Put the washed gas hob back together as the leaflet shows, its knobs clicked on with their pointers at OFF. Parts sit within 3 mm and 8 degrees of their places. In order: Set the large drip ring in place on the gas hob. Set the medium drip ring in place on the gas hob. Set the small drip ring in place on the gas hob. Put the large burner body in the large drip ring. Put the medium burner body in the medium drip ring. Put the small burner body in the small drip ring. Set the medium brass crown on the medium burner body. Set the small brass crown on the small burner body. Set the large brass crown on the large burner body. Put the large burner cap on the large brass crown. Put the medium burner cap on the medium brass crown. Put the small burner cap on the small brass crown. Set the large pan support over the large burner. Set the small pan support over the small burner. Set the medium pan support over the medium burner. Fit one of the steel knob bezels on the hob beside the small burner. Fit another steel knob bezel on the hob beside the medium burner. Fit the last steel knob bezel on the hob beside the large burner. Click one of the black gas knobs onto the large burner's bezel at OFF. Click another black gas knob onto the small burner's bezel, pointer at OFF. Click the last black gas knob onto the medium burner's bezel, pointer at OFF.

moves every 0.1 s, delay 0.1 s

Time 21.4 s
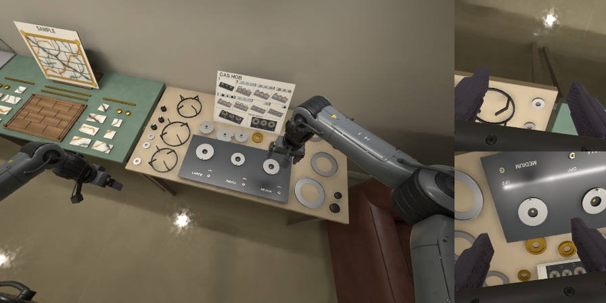C564 R555674325500600500403500524094e590581266 L375692302500600500403500524094e353590240 E514565

hold
L503499499500503500500
L508496497500507500500
L516492493500513500500
L524488490500520500500
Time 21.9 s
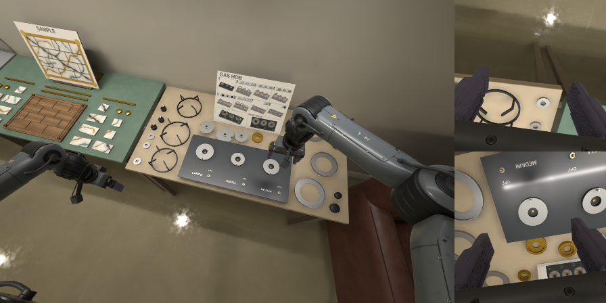C564 R555674325500600500403500524094e590581266 L378691301500600500405500531094e353589241 E514565

L532484487500528500500
L538481485500533500500
L541481483499535500500
L542485483499536500500e502507505
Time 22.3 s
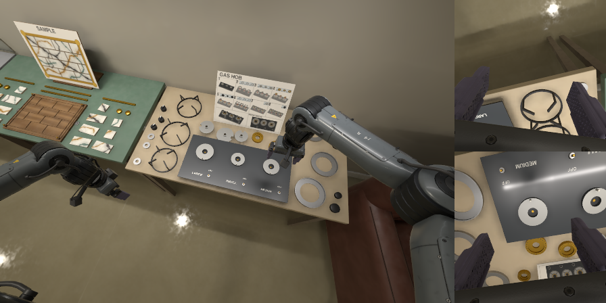C564 R555674325500600500403500524094e590581266 L392683295499600500427499569094e352583242 E514565

L543490483500537499500e505511508
L543494483500537500500e508516513
L540496485500534500500e510518515
L535497487500530500500e511518515
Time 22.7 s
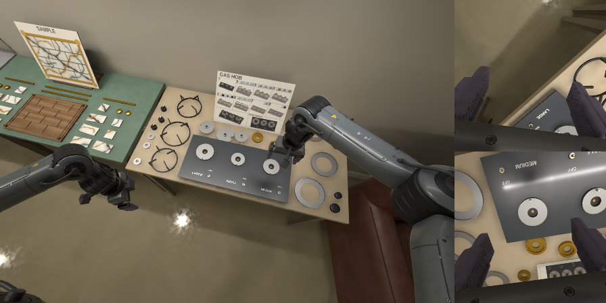C564 R555674325500600500403500524094e590581266 L411679288500600500475500597094e354587246 E514565

L526498489499523500500e509514513
L518499493499515499500e507508510
L509500497500508500500e503503506
L503500498500503500500
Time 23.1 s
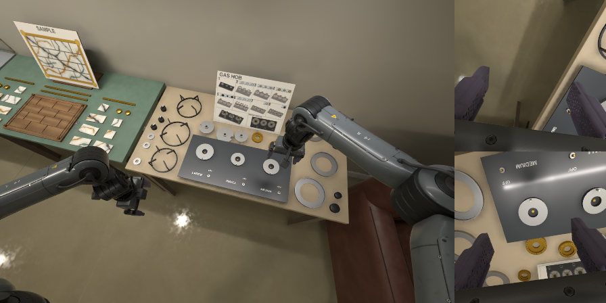C564 R555674325500600500403500524094e590581266 L421678284500600500506500600094e358593252 E514565

hold
hold
hold
R500502500 L500502500
R500507500e500506500 L500507500e500507500
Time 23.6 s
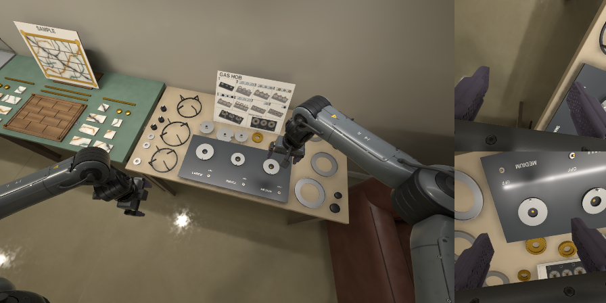C564 R555674325500600500403500524094e590581266 L421678284500600500507500600094e358593252 E514565

R500513500e500513500 L500513500e500514500
R500519499e500519500 L500518500e500519500
R500523500e499522500 L500523500e501522500
R500526500e499524500 L500527500e501523500
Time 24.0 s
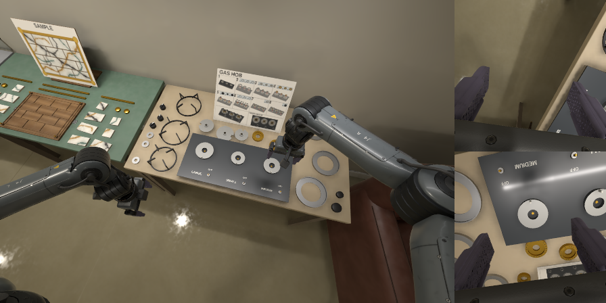C565 R555676323500600500403500524094e589583264 L421681282500600500507500600094e358596250 E514565

R500524500e500523500 L500524500e500522500
R500522500e500522500 L500522500e500522500
R500521500e500522500 L500521500e500522500
R500522500e500522500 L500522500e500522500
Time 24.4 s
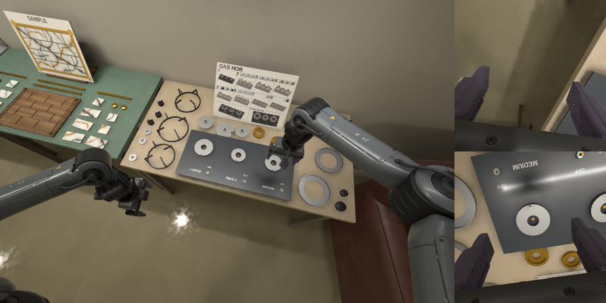C565 R557677327500600500403500525094e591583268 L423681287500600500507500600094e361595256 E514565

R500522500e500522500 L500521500e500521500
R500520500e500521500 L500520500e500521500
R501520500e500520500 L500520500e500521500
R501520500e500520500 L500521500e500521500
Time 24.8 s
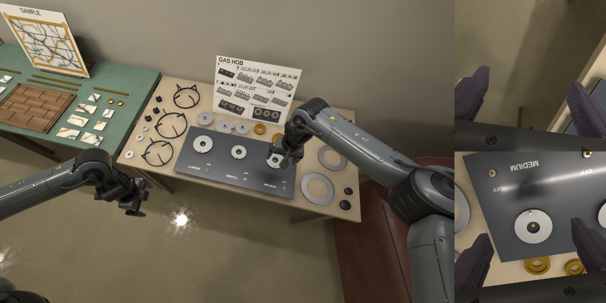C564 R552677325500600500403500524094e586583266 L418681284500600500507500600094e355595253 E514565

R500521500e500521500 L500521501e500520500
R499519500e500520500 L500519501e500519501
R500517500e501519500 L500517500e500519501
R500514500e502517500 L500514500e499518501
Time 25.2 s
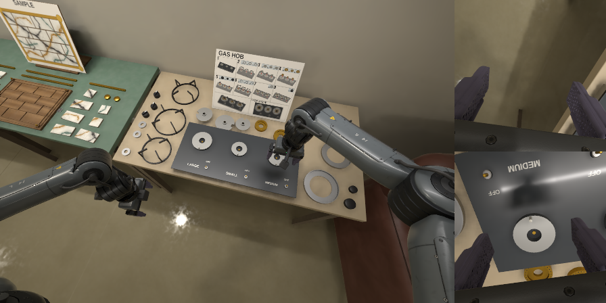C564 R554671327500600500403500524094e588578268 L420675286500600500507500600094e357590255 E514565

R500509500e501510500 L500508500e499511500
hold
hold
hold
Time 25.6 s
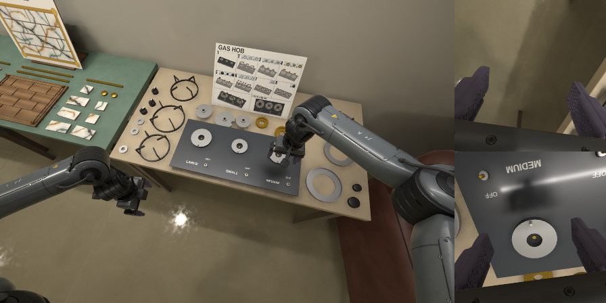C564 R557674326500600500403500523094e593581267 L424679284500600500506500600094e361594252 E514565

hold
hold
R505502497500498500460
R511504492500495500460
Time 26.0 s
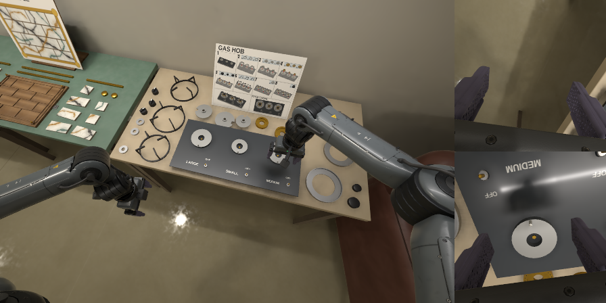C564 R557675326500600500403500523094e592581267 L424679284500600500506500600094e361594252 E514565

R521508485500491500460
R529512479500487500460
R536516474500484500460
R541519471500482500460
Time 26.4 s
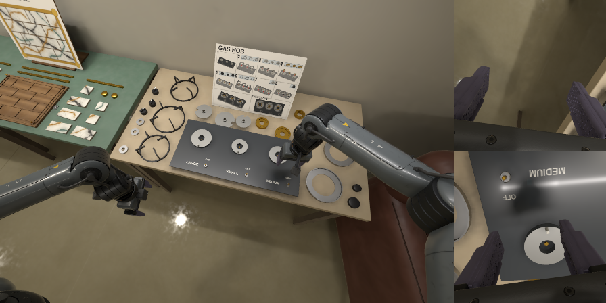C564 R566678320500600500401500510061e601582262 L424679284500600500506500600094e361594252 E514565

R542525471500481500473
R540530472500482500500e524505477
R533529476500485500500
R527524481500488500500
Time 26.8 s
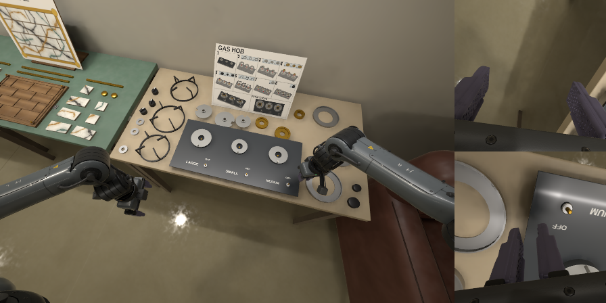C564 R583689308500600500402500483020e614584251 L424679284500600500506500600094e361594252 E514565

R519517486500491500500
R513511491500494500500
R506505496
L500500500
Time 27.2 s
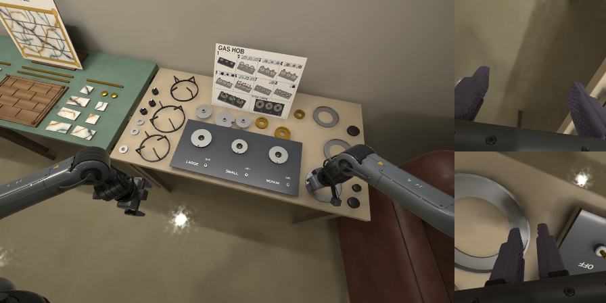C564 R592697301500600500405500469020e619586246 L424679284500600500506500600094e361594252 E514565

hold
hold
R500506501
R500513501
R499516501
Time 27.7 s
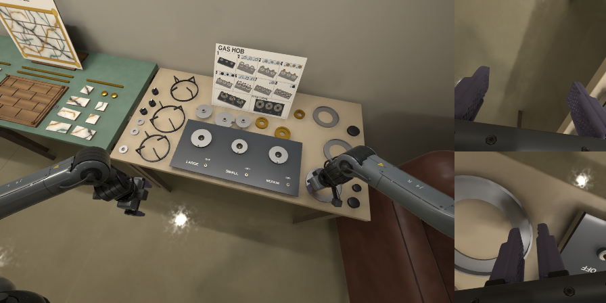C564 R593698301500600500405500468020e618587246 L424679284500600500506500600094e361594252 E514565

R499515500
R500512500
R500509500
hold
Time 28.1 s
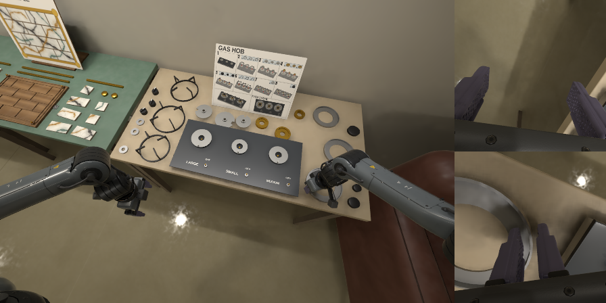C564 R593704301500600500405500468020e616591247 L424679284500600500506500600094e361594252 E514565

hold
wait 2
R500500500500500500480
hold
hold
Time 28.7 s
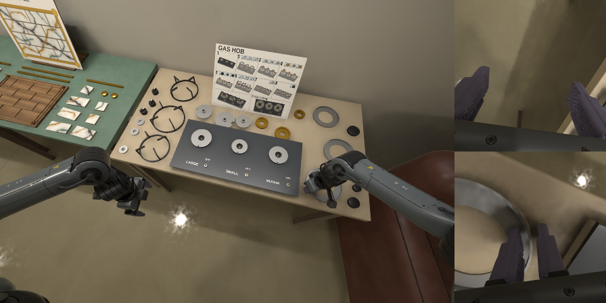C564 R593705301500600500405500468020e616591247 L424679284500600500506500600094e361594252 E514565

hold
hold
hold
R500497500
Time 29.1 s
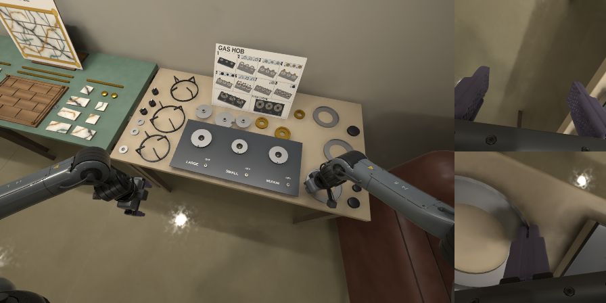C564 R593705301500600500405500468001e616591247 L424679284500600500506500600094e361594252 E514565

R500492500
R501483501
R501474501e508483497
R501468500e509480497
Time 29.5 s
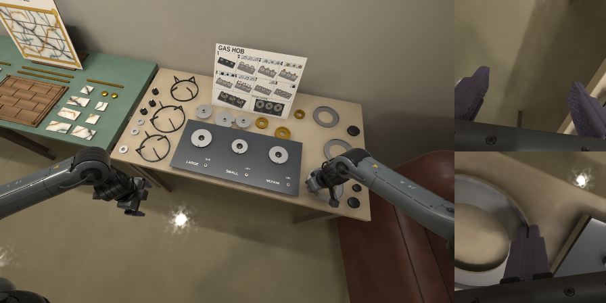C564 R593700301500600500405500468001e617589246 L424679284500600500506500600094e361594252 E514565

R500467500e509480495
R500472500
R500480500
R500489500
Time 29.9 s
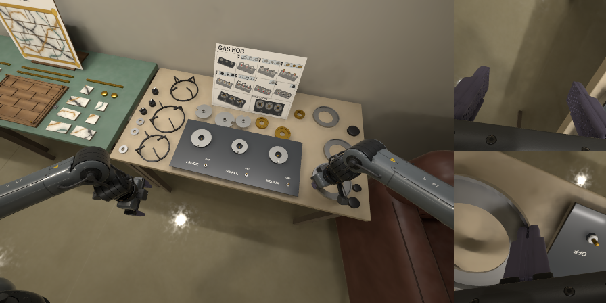C564 R593688301500600500405500468001e621581244 L424679284500600500506500600094e361594252 E514565

R500496500
hold
hold
hold
B501500503
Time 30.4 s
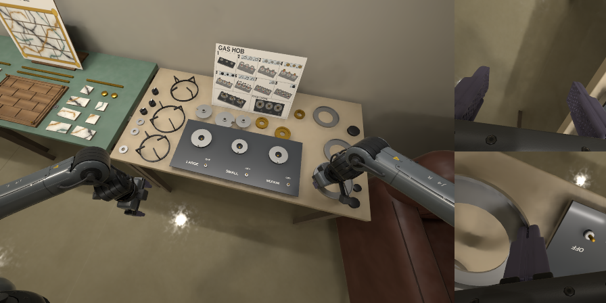C564 R593685301500600500405500468001e621580244 L424679284500600500506500600094e361594252 E514565

B504500511
B509501524
B515502536
B519502547
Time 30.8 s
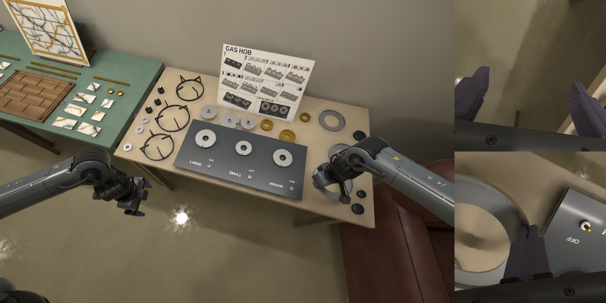C564 R587684304500600500406500467001e616578244 L418678284500600500505500600094e356593253 E514565

B523503557
B525503565
B527504570
B529504574
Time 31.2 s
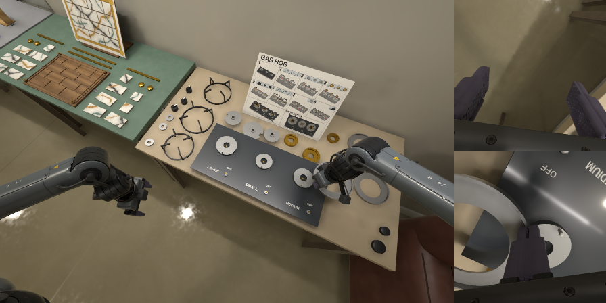C564 R588689308500600500406500466001e619584246 L419683286500600500504500600094e358598255 E514565

B530504576
B530504575
B528505572
B526504568
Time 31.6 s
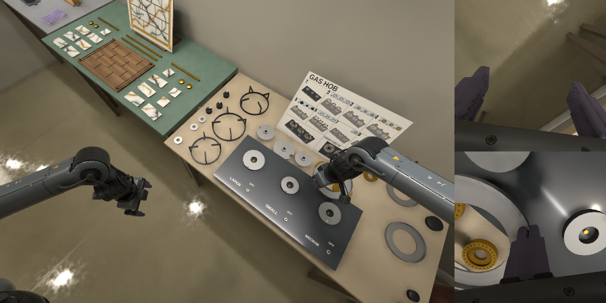C564 R585688304500600500406500466001e615582242 L416682283500600500504500600094e355596252 E514565

B524503561
B521503553
B517502543
B512501531
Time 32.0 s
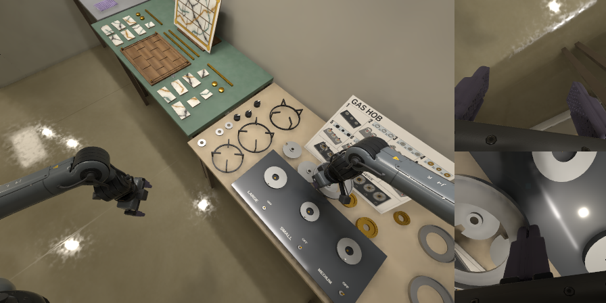C564 R592682302500600500406500467001e622577242 L424676282500600500505500600094e362591250 E514565

B507501519
hold
hold
hold
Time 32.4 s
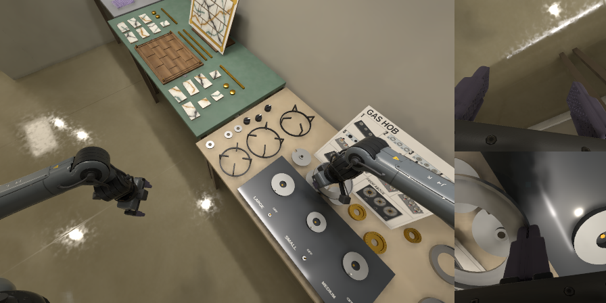C564 R593685306500600500405500468001e622580249 L424679289500600500506500600094e361594257 E514565

hold
hold
hold
hold
R495499498500498500500
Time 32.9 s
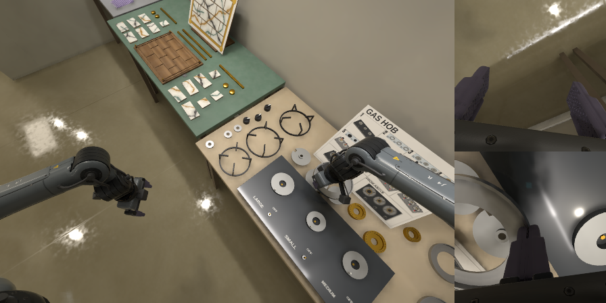C564 R593685306500600500405500468001e622580249 L424679289500600500506500600094e361594257 E514565

R487497497500495500500
R476496494500492500500
R467494492500489499500
R458493489500485499500
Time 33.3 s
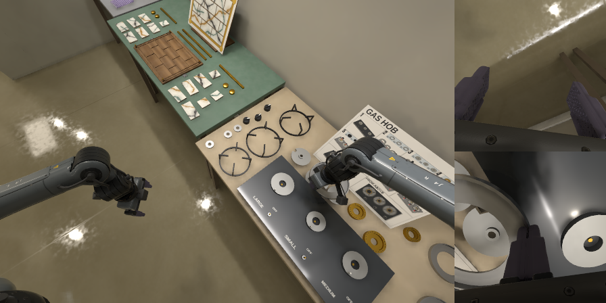C564 R587684305500600500408500462001e621580250 L424679289500600500506500600094e361594257 E514565

R452494488500482500500
R450500488500481500500e483501518
R451506488500481500500e479502521
R456508490500483500500
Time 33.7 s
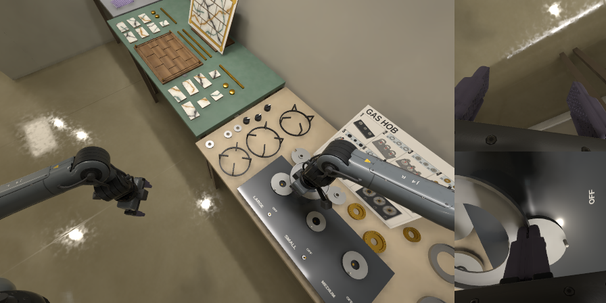C564 R568683300500600500420500440001e616580256 L424679289500600500506500600094e361594257 E514565

R464508491500486500500
R476508494500491500500
R486508497500495500500
R494505499
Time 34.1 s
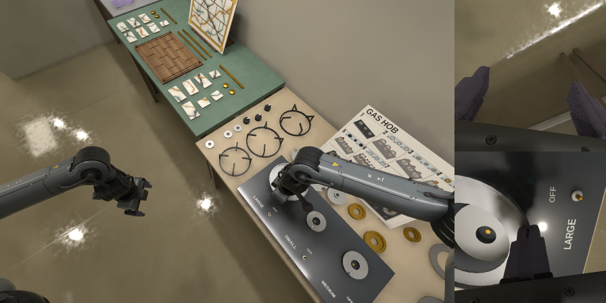C564 R552686296500600500435500424001e607583263 L424679289500600500506500600094e361594257 E514565

hold
hold
hold
hold
R500507501501500500500
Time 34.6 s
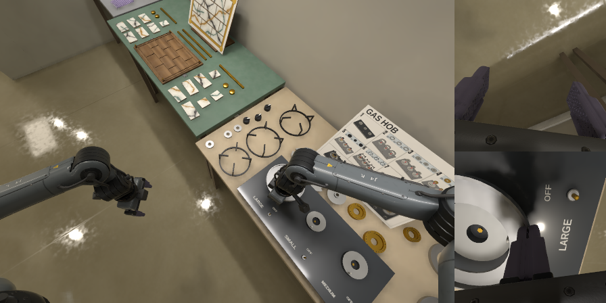C564 R550687296500600500436500423001e606584264 L424679289500600500506500600094e361594257 E514565

R499514502502500499500
R499515501
R499512500
R500510500
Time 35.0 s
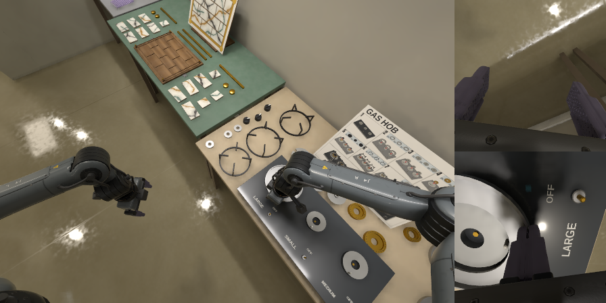C564 R550693296501600501436502423001e605587264 L424679289500600500506500600094e361594257 E514565

R500509500
R500508500
R500507500
R500504500
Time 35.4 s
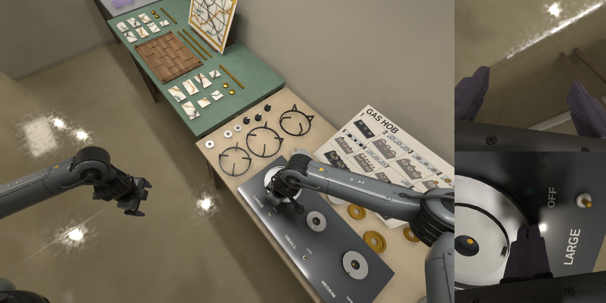C564 R550697296501600501436502423001e604589264 L424679289500600500506500600094e361594257 E514565

hold
hold
R500500500500500500519
hold
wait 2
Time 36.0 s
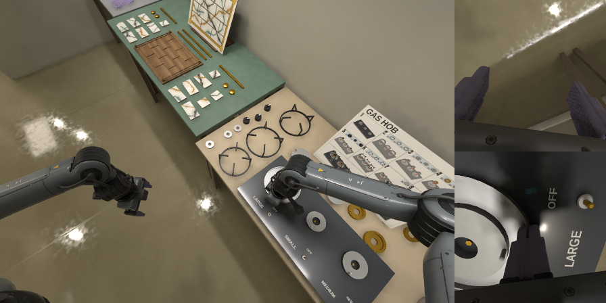C564 R550698296501600501436502423003e604590264 L424679289500600500506500600094e361594257 E514565

hold
hold
R501499500
R500493500499500501500
R500485499
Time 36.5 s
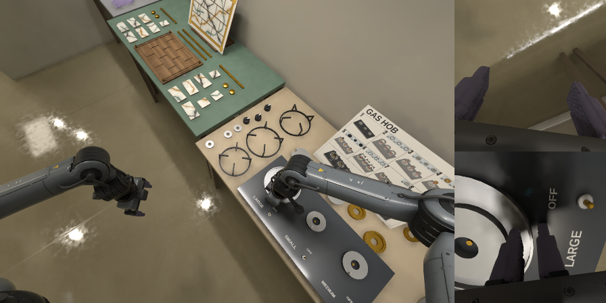C564 R550697296501600501436501423020e604590264 L424679289500600500506500600094e361594257 E514565

R503480498499500501500e507485499
R508479496499499500500
R519486489
R529494481500498500500
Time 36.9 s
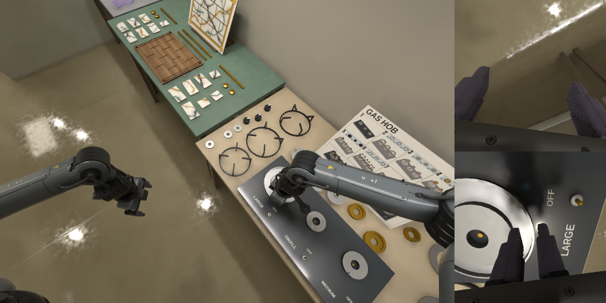C564 R552689295500600500437500423020e607584263 L424679289500600500506500600094e361594257 E514565

R541499474500498500500
R550500470500497500500
R554500467500497500500e538488454
R555500465500497500500
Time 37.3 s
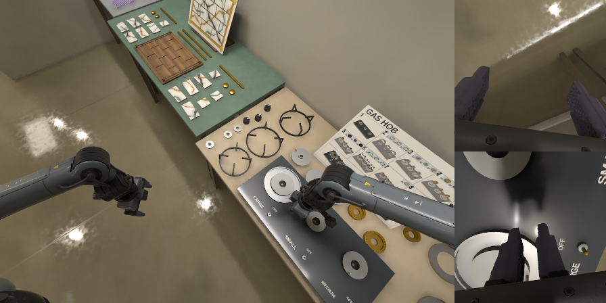C564 R571688283500600500440500420020e621582249 L424679289500600500506500600094e361594257 E514565

R555500465500497500500
R555501465499497500500
R555503466499497500500
R555504466500497500500
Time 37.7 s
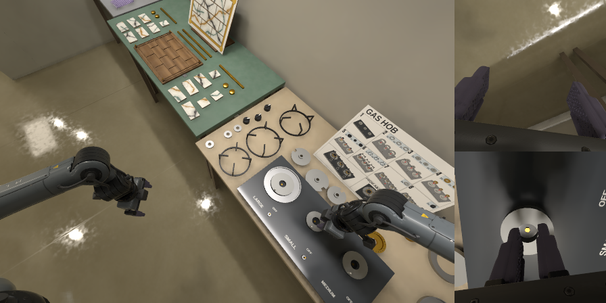C564 R595688268500600500443500418020e635577226 L424679289500600500506500600094e361594257 E514565

R556505465500497500500
R555506465500497500500
R555506466500497500500
R555506467500496500500
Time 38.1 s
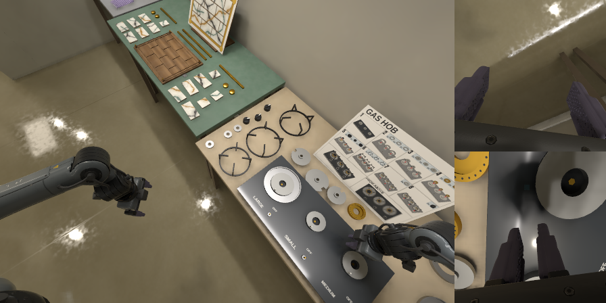C564 R620691253499600500447499415020e640575201 L424679289500600500506500600094e361594257 E514565

R555506467500496500500
R555506466500497499500
R555507466500497499500
R555508466500497500500
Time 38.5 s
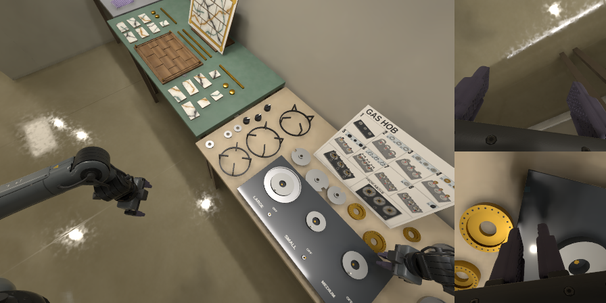C564 R644693238500600500451500413020e640573185 L424679289500600500506500600094e361594257 E514565

R555507466500497500500
R554507466500497499500
R555508466500497499500
R553508468500497500500
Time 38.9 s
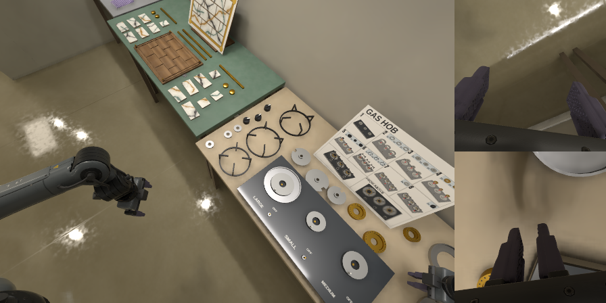C564 R669697223500600500456500410020e639573181 L424679289500600500506500600094e361594257 E514565

R548506471500497500500
R540505476
R528504482500498499500
R518503489
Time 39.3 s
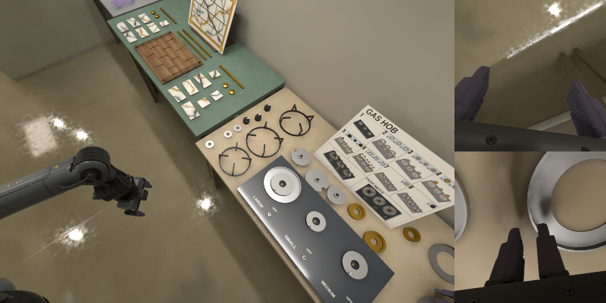C564 R688699211499600500459500409020e639576186 L424679289500600500506500600094e361594257 E514565

R509501495
hold
hold
hold
R499507501
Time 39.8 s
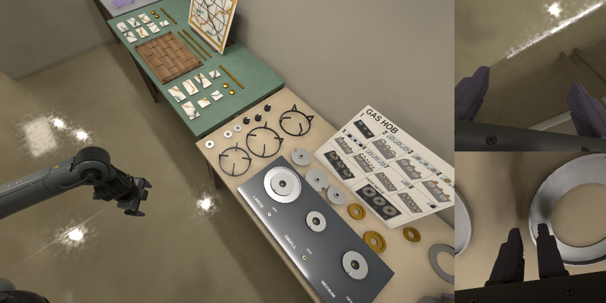C564 R692700209500600500460500408020e640578188 L424679289500600500506500600094e361594257 E514565

R498513501
R498514500
R499510499
R500505500
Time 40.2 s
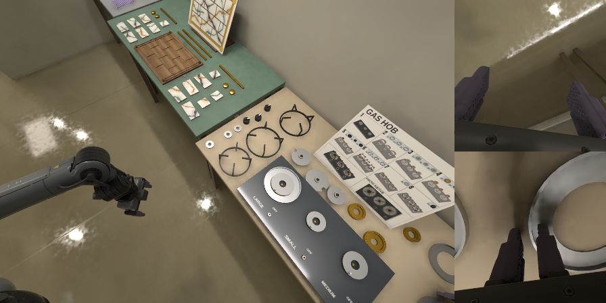C564 R691704209500600500460500408020e640580191 L424679289500600500506500600094e361594257 E514565

hold
hold
R500500500
R500500500500500500480
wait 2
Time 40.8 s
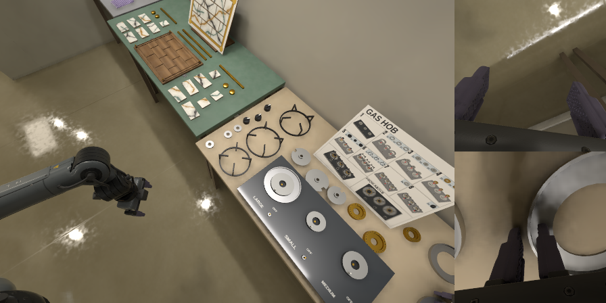C564 R691705209500600500460500408020e639581192 L424679289500600500506500600094e361594257 E514565

hold
hold
hold
R500499500
R499494501
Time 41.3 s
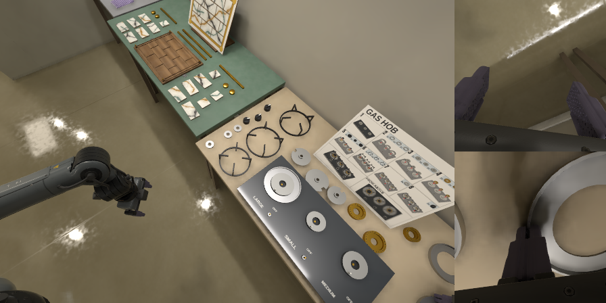C564 R691705209500600500460500408003e639581192 L424679289500600500506500600094e361594257 E514565

R497488502500502500500
R491485506500505500500
R483485513500508500500
R472484520500512501500
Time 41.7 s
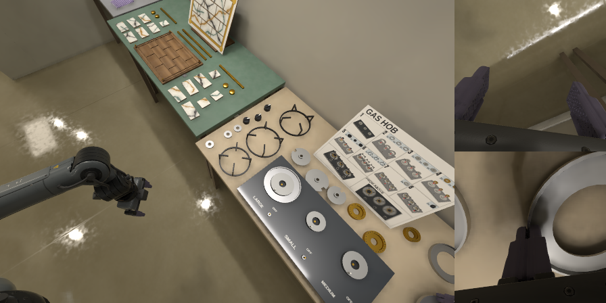C564 R689701210500600500457500410003e640577188 L424679289500600500506500600094e361594257 E514565

R463483525500517501500
R457483528500520500500
R455483529500520500500
R453483529500520501500
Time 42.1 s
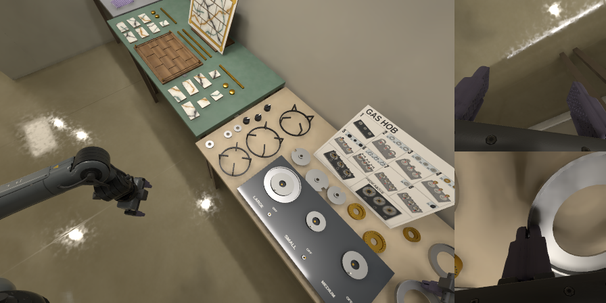C564 R674694221501600500436501423003e639572179 L424679289500600500506500600094e361594257 E514565

R452485528500521501500
R451488527500521501500
R452491526499520501500
R458495522499518501500
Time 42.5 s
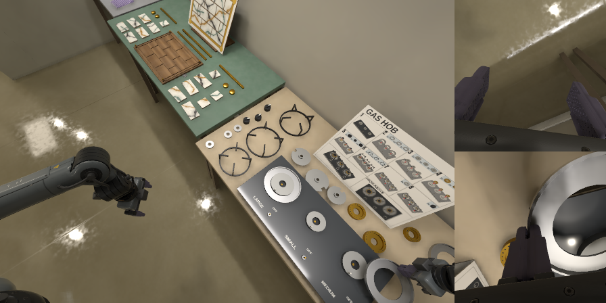C564 R653687233500600501416501446003e638570177 L424679289500600500506500600094e361594257 E514565

R465499518500515501500
R476503512500510501500
R486506507500506500500
R493504503
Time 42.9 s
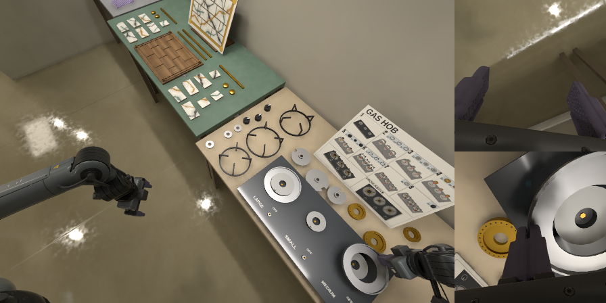C564 R637687241500600500406500467003e639572182 L424679289500600500506500600094e361594257 E514565

hold
hold
R501500500
R501502500
R500508500500500501500
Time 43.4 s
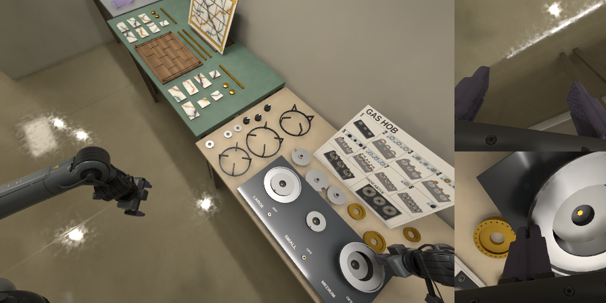C564 R636688241500600500405500468003e639572183 L424679289500600500506500600094e361594257 E514565

R500514499
R500515500
R500513500
R500510500
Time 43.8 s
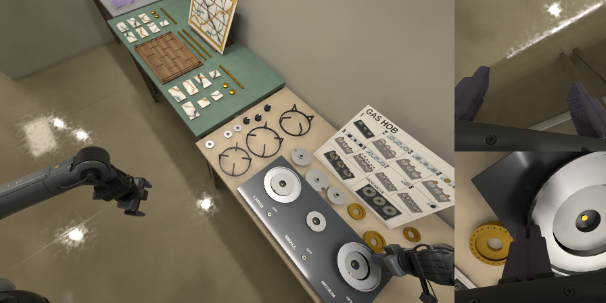C564 R636692241499600500405499468003e640574186 L424679289500600500506500600094e361594257 E514565

R500509500
R500508500
R500507500
R500504500
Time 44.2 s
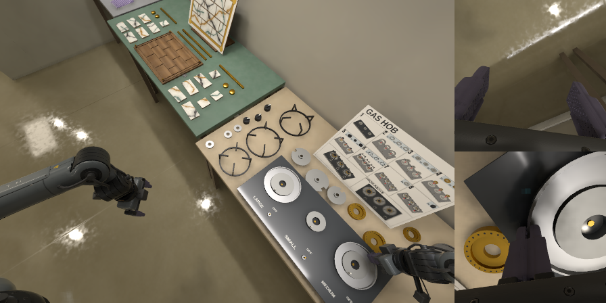C564 R636697241499600500405499468003e640575188 L424679289500600500506500600094e361594257 E514565

hold
hold
R500501500500500500517
hold
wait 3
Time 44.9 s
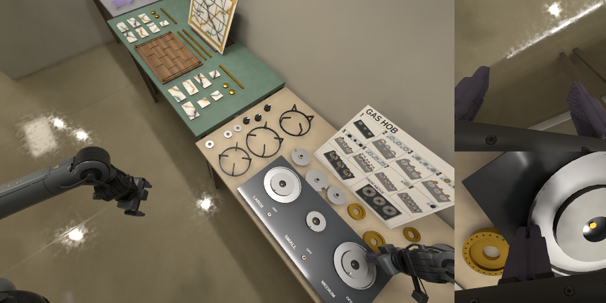C564 R636698241499600500405499468003e640576189 L424679289500600500506500600094e361594257 E514565

hold
R500498500
R500493500
R502488500
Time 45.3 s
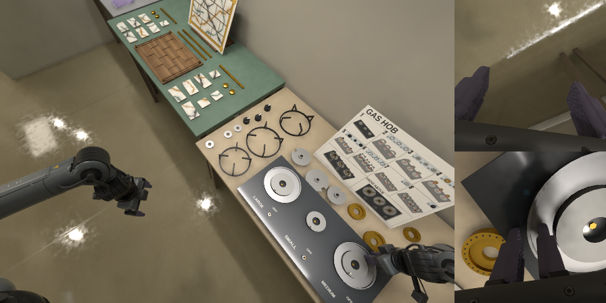C564 R636698241499600500405499468020e640576189 L424679289500600500506500600094e361594257 E514565

R507485499
R513486497
R525492496
R536498494
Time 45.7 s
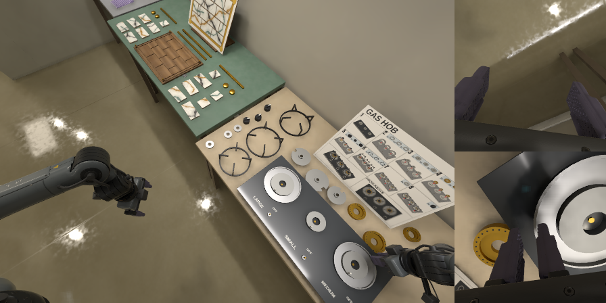C564 R639692241499600500405499468020e640574185 L424679289500600500506500600094e361594257 E514565

R548502492
R556504491
R559505490
R559508490
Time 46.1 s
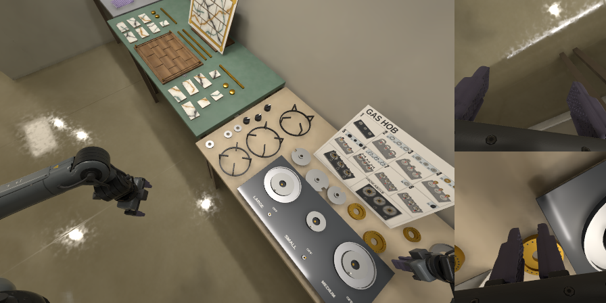C564 R656692238499600500405499468020e640574186 L424679289500600500506500600094e361594257 E514565

R559511490
R557512491
R550511492
R541510493e494522535
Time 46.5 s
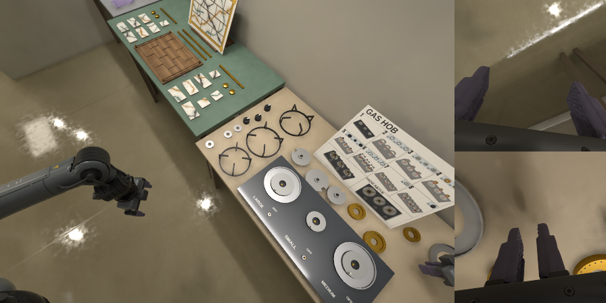C564 R685697234499600500405499468020e640580196 L424679289500600500506500600094e361594257 E514565

R529507495
R519503498
R509502498
R503501499
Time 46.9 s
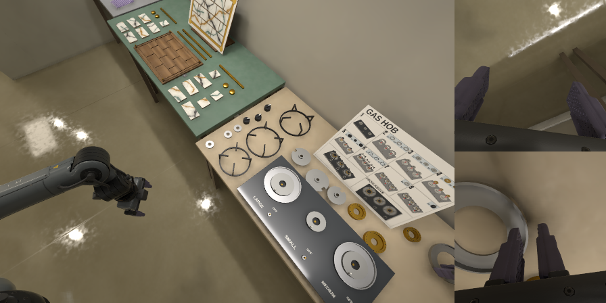C564 R698700231499600500405499468020e637589209 L424679289500600500506500600094e361594257 E514565

hold
hold
R500507500
R500512500
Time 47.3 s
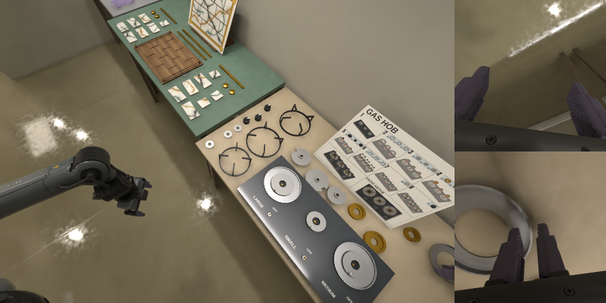C564 R699700231499600500405499468020e637590210 L424679289500600500506500600094e361594257 E514565

R499513500
R500510500
R501505500
R500502500
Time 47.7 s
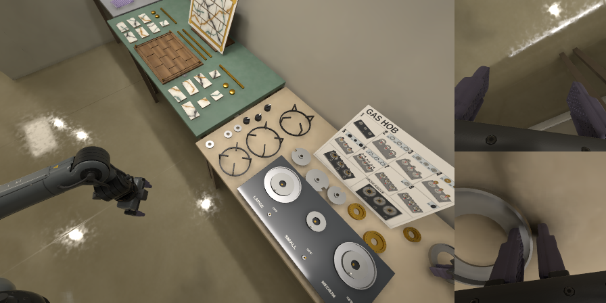C564 R699705231499600500405499468020e635595213 L424679289500600500506500600094e361594257 E514565

hold
hold
R500500500500500499480
hold
R500499500500500500500
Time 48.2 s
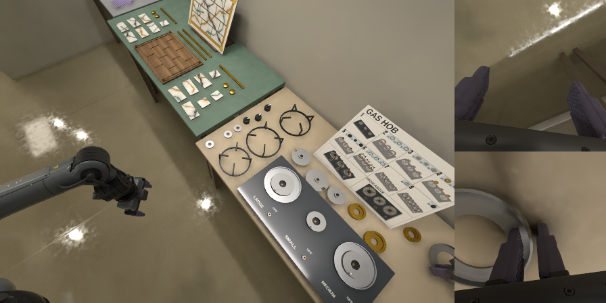C564 R699705231500600500405500468020e635595213 L424679289500600500506500600094e361594257 E514565

hold
R500500500
hold
hold
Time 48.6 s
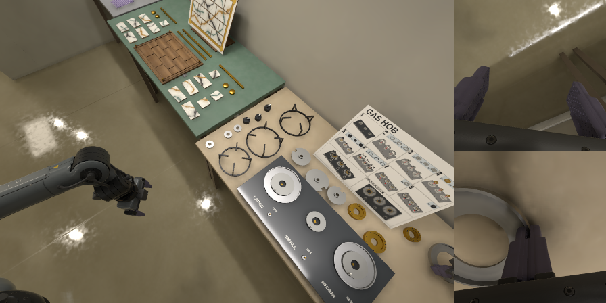C564 R699705231500600500405500468003e635595213 L424679289500600500506500600094e361594257 E514565

R500495500
R501488500
R501478500
R501470500
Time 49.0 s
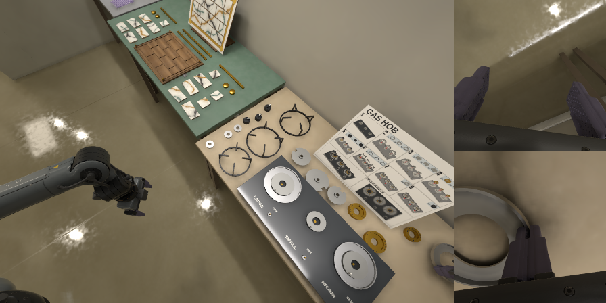C564 R699702231500600500405500468003e636593211 L424679289500600500506500600094e361594257 E514565

R500466500
R500468500
R500476500
R499485500
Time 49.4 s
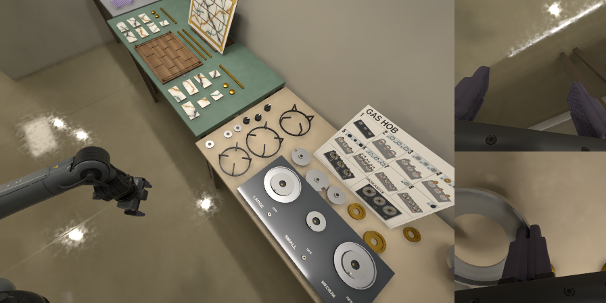C564 R699688231500600500405500468003e639582204 L424679289500600500506500600094e361594257 E514565

R499493500
hold
hold
B500501499
B505508493
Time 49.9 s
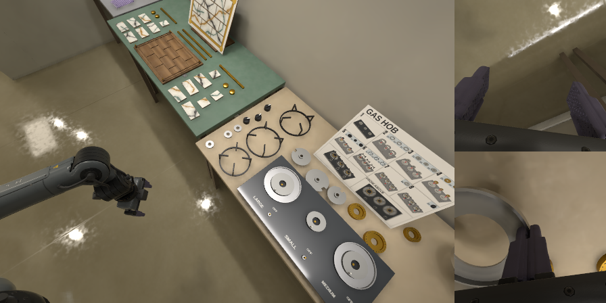C564 R699685231500600500405500468003e640579202 L424679289500600500506500600094e361594257 E514565

B515520483
B524531473
B529538467
B529538467
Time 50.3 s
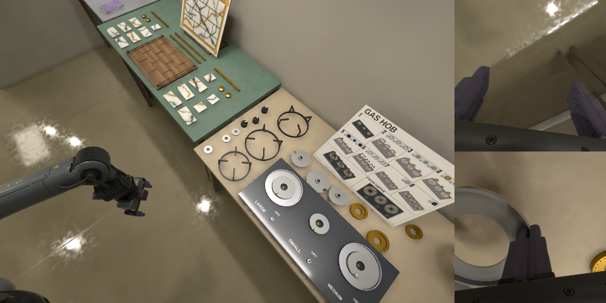C564 R696685226500600500405500469003e637580197 L421680284500600500506500600094e358594253 E514565

R501499499 B525532472
B516520481
B506507493
hold
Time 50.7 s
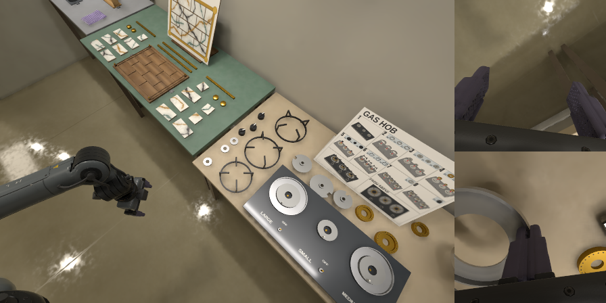C564 R695686227500600500405500469003e637580197 L421679286500600500507500600094e359595253 E514564

hold
hold
hold
hold
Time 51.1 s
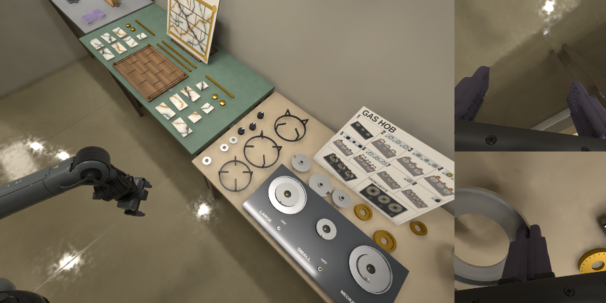C565 R698688225500600500405500469003e638582196 L423682285500600500507500600094e360597253 E514565

hold
hold
R494499501500498500500
R486498501500495500500
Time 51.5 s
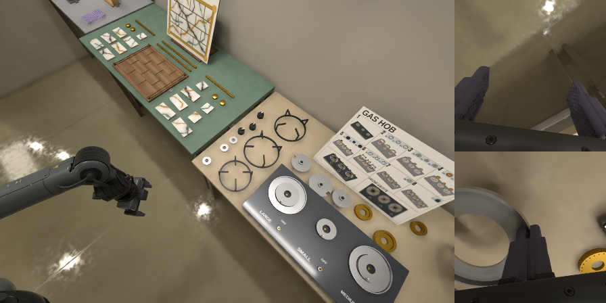C565 R698688225500600500405500469003e638582196 L423682285500600500507500600094e360597253 E514565

R475498502500490500500
R464497502500486500500
R453495504500482500500
R446494506500479500500
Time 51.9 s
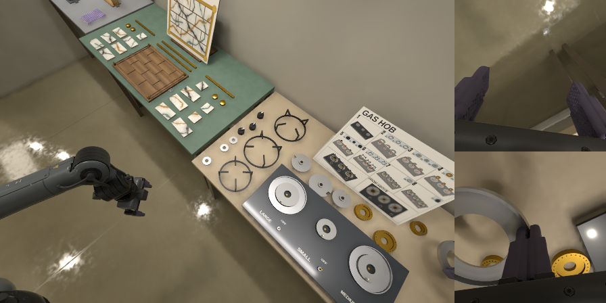C565 R685687226500600500412500453003e639578186 L423682285500600500507500600094e360597253 E514565

R442494507500477501500
R441495508500477501500
R441495508500476501500
R442496509500476501500
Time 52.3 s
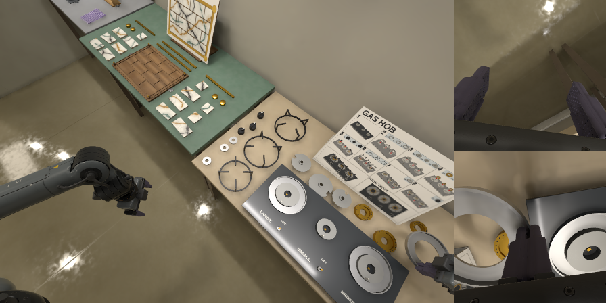C565 R660684229501600500433500426003e637574173 L423682285500600500507500600094e360597253 E514565

R442499511501476501500
R443503512501476501500
R443506513500476500500
R444507515500476500500
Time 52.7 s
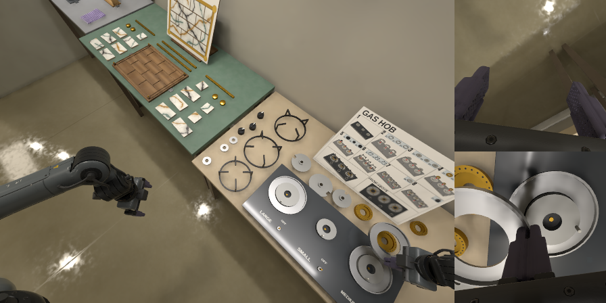C565 R634685234500600500464500407003e637573172 L423682285500600500507500600094e360597253 E514565

R445507516500476500500
R447506516500477500500
R454505514500480501500e502509534
R463505512500484501500e501506531
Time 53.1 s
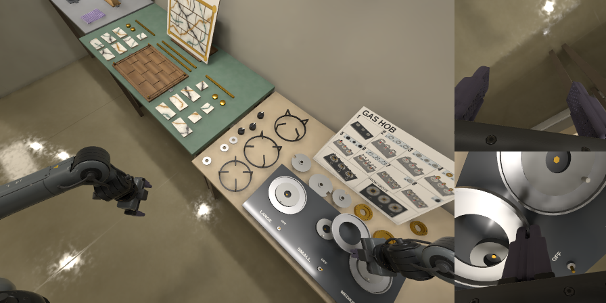C565 R613687240501600500496500400003e638578183 L423682285500600500507500600094e360597253 E514565

R476506509501489500500e500506521
R486508504500494500500
R494505502
R499502501
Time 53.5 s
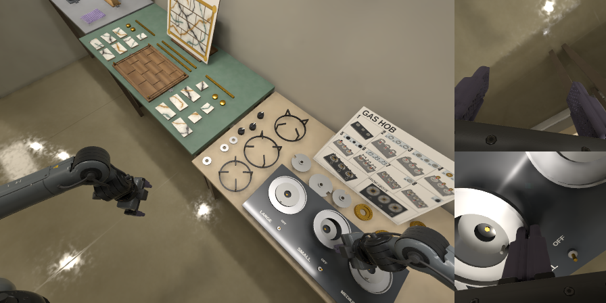C565 R601690244500600500514500401003e639581194 L423682285500600500507500600094e360597253 E514565

hold
hold
R500507500
R500514500500500501500
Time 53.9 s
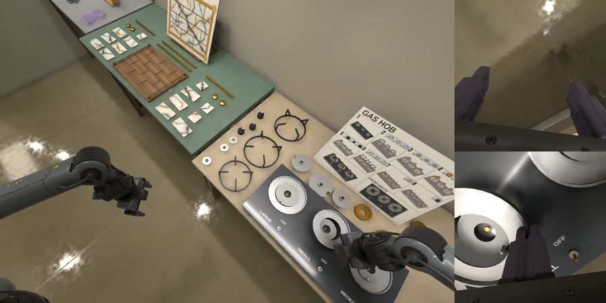C565 R601691244500600500514500401003e639581195 L423682285500600500507500600094e360597253 E514565

R500515499
R500512500
R500510500
R500509500
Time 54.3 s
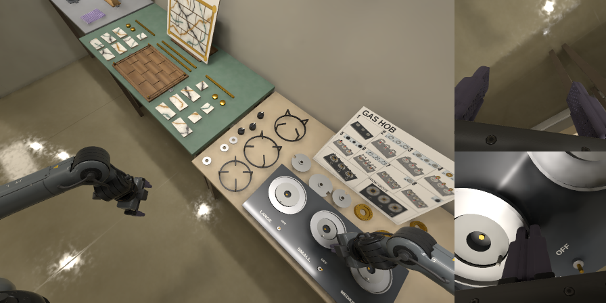C565 R601697244499600500514500401003e638583197 L423682285500600500507500600094e360597253 E514565

R500508500
R500507500
hold
hold
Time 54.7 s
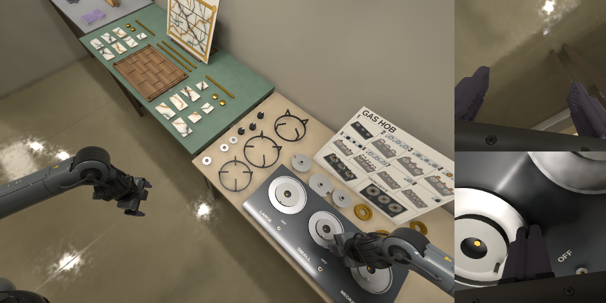C565 R601701244499600500514500401003e638585198 L423682285500600500507500600094e360597253 E514565

R500500500
hold
R500500500500500500517
hold
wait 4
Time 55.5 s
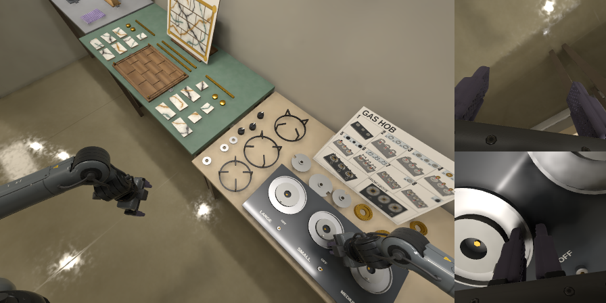C565 R601701244499600500514500401016e638585198 L423682285500600500507500600094e360597253 E514565

R500499500
R500494500
R500487502500500499500
R501481506
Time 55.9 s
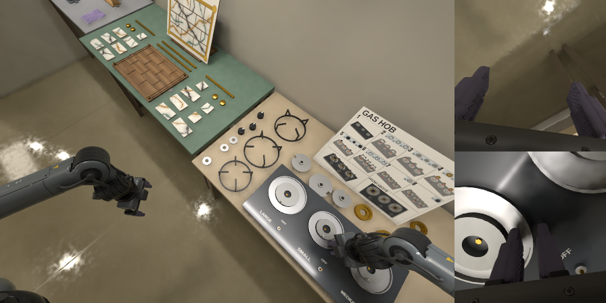C565 R601700244499600500514500401020e638584198 L423682285500600500507500600094e360597253 E514565

R501479512
R502484524
R502492536500499500500
R503499548
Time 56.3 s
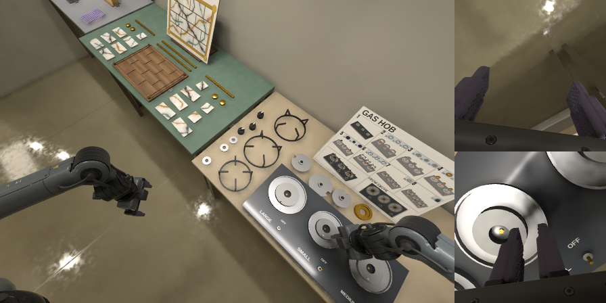C565 R602691252500600500514500401020e638582199 L423682284500600500507500600094e360597253 E514565

R504504555e490505546
R505508559500499500500e486505550
R505510560
R504510559500499500500
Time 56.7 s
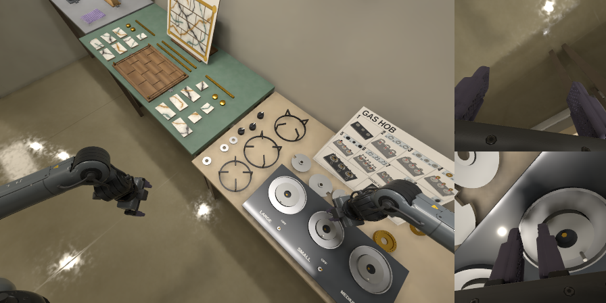C565 R603693272500600500515500401020e634585218 L423682285500600500507500600094e360597253 E514565

R504510557
R504509550
R504507541
R503506528501499500500
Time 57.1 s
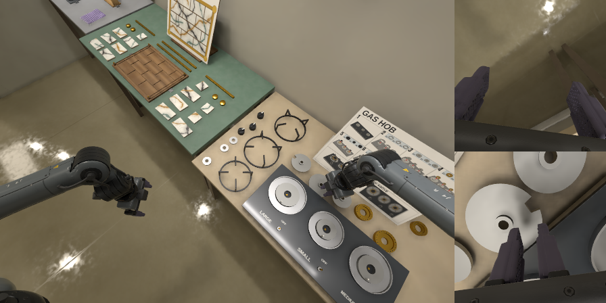C564 R605697297500600499516499401020e623590237 L423682285500600500507500600094e360597253 E514565

R502505518
R502503508
hold
hold
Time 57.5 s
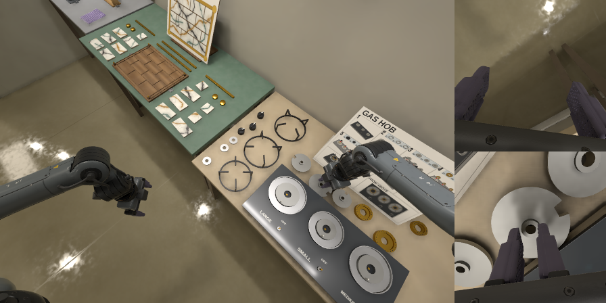C565 R606699306499600500517500401020e618592244 L423682285500600500507500600094e360597253 E514565

hold
R500500500500500500513
hold
hold
hold
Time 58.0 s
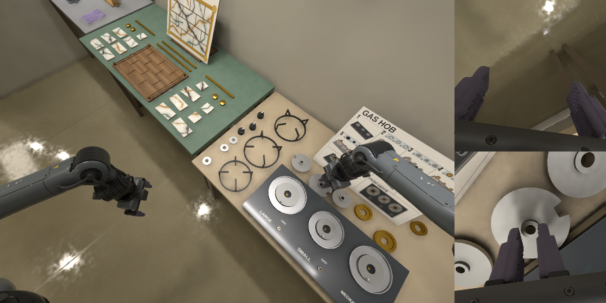C565 R606699306500600500517500401020e618592244 L423682285500600500507500600094e360597253 E514565

hold
hold
R500501500
R500506500
R499512500
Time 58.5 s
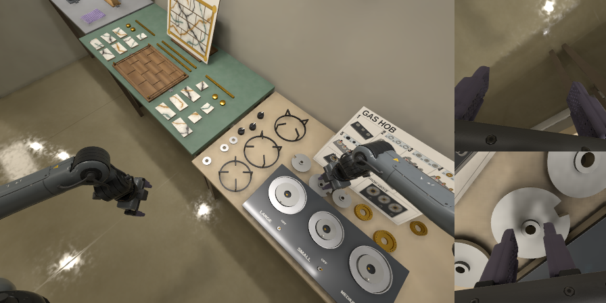C565 R606700306500600500517500401033e618592244 L423682285500600500507500600094e360597253 E514565

R499512499500501500500
R499509500
R500505501
R500502500
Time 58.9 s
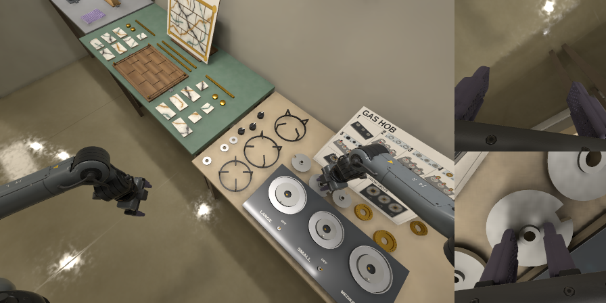C565 R606704306500600500516500401033e616594245 L423682285500600500507500600094e360597253 E514565

hold
hold
R500500500500500500467
hold
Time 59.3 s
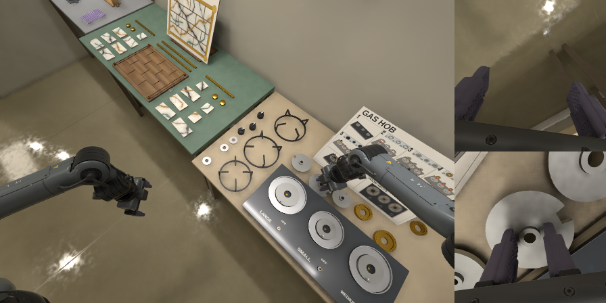C565 R606705306500600500516500401033e616595245 L423682285500600500507500600094e360597253 E514565

hold
hold
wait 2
R501500501
R504499504
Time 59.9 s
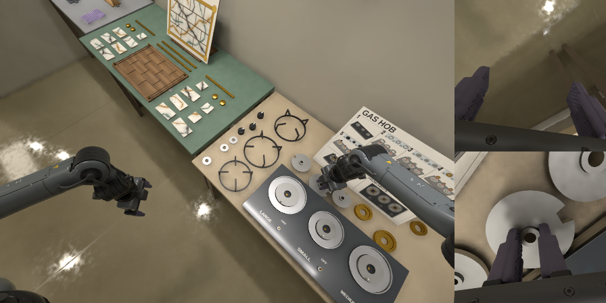C565 R606705306500600500516500401023e616595245 L423682285500600500507500600094e360597253 E514565

R507496507
R506490506
R503483503
R499477500500502499500e507485498
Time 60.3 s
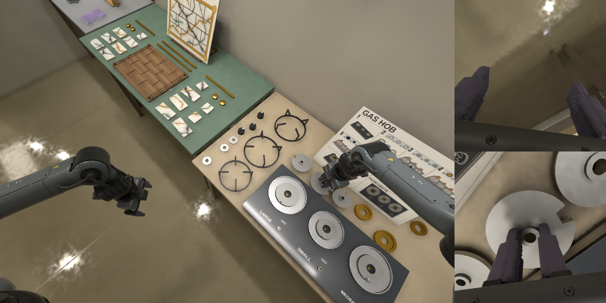C565 R608704307500600500516500401023e616594246 L423682285500600500507500600094e360597253 E514565

R494474498500505499500
R486479496500512500500
R478487493500520501500
R468491490500528500500
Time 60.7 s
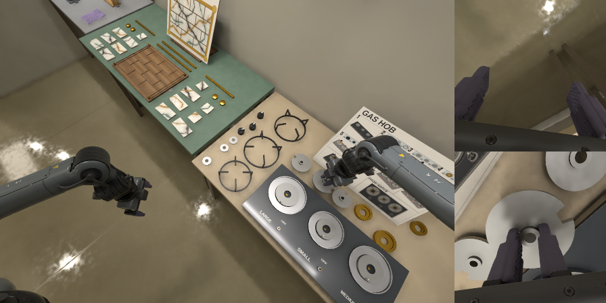C564 R605693307500600500507500400023e619589244 L423682285500600500507500600094e360597253 E514565

R462492488499534500500
R460492487499537500500
R459492487500538500500e498506500
R459493487500538500500e496502504
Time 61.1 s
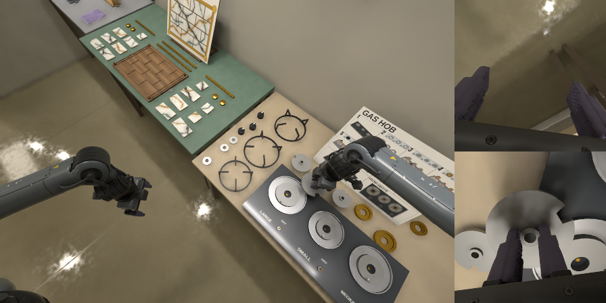C565 R589689302500600500459500409023e619591243 L423682285500600500507500600094e360597253 E514565

R460493488500538501500e493497510
R464494489500534501500e492493512
R470496491500528500500e492496511
R478499493500520500500e493502507
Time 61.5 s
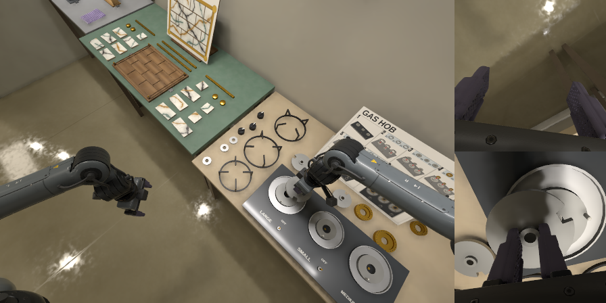C565 R572687297500600500418500443023e617590246 L423682285500600500507500600094e360597253 E514565

R486502495500513500500e495504504
R494502498500507501500
hold
hold
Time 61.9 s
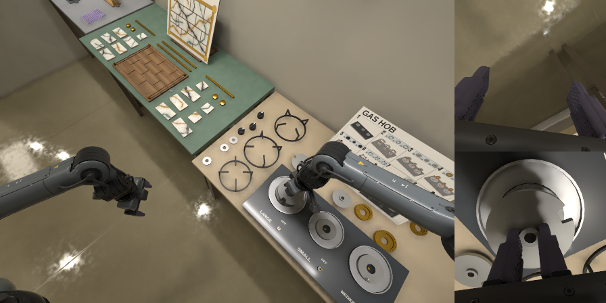C565 R565687294500600500407500463023e615591248 L423682285500600500507500600094e360597253 E514565

hold
R500506500
R500512500
R500513499
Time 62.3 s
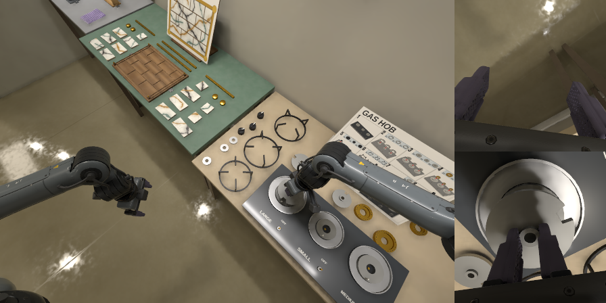C565 R565688294500600500407500463023e615592248 L423682285500600500507500600094e360597253 E514565

R500511500500500499500
R500509500
R500508500
R500507500
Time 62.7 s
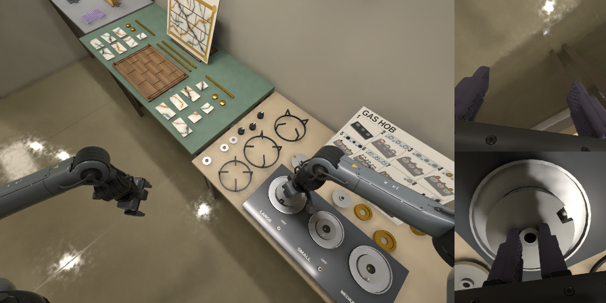C565 R565693294500600500407500463023e613595248 L423682285500600500507500600094e360597253 E514565

R500506500
hold
hold
hold
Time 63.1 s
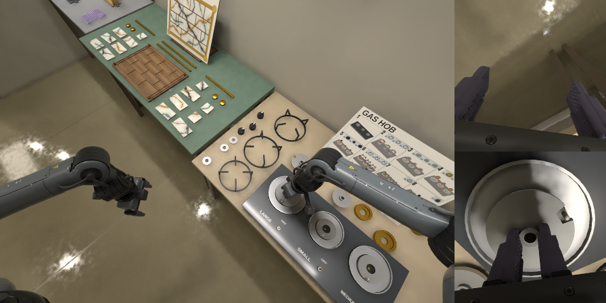C565 R565696294500600500407500463023e613596248 L423682285500600500507500600094e360597253 E514565

R500500500500500500510
hold
hold
hold
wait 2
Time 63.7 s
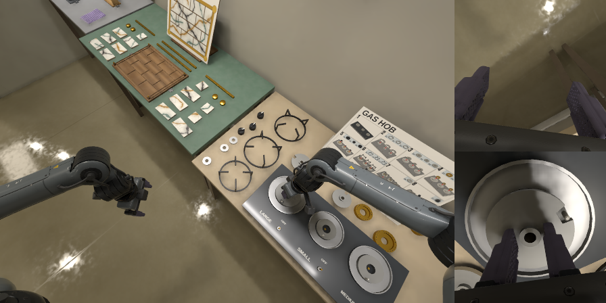C565 R565696294500600500407500463033e613596248 L423682285500600500507500600094e360597253 E514565

R500496500
R500489501
R501485502500497500500
R503486504500493500500
R506491508500486500500
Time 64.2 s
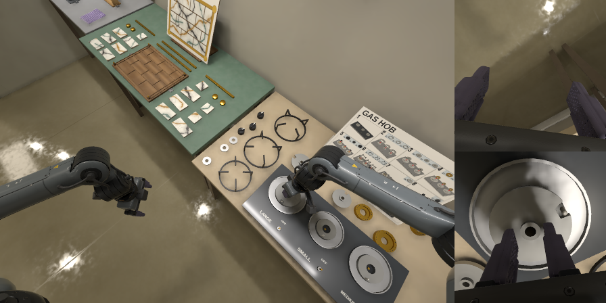C565 R565692295500600500408500461033e614594248 L423682285500600500507500600094e360597253 E514565

R508498513500479500500
R510502517499471500500e494492509
R512504520500465500500e493492510
R513504522500462500500e493491509
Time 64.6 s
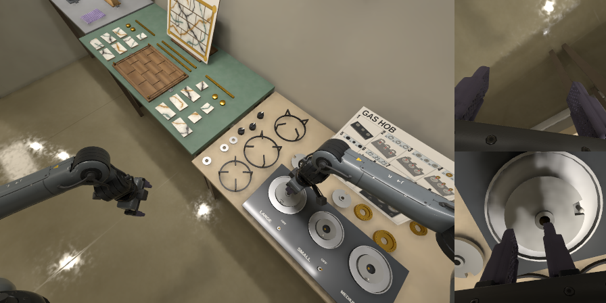C565 R569691299500600499424500435033e613591250 L423682285500600500507500600094e360597253 E514565

R513505521500461500500e490492512
R513504522500461500500
R513504522500461500500
R513504522500461500500
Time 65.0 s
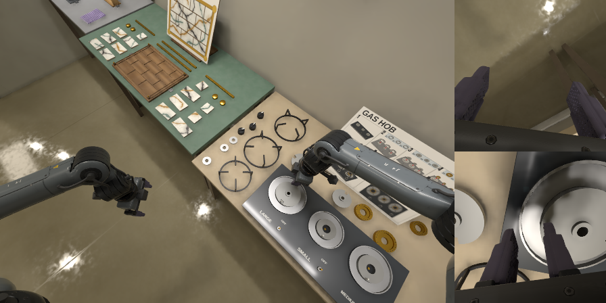C565 R575692309500600500472500404033e608587255 L423682285500600500507500600094e360597253 E514565

R513506522501461500500
R514507522501461500500
R514507522500461500500e480495514
R513507522500461500500
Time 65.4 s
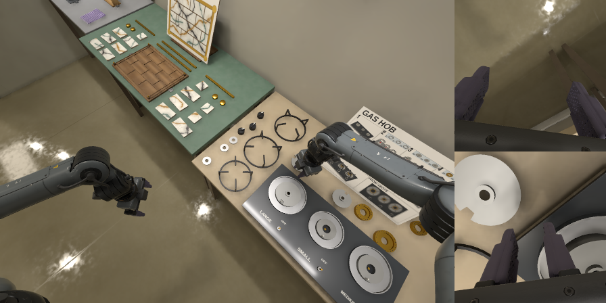C565 R580695318500600500523500403033e602586260 L423682285500600500507500600094e360597253 E514565

R513506523500461500500
R512506520500464500500
R510506517501469500500e481511509
R509505513501476500500e485514505
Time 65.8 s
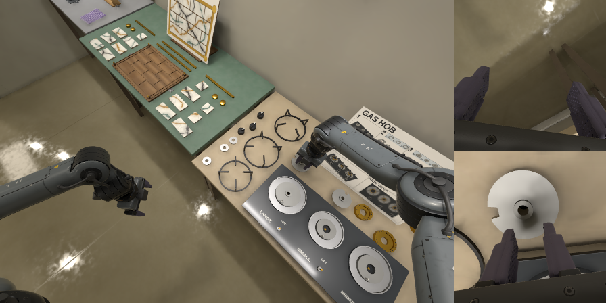C565 R586698327500600499573500432033e591586267 L423682285500600500507500600094e360597253 E514565

R506503509500483500500e486511503
R503501505500490500500
R501501502
hold
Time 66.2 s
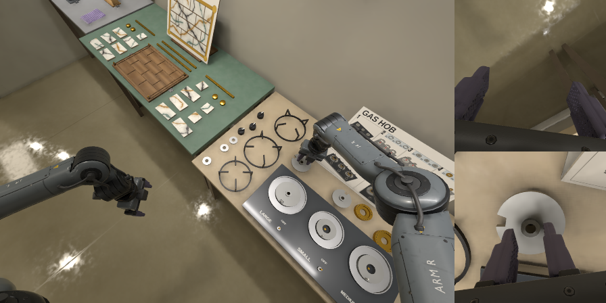C565 R589699333500600500591500459033e586591268 L423682285500600500507500600094e360597253 E514565

hold
hold
R500506500
R500512500e491514499
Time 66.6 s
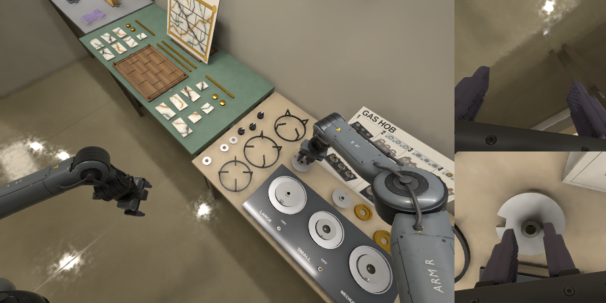C565 R589700333500600500592500461033e585591268 L423682285500600500507500600094e360597253 E514565

R499513499e491515499
R499510499e493510499
R500505500
hold
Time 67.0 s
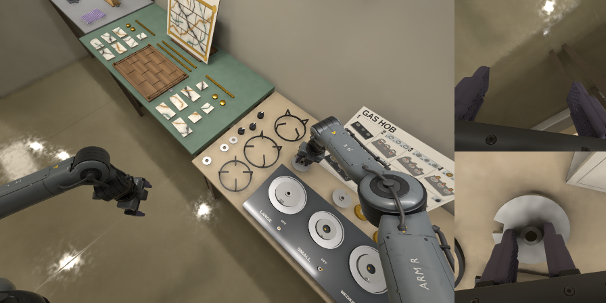C565 R589704333500600500592500461033e582596268 L423682285500600500507500600094e360597253 E514565

hold
R501500500500500500467
hold
hold
R499500500
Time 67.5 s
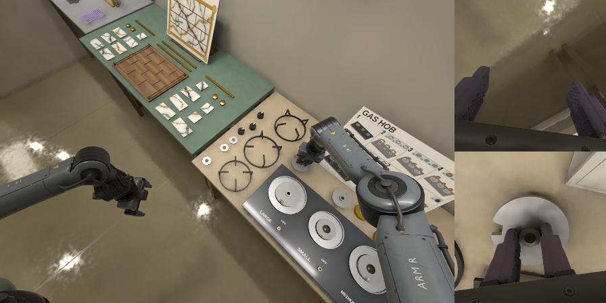C565 R589705333500600500592500461023e581597268 L423682285500600500507500600094e360597253 E514565

hold
hold
R500499500
R501493498500499500500
R503486494500498500500
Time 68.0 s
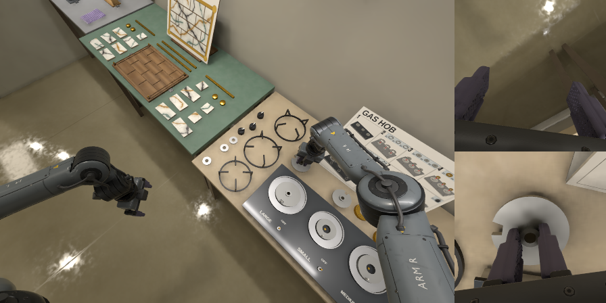C565 R589704332500600500592500461023e581596268 L423682285500600500507500600094e360597253 E514565

R509480484500493500500
R512476472500488500500
R515479462500484500500
R517485455500481500500
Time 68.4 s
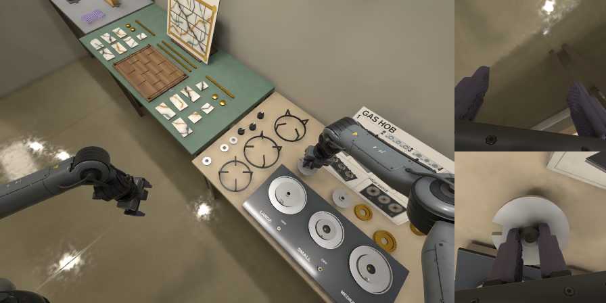C564 R593696324501600500596500473023e597586263 L423682285500600500507500600094e360597253 E514565

R520491449499478501500
R521494444499477501500
R522495442499476500500e540490454
R522494442500475500500e539499447
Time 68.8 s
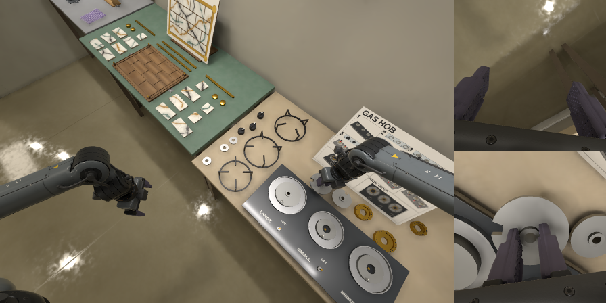C564 R601692304500600500600500502023e618576248 L423682285500600500507500600094e360597253 E514565

R522494443500476501500e534500444
R523494443499476501500e528501443
R523495444499475500500
R523496443499475500500e518500440
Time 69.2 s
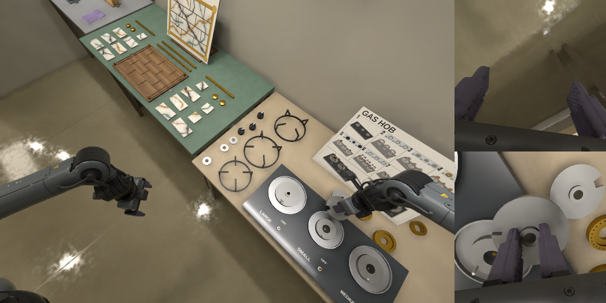C565 R615685272500600500591500542023e636571220 L427678281500600500507500600094e364592250 E514565

R523495443500476500500
R523496442500476500500
R523496443500475500500
R522496445500476500500
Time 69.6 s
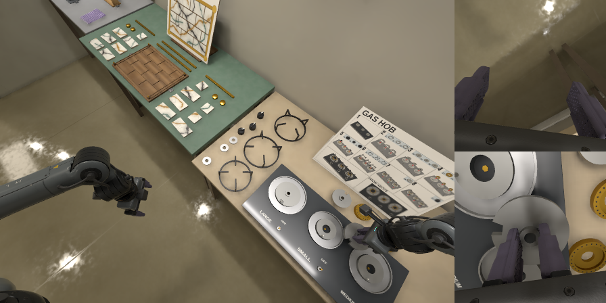C565 R622687250500600500569500572023e639575196 L423682285500600500507500600094e360597253 E514565

R520497450499479500500
R517498458499482500500
R511500471500487500500
R507503483500492500500
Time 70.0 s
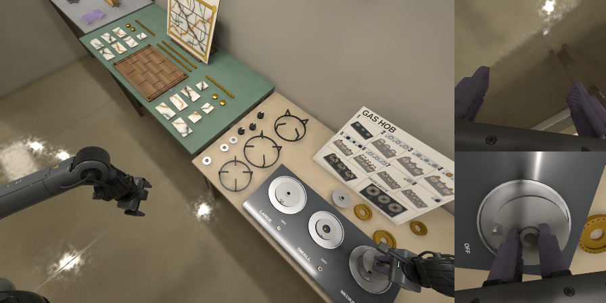C565 R630686230500600500544500590023e637575171 L423682285500600500507500600094e360597253 E514565

R504502493
R502500498500499500500
hold
hold
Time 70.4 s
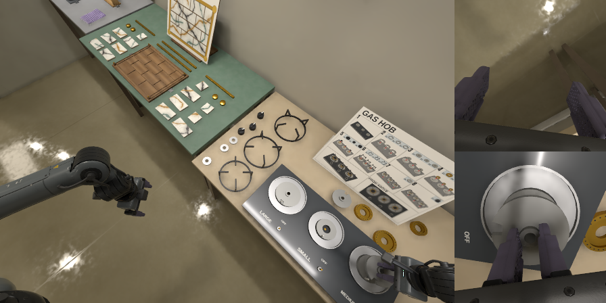C564 R631687227500600500540500592023e635575167 L423682285500600500507500600094e360597253 E514565

R499506500
R499513500
R499514501
R500511501
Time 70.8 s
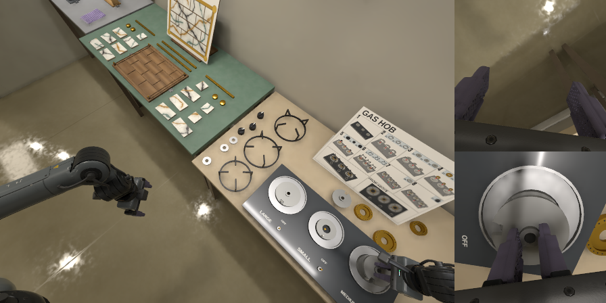C565 R631691227500600500540500592023e636575168 L423682285500600500507500600094e360597253 E514565

R500509500
R500507499
R500507500
R500506500
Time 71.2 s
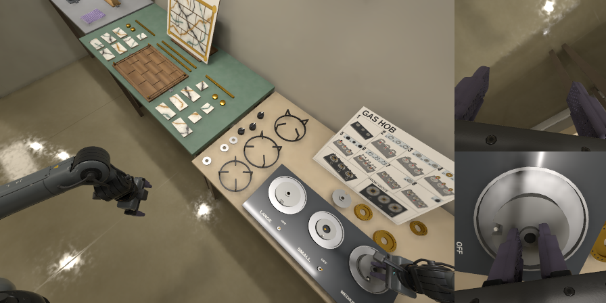C565 R631695227500600500540500592023e637575171 L423682285500600500507500600094e360597253 E514565

R500503501
hold
hold
R500500499500500500510
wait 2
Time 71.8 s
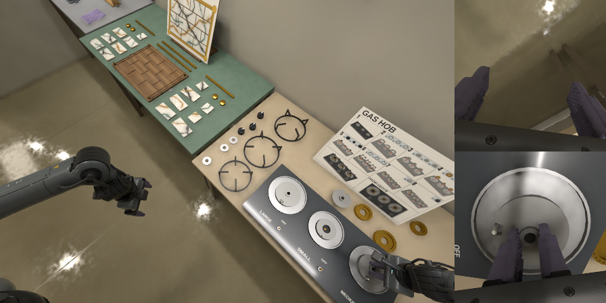C565 R631696227500600500540500592023e637576173 L423682285500600500507500600094e360597253 E514565

R500500500
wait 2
R500499500
R500493500
R500486502
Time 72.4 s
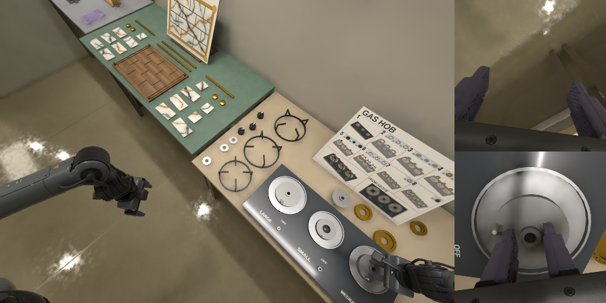C565 R631696227500600500540500592033e637576173 L423682285500600500507500600094e360597253 E514565

R500485507500504500500
R499488513500510500500
R498494523500517500500
R497499532500523500500
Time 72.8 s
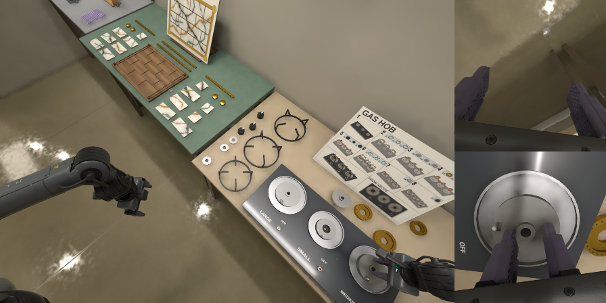C565 R631691229500600500544500590033e637575172 L423682285500600500507500600094e360597253 E514565

R497502542500529500500
R496503547500534500500
R495504549500536500500
R496505549500536500500
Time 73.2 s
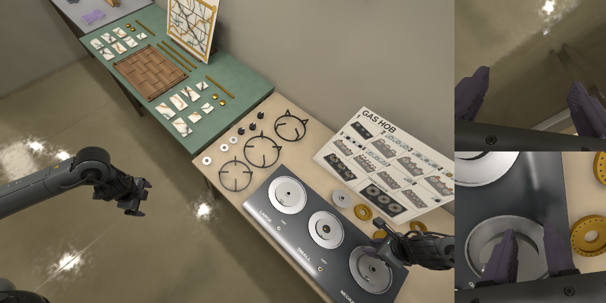C565 R629691247500600500579500562033e639576189 L423682285500600500507500600094e360597253 E514565

R496507548500536500500
R496510548500536500500
R496511548500535500500
R496511547500535500500
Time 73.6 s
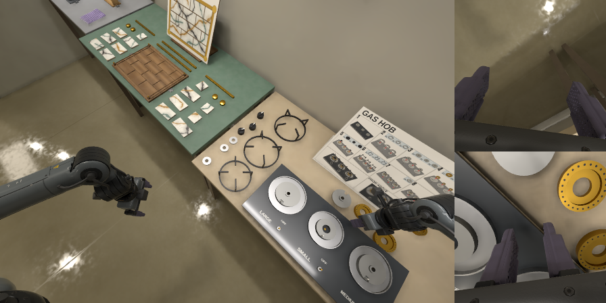C565 R628693266500600500598500518033e637580210 L423682285500600500507500600094e360597253 E514565

R497510542500531499500
R497509536500526499500
R498506525501519500500
R499504515501512500500
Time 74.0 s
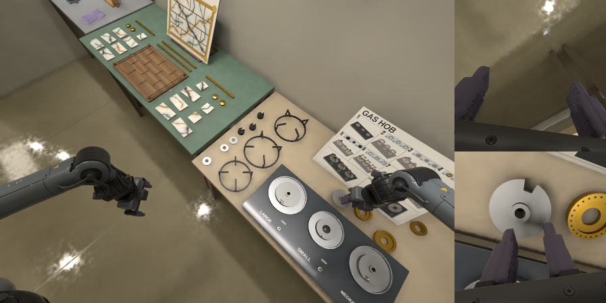C564 R626698285500600499595500470033e630587227 L423682285500600500507500600094e360597253 E514565

R500502506
R500500502500501499500
hold
R500500500500500500500
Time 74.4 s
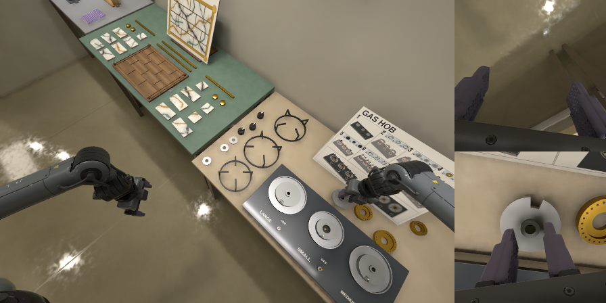C565 R625700291500600500589500455033e628588230 L423682285500600500507500600094e360597253 E514565

hold
R500501500
R500506500
R500511500
R500512500
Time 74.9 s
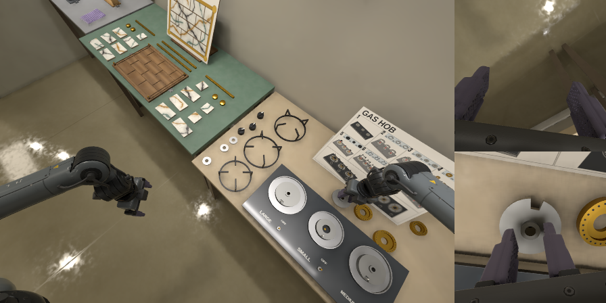C565 R625701291500600500589500455033e628589230 L423682285500600500507500600094e360597253 E514565

R500510500
R500506500
hold
hold
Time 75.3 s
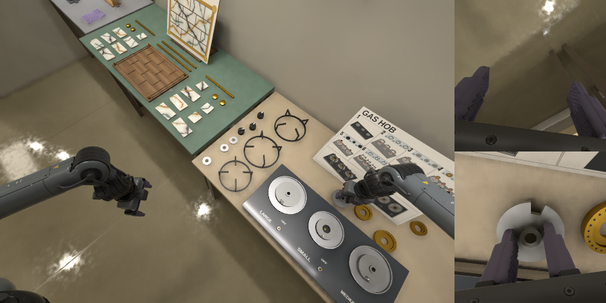C565 R625705291500600500589500455033e626591232 L423682285500600500507500600094e360597253 E514565

hold
R500500500500500500467
hold
hold
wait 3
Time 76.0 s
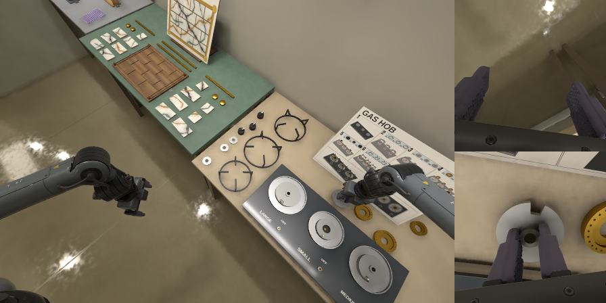C565 R625705291500600500589500455023e626591232 L423682285500600500507500600094e360597253 E514565

R500496499500501500500
R499489499500503500500
R498483498500508500500
R497480496500515500500
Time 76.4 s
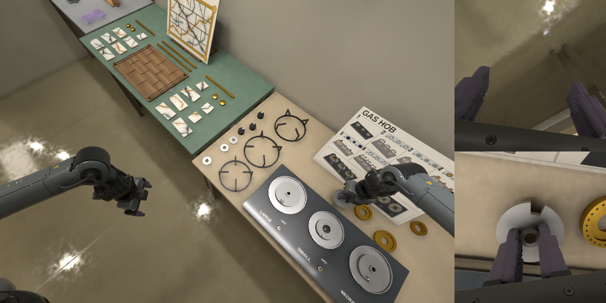C565 R625702291500600500588500452023e627590231 L423682285500600500507500600094e360597253 E514565

R494481492500522500500e508490489
R492483489500528500500
R490486488500533500500
R489491488500536501500
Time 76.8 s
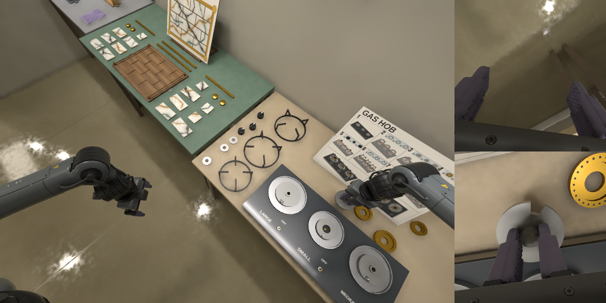C565 R623695288500600500570500428023e631586225 L423682285500600500507500600094e360597253 E514565

R488494487500538500500
R488495486499539500500
R488495487500539500500
R489496487500539500500
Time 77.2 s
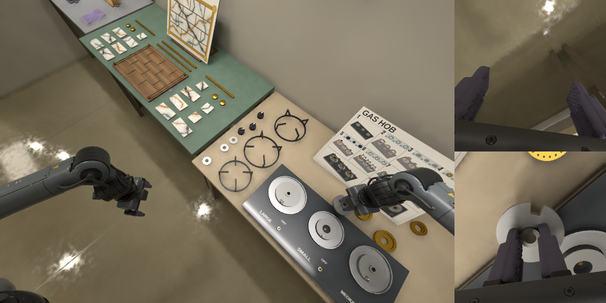C565 R617691281500600500513500401023e633587219 L423682285500600500507500600094e360597253 E514565

R489496487500539501500e503499491
R489496486500539501500
R488496487500539500500
R488497486499539500500
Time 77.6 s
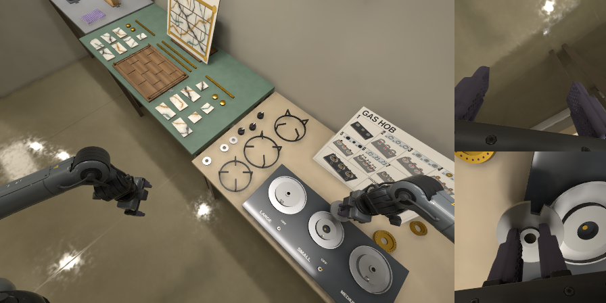C565 R612689275500600500455500411023e635587214 L423682285500600500507500600094e360597253 E514565

R488496487500539500500
R489496487500539500500
R489496486500539500500
R488496486500539500500e502498493
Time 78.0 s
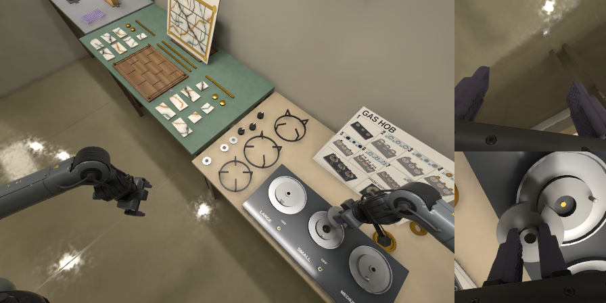C565 R607688269500600500413500451023e635588210 L423682285500600500507500600094e360597253 E514565

R488496486500539500500e502497494
R489496487500538501500
R489498488500536501500
R490499490500531500500
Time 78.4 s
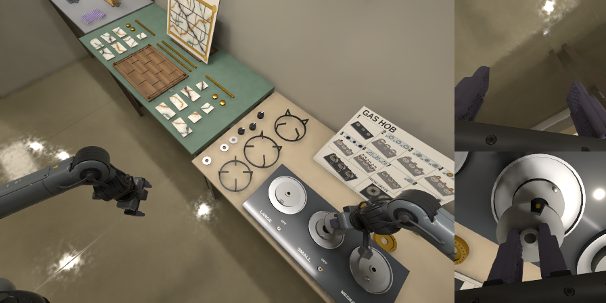C565 R602686264500600500400500500023e636587206 L423682285500600500507500600094e360597253 E514565

R493501492500524500500
R496503495500516500500
R498503497500509500500
R498501499500504500500
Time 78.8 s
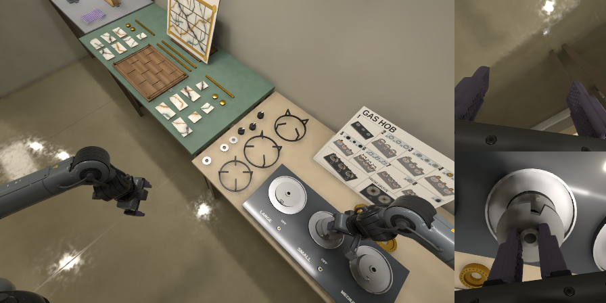C565 R599687260500600500407500538023e636588205 L423682285500600500507500600094e360597253 E514565

hold
hold
hold
R500506500
R500512501
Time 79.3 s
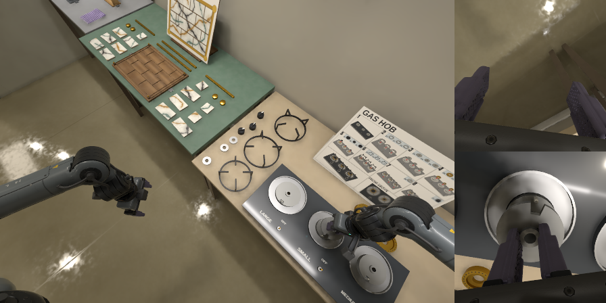C565 R599687260500600500408500540023e636588205 L423682285500600500507500600094e360597253 E514565

R500513500
R500511500
R501509500
R501508500
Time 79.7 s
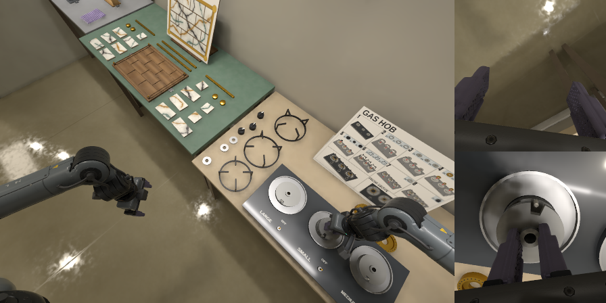C565 R599692260500600500408500540023e636590206 L423682285500600500507500600094e360597253 E514565

R500507500
R500506500
R500503500
R500501500
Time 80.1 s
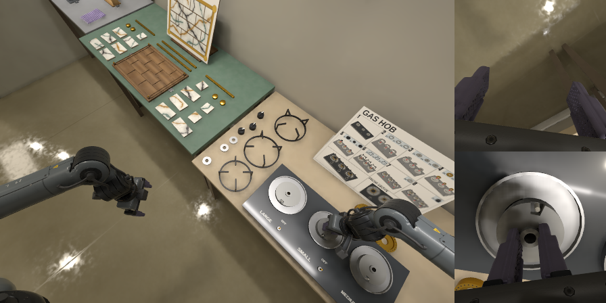C565 R599696260500600500408500540023e635592206 L423682285500600500507500600094e360597253 E514565

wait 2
R500500500500500500540
R500500500500500500540
R500500500500500500540
R500500500500500500540
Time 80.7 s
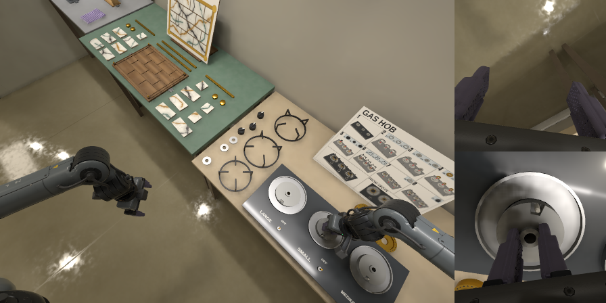C565 R599696260500600500408500540025e635592206 L423682285500600500507500600094e360597253 E514565

R500500500500500500540
hold
hold
hold
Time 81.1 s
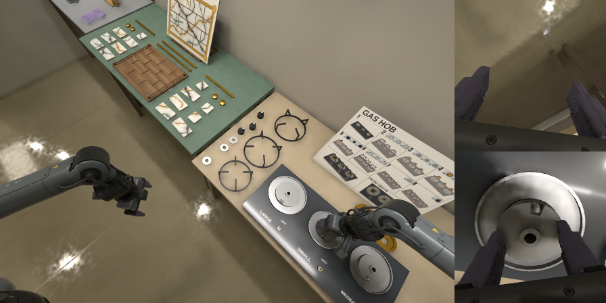C565 R599696260500600500408500540067e635592206 L423682285500600500507500600094e360597253 E514565

hold
hold
R500499500
R501493500
R502487501
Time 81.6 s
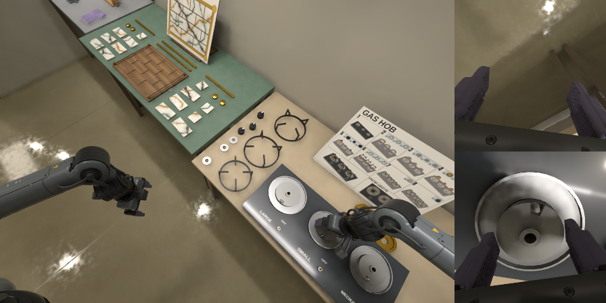C565 R599696260500600500408500540079e635592206 L423682285500600500507500600094e360597253 E514565

R507486502
R513488505
R524495509
R536501513
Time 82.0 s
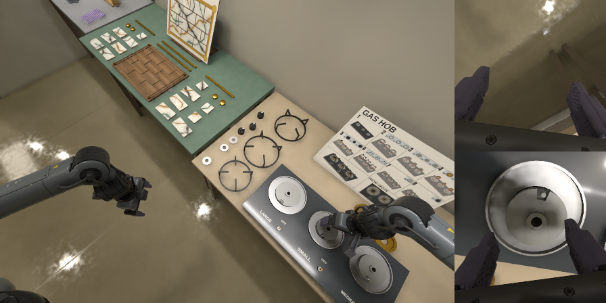C565 R602690261500600500408500540079e636589205 L423682285500600500507500600094e360597253 E514565

R547506516e500496503
R554509519e499498507
R555513520e497503513
R554515519
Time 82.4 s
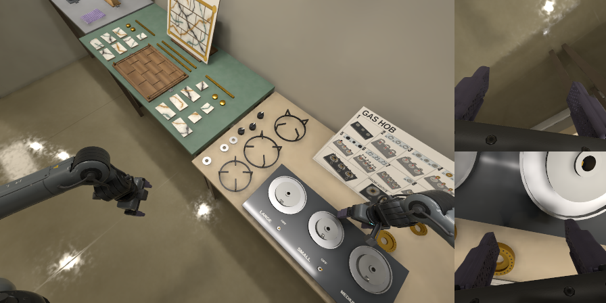C565 R624694269500600500408500540079e636588206 L423682285500600500507500600094e360597253 E514565

R547516517
R538515514
R526512510
R516509505
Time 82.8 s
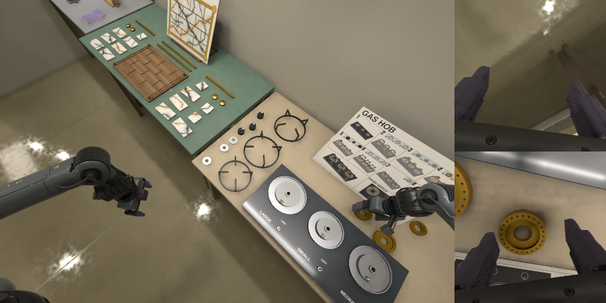C565 R643700276500600500408500540079e634592213 L423682285500600500507500600094e360597253 E514565

R507505502
hold
hold
R500500500
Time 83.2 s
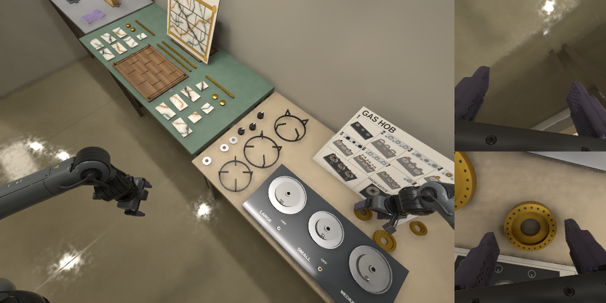C565 R646702277500600500408500539079e632593216 L423682285500600500507500600094e360597253 E514565

R501501500
R500505500
R500510500
R500512500
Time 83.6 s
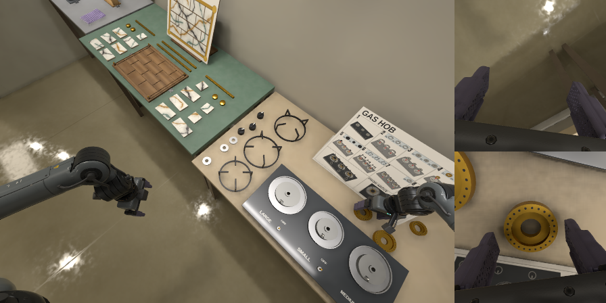C565 R646704277500600500408500540079e632594216 L423682285500600500507500600094e360597253 E514565

R500511500
R500509500
R499507500
R500504500
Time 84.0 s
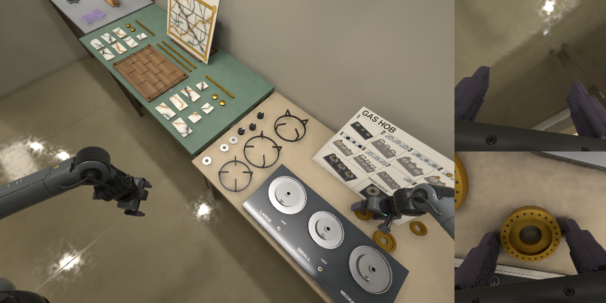C565 R646708277500600500408500540079e631597218 L423682285500600500507500600094e360597253 E514565

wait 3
R500500500500500500460
R500500500500500500460
R500500500500500500460
hold
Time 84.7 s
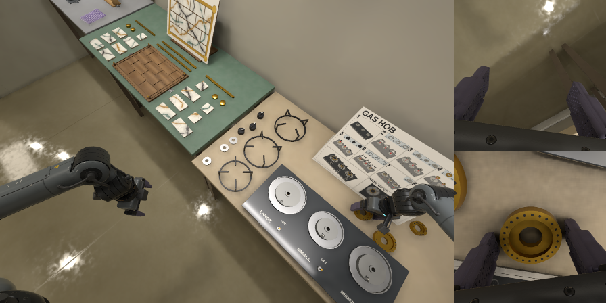C565 R646709277500600500408500540079e631597218 L423682285500600500507500600094e360597253 E514565

R500500500500500500460
R500500500500500500490
R500497499500500500490
R499492498500500500490
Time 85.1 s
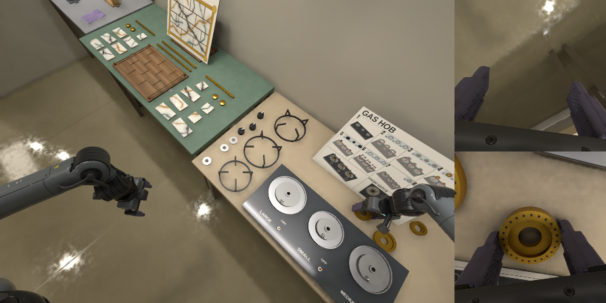C565 R646709277500600500408500540067e631597218 L423682285500600500507500600094e360597253 E514565

R498484492500499500500
R496477484500497500500
R493474473500495500500
R489477464500494501500
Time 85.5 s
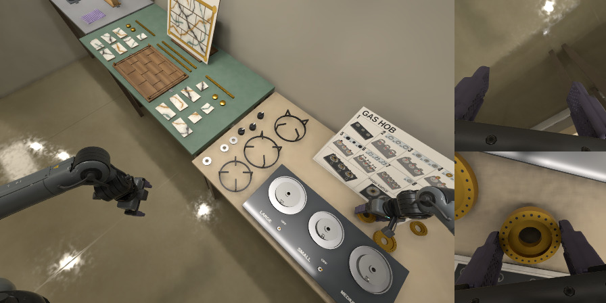C564 R645703273500600500407500538067e634593212 L423682285500600500507500600094e360597253 E514565

R487481456500493501500
R485484450499492500500
R484487447499492500500
R483489446500492501500
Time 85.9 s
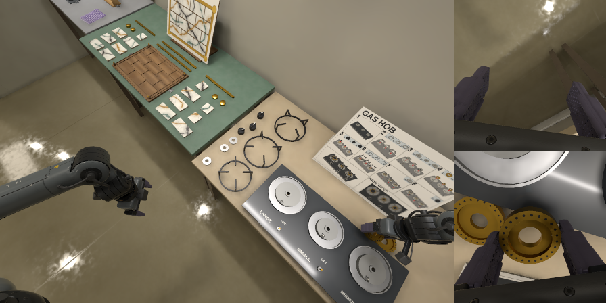C565 R640694258500600500404500529067e638584193 L423682285500600500507500600094e360597253 E514565

R485492450500492501500
R488495458500493500500
R491497469500495500500
R493498479500497500500
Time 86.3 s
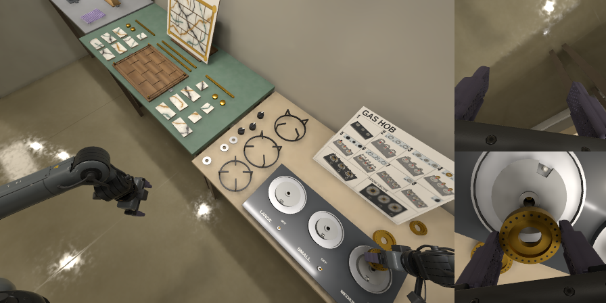C565 R633690233500600500401500516067e638574176 L423682285500600500507500600094e360597253 E514565

R496499488499498500500
hold
hold
hold
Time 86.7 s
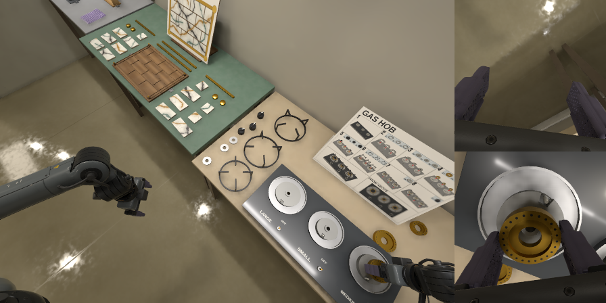C565 R631690227500600499401500513067e637571172 L423682285500600500507500600094e360597253 E514565

hold
hold
R500505500
R500510499
R500510499
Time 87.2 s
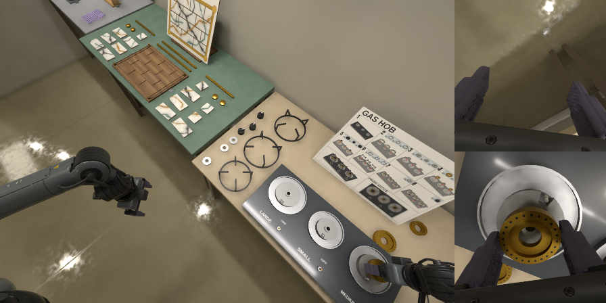C565 R631691227500600499401500513067e637572172 L423682285500600500507500600094e360597253 E514565

R501508500
R500507500
R500506500
hold
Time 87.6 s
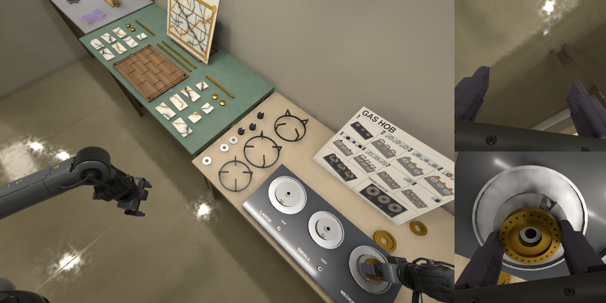C565 R631695227500600500401500513067e637574174 L423682285500600500507500600094e360597253 E514565

hold
hold
R500500500501500500510
hold
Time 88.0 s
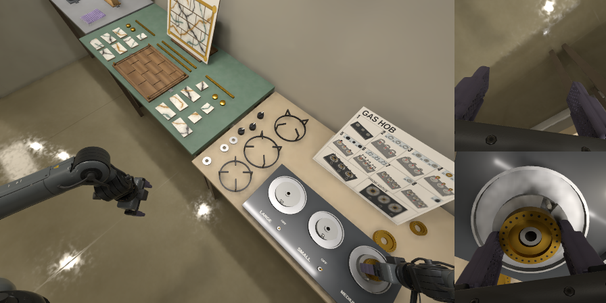C565 R631696227500600500401500513067e637574175 L423682285500600500507500600094e360597253 E514565

hold
hold
hold
hold
R500497500
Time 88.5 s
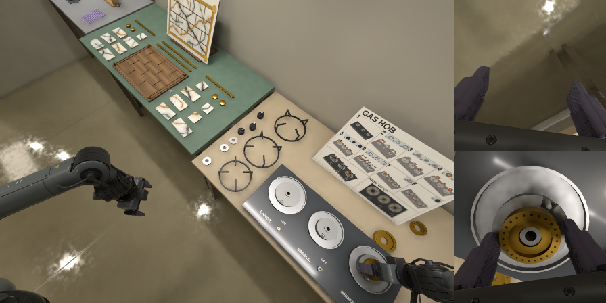C565 R631696227500600500401500513077e637574174 L423682285500600500507500600094e360597253 E514565

R500491500
R500486500
R500485500
R500488500e498499493 Le500501500
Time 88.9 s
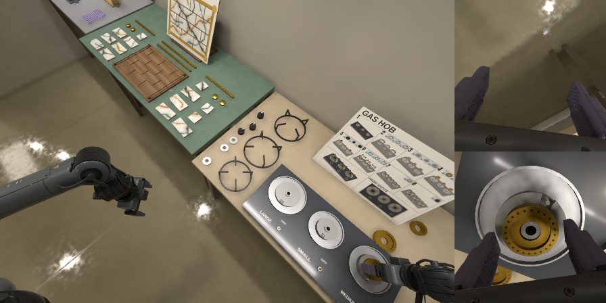C565 R631691227500600500401500513077e637572172 L423682285500600500507500600094e360597253 E514565

hold
hold
hold
hold
B498497503
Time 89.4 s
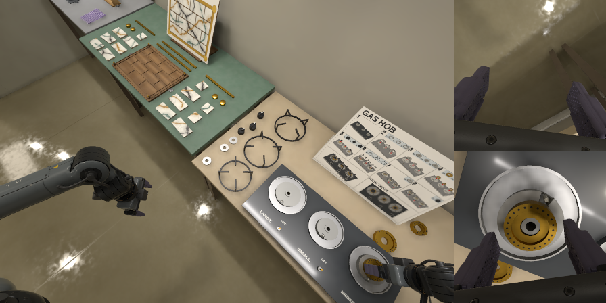C565 R631689227500600500401500513077e636571170 L423682285500600500507500600094e360597253 E514565

B492490510
B483479520
B475469529
B469461537
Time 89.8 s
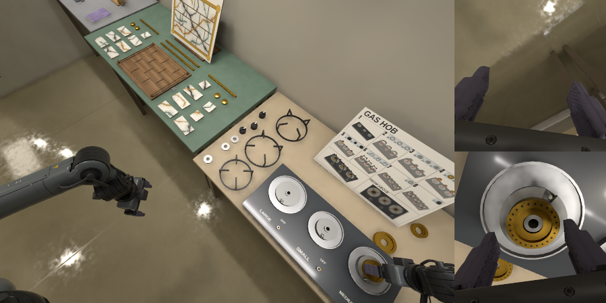C565 R626689224500600500401500513077e631571167 L418682283500600500508500600094e356597252 E514564

B465455543
B463452546
B463453545
B466456542
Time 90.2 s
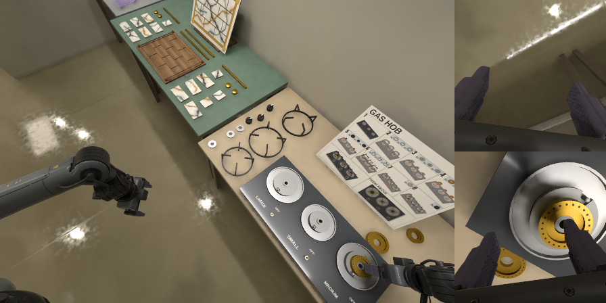C565 R633681229500600500401500510077e640563173 L424674281500600500504500600094e362589249 E514565

B470462536
B477471528
B484481519
B493491509
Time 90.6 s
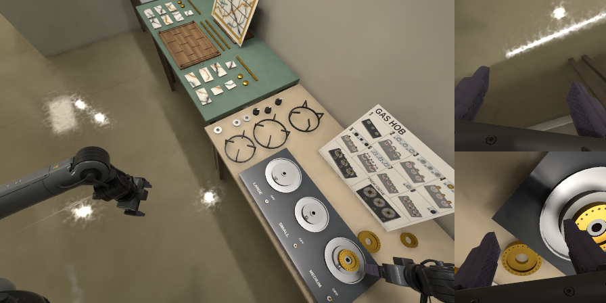C565 R633684223500600500401500512077e639566168 L425677279500600500506500600094e362592248 E514565

hold
hold
hold
hold
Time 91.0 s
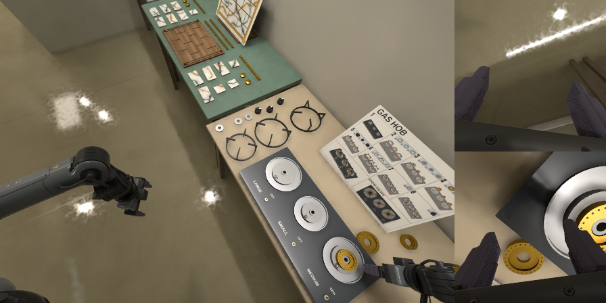C564 R625689228500600500401500513077e630571171 L418682286500600500507500600094e355597255 E514565

hold
hold
E499500
E486501
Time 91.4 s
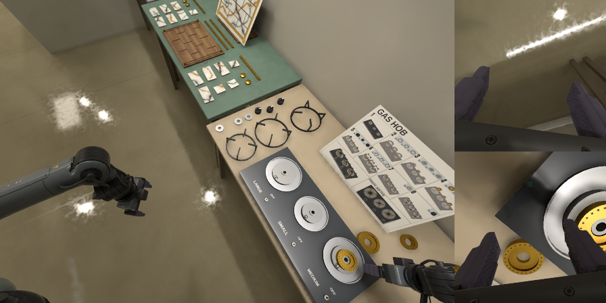C564 R625689228500600500401500513077e631571171 L418682286500600500507500600094e355597255 E514565

E459502
E426503
E399503
E389504
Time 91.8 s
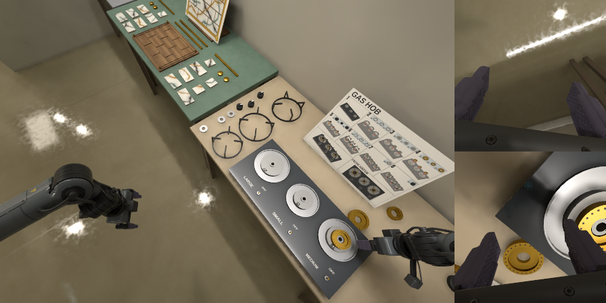C565 R630684247500600500400500498077e644567192 L416677273500600500492500600094e358592233 E503565

E398504
E426503
hold
hold
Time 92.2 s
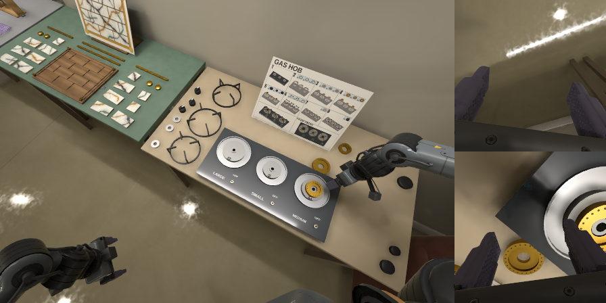C565 R610683300500600500410500456077e645565256 L405676234500600500451500587094e369591173 E479566

hold
hold
hold
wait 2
R505500503500498500491
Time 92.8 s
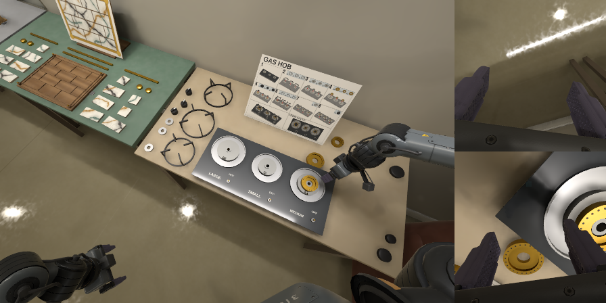C565 R605683307500600500413500451077e644565265 L405676228500600500446500584094e373591166 E477566

R512500508499496500500
R521501515499494500500
R528501522500491500500
R533502531500487500500
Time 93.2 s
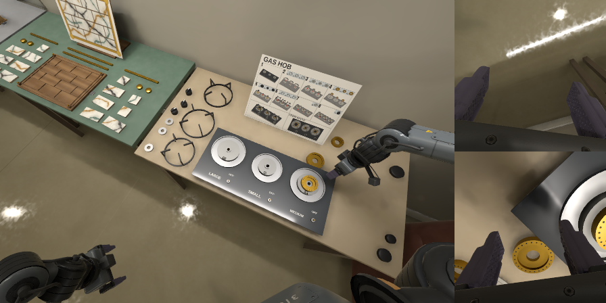C565 R612683312500600499417500444068e644565266 L405676228500600500446500584094e373591166 E477566

R536503539500485500500
R532506543501485500500
R526511544501485500500
R521517547500485500500
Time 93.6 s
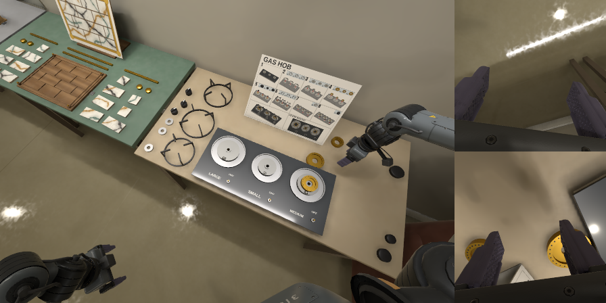C565 R627685329500600500431500428068e641569271 L405676228500600500446500584094e373591166 E477566

R516520549500486500500
R510519545501487499500
R506516538501489499500
R503511526500493499500
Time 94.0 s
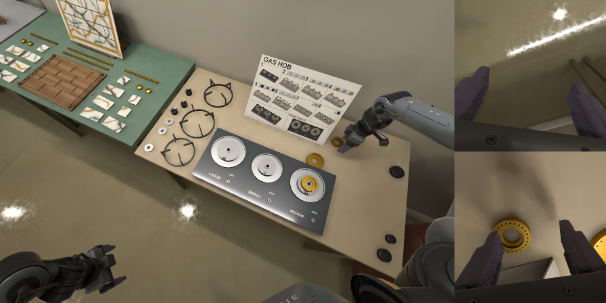C565 R633693349499600500448499415068e630581286 L405676228500600500446500584094e373591166 E477566

R502506517500496499500
R501503509
hold
hold
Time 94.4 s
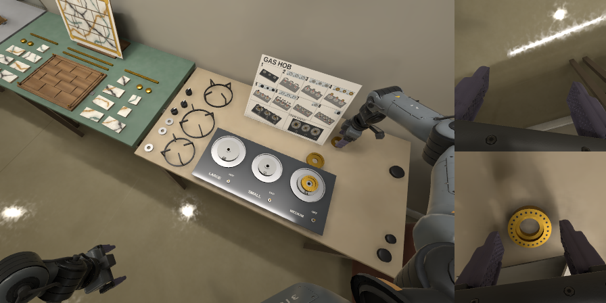C565 R633696355500600499452499412068e620586294 L405676229500600500446500584094e373591166 E477566

hold
R500505500
R501510500
R500512500
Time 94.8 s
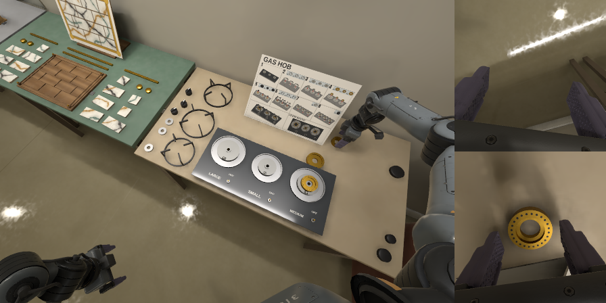C565 R633697355500600500452500412068e620587294 L405676228500600500446500584094e373591166 E477566

R500511500
R500510500
R500507500
R500504500
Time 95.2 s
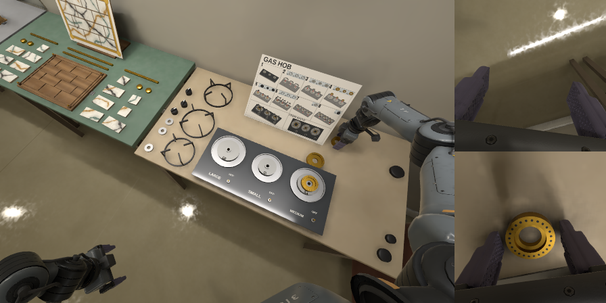C565 R634702355500600500452500412068e617590295 L405676228500600500446500584094e373591166 E477566

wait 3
R500500500500500500460
R500500500500500500460
R500500500500500500460
hold
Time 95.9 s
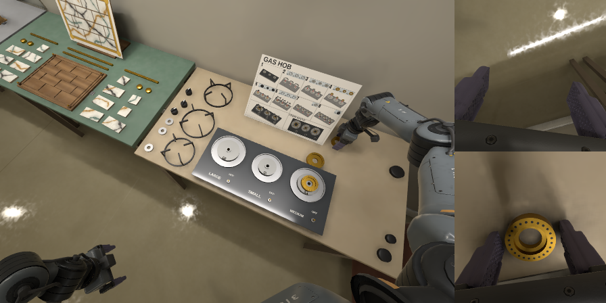C565 R634703355500600500452500412068e616591296 L405676228500600500446500584094e373591166 E477566

R500500500500500500460
R500500500500500500490
R500497499500499500490
R499492496500499500490
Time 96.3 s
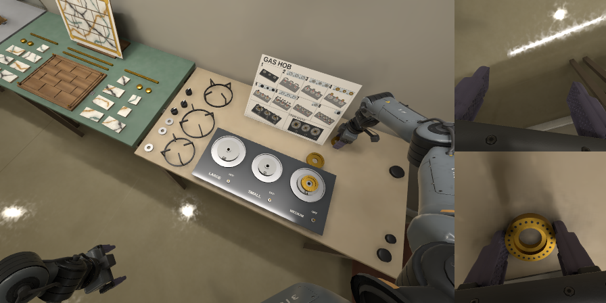C565 R634703355500600500452500412055e616591296 L405676228500600500446500584094e373591166 E477566

R497488488500498500500e522481487
R494488477500497500500e530476479
R489488465500495501500
R483487455500492501500
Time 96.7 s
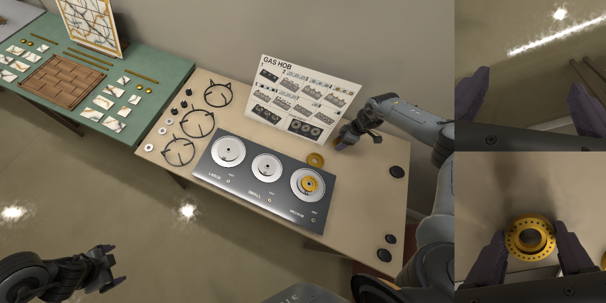C565 R632698350501600500455500411055e625584290 L405676229500600500446500584094e373591166 E477566

R479486449500490500500
R474485448500490501500
R469484449499489501500
R465483453499488501500
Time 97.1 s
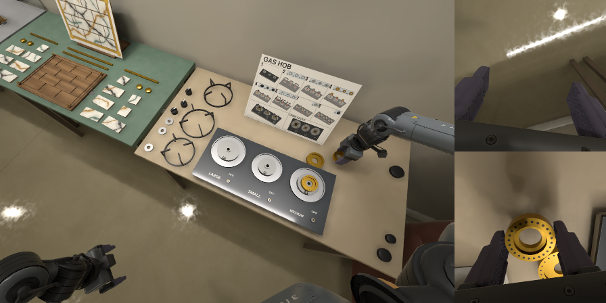C565 R623692329501600501467501406055e638573275 L405676228500600500446500584094e373591166 E477566

R460482458500487501500
R456482464500487500500
R452486471499487500500
R447493479499486500500
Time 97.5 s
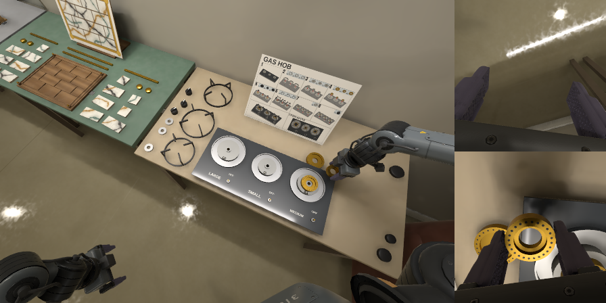C565 R607685310500600501485501401055e643566267 L405676228500600500446500584094e373591166 E477566

R443498488499486500500
R441499496500486501500
R440500505500487501500e473524538
R441500512500488500500
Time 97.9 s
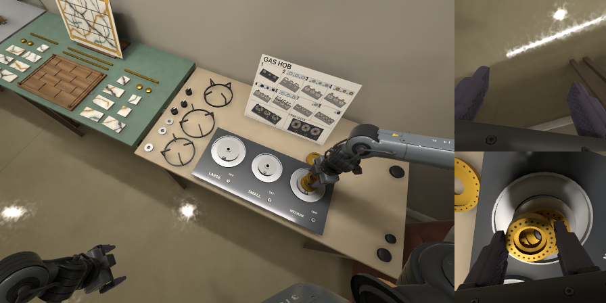C565 R586683304500600500504500400055e638573276 L405676228500600500446500584094e373591166 E477566

R442500519500488500500
R444501521500489500500
R450501523500491500500
R458501522500493500500
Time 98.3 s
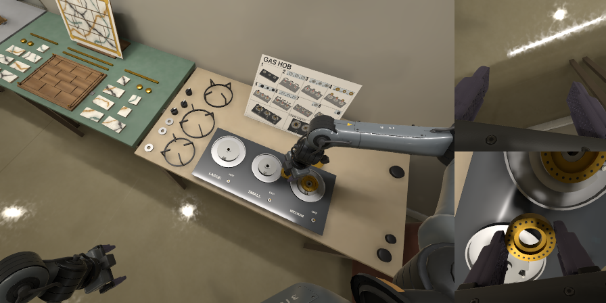C565 R557683311500600500524500403055e622583294 L405676228500600500446500584094e373591166 E477566

R469501518500494500500
R480501512500496500500
R489500507
hold
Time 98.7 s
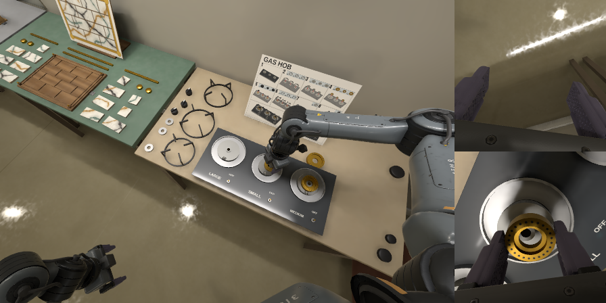C565 R543684319500600500533500406055e608588302 L405676228500600500446500584094e373591166 E477566

hold
R500500500
hold
R500502500
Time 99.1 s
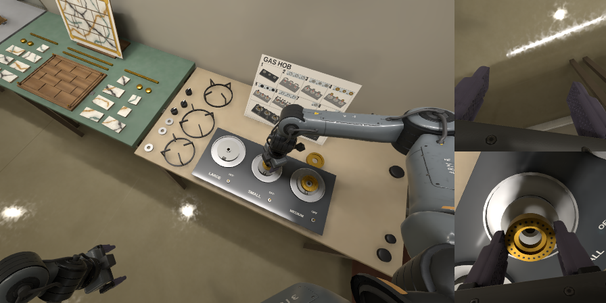C565 R541684319500600500533500406055e607588303 L405676228500600500446500584094e373591166 E477566

R501507500
R500510499
R499510499
R500508500
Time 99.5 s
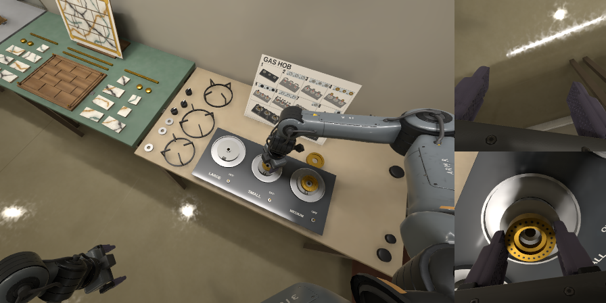C565 R542686319500600500533500406055e607589303 L405676228500600500446500584094e373591166 E477566

R501506500
R500504500
hold
hold
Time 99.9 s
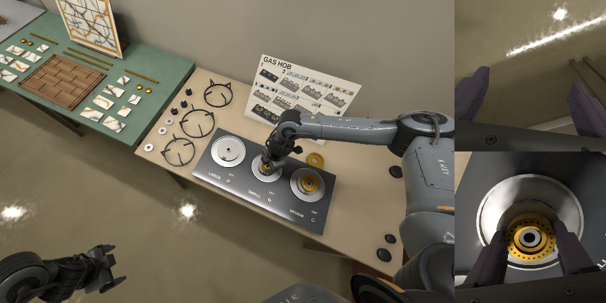C565 R542689319500600500533500406055e606591303 L405676228500600500446500584094e373591166 E477566

hold
R500500501500500500537
hold
R500500500
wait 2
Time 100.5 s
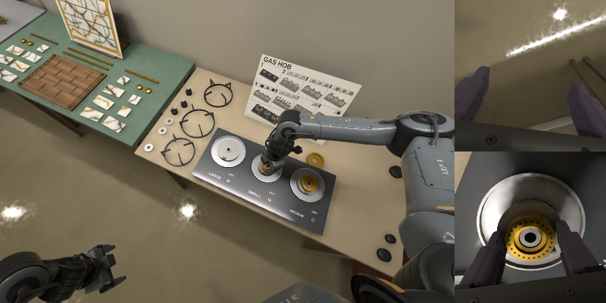C565 R541690319500600500533500406068e606591303 L405676228500600500446500584094e373591166 E477566

hold
R500499500
R500493500
R501487500
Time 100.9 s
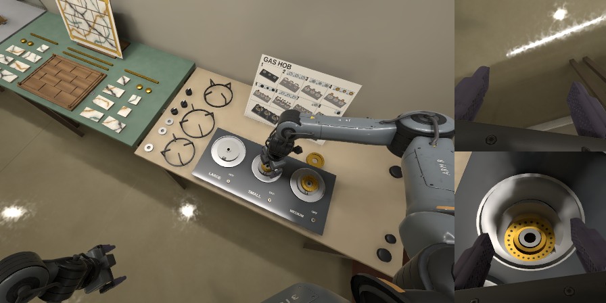C565 R541689319500600500533500406092e606591303 L405676228500600500446500584094e373591166 E477566

R504483501500499500500e506488501
R509483502500497500500
R520490504500494500500
R532498505500492500500
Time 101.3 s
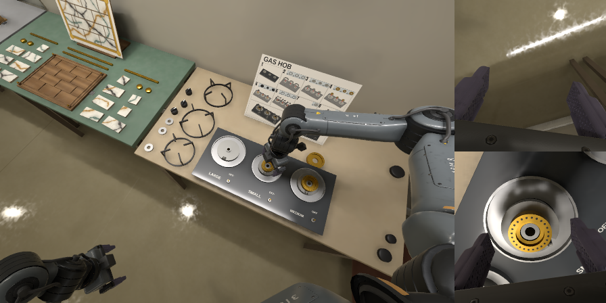C565 R543683320500600500535500406092e609586303 L405676228500600500446500584094e373591166 E477566

R544503507500489500500
R553505510500486500500
R558506511500485500500
R559507511500484500500
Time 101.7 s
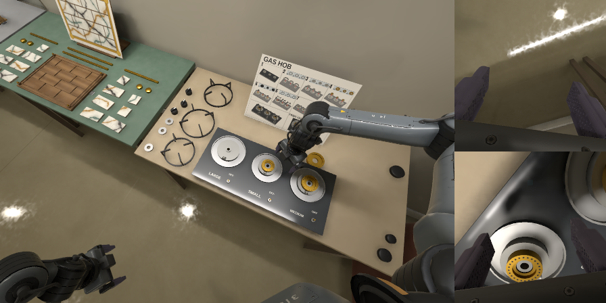C565 R561683323500600500550500413092e621582295 L405676228500600500446500584094e373591166 E477566

R559509511500484500500
R558510510500484500500
R551510509500486500500
R541509508500489500500
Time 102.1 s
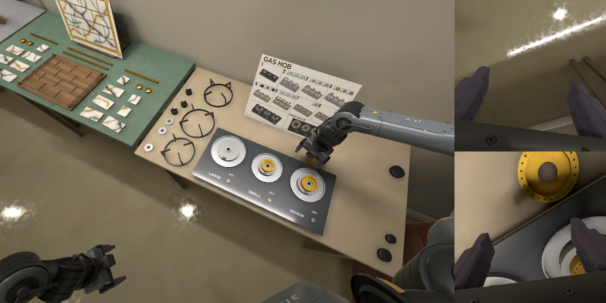C565 R587687328500600500569500428092e631577285 L405676228500600500446500584094e373591166 E477566

R527508506501492500500
R516507504501495500500
R507505501
hold
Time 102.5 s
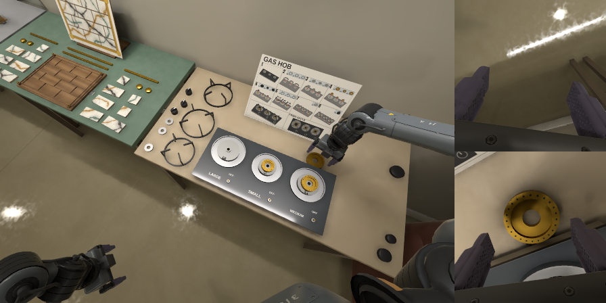C565 R601690330500600500578500437092e634576282 L405676228500600500446500584094e373591166 E477566

hold
hold
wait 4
R499509501
R499519501
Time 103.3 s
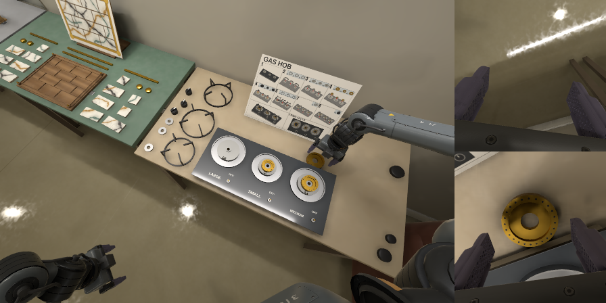C565 R601691330500600500578500437092e634576281 L405676228500600500446500584094e373591166 E477566

R499522500
R500520500e493506507
R500515500
R500510500
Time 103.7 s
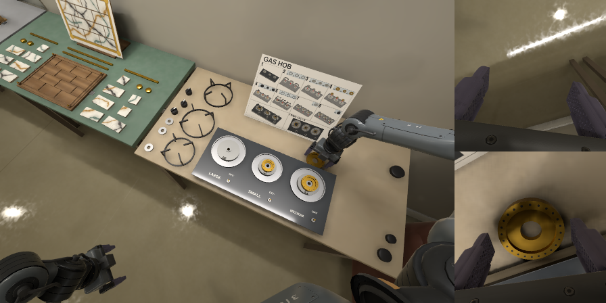C565 R601699331500600500578500437092e631580285 L405676228500600500446500584094e373591166 E477566

R501506499
R500502500
hold
hold
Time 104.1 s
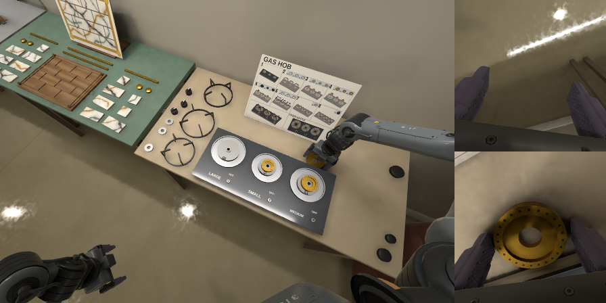C565 R601703331500600500578500437092e630581286 L405676228500600500446500584094e373591166 E477566

R500500500500500500460
R500500500500500500460
R500500500500500500460
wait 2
R500500500500500500460
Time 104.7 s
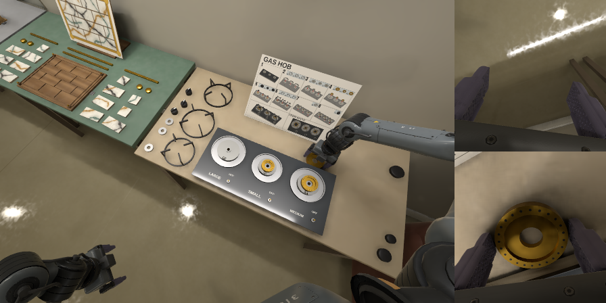C565 R601703331500600500578500437081e630581286 L405676228500600500446500584094e373591166 E477566

R500499501500500500490
R501498503500500500490
R502496504500500500490
R502491503
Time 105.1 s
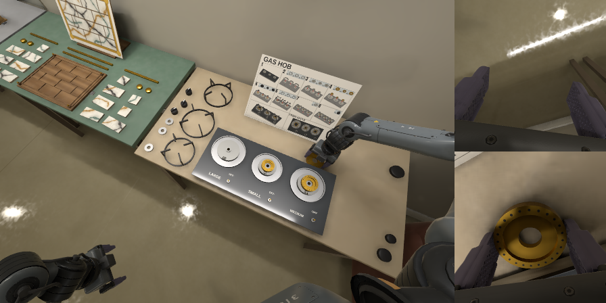C565 R601703331500600500578500437079e630581286 L405676228500600500446500584094e373591166 E477566

R501485502
R498477501500499500500
R493472500500498500500
R481475502500496500500
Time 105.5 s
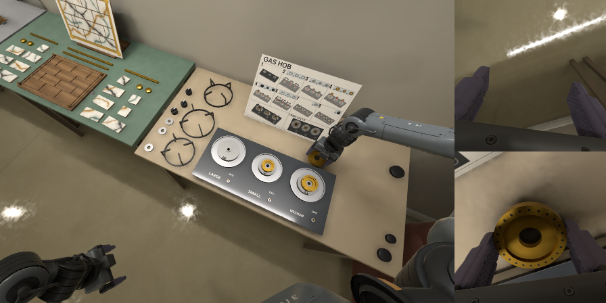C565 R601698332500600500578500437079e632579284 L405676228500600500446500584094e373591166 E477566

R468482503499493500500
R453487504499489500500
R444489505500487500500
R439490504500486500500e473506527
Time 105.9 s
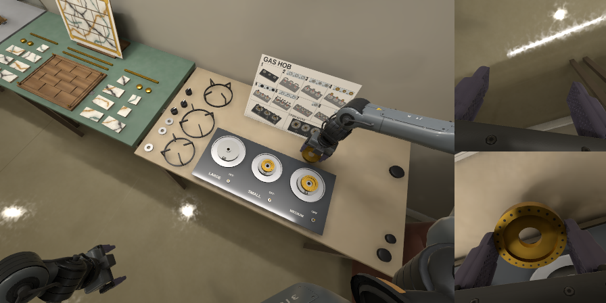C565 R588688333500600500585500447079e629578287 L405676228500600500446500584094e373591166 E477566

R439490504500486500500
R439491505500486500500
R438493505500486500500
R438496505500485500500
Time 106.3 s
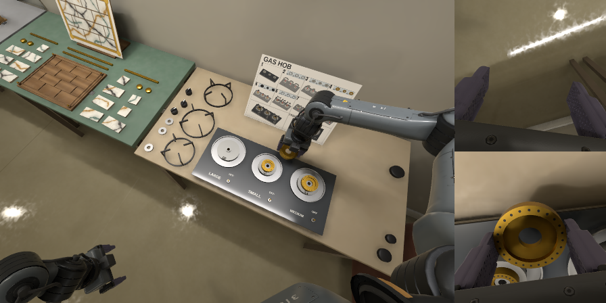C565 R561683335500600500594500466079e616581299 L405676228500600500446500584094e373591166 E477566

R438498505500485500500
R438500505500486500500
R438500504500486500500
R438500504500486501500
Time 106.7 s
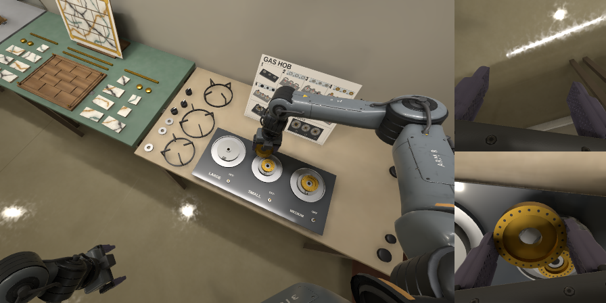C565 R537683337500600500599500485079e595586310 L405676228500600500446500584094e373591166 E477566

R440500505501486501500e443501512
R447501505501487500500
R456500504500490500500
R470500502500493500500
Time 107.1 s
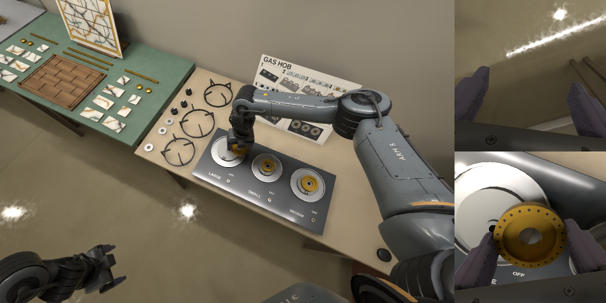C565 R508683339500600500600500509079e571587315 L405676228500600500446500584094e373591166 E477566

R481500501501495500500
R491500501
hold
hold
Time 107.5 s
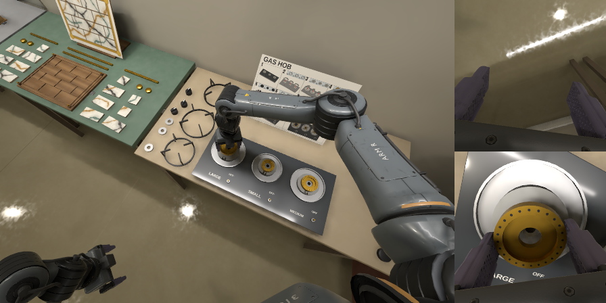C565 R498684339500600500599500516079e561588315 L405676228500600500446500584094e373591166 E477566

hold
hold
hold
R500504500
R500509500
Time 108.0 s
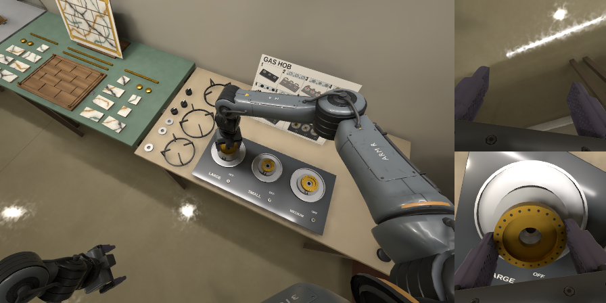C565 R498684340500600500599500516079e561588315 L405676228500600500446500584094e373591166 E477566

R500510499
R500508499
R500507500
R500506501
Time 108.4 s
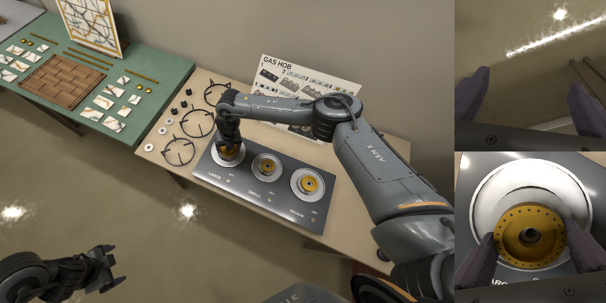C565 R498688339500600500599500516079e560590314 L405676228500600500446500584094e373591166 E477566

hold
R500500500
hold
hold
R500500500499500500510
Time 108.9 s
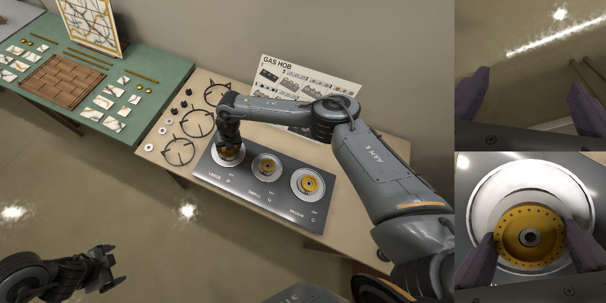C565 R498690339500600500599500516079e560590314 L405676228500600500446500584094e373591166 E477566

hold
hold
hold
hold
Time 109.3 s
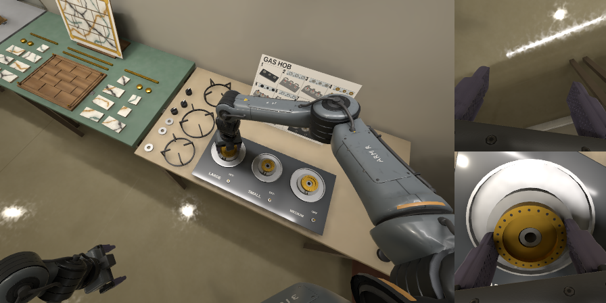C565 R498690339500600500599500516081e559591314 L405676228500600500446500584094e373591166 E477566

hold
R500496500
R500489500
R503484500
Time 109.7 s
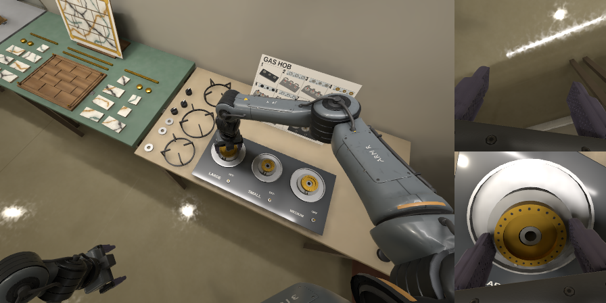C565 R498688339500600500599500516089e559590314 L405676228500600500446500584094e373591166 E477566

R508482499500499500500
R518485498500498500500
R531493497500497500500
R545500495500497500500
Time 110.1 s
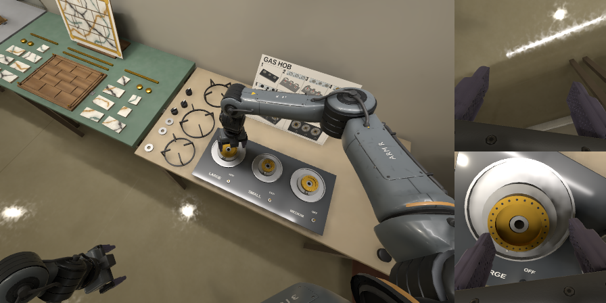C565 R504682339500600500598500518089e565587315 L405676229500600500446500584094e373591166 E477566

R557502493500496500500
R563503492500495500500
R564503493500495500500
R564502493499495500500
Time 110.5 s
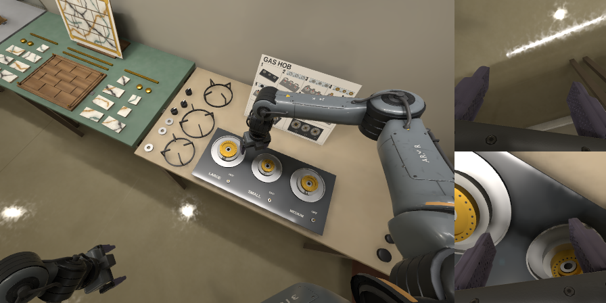C565 R529682336500600500597500525089e588585312 L405676228500600500446500584094e373591166 E477566

R564502493499494500500e551487479
R564503492500494500500
R564503492500495500500
R564504492500495500500
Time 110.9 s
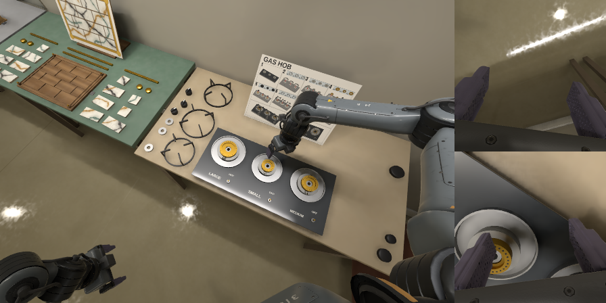C565 R557683332500600500594500533089e611580303 L405676228500600500446500584094e373591166 E477566

R564505493500495500500
R564505493500495500500
R564505493500495500500
R564506493500495500500
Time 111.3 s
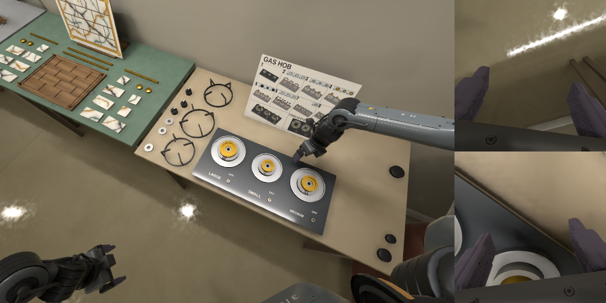C565 R585685329500600500592500540089e628576289 L405676228500600500446500584094e373591166 E477566

R564506493500495500500
R565506493500495500500
R564506493500494500500
R564506492500494499500
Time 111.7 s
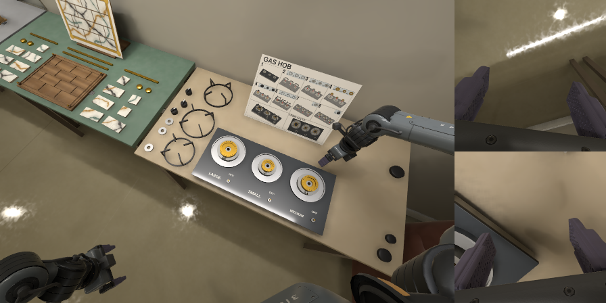C565 R610688327499600500589501546089e638572276 L405676228500600500446500584094e373591166 E477566

R564505493500495499500
R563505493500495500500
R564506493500495500500
R564506493501495500500
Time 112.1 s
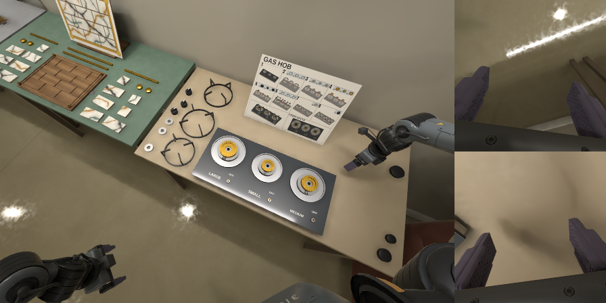C565 R638690323500600499584501554089e642569270 L405676228500600500446500584094e373591166 E477566

R563506493501495500500
R564506492500495500500
R563506493500495500500
R559506494500495499500
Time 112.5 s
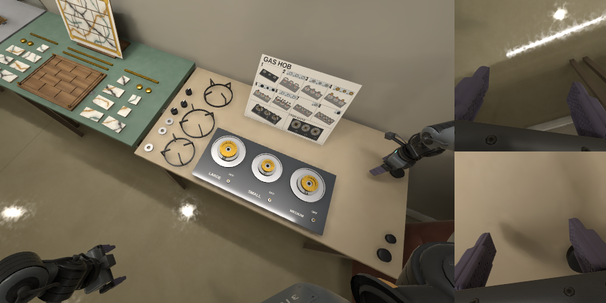C565 R670693320499600500579501561089e641571271 L405676228500600500446500584094e373591166 E477566

R552505495500496499500
R540504496501497499500e490521511
R527502497501498499500
R515501499
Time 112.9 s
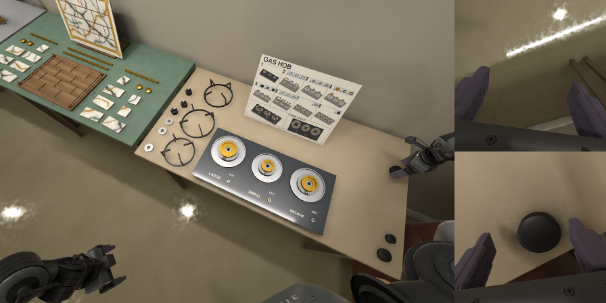C565 R690695317500600500575500566089e636581277 L405676228500600500446500584094e373591166 E477566

R506501499500500500500
R501501500
hold
hold
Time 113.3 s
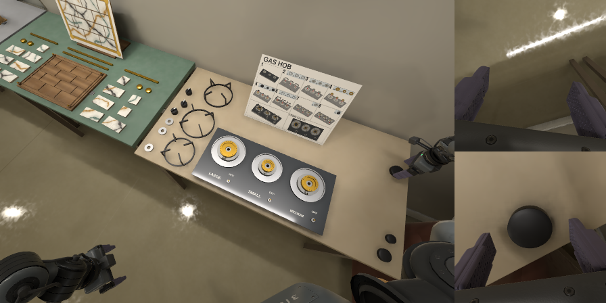C565 R693695317500600500575501566089e635585277 L405676228500600500446500584094e373591166 E477566

R500507499500500499482
R500513499
R499514499
R500511500
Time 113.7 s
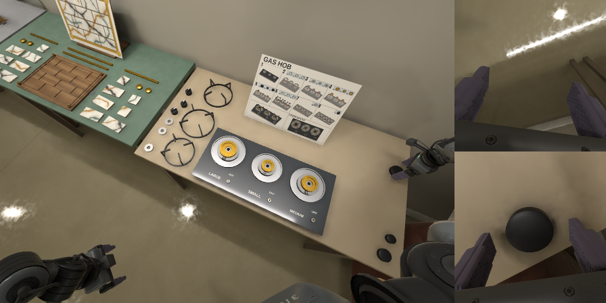C565 R693699317500600500575500566089e634588277 L405676228500600500446500584094e373591166 E477566

R501506500
R500502500
hold
hold
hold
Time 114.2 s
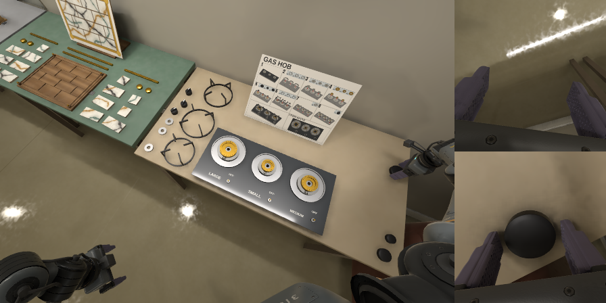C565 R693701317500600500575500566071e633592277 L405676229500600500446500584094e373591166 E477566

hold
R500500500500500501460
R500500500500500501460
R500501499500500500460
R500500500
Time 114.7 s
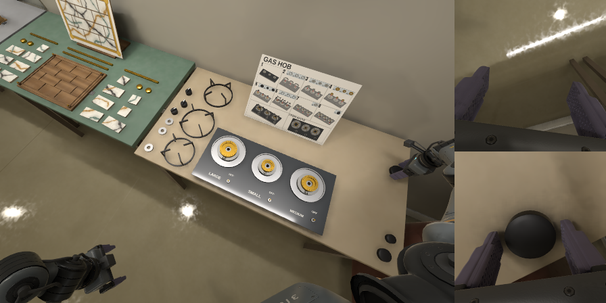C565 R693701317500600500575501566071e632592277 L405676228500600500446500584094e373591166 E477566

hold
R500500500500500500460
R500500500500500500490
R501500500500500500490
R499497501500500500490
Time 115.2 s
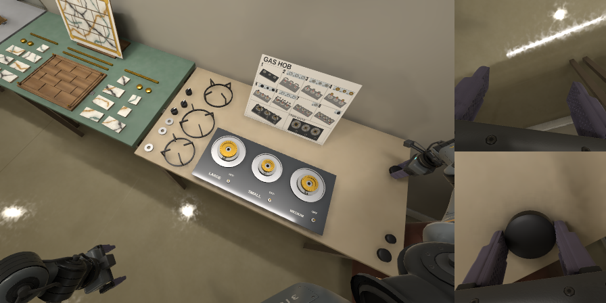C565 R692701317500600500575500566057e633592277 L405676228500600500446500584094e373591166 E477566

R495491501
R486488502
R473489503
R457491504
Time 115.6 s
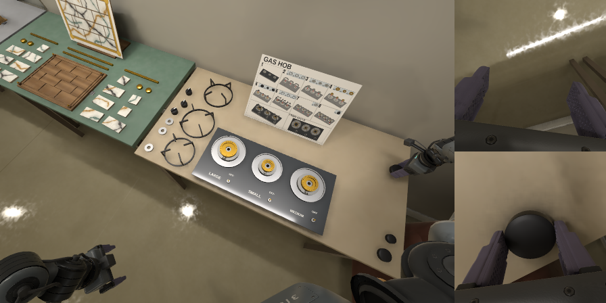C565 R690699317500600500575500566057e635585277 L405676229500600500446500584094e373591166 E477566

R444491506
R438491507
R435491508
R435491508
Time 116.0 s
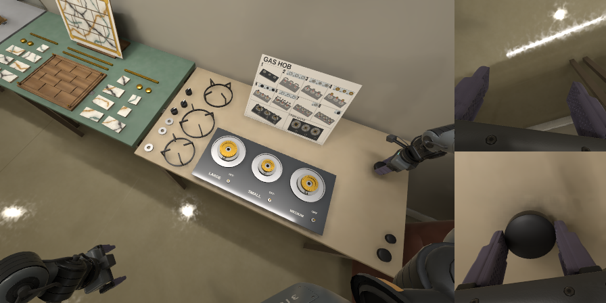C565 R667695320500600500575500566057e641572271 L405676228500600500446500584094e373591166 E477566

R435491508
R436491508
R435491508
R435491508
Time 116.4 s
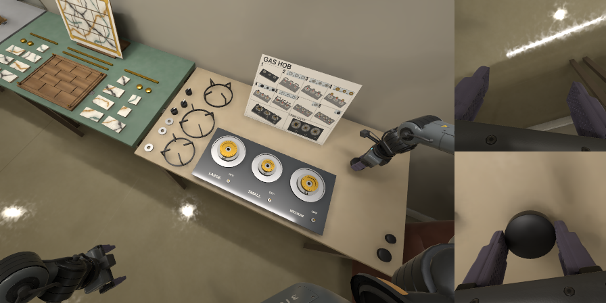C565 R639691323500600500575500566057e642569269 L405676228500600500446500584094e373591166 E477566

R435491508
R435491508
R436491508
R436492508e481506529
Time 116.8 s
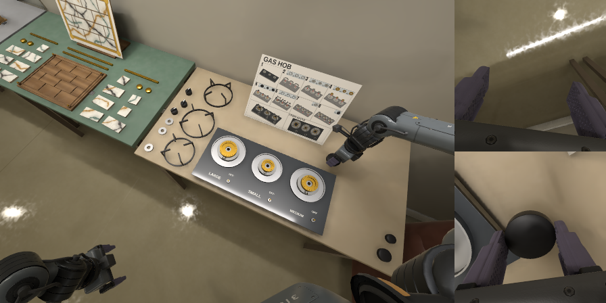C565 R614687326500600500575500566057e639571275 L405676228500600500446500584094e373591166 E477566

R436493507e476507532
R435493508
R435496507
R435496508
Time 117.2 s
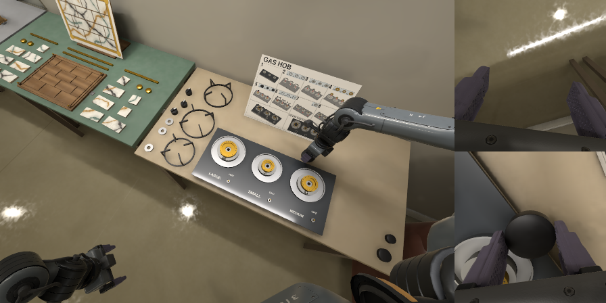C565 R582684330500600500575500566057e629575289 L405676229500600500446500584094e373591166 E477566

R435495508
R436495508
R436497508e451507530
R436498508e446507528
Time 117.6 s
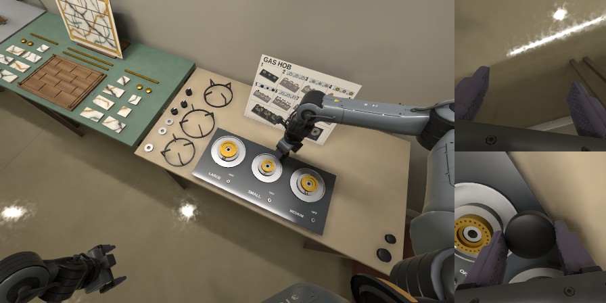C565 R553682333500600500575500566057e612580303 L405676228500600500446500584094e373591166 E477566

R435498508e445508523
R435498507e443506519
R435498507
R440498507
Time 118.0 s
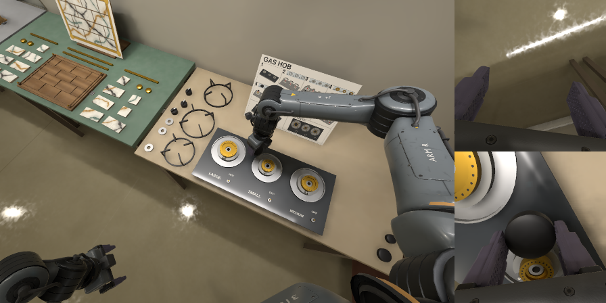C565 R529681336500600500575500566057e587582313 L405676228500600500446500584094e373591166 E477566

R448498507
R460499505
R473499503
R486499502
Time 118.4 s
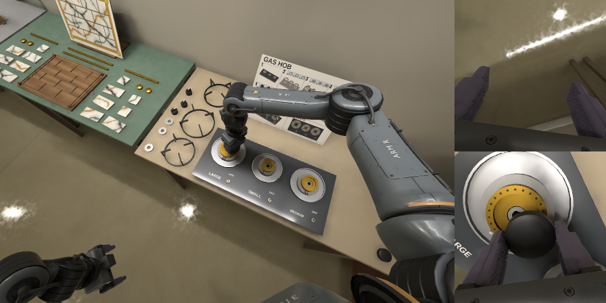C565 R502680339500600500575500566057e565584316 L405676228500600500446500584094e373591166 E477566

R495499501
hold
hold
R500505500
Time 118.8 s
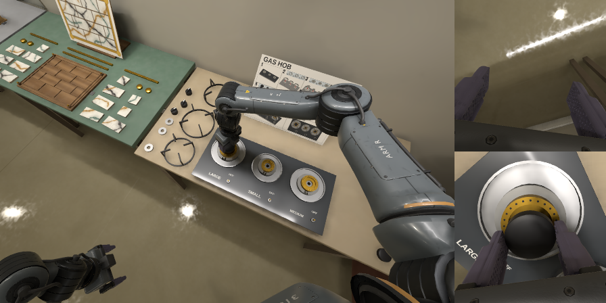C565 R498680339500600500575500566057e561584316 L405676228500600500446500584094e373591166 E477566

R500510500
R500511500
R500509500
R500508500
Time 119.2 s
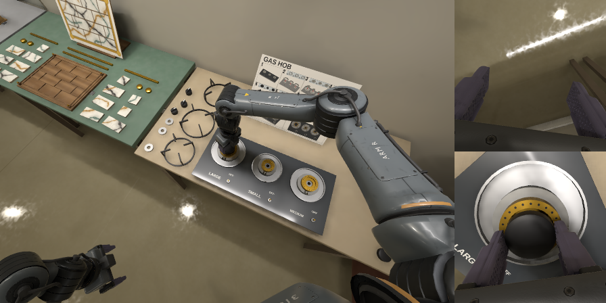C565 R498684340500600500575500566057e561586315 L405676228500600500446500584094e373591166 E477566

R501507500
hold
hold
hold
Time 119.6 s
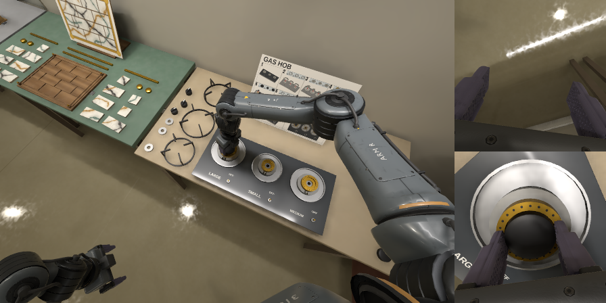C565 R498686339500600500575500566057e560587315 L405676228500600500446500584094e373591166 E477566

R499500501500500500511
hold
hold
hold
hold
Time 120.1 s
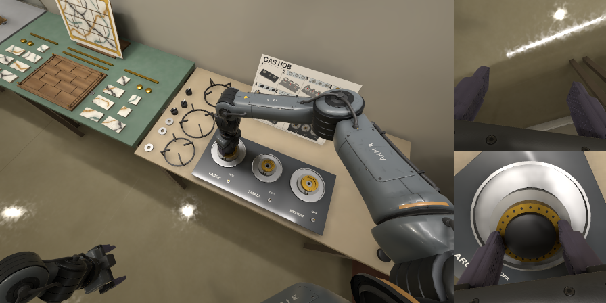C565 R498687340500600500575500566068e560587315 L405676228500600500446500584094e373591166 E477566

hold
R500497500
R500491500
R500487500
R501487500
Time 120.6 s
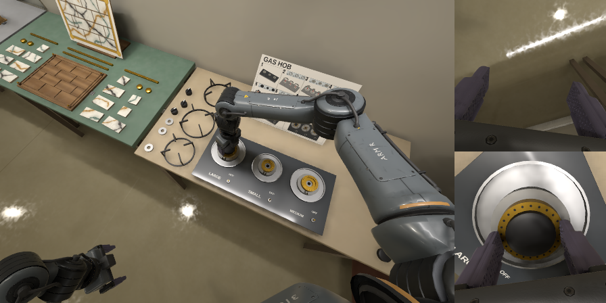C565 R498686340500600500575500566068e560587315 L405676228500600500446500584094e373591166 E477566

R501490500
hold
hold
hold
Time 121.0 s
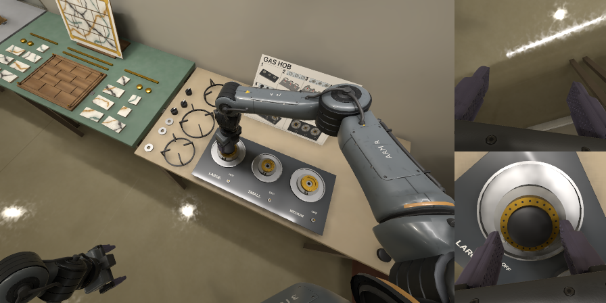C565 R498681340500600500575500566068e561585316 L405676228500600500446500584094e373591166 E477566

B499502496
B496508485
B492515470
B487523455
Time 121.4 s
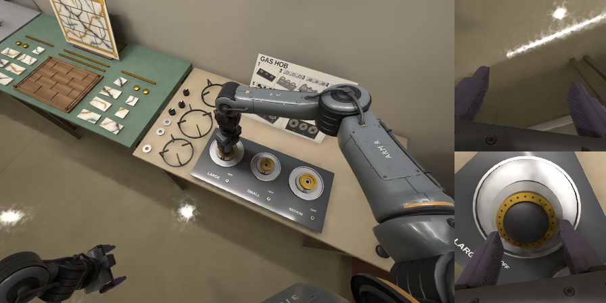C566 R502686337500600500576500566068e565590312 L408682226500600500446500584094e376597163 E477566

B484528443
B482532435
B482534431
B482534432
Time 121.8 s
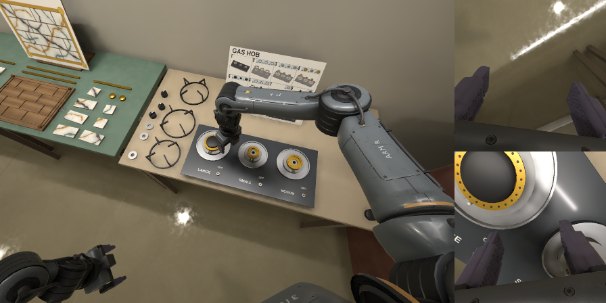C566 R506683340500600500576500564068e567587318 L411678231500600500447500585094e380593167 E477566

B483532437
B485527446
B489521458
B493514472
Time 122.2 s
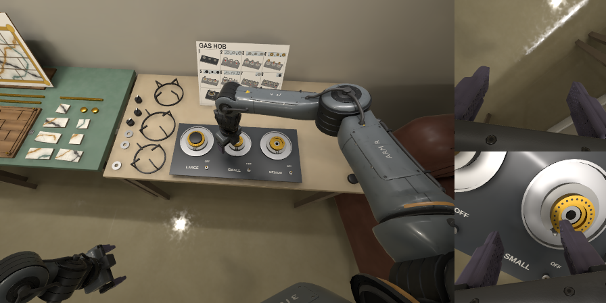C566 R502682340500600500575500566068e565586316 L408677229500600500446500584094e377592167 E477566

R500499501 B497506488
hold
hold
hold
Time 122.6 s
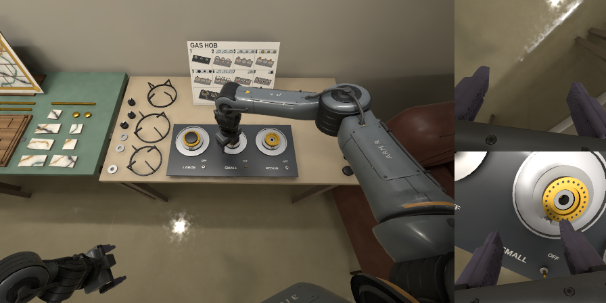C566 R502687338500600500575500566068e566591315 L409682227500600500445500584094e378598164 E477566

hold
hold
hold
R507500499500500500491
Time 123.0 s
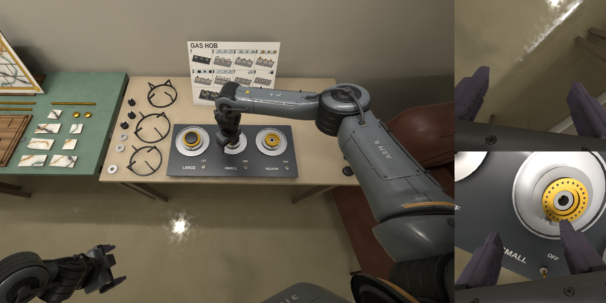C566 R502687338500600500575500566068e566591314 L409682227500600500445500584094e378598164 E477566

R516500497
R530501495
R542501494
R554501492
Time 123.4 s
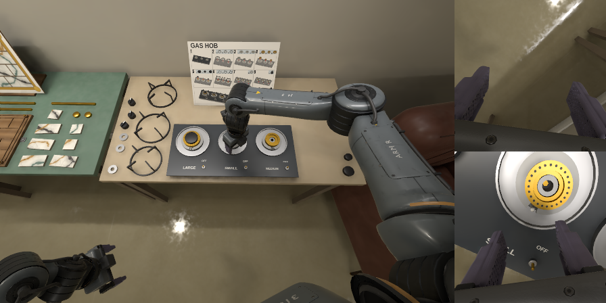C566 R509687337500600500575500566059e573591315 L409682227500600500445500584094e378598164 E477566

R561501490
R564502489
R564502490
R564501490
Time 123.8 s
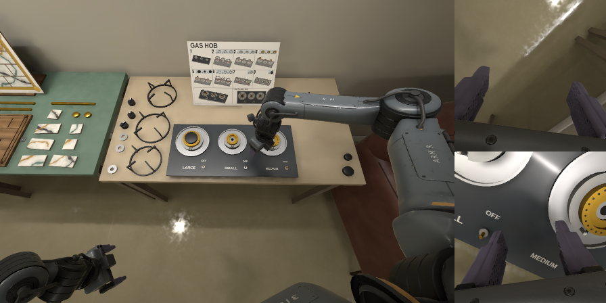C566 R538688333500600500575500566059e598589310 L409682227500600500445500584094e378598164 E477566

R564501490
R564502489
R564503490
R563507490
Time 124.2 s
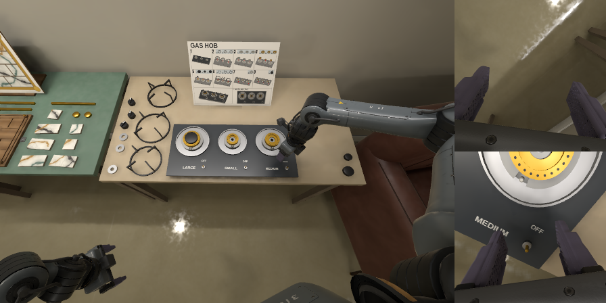C566 R566688328500600500575500566059e621585298 L409682227500600500445500584094e378598164 E477566

R563511490
R563512490
R563512490
R563513490
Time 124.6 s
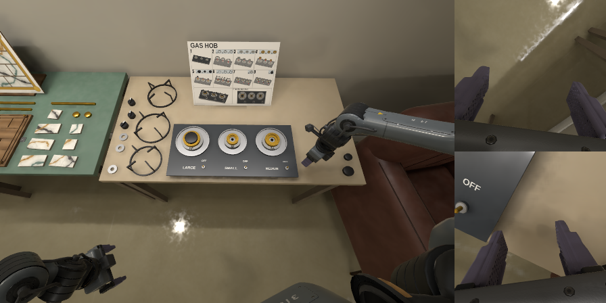C566 R594693324500600500575500566059e636581284 L409682227500600500445500584094e378598164 E477566

R562513490
R562512490
R562511490
R555510491
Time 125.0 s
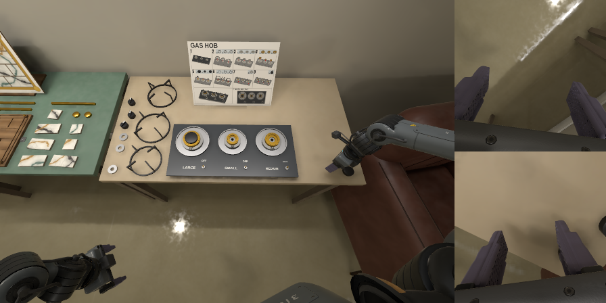C566 R622698320500600500575501566059e644577273 L409682227500600500445500584094e378598164 E477566

R546509493
R532507496
R520504497
R509502498
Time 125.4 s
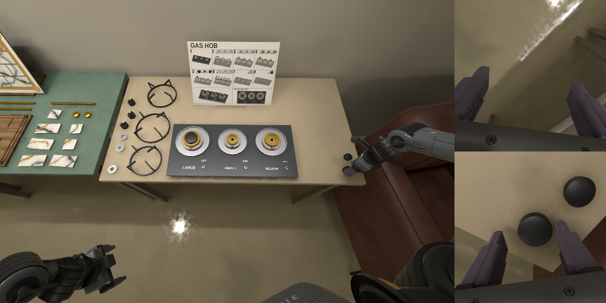C566 R640702317500600500575501566059e646576268 L409682227500600500445500584094e378598164 E477566

hold
hold
R499507500
R499513500
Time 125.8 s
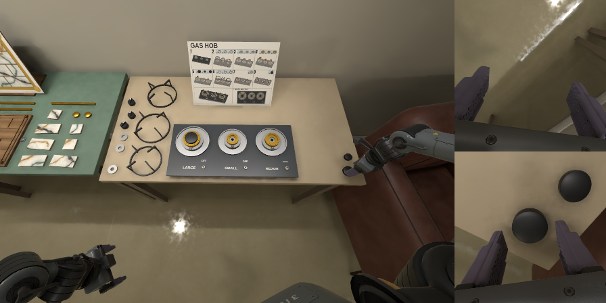C566 R641702317500600500575500566059e647576268 L409682227500600500445500584094e378598164 E477566

R498514500
R499511501
R500506500
hold
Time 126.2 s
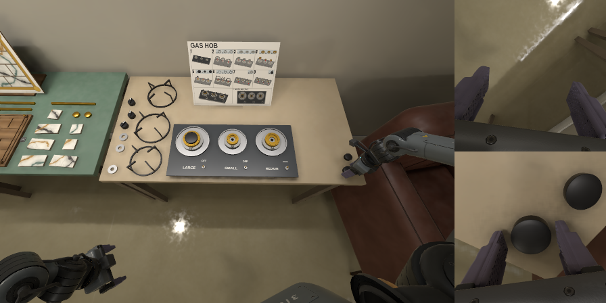C566 R641708317500600500575500566059e645579271 L409682227500600500445500584094e378598164 E477566

R501500500
hold
R500500500500500500460
R500500500500500500460
R500500500500500500460
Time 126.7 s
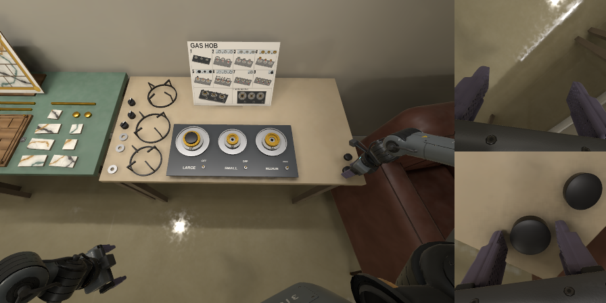C566 R641708317500600500575500566059e645579271 L409682227500600500445500584094e378598164 E477566

hold
R500500500500500500460
R500500500500500500490
R499499500500500500490
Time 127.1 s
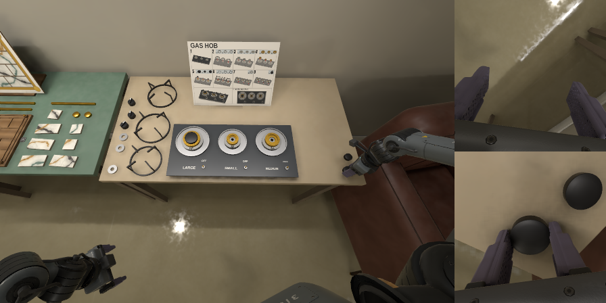C566 R641708317500600500575500566045e645579271 L409682227500600500445500584094e378598164 E477566

R497494501500500500490
R492488503500499500500
R480485508500498500500
R467485514500497500500
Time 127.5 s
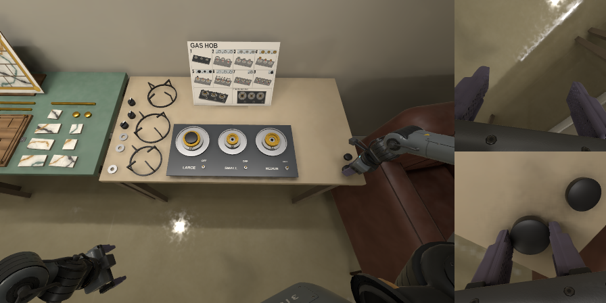C566 R638704318500600500574500567045e645578270 L409682227500600500445500584094e378598164 E477566

R454485518500496500500
R446483521500495500500
R443482523500495500500
R442482523500495500500
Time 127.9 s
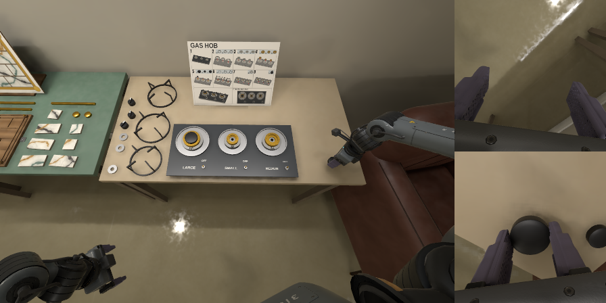C566 R617697326500600500570500572045e643579274 L409682227500600500445500584094e378598164 E477566

R441484523500495500500
R440486524500494500500
R440489524500494500500
R440491524500495500500e465508535
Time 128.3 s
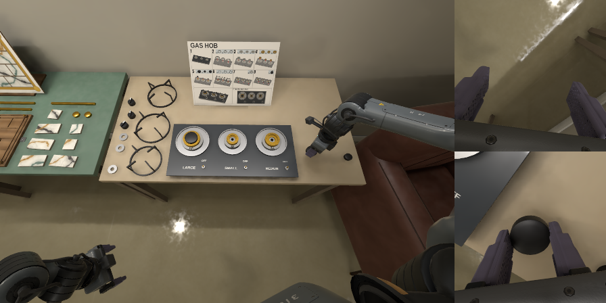C566 R591691336500600500563500577045e634583286 L409682227500600500445500584094e378598164 E477566

R440493523500495500500
R442494523500494500500
R448496520500495500500
R456496517500496500500
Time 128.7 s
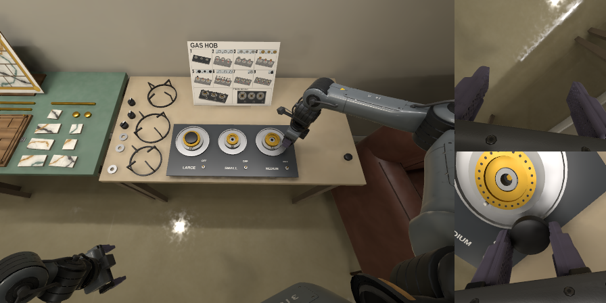C566 R565688346500600500557500582045e617587300 L409682227500600500445500584094e378598164 E477566

R469497512500497500500
R480499508
R491499503
R498499501
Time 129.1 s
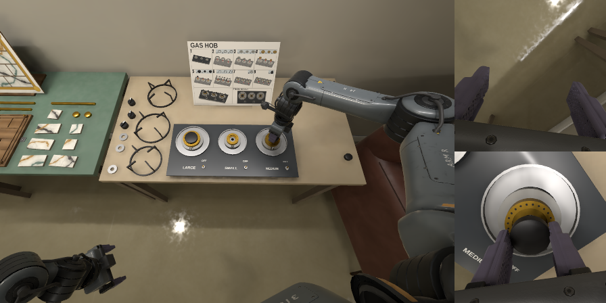C566 R553687350500600500554500584045e605589307 L409682227500600500445500584094e378598164 E477566

hold
hold
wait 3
R501500500
hold
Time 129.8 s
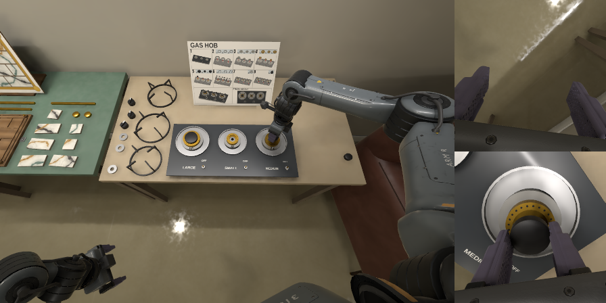C566 R553686351500600500554500584045e604589307 L409682227500600500445500584094e378597164 E477566

hold
R500500500
hold
R500503500
R500508500
R500510499
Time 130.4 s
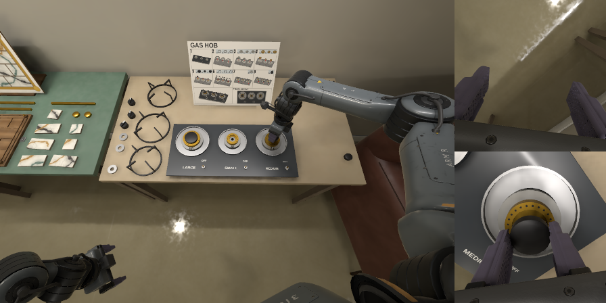C566 R553687351500600500554500584045e605589307 L409682227500600500445500584094e378598164 E477566

R500510500
R500509500
R500507500
R500504500
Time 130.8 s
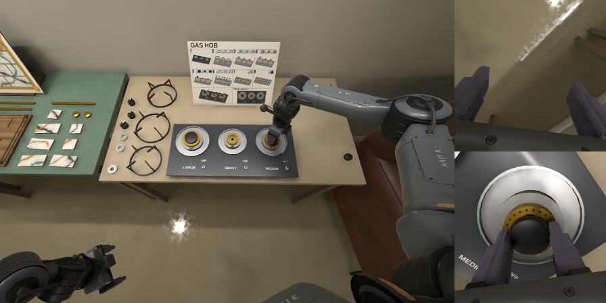C566 R553691350500600500554500584045e603591307 L409682227500600500445500584094e378598164 E477566

hold
hold
R500500501500500500511
hold
R500500500
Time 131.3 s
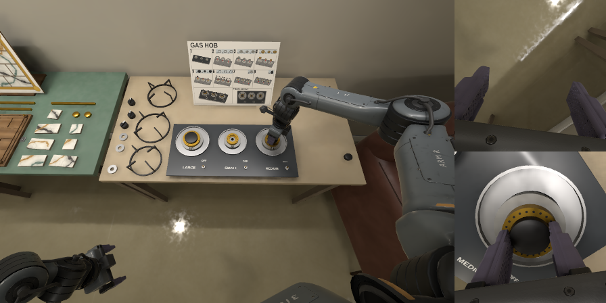C566 R553693350500600500554500584045e603592307 L409682227500600500445500584094e378598164 E477566

hold
hold
hold
R500499500
R500493500
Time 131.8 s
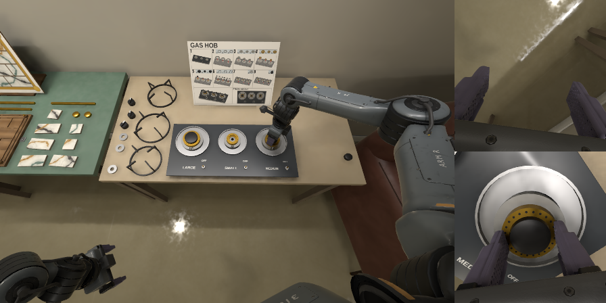C566 R553693350500600500554500584056e603592307 L409682227500600500445500584094e378598164 E477566

R501487500
R506484499500499500500
R514486498
R525494495500498500500
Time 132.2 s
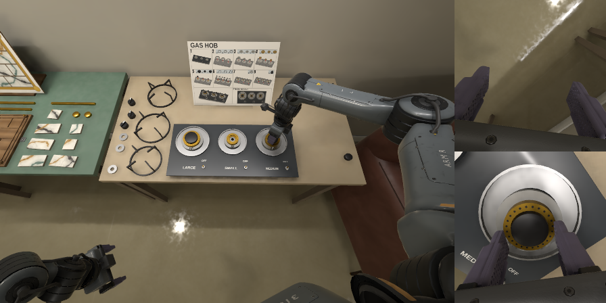C566 R554688350500600500554500584056e605589307 L409682227500600500445500584094e378598164 E477566

R537501493500497500500
R550506491500496500500
R558507490500495500500
R562508489499494500500
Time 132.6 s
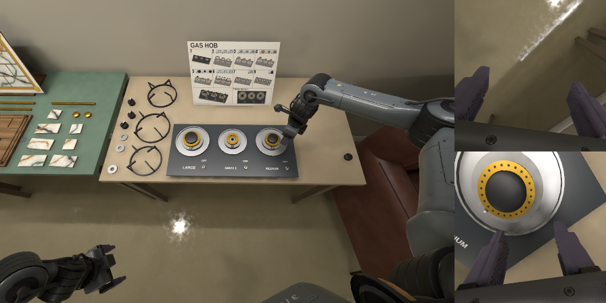C566 R570687348500600500550500587056e617587301 L409682227500600500445500584094e378597164 E477566

R562508489499494500500
R561509489500495500500
R561510489501495500500
R562513488500495500500
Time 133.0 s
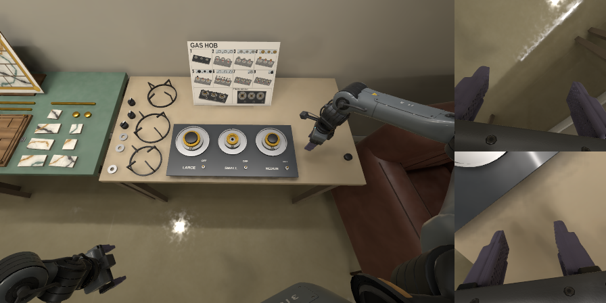C566 R597691343500600500542500591056e631584290 L409682227500600500445500584094e378597164 E477566

R561514489500495500500
R560514490500495500500
R558513490500495500500
R552512490500495500500
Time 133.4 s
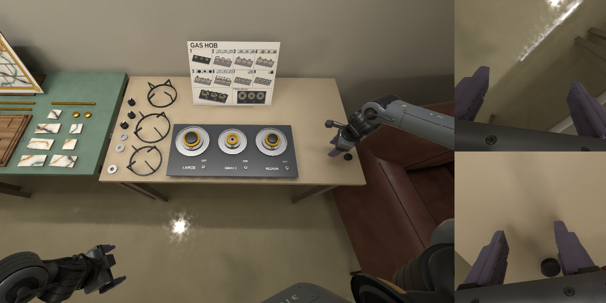C566 R624697338500600500535500594056e638582281 L409682227500600500445500584094e378597164 E477566

R543510492501496500500
R531507495501498500500
R520505497500499499500
R508502499
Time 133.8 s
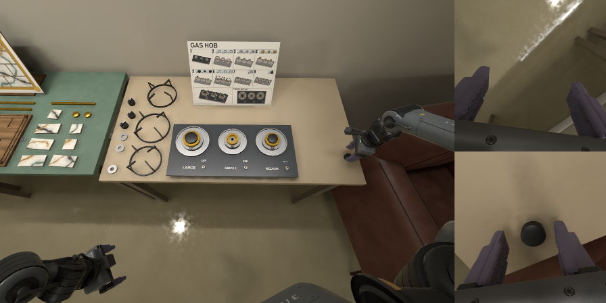C566 R642701335500600500530500595056e640582278 L409682227500600500445500584094e378597164 E477566

R502501500500499500500
R500500500
hold
hold
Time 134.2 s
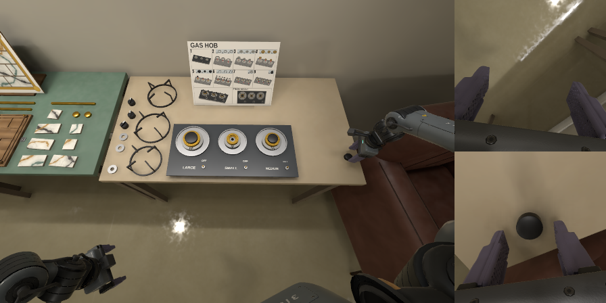C566 R646702335500600500528500596056e640583279 L409682227500600500445500584094e378598164 E477566

hold
R500507500500500500491
R500513500
R499514499e494504507
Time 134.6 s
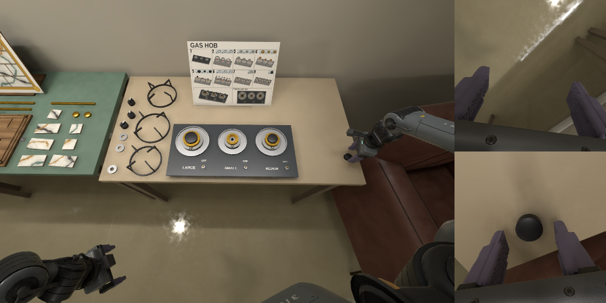C566 R645704335500600500528500596056e639583279 L409682227500600500445500584094e378598164 E477566

R499511500
R500506501
hold
hold
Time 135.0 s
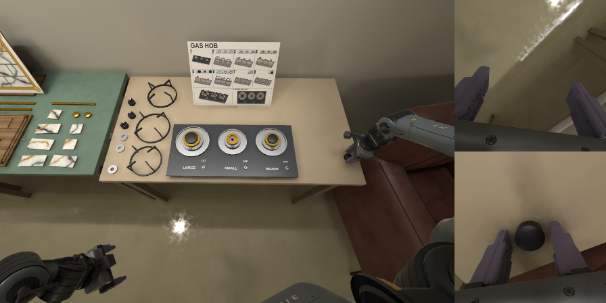C566 R645708335500600500528500596047e637585281 L409682227500600500445500584094e378598164 E477566

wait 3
R500500500500500500460
R500500500500500500460
R500500500500500500460
hold
hold
R500500500500500500466
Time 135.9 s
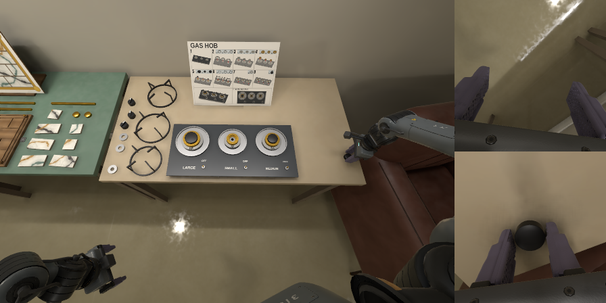C566 R645708334500600500528500596034e637585281 L409682227500600500445500584094e378598164 E477566

hold
hold
R500497500
R500491500
R500481500
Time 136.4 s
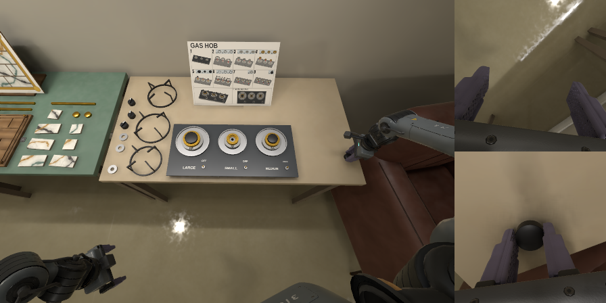C566 R645707334500600500528500596032e638585281 L409682227500600500445500584094e378598164 E477566

R501470500
R501464500
R500463500
R499468500
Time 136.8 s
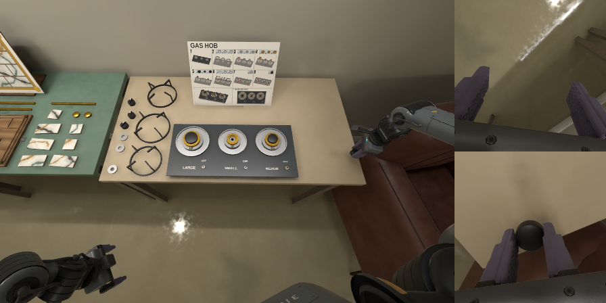C566 R645694334500600500528500596032e642579276 L409682227500600500445500584094e378598164 E477566

R500478500
R500488500
R500495500
hold
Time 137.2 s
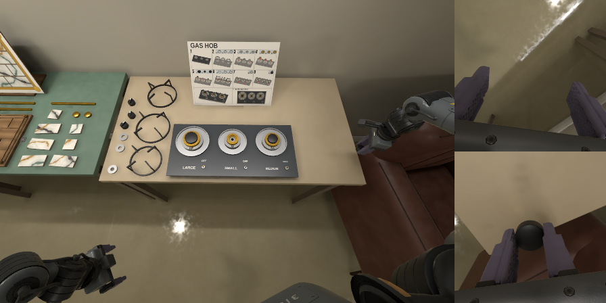C566 R645685334500600500528500596032e644576272 L409682227500600500445500584094e378598164 E477566

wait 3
B502501501
B506506502
B512512503
B519519505
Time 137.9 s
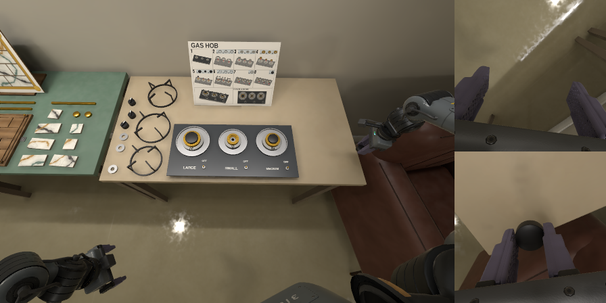C566 R645685335500600500528500596032e644576273 L409683227500600500445500584094e377598164 E477566

B525526506
B530531508
B534536509
B538540510
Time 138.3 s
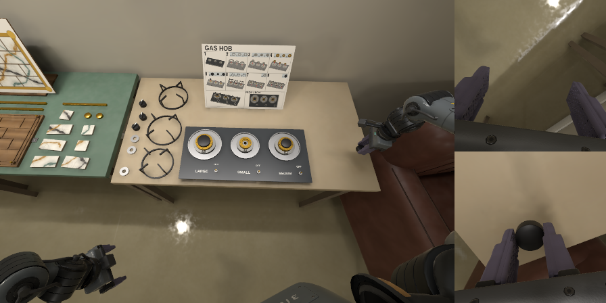C566 R641684341500600500528500596032e641574279 L406681233500600500445500583094e375596170 E477566

B542544511
B545547512
B547548513
B547549513
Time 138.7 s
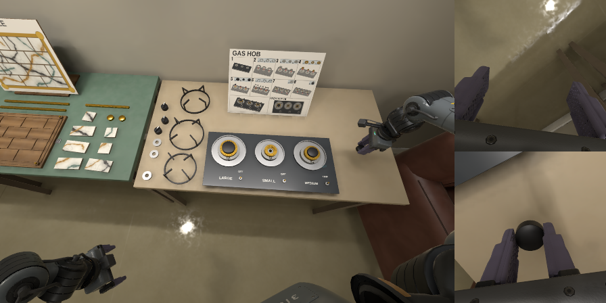C566 R639681331500600500529500596032e638571268 L403678224500600500445500584094e371593161 E477566

B547550513
B546549512
B545546512
B543544511
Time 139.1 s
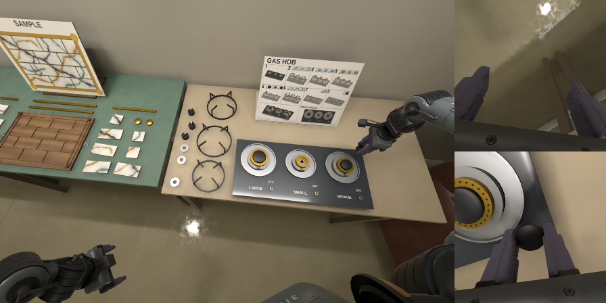C566 R635682334500600500529500596032e634573272 L398679228500600500446500584094e367594165 E477566

B539541510
B534536509
B530531508
B525526507
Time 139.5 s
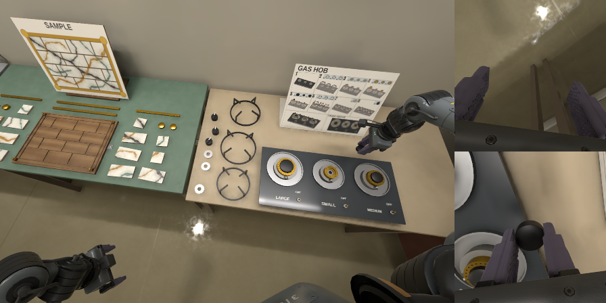C566 R642680336500600500528500596032e642571274 L407677227500600500445500583094e376592164 E477566

B520520505
B513514504
B507507502
hold
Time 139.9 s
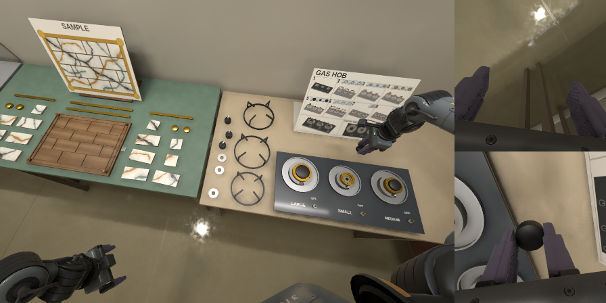C566 R642681335500600500528500596032e642571273 L406678228500600500445500584094e375593165 E477566

hold
hold
hold
hold
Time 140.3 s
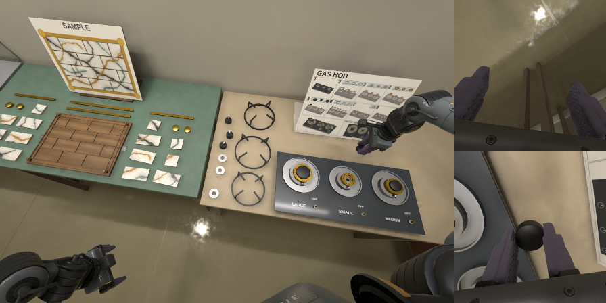C566 R643680335500600500528500596032e642571273 L407678228500600500445500584094e376593165 E477566

hold
R500500500
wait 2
R497499494500503500500
R494497487500507500500
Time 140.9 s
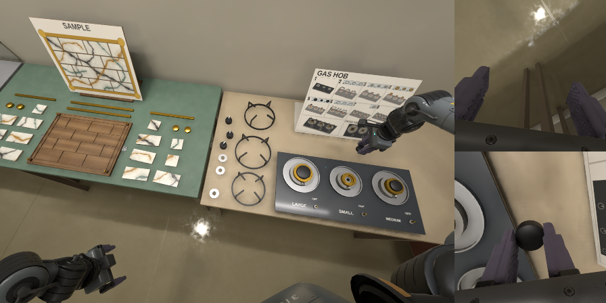C566 R643681335500600500528500596032e642571273 L407678228500600500445500584094e376593165 E477566

R489496477500512500500
R484495468500516500500
R480498460500520500500
R478502457500522500500
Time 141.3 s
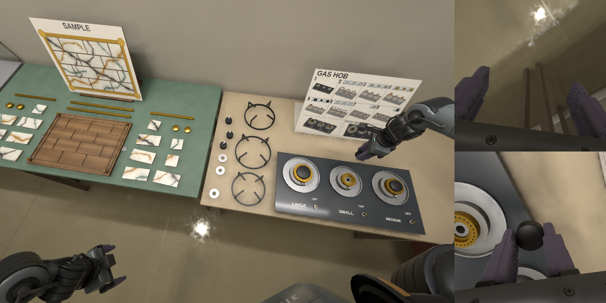C566 R638679326500600500544500590032e646567265 L407678228500600500445500584094e376593165 E477566

R478506459500521501500
R481508465500518501500
R487507474499513500500
R492504484499508500500
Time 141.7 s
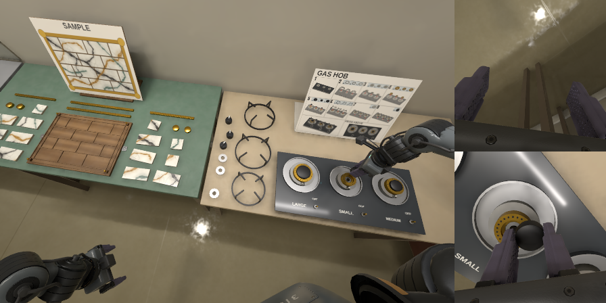C566 R629681308500600500570500572032e649563255 L407678228500600500445500584094e376593165 E477566

R496502493500504500500
hold
hold
hold
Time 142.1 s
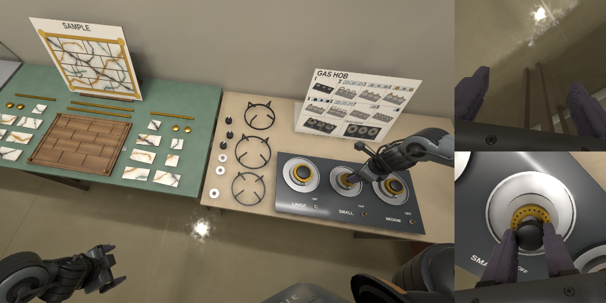C566 R627682304500600500575500566032e650562254 L407678228500600500445500584094e376593165 E477566

hold
R500504501
R501509501
R501510500
R500509499
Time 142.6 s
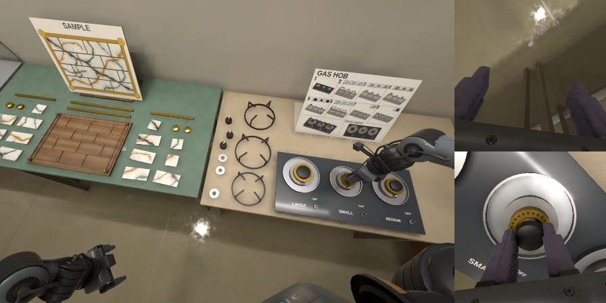C566 R627685304500600500575500566032e649563255 L407678228500600500445500584094e376593165 E477566

R500508500
R500506501
R500503500
hold
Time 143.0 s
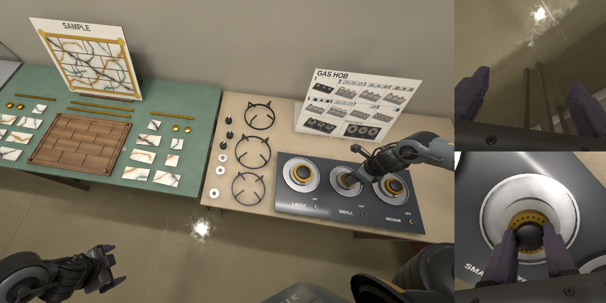C566 R627688304500600500575500566032e649564257 L407678228500600500445500584094e376593165 E477566

hold
hold
R500500500500500500512
hold
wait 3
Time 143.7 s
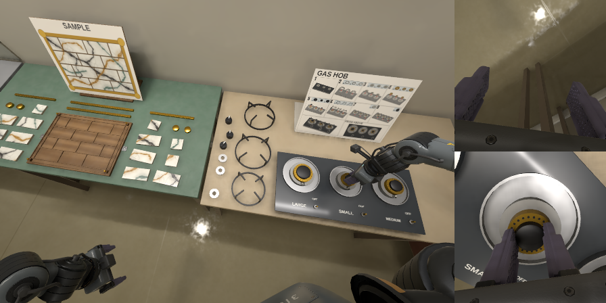C566 R627688304500600500575500566032e649564257 L407678228500600500445500584094e376593165 E477566

hold
R500496500
R500490501e503501492
R497486501e503499489
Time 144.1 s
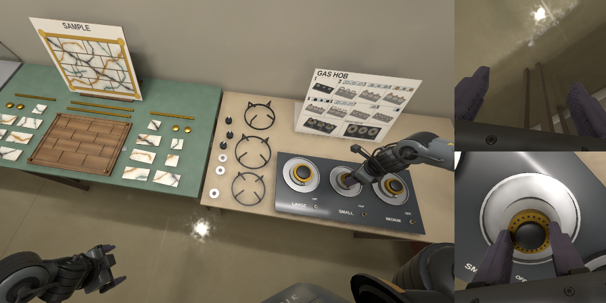C566 R627688304500600500575500566044e649564257 L407678228500600500445500584094e376593165 E477566

R493484502
R484487504500501500500
R472493508
R459498511499501501500
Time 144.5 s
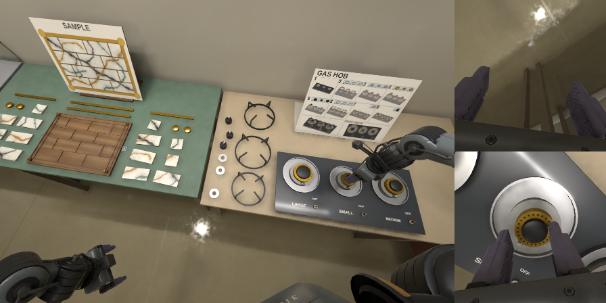C566 R625682304500600500575500566044e650564254 L407678228500600500445500584094e376593165 E477566

R449500514499502500500
R444500515500502500500
R442501515500502500500
R442502515500502500500
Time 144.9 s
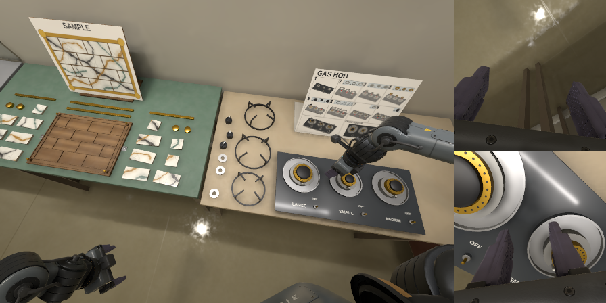C566 R603681310500600500577500564044e645569267 L407678228500600500445500584094e376593165 E477566

R441502516500502500500
R441503516500502500500
R442505516e463515542
R442507515500502500500e460513540
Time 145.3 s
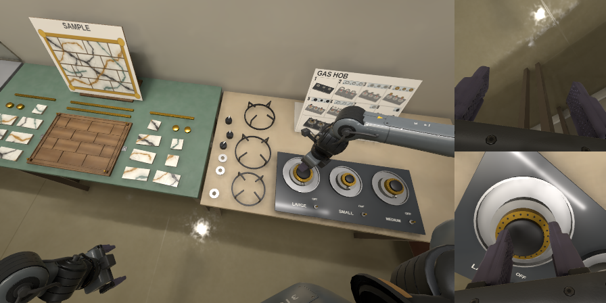C566 R580681316500600500579500562044e633577286 L407678228500600500445500584094e376593165 E477566

R443507515e456513537
R447507513500502500500
R455506512
R466505509500501500500
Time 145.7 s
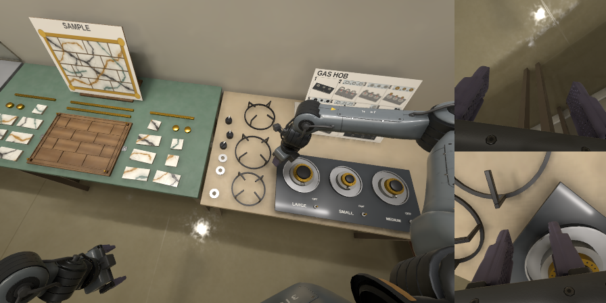C566 R552684324500600500580500559044e614583302 L407678228500600500445500584094e376593165 E477566

R478503506
R488502503
hold
R499500500
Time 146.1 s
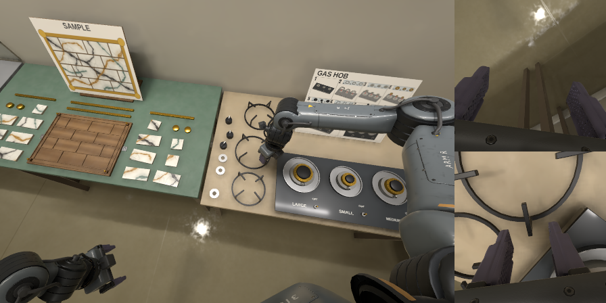C566 R542686326500600500581500559044e604586307 L407678228500600500445500584094e376593165 E477566

hold
R500500500
R500503500500500500480
R501509500
R500513500
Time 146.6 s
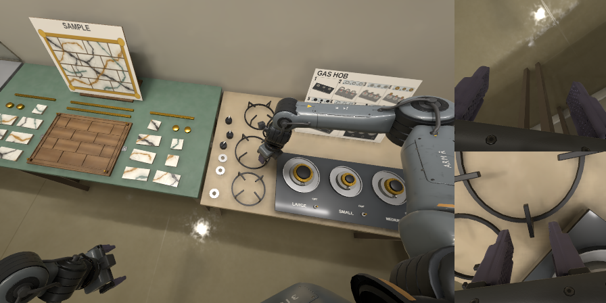C566 R541687326500600500581500559044e604586307 L407678228500600500445500584094e376593165 E477566

R500513500
R500512499
R500512500
R500511500
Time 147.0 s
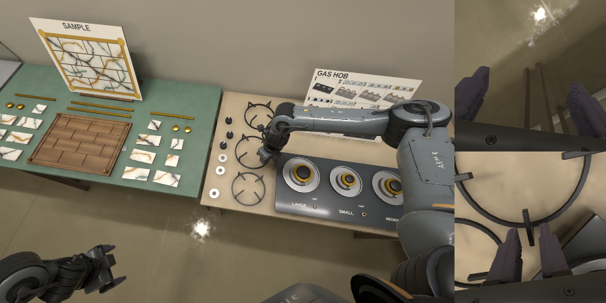C566 R541692326500600500581500559024e603589307 L407678228500600500445500584094e376593165 E477566

R500510500
R500507500
hold
R500500500
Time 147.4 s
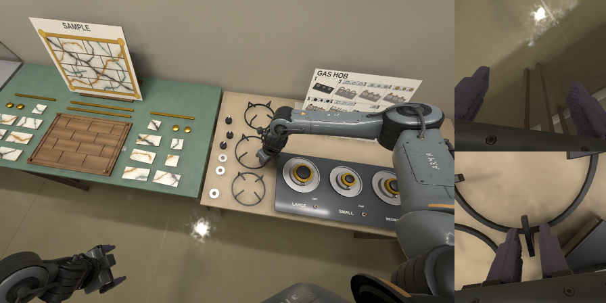C566 R541696326500600500581500559024e602591307 L407678228500600500445500584094e376593165 E477566

hold
hold
R500500500500500500476
hold
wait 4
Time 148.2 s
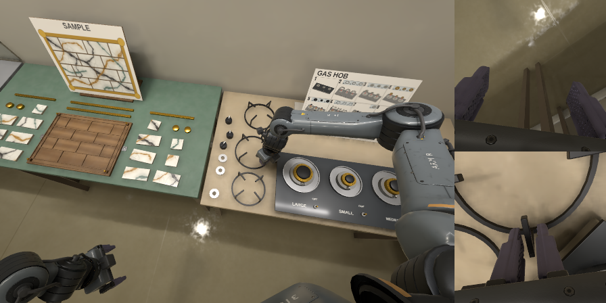C566 R541697326500600500581500559019e602591307 L407678228500600500445500584094e376593165 E477566

hold
hold
R500496500500501500500
R500489499
R501478498501503501500
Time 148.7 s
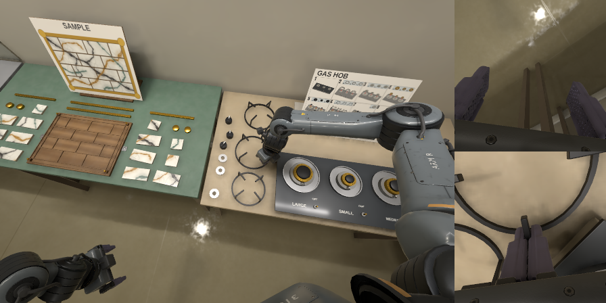C566 R541696326500600500581500558006e602590307 L407678228500600500445500584094e376593165 E477566

R504469495501507501500
R507465490500510500500
R507466487500512500500
R508473484500517500500
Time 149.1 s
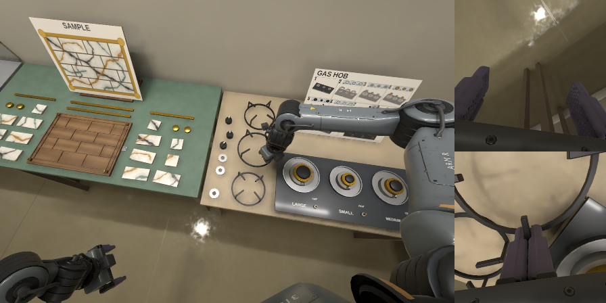C566 R543684324500600500587500550006e607585305 L407678228500600500445500584094e376593165 E477566

R511483479500523500500
R514490475500529500500e519494489
R517491473500535500500e521493487
R518492474500539500500e523494485
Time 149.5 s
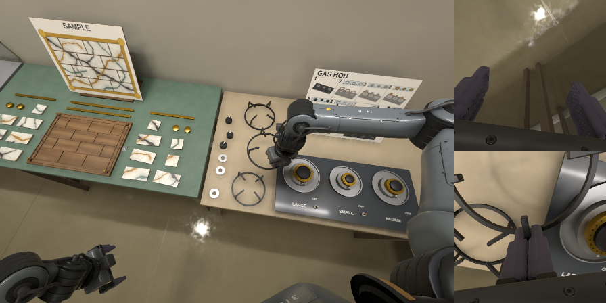C566 R548676314500600500598500518006e615582302 L407678228500600500445500584094e376593165 E477566

R519496476500540500500e521497484
R519498480500539500500e519497484
R520499484500539500500e520495483
R520500489501536500500
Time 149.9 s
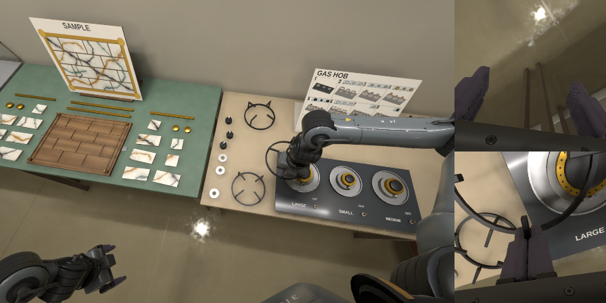C566 R556674304500600499591500459006e624580295 L407678228500600500445500584094e376593165 E477566

R519500493501530500500
R514504495500521500500
R509513498500513499500
R505518499501507499500
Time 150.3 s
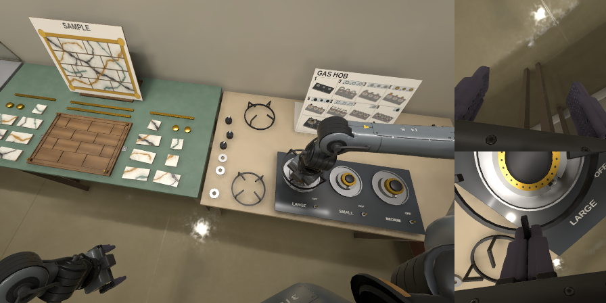C566 R564674300499600500564500423006e631578288 L407678228500600500445500584094e376593165 E477566

R502518500
R501513500
hold
hold
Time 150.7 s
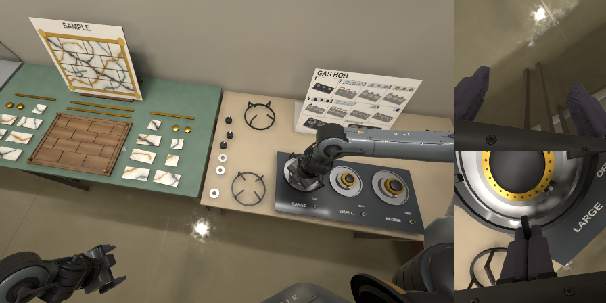C566 R565682300499600500559500419006e630581288 L407678228500600500445500584094e376593165 E477566

hold
hold
R500506500
R500512500500500499500
R500512500
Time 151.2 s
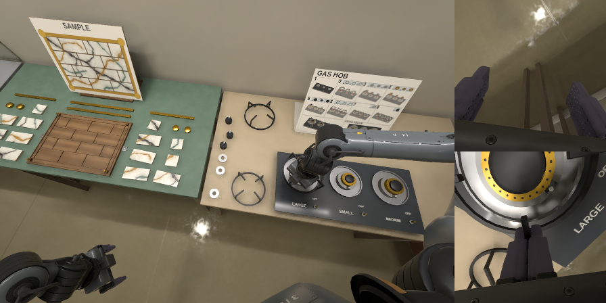C566 R565683300500600500559500419006e630581288 L407678228500600500445500584094e376593165 E477566

R500509500
R501508500
R501507500
R500504501
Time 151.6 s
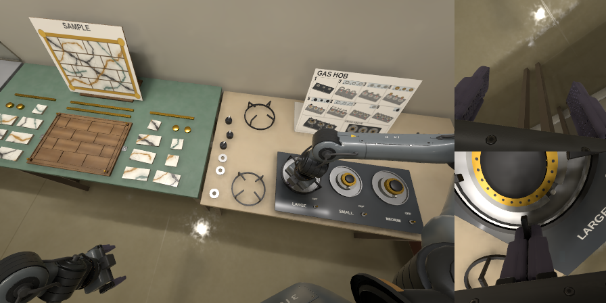C566 R565688300500600500559500419006e629583289 L407678228500600500445500584094e376593165 E477566

hold
hold
hold
R500499500
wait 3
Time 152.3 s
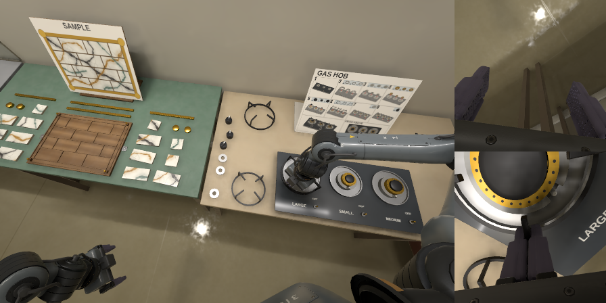C566 R565689300500600500559500419006e629584289 L407678228500600500445500584094e376593165 E477566

R500500500500500500518
hold
hold
hold
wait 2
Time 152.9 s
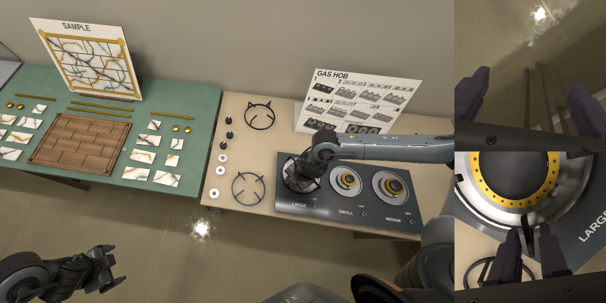C566 R565689300500600500559500419024e629584289 L407678228500600500445500584094e376593165 E477566

R500498500
R500492500
R500485500
R499477500
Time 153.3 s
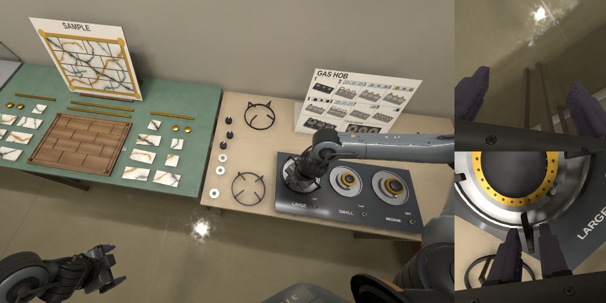C566 R565687300500600500559500419024e629583289 L407678228500600500445500584094e376593165 E477566

R495477499
R486485497
R475495495
R462503492
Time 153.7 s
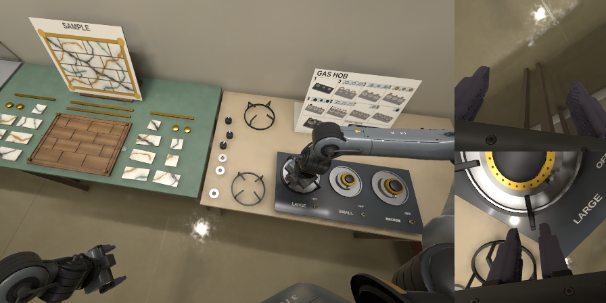C566 R562679299500600500559500419024e629581289 L407678228500600500445500584094e376593165 E477566

R451507490e456519532
R443509488e443512538
R440509488e434505538
R440509488e429500533
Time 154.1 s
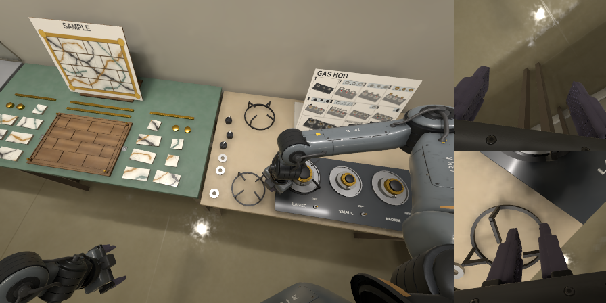C566 R539682294500600500559500419024e610588303 L407678228500600500445500584094e376593165 E477566

R444509487e432503523
R450507489e440500515
R461506491e452497509
R473504494e469500504
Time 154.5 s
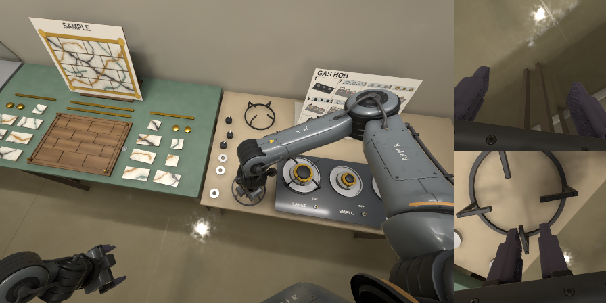C566 R515685289500600500559500419024e581588314 L407678228500600500445500584094e376593165 E477566

R485502497
R494501498
hold
R500500500
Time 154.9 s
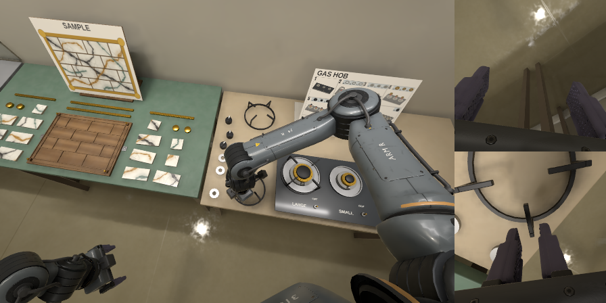C566 R509687288500600500559500419024e571589315 L407678228500600500445500584094e376593165 E477566

hold
R500502500
R501507500
R501512500
R500513500
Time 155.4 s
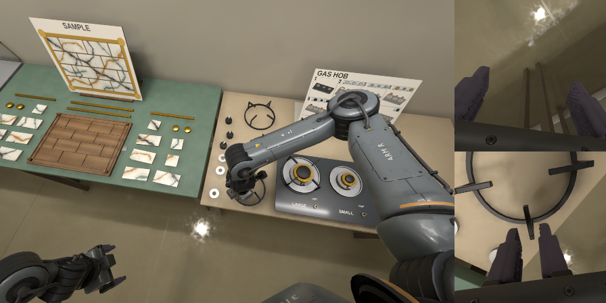C566 R510689288500600500559500419024e571590314 L407678228500600500445500584094e376593165 E477566

R500512500
R500512500
R500511500
R500510499
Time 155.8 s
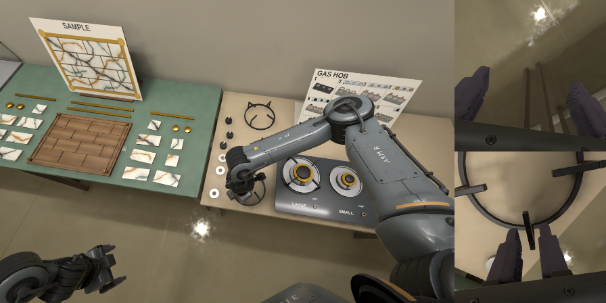C566 R510694288500600500559500419024e571593313 L407678228500600500445500584094e376593165 E477566

R500507500
R500504500
R500501500
hold
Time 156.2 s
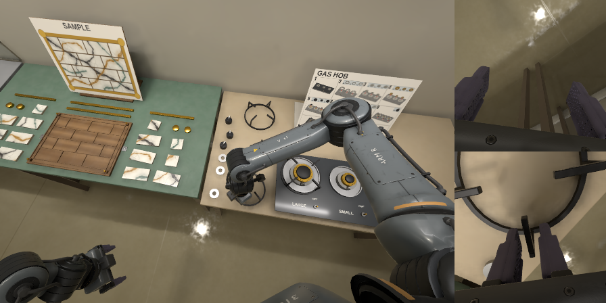C566 R510697288500600500559500419024e571595313 L407678228500600500445500584094e376593165 E477566

hold
R500499500500500500476
hold
R500500500
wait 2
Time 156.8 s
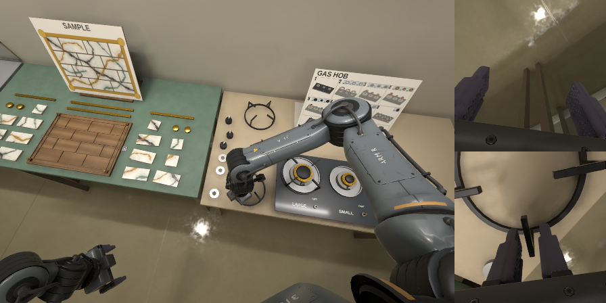C566 R510696288500600500559500419024e571595313 L407678228500600500445500584094e376593165 E477566

hold
hold
hold
R500497500
R501491501
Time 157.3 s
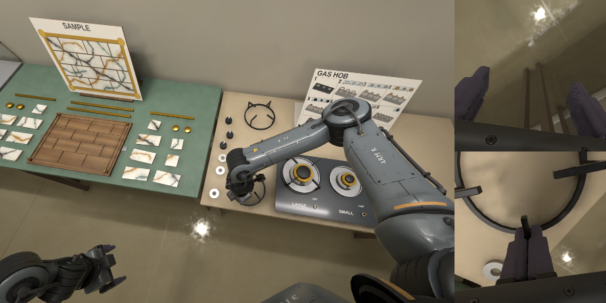C566 R510697288500600500559500419006e571595313 L407678228500600500445500584094e376593165 E477566

R505482502500502500500
R512471504501506500500
R519463506501509499500e521476505
R525458509500512499500e525462506
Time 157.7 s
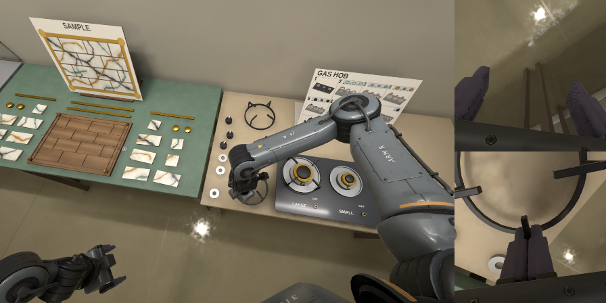C566 R512689288499600500555500417006e575591314 L407678228500600500445500584094e376593165 E477566

R528459509500513499500
R529468509500513499500
R531481509500514500500
R539492512500518500500
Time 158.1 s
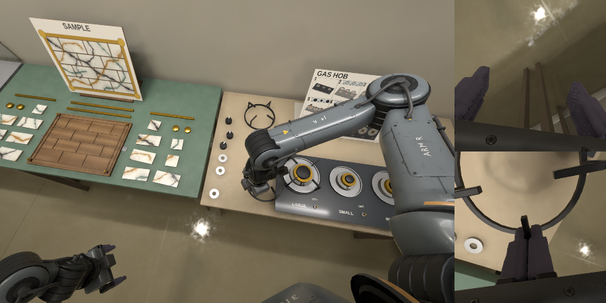C566 R524673292500600500539500408006e588578314 L407678228500600500445500584094e376593165 E477566

R548498515500522499500
R556500517500524499500
R559500518500525499500
R561500517500525499500
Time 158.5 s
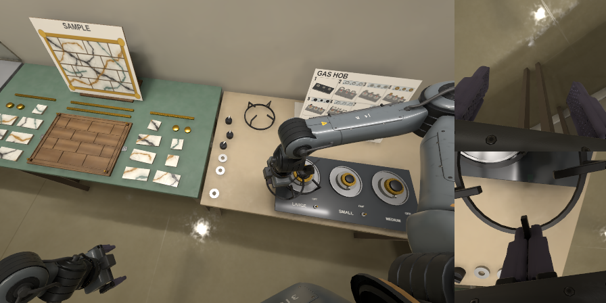C566 R544671298500600500508500400006e612575305 L407678228500600500445500584094e376593165 E477566

R561499517500525499500
R560499517500525500500
R561500517500525500500
R562500516500524499500
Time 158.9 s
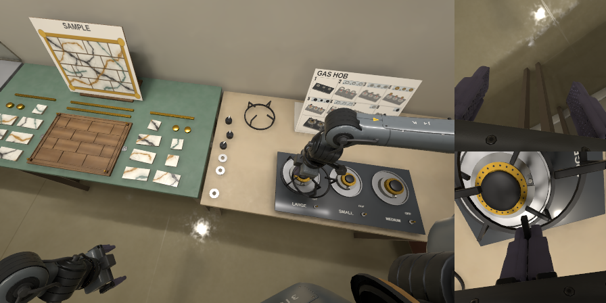C566 R570671306499600500470500405006e634572285 L407678228500600500445500584094e376593165 E477566

R562499515500523499500
R561499514500523499500
R560501513500523499500e512496470
R554504511500520499500e508499477
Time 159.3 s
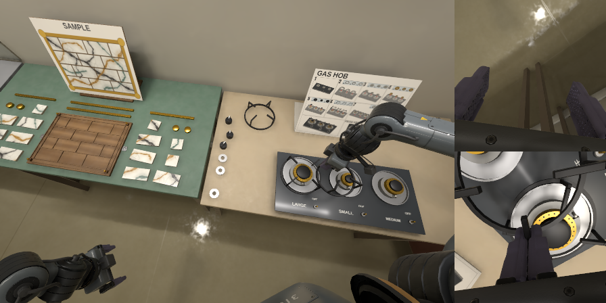C566 R594671312499600500441500419006e645569267 L407678228500600500445500584094e376593165 E477566

R544510508500516499500e505500486
R528519505500510499500e500502499
R515524502500505499500
R505521501500502500500
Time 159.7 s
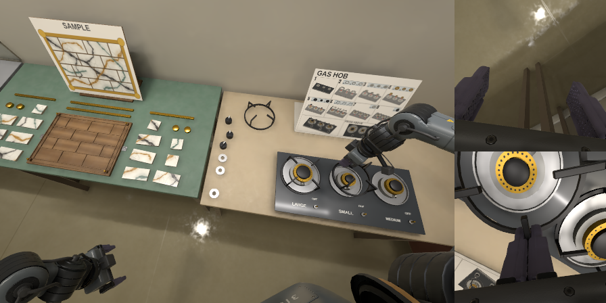C566 R616674316500600500421500438006e648569261 L407678228500600500445500584094e376593165 E477566

R501515501
R500507500
hold
hold
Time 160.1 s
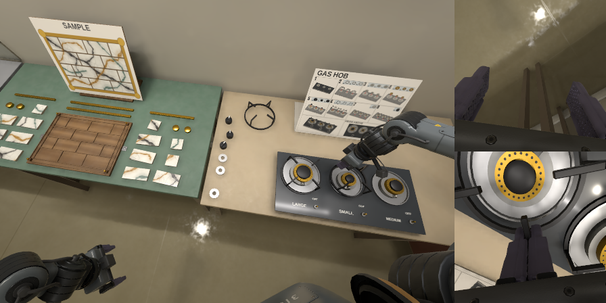C566 R618682317499600500420500441006e647569264 L407678228500600500445500584094e376593165 E477566

R501499500499500499500
hold
hold
R500505500
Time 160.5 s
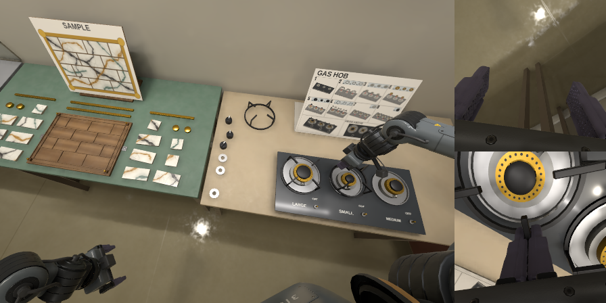C566 R618682316500600500420500441006e646569264 L407678228500600500445500584094e376593165 E477566

R500510501500501500500
R500511500
R500510500
R501508500
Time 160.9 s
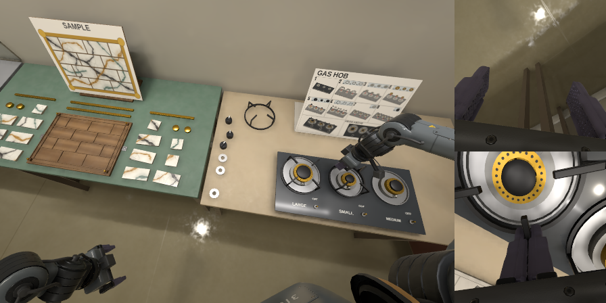C566 R618686317500600500419500441006e646570266 L407678228500600500445500584094e376593165 E477566

R500507500
hold
hold
R500501500500500500518
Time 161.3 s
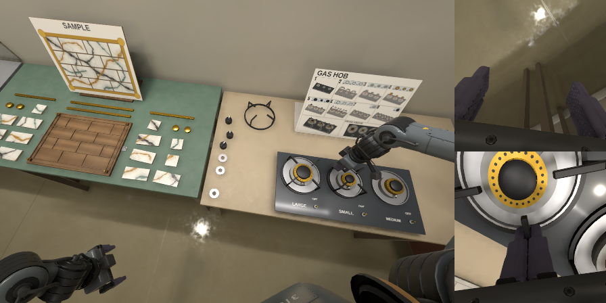C566 R618689317500600500419500441006e645571268 L407678228500600500445500584094e376593165 E477566

hold
hold
hold
hold
hold
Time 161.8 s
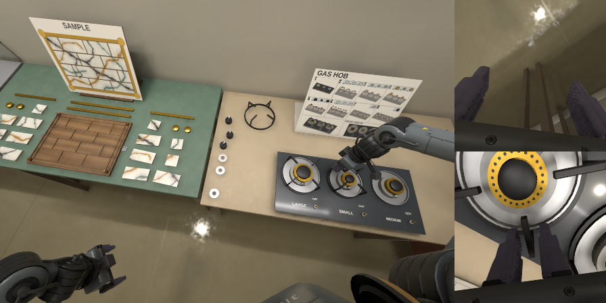C566 R618689317500600500419500441024e645571268 L407678228500600500445500584094e376593165 E477566

R501498500
R500492500
R500485500
R499477500500499500500
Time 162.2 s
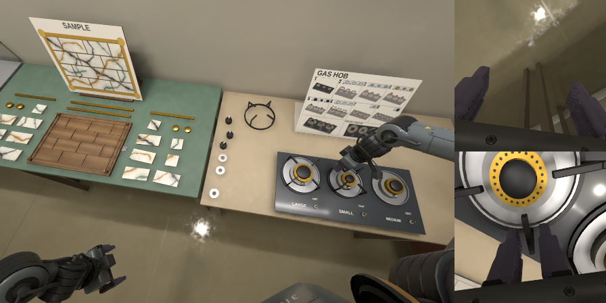C566 R618687317500600500419500441024e645570267 L407678228500600500445500584094e376593165 E477566

R497474501500497500500
R492481504500492500500
R485491506499485500500
R477498509499476500500
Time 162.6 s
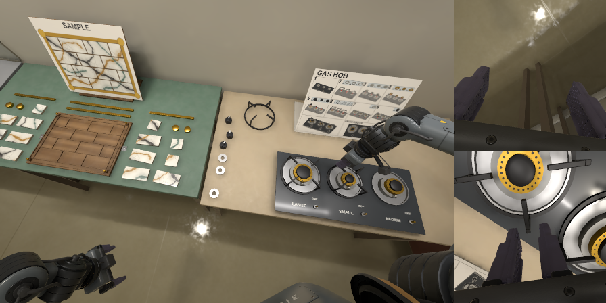C566 R616678317500600500425500434024e647569263 L407678228500600500445500584094e376593165 E477566

R471501513500469500500
R467502515500465500500
R466502517500462500500
R467502519500461500500
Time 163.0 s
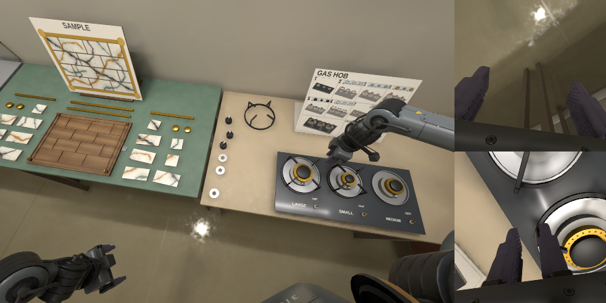C566 R604678322500600500457500410024e642570273 L407678228500600500445500584094e376593165 E477566

R468502520500462500500e480502531
R469501521500462500500e478500530
R470501523500461500500e478502527
R472502523500461500500e477501526
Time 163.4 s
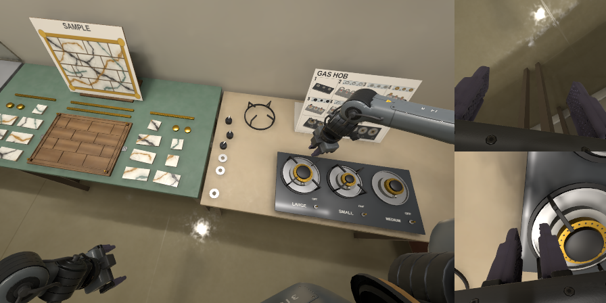C566 R589679332500600500522500402024e634572286 L407678228500600500445500584094e376593165 E477566

R473502524500461501500
R474502526500461501500
R475503526500461500500
R476504527501461500500
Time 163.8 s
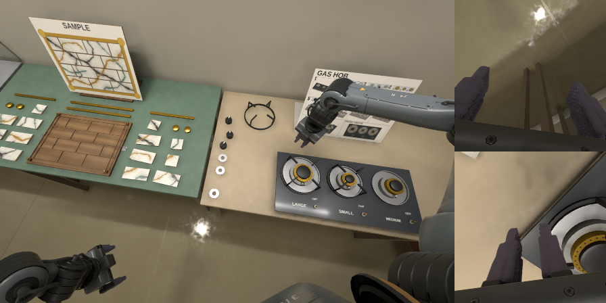C566 R577680343500600499573500431024e623573297 L407678228500600500445500584094e376593165 E477566

R476505529501461500500
R479506530500462500500
R479506531500461500500e463500520
R481505532501461500500e462499519
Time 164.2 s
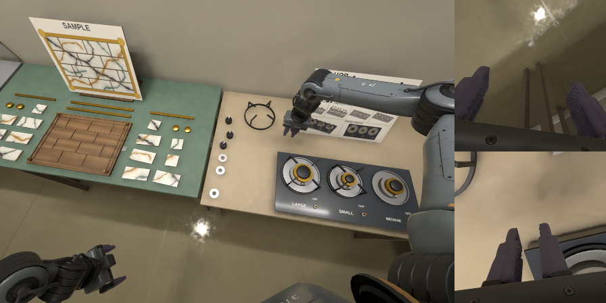C566 R567682356500600499599500483024e608574307 L407678228500600500445500584094e376593165 E477566

R482505533501461500500e460499516
R483506533500462500500
R484505534500462500500
R487505531500466500500e457515507
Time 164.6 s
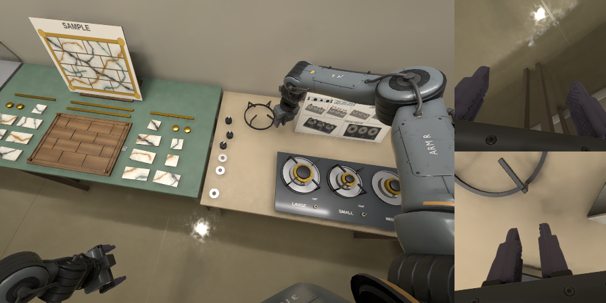C566 R560685369500600500594500534024e590574314 L407678228500600500445500584094e376593165 E477566

R490504527500472500500e460518502
R494503519501480500500e471516502
R496502513501487500500
R500502506500494500500
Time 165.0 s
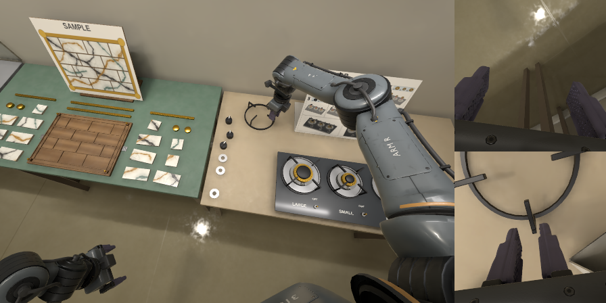C566 R555687381500600500570500572024e573581316 L407678228500600500445500584094e376593165 E477566

hold
hold
hold
R500505500
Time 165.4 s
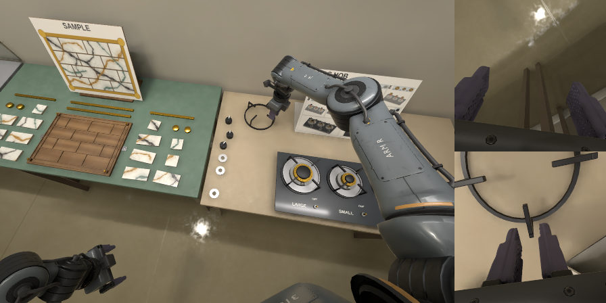C566 R555687382500600500567500574024e570583316 L407678228500600500445500584094e376593165 E477566

R500511500500499500500
R500513499
R500512500501500500500
R500512501
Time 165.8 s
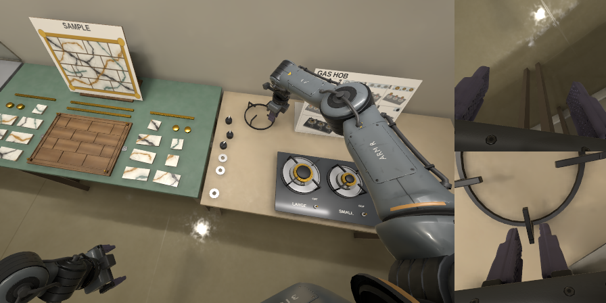C566 R555690381500600499566500575024e567586315 L407678228500600500445500584094e376593165 E477566

R500512500
R500510500
R500508500
hold
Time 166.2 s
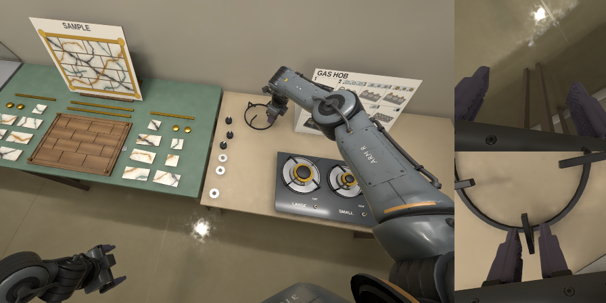C566 R555696382500600500567500575024e565590314 L407678228500600500445500584094e376593165 E477566

R500502500
hold
hold
R500500500500500500476
hold
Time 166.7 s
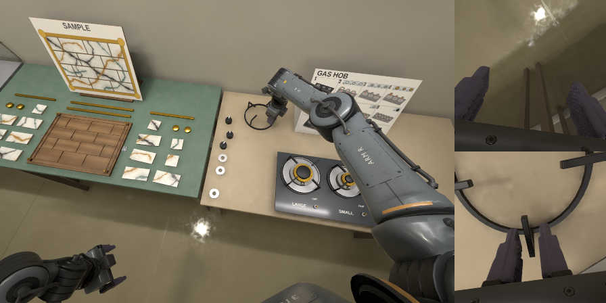C566 R555697381500600500567500575024e564592314 L407678228500600500445500584094e376593165 E477566

hold
hold
hold
hold
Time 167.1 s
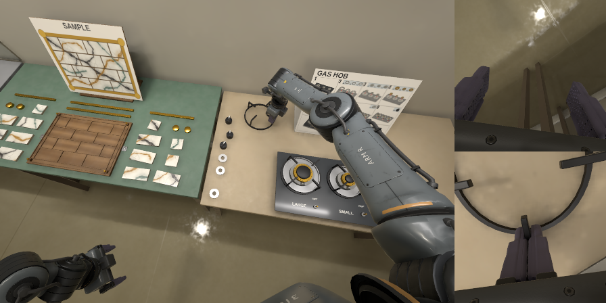C566 R555697381500600500567500575006e564592314 L407678228500600500445500584094e376593165 E477566

R500499500
R501493499
R503487495
R509482487500501500500
R515479477e559473499
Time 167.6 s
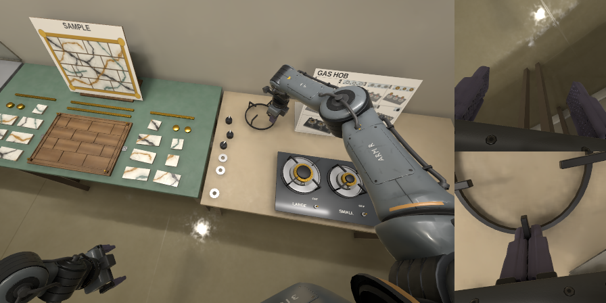C566 R556693380501600500567500574006e568588315 L407678228500600500445500584094e376593165 E477566

R521476465500501501500
R525474458500502501500
R529474454
R531474452499502501500
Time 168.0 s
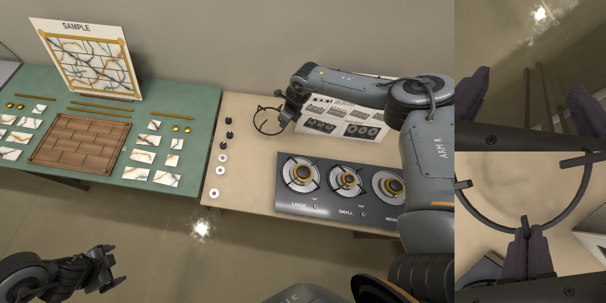C566 R565683364501600501568499573006e596576312 L407678228500600500445500584094e376593165 E477566

R533474453499502501500
R535475454499502501500
R536482455499502501500
R538491456499503500500
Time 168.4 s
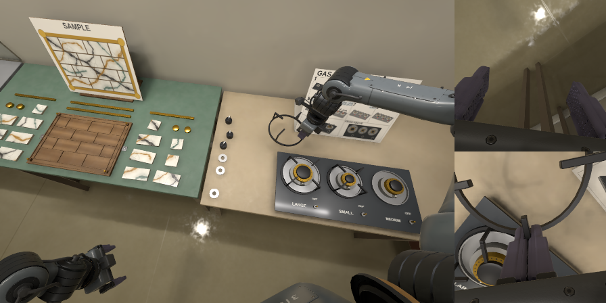C566 R580672344500600500570500571006e622570298 L407678228500600500445500584094e376593165 E477566

R541497456500503500500
R545499456500502500500
R548500456500502500500
R549500459500503500500
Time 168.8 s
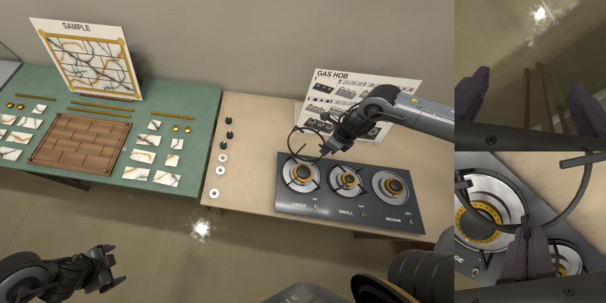C566 R596670327500600500573500569006e640569277 L407678228500600500445500584094e376593165 E477566

R550500461e522505441
R552500463500502501500
R552500465500503501500
R555500467500503500500
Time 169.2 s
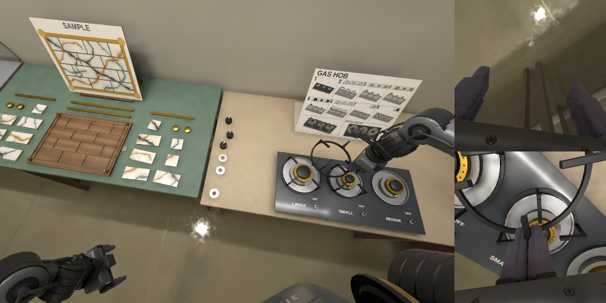C566 R621670308500600500575500566006e650571251 L407678228500600500445500584094e376593165 E477566

R556500470500502500500e504497454
R557499472500502500500e501499460
R558499474500503500500e499497466
R559500477501503500500e499496475
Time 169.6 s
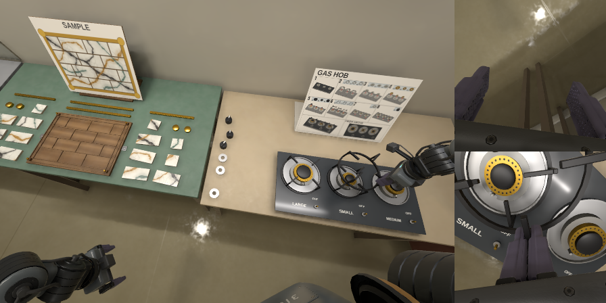C566 R646670294500600499577501563006e652569231 L407677228500600500445500584094e376593165 E477566

R560500479e500495484
R558499481500502499500e500497492
R552502485500503499500
R543506489
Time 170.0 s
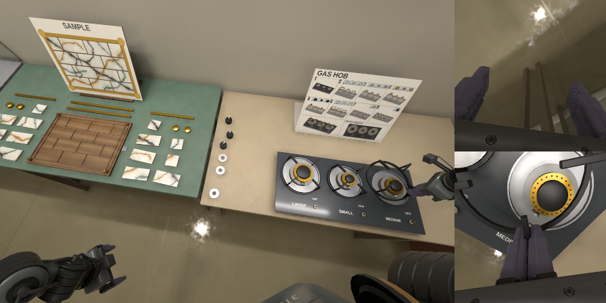C566 R669671286500600499579500561006e652568224 L407678228500600500445500584094e376593165 E477566

R530515493501501500500
R517523496
R506523499e501510509
R502518500e501511506
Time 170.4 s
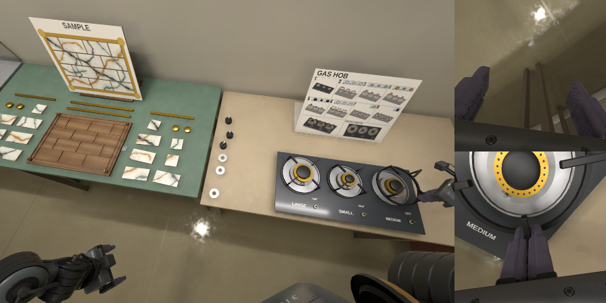C566 R683677282500600500581500559006e652569228 L407678228500600500445500584094e376593165 E477566

R500509501
R500502500
hold
hold
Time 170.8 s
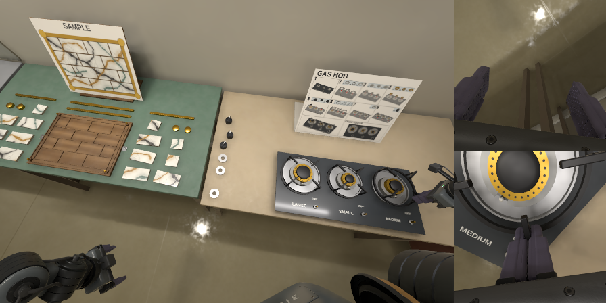C566 R684683282500600500581500559006e652572229 L407678228500600500445500584094e376593165 E477566

R500505500
R500511500500501501500
R500512501
R500509501
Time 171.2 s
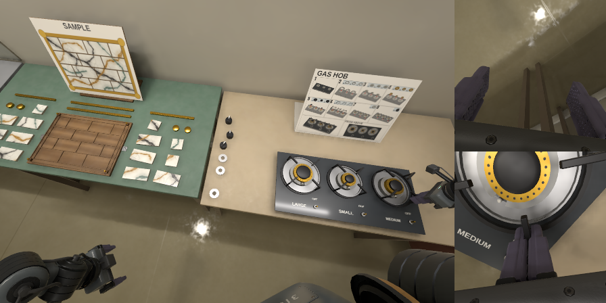C566 R684686282500600499581501558006e652573231 L407678228500600500445500584094e376593165 E477566

R500508501501500500500
R500507500
hold
R500500500
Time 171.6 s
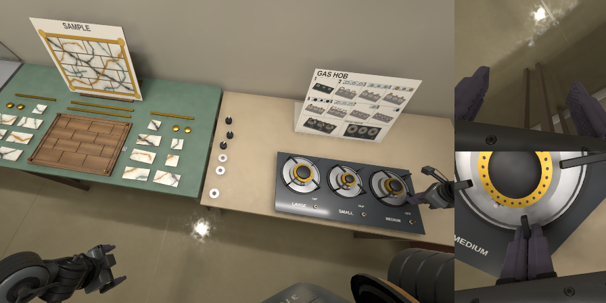C566 R683689282500600500581500558006e652574232 L407678228500600500445500584094e376593165 E477566

R500500500
hold
R500501500500500500540
R500501500500500500540
R499501500500500500540
R499501500500500500540
R500501500500500500540
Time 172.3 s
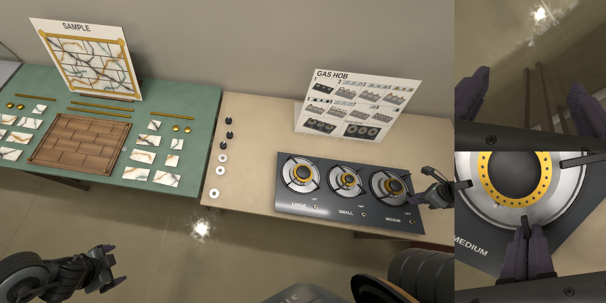C566 R683689282500600500581500559013e652574232 L407678228500600500445500584094e376593165 E477566

R501500500500500500527
R500499500
hold
R500499500
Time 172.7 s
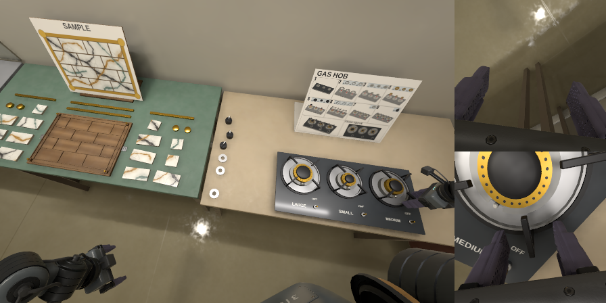C566 R683690282500600500581500559054e652574232 L407678228500600500445500584094e376593165 E477566

R500493500
R500486500
R499478500e500492489
R495475500e500493486
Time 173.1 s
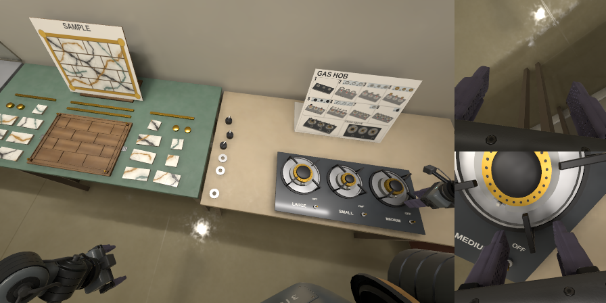C566 R683686282500600500581500558054e652573231 L407678228500600500445500584094e376593165 E477566

R487481500
R476490501
R461497502
R449500503e499502488
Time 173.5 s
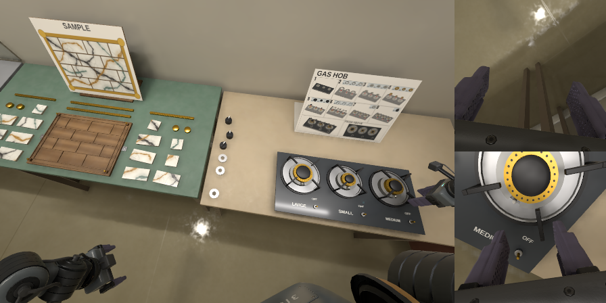C566 R679678283500600500581500558054e652570225 L407678228500600500445500584094e376593165 E477566

R441501503e498506488
R437501503e499505494
R436502503e500504503
R436502503e501506507
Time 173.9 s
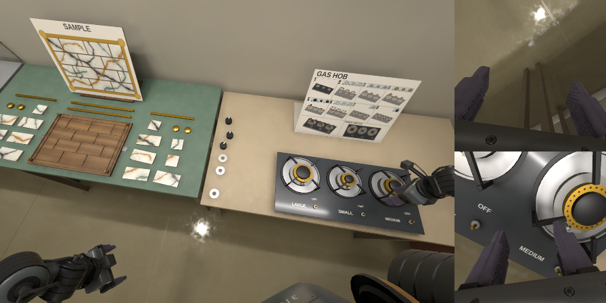C566 R655681281500600500581500559054e654574218 L409681225500600500445500584094e378596162 E477566

R436500503e501505516
R436501503e502504524
R436501503e501505533
R437501504e500500545
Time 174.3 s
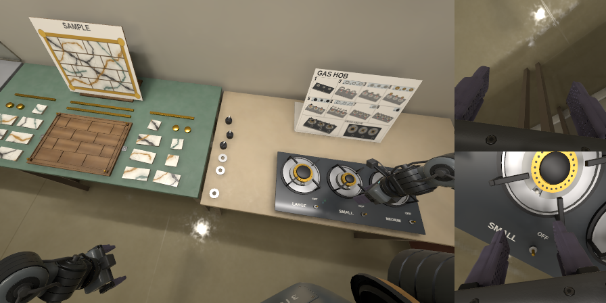C566 R625679285500600500581500559054e652573227 L407678228500600500445500584094e376593165 E477566

R437501504e496489563
R437501503e489487574
R435501502e479497577
R434501502
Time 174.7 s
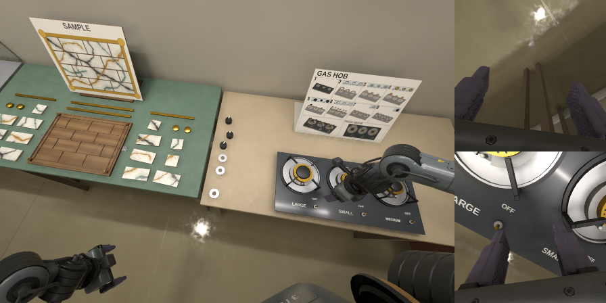C566 R597679287500600500581500559054e650570253 L407678228500600500445500584094e376593165 E477566

R435501503
R436501504
R437502504e442508568
R436505503
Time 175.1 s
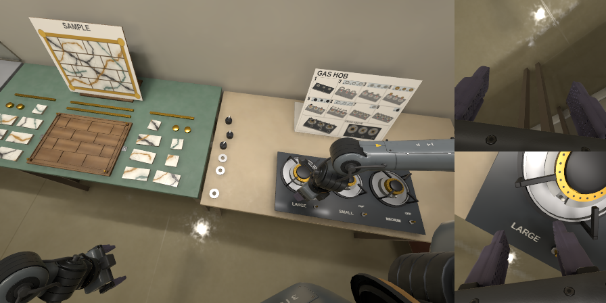C566 R568679288500600500581500559054e633574286 L407678228500600500445500584094e376593165 E477566

R436510503
R437514502
R438516503
R438517503e432517520
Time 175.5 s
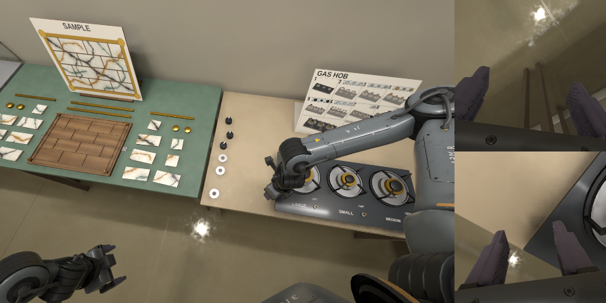C566 R541684289500600500581500558054e603580309 L407678228500600500445500584094e376593165 E477566

R438517503e434515513
R438516503e437515506
R439516502e440516500
R440516502e443513496
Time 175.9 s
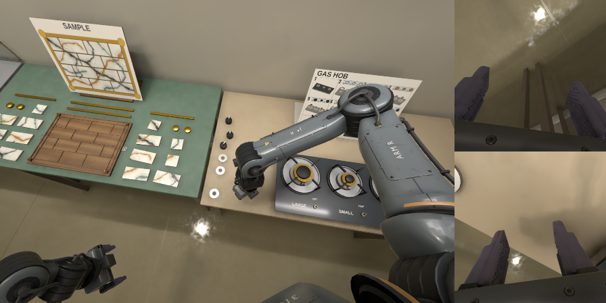C566 R513691290500600500581500558054e573587315 L407678228500600500445500584094e376593165 E477566

R447514503e450512492
R456511503e460510491
R469508502
R481506501
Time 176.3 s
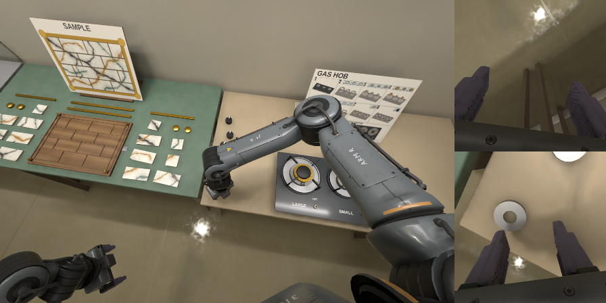C566 R490698291500600500581500558054e551593312 L407678228500600500445500584094e376593165 E477566

R491503500
hold
hold
hold
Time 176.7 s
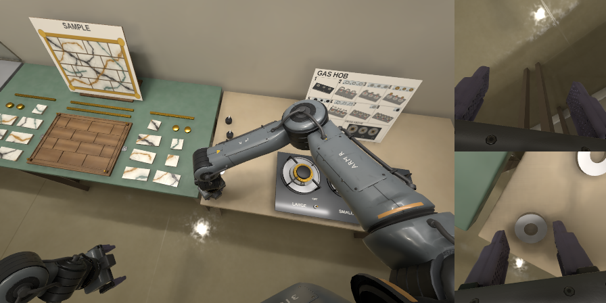C566 R484699291500600500581500558054e546594310 L407678228500600500445500584094e376593165 E477566

hold
R500506501
R500513501
R500514499
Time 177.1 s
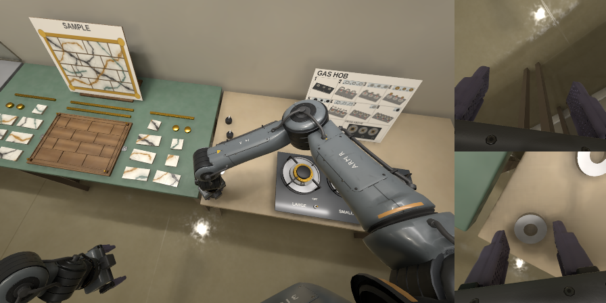C566 R484699291500600500581500558054e546594310 L407678228500600500445500584094e376593165 E477566

R500510499
R500505500
hold
hold
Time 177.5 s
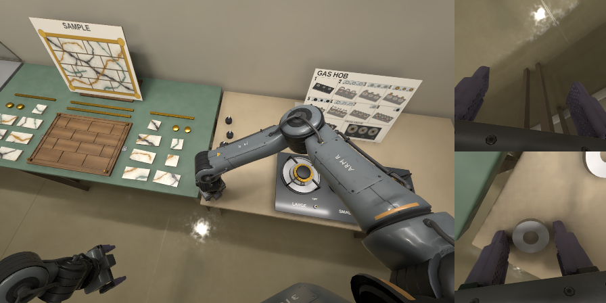C566 R485704291500600500581500559054e545597309 L407678228500600500445500584094e376593165 E477566

hold
R500500500500500500460
R500500501500500500460
R500500500500500500460
R500500500
R500500500500500500460
R500500500500500500490
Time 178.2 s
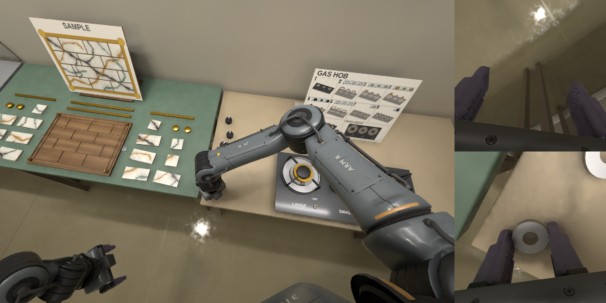C566 R485704291500600500581500559041e545597309 L407678228500600500445500584094e376593165 E477566

R502497500500500500490
R505491499500500500490
R515486498
R529486496
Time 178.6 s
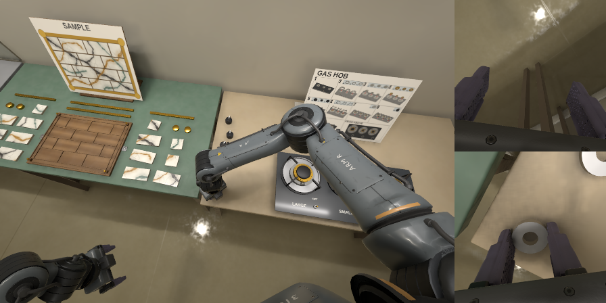C566 R485704291500600500581500559040e546596310 L407678228500600500445500584094e376593165 E477566

R544487494
R556485492
R562484491e556486506
R564484491e558483502
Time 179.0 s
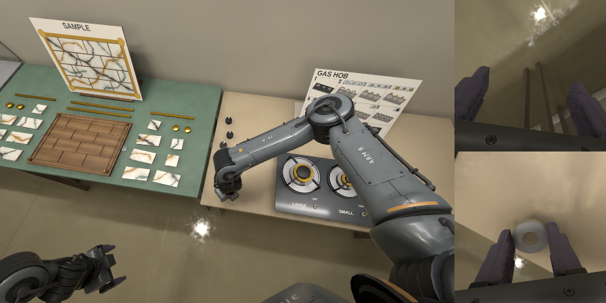C566 R500697289500600500581500559040e563592314 L407678228500600500445500584094e376593165 E477566

R563484491
R563484490
R563484490
R564484491
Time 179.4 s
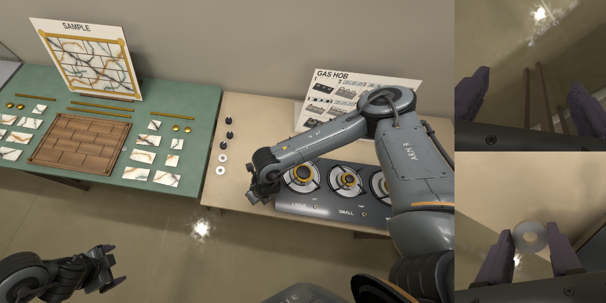C566 R531689285500600500581500559040e591585312 L407678228500600500445500584094e376593165 E477566

R564484491
R564484491
R564487490
R562492491
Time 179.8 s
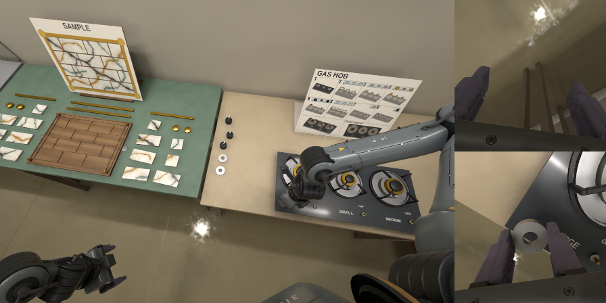C566 R559682281500600500581500559040e624577295 L407678228500600500445500584094e376593165 E477566

R562497491
R565501490
R567503490
R567503490
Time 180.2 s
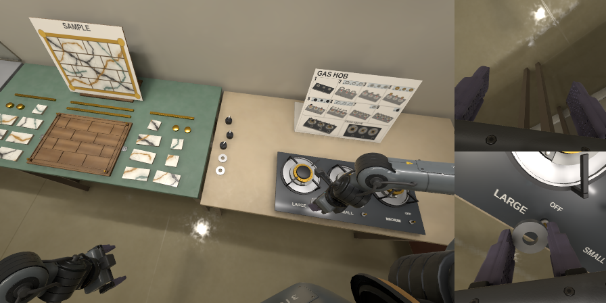C566 R587680277500600500581500558040e648570260 L407678228500600500445500584094e376593165 E477566

R566503491e508482434
R566503491e502485445
R562503491e498487458
R555503492e497489471
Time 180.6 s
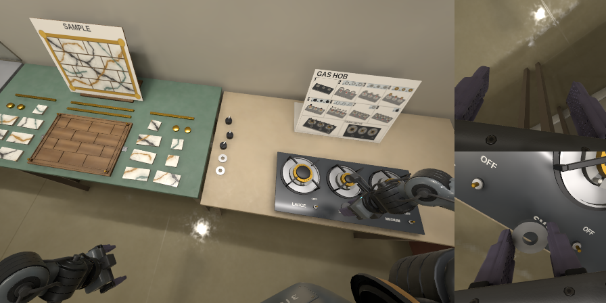C566 R616682273500600500581500558040e652562230 L407678228500600500445500584094e376593165 E477566

R543502494e497494482
R529501496
R517501497
R507500499
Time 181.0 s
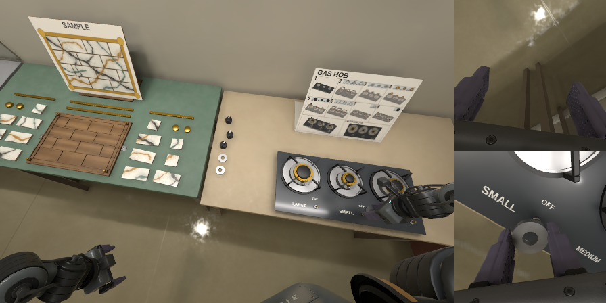C566 R635681270500600500581500559040e651557221 L407677228500600500445500584094e376593165 E477566

hold
hold
hold
R500509500
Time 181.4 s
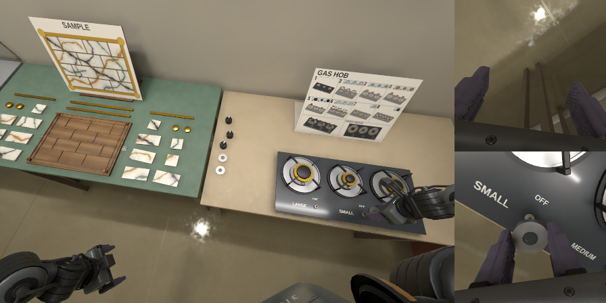C566 R637681269500600500581500559040e651557221 L407677228500600500445500584094e376593165 E477566

R500519500
R499525500
R500525500e502515514
R500520500
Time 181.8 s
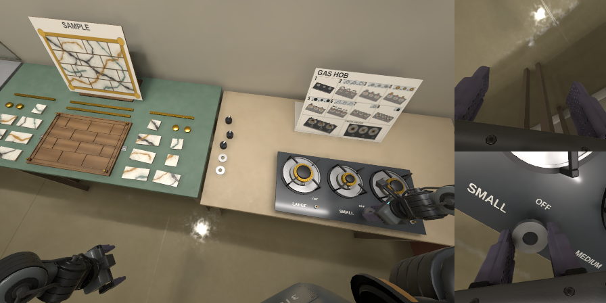C566 R637689269500600500581500559040e652560226 L407677228500600500445500584094e376593165 E477566

R500513499
R500509500
R500507500
R500504500
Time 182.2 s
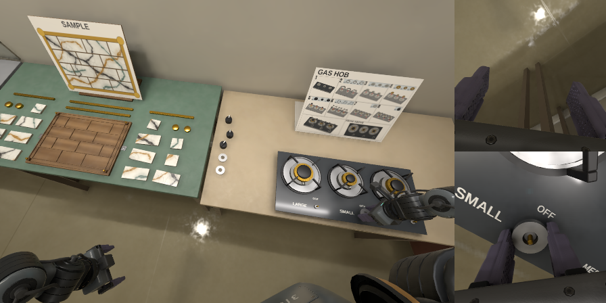C566 R637694269500600500581500559040e652563230 L407676228500600500445500584094e375592165 E477566

hold
hold
hold
R500500500500500500514
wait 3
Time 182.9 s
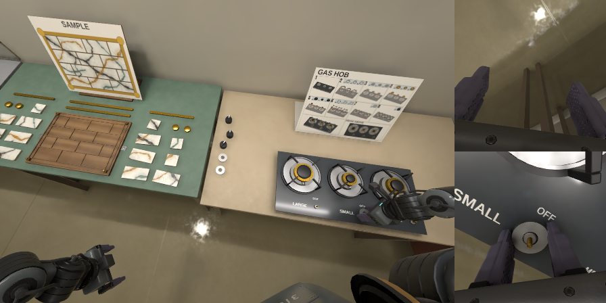C566 R637696269500600500581500559040e652563230 L407676228500600500445500584094e375592165 E477566

hold
hold
R500497500
R500490500
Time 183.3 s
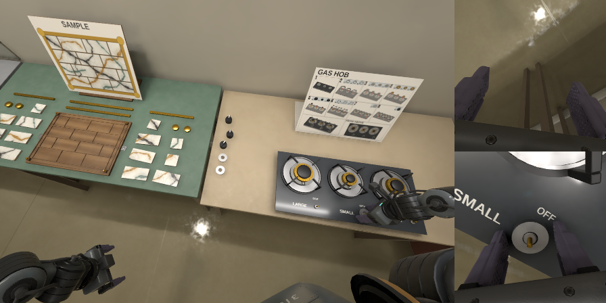C566 R637695269500600500581500559054e652563230 L407676228500600500445500584094e375592165 E477566

R498481500
R495474501
R488471504500501500500e498489485
R480472507e498495491
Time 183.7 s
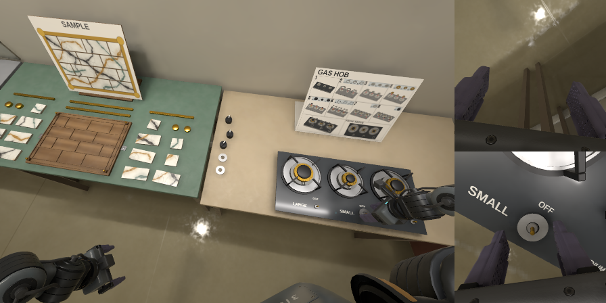C566 R635686270500600500581500558054e652559226 L407676228500600500445500584094e375592165 E477566

R470478510500502500500e500498501
R462488513500502500500e502504516
R453496517500502500500e503511532
R445500519500503500500e502518547
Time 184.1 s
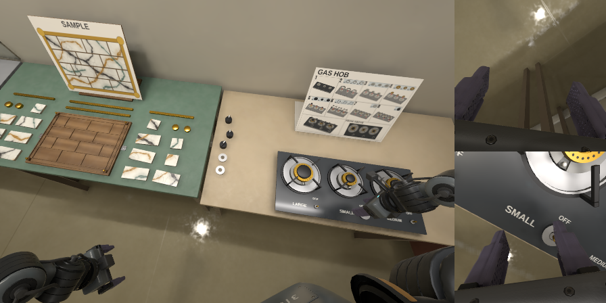C566 R624678274500600500583500556054e652558226 L407676228500600500445500584094e375592165 E477566

R440500520500503500500e498519558
R440500520500503500500e493519565
R440500520499504501500
R439500520500504501500
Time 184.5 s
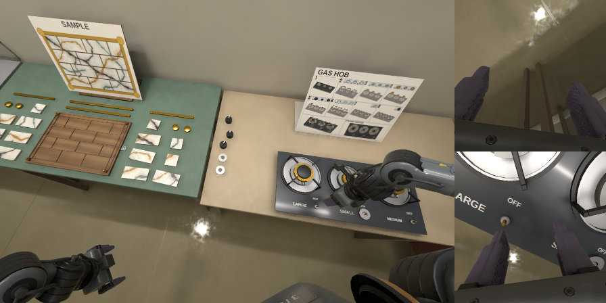C566 R596678283500600500585500552054e651566250 L407676228500600500445500584094e375592165 E477566

R439500521500504500500
R439500521500503500500
R439500521500503500500e451512566
R440500520500504500500e446508559
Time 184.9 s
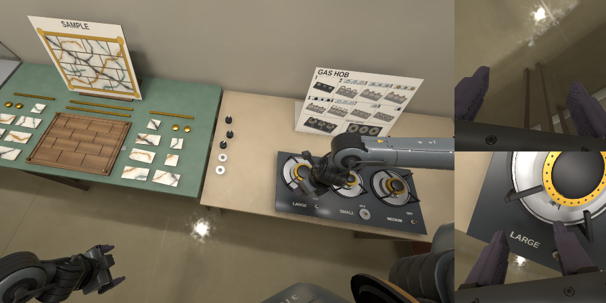C566 R569678292500600500588500548054e637574281 L407676228500600500445500584094e375592165 E477566

R440501520500504500500
R441505519500503500500
R441510519500503500500
R442516519500503500500
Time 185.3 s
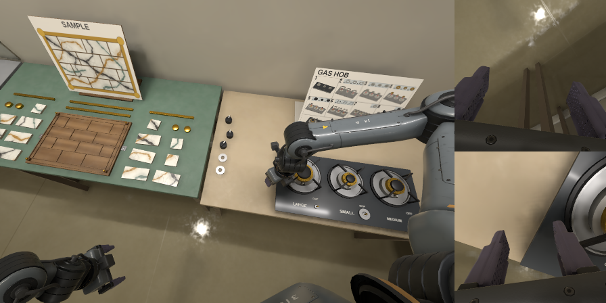C566 R543680301500600500590500543054e612578304 L407676228500600500445500584094e375592165 E477566

R443519518500503501500
R443520519500503501500
R443520519500503500500e441513510
R443519519501503500500e442513505
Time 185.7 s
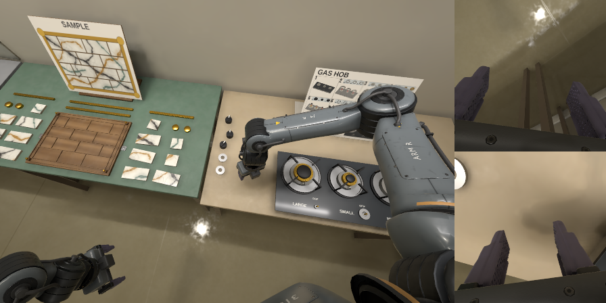C566 R517689309500600499592500539054e586585313 L407676228500600500445500584094e375592165 E477566

R447518517501503501500e446513500
R455516515500503501500
R466512512
R477508508500501500500
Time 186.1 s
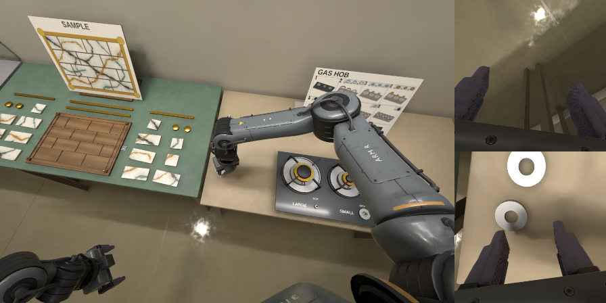C566 R496696316500600499594500534054e562591314 L407676228500600500445500584094e375592165 E477566

R487505505
hold
hold
hold
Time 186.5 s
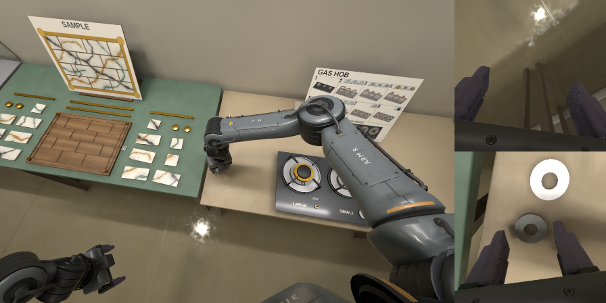C566 R491698318500600499594500534054e554593312 L407676228500600500445500584094e375592165 E477566

hold
R500506500
R500512500
R500514499
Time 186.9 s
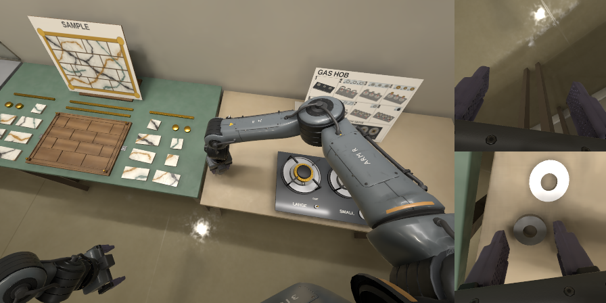C566 R491700318500600500594500534054e554593312 L407676228500600500445500584094e375592165 E477566

R500511499
hold
R500501500
hold
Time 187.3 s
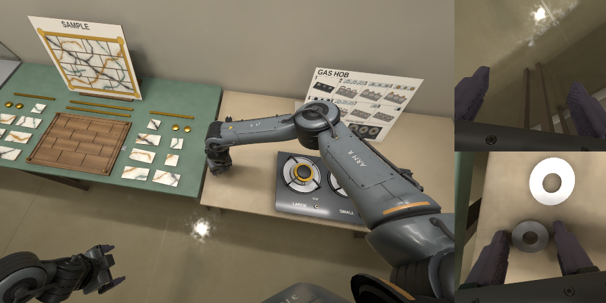C566 R491703318500600500594500534054e553596311 L407676228500600500445500584094e375592165 E477566

hold
R500500500501500500460
R500500500501500500460
R500500500500500500460
hold
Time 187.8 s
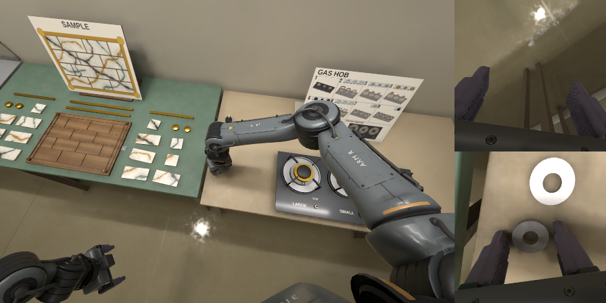C566 R491703318500600500594500534054e553596311 L407676228500600500445500584094e375592165 E477566

hold
R500500500500500500460
R500500500500500500490
R500500500500500500490
R500499500500500500490
R500493500
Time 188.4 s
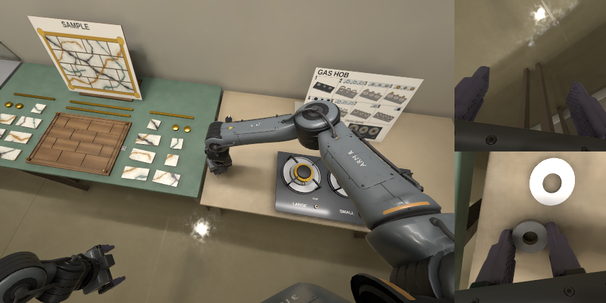C566 R491703318500600500594500534039e553596311 L407676228500600500445500584094e375592165 E477566

R500485500
R500473501
R500462500
R500457500
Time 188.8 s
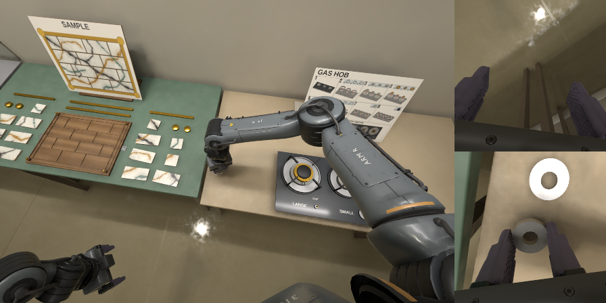C566 R491697318500600500594500534039e555592313 L407676228500600500445500584094e375592165 E477566

R500459500
R500469500
R500480500e501484503
R500491500e498488502
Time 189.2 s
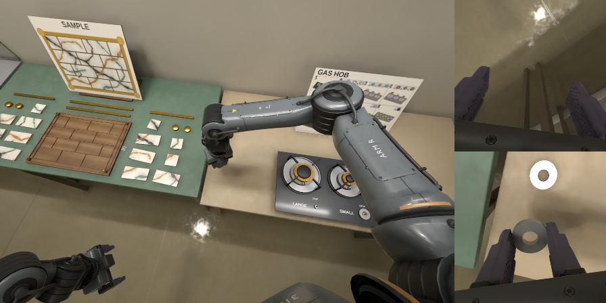C566 R491680318500600500594500534039e559584315 L407676228500600500445500584094e375592165 E477566

hold
hold
hold
hold
B500499496
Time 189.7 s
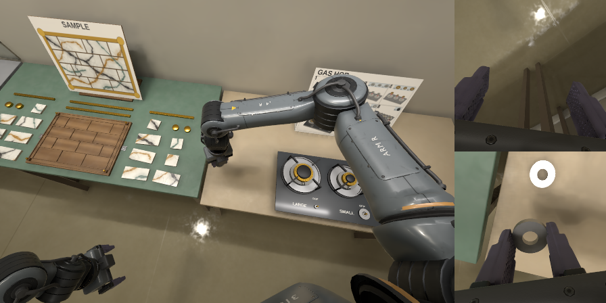C566 R491677318500600500594500534039e558581316 L407677228500600500445500584094e375592165 E477566

B500498488
B500497478
B498496470
B497495462
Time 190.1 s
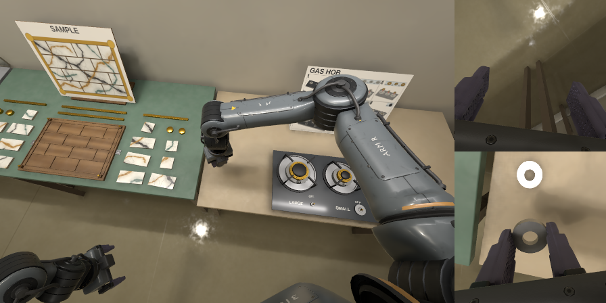C566 R494677319500600500595500532039e560580316 L409676230500600500447500585094e376592166 E477566

R501500499 B497494454
B497493447
B496492441
B496491435
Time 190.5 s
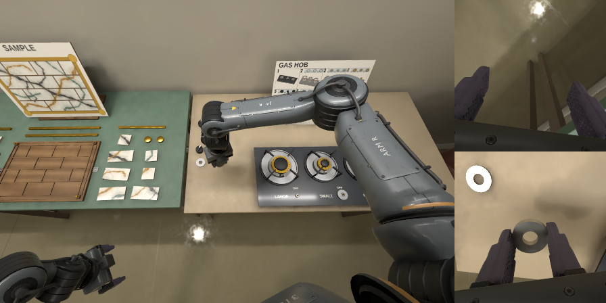C566 R493679317500600500595500532039e558583315 L408678228500600500447500585094e376594162 E477566

B496490431
B497488426
B497487423
B498487421
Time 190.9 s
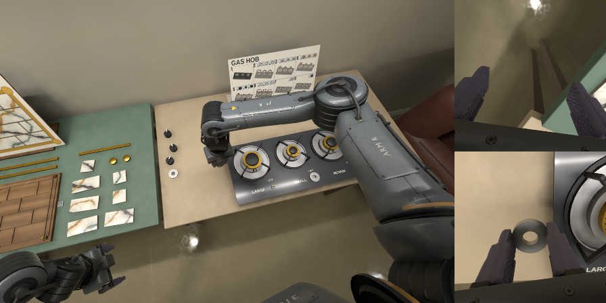C566 R494679317500600500595500531039e558583314 L407678229500600500448500586094e374594163 E477566

B498487419
B499487419
B499487420
B499487421
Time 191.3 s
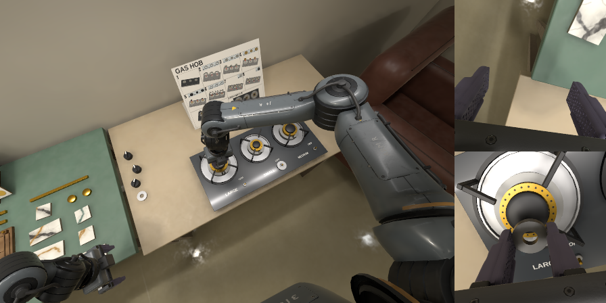C566 R497679320500600500595500531039e561582317 L411678233500600500448500586094e377594167 E477566

B499488423
B499488427
B499489431
B499490436
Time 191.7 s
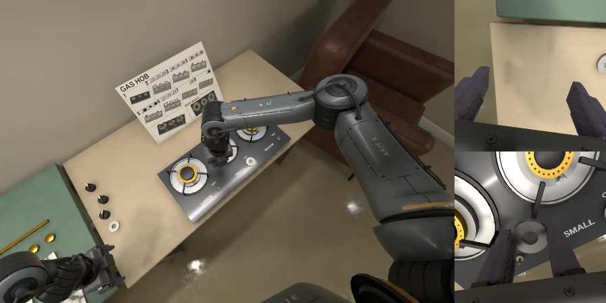C566 R495677317500600500596500530039e559580313 L407676231500600500449500586094e373592166 E477566

B499491442
B500492450
B500493457
B500494464
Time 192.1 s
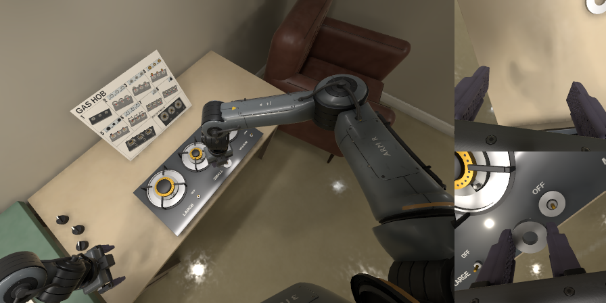C566 R490677317500600500594500534039e557581315 L406676228500600500446500584094e374592165 E477566

B500495472
B500497481
B500498489
hold
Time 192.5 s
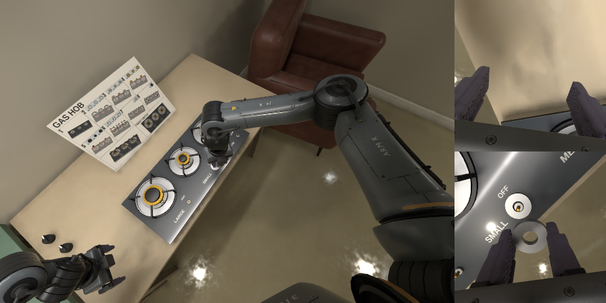C566 R491678318500600500594500533039e558582315 L406677228500600500446500584094e374593165 E477566

hold
hold
hold
hold
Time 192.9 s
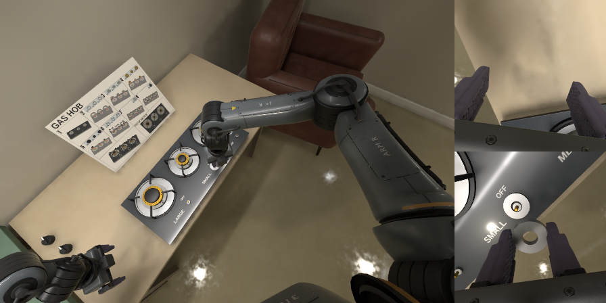C566 R490678317500600500594500533039e558582315 L406677228500600500446500584094e374593165 E477566

R503499505
R506498512
R511497522
R515496531
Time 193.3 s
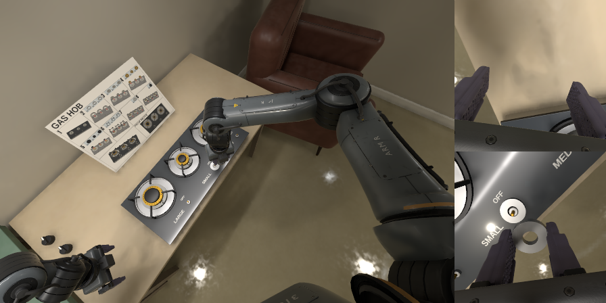C566 R492678321500600500594500533039e559581315 L406677228500600500446500584094e374593165 E477566

R519495541
R522496546
R523503548
R522510547
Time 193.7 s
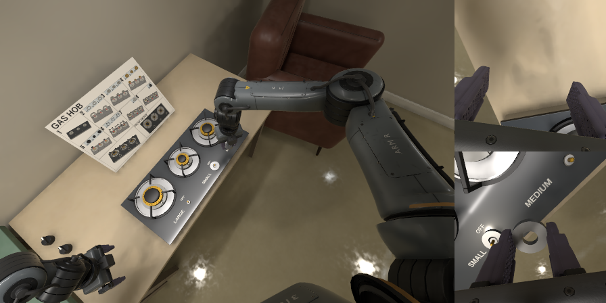C566 R501676339500600500594500533039e563579316 L406677228500600500446500584094e374593165 E477566

R519511541
R516510534
R512507523
R507504514
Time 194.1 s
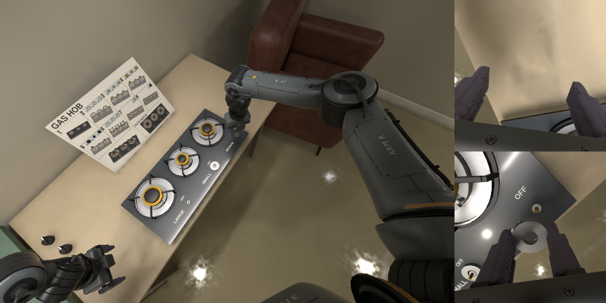C566 R509681356500600500594500533039e562580316 L406677228500600500446500584094e374593165 E477566

R503502507
hold
R500500500
hold
R500501500
R500509500
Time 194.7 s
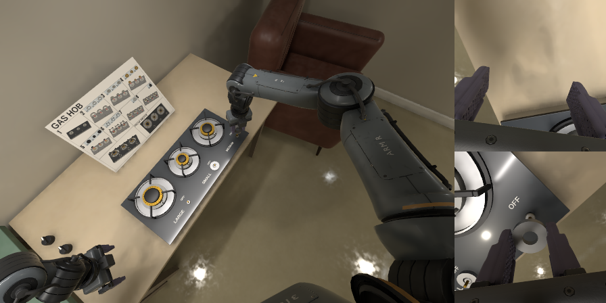C566 R510682358500600500594500533039e561581316 L406677228500600500446500584094e374593165 E477566

R500519500
R500525499
R500526499
R500520500
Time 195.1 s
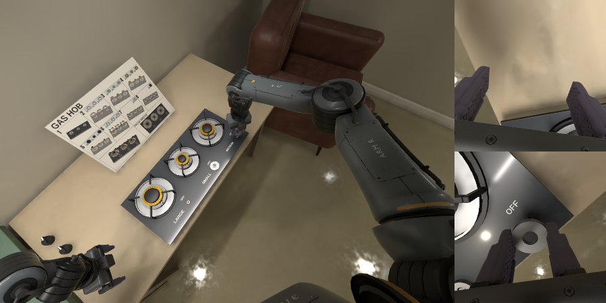C566 R510687359500600500594500533039e558585314 L406677228500600500446500584094e374593165 E477566

R500513500
R500510500
R500508500
hold
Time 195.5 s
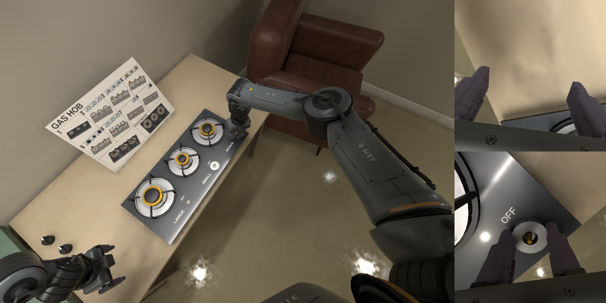C566 R510695358500600500594500533039e556589313 L406677228500600500446500584094e374593165 E477566

R500501501
hold
hold
R500500499500500500513 L495501498500501500460
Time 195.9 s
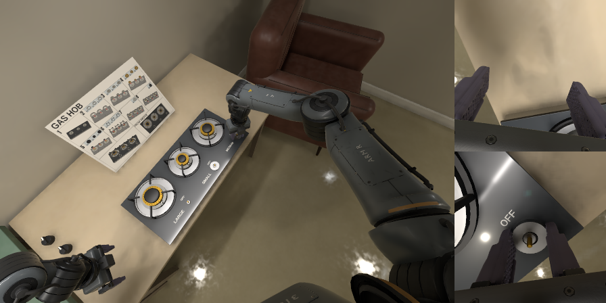C566 R510697359500600500594500533038e555590313 L406677228500600500446500584094e374593165 E477566

L488503496500502500500e497486495
L477505493500504500500e496476492
L468507491500507500500e496471489
L459511489500508500500e497471487
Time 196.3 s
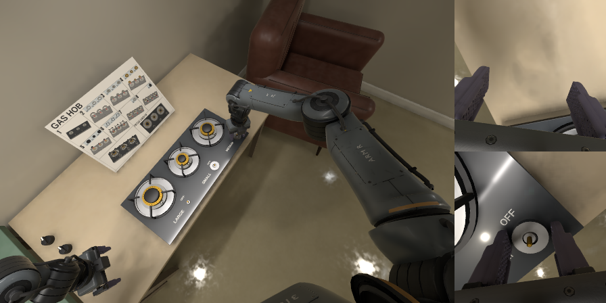C566 R510696358500600500594500533051e555590313 L400679226500600500449500586094e373587163 E477566

L453514487500509500500e499476488
L452519486500510500500
R500499500 L454524487501510500500
R500493500 L461523489501508500500
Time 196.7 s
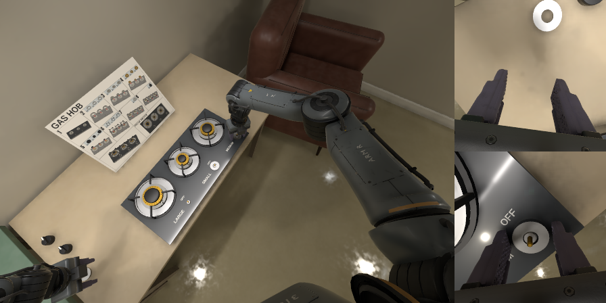C566 R510697358500600500594500533051e555590313 L381685221500600499461501592054e372578159 E477566

R501485500 L468519490500506500500
R504479497 L479515494500504500500
R509478492 L488511497500503501500
R519483481 L496506499
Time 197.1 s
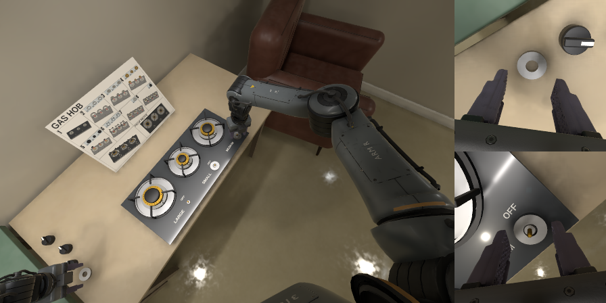C566 R511691358500600500594500533051e559586314 L367694217501600500470500595054e372579158 E477566

R528489470e546486502
R538491460
R542489454
R544489452
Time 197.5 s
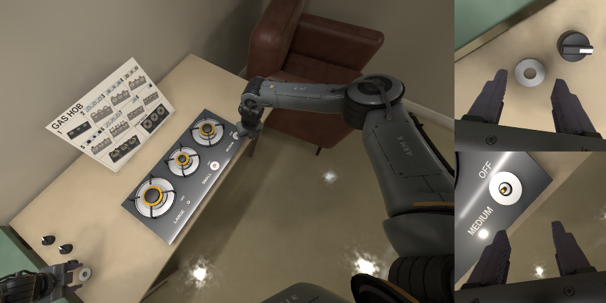C566 R522685346500600501594500533051e579581315 L365696217500600500472500596054e373581159 E477566

R544490452 L500500499
R545492451
R545493450 L500500500
R545494451
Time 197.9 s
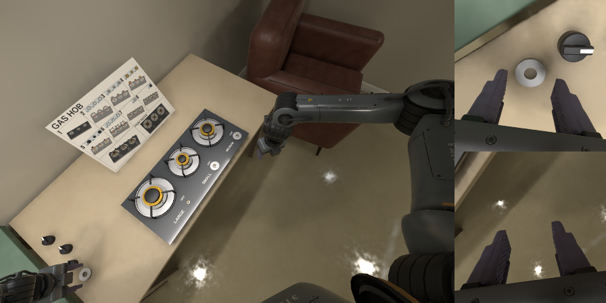C566 R542680325500600501594500533051e605578307 L365696216500600500471500596054e373581159 E477566

R544495453
R540496457
R533496464
R523497475
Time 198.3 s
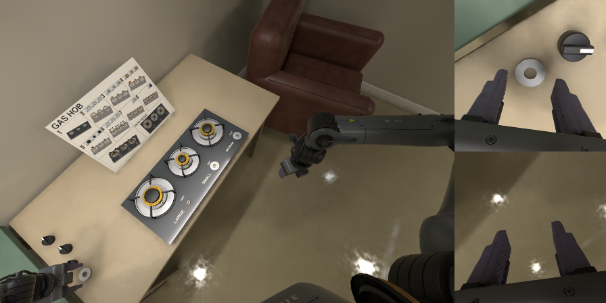C566 R561678304500600501594500533051e625576292 L366696216500600500471500596054e373581159 E477566

R514499484
R507500493
R502500498
hold
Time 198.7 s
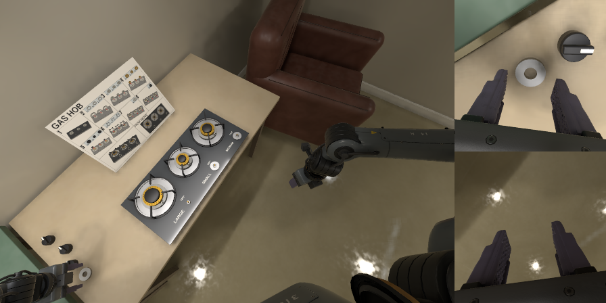C566 R568677296500600500594500533051e633575284 L366696217500600500471500596054e373581159 E477566

hold
L500507500
L500514500
L501517500
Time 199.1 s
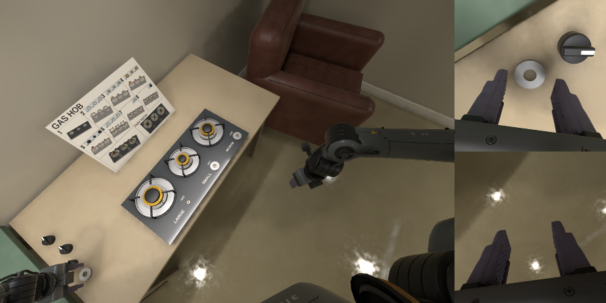C566 R568677296500600500594500533051e633575284 L366698217500600500471500596054e373582159 E477566

L501516500
L500513500
L500509500
hold
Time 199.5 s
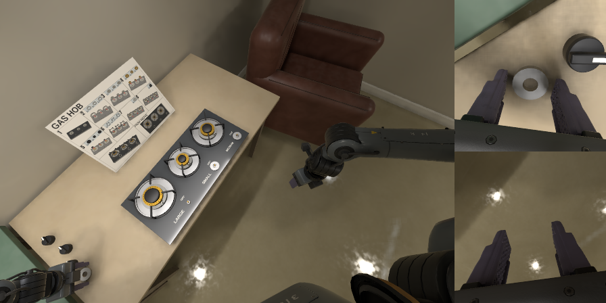C566 R568677296500600500594500533051e633575284 L366704217500600500471500596054e374587160 E477566

L500501500
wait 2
L500500501500500500460
L500500501500500500460
L500500500500500500460
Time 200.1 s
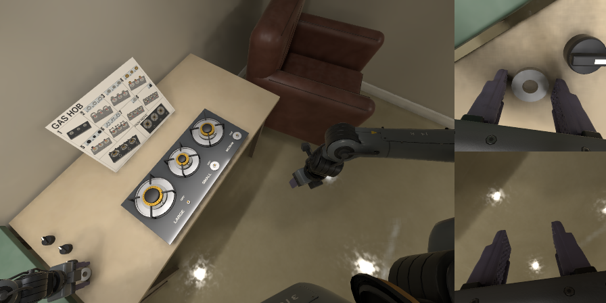C566 R568677296500600500594500533051e633575284 L366705217500600500471500596054e374588160 E477566

hold
L500500500500500500460
L500500500500500500490
L500496500500500500490
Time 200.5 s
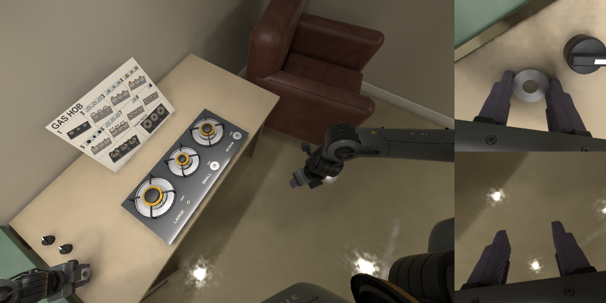C566 R568677296500600500594500533051e633575284 L366705217500600500471500596040e374588160 E477566

L500490500500500500490
L500483501
L502476502
L508476505
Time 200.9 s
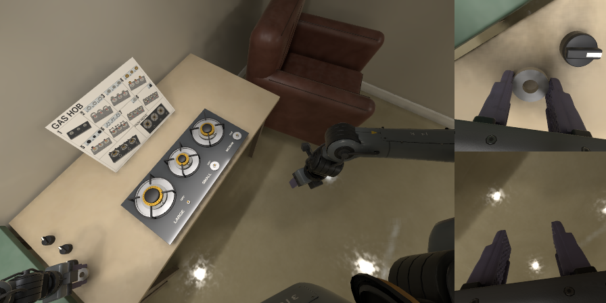C566 R568677296500600500594500533051e633575284 L366701217500600500471500596040e373585159 E477566

L517482512500501500500
L528487520500503499500
L539488527500504499500
L545488531500504500500
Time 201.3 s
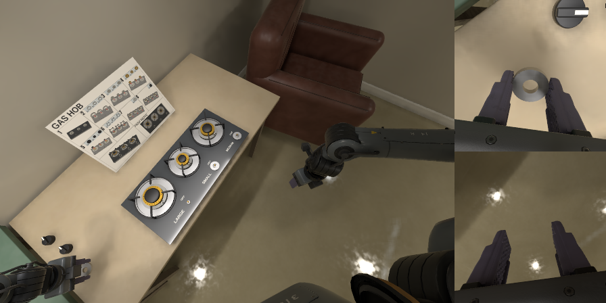C566 R568677296500600500594500533051e633575284 L373692222500600500473500596040e373583160 E477566

L548487533500504500500
L549487534500504500500e503532531
L549487535500504500500e501524542
Re498497502 L547487534500504500500e500514548
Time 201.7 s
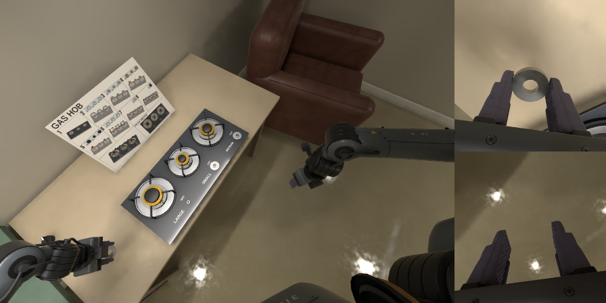C566 R568677296500600500594500533051e633575284 L397685238500600500480500598040e374596169 E477566

L542488530500504500500e499503550
L539490527500504499500e499493551
L542492529499504499500e502491557
L547493533500504500500e510493565
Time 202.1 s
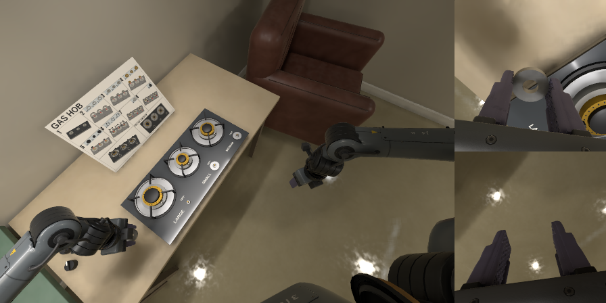C566 R568677296500600500594500533051e632574285 L415680251500600500486500599040e373598191 E477566

L550496536500504500500e516491568
L551499535500504500500e521484569
L550500535500504500500e527479568
L549500534500505500500e533476564
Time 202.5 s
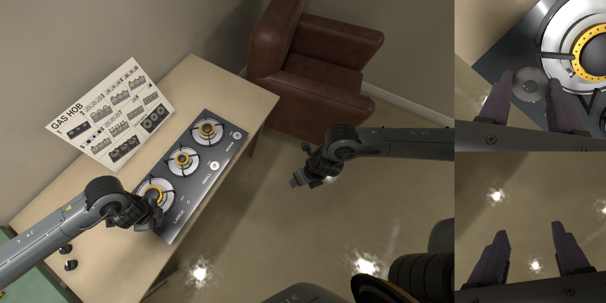C566 R568677296500600500594500533051e632574285 L437679266500600500492500600040e380593220 E477566

L543502530500504499500e534477553
L536504525500503499500e532482541
L525506517500502500500e525488528
R500500499 L515506510e516494516
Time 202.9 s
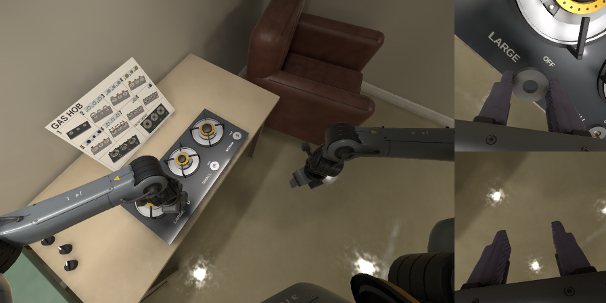C566 R568677296500600500594500533051e632574285 L455680279500600500498500600040e395584244 E477566

L507503505
L502501501500501499500
hold
L500500500
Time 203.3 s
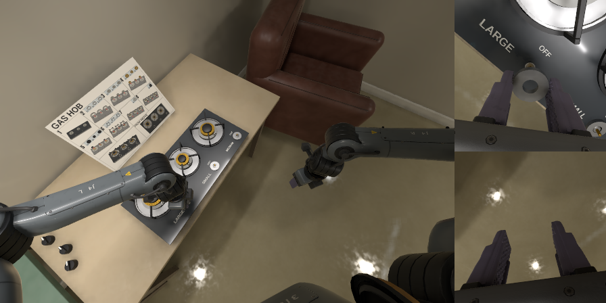C566 R568677296500600500594500533051e632574285 L457682280500600500499500600040e399582249 E477566

L501501500
L501508500
L500517500
L500524500
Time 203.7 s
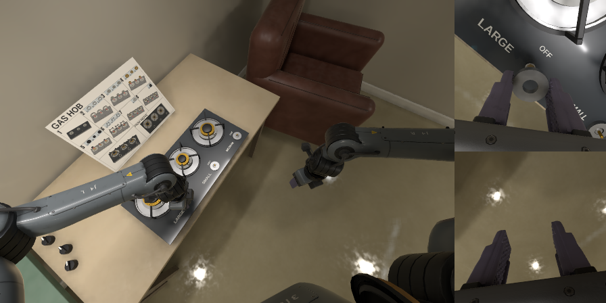C566 R568677296500600500594500533051e632574285 L458685280501600500499500600040e399584248 E477566

L501526499
L501521500
L501514500
L500509500
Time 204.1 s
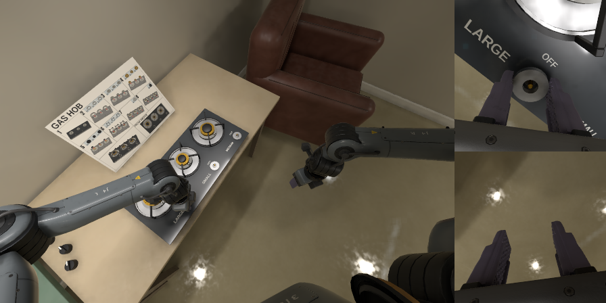C566 R568677296500600500594500533051e632574285 L458694281500600500499500600040e402590248 E477566

L500508500
L500505500
hold
hold
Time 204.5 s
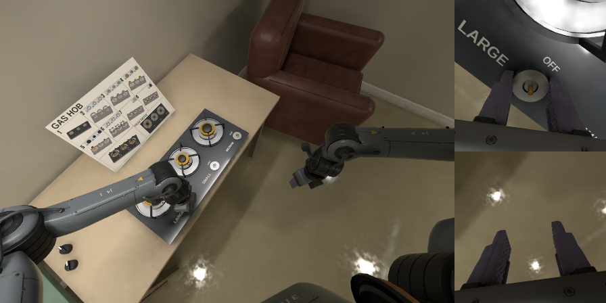C566 R568677296500600500594500533051e632574285 L458697280500600500499500600040e402592248 E477566

L500500500500500501511
hold
hold
hold
hold
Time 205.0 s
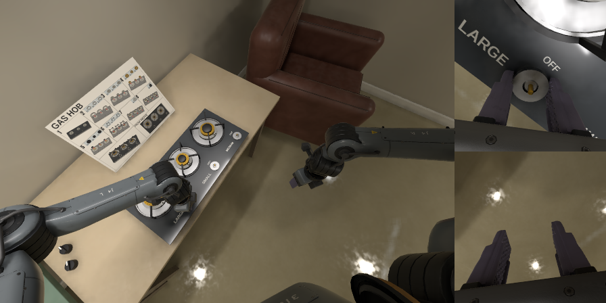C566 R568677296500600500594500533051e632574285 L458697280500600500499500600040e403592249 E477566

hold
L500497500
L500490500
L499481500
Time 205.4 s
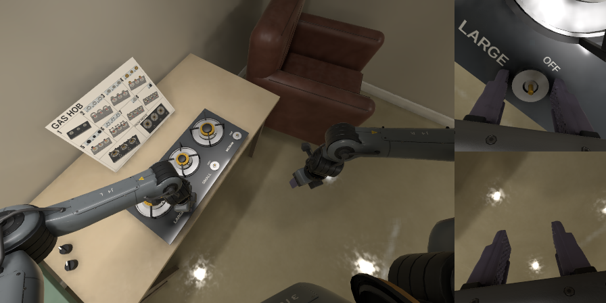C566 R568677296500600500594500533051e632574285 L458697280500600500499500600051e403591249 E477566

L497473499e492481500
L494470498
L490471497500501500500
L482478493500503499500
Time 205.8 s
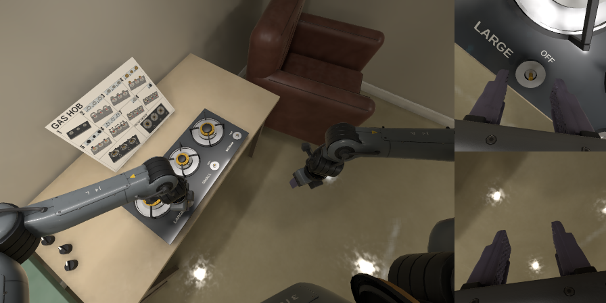C566 R568677296500600500594500533051e632574285 L457686280500600500499500600051e399584248 E477566

L471488489500504500500
L460496485500505500500
L450499481500506500500
L442500478500507500500e466487456
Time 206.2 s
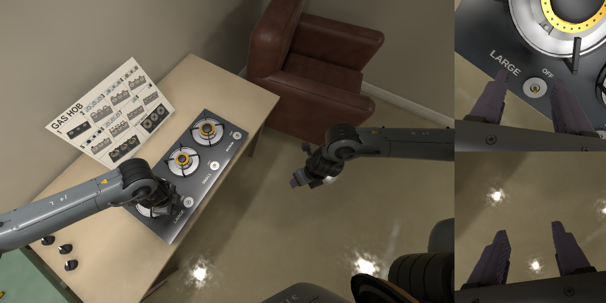C566 R568677296500600500594500533051e632574285 L445679276500600500505500600051e389579239 E477566

L439501477500507500500
L439500478500507500500
L440500477499507500500
L440502478500507500500
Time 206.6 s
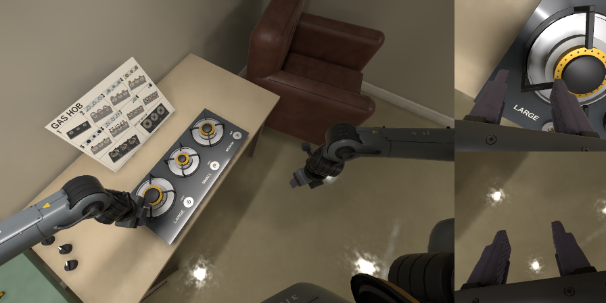C566 R568677296500600500594500533051e633574284 L419679266500600500515499599051e375574218 E477566

L440505478500507500500e487494455
L440508477500507501500e491495460
L441511478500507501500e494498465
L442514478500507500500e496499471
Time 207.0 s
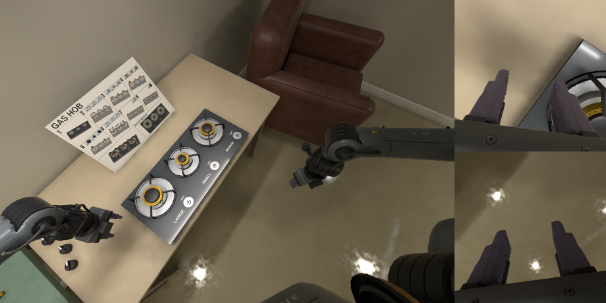C566 R568677296500600500594500533051e632574285 L392681256500600500526500597051e369572198 E477566

Re499499501 L441514478500508500500
L441513479500508501500
L441513479500507501500
L445514479500506500500
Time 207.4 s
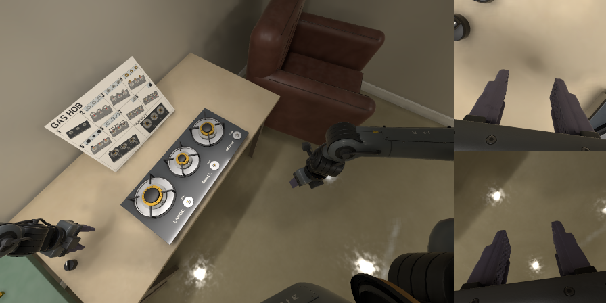C566 R568676296500600500594500533051e632573285 L366687247500600500536500593051e368572188 E477566

L452511482500506500500
L462509486500505501500
L475506492500503501500e501508499
L486503495500502500500
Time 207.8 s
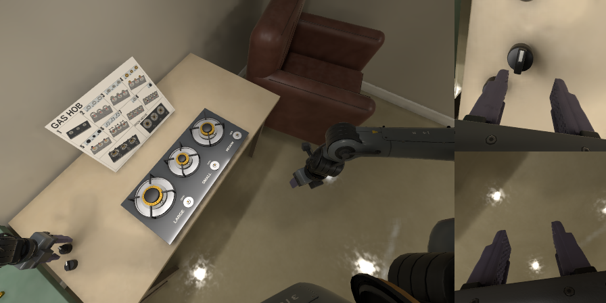C566 R568676296500600500594500533051e632573285 L345692239500600500544500590051e368574187 E477566

L494501497
L498500500
hold
hold
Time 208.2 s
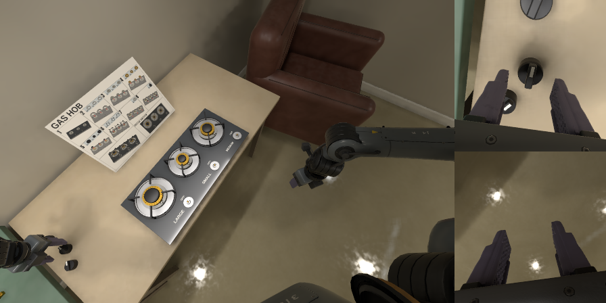C566 R568677296500600500594500533051e632573285 L341693237500600500546500589051e368576187 E477566

Re497495502 L501505501500502500472e501499504
L501509501500503500500e502500506
R500500501500500500500 L500511500500503500500e501503507
L500511500
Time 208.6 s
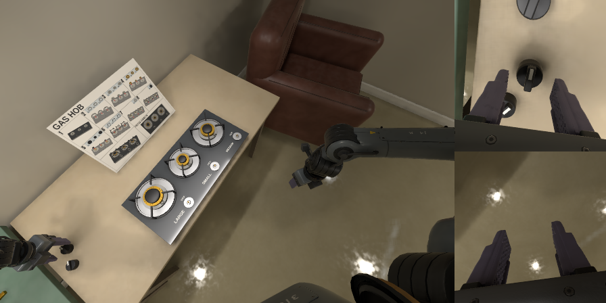C566 R568678296500600500594500533051e632573285 L341697238500600500549500587044e368578188 E477566

L500509499
L500506500
L500503501
L500501500
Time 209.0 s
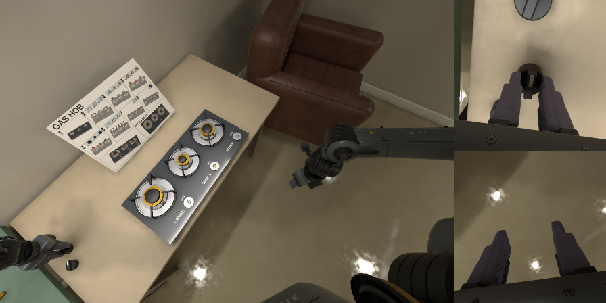C566 R568678296500600500594500533051e632573286 L341700238500600500549500587023e369579190 E477566

hold
hold
L500500500500500500477
hold
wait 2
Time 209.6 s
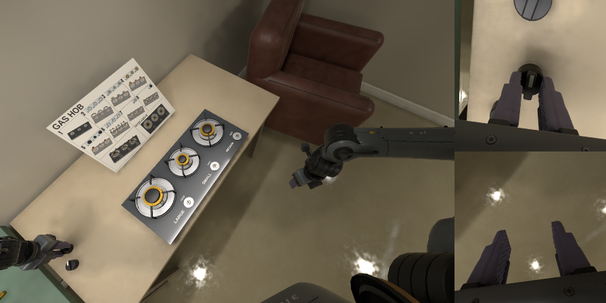C566 R568678296500600500594500533051e632573286 L341701237500600500549500587023e369580190 E477566

hold
hold
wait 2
L501499500
L503494501
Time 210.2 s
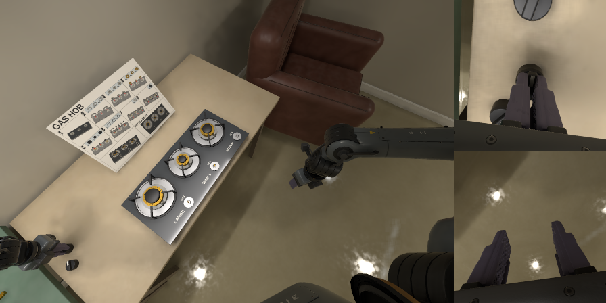C566 R568678296500600500594500533051e632573286 L341701237500600500549500587009e369580190 E477566

L507489503
L517486507
L528485511
L541484515500501500500
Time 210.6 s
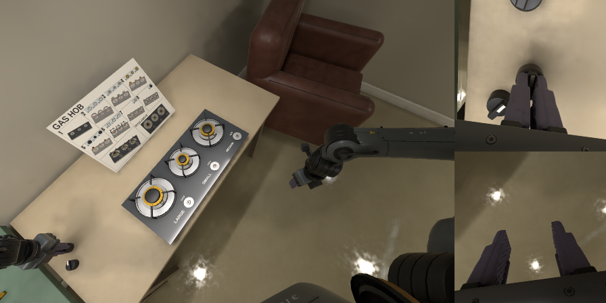C566 R568678296500600500594500533051e632573286 L345697239500600500549500587009e368577188 E477566

L550483518
L553482520500501500500e500494505
Re501501500 L554482521e501493512
L554482521500501499500
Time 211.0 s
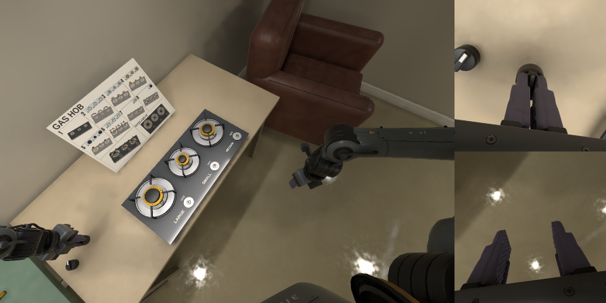C566 R568678296500600500594500533051e632573286 L365689246500600500550500586009e368575187 E477566

L554482520
L554481520500501500500
L555482521500502500500
L555484521e507497537
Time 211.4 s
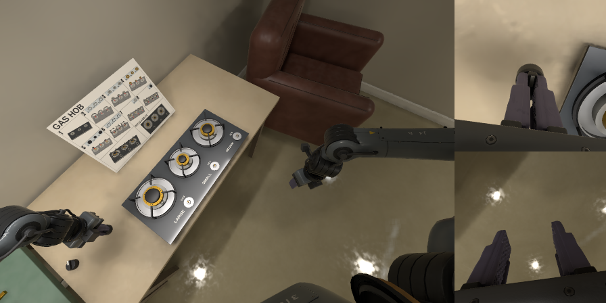C566 R568678296500600500594500533051e632574285 L389681255500600501552500586009e369574195 E477566

L555488520e510497542
L555493520499501500500e514501546
L557497521e518505548
L558500522500501499500e522506548
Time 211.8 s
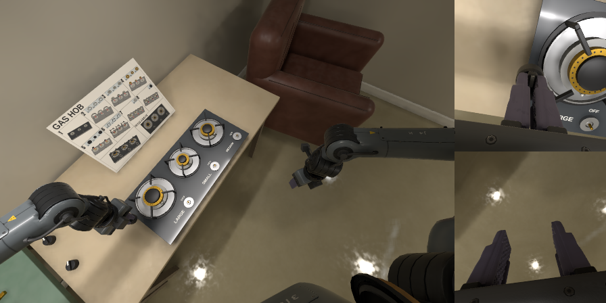C566 R568678296500600500594500533051e632574285 L411676263500600500553500585009e373573213 E477566

R500500500 L558501522500501499500e527508548
L556501521500501500500e532507548
L554501520500501500500
L548505517
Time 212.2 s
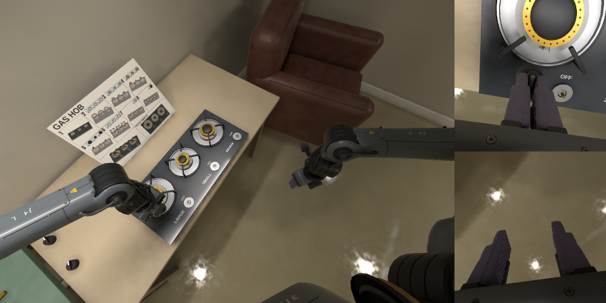C566 R568678296500600500594500533051e632574286 L439676274500600500554500584009e385576235 E477566

L538508514500501500500
L526508510
L516506506
L507503503
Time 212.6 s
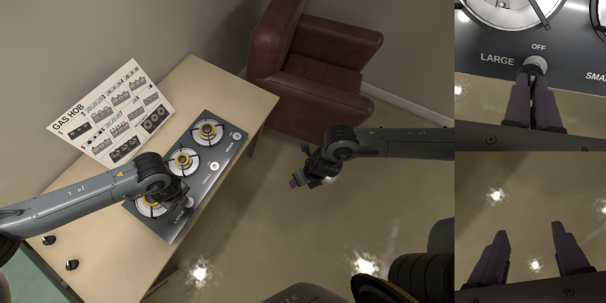C566 R568678296500600500594500533051e632574285 L456679280500600500555500583009e398580248 E477566

L502501501
hold
hold
L499508500
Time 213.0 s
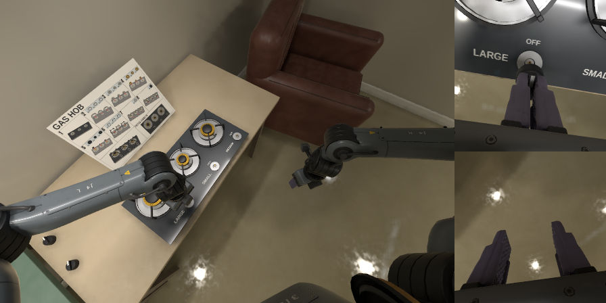C566 R568678296500600500594500533051e632574285 L458679281500600500555500583009e399581249 E477566

L499516499500499500500
L500518499
L500515500
L500512500
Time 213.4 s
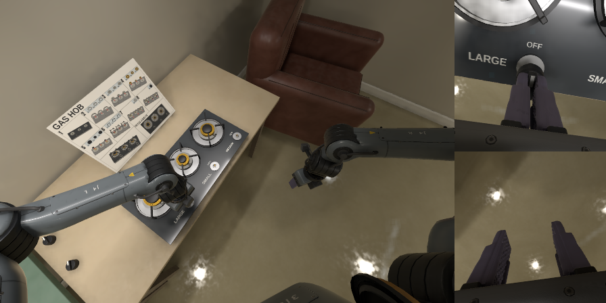C566 R568678296500600500594500533051e632574285 L458686280500600500555500584009e400584249 E477566

L500510499
L500508499
L500507499
hold
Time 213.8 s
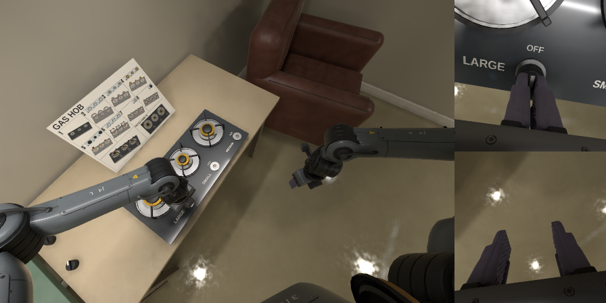C566 R568678296500600500594500533051e632574285 L458690280500600500555500584009e401587248 E477566

hold
hold
hold
L500504500
L500508500
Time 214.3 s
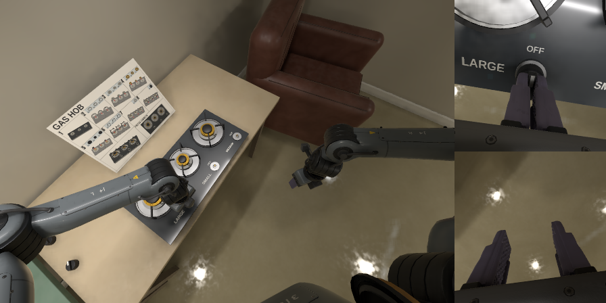C566 R568678296500600500594500533051e632574285 L458691280500600500555500584009e401588248 E477566

L500508500
L500510499e502502501
L500512499
L500514498
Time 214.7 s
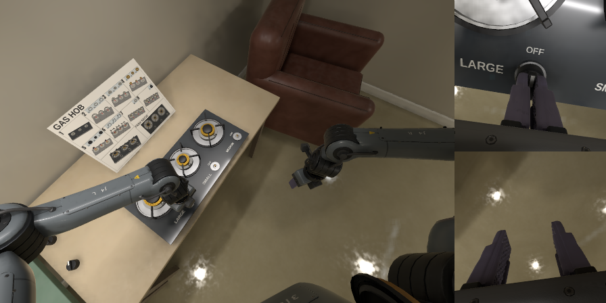C566 R568679296500600500594500533051e632574285 L458692280500600500555500584009e401588249 E477566

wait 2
L500510499
L500506499
L500502500
L500499500
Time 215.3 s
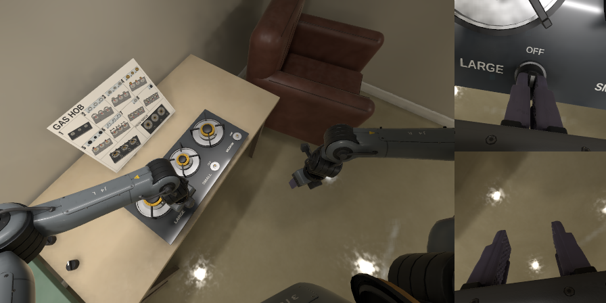C566 R568678296500600500594500533051e632574285 L458691280500600500555500584009e401588249 E477566

hold
hold
L500500500
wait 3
L500500500500500500515
hold
hold
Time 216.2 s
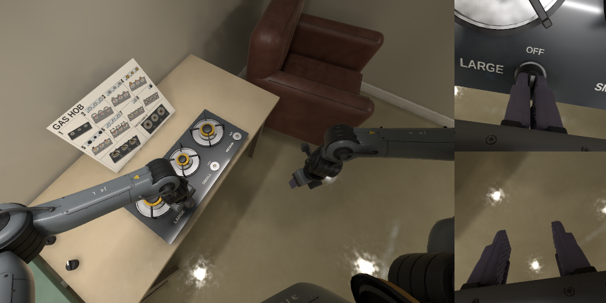C566 R568678296500600500594500533051e632574285 L458691280500600500555500584009e401588249 E477566

hold
hold
hold
L500497500
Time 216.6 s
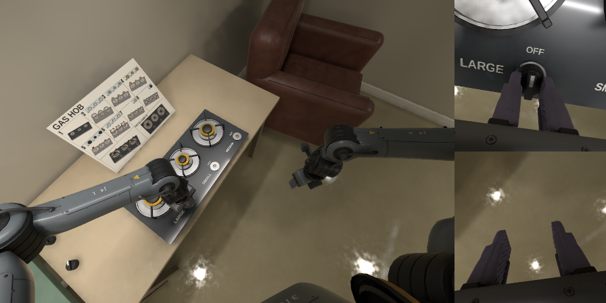C566 R568678296500600500594500533051e632574285 L458691280500600500555500584024e401588249 E477566

L500490500
L497483500
L490479498
L480480495
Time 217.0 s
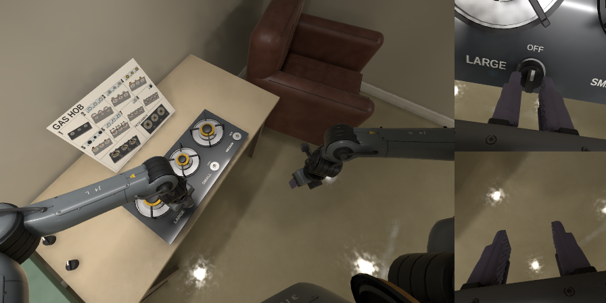C566 R568678296500600500594500533051e632574285 L457686280500600500555500584024e400585248 E477566

L466487490
L452494487500501500500
L443498485
L439499484500501500500e467489457
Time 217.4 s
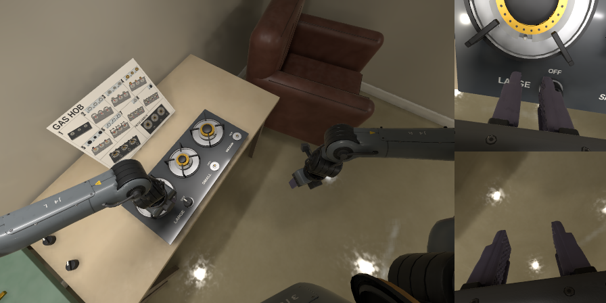C566 R568678296500600500594500533051e632574285 L443681277500600500555500583024e389580239 E477566

L438500484500502500500e470488455
L437501483e475489456
L437500483500501500500
L438501484500502500500
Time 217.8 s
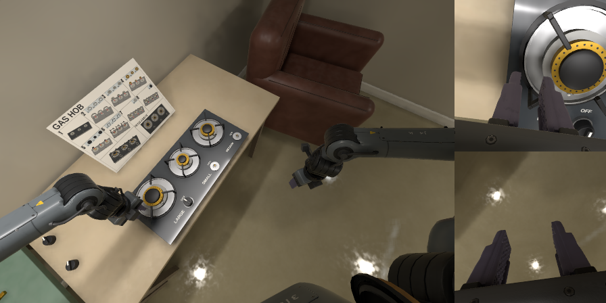C566 R568678296500600500594500533051e632574285 L416681270500600500557500582024e376575220 E477566

L438505484
L438509484500501500500
L438511483500501500500
L439511483500501501500e496498481
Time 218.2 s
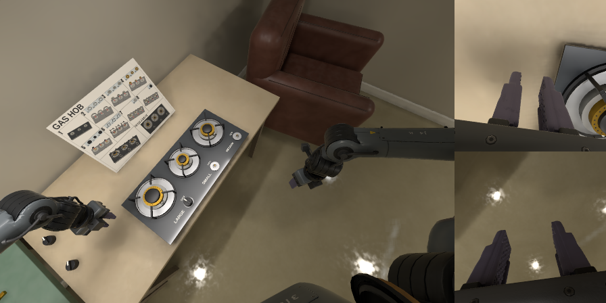C566 R568678296500600500594500533051e632574285 L385683262501600500559500581024e370574203 E477566

L439510484500502501500
L439510485
L438511484500501500500
L438511484
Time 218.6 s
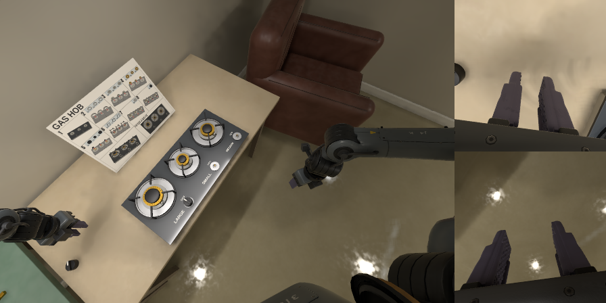C566 R568678296500600500594500533051e632574285 L358688254500600500560500580024e369574196 E477566

L439511485500501501500
L442510485500502501500
L449509487
L459507490
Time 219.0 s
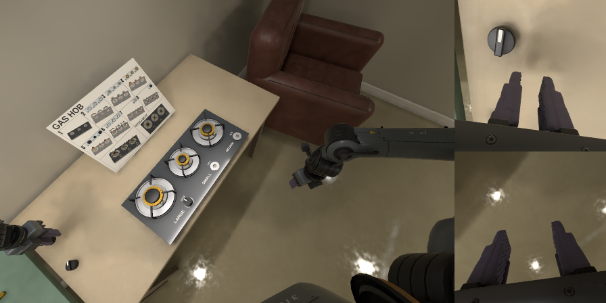C566 R568678296500600500594500533051e632574285 L332692248500600500562500578024e370578199 E477566

L472505493
L483503496500501501500
L493501498
L498500499500500500500
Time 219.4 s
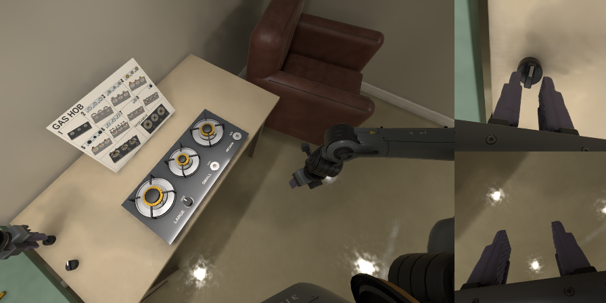C566 R568678296500600500594500533051e632574285 L321694245500600500563500578024e372584206 E477566

hold
hold
L501505501500502500500
L501509501500504500500
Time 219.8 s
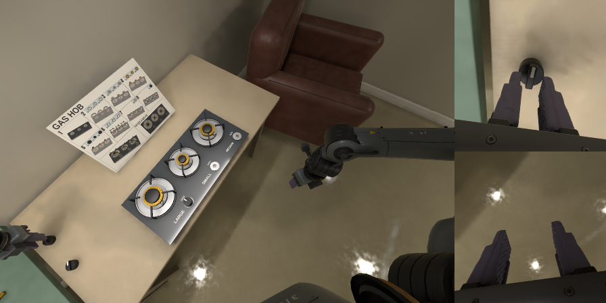C566 R568678296500600500594500533051e632574285 L321694245500600500563500578024e372584207 E477566

L501511501
L500511500500501500500
L500509499
L500507500
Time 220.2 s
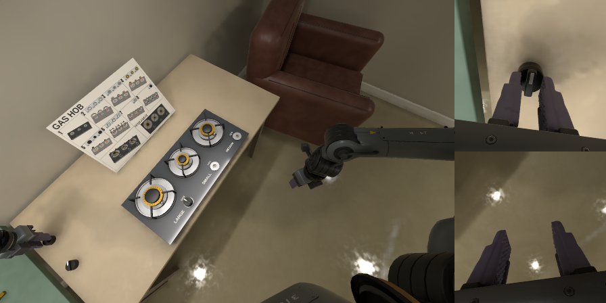C566 R568678296500600500594500533051e632574285 L321699245500600500566500575024e374587209 E477566

hold
L500501500
hold
hold
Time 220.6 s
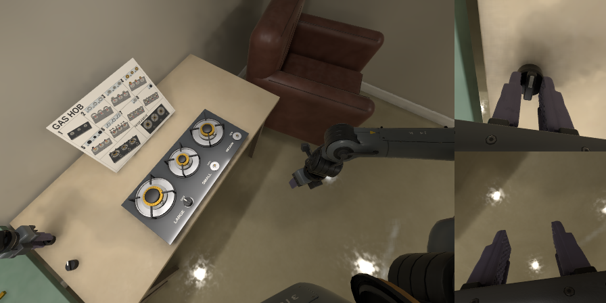C566 R568678296500600500594500533051e632574285 L321701245500600500566500575024e374589210 E477566

L500500500500500500476
hold
hold
hold
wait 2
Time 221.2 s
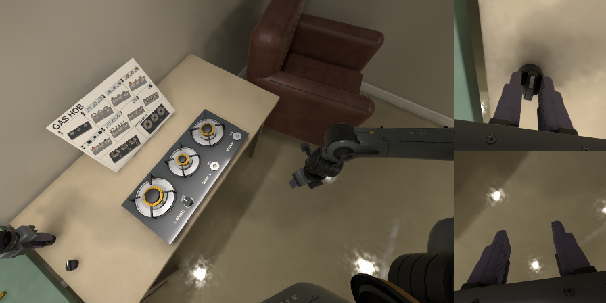C566 R568678296500600500594500533051e632574285 L321701245500600500566500575015e374589210 E477566

hold
hold
L500499500
L500493500
L500485500
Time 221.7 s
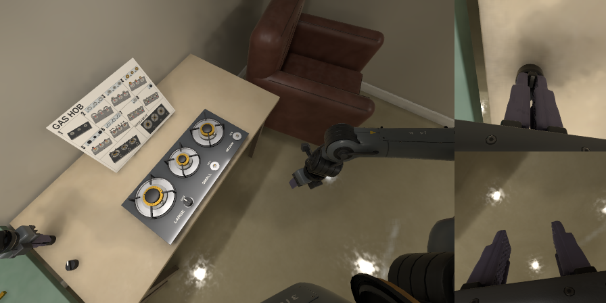C566 R568678296500600500594500533051e632574285 L321700245500600500566500575009e374589210 E477566

L499472500
L500462500
L500457500
L500459500
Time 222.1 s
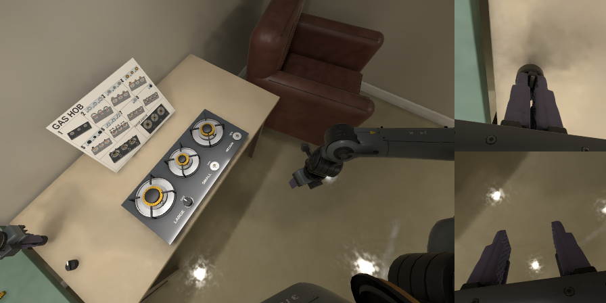C566 R568678296500600500594500533051e632574285 L321689245500600500566500575009e371580204 E477566

L500469500
L501480500
L501491500
hold
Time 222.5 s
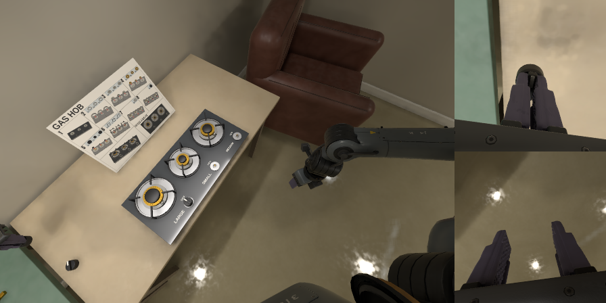C566 R568678296500600500594500533051e632574285 L321676245500600500566500575009e369572198 E477566

hold
hold
hold
B500497496
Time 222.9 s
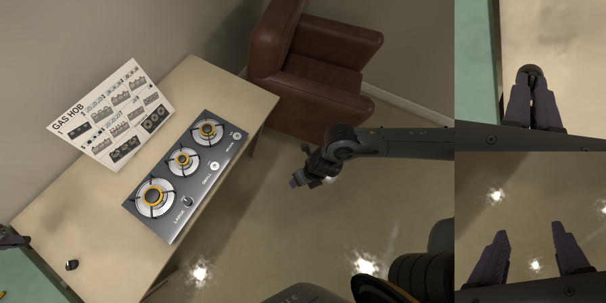C566 R568678296500600500594500533051e632574285 L321675245500600500566500575009e369572199 E477566

B500489485
B499478469
B497467453
B496458442
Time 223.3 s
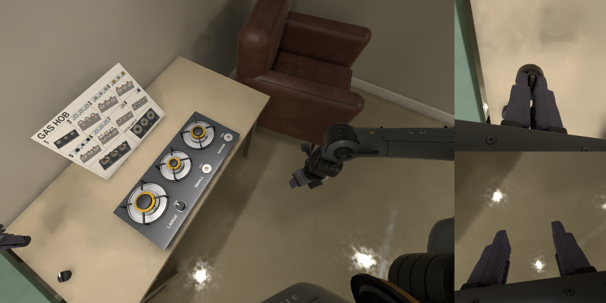C566 R568675297500600500595500532051e629570287 L321671250500600500567500574009e367568199 E477566

B496453435
B495452432
B495453434
B496458441
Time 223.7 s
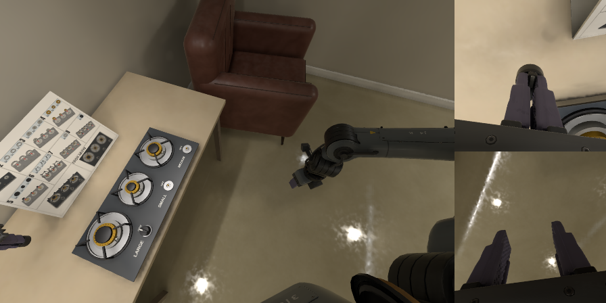C566 R572678296500600500595500531051e631574285 L325675251500600500568500574009e369572198 E477566

B497466452
B498476466
B500487482
hold
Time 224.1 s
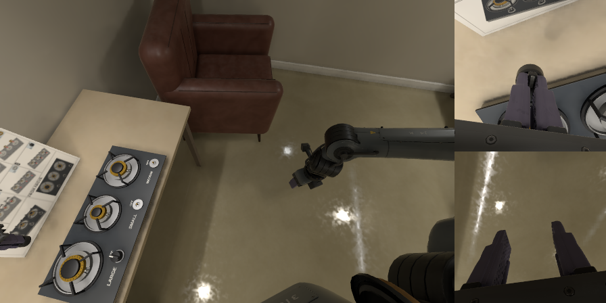C566 R568678295500600500595500532051e631575283 L321676248500600500567500574009e367572201 E477566

hold
hold
hold
hold
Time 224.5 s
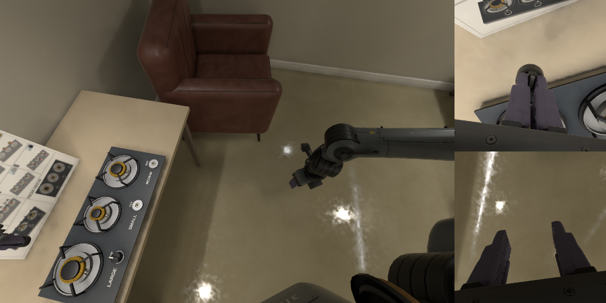C566 R568679295500600500595500532051e632575283 L320675248500600500567500574009e367572201 E477566

hold
hold
hold
L506499502500499500500
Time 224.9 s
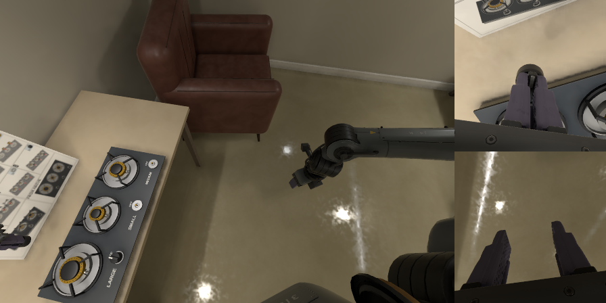C566 R568679295500600500595500532051e632575283 L320675248500600500567500574009e367572201 E477566

L514498505500498500500
L524498509500496500500
L534497513500493500500
L545496519500492500500
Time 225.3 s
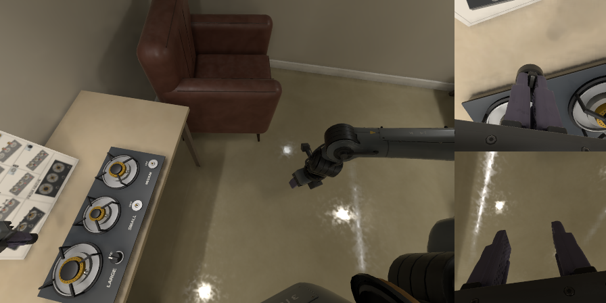C566 R568679295500600500595500532051e632575283 L328675251500600500563500577009e367571198 E477566

L553495521500491499500
L556494522500490499500
L556495521500489500500e500497505
L557498522500490500500e501499512
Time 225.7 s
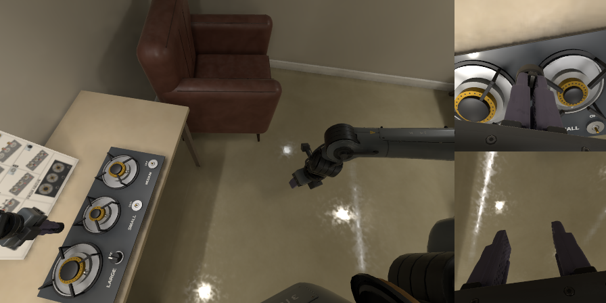C566 R568679295500600500595500532051e632575283 L351672260500600500552500586009e366571195 E477566

L557501523500490499500e502501519
L557505522500490499500e504503522
L556507522500490500500
L555509521500490500500
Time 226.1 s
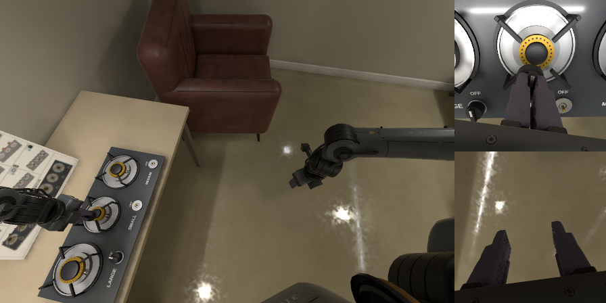C566 R568679295500600500595500532051e632575283 L376673269500600500538500592009e367571202 E477566

L554509521500490499500
L547510518500491499500
L538511515500493500500e510508526
L526509510500495500500e508503520
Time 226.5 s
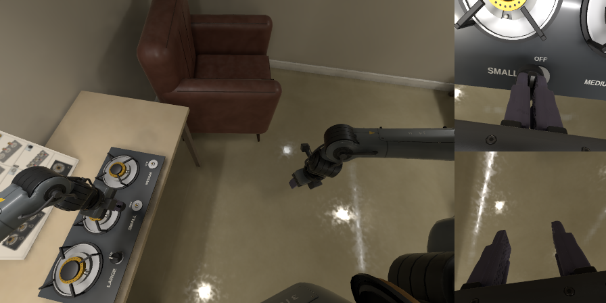C566 R568679295500600500595500532051e631575283 L396678276500600500526500597009e372576215 E477566

L516505506500497500500e505503511
L507502503e503502506
L502501501
hold
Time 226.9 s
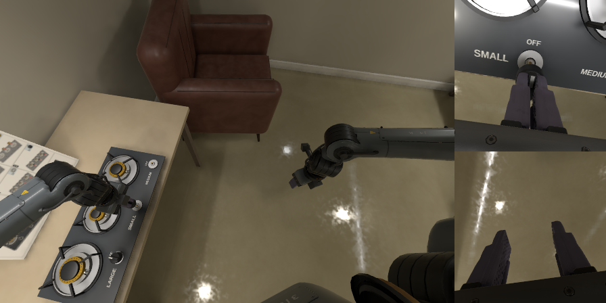C566 R568679295500600500595500532051e632575283 L405680279500600500521500598009e374577222 E477566

hold
L500508500500499500500
L500516500
L500518500500499500500
L500515500
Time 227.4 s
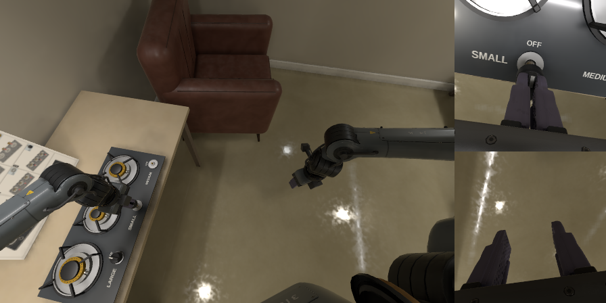C566 R568679295500600500595500532051e632575283 L405683279500600500520500598009e375578222 E477566

L500511500
L500509499
L500508499
L500508499
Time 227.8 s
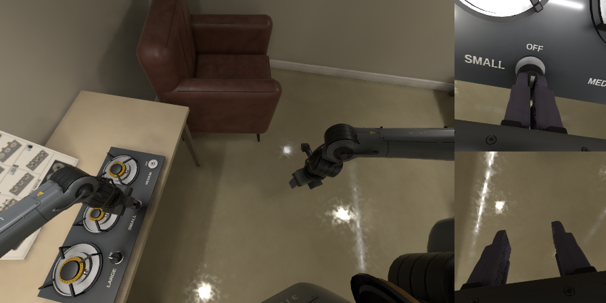C566 R568679295500600500595500532051e632575283 L405688279500600500520500598009e376581223 E477566

hold
hold
hold
L500504500
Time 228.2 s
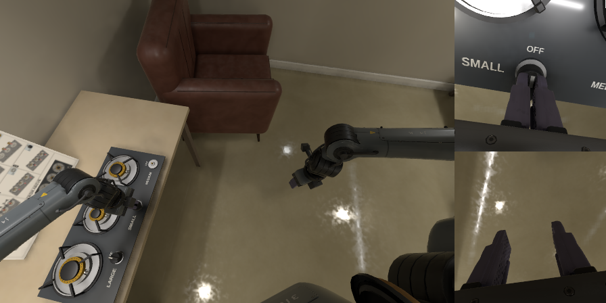C566 R568679295500600500595500532051e632575283 L405691279500600500520500598009e376582223 E477566

L500508500
L501508500
L501510499
L501512499
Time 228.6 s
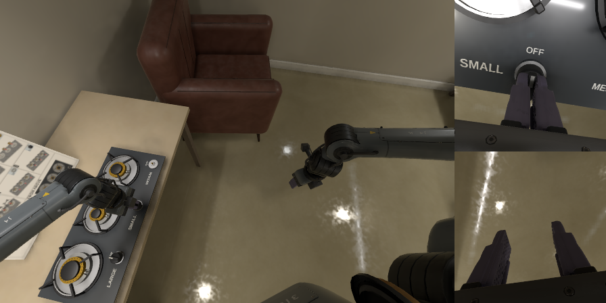C566 R568679295500600500595500532051e632575283 L405692279500600500520500598009e377583224 E477566

L501514498
hold
hold
L501510499
L501505499
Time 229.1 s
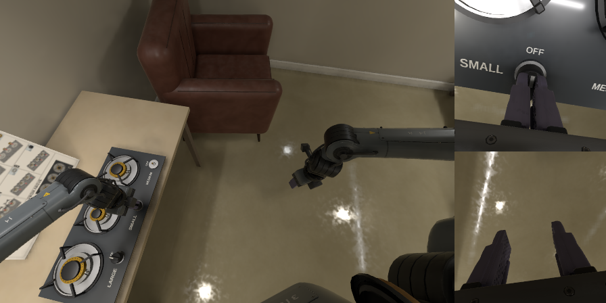C566 R568679295500600500595500532051e632575283 L405692279500600500520500598009e377583224 E477566

L501502500
L500499500
L500498500
hold
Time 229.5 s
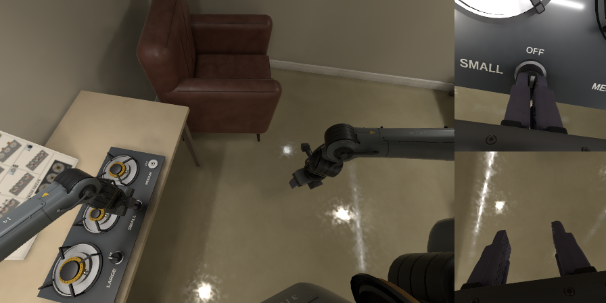C566 R568679295500600500595500532051e632575283 L405692279500600500520500598009e376583224 E477566

hold
L500500500
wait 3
L500500500500500500515
hold
hold
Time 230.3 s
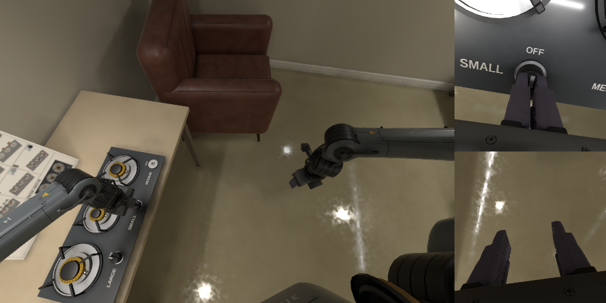C566 R568679295500600500595500532051e632575283 L405692279500600500520500598009e376583224 E477566

hold
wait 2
L500497500
L500490500
L499483498
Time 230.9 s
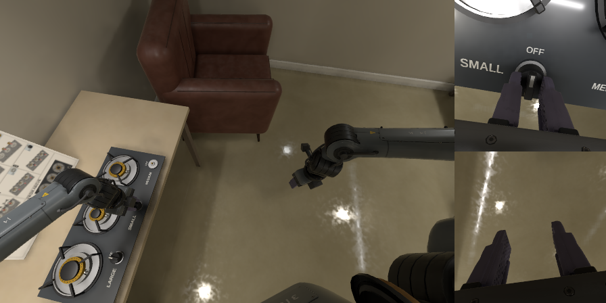C566 R568679295500600500595500532051e632575283 L405691279500600500520500598024e376583223 E477566

L496480493
L490482484500501500500
L483487472500503500500
L476492461499504500500
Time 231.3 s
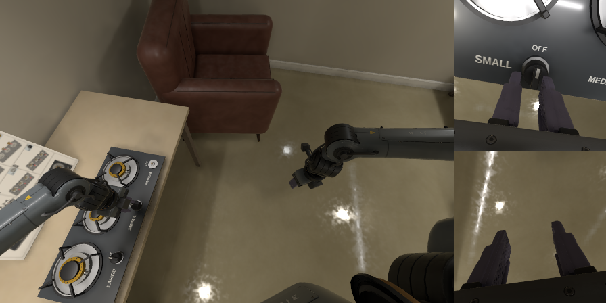C566 R568679295500600500595500532051e632575283 L403684276500600500520500598024e373579218 E477566

L471496452499504500500
L469499448500505500500
L468501446500505500500
L468501446500505500500
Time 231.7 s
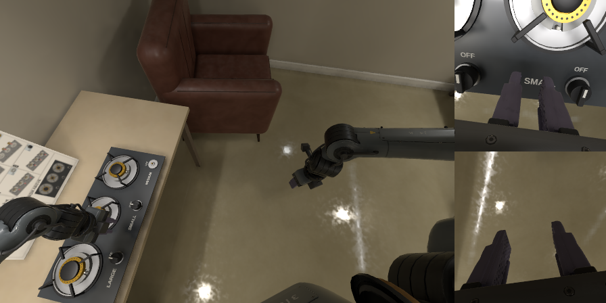C566 R568679295500600500595500532051e632575283 L390681256500600500527500596024e367576197 E477566

L467500446500505500500
L467500445500505500500
L467500446500505500500
L467500446500506500500
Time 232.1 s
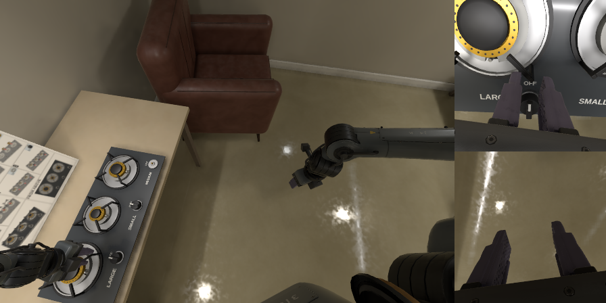C566 R568679295500600500595500532051e632575283 L375681233500600500534500594024e367573170 E477566

L468500446500506500500
L468501446500505500500e519497458
L467501446500505500500e519499463
L468502447500505500500e517498469
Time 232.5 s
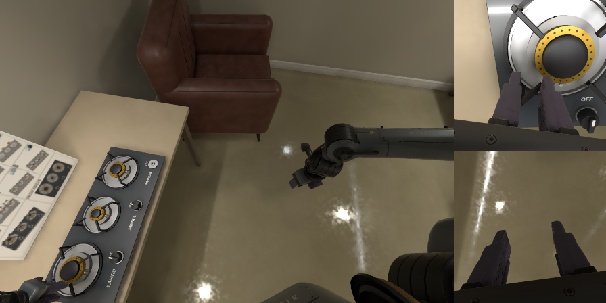C566 R568679295500600500595500532051e632575283 L362681212500600500541500591024e374571149 E477566

L468506447500505500500e514496477
L467510447499505500500e512498484
L468512447499505501500
L468513447500505501500
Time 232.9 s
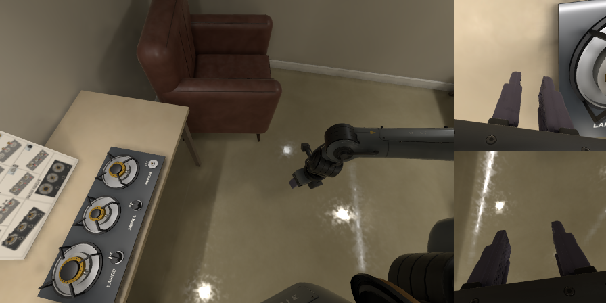C566 R568679295500600500595500532051e632575283 L346684186501600500548500587024e380570138 E477566

L468513447500506500500
L468513447500506500500
L468513448500505501500
L470512450500504501500
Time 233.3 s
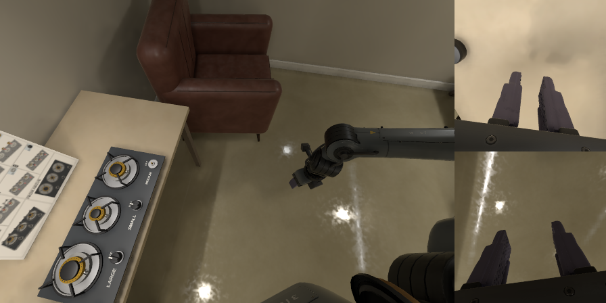C566 R568679295500600500595500532051e632575283 L331690163501600500556500583024e380569138 E477566

L473510457500504500500
L478508466500503500500e488505521
L485506477500502501500e491502517
L493504486
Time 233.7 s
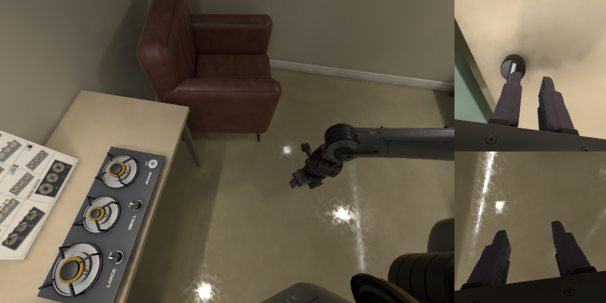C566 R568679295500600500595500532051e632575283 L319694144501600500560499580024e375571146 E477566

L497502495500501500500
L499500499
hold
hold
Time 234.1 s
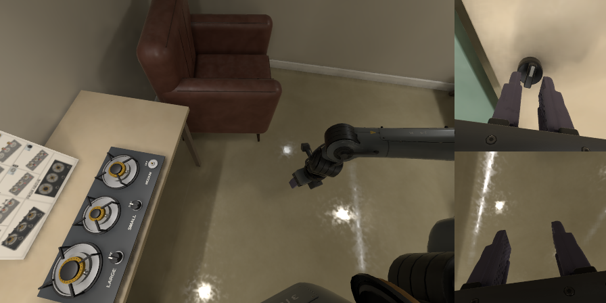C566 R568679295500600500595500532051e632574283 L317695140501600500562499579024e374572149 E477566

L500504500500503501500
L500508500500506501500
L500511500500505500500
L500512500500503500500
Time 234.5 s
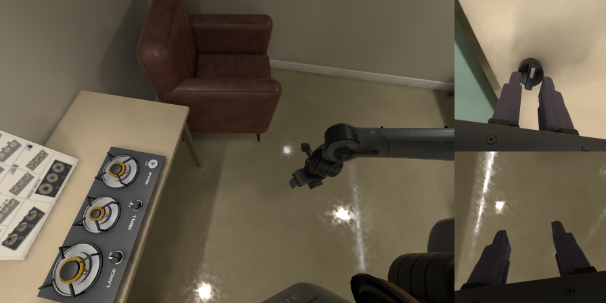C566 R568679295500600500595500532051e632575283 L317696140500600500565500576024e373572150 E477566

L500510500
L501507500
L500504500
hold
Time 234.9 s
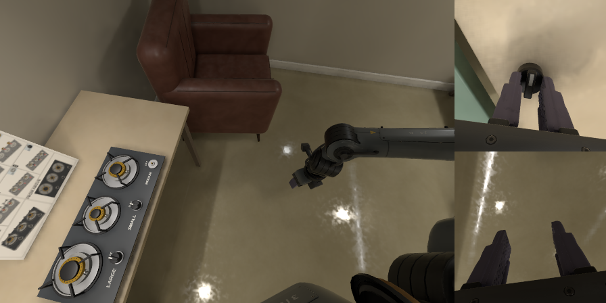C566 R568679295500600500595500532051e632574283 L317701141500600500567500574024e372575154 E477566

hold
hold
L500500500500500500476
hold
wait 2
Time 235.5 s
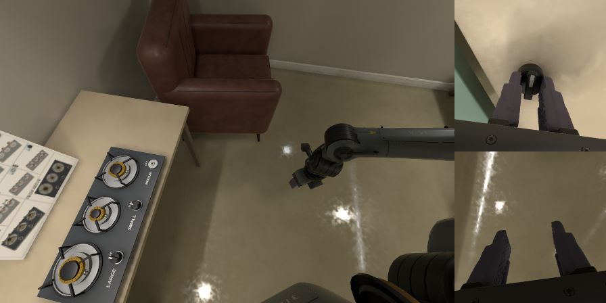C566 R568679295500600500595500532051e632574283 L317701140500600500567500574024e372576154 E477566

hold
hold
L501497502
L503491505
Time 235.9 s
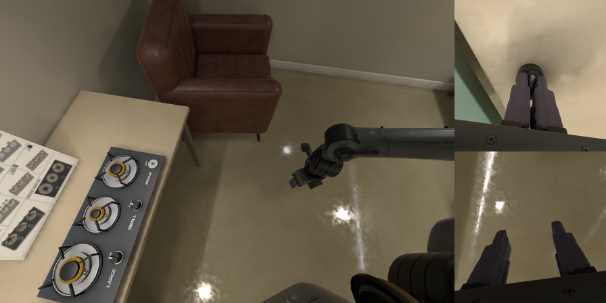C566 R568679295500600500595500532051e632574283 L317701140500600500567500574009e372576154 E477566

Re500500501 L506486513500499500500e505485487
L512484525500497499500
L519483538500497499500
L525482549500496500500
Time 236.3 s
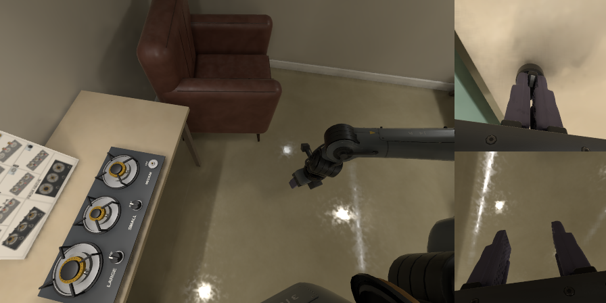C566 R568679295500600500595500532051e632575283 L320696146500600500566500576009e374570149 E477566

L527481554500496500500
L528480556500496499500
L528480556500495499500
L528480555500495500500
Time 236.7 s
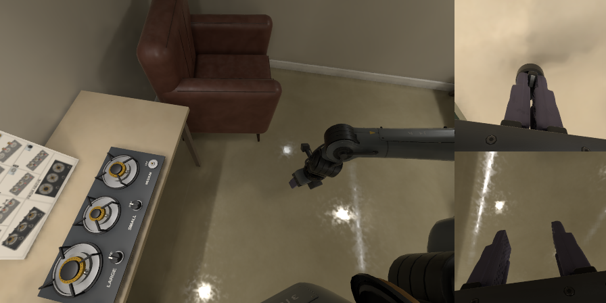C566 R568679295500600500595500532051e632575283 L330689166499600500562500579009e377564142 E477566

L528481555500495500500
L528481556500495499500
L528485557500496499500
L528491557500496499500
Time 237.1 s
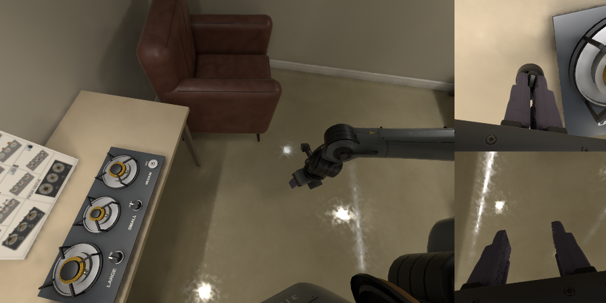C566 R568679295500600500595500532051e632575283 L345679193500600500555501584009e376564144 E477566

L529496557500495500500
L529499558500495500500
L529500558500495500500
L530500559501495500500
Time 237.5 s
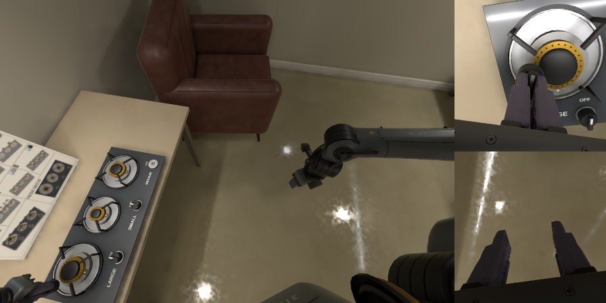C566 R568679295500600500595500532051e632575283 L358676218500600500549501587009e371570156 E477566

L530500559501495499500
L529500559500496499500e492515552
L529500559500496500500e495511557
L529500559500495501500
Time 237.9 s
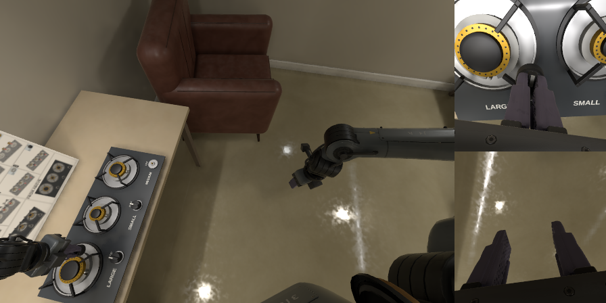C566 R568679295500600500595500532051e632575283 L371676243501600500543500590009e366577177 E477566

L529500557500495500500
L530500558500495500500
L530500559500495500500e513506559
L529500558500495500500e518501562
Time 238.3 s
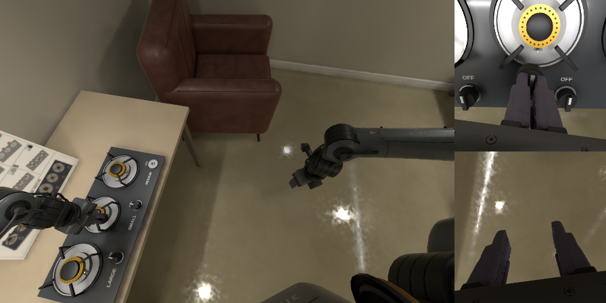C566 R568679295500600500595500532051e632575283 L385676269500600500536500593009e369582202 E477566

L529500558500496500500e523497561
L529500558501496500500e527497557
L529500558501495500500
L529501558500495500500
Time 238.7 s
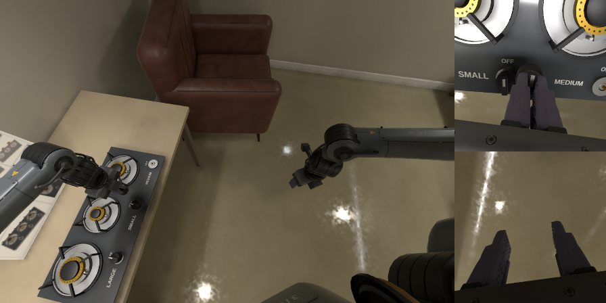C566 R568679295500600500595500532051e632575283 L397676291500600500530500595009e379582229 E477566

L528504554500496500500
L524508547501497501500
L518509535501497501500
L512506523500498500500
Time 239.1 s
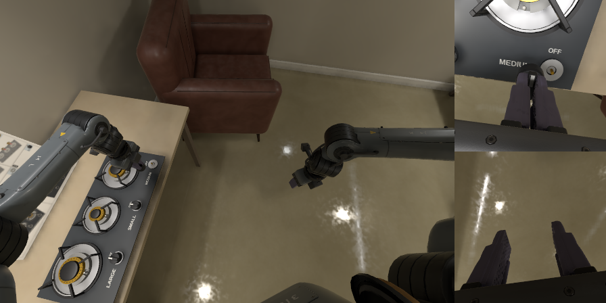C566 R568678295500600500595500532051e632575283 L410677315501600500523500597009e398584250 E477566

L505504513500499500500
L501502505
hold
hold
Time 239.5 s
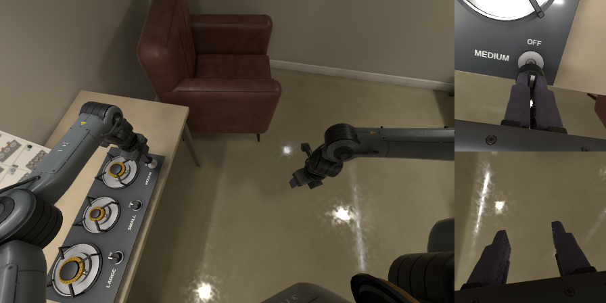C566 R568678295500600500595500532051e632575283 L414680324500600500521500598009e407585256 E477566

hold
L501508501
L501516500500499500500
L501517500
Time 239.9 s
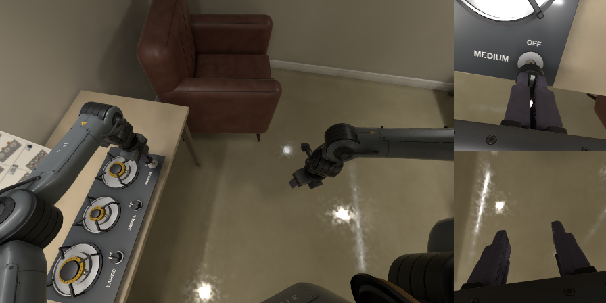C566 R568678295500600500595500532051e632575283 L414681324500600500521500598009e408586256 E477566

L500515500
L500512500
L500510499
L500508499
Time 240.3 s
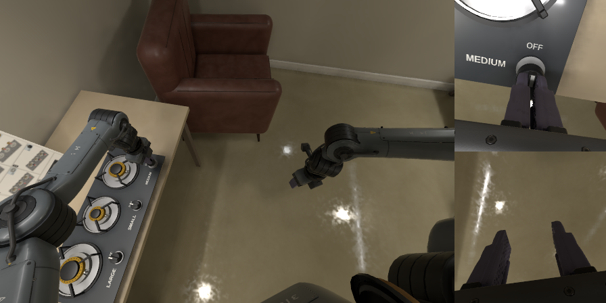C566 R568678295500600500595500532051e632575283 L415688324500600500520500598009e411590257 E477566

L500508499
hold
hold
L500500499
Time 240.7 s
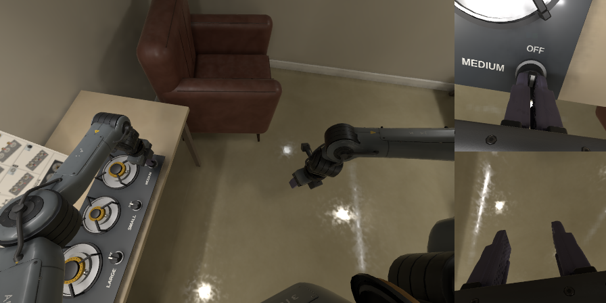C566 R568678295500600500595500532051e632575283 L415691324500600500520500598009e412591257 E477566

hold
hold
L500504500
L500507500
L501508499
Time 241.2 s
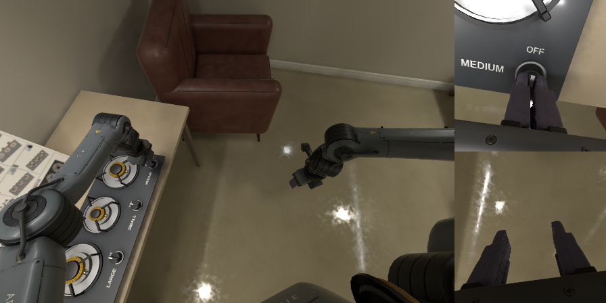C566 R568678295500600500595500532051e632575283 L414691324500600500520500598009e413592257 E477566

L501511499
L501513498
L501515498
hold
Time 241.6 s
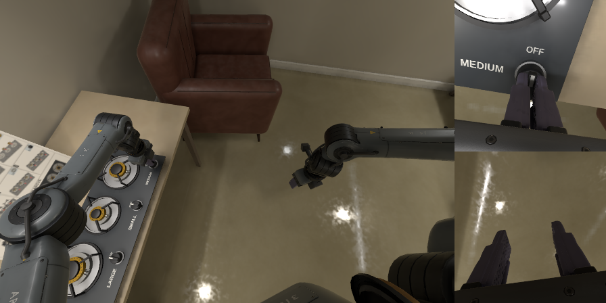C566 R568679295500600500595500532051e632575283 L415692324500600500520500598009e414592258 E477566

hold
L501510498
L501505499
L500502499
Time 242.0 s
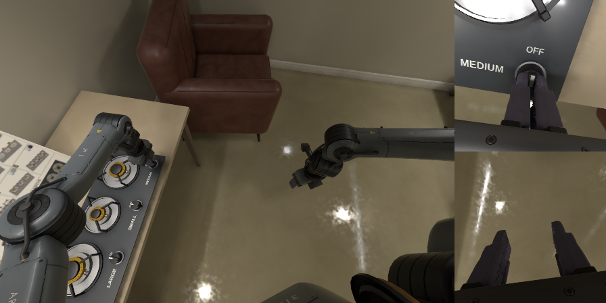C566 R568679295500600500595500532051e632575283 L415692324500600500520500598009e414592258 E477566

L500499500
L500498500
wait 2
L500500500
hold
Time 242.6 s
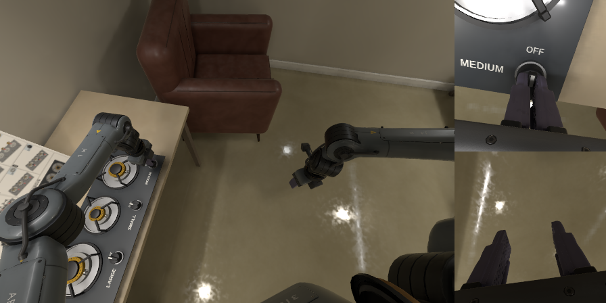C566 R568678295500600500595500532051e632575283 L414691324500600500520500598009e413592257 E477566

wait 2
L500500500500500500540
L500500500500500500540
L500500500500500500540
L500500500500500500540
L500500500500500500540
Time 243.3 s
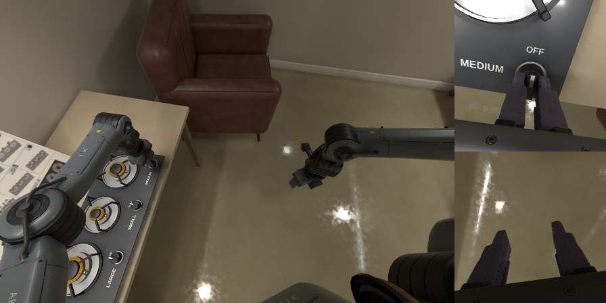C566 R568678295500600500595500532051e632575283 L414692324500600500520500598023e414592258 E477566

L500500500500500500540
L500500500500500500540
L500500500500500500540
L500500500500500500538
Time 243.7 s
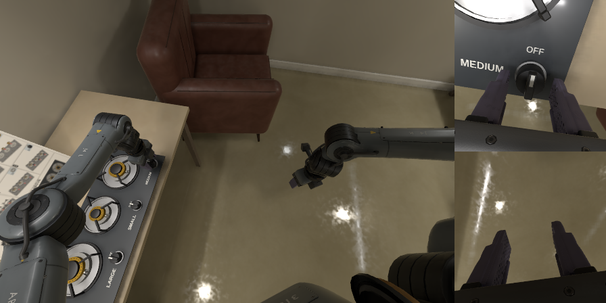C566 R568678295500600500595500532051e632575283 L414692324500600500520500598055e414592258 E477566

hold
hold
hold
hold
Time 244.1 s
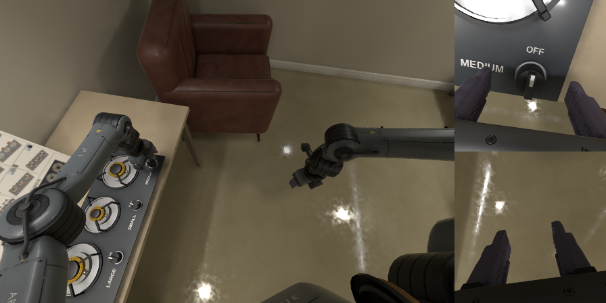C566 R568678295500600500595500532051e632575283 L414692324500600500520500598093e414592258 E477566

hold
L500497500
L500491500
L501483500
L503476500
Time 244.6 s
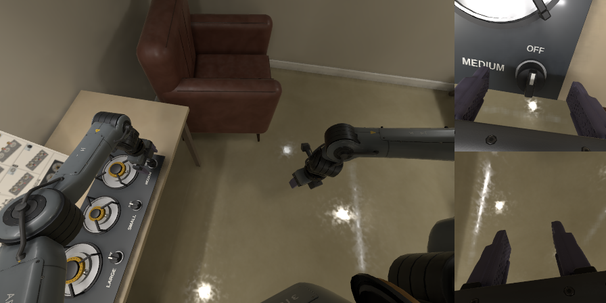C566 R568678295500600500595500532051e632575283 L414690324500600500520500598093e412591257 E477566

L507472498
L518472497
L529473495e492485498
L540470493e496475503
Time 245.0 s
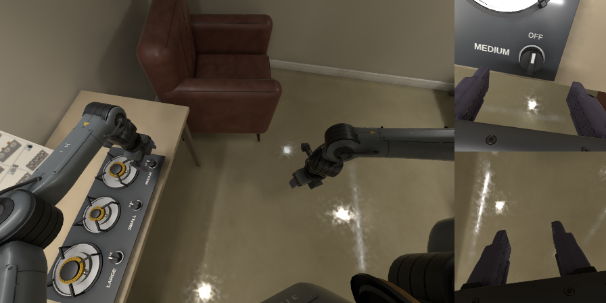C566 R568678295500600500595500532051e632575283 L417680324500600500520500598093e407585256 E477566

L542469492e500467504
L537472492e504467507
L530479494e506473506
Re500500500 L521486496e506480505
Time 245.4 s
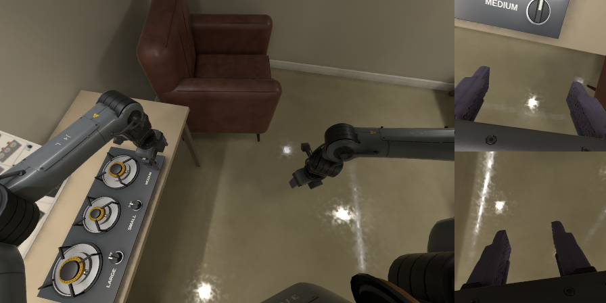C566 R568678295500600500595500532051e632575283 L435665320500600500520500598093e406573257 E477566

L512491497e504486503
L505495500e500492502
Le499499501
hold
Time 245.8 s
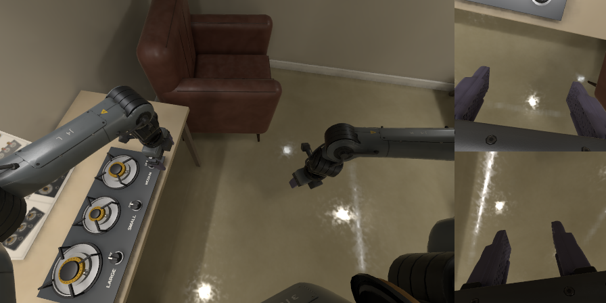C566 R568678295500600500595500532051e632575283 L441661319500600500520500598093e408566258 E477566

hold
hold
hold
hold
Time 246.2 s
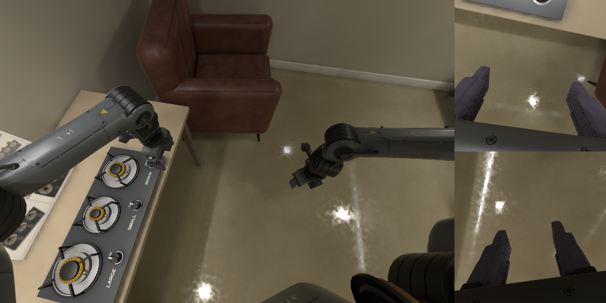C566 R568678295500600500595500532051e632575283 L441661319500600500520500598093e408566259 E477566

hold
hold
hold
hold
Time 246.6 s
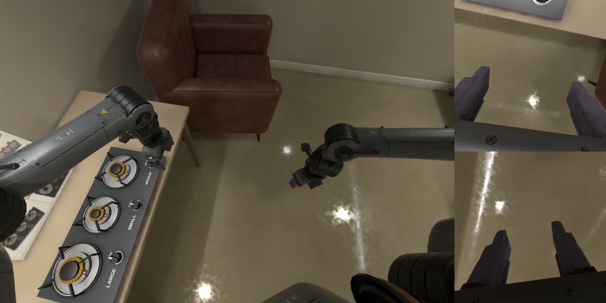C566 R568678295500600500595500532051e632575283 L441661319500600500520500598093e408566259 E477566

hold
hold
hold
hold
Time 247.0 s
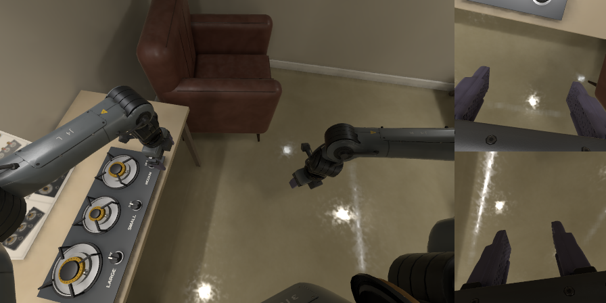C566 R568678295500600500595500532051e632575283 L441661319500600500520500598093e408566259 E477566

done
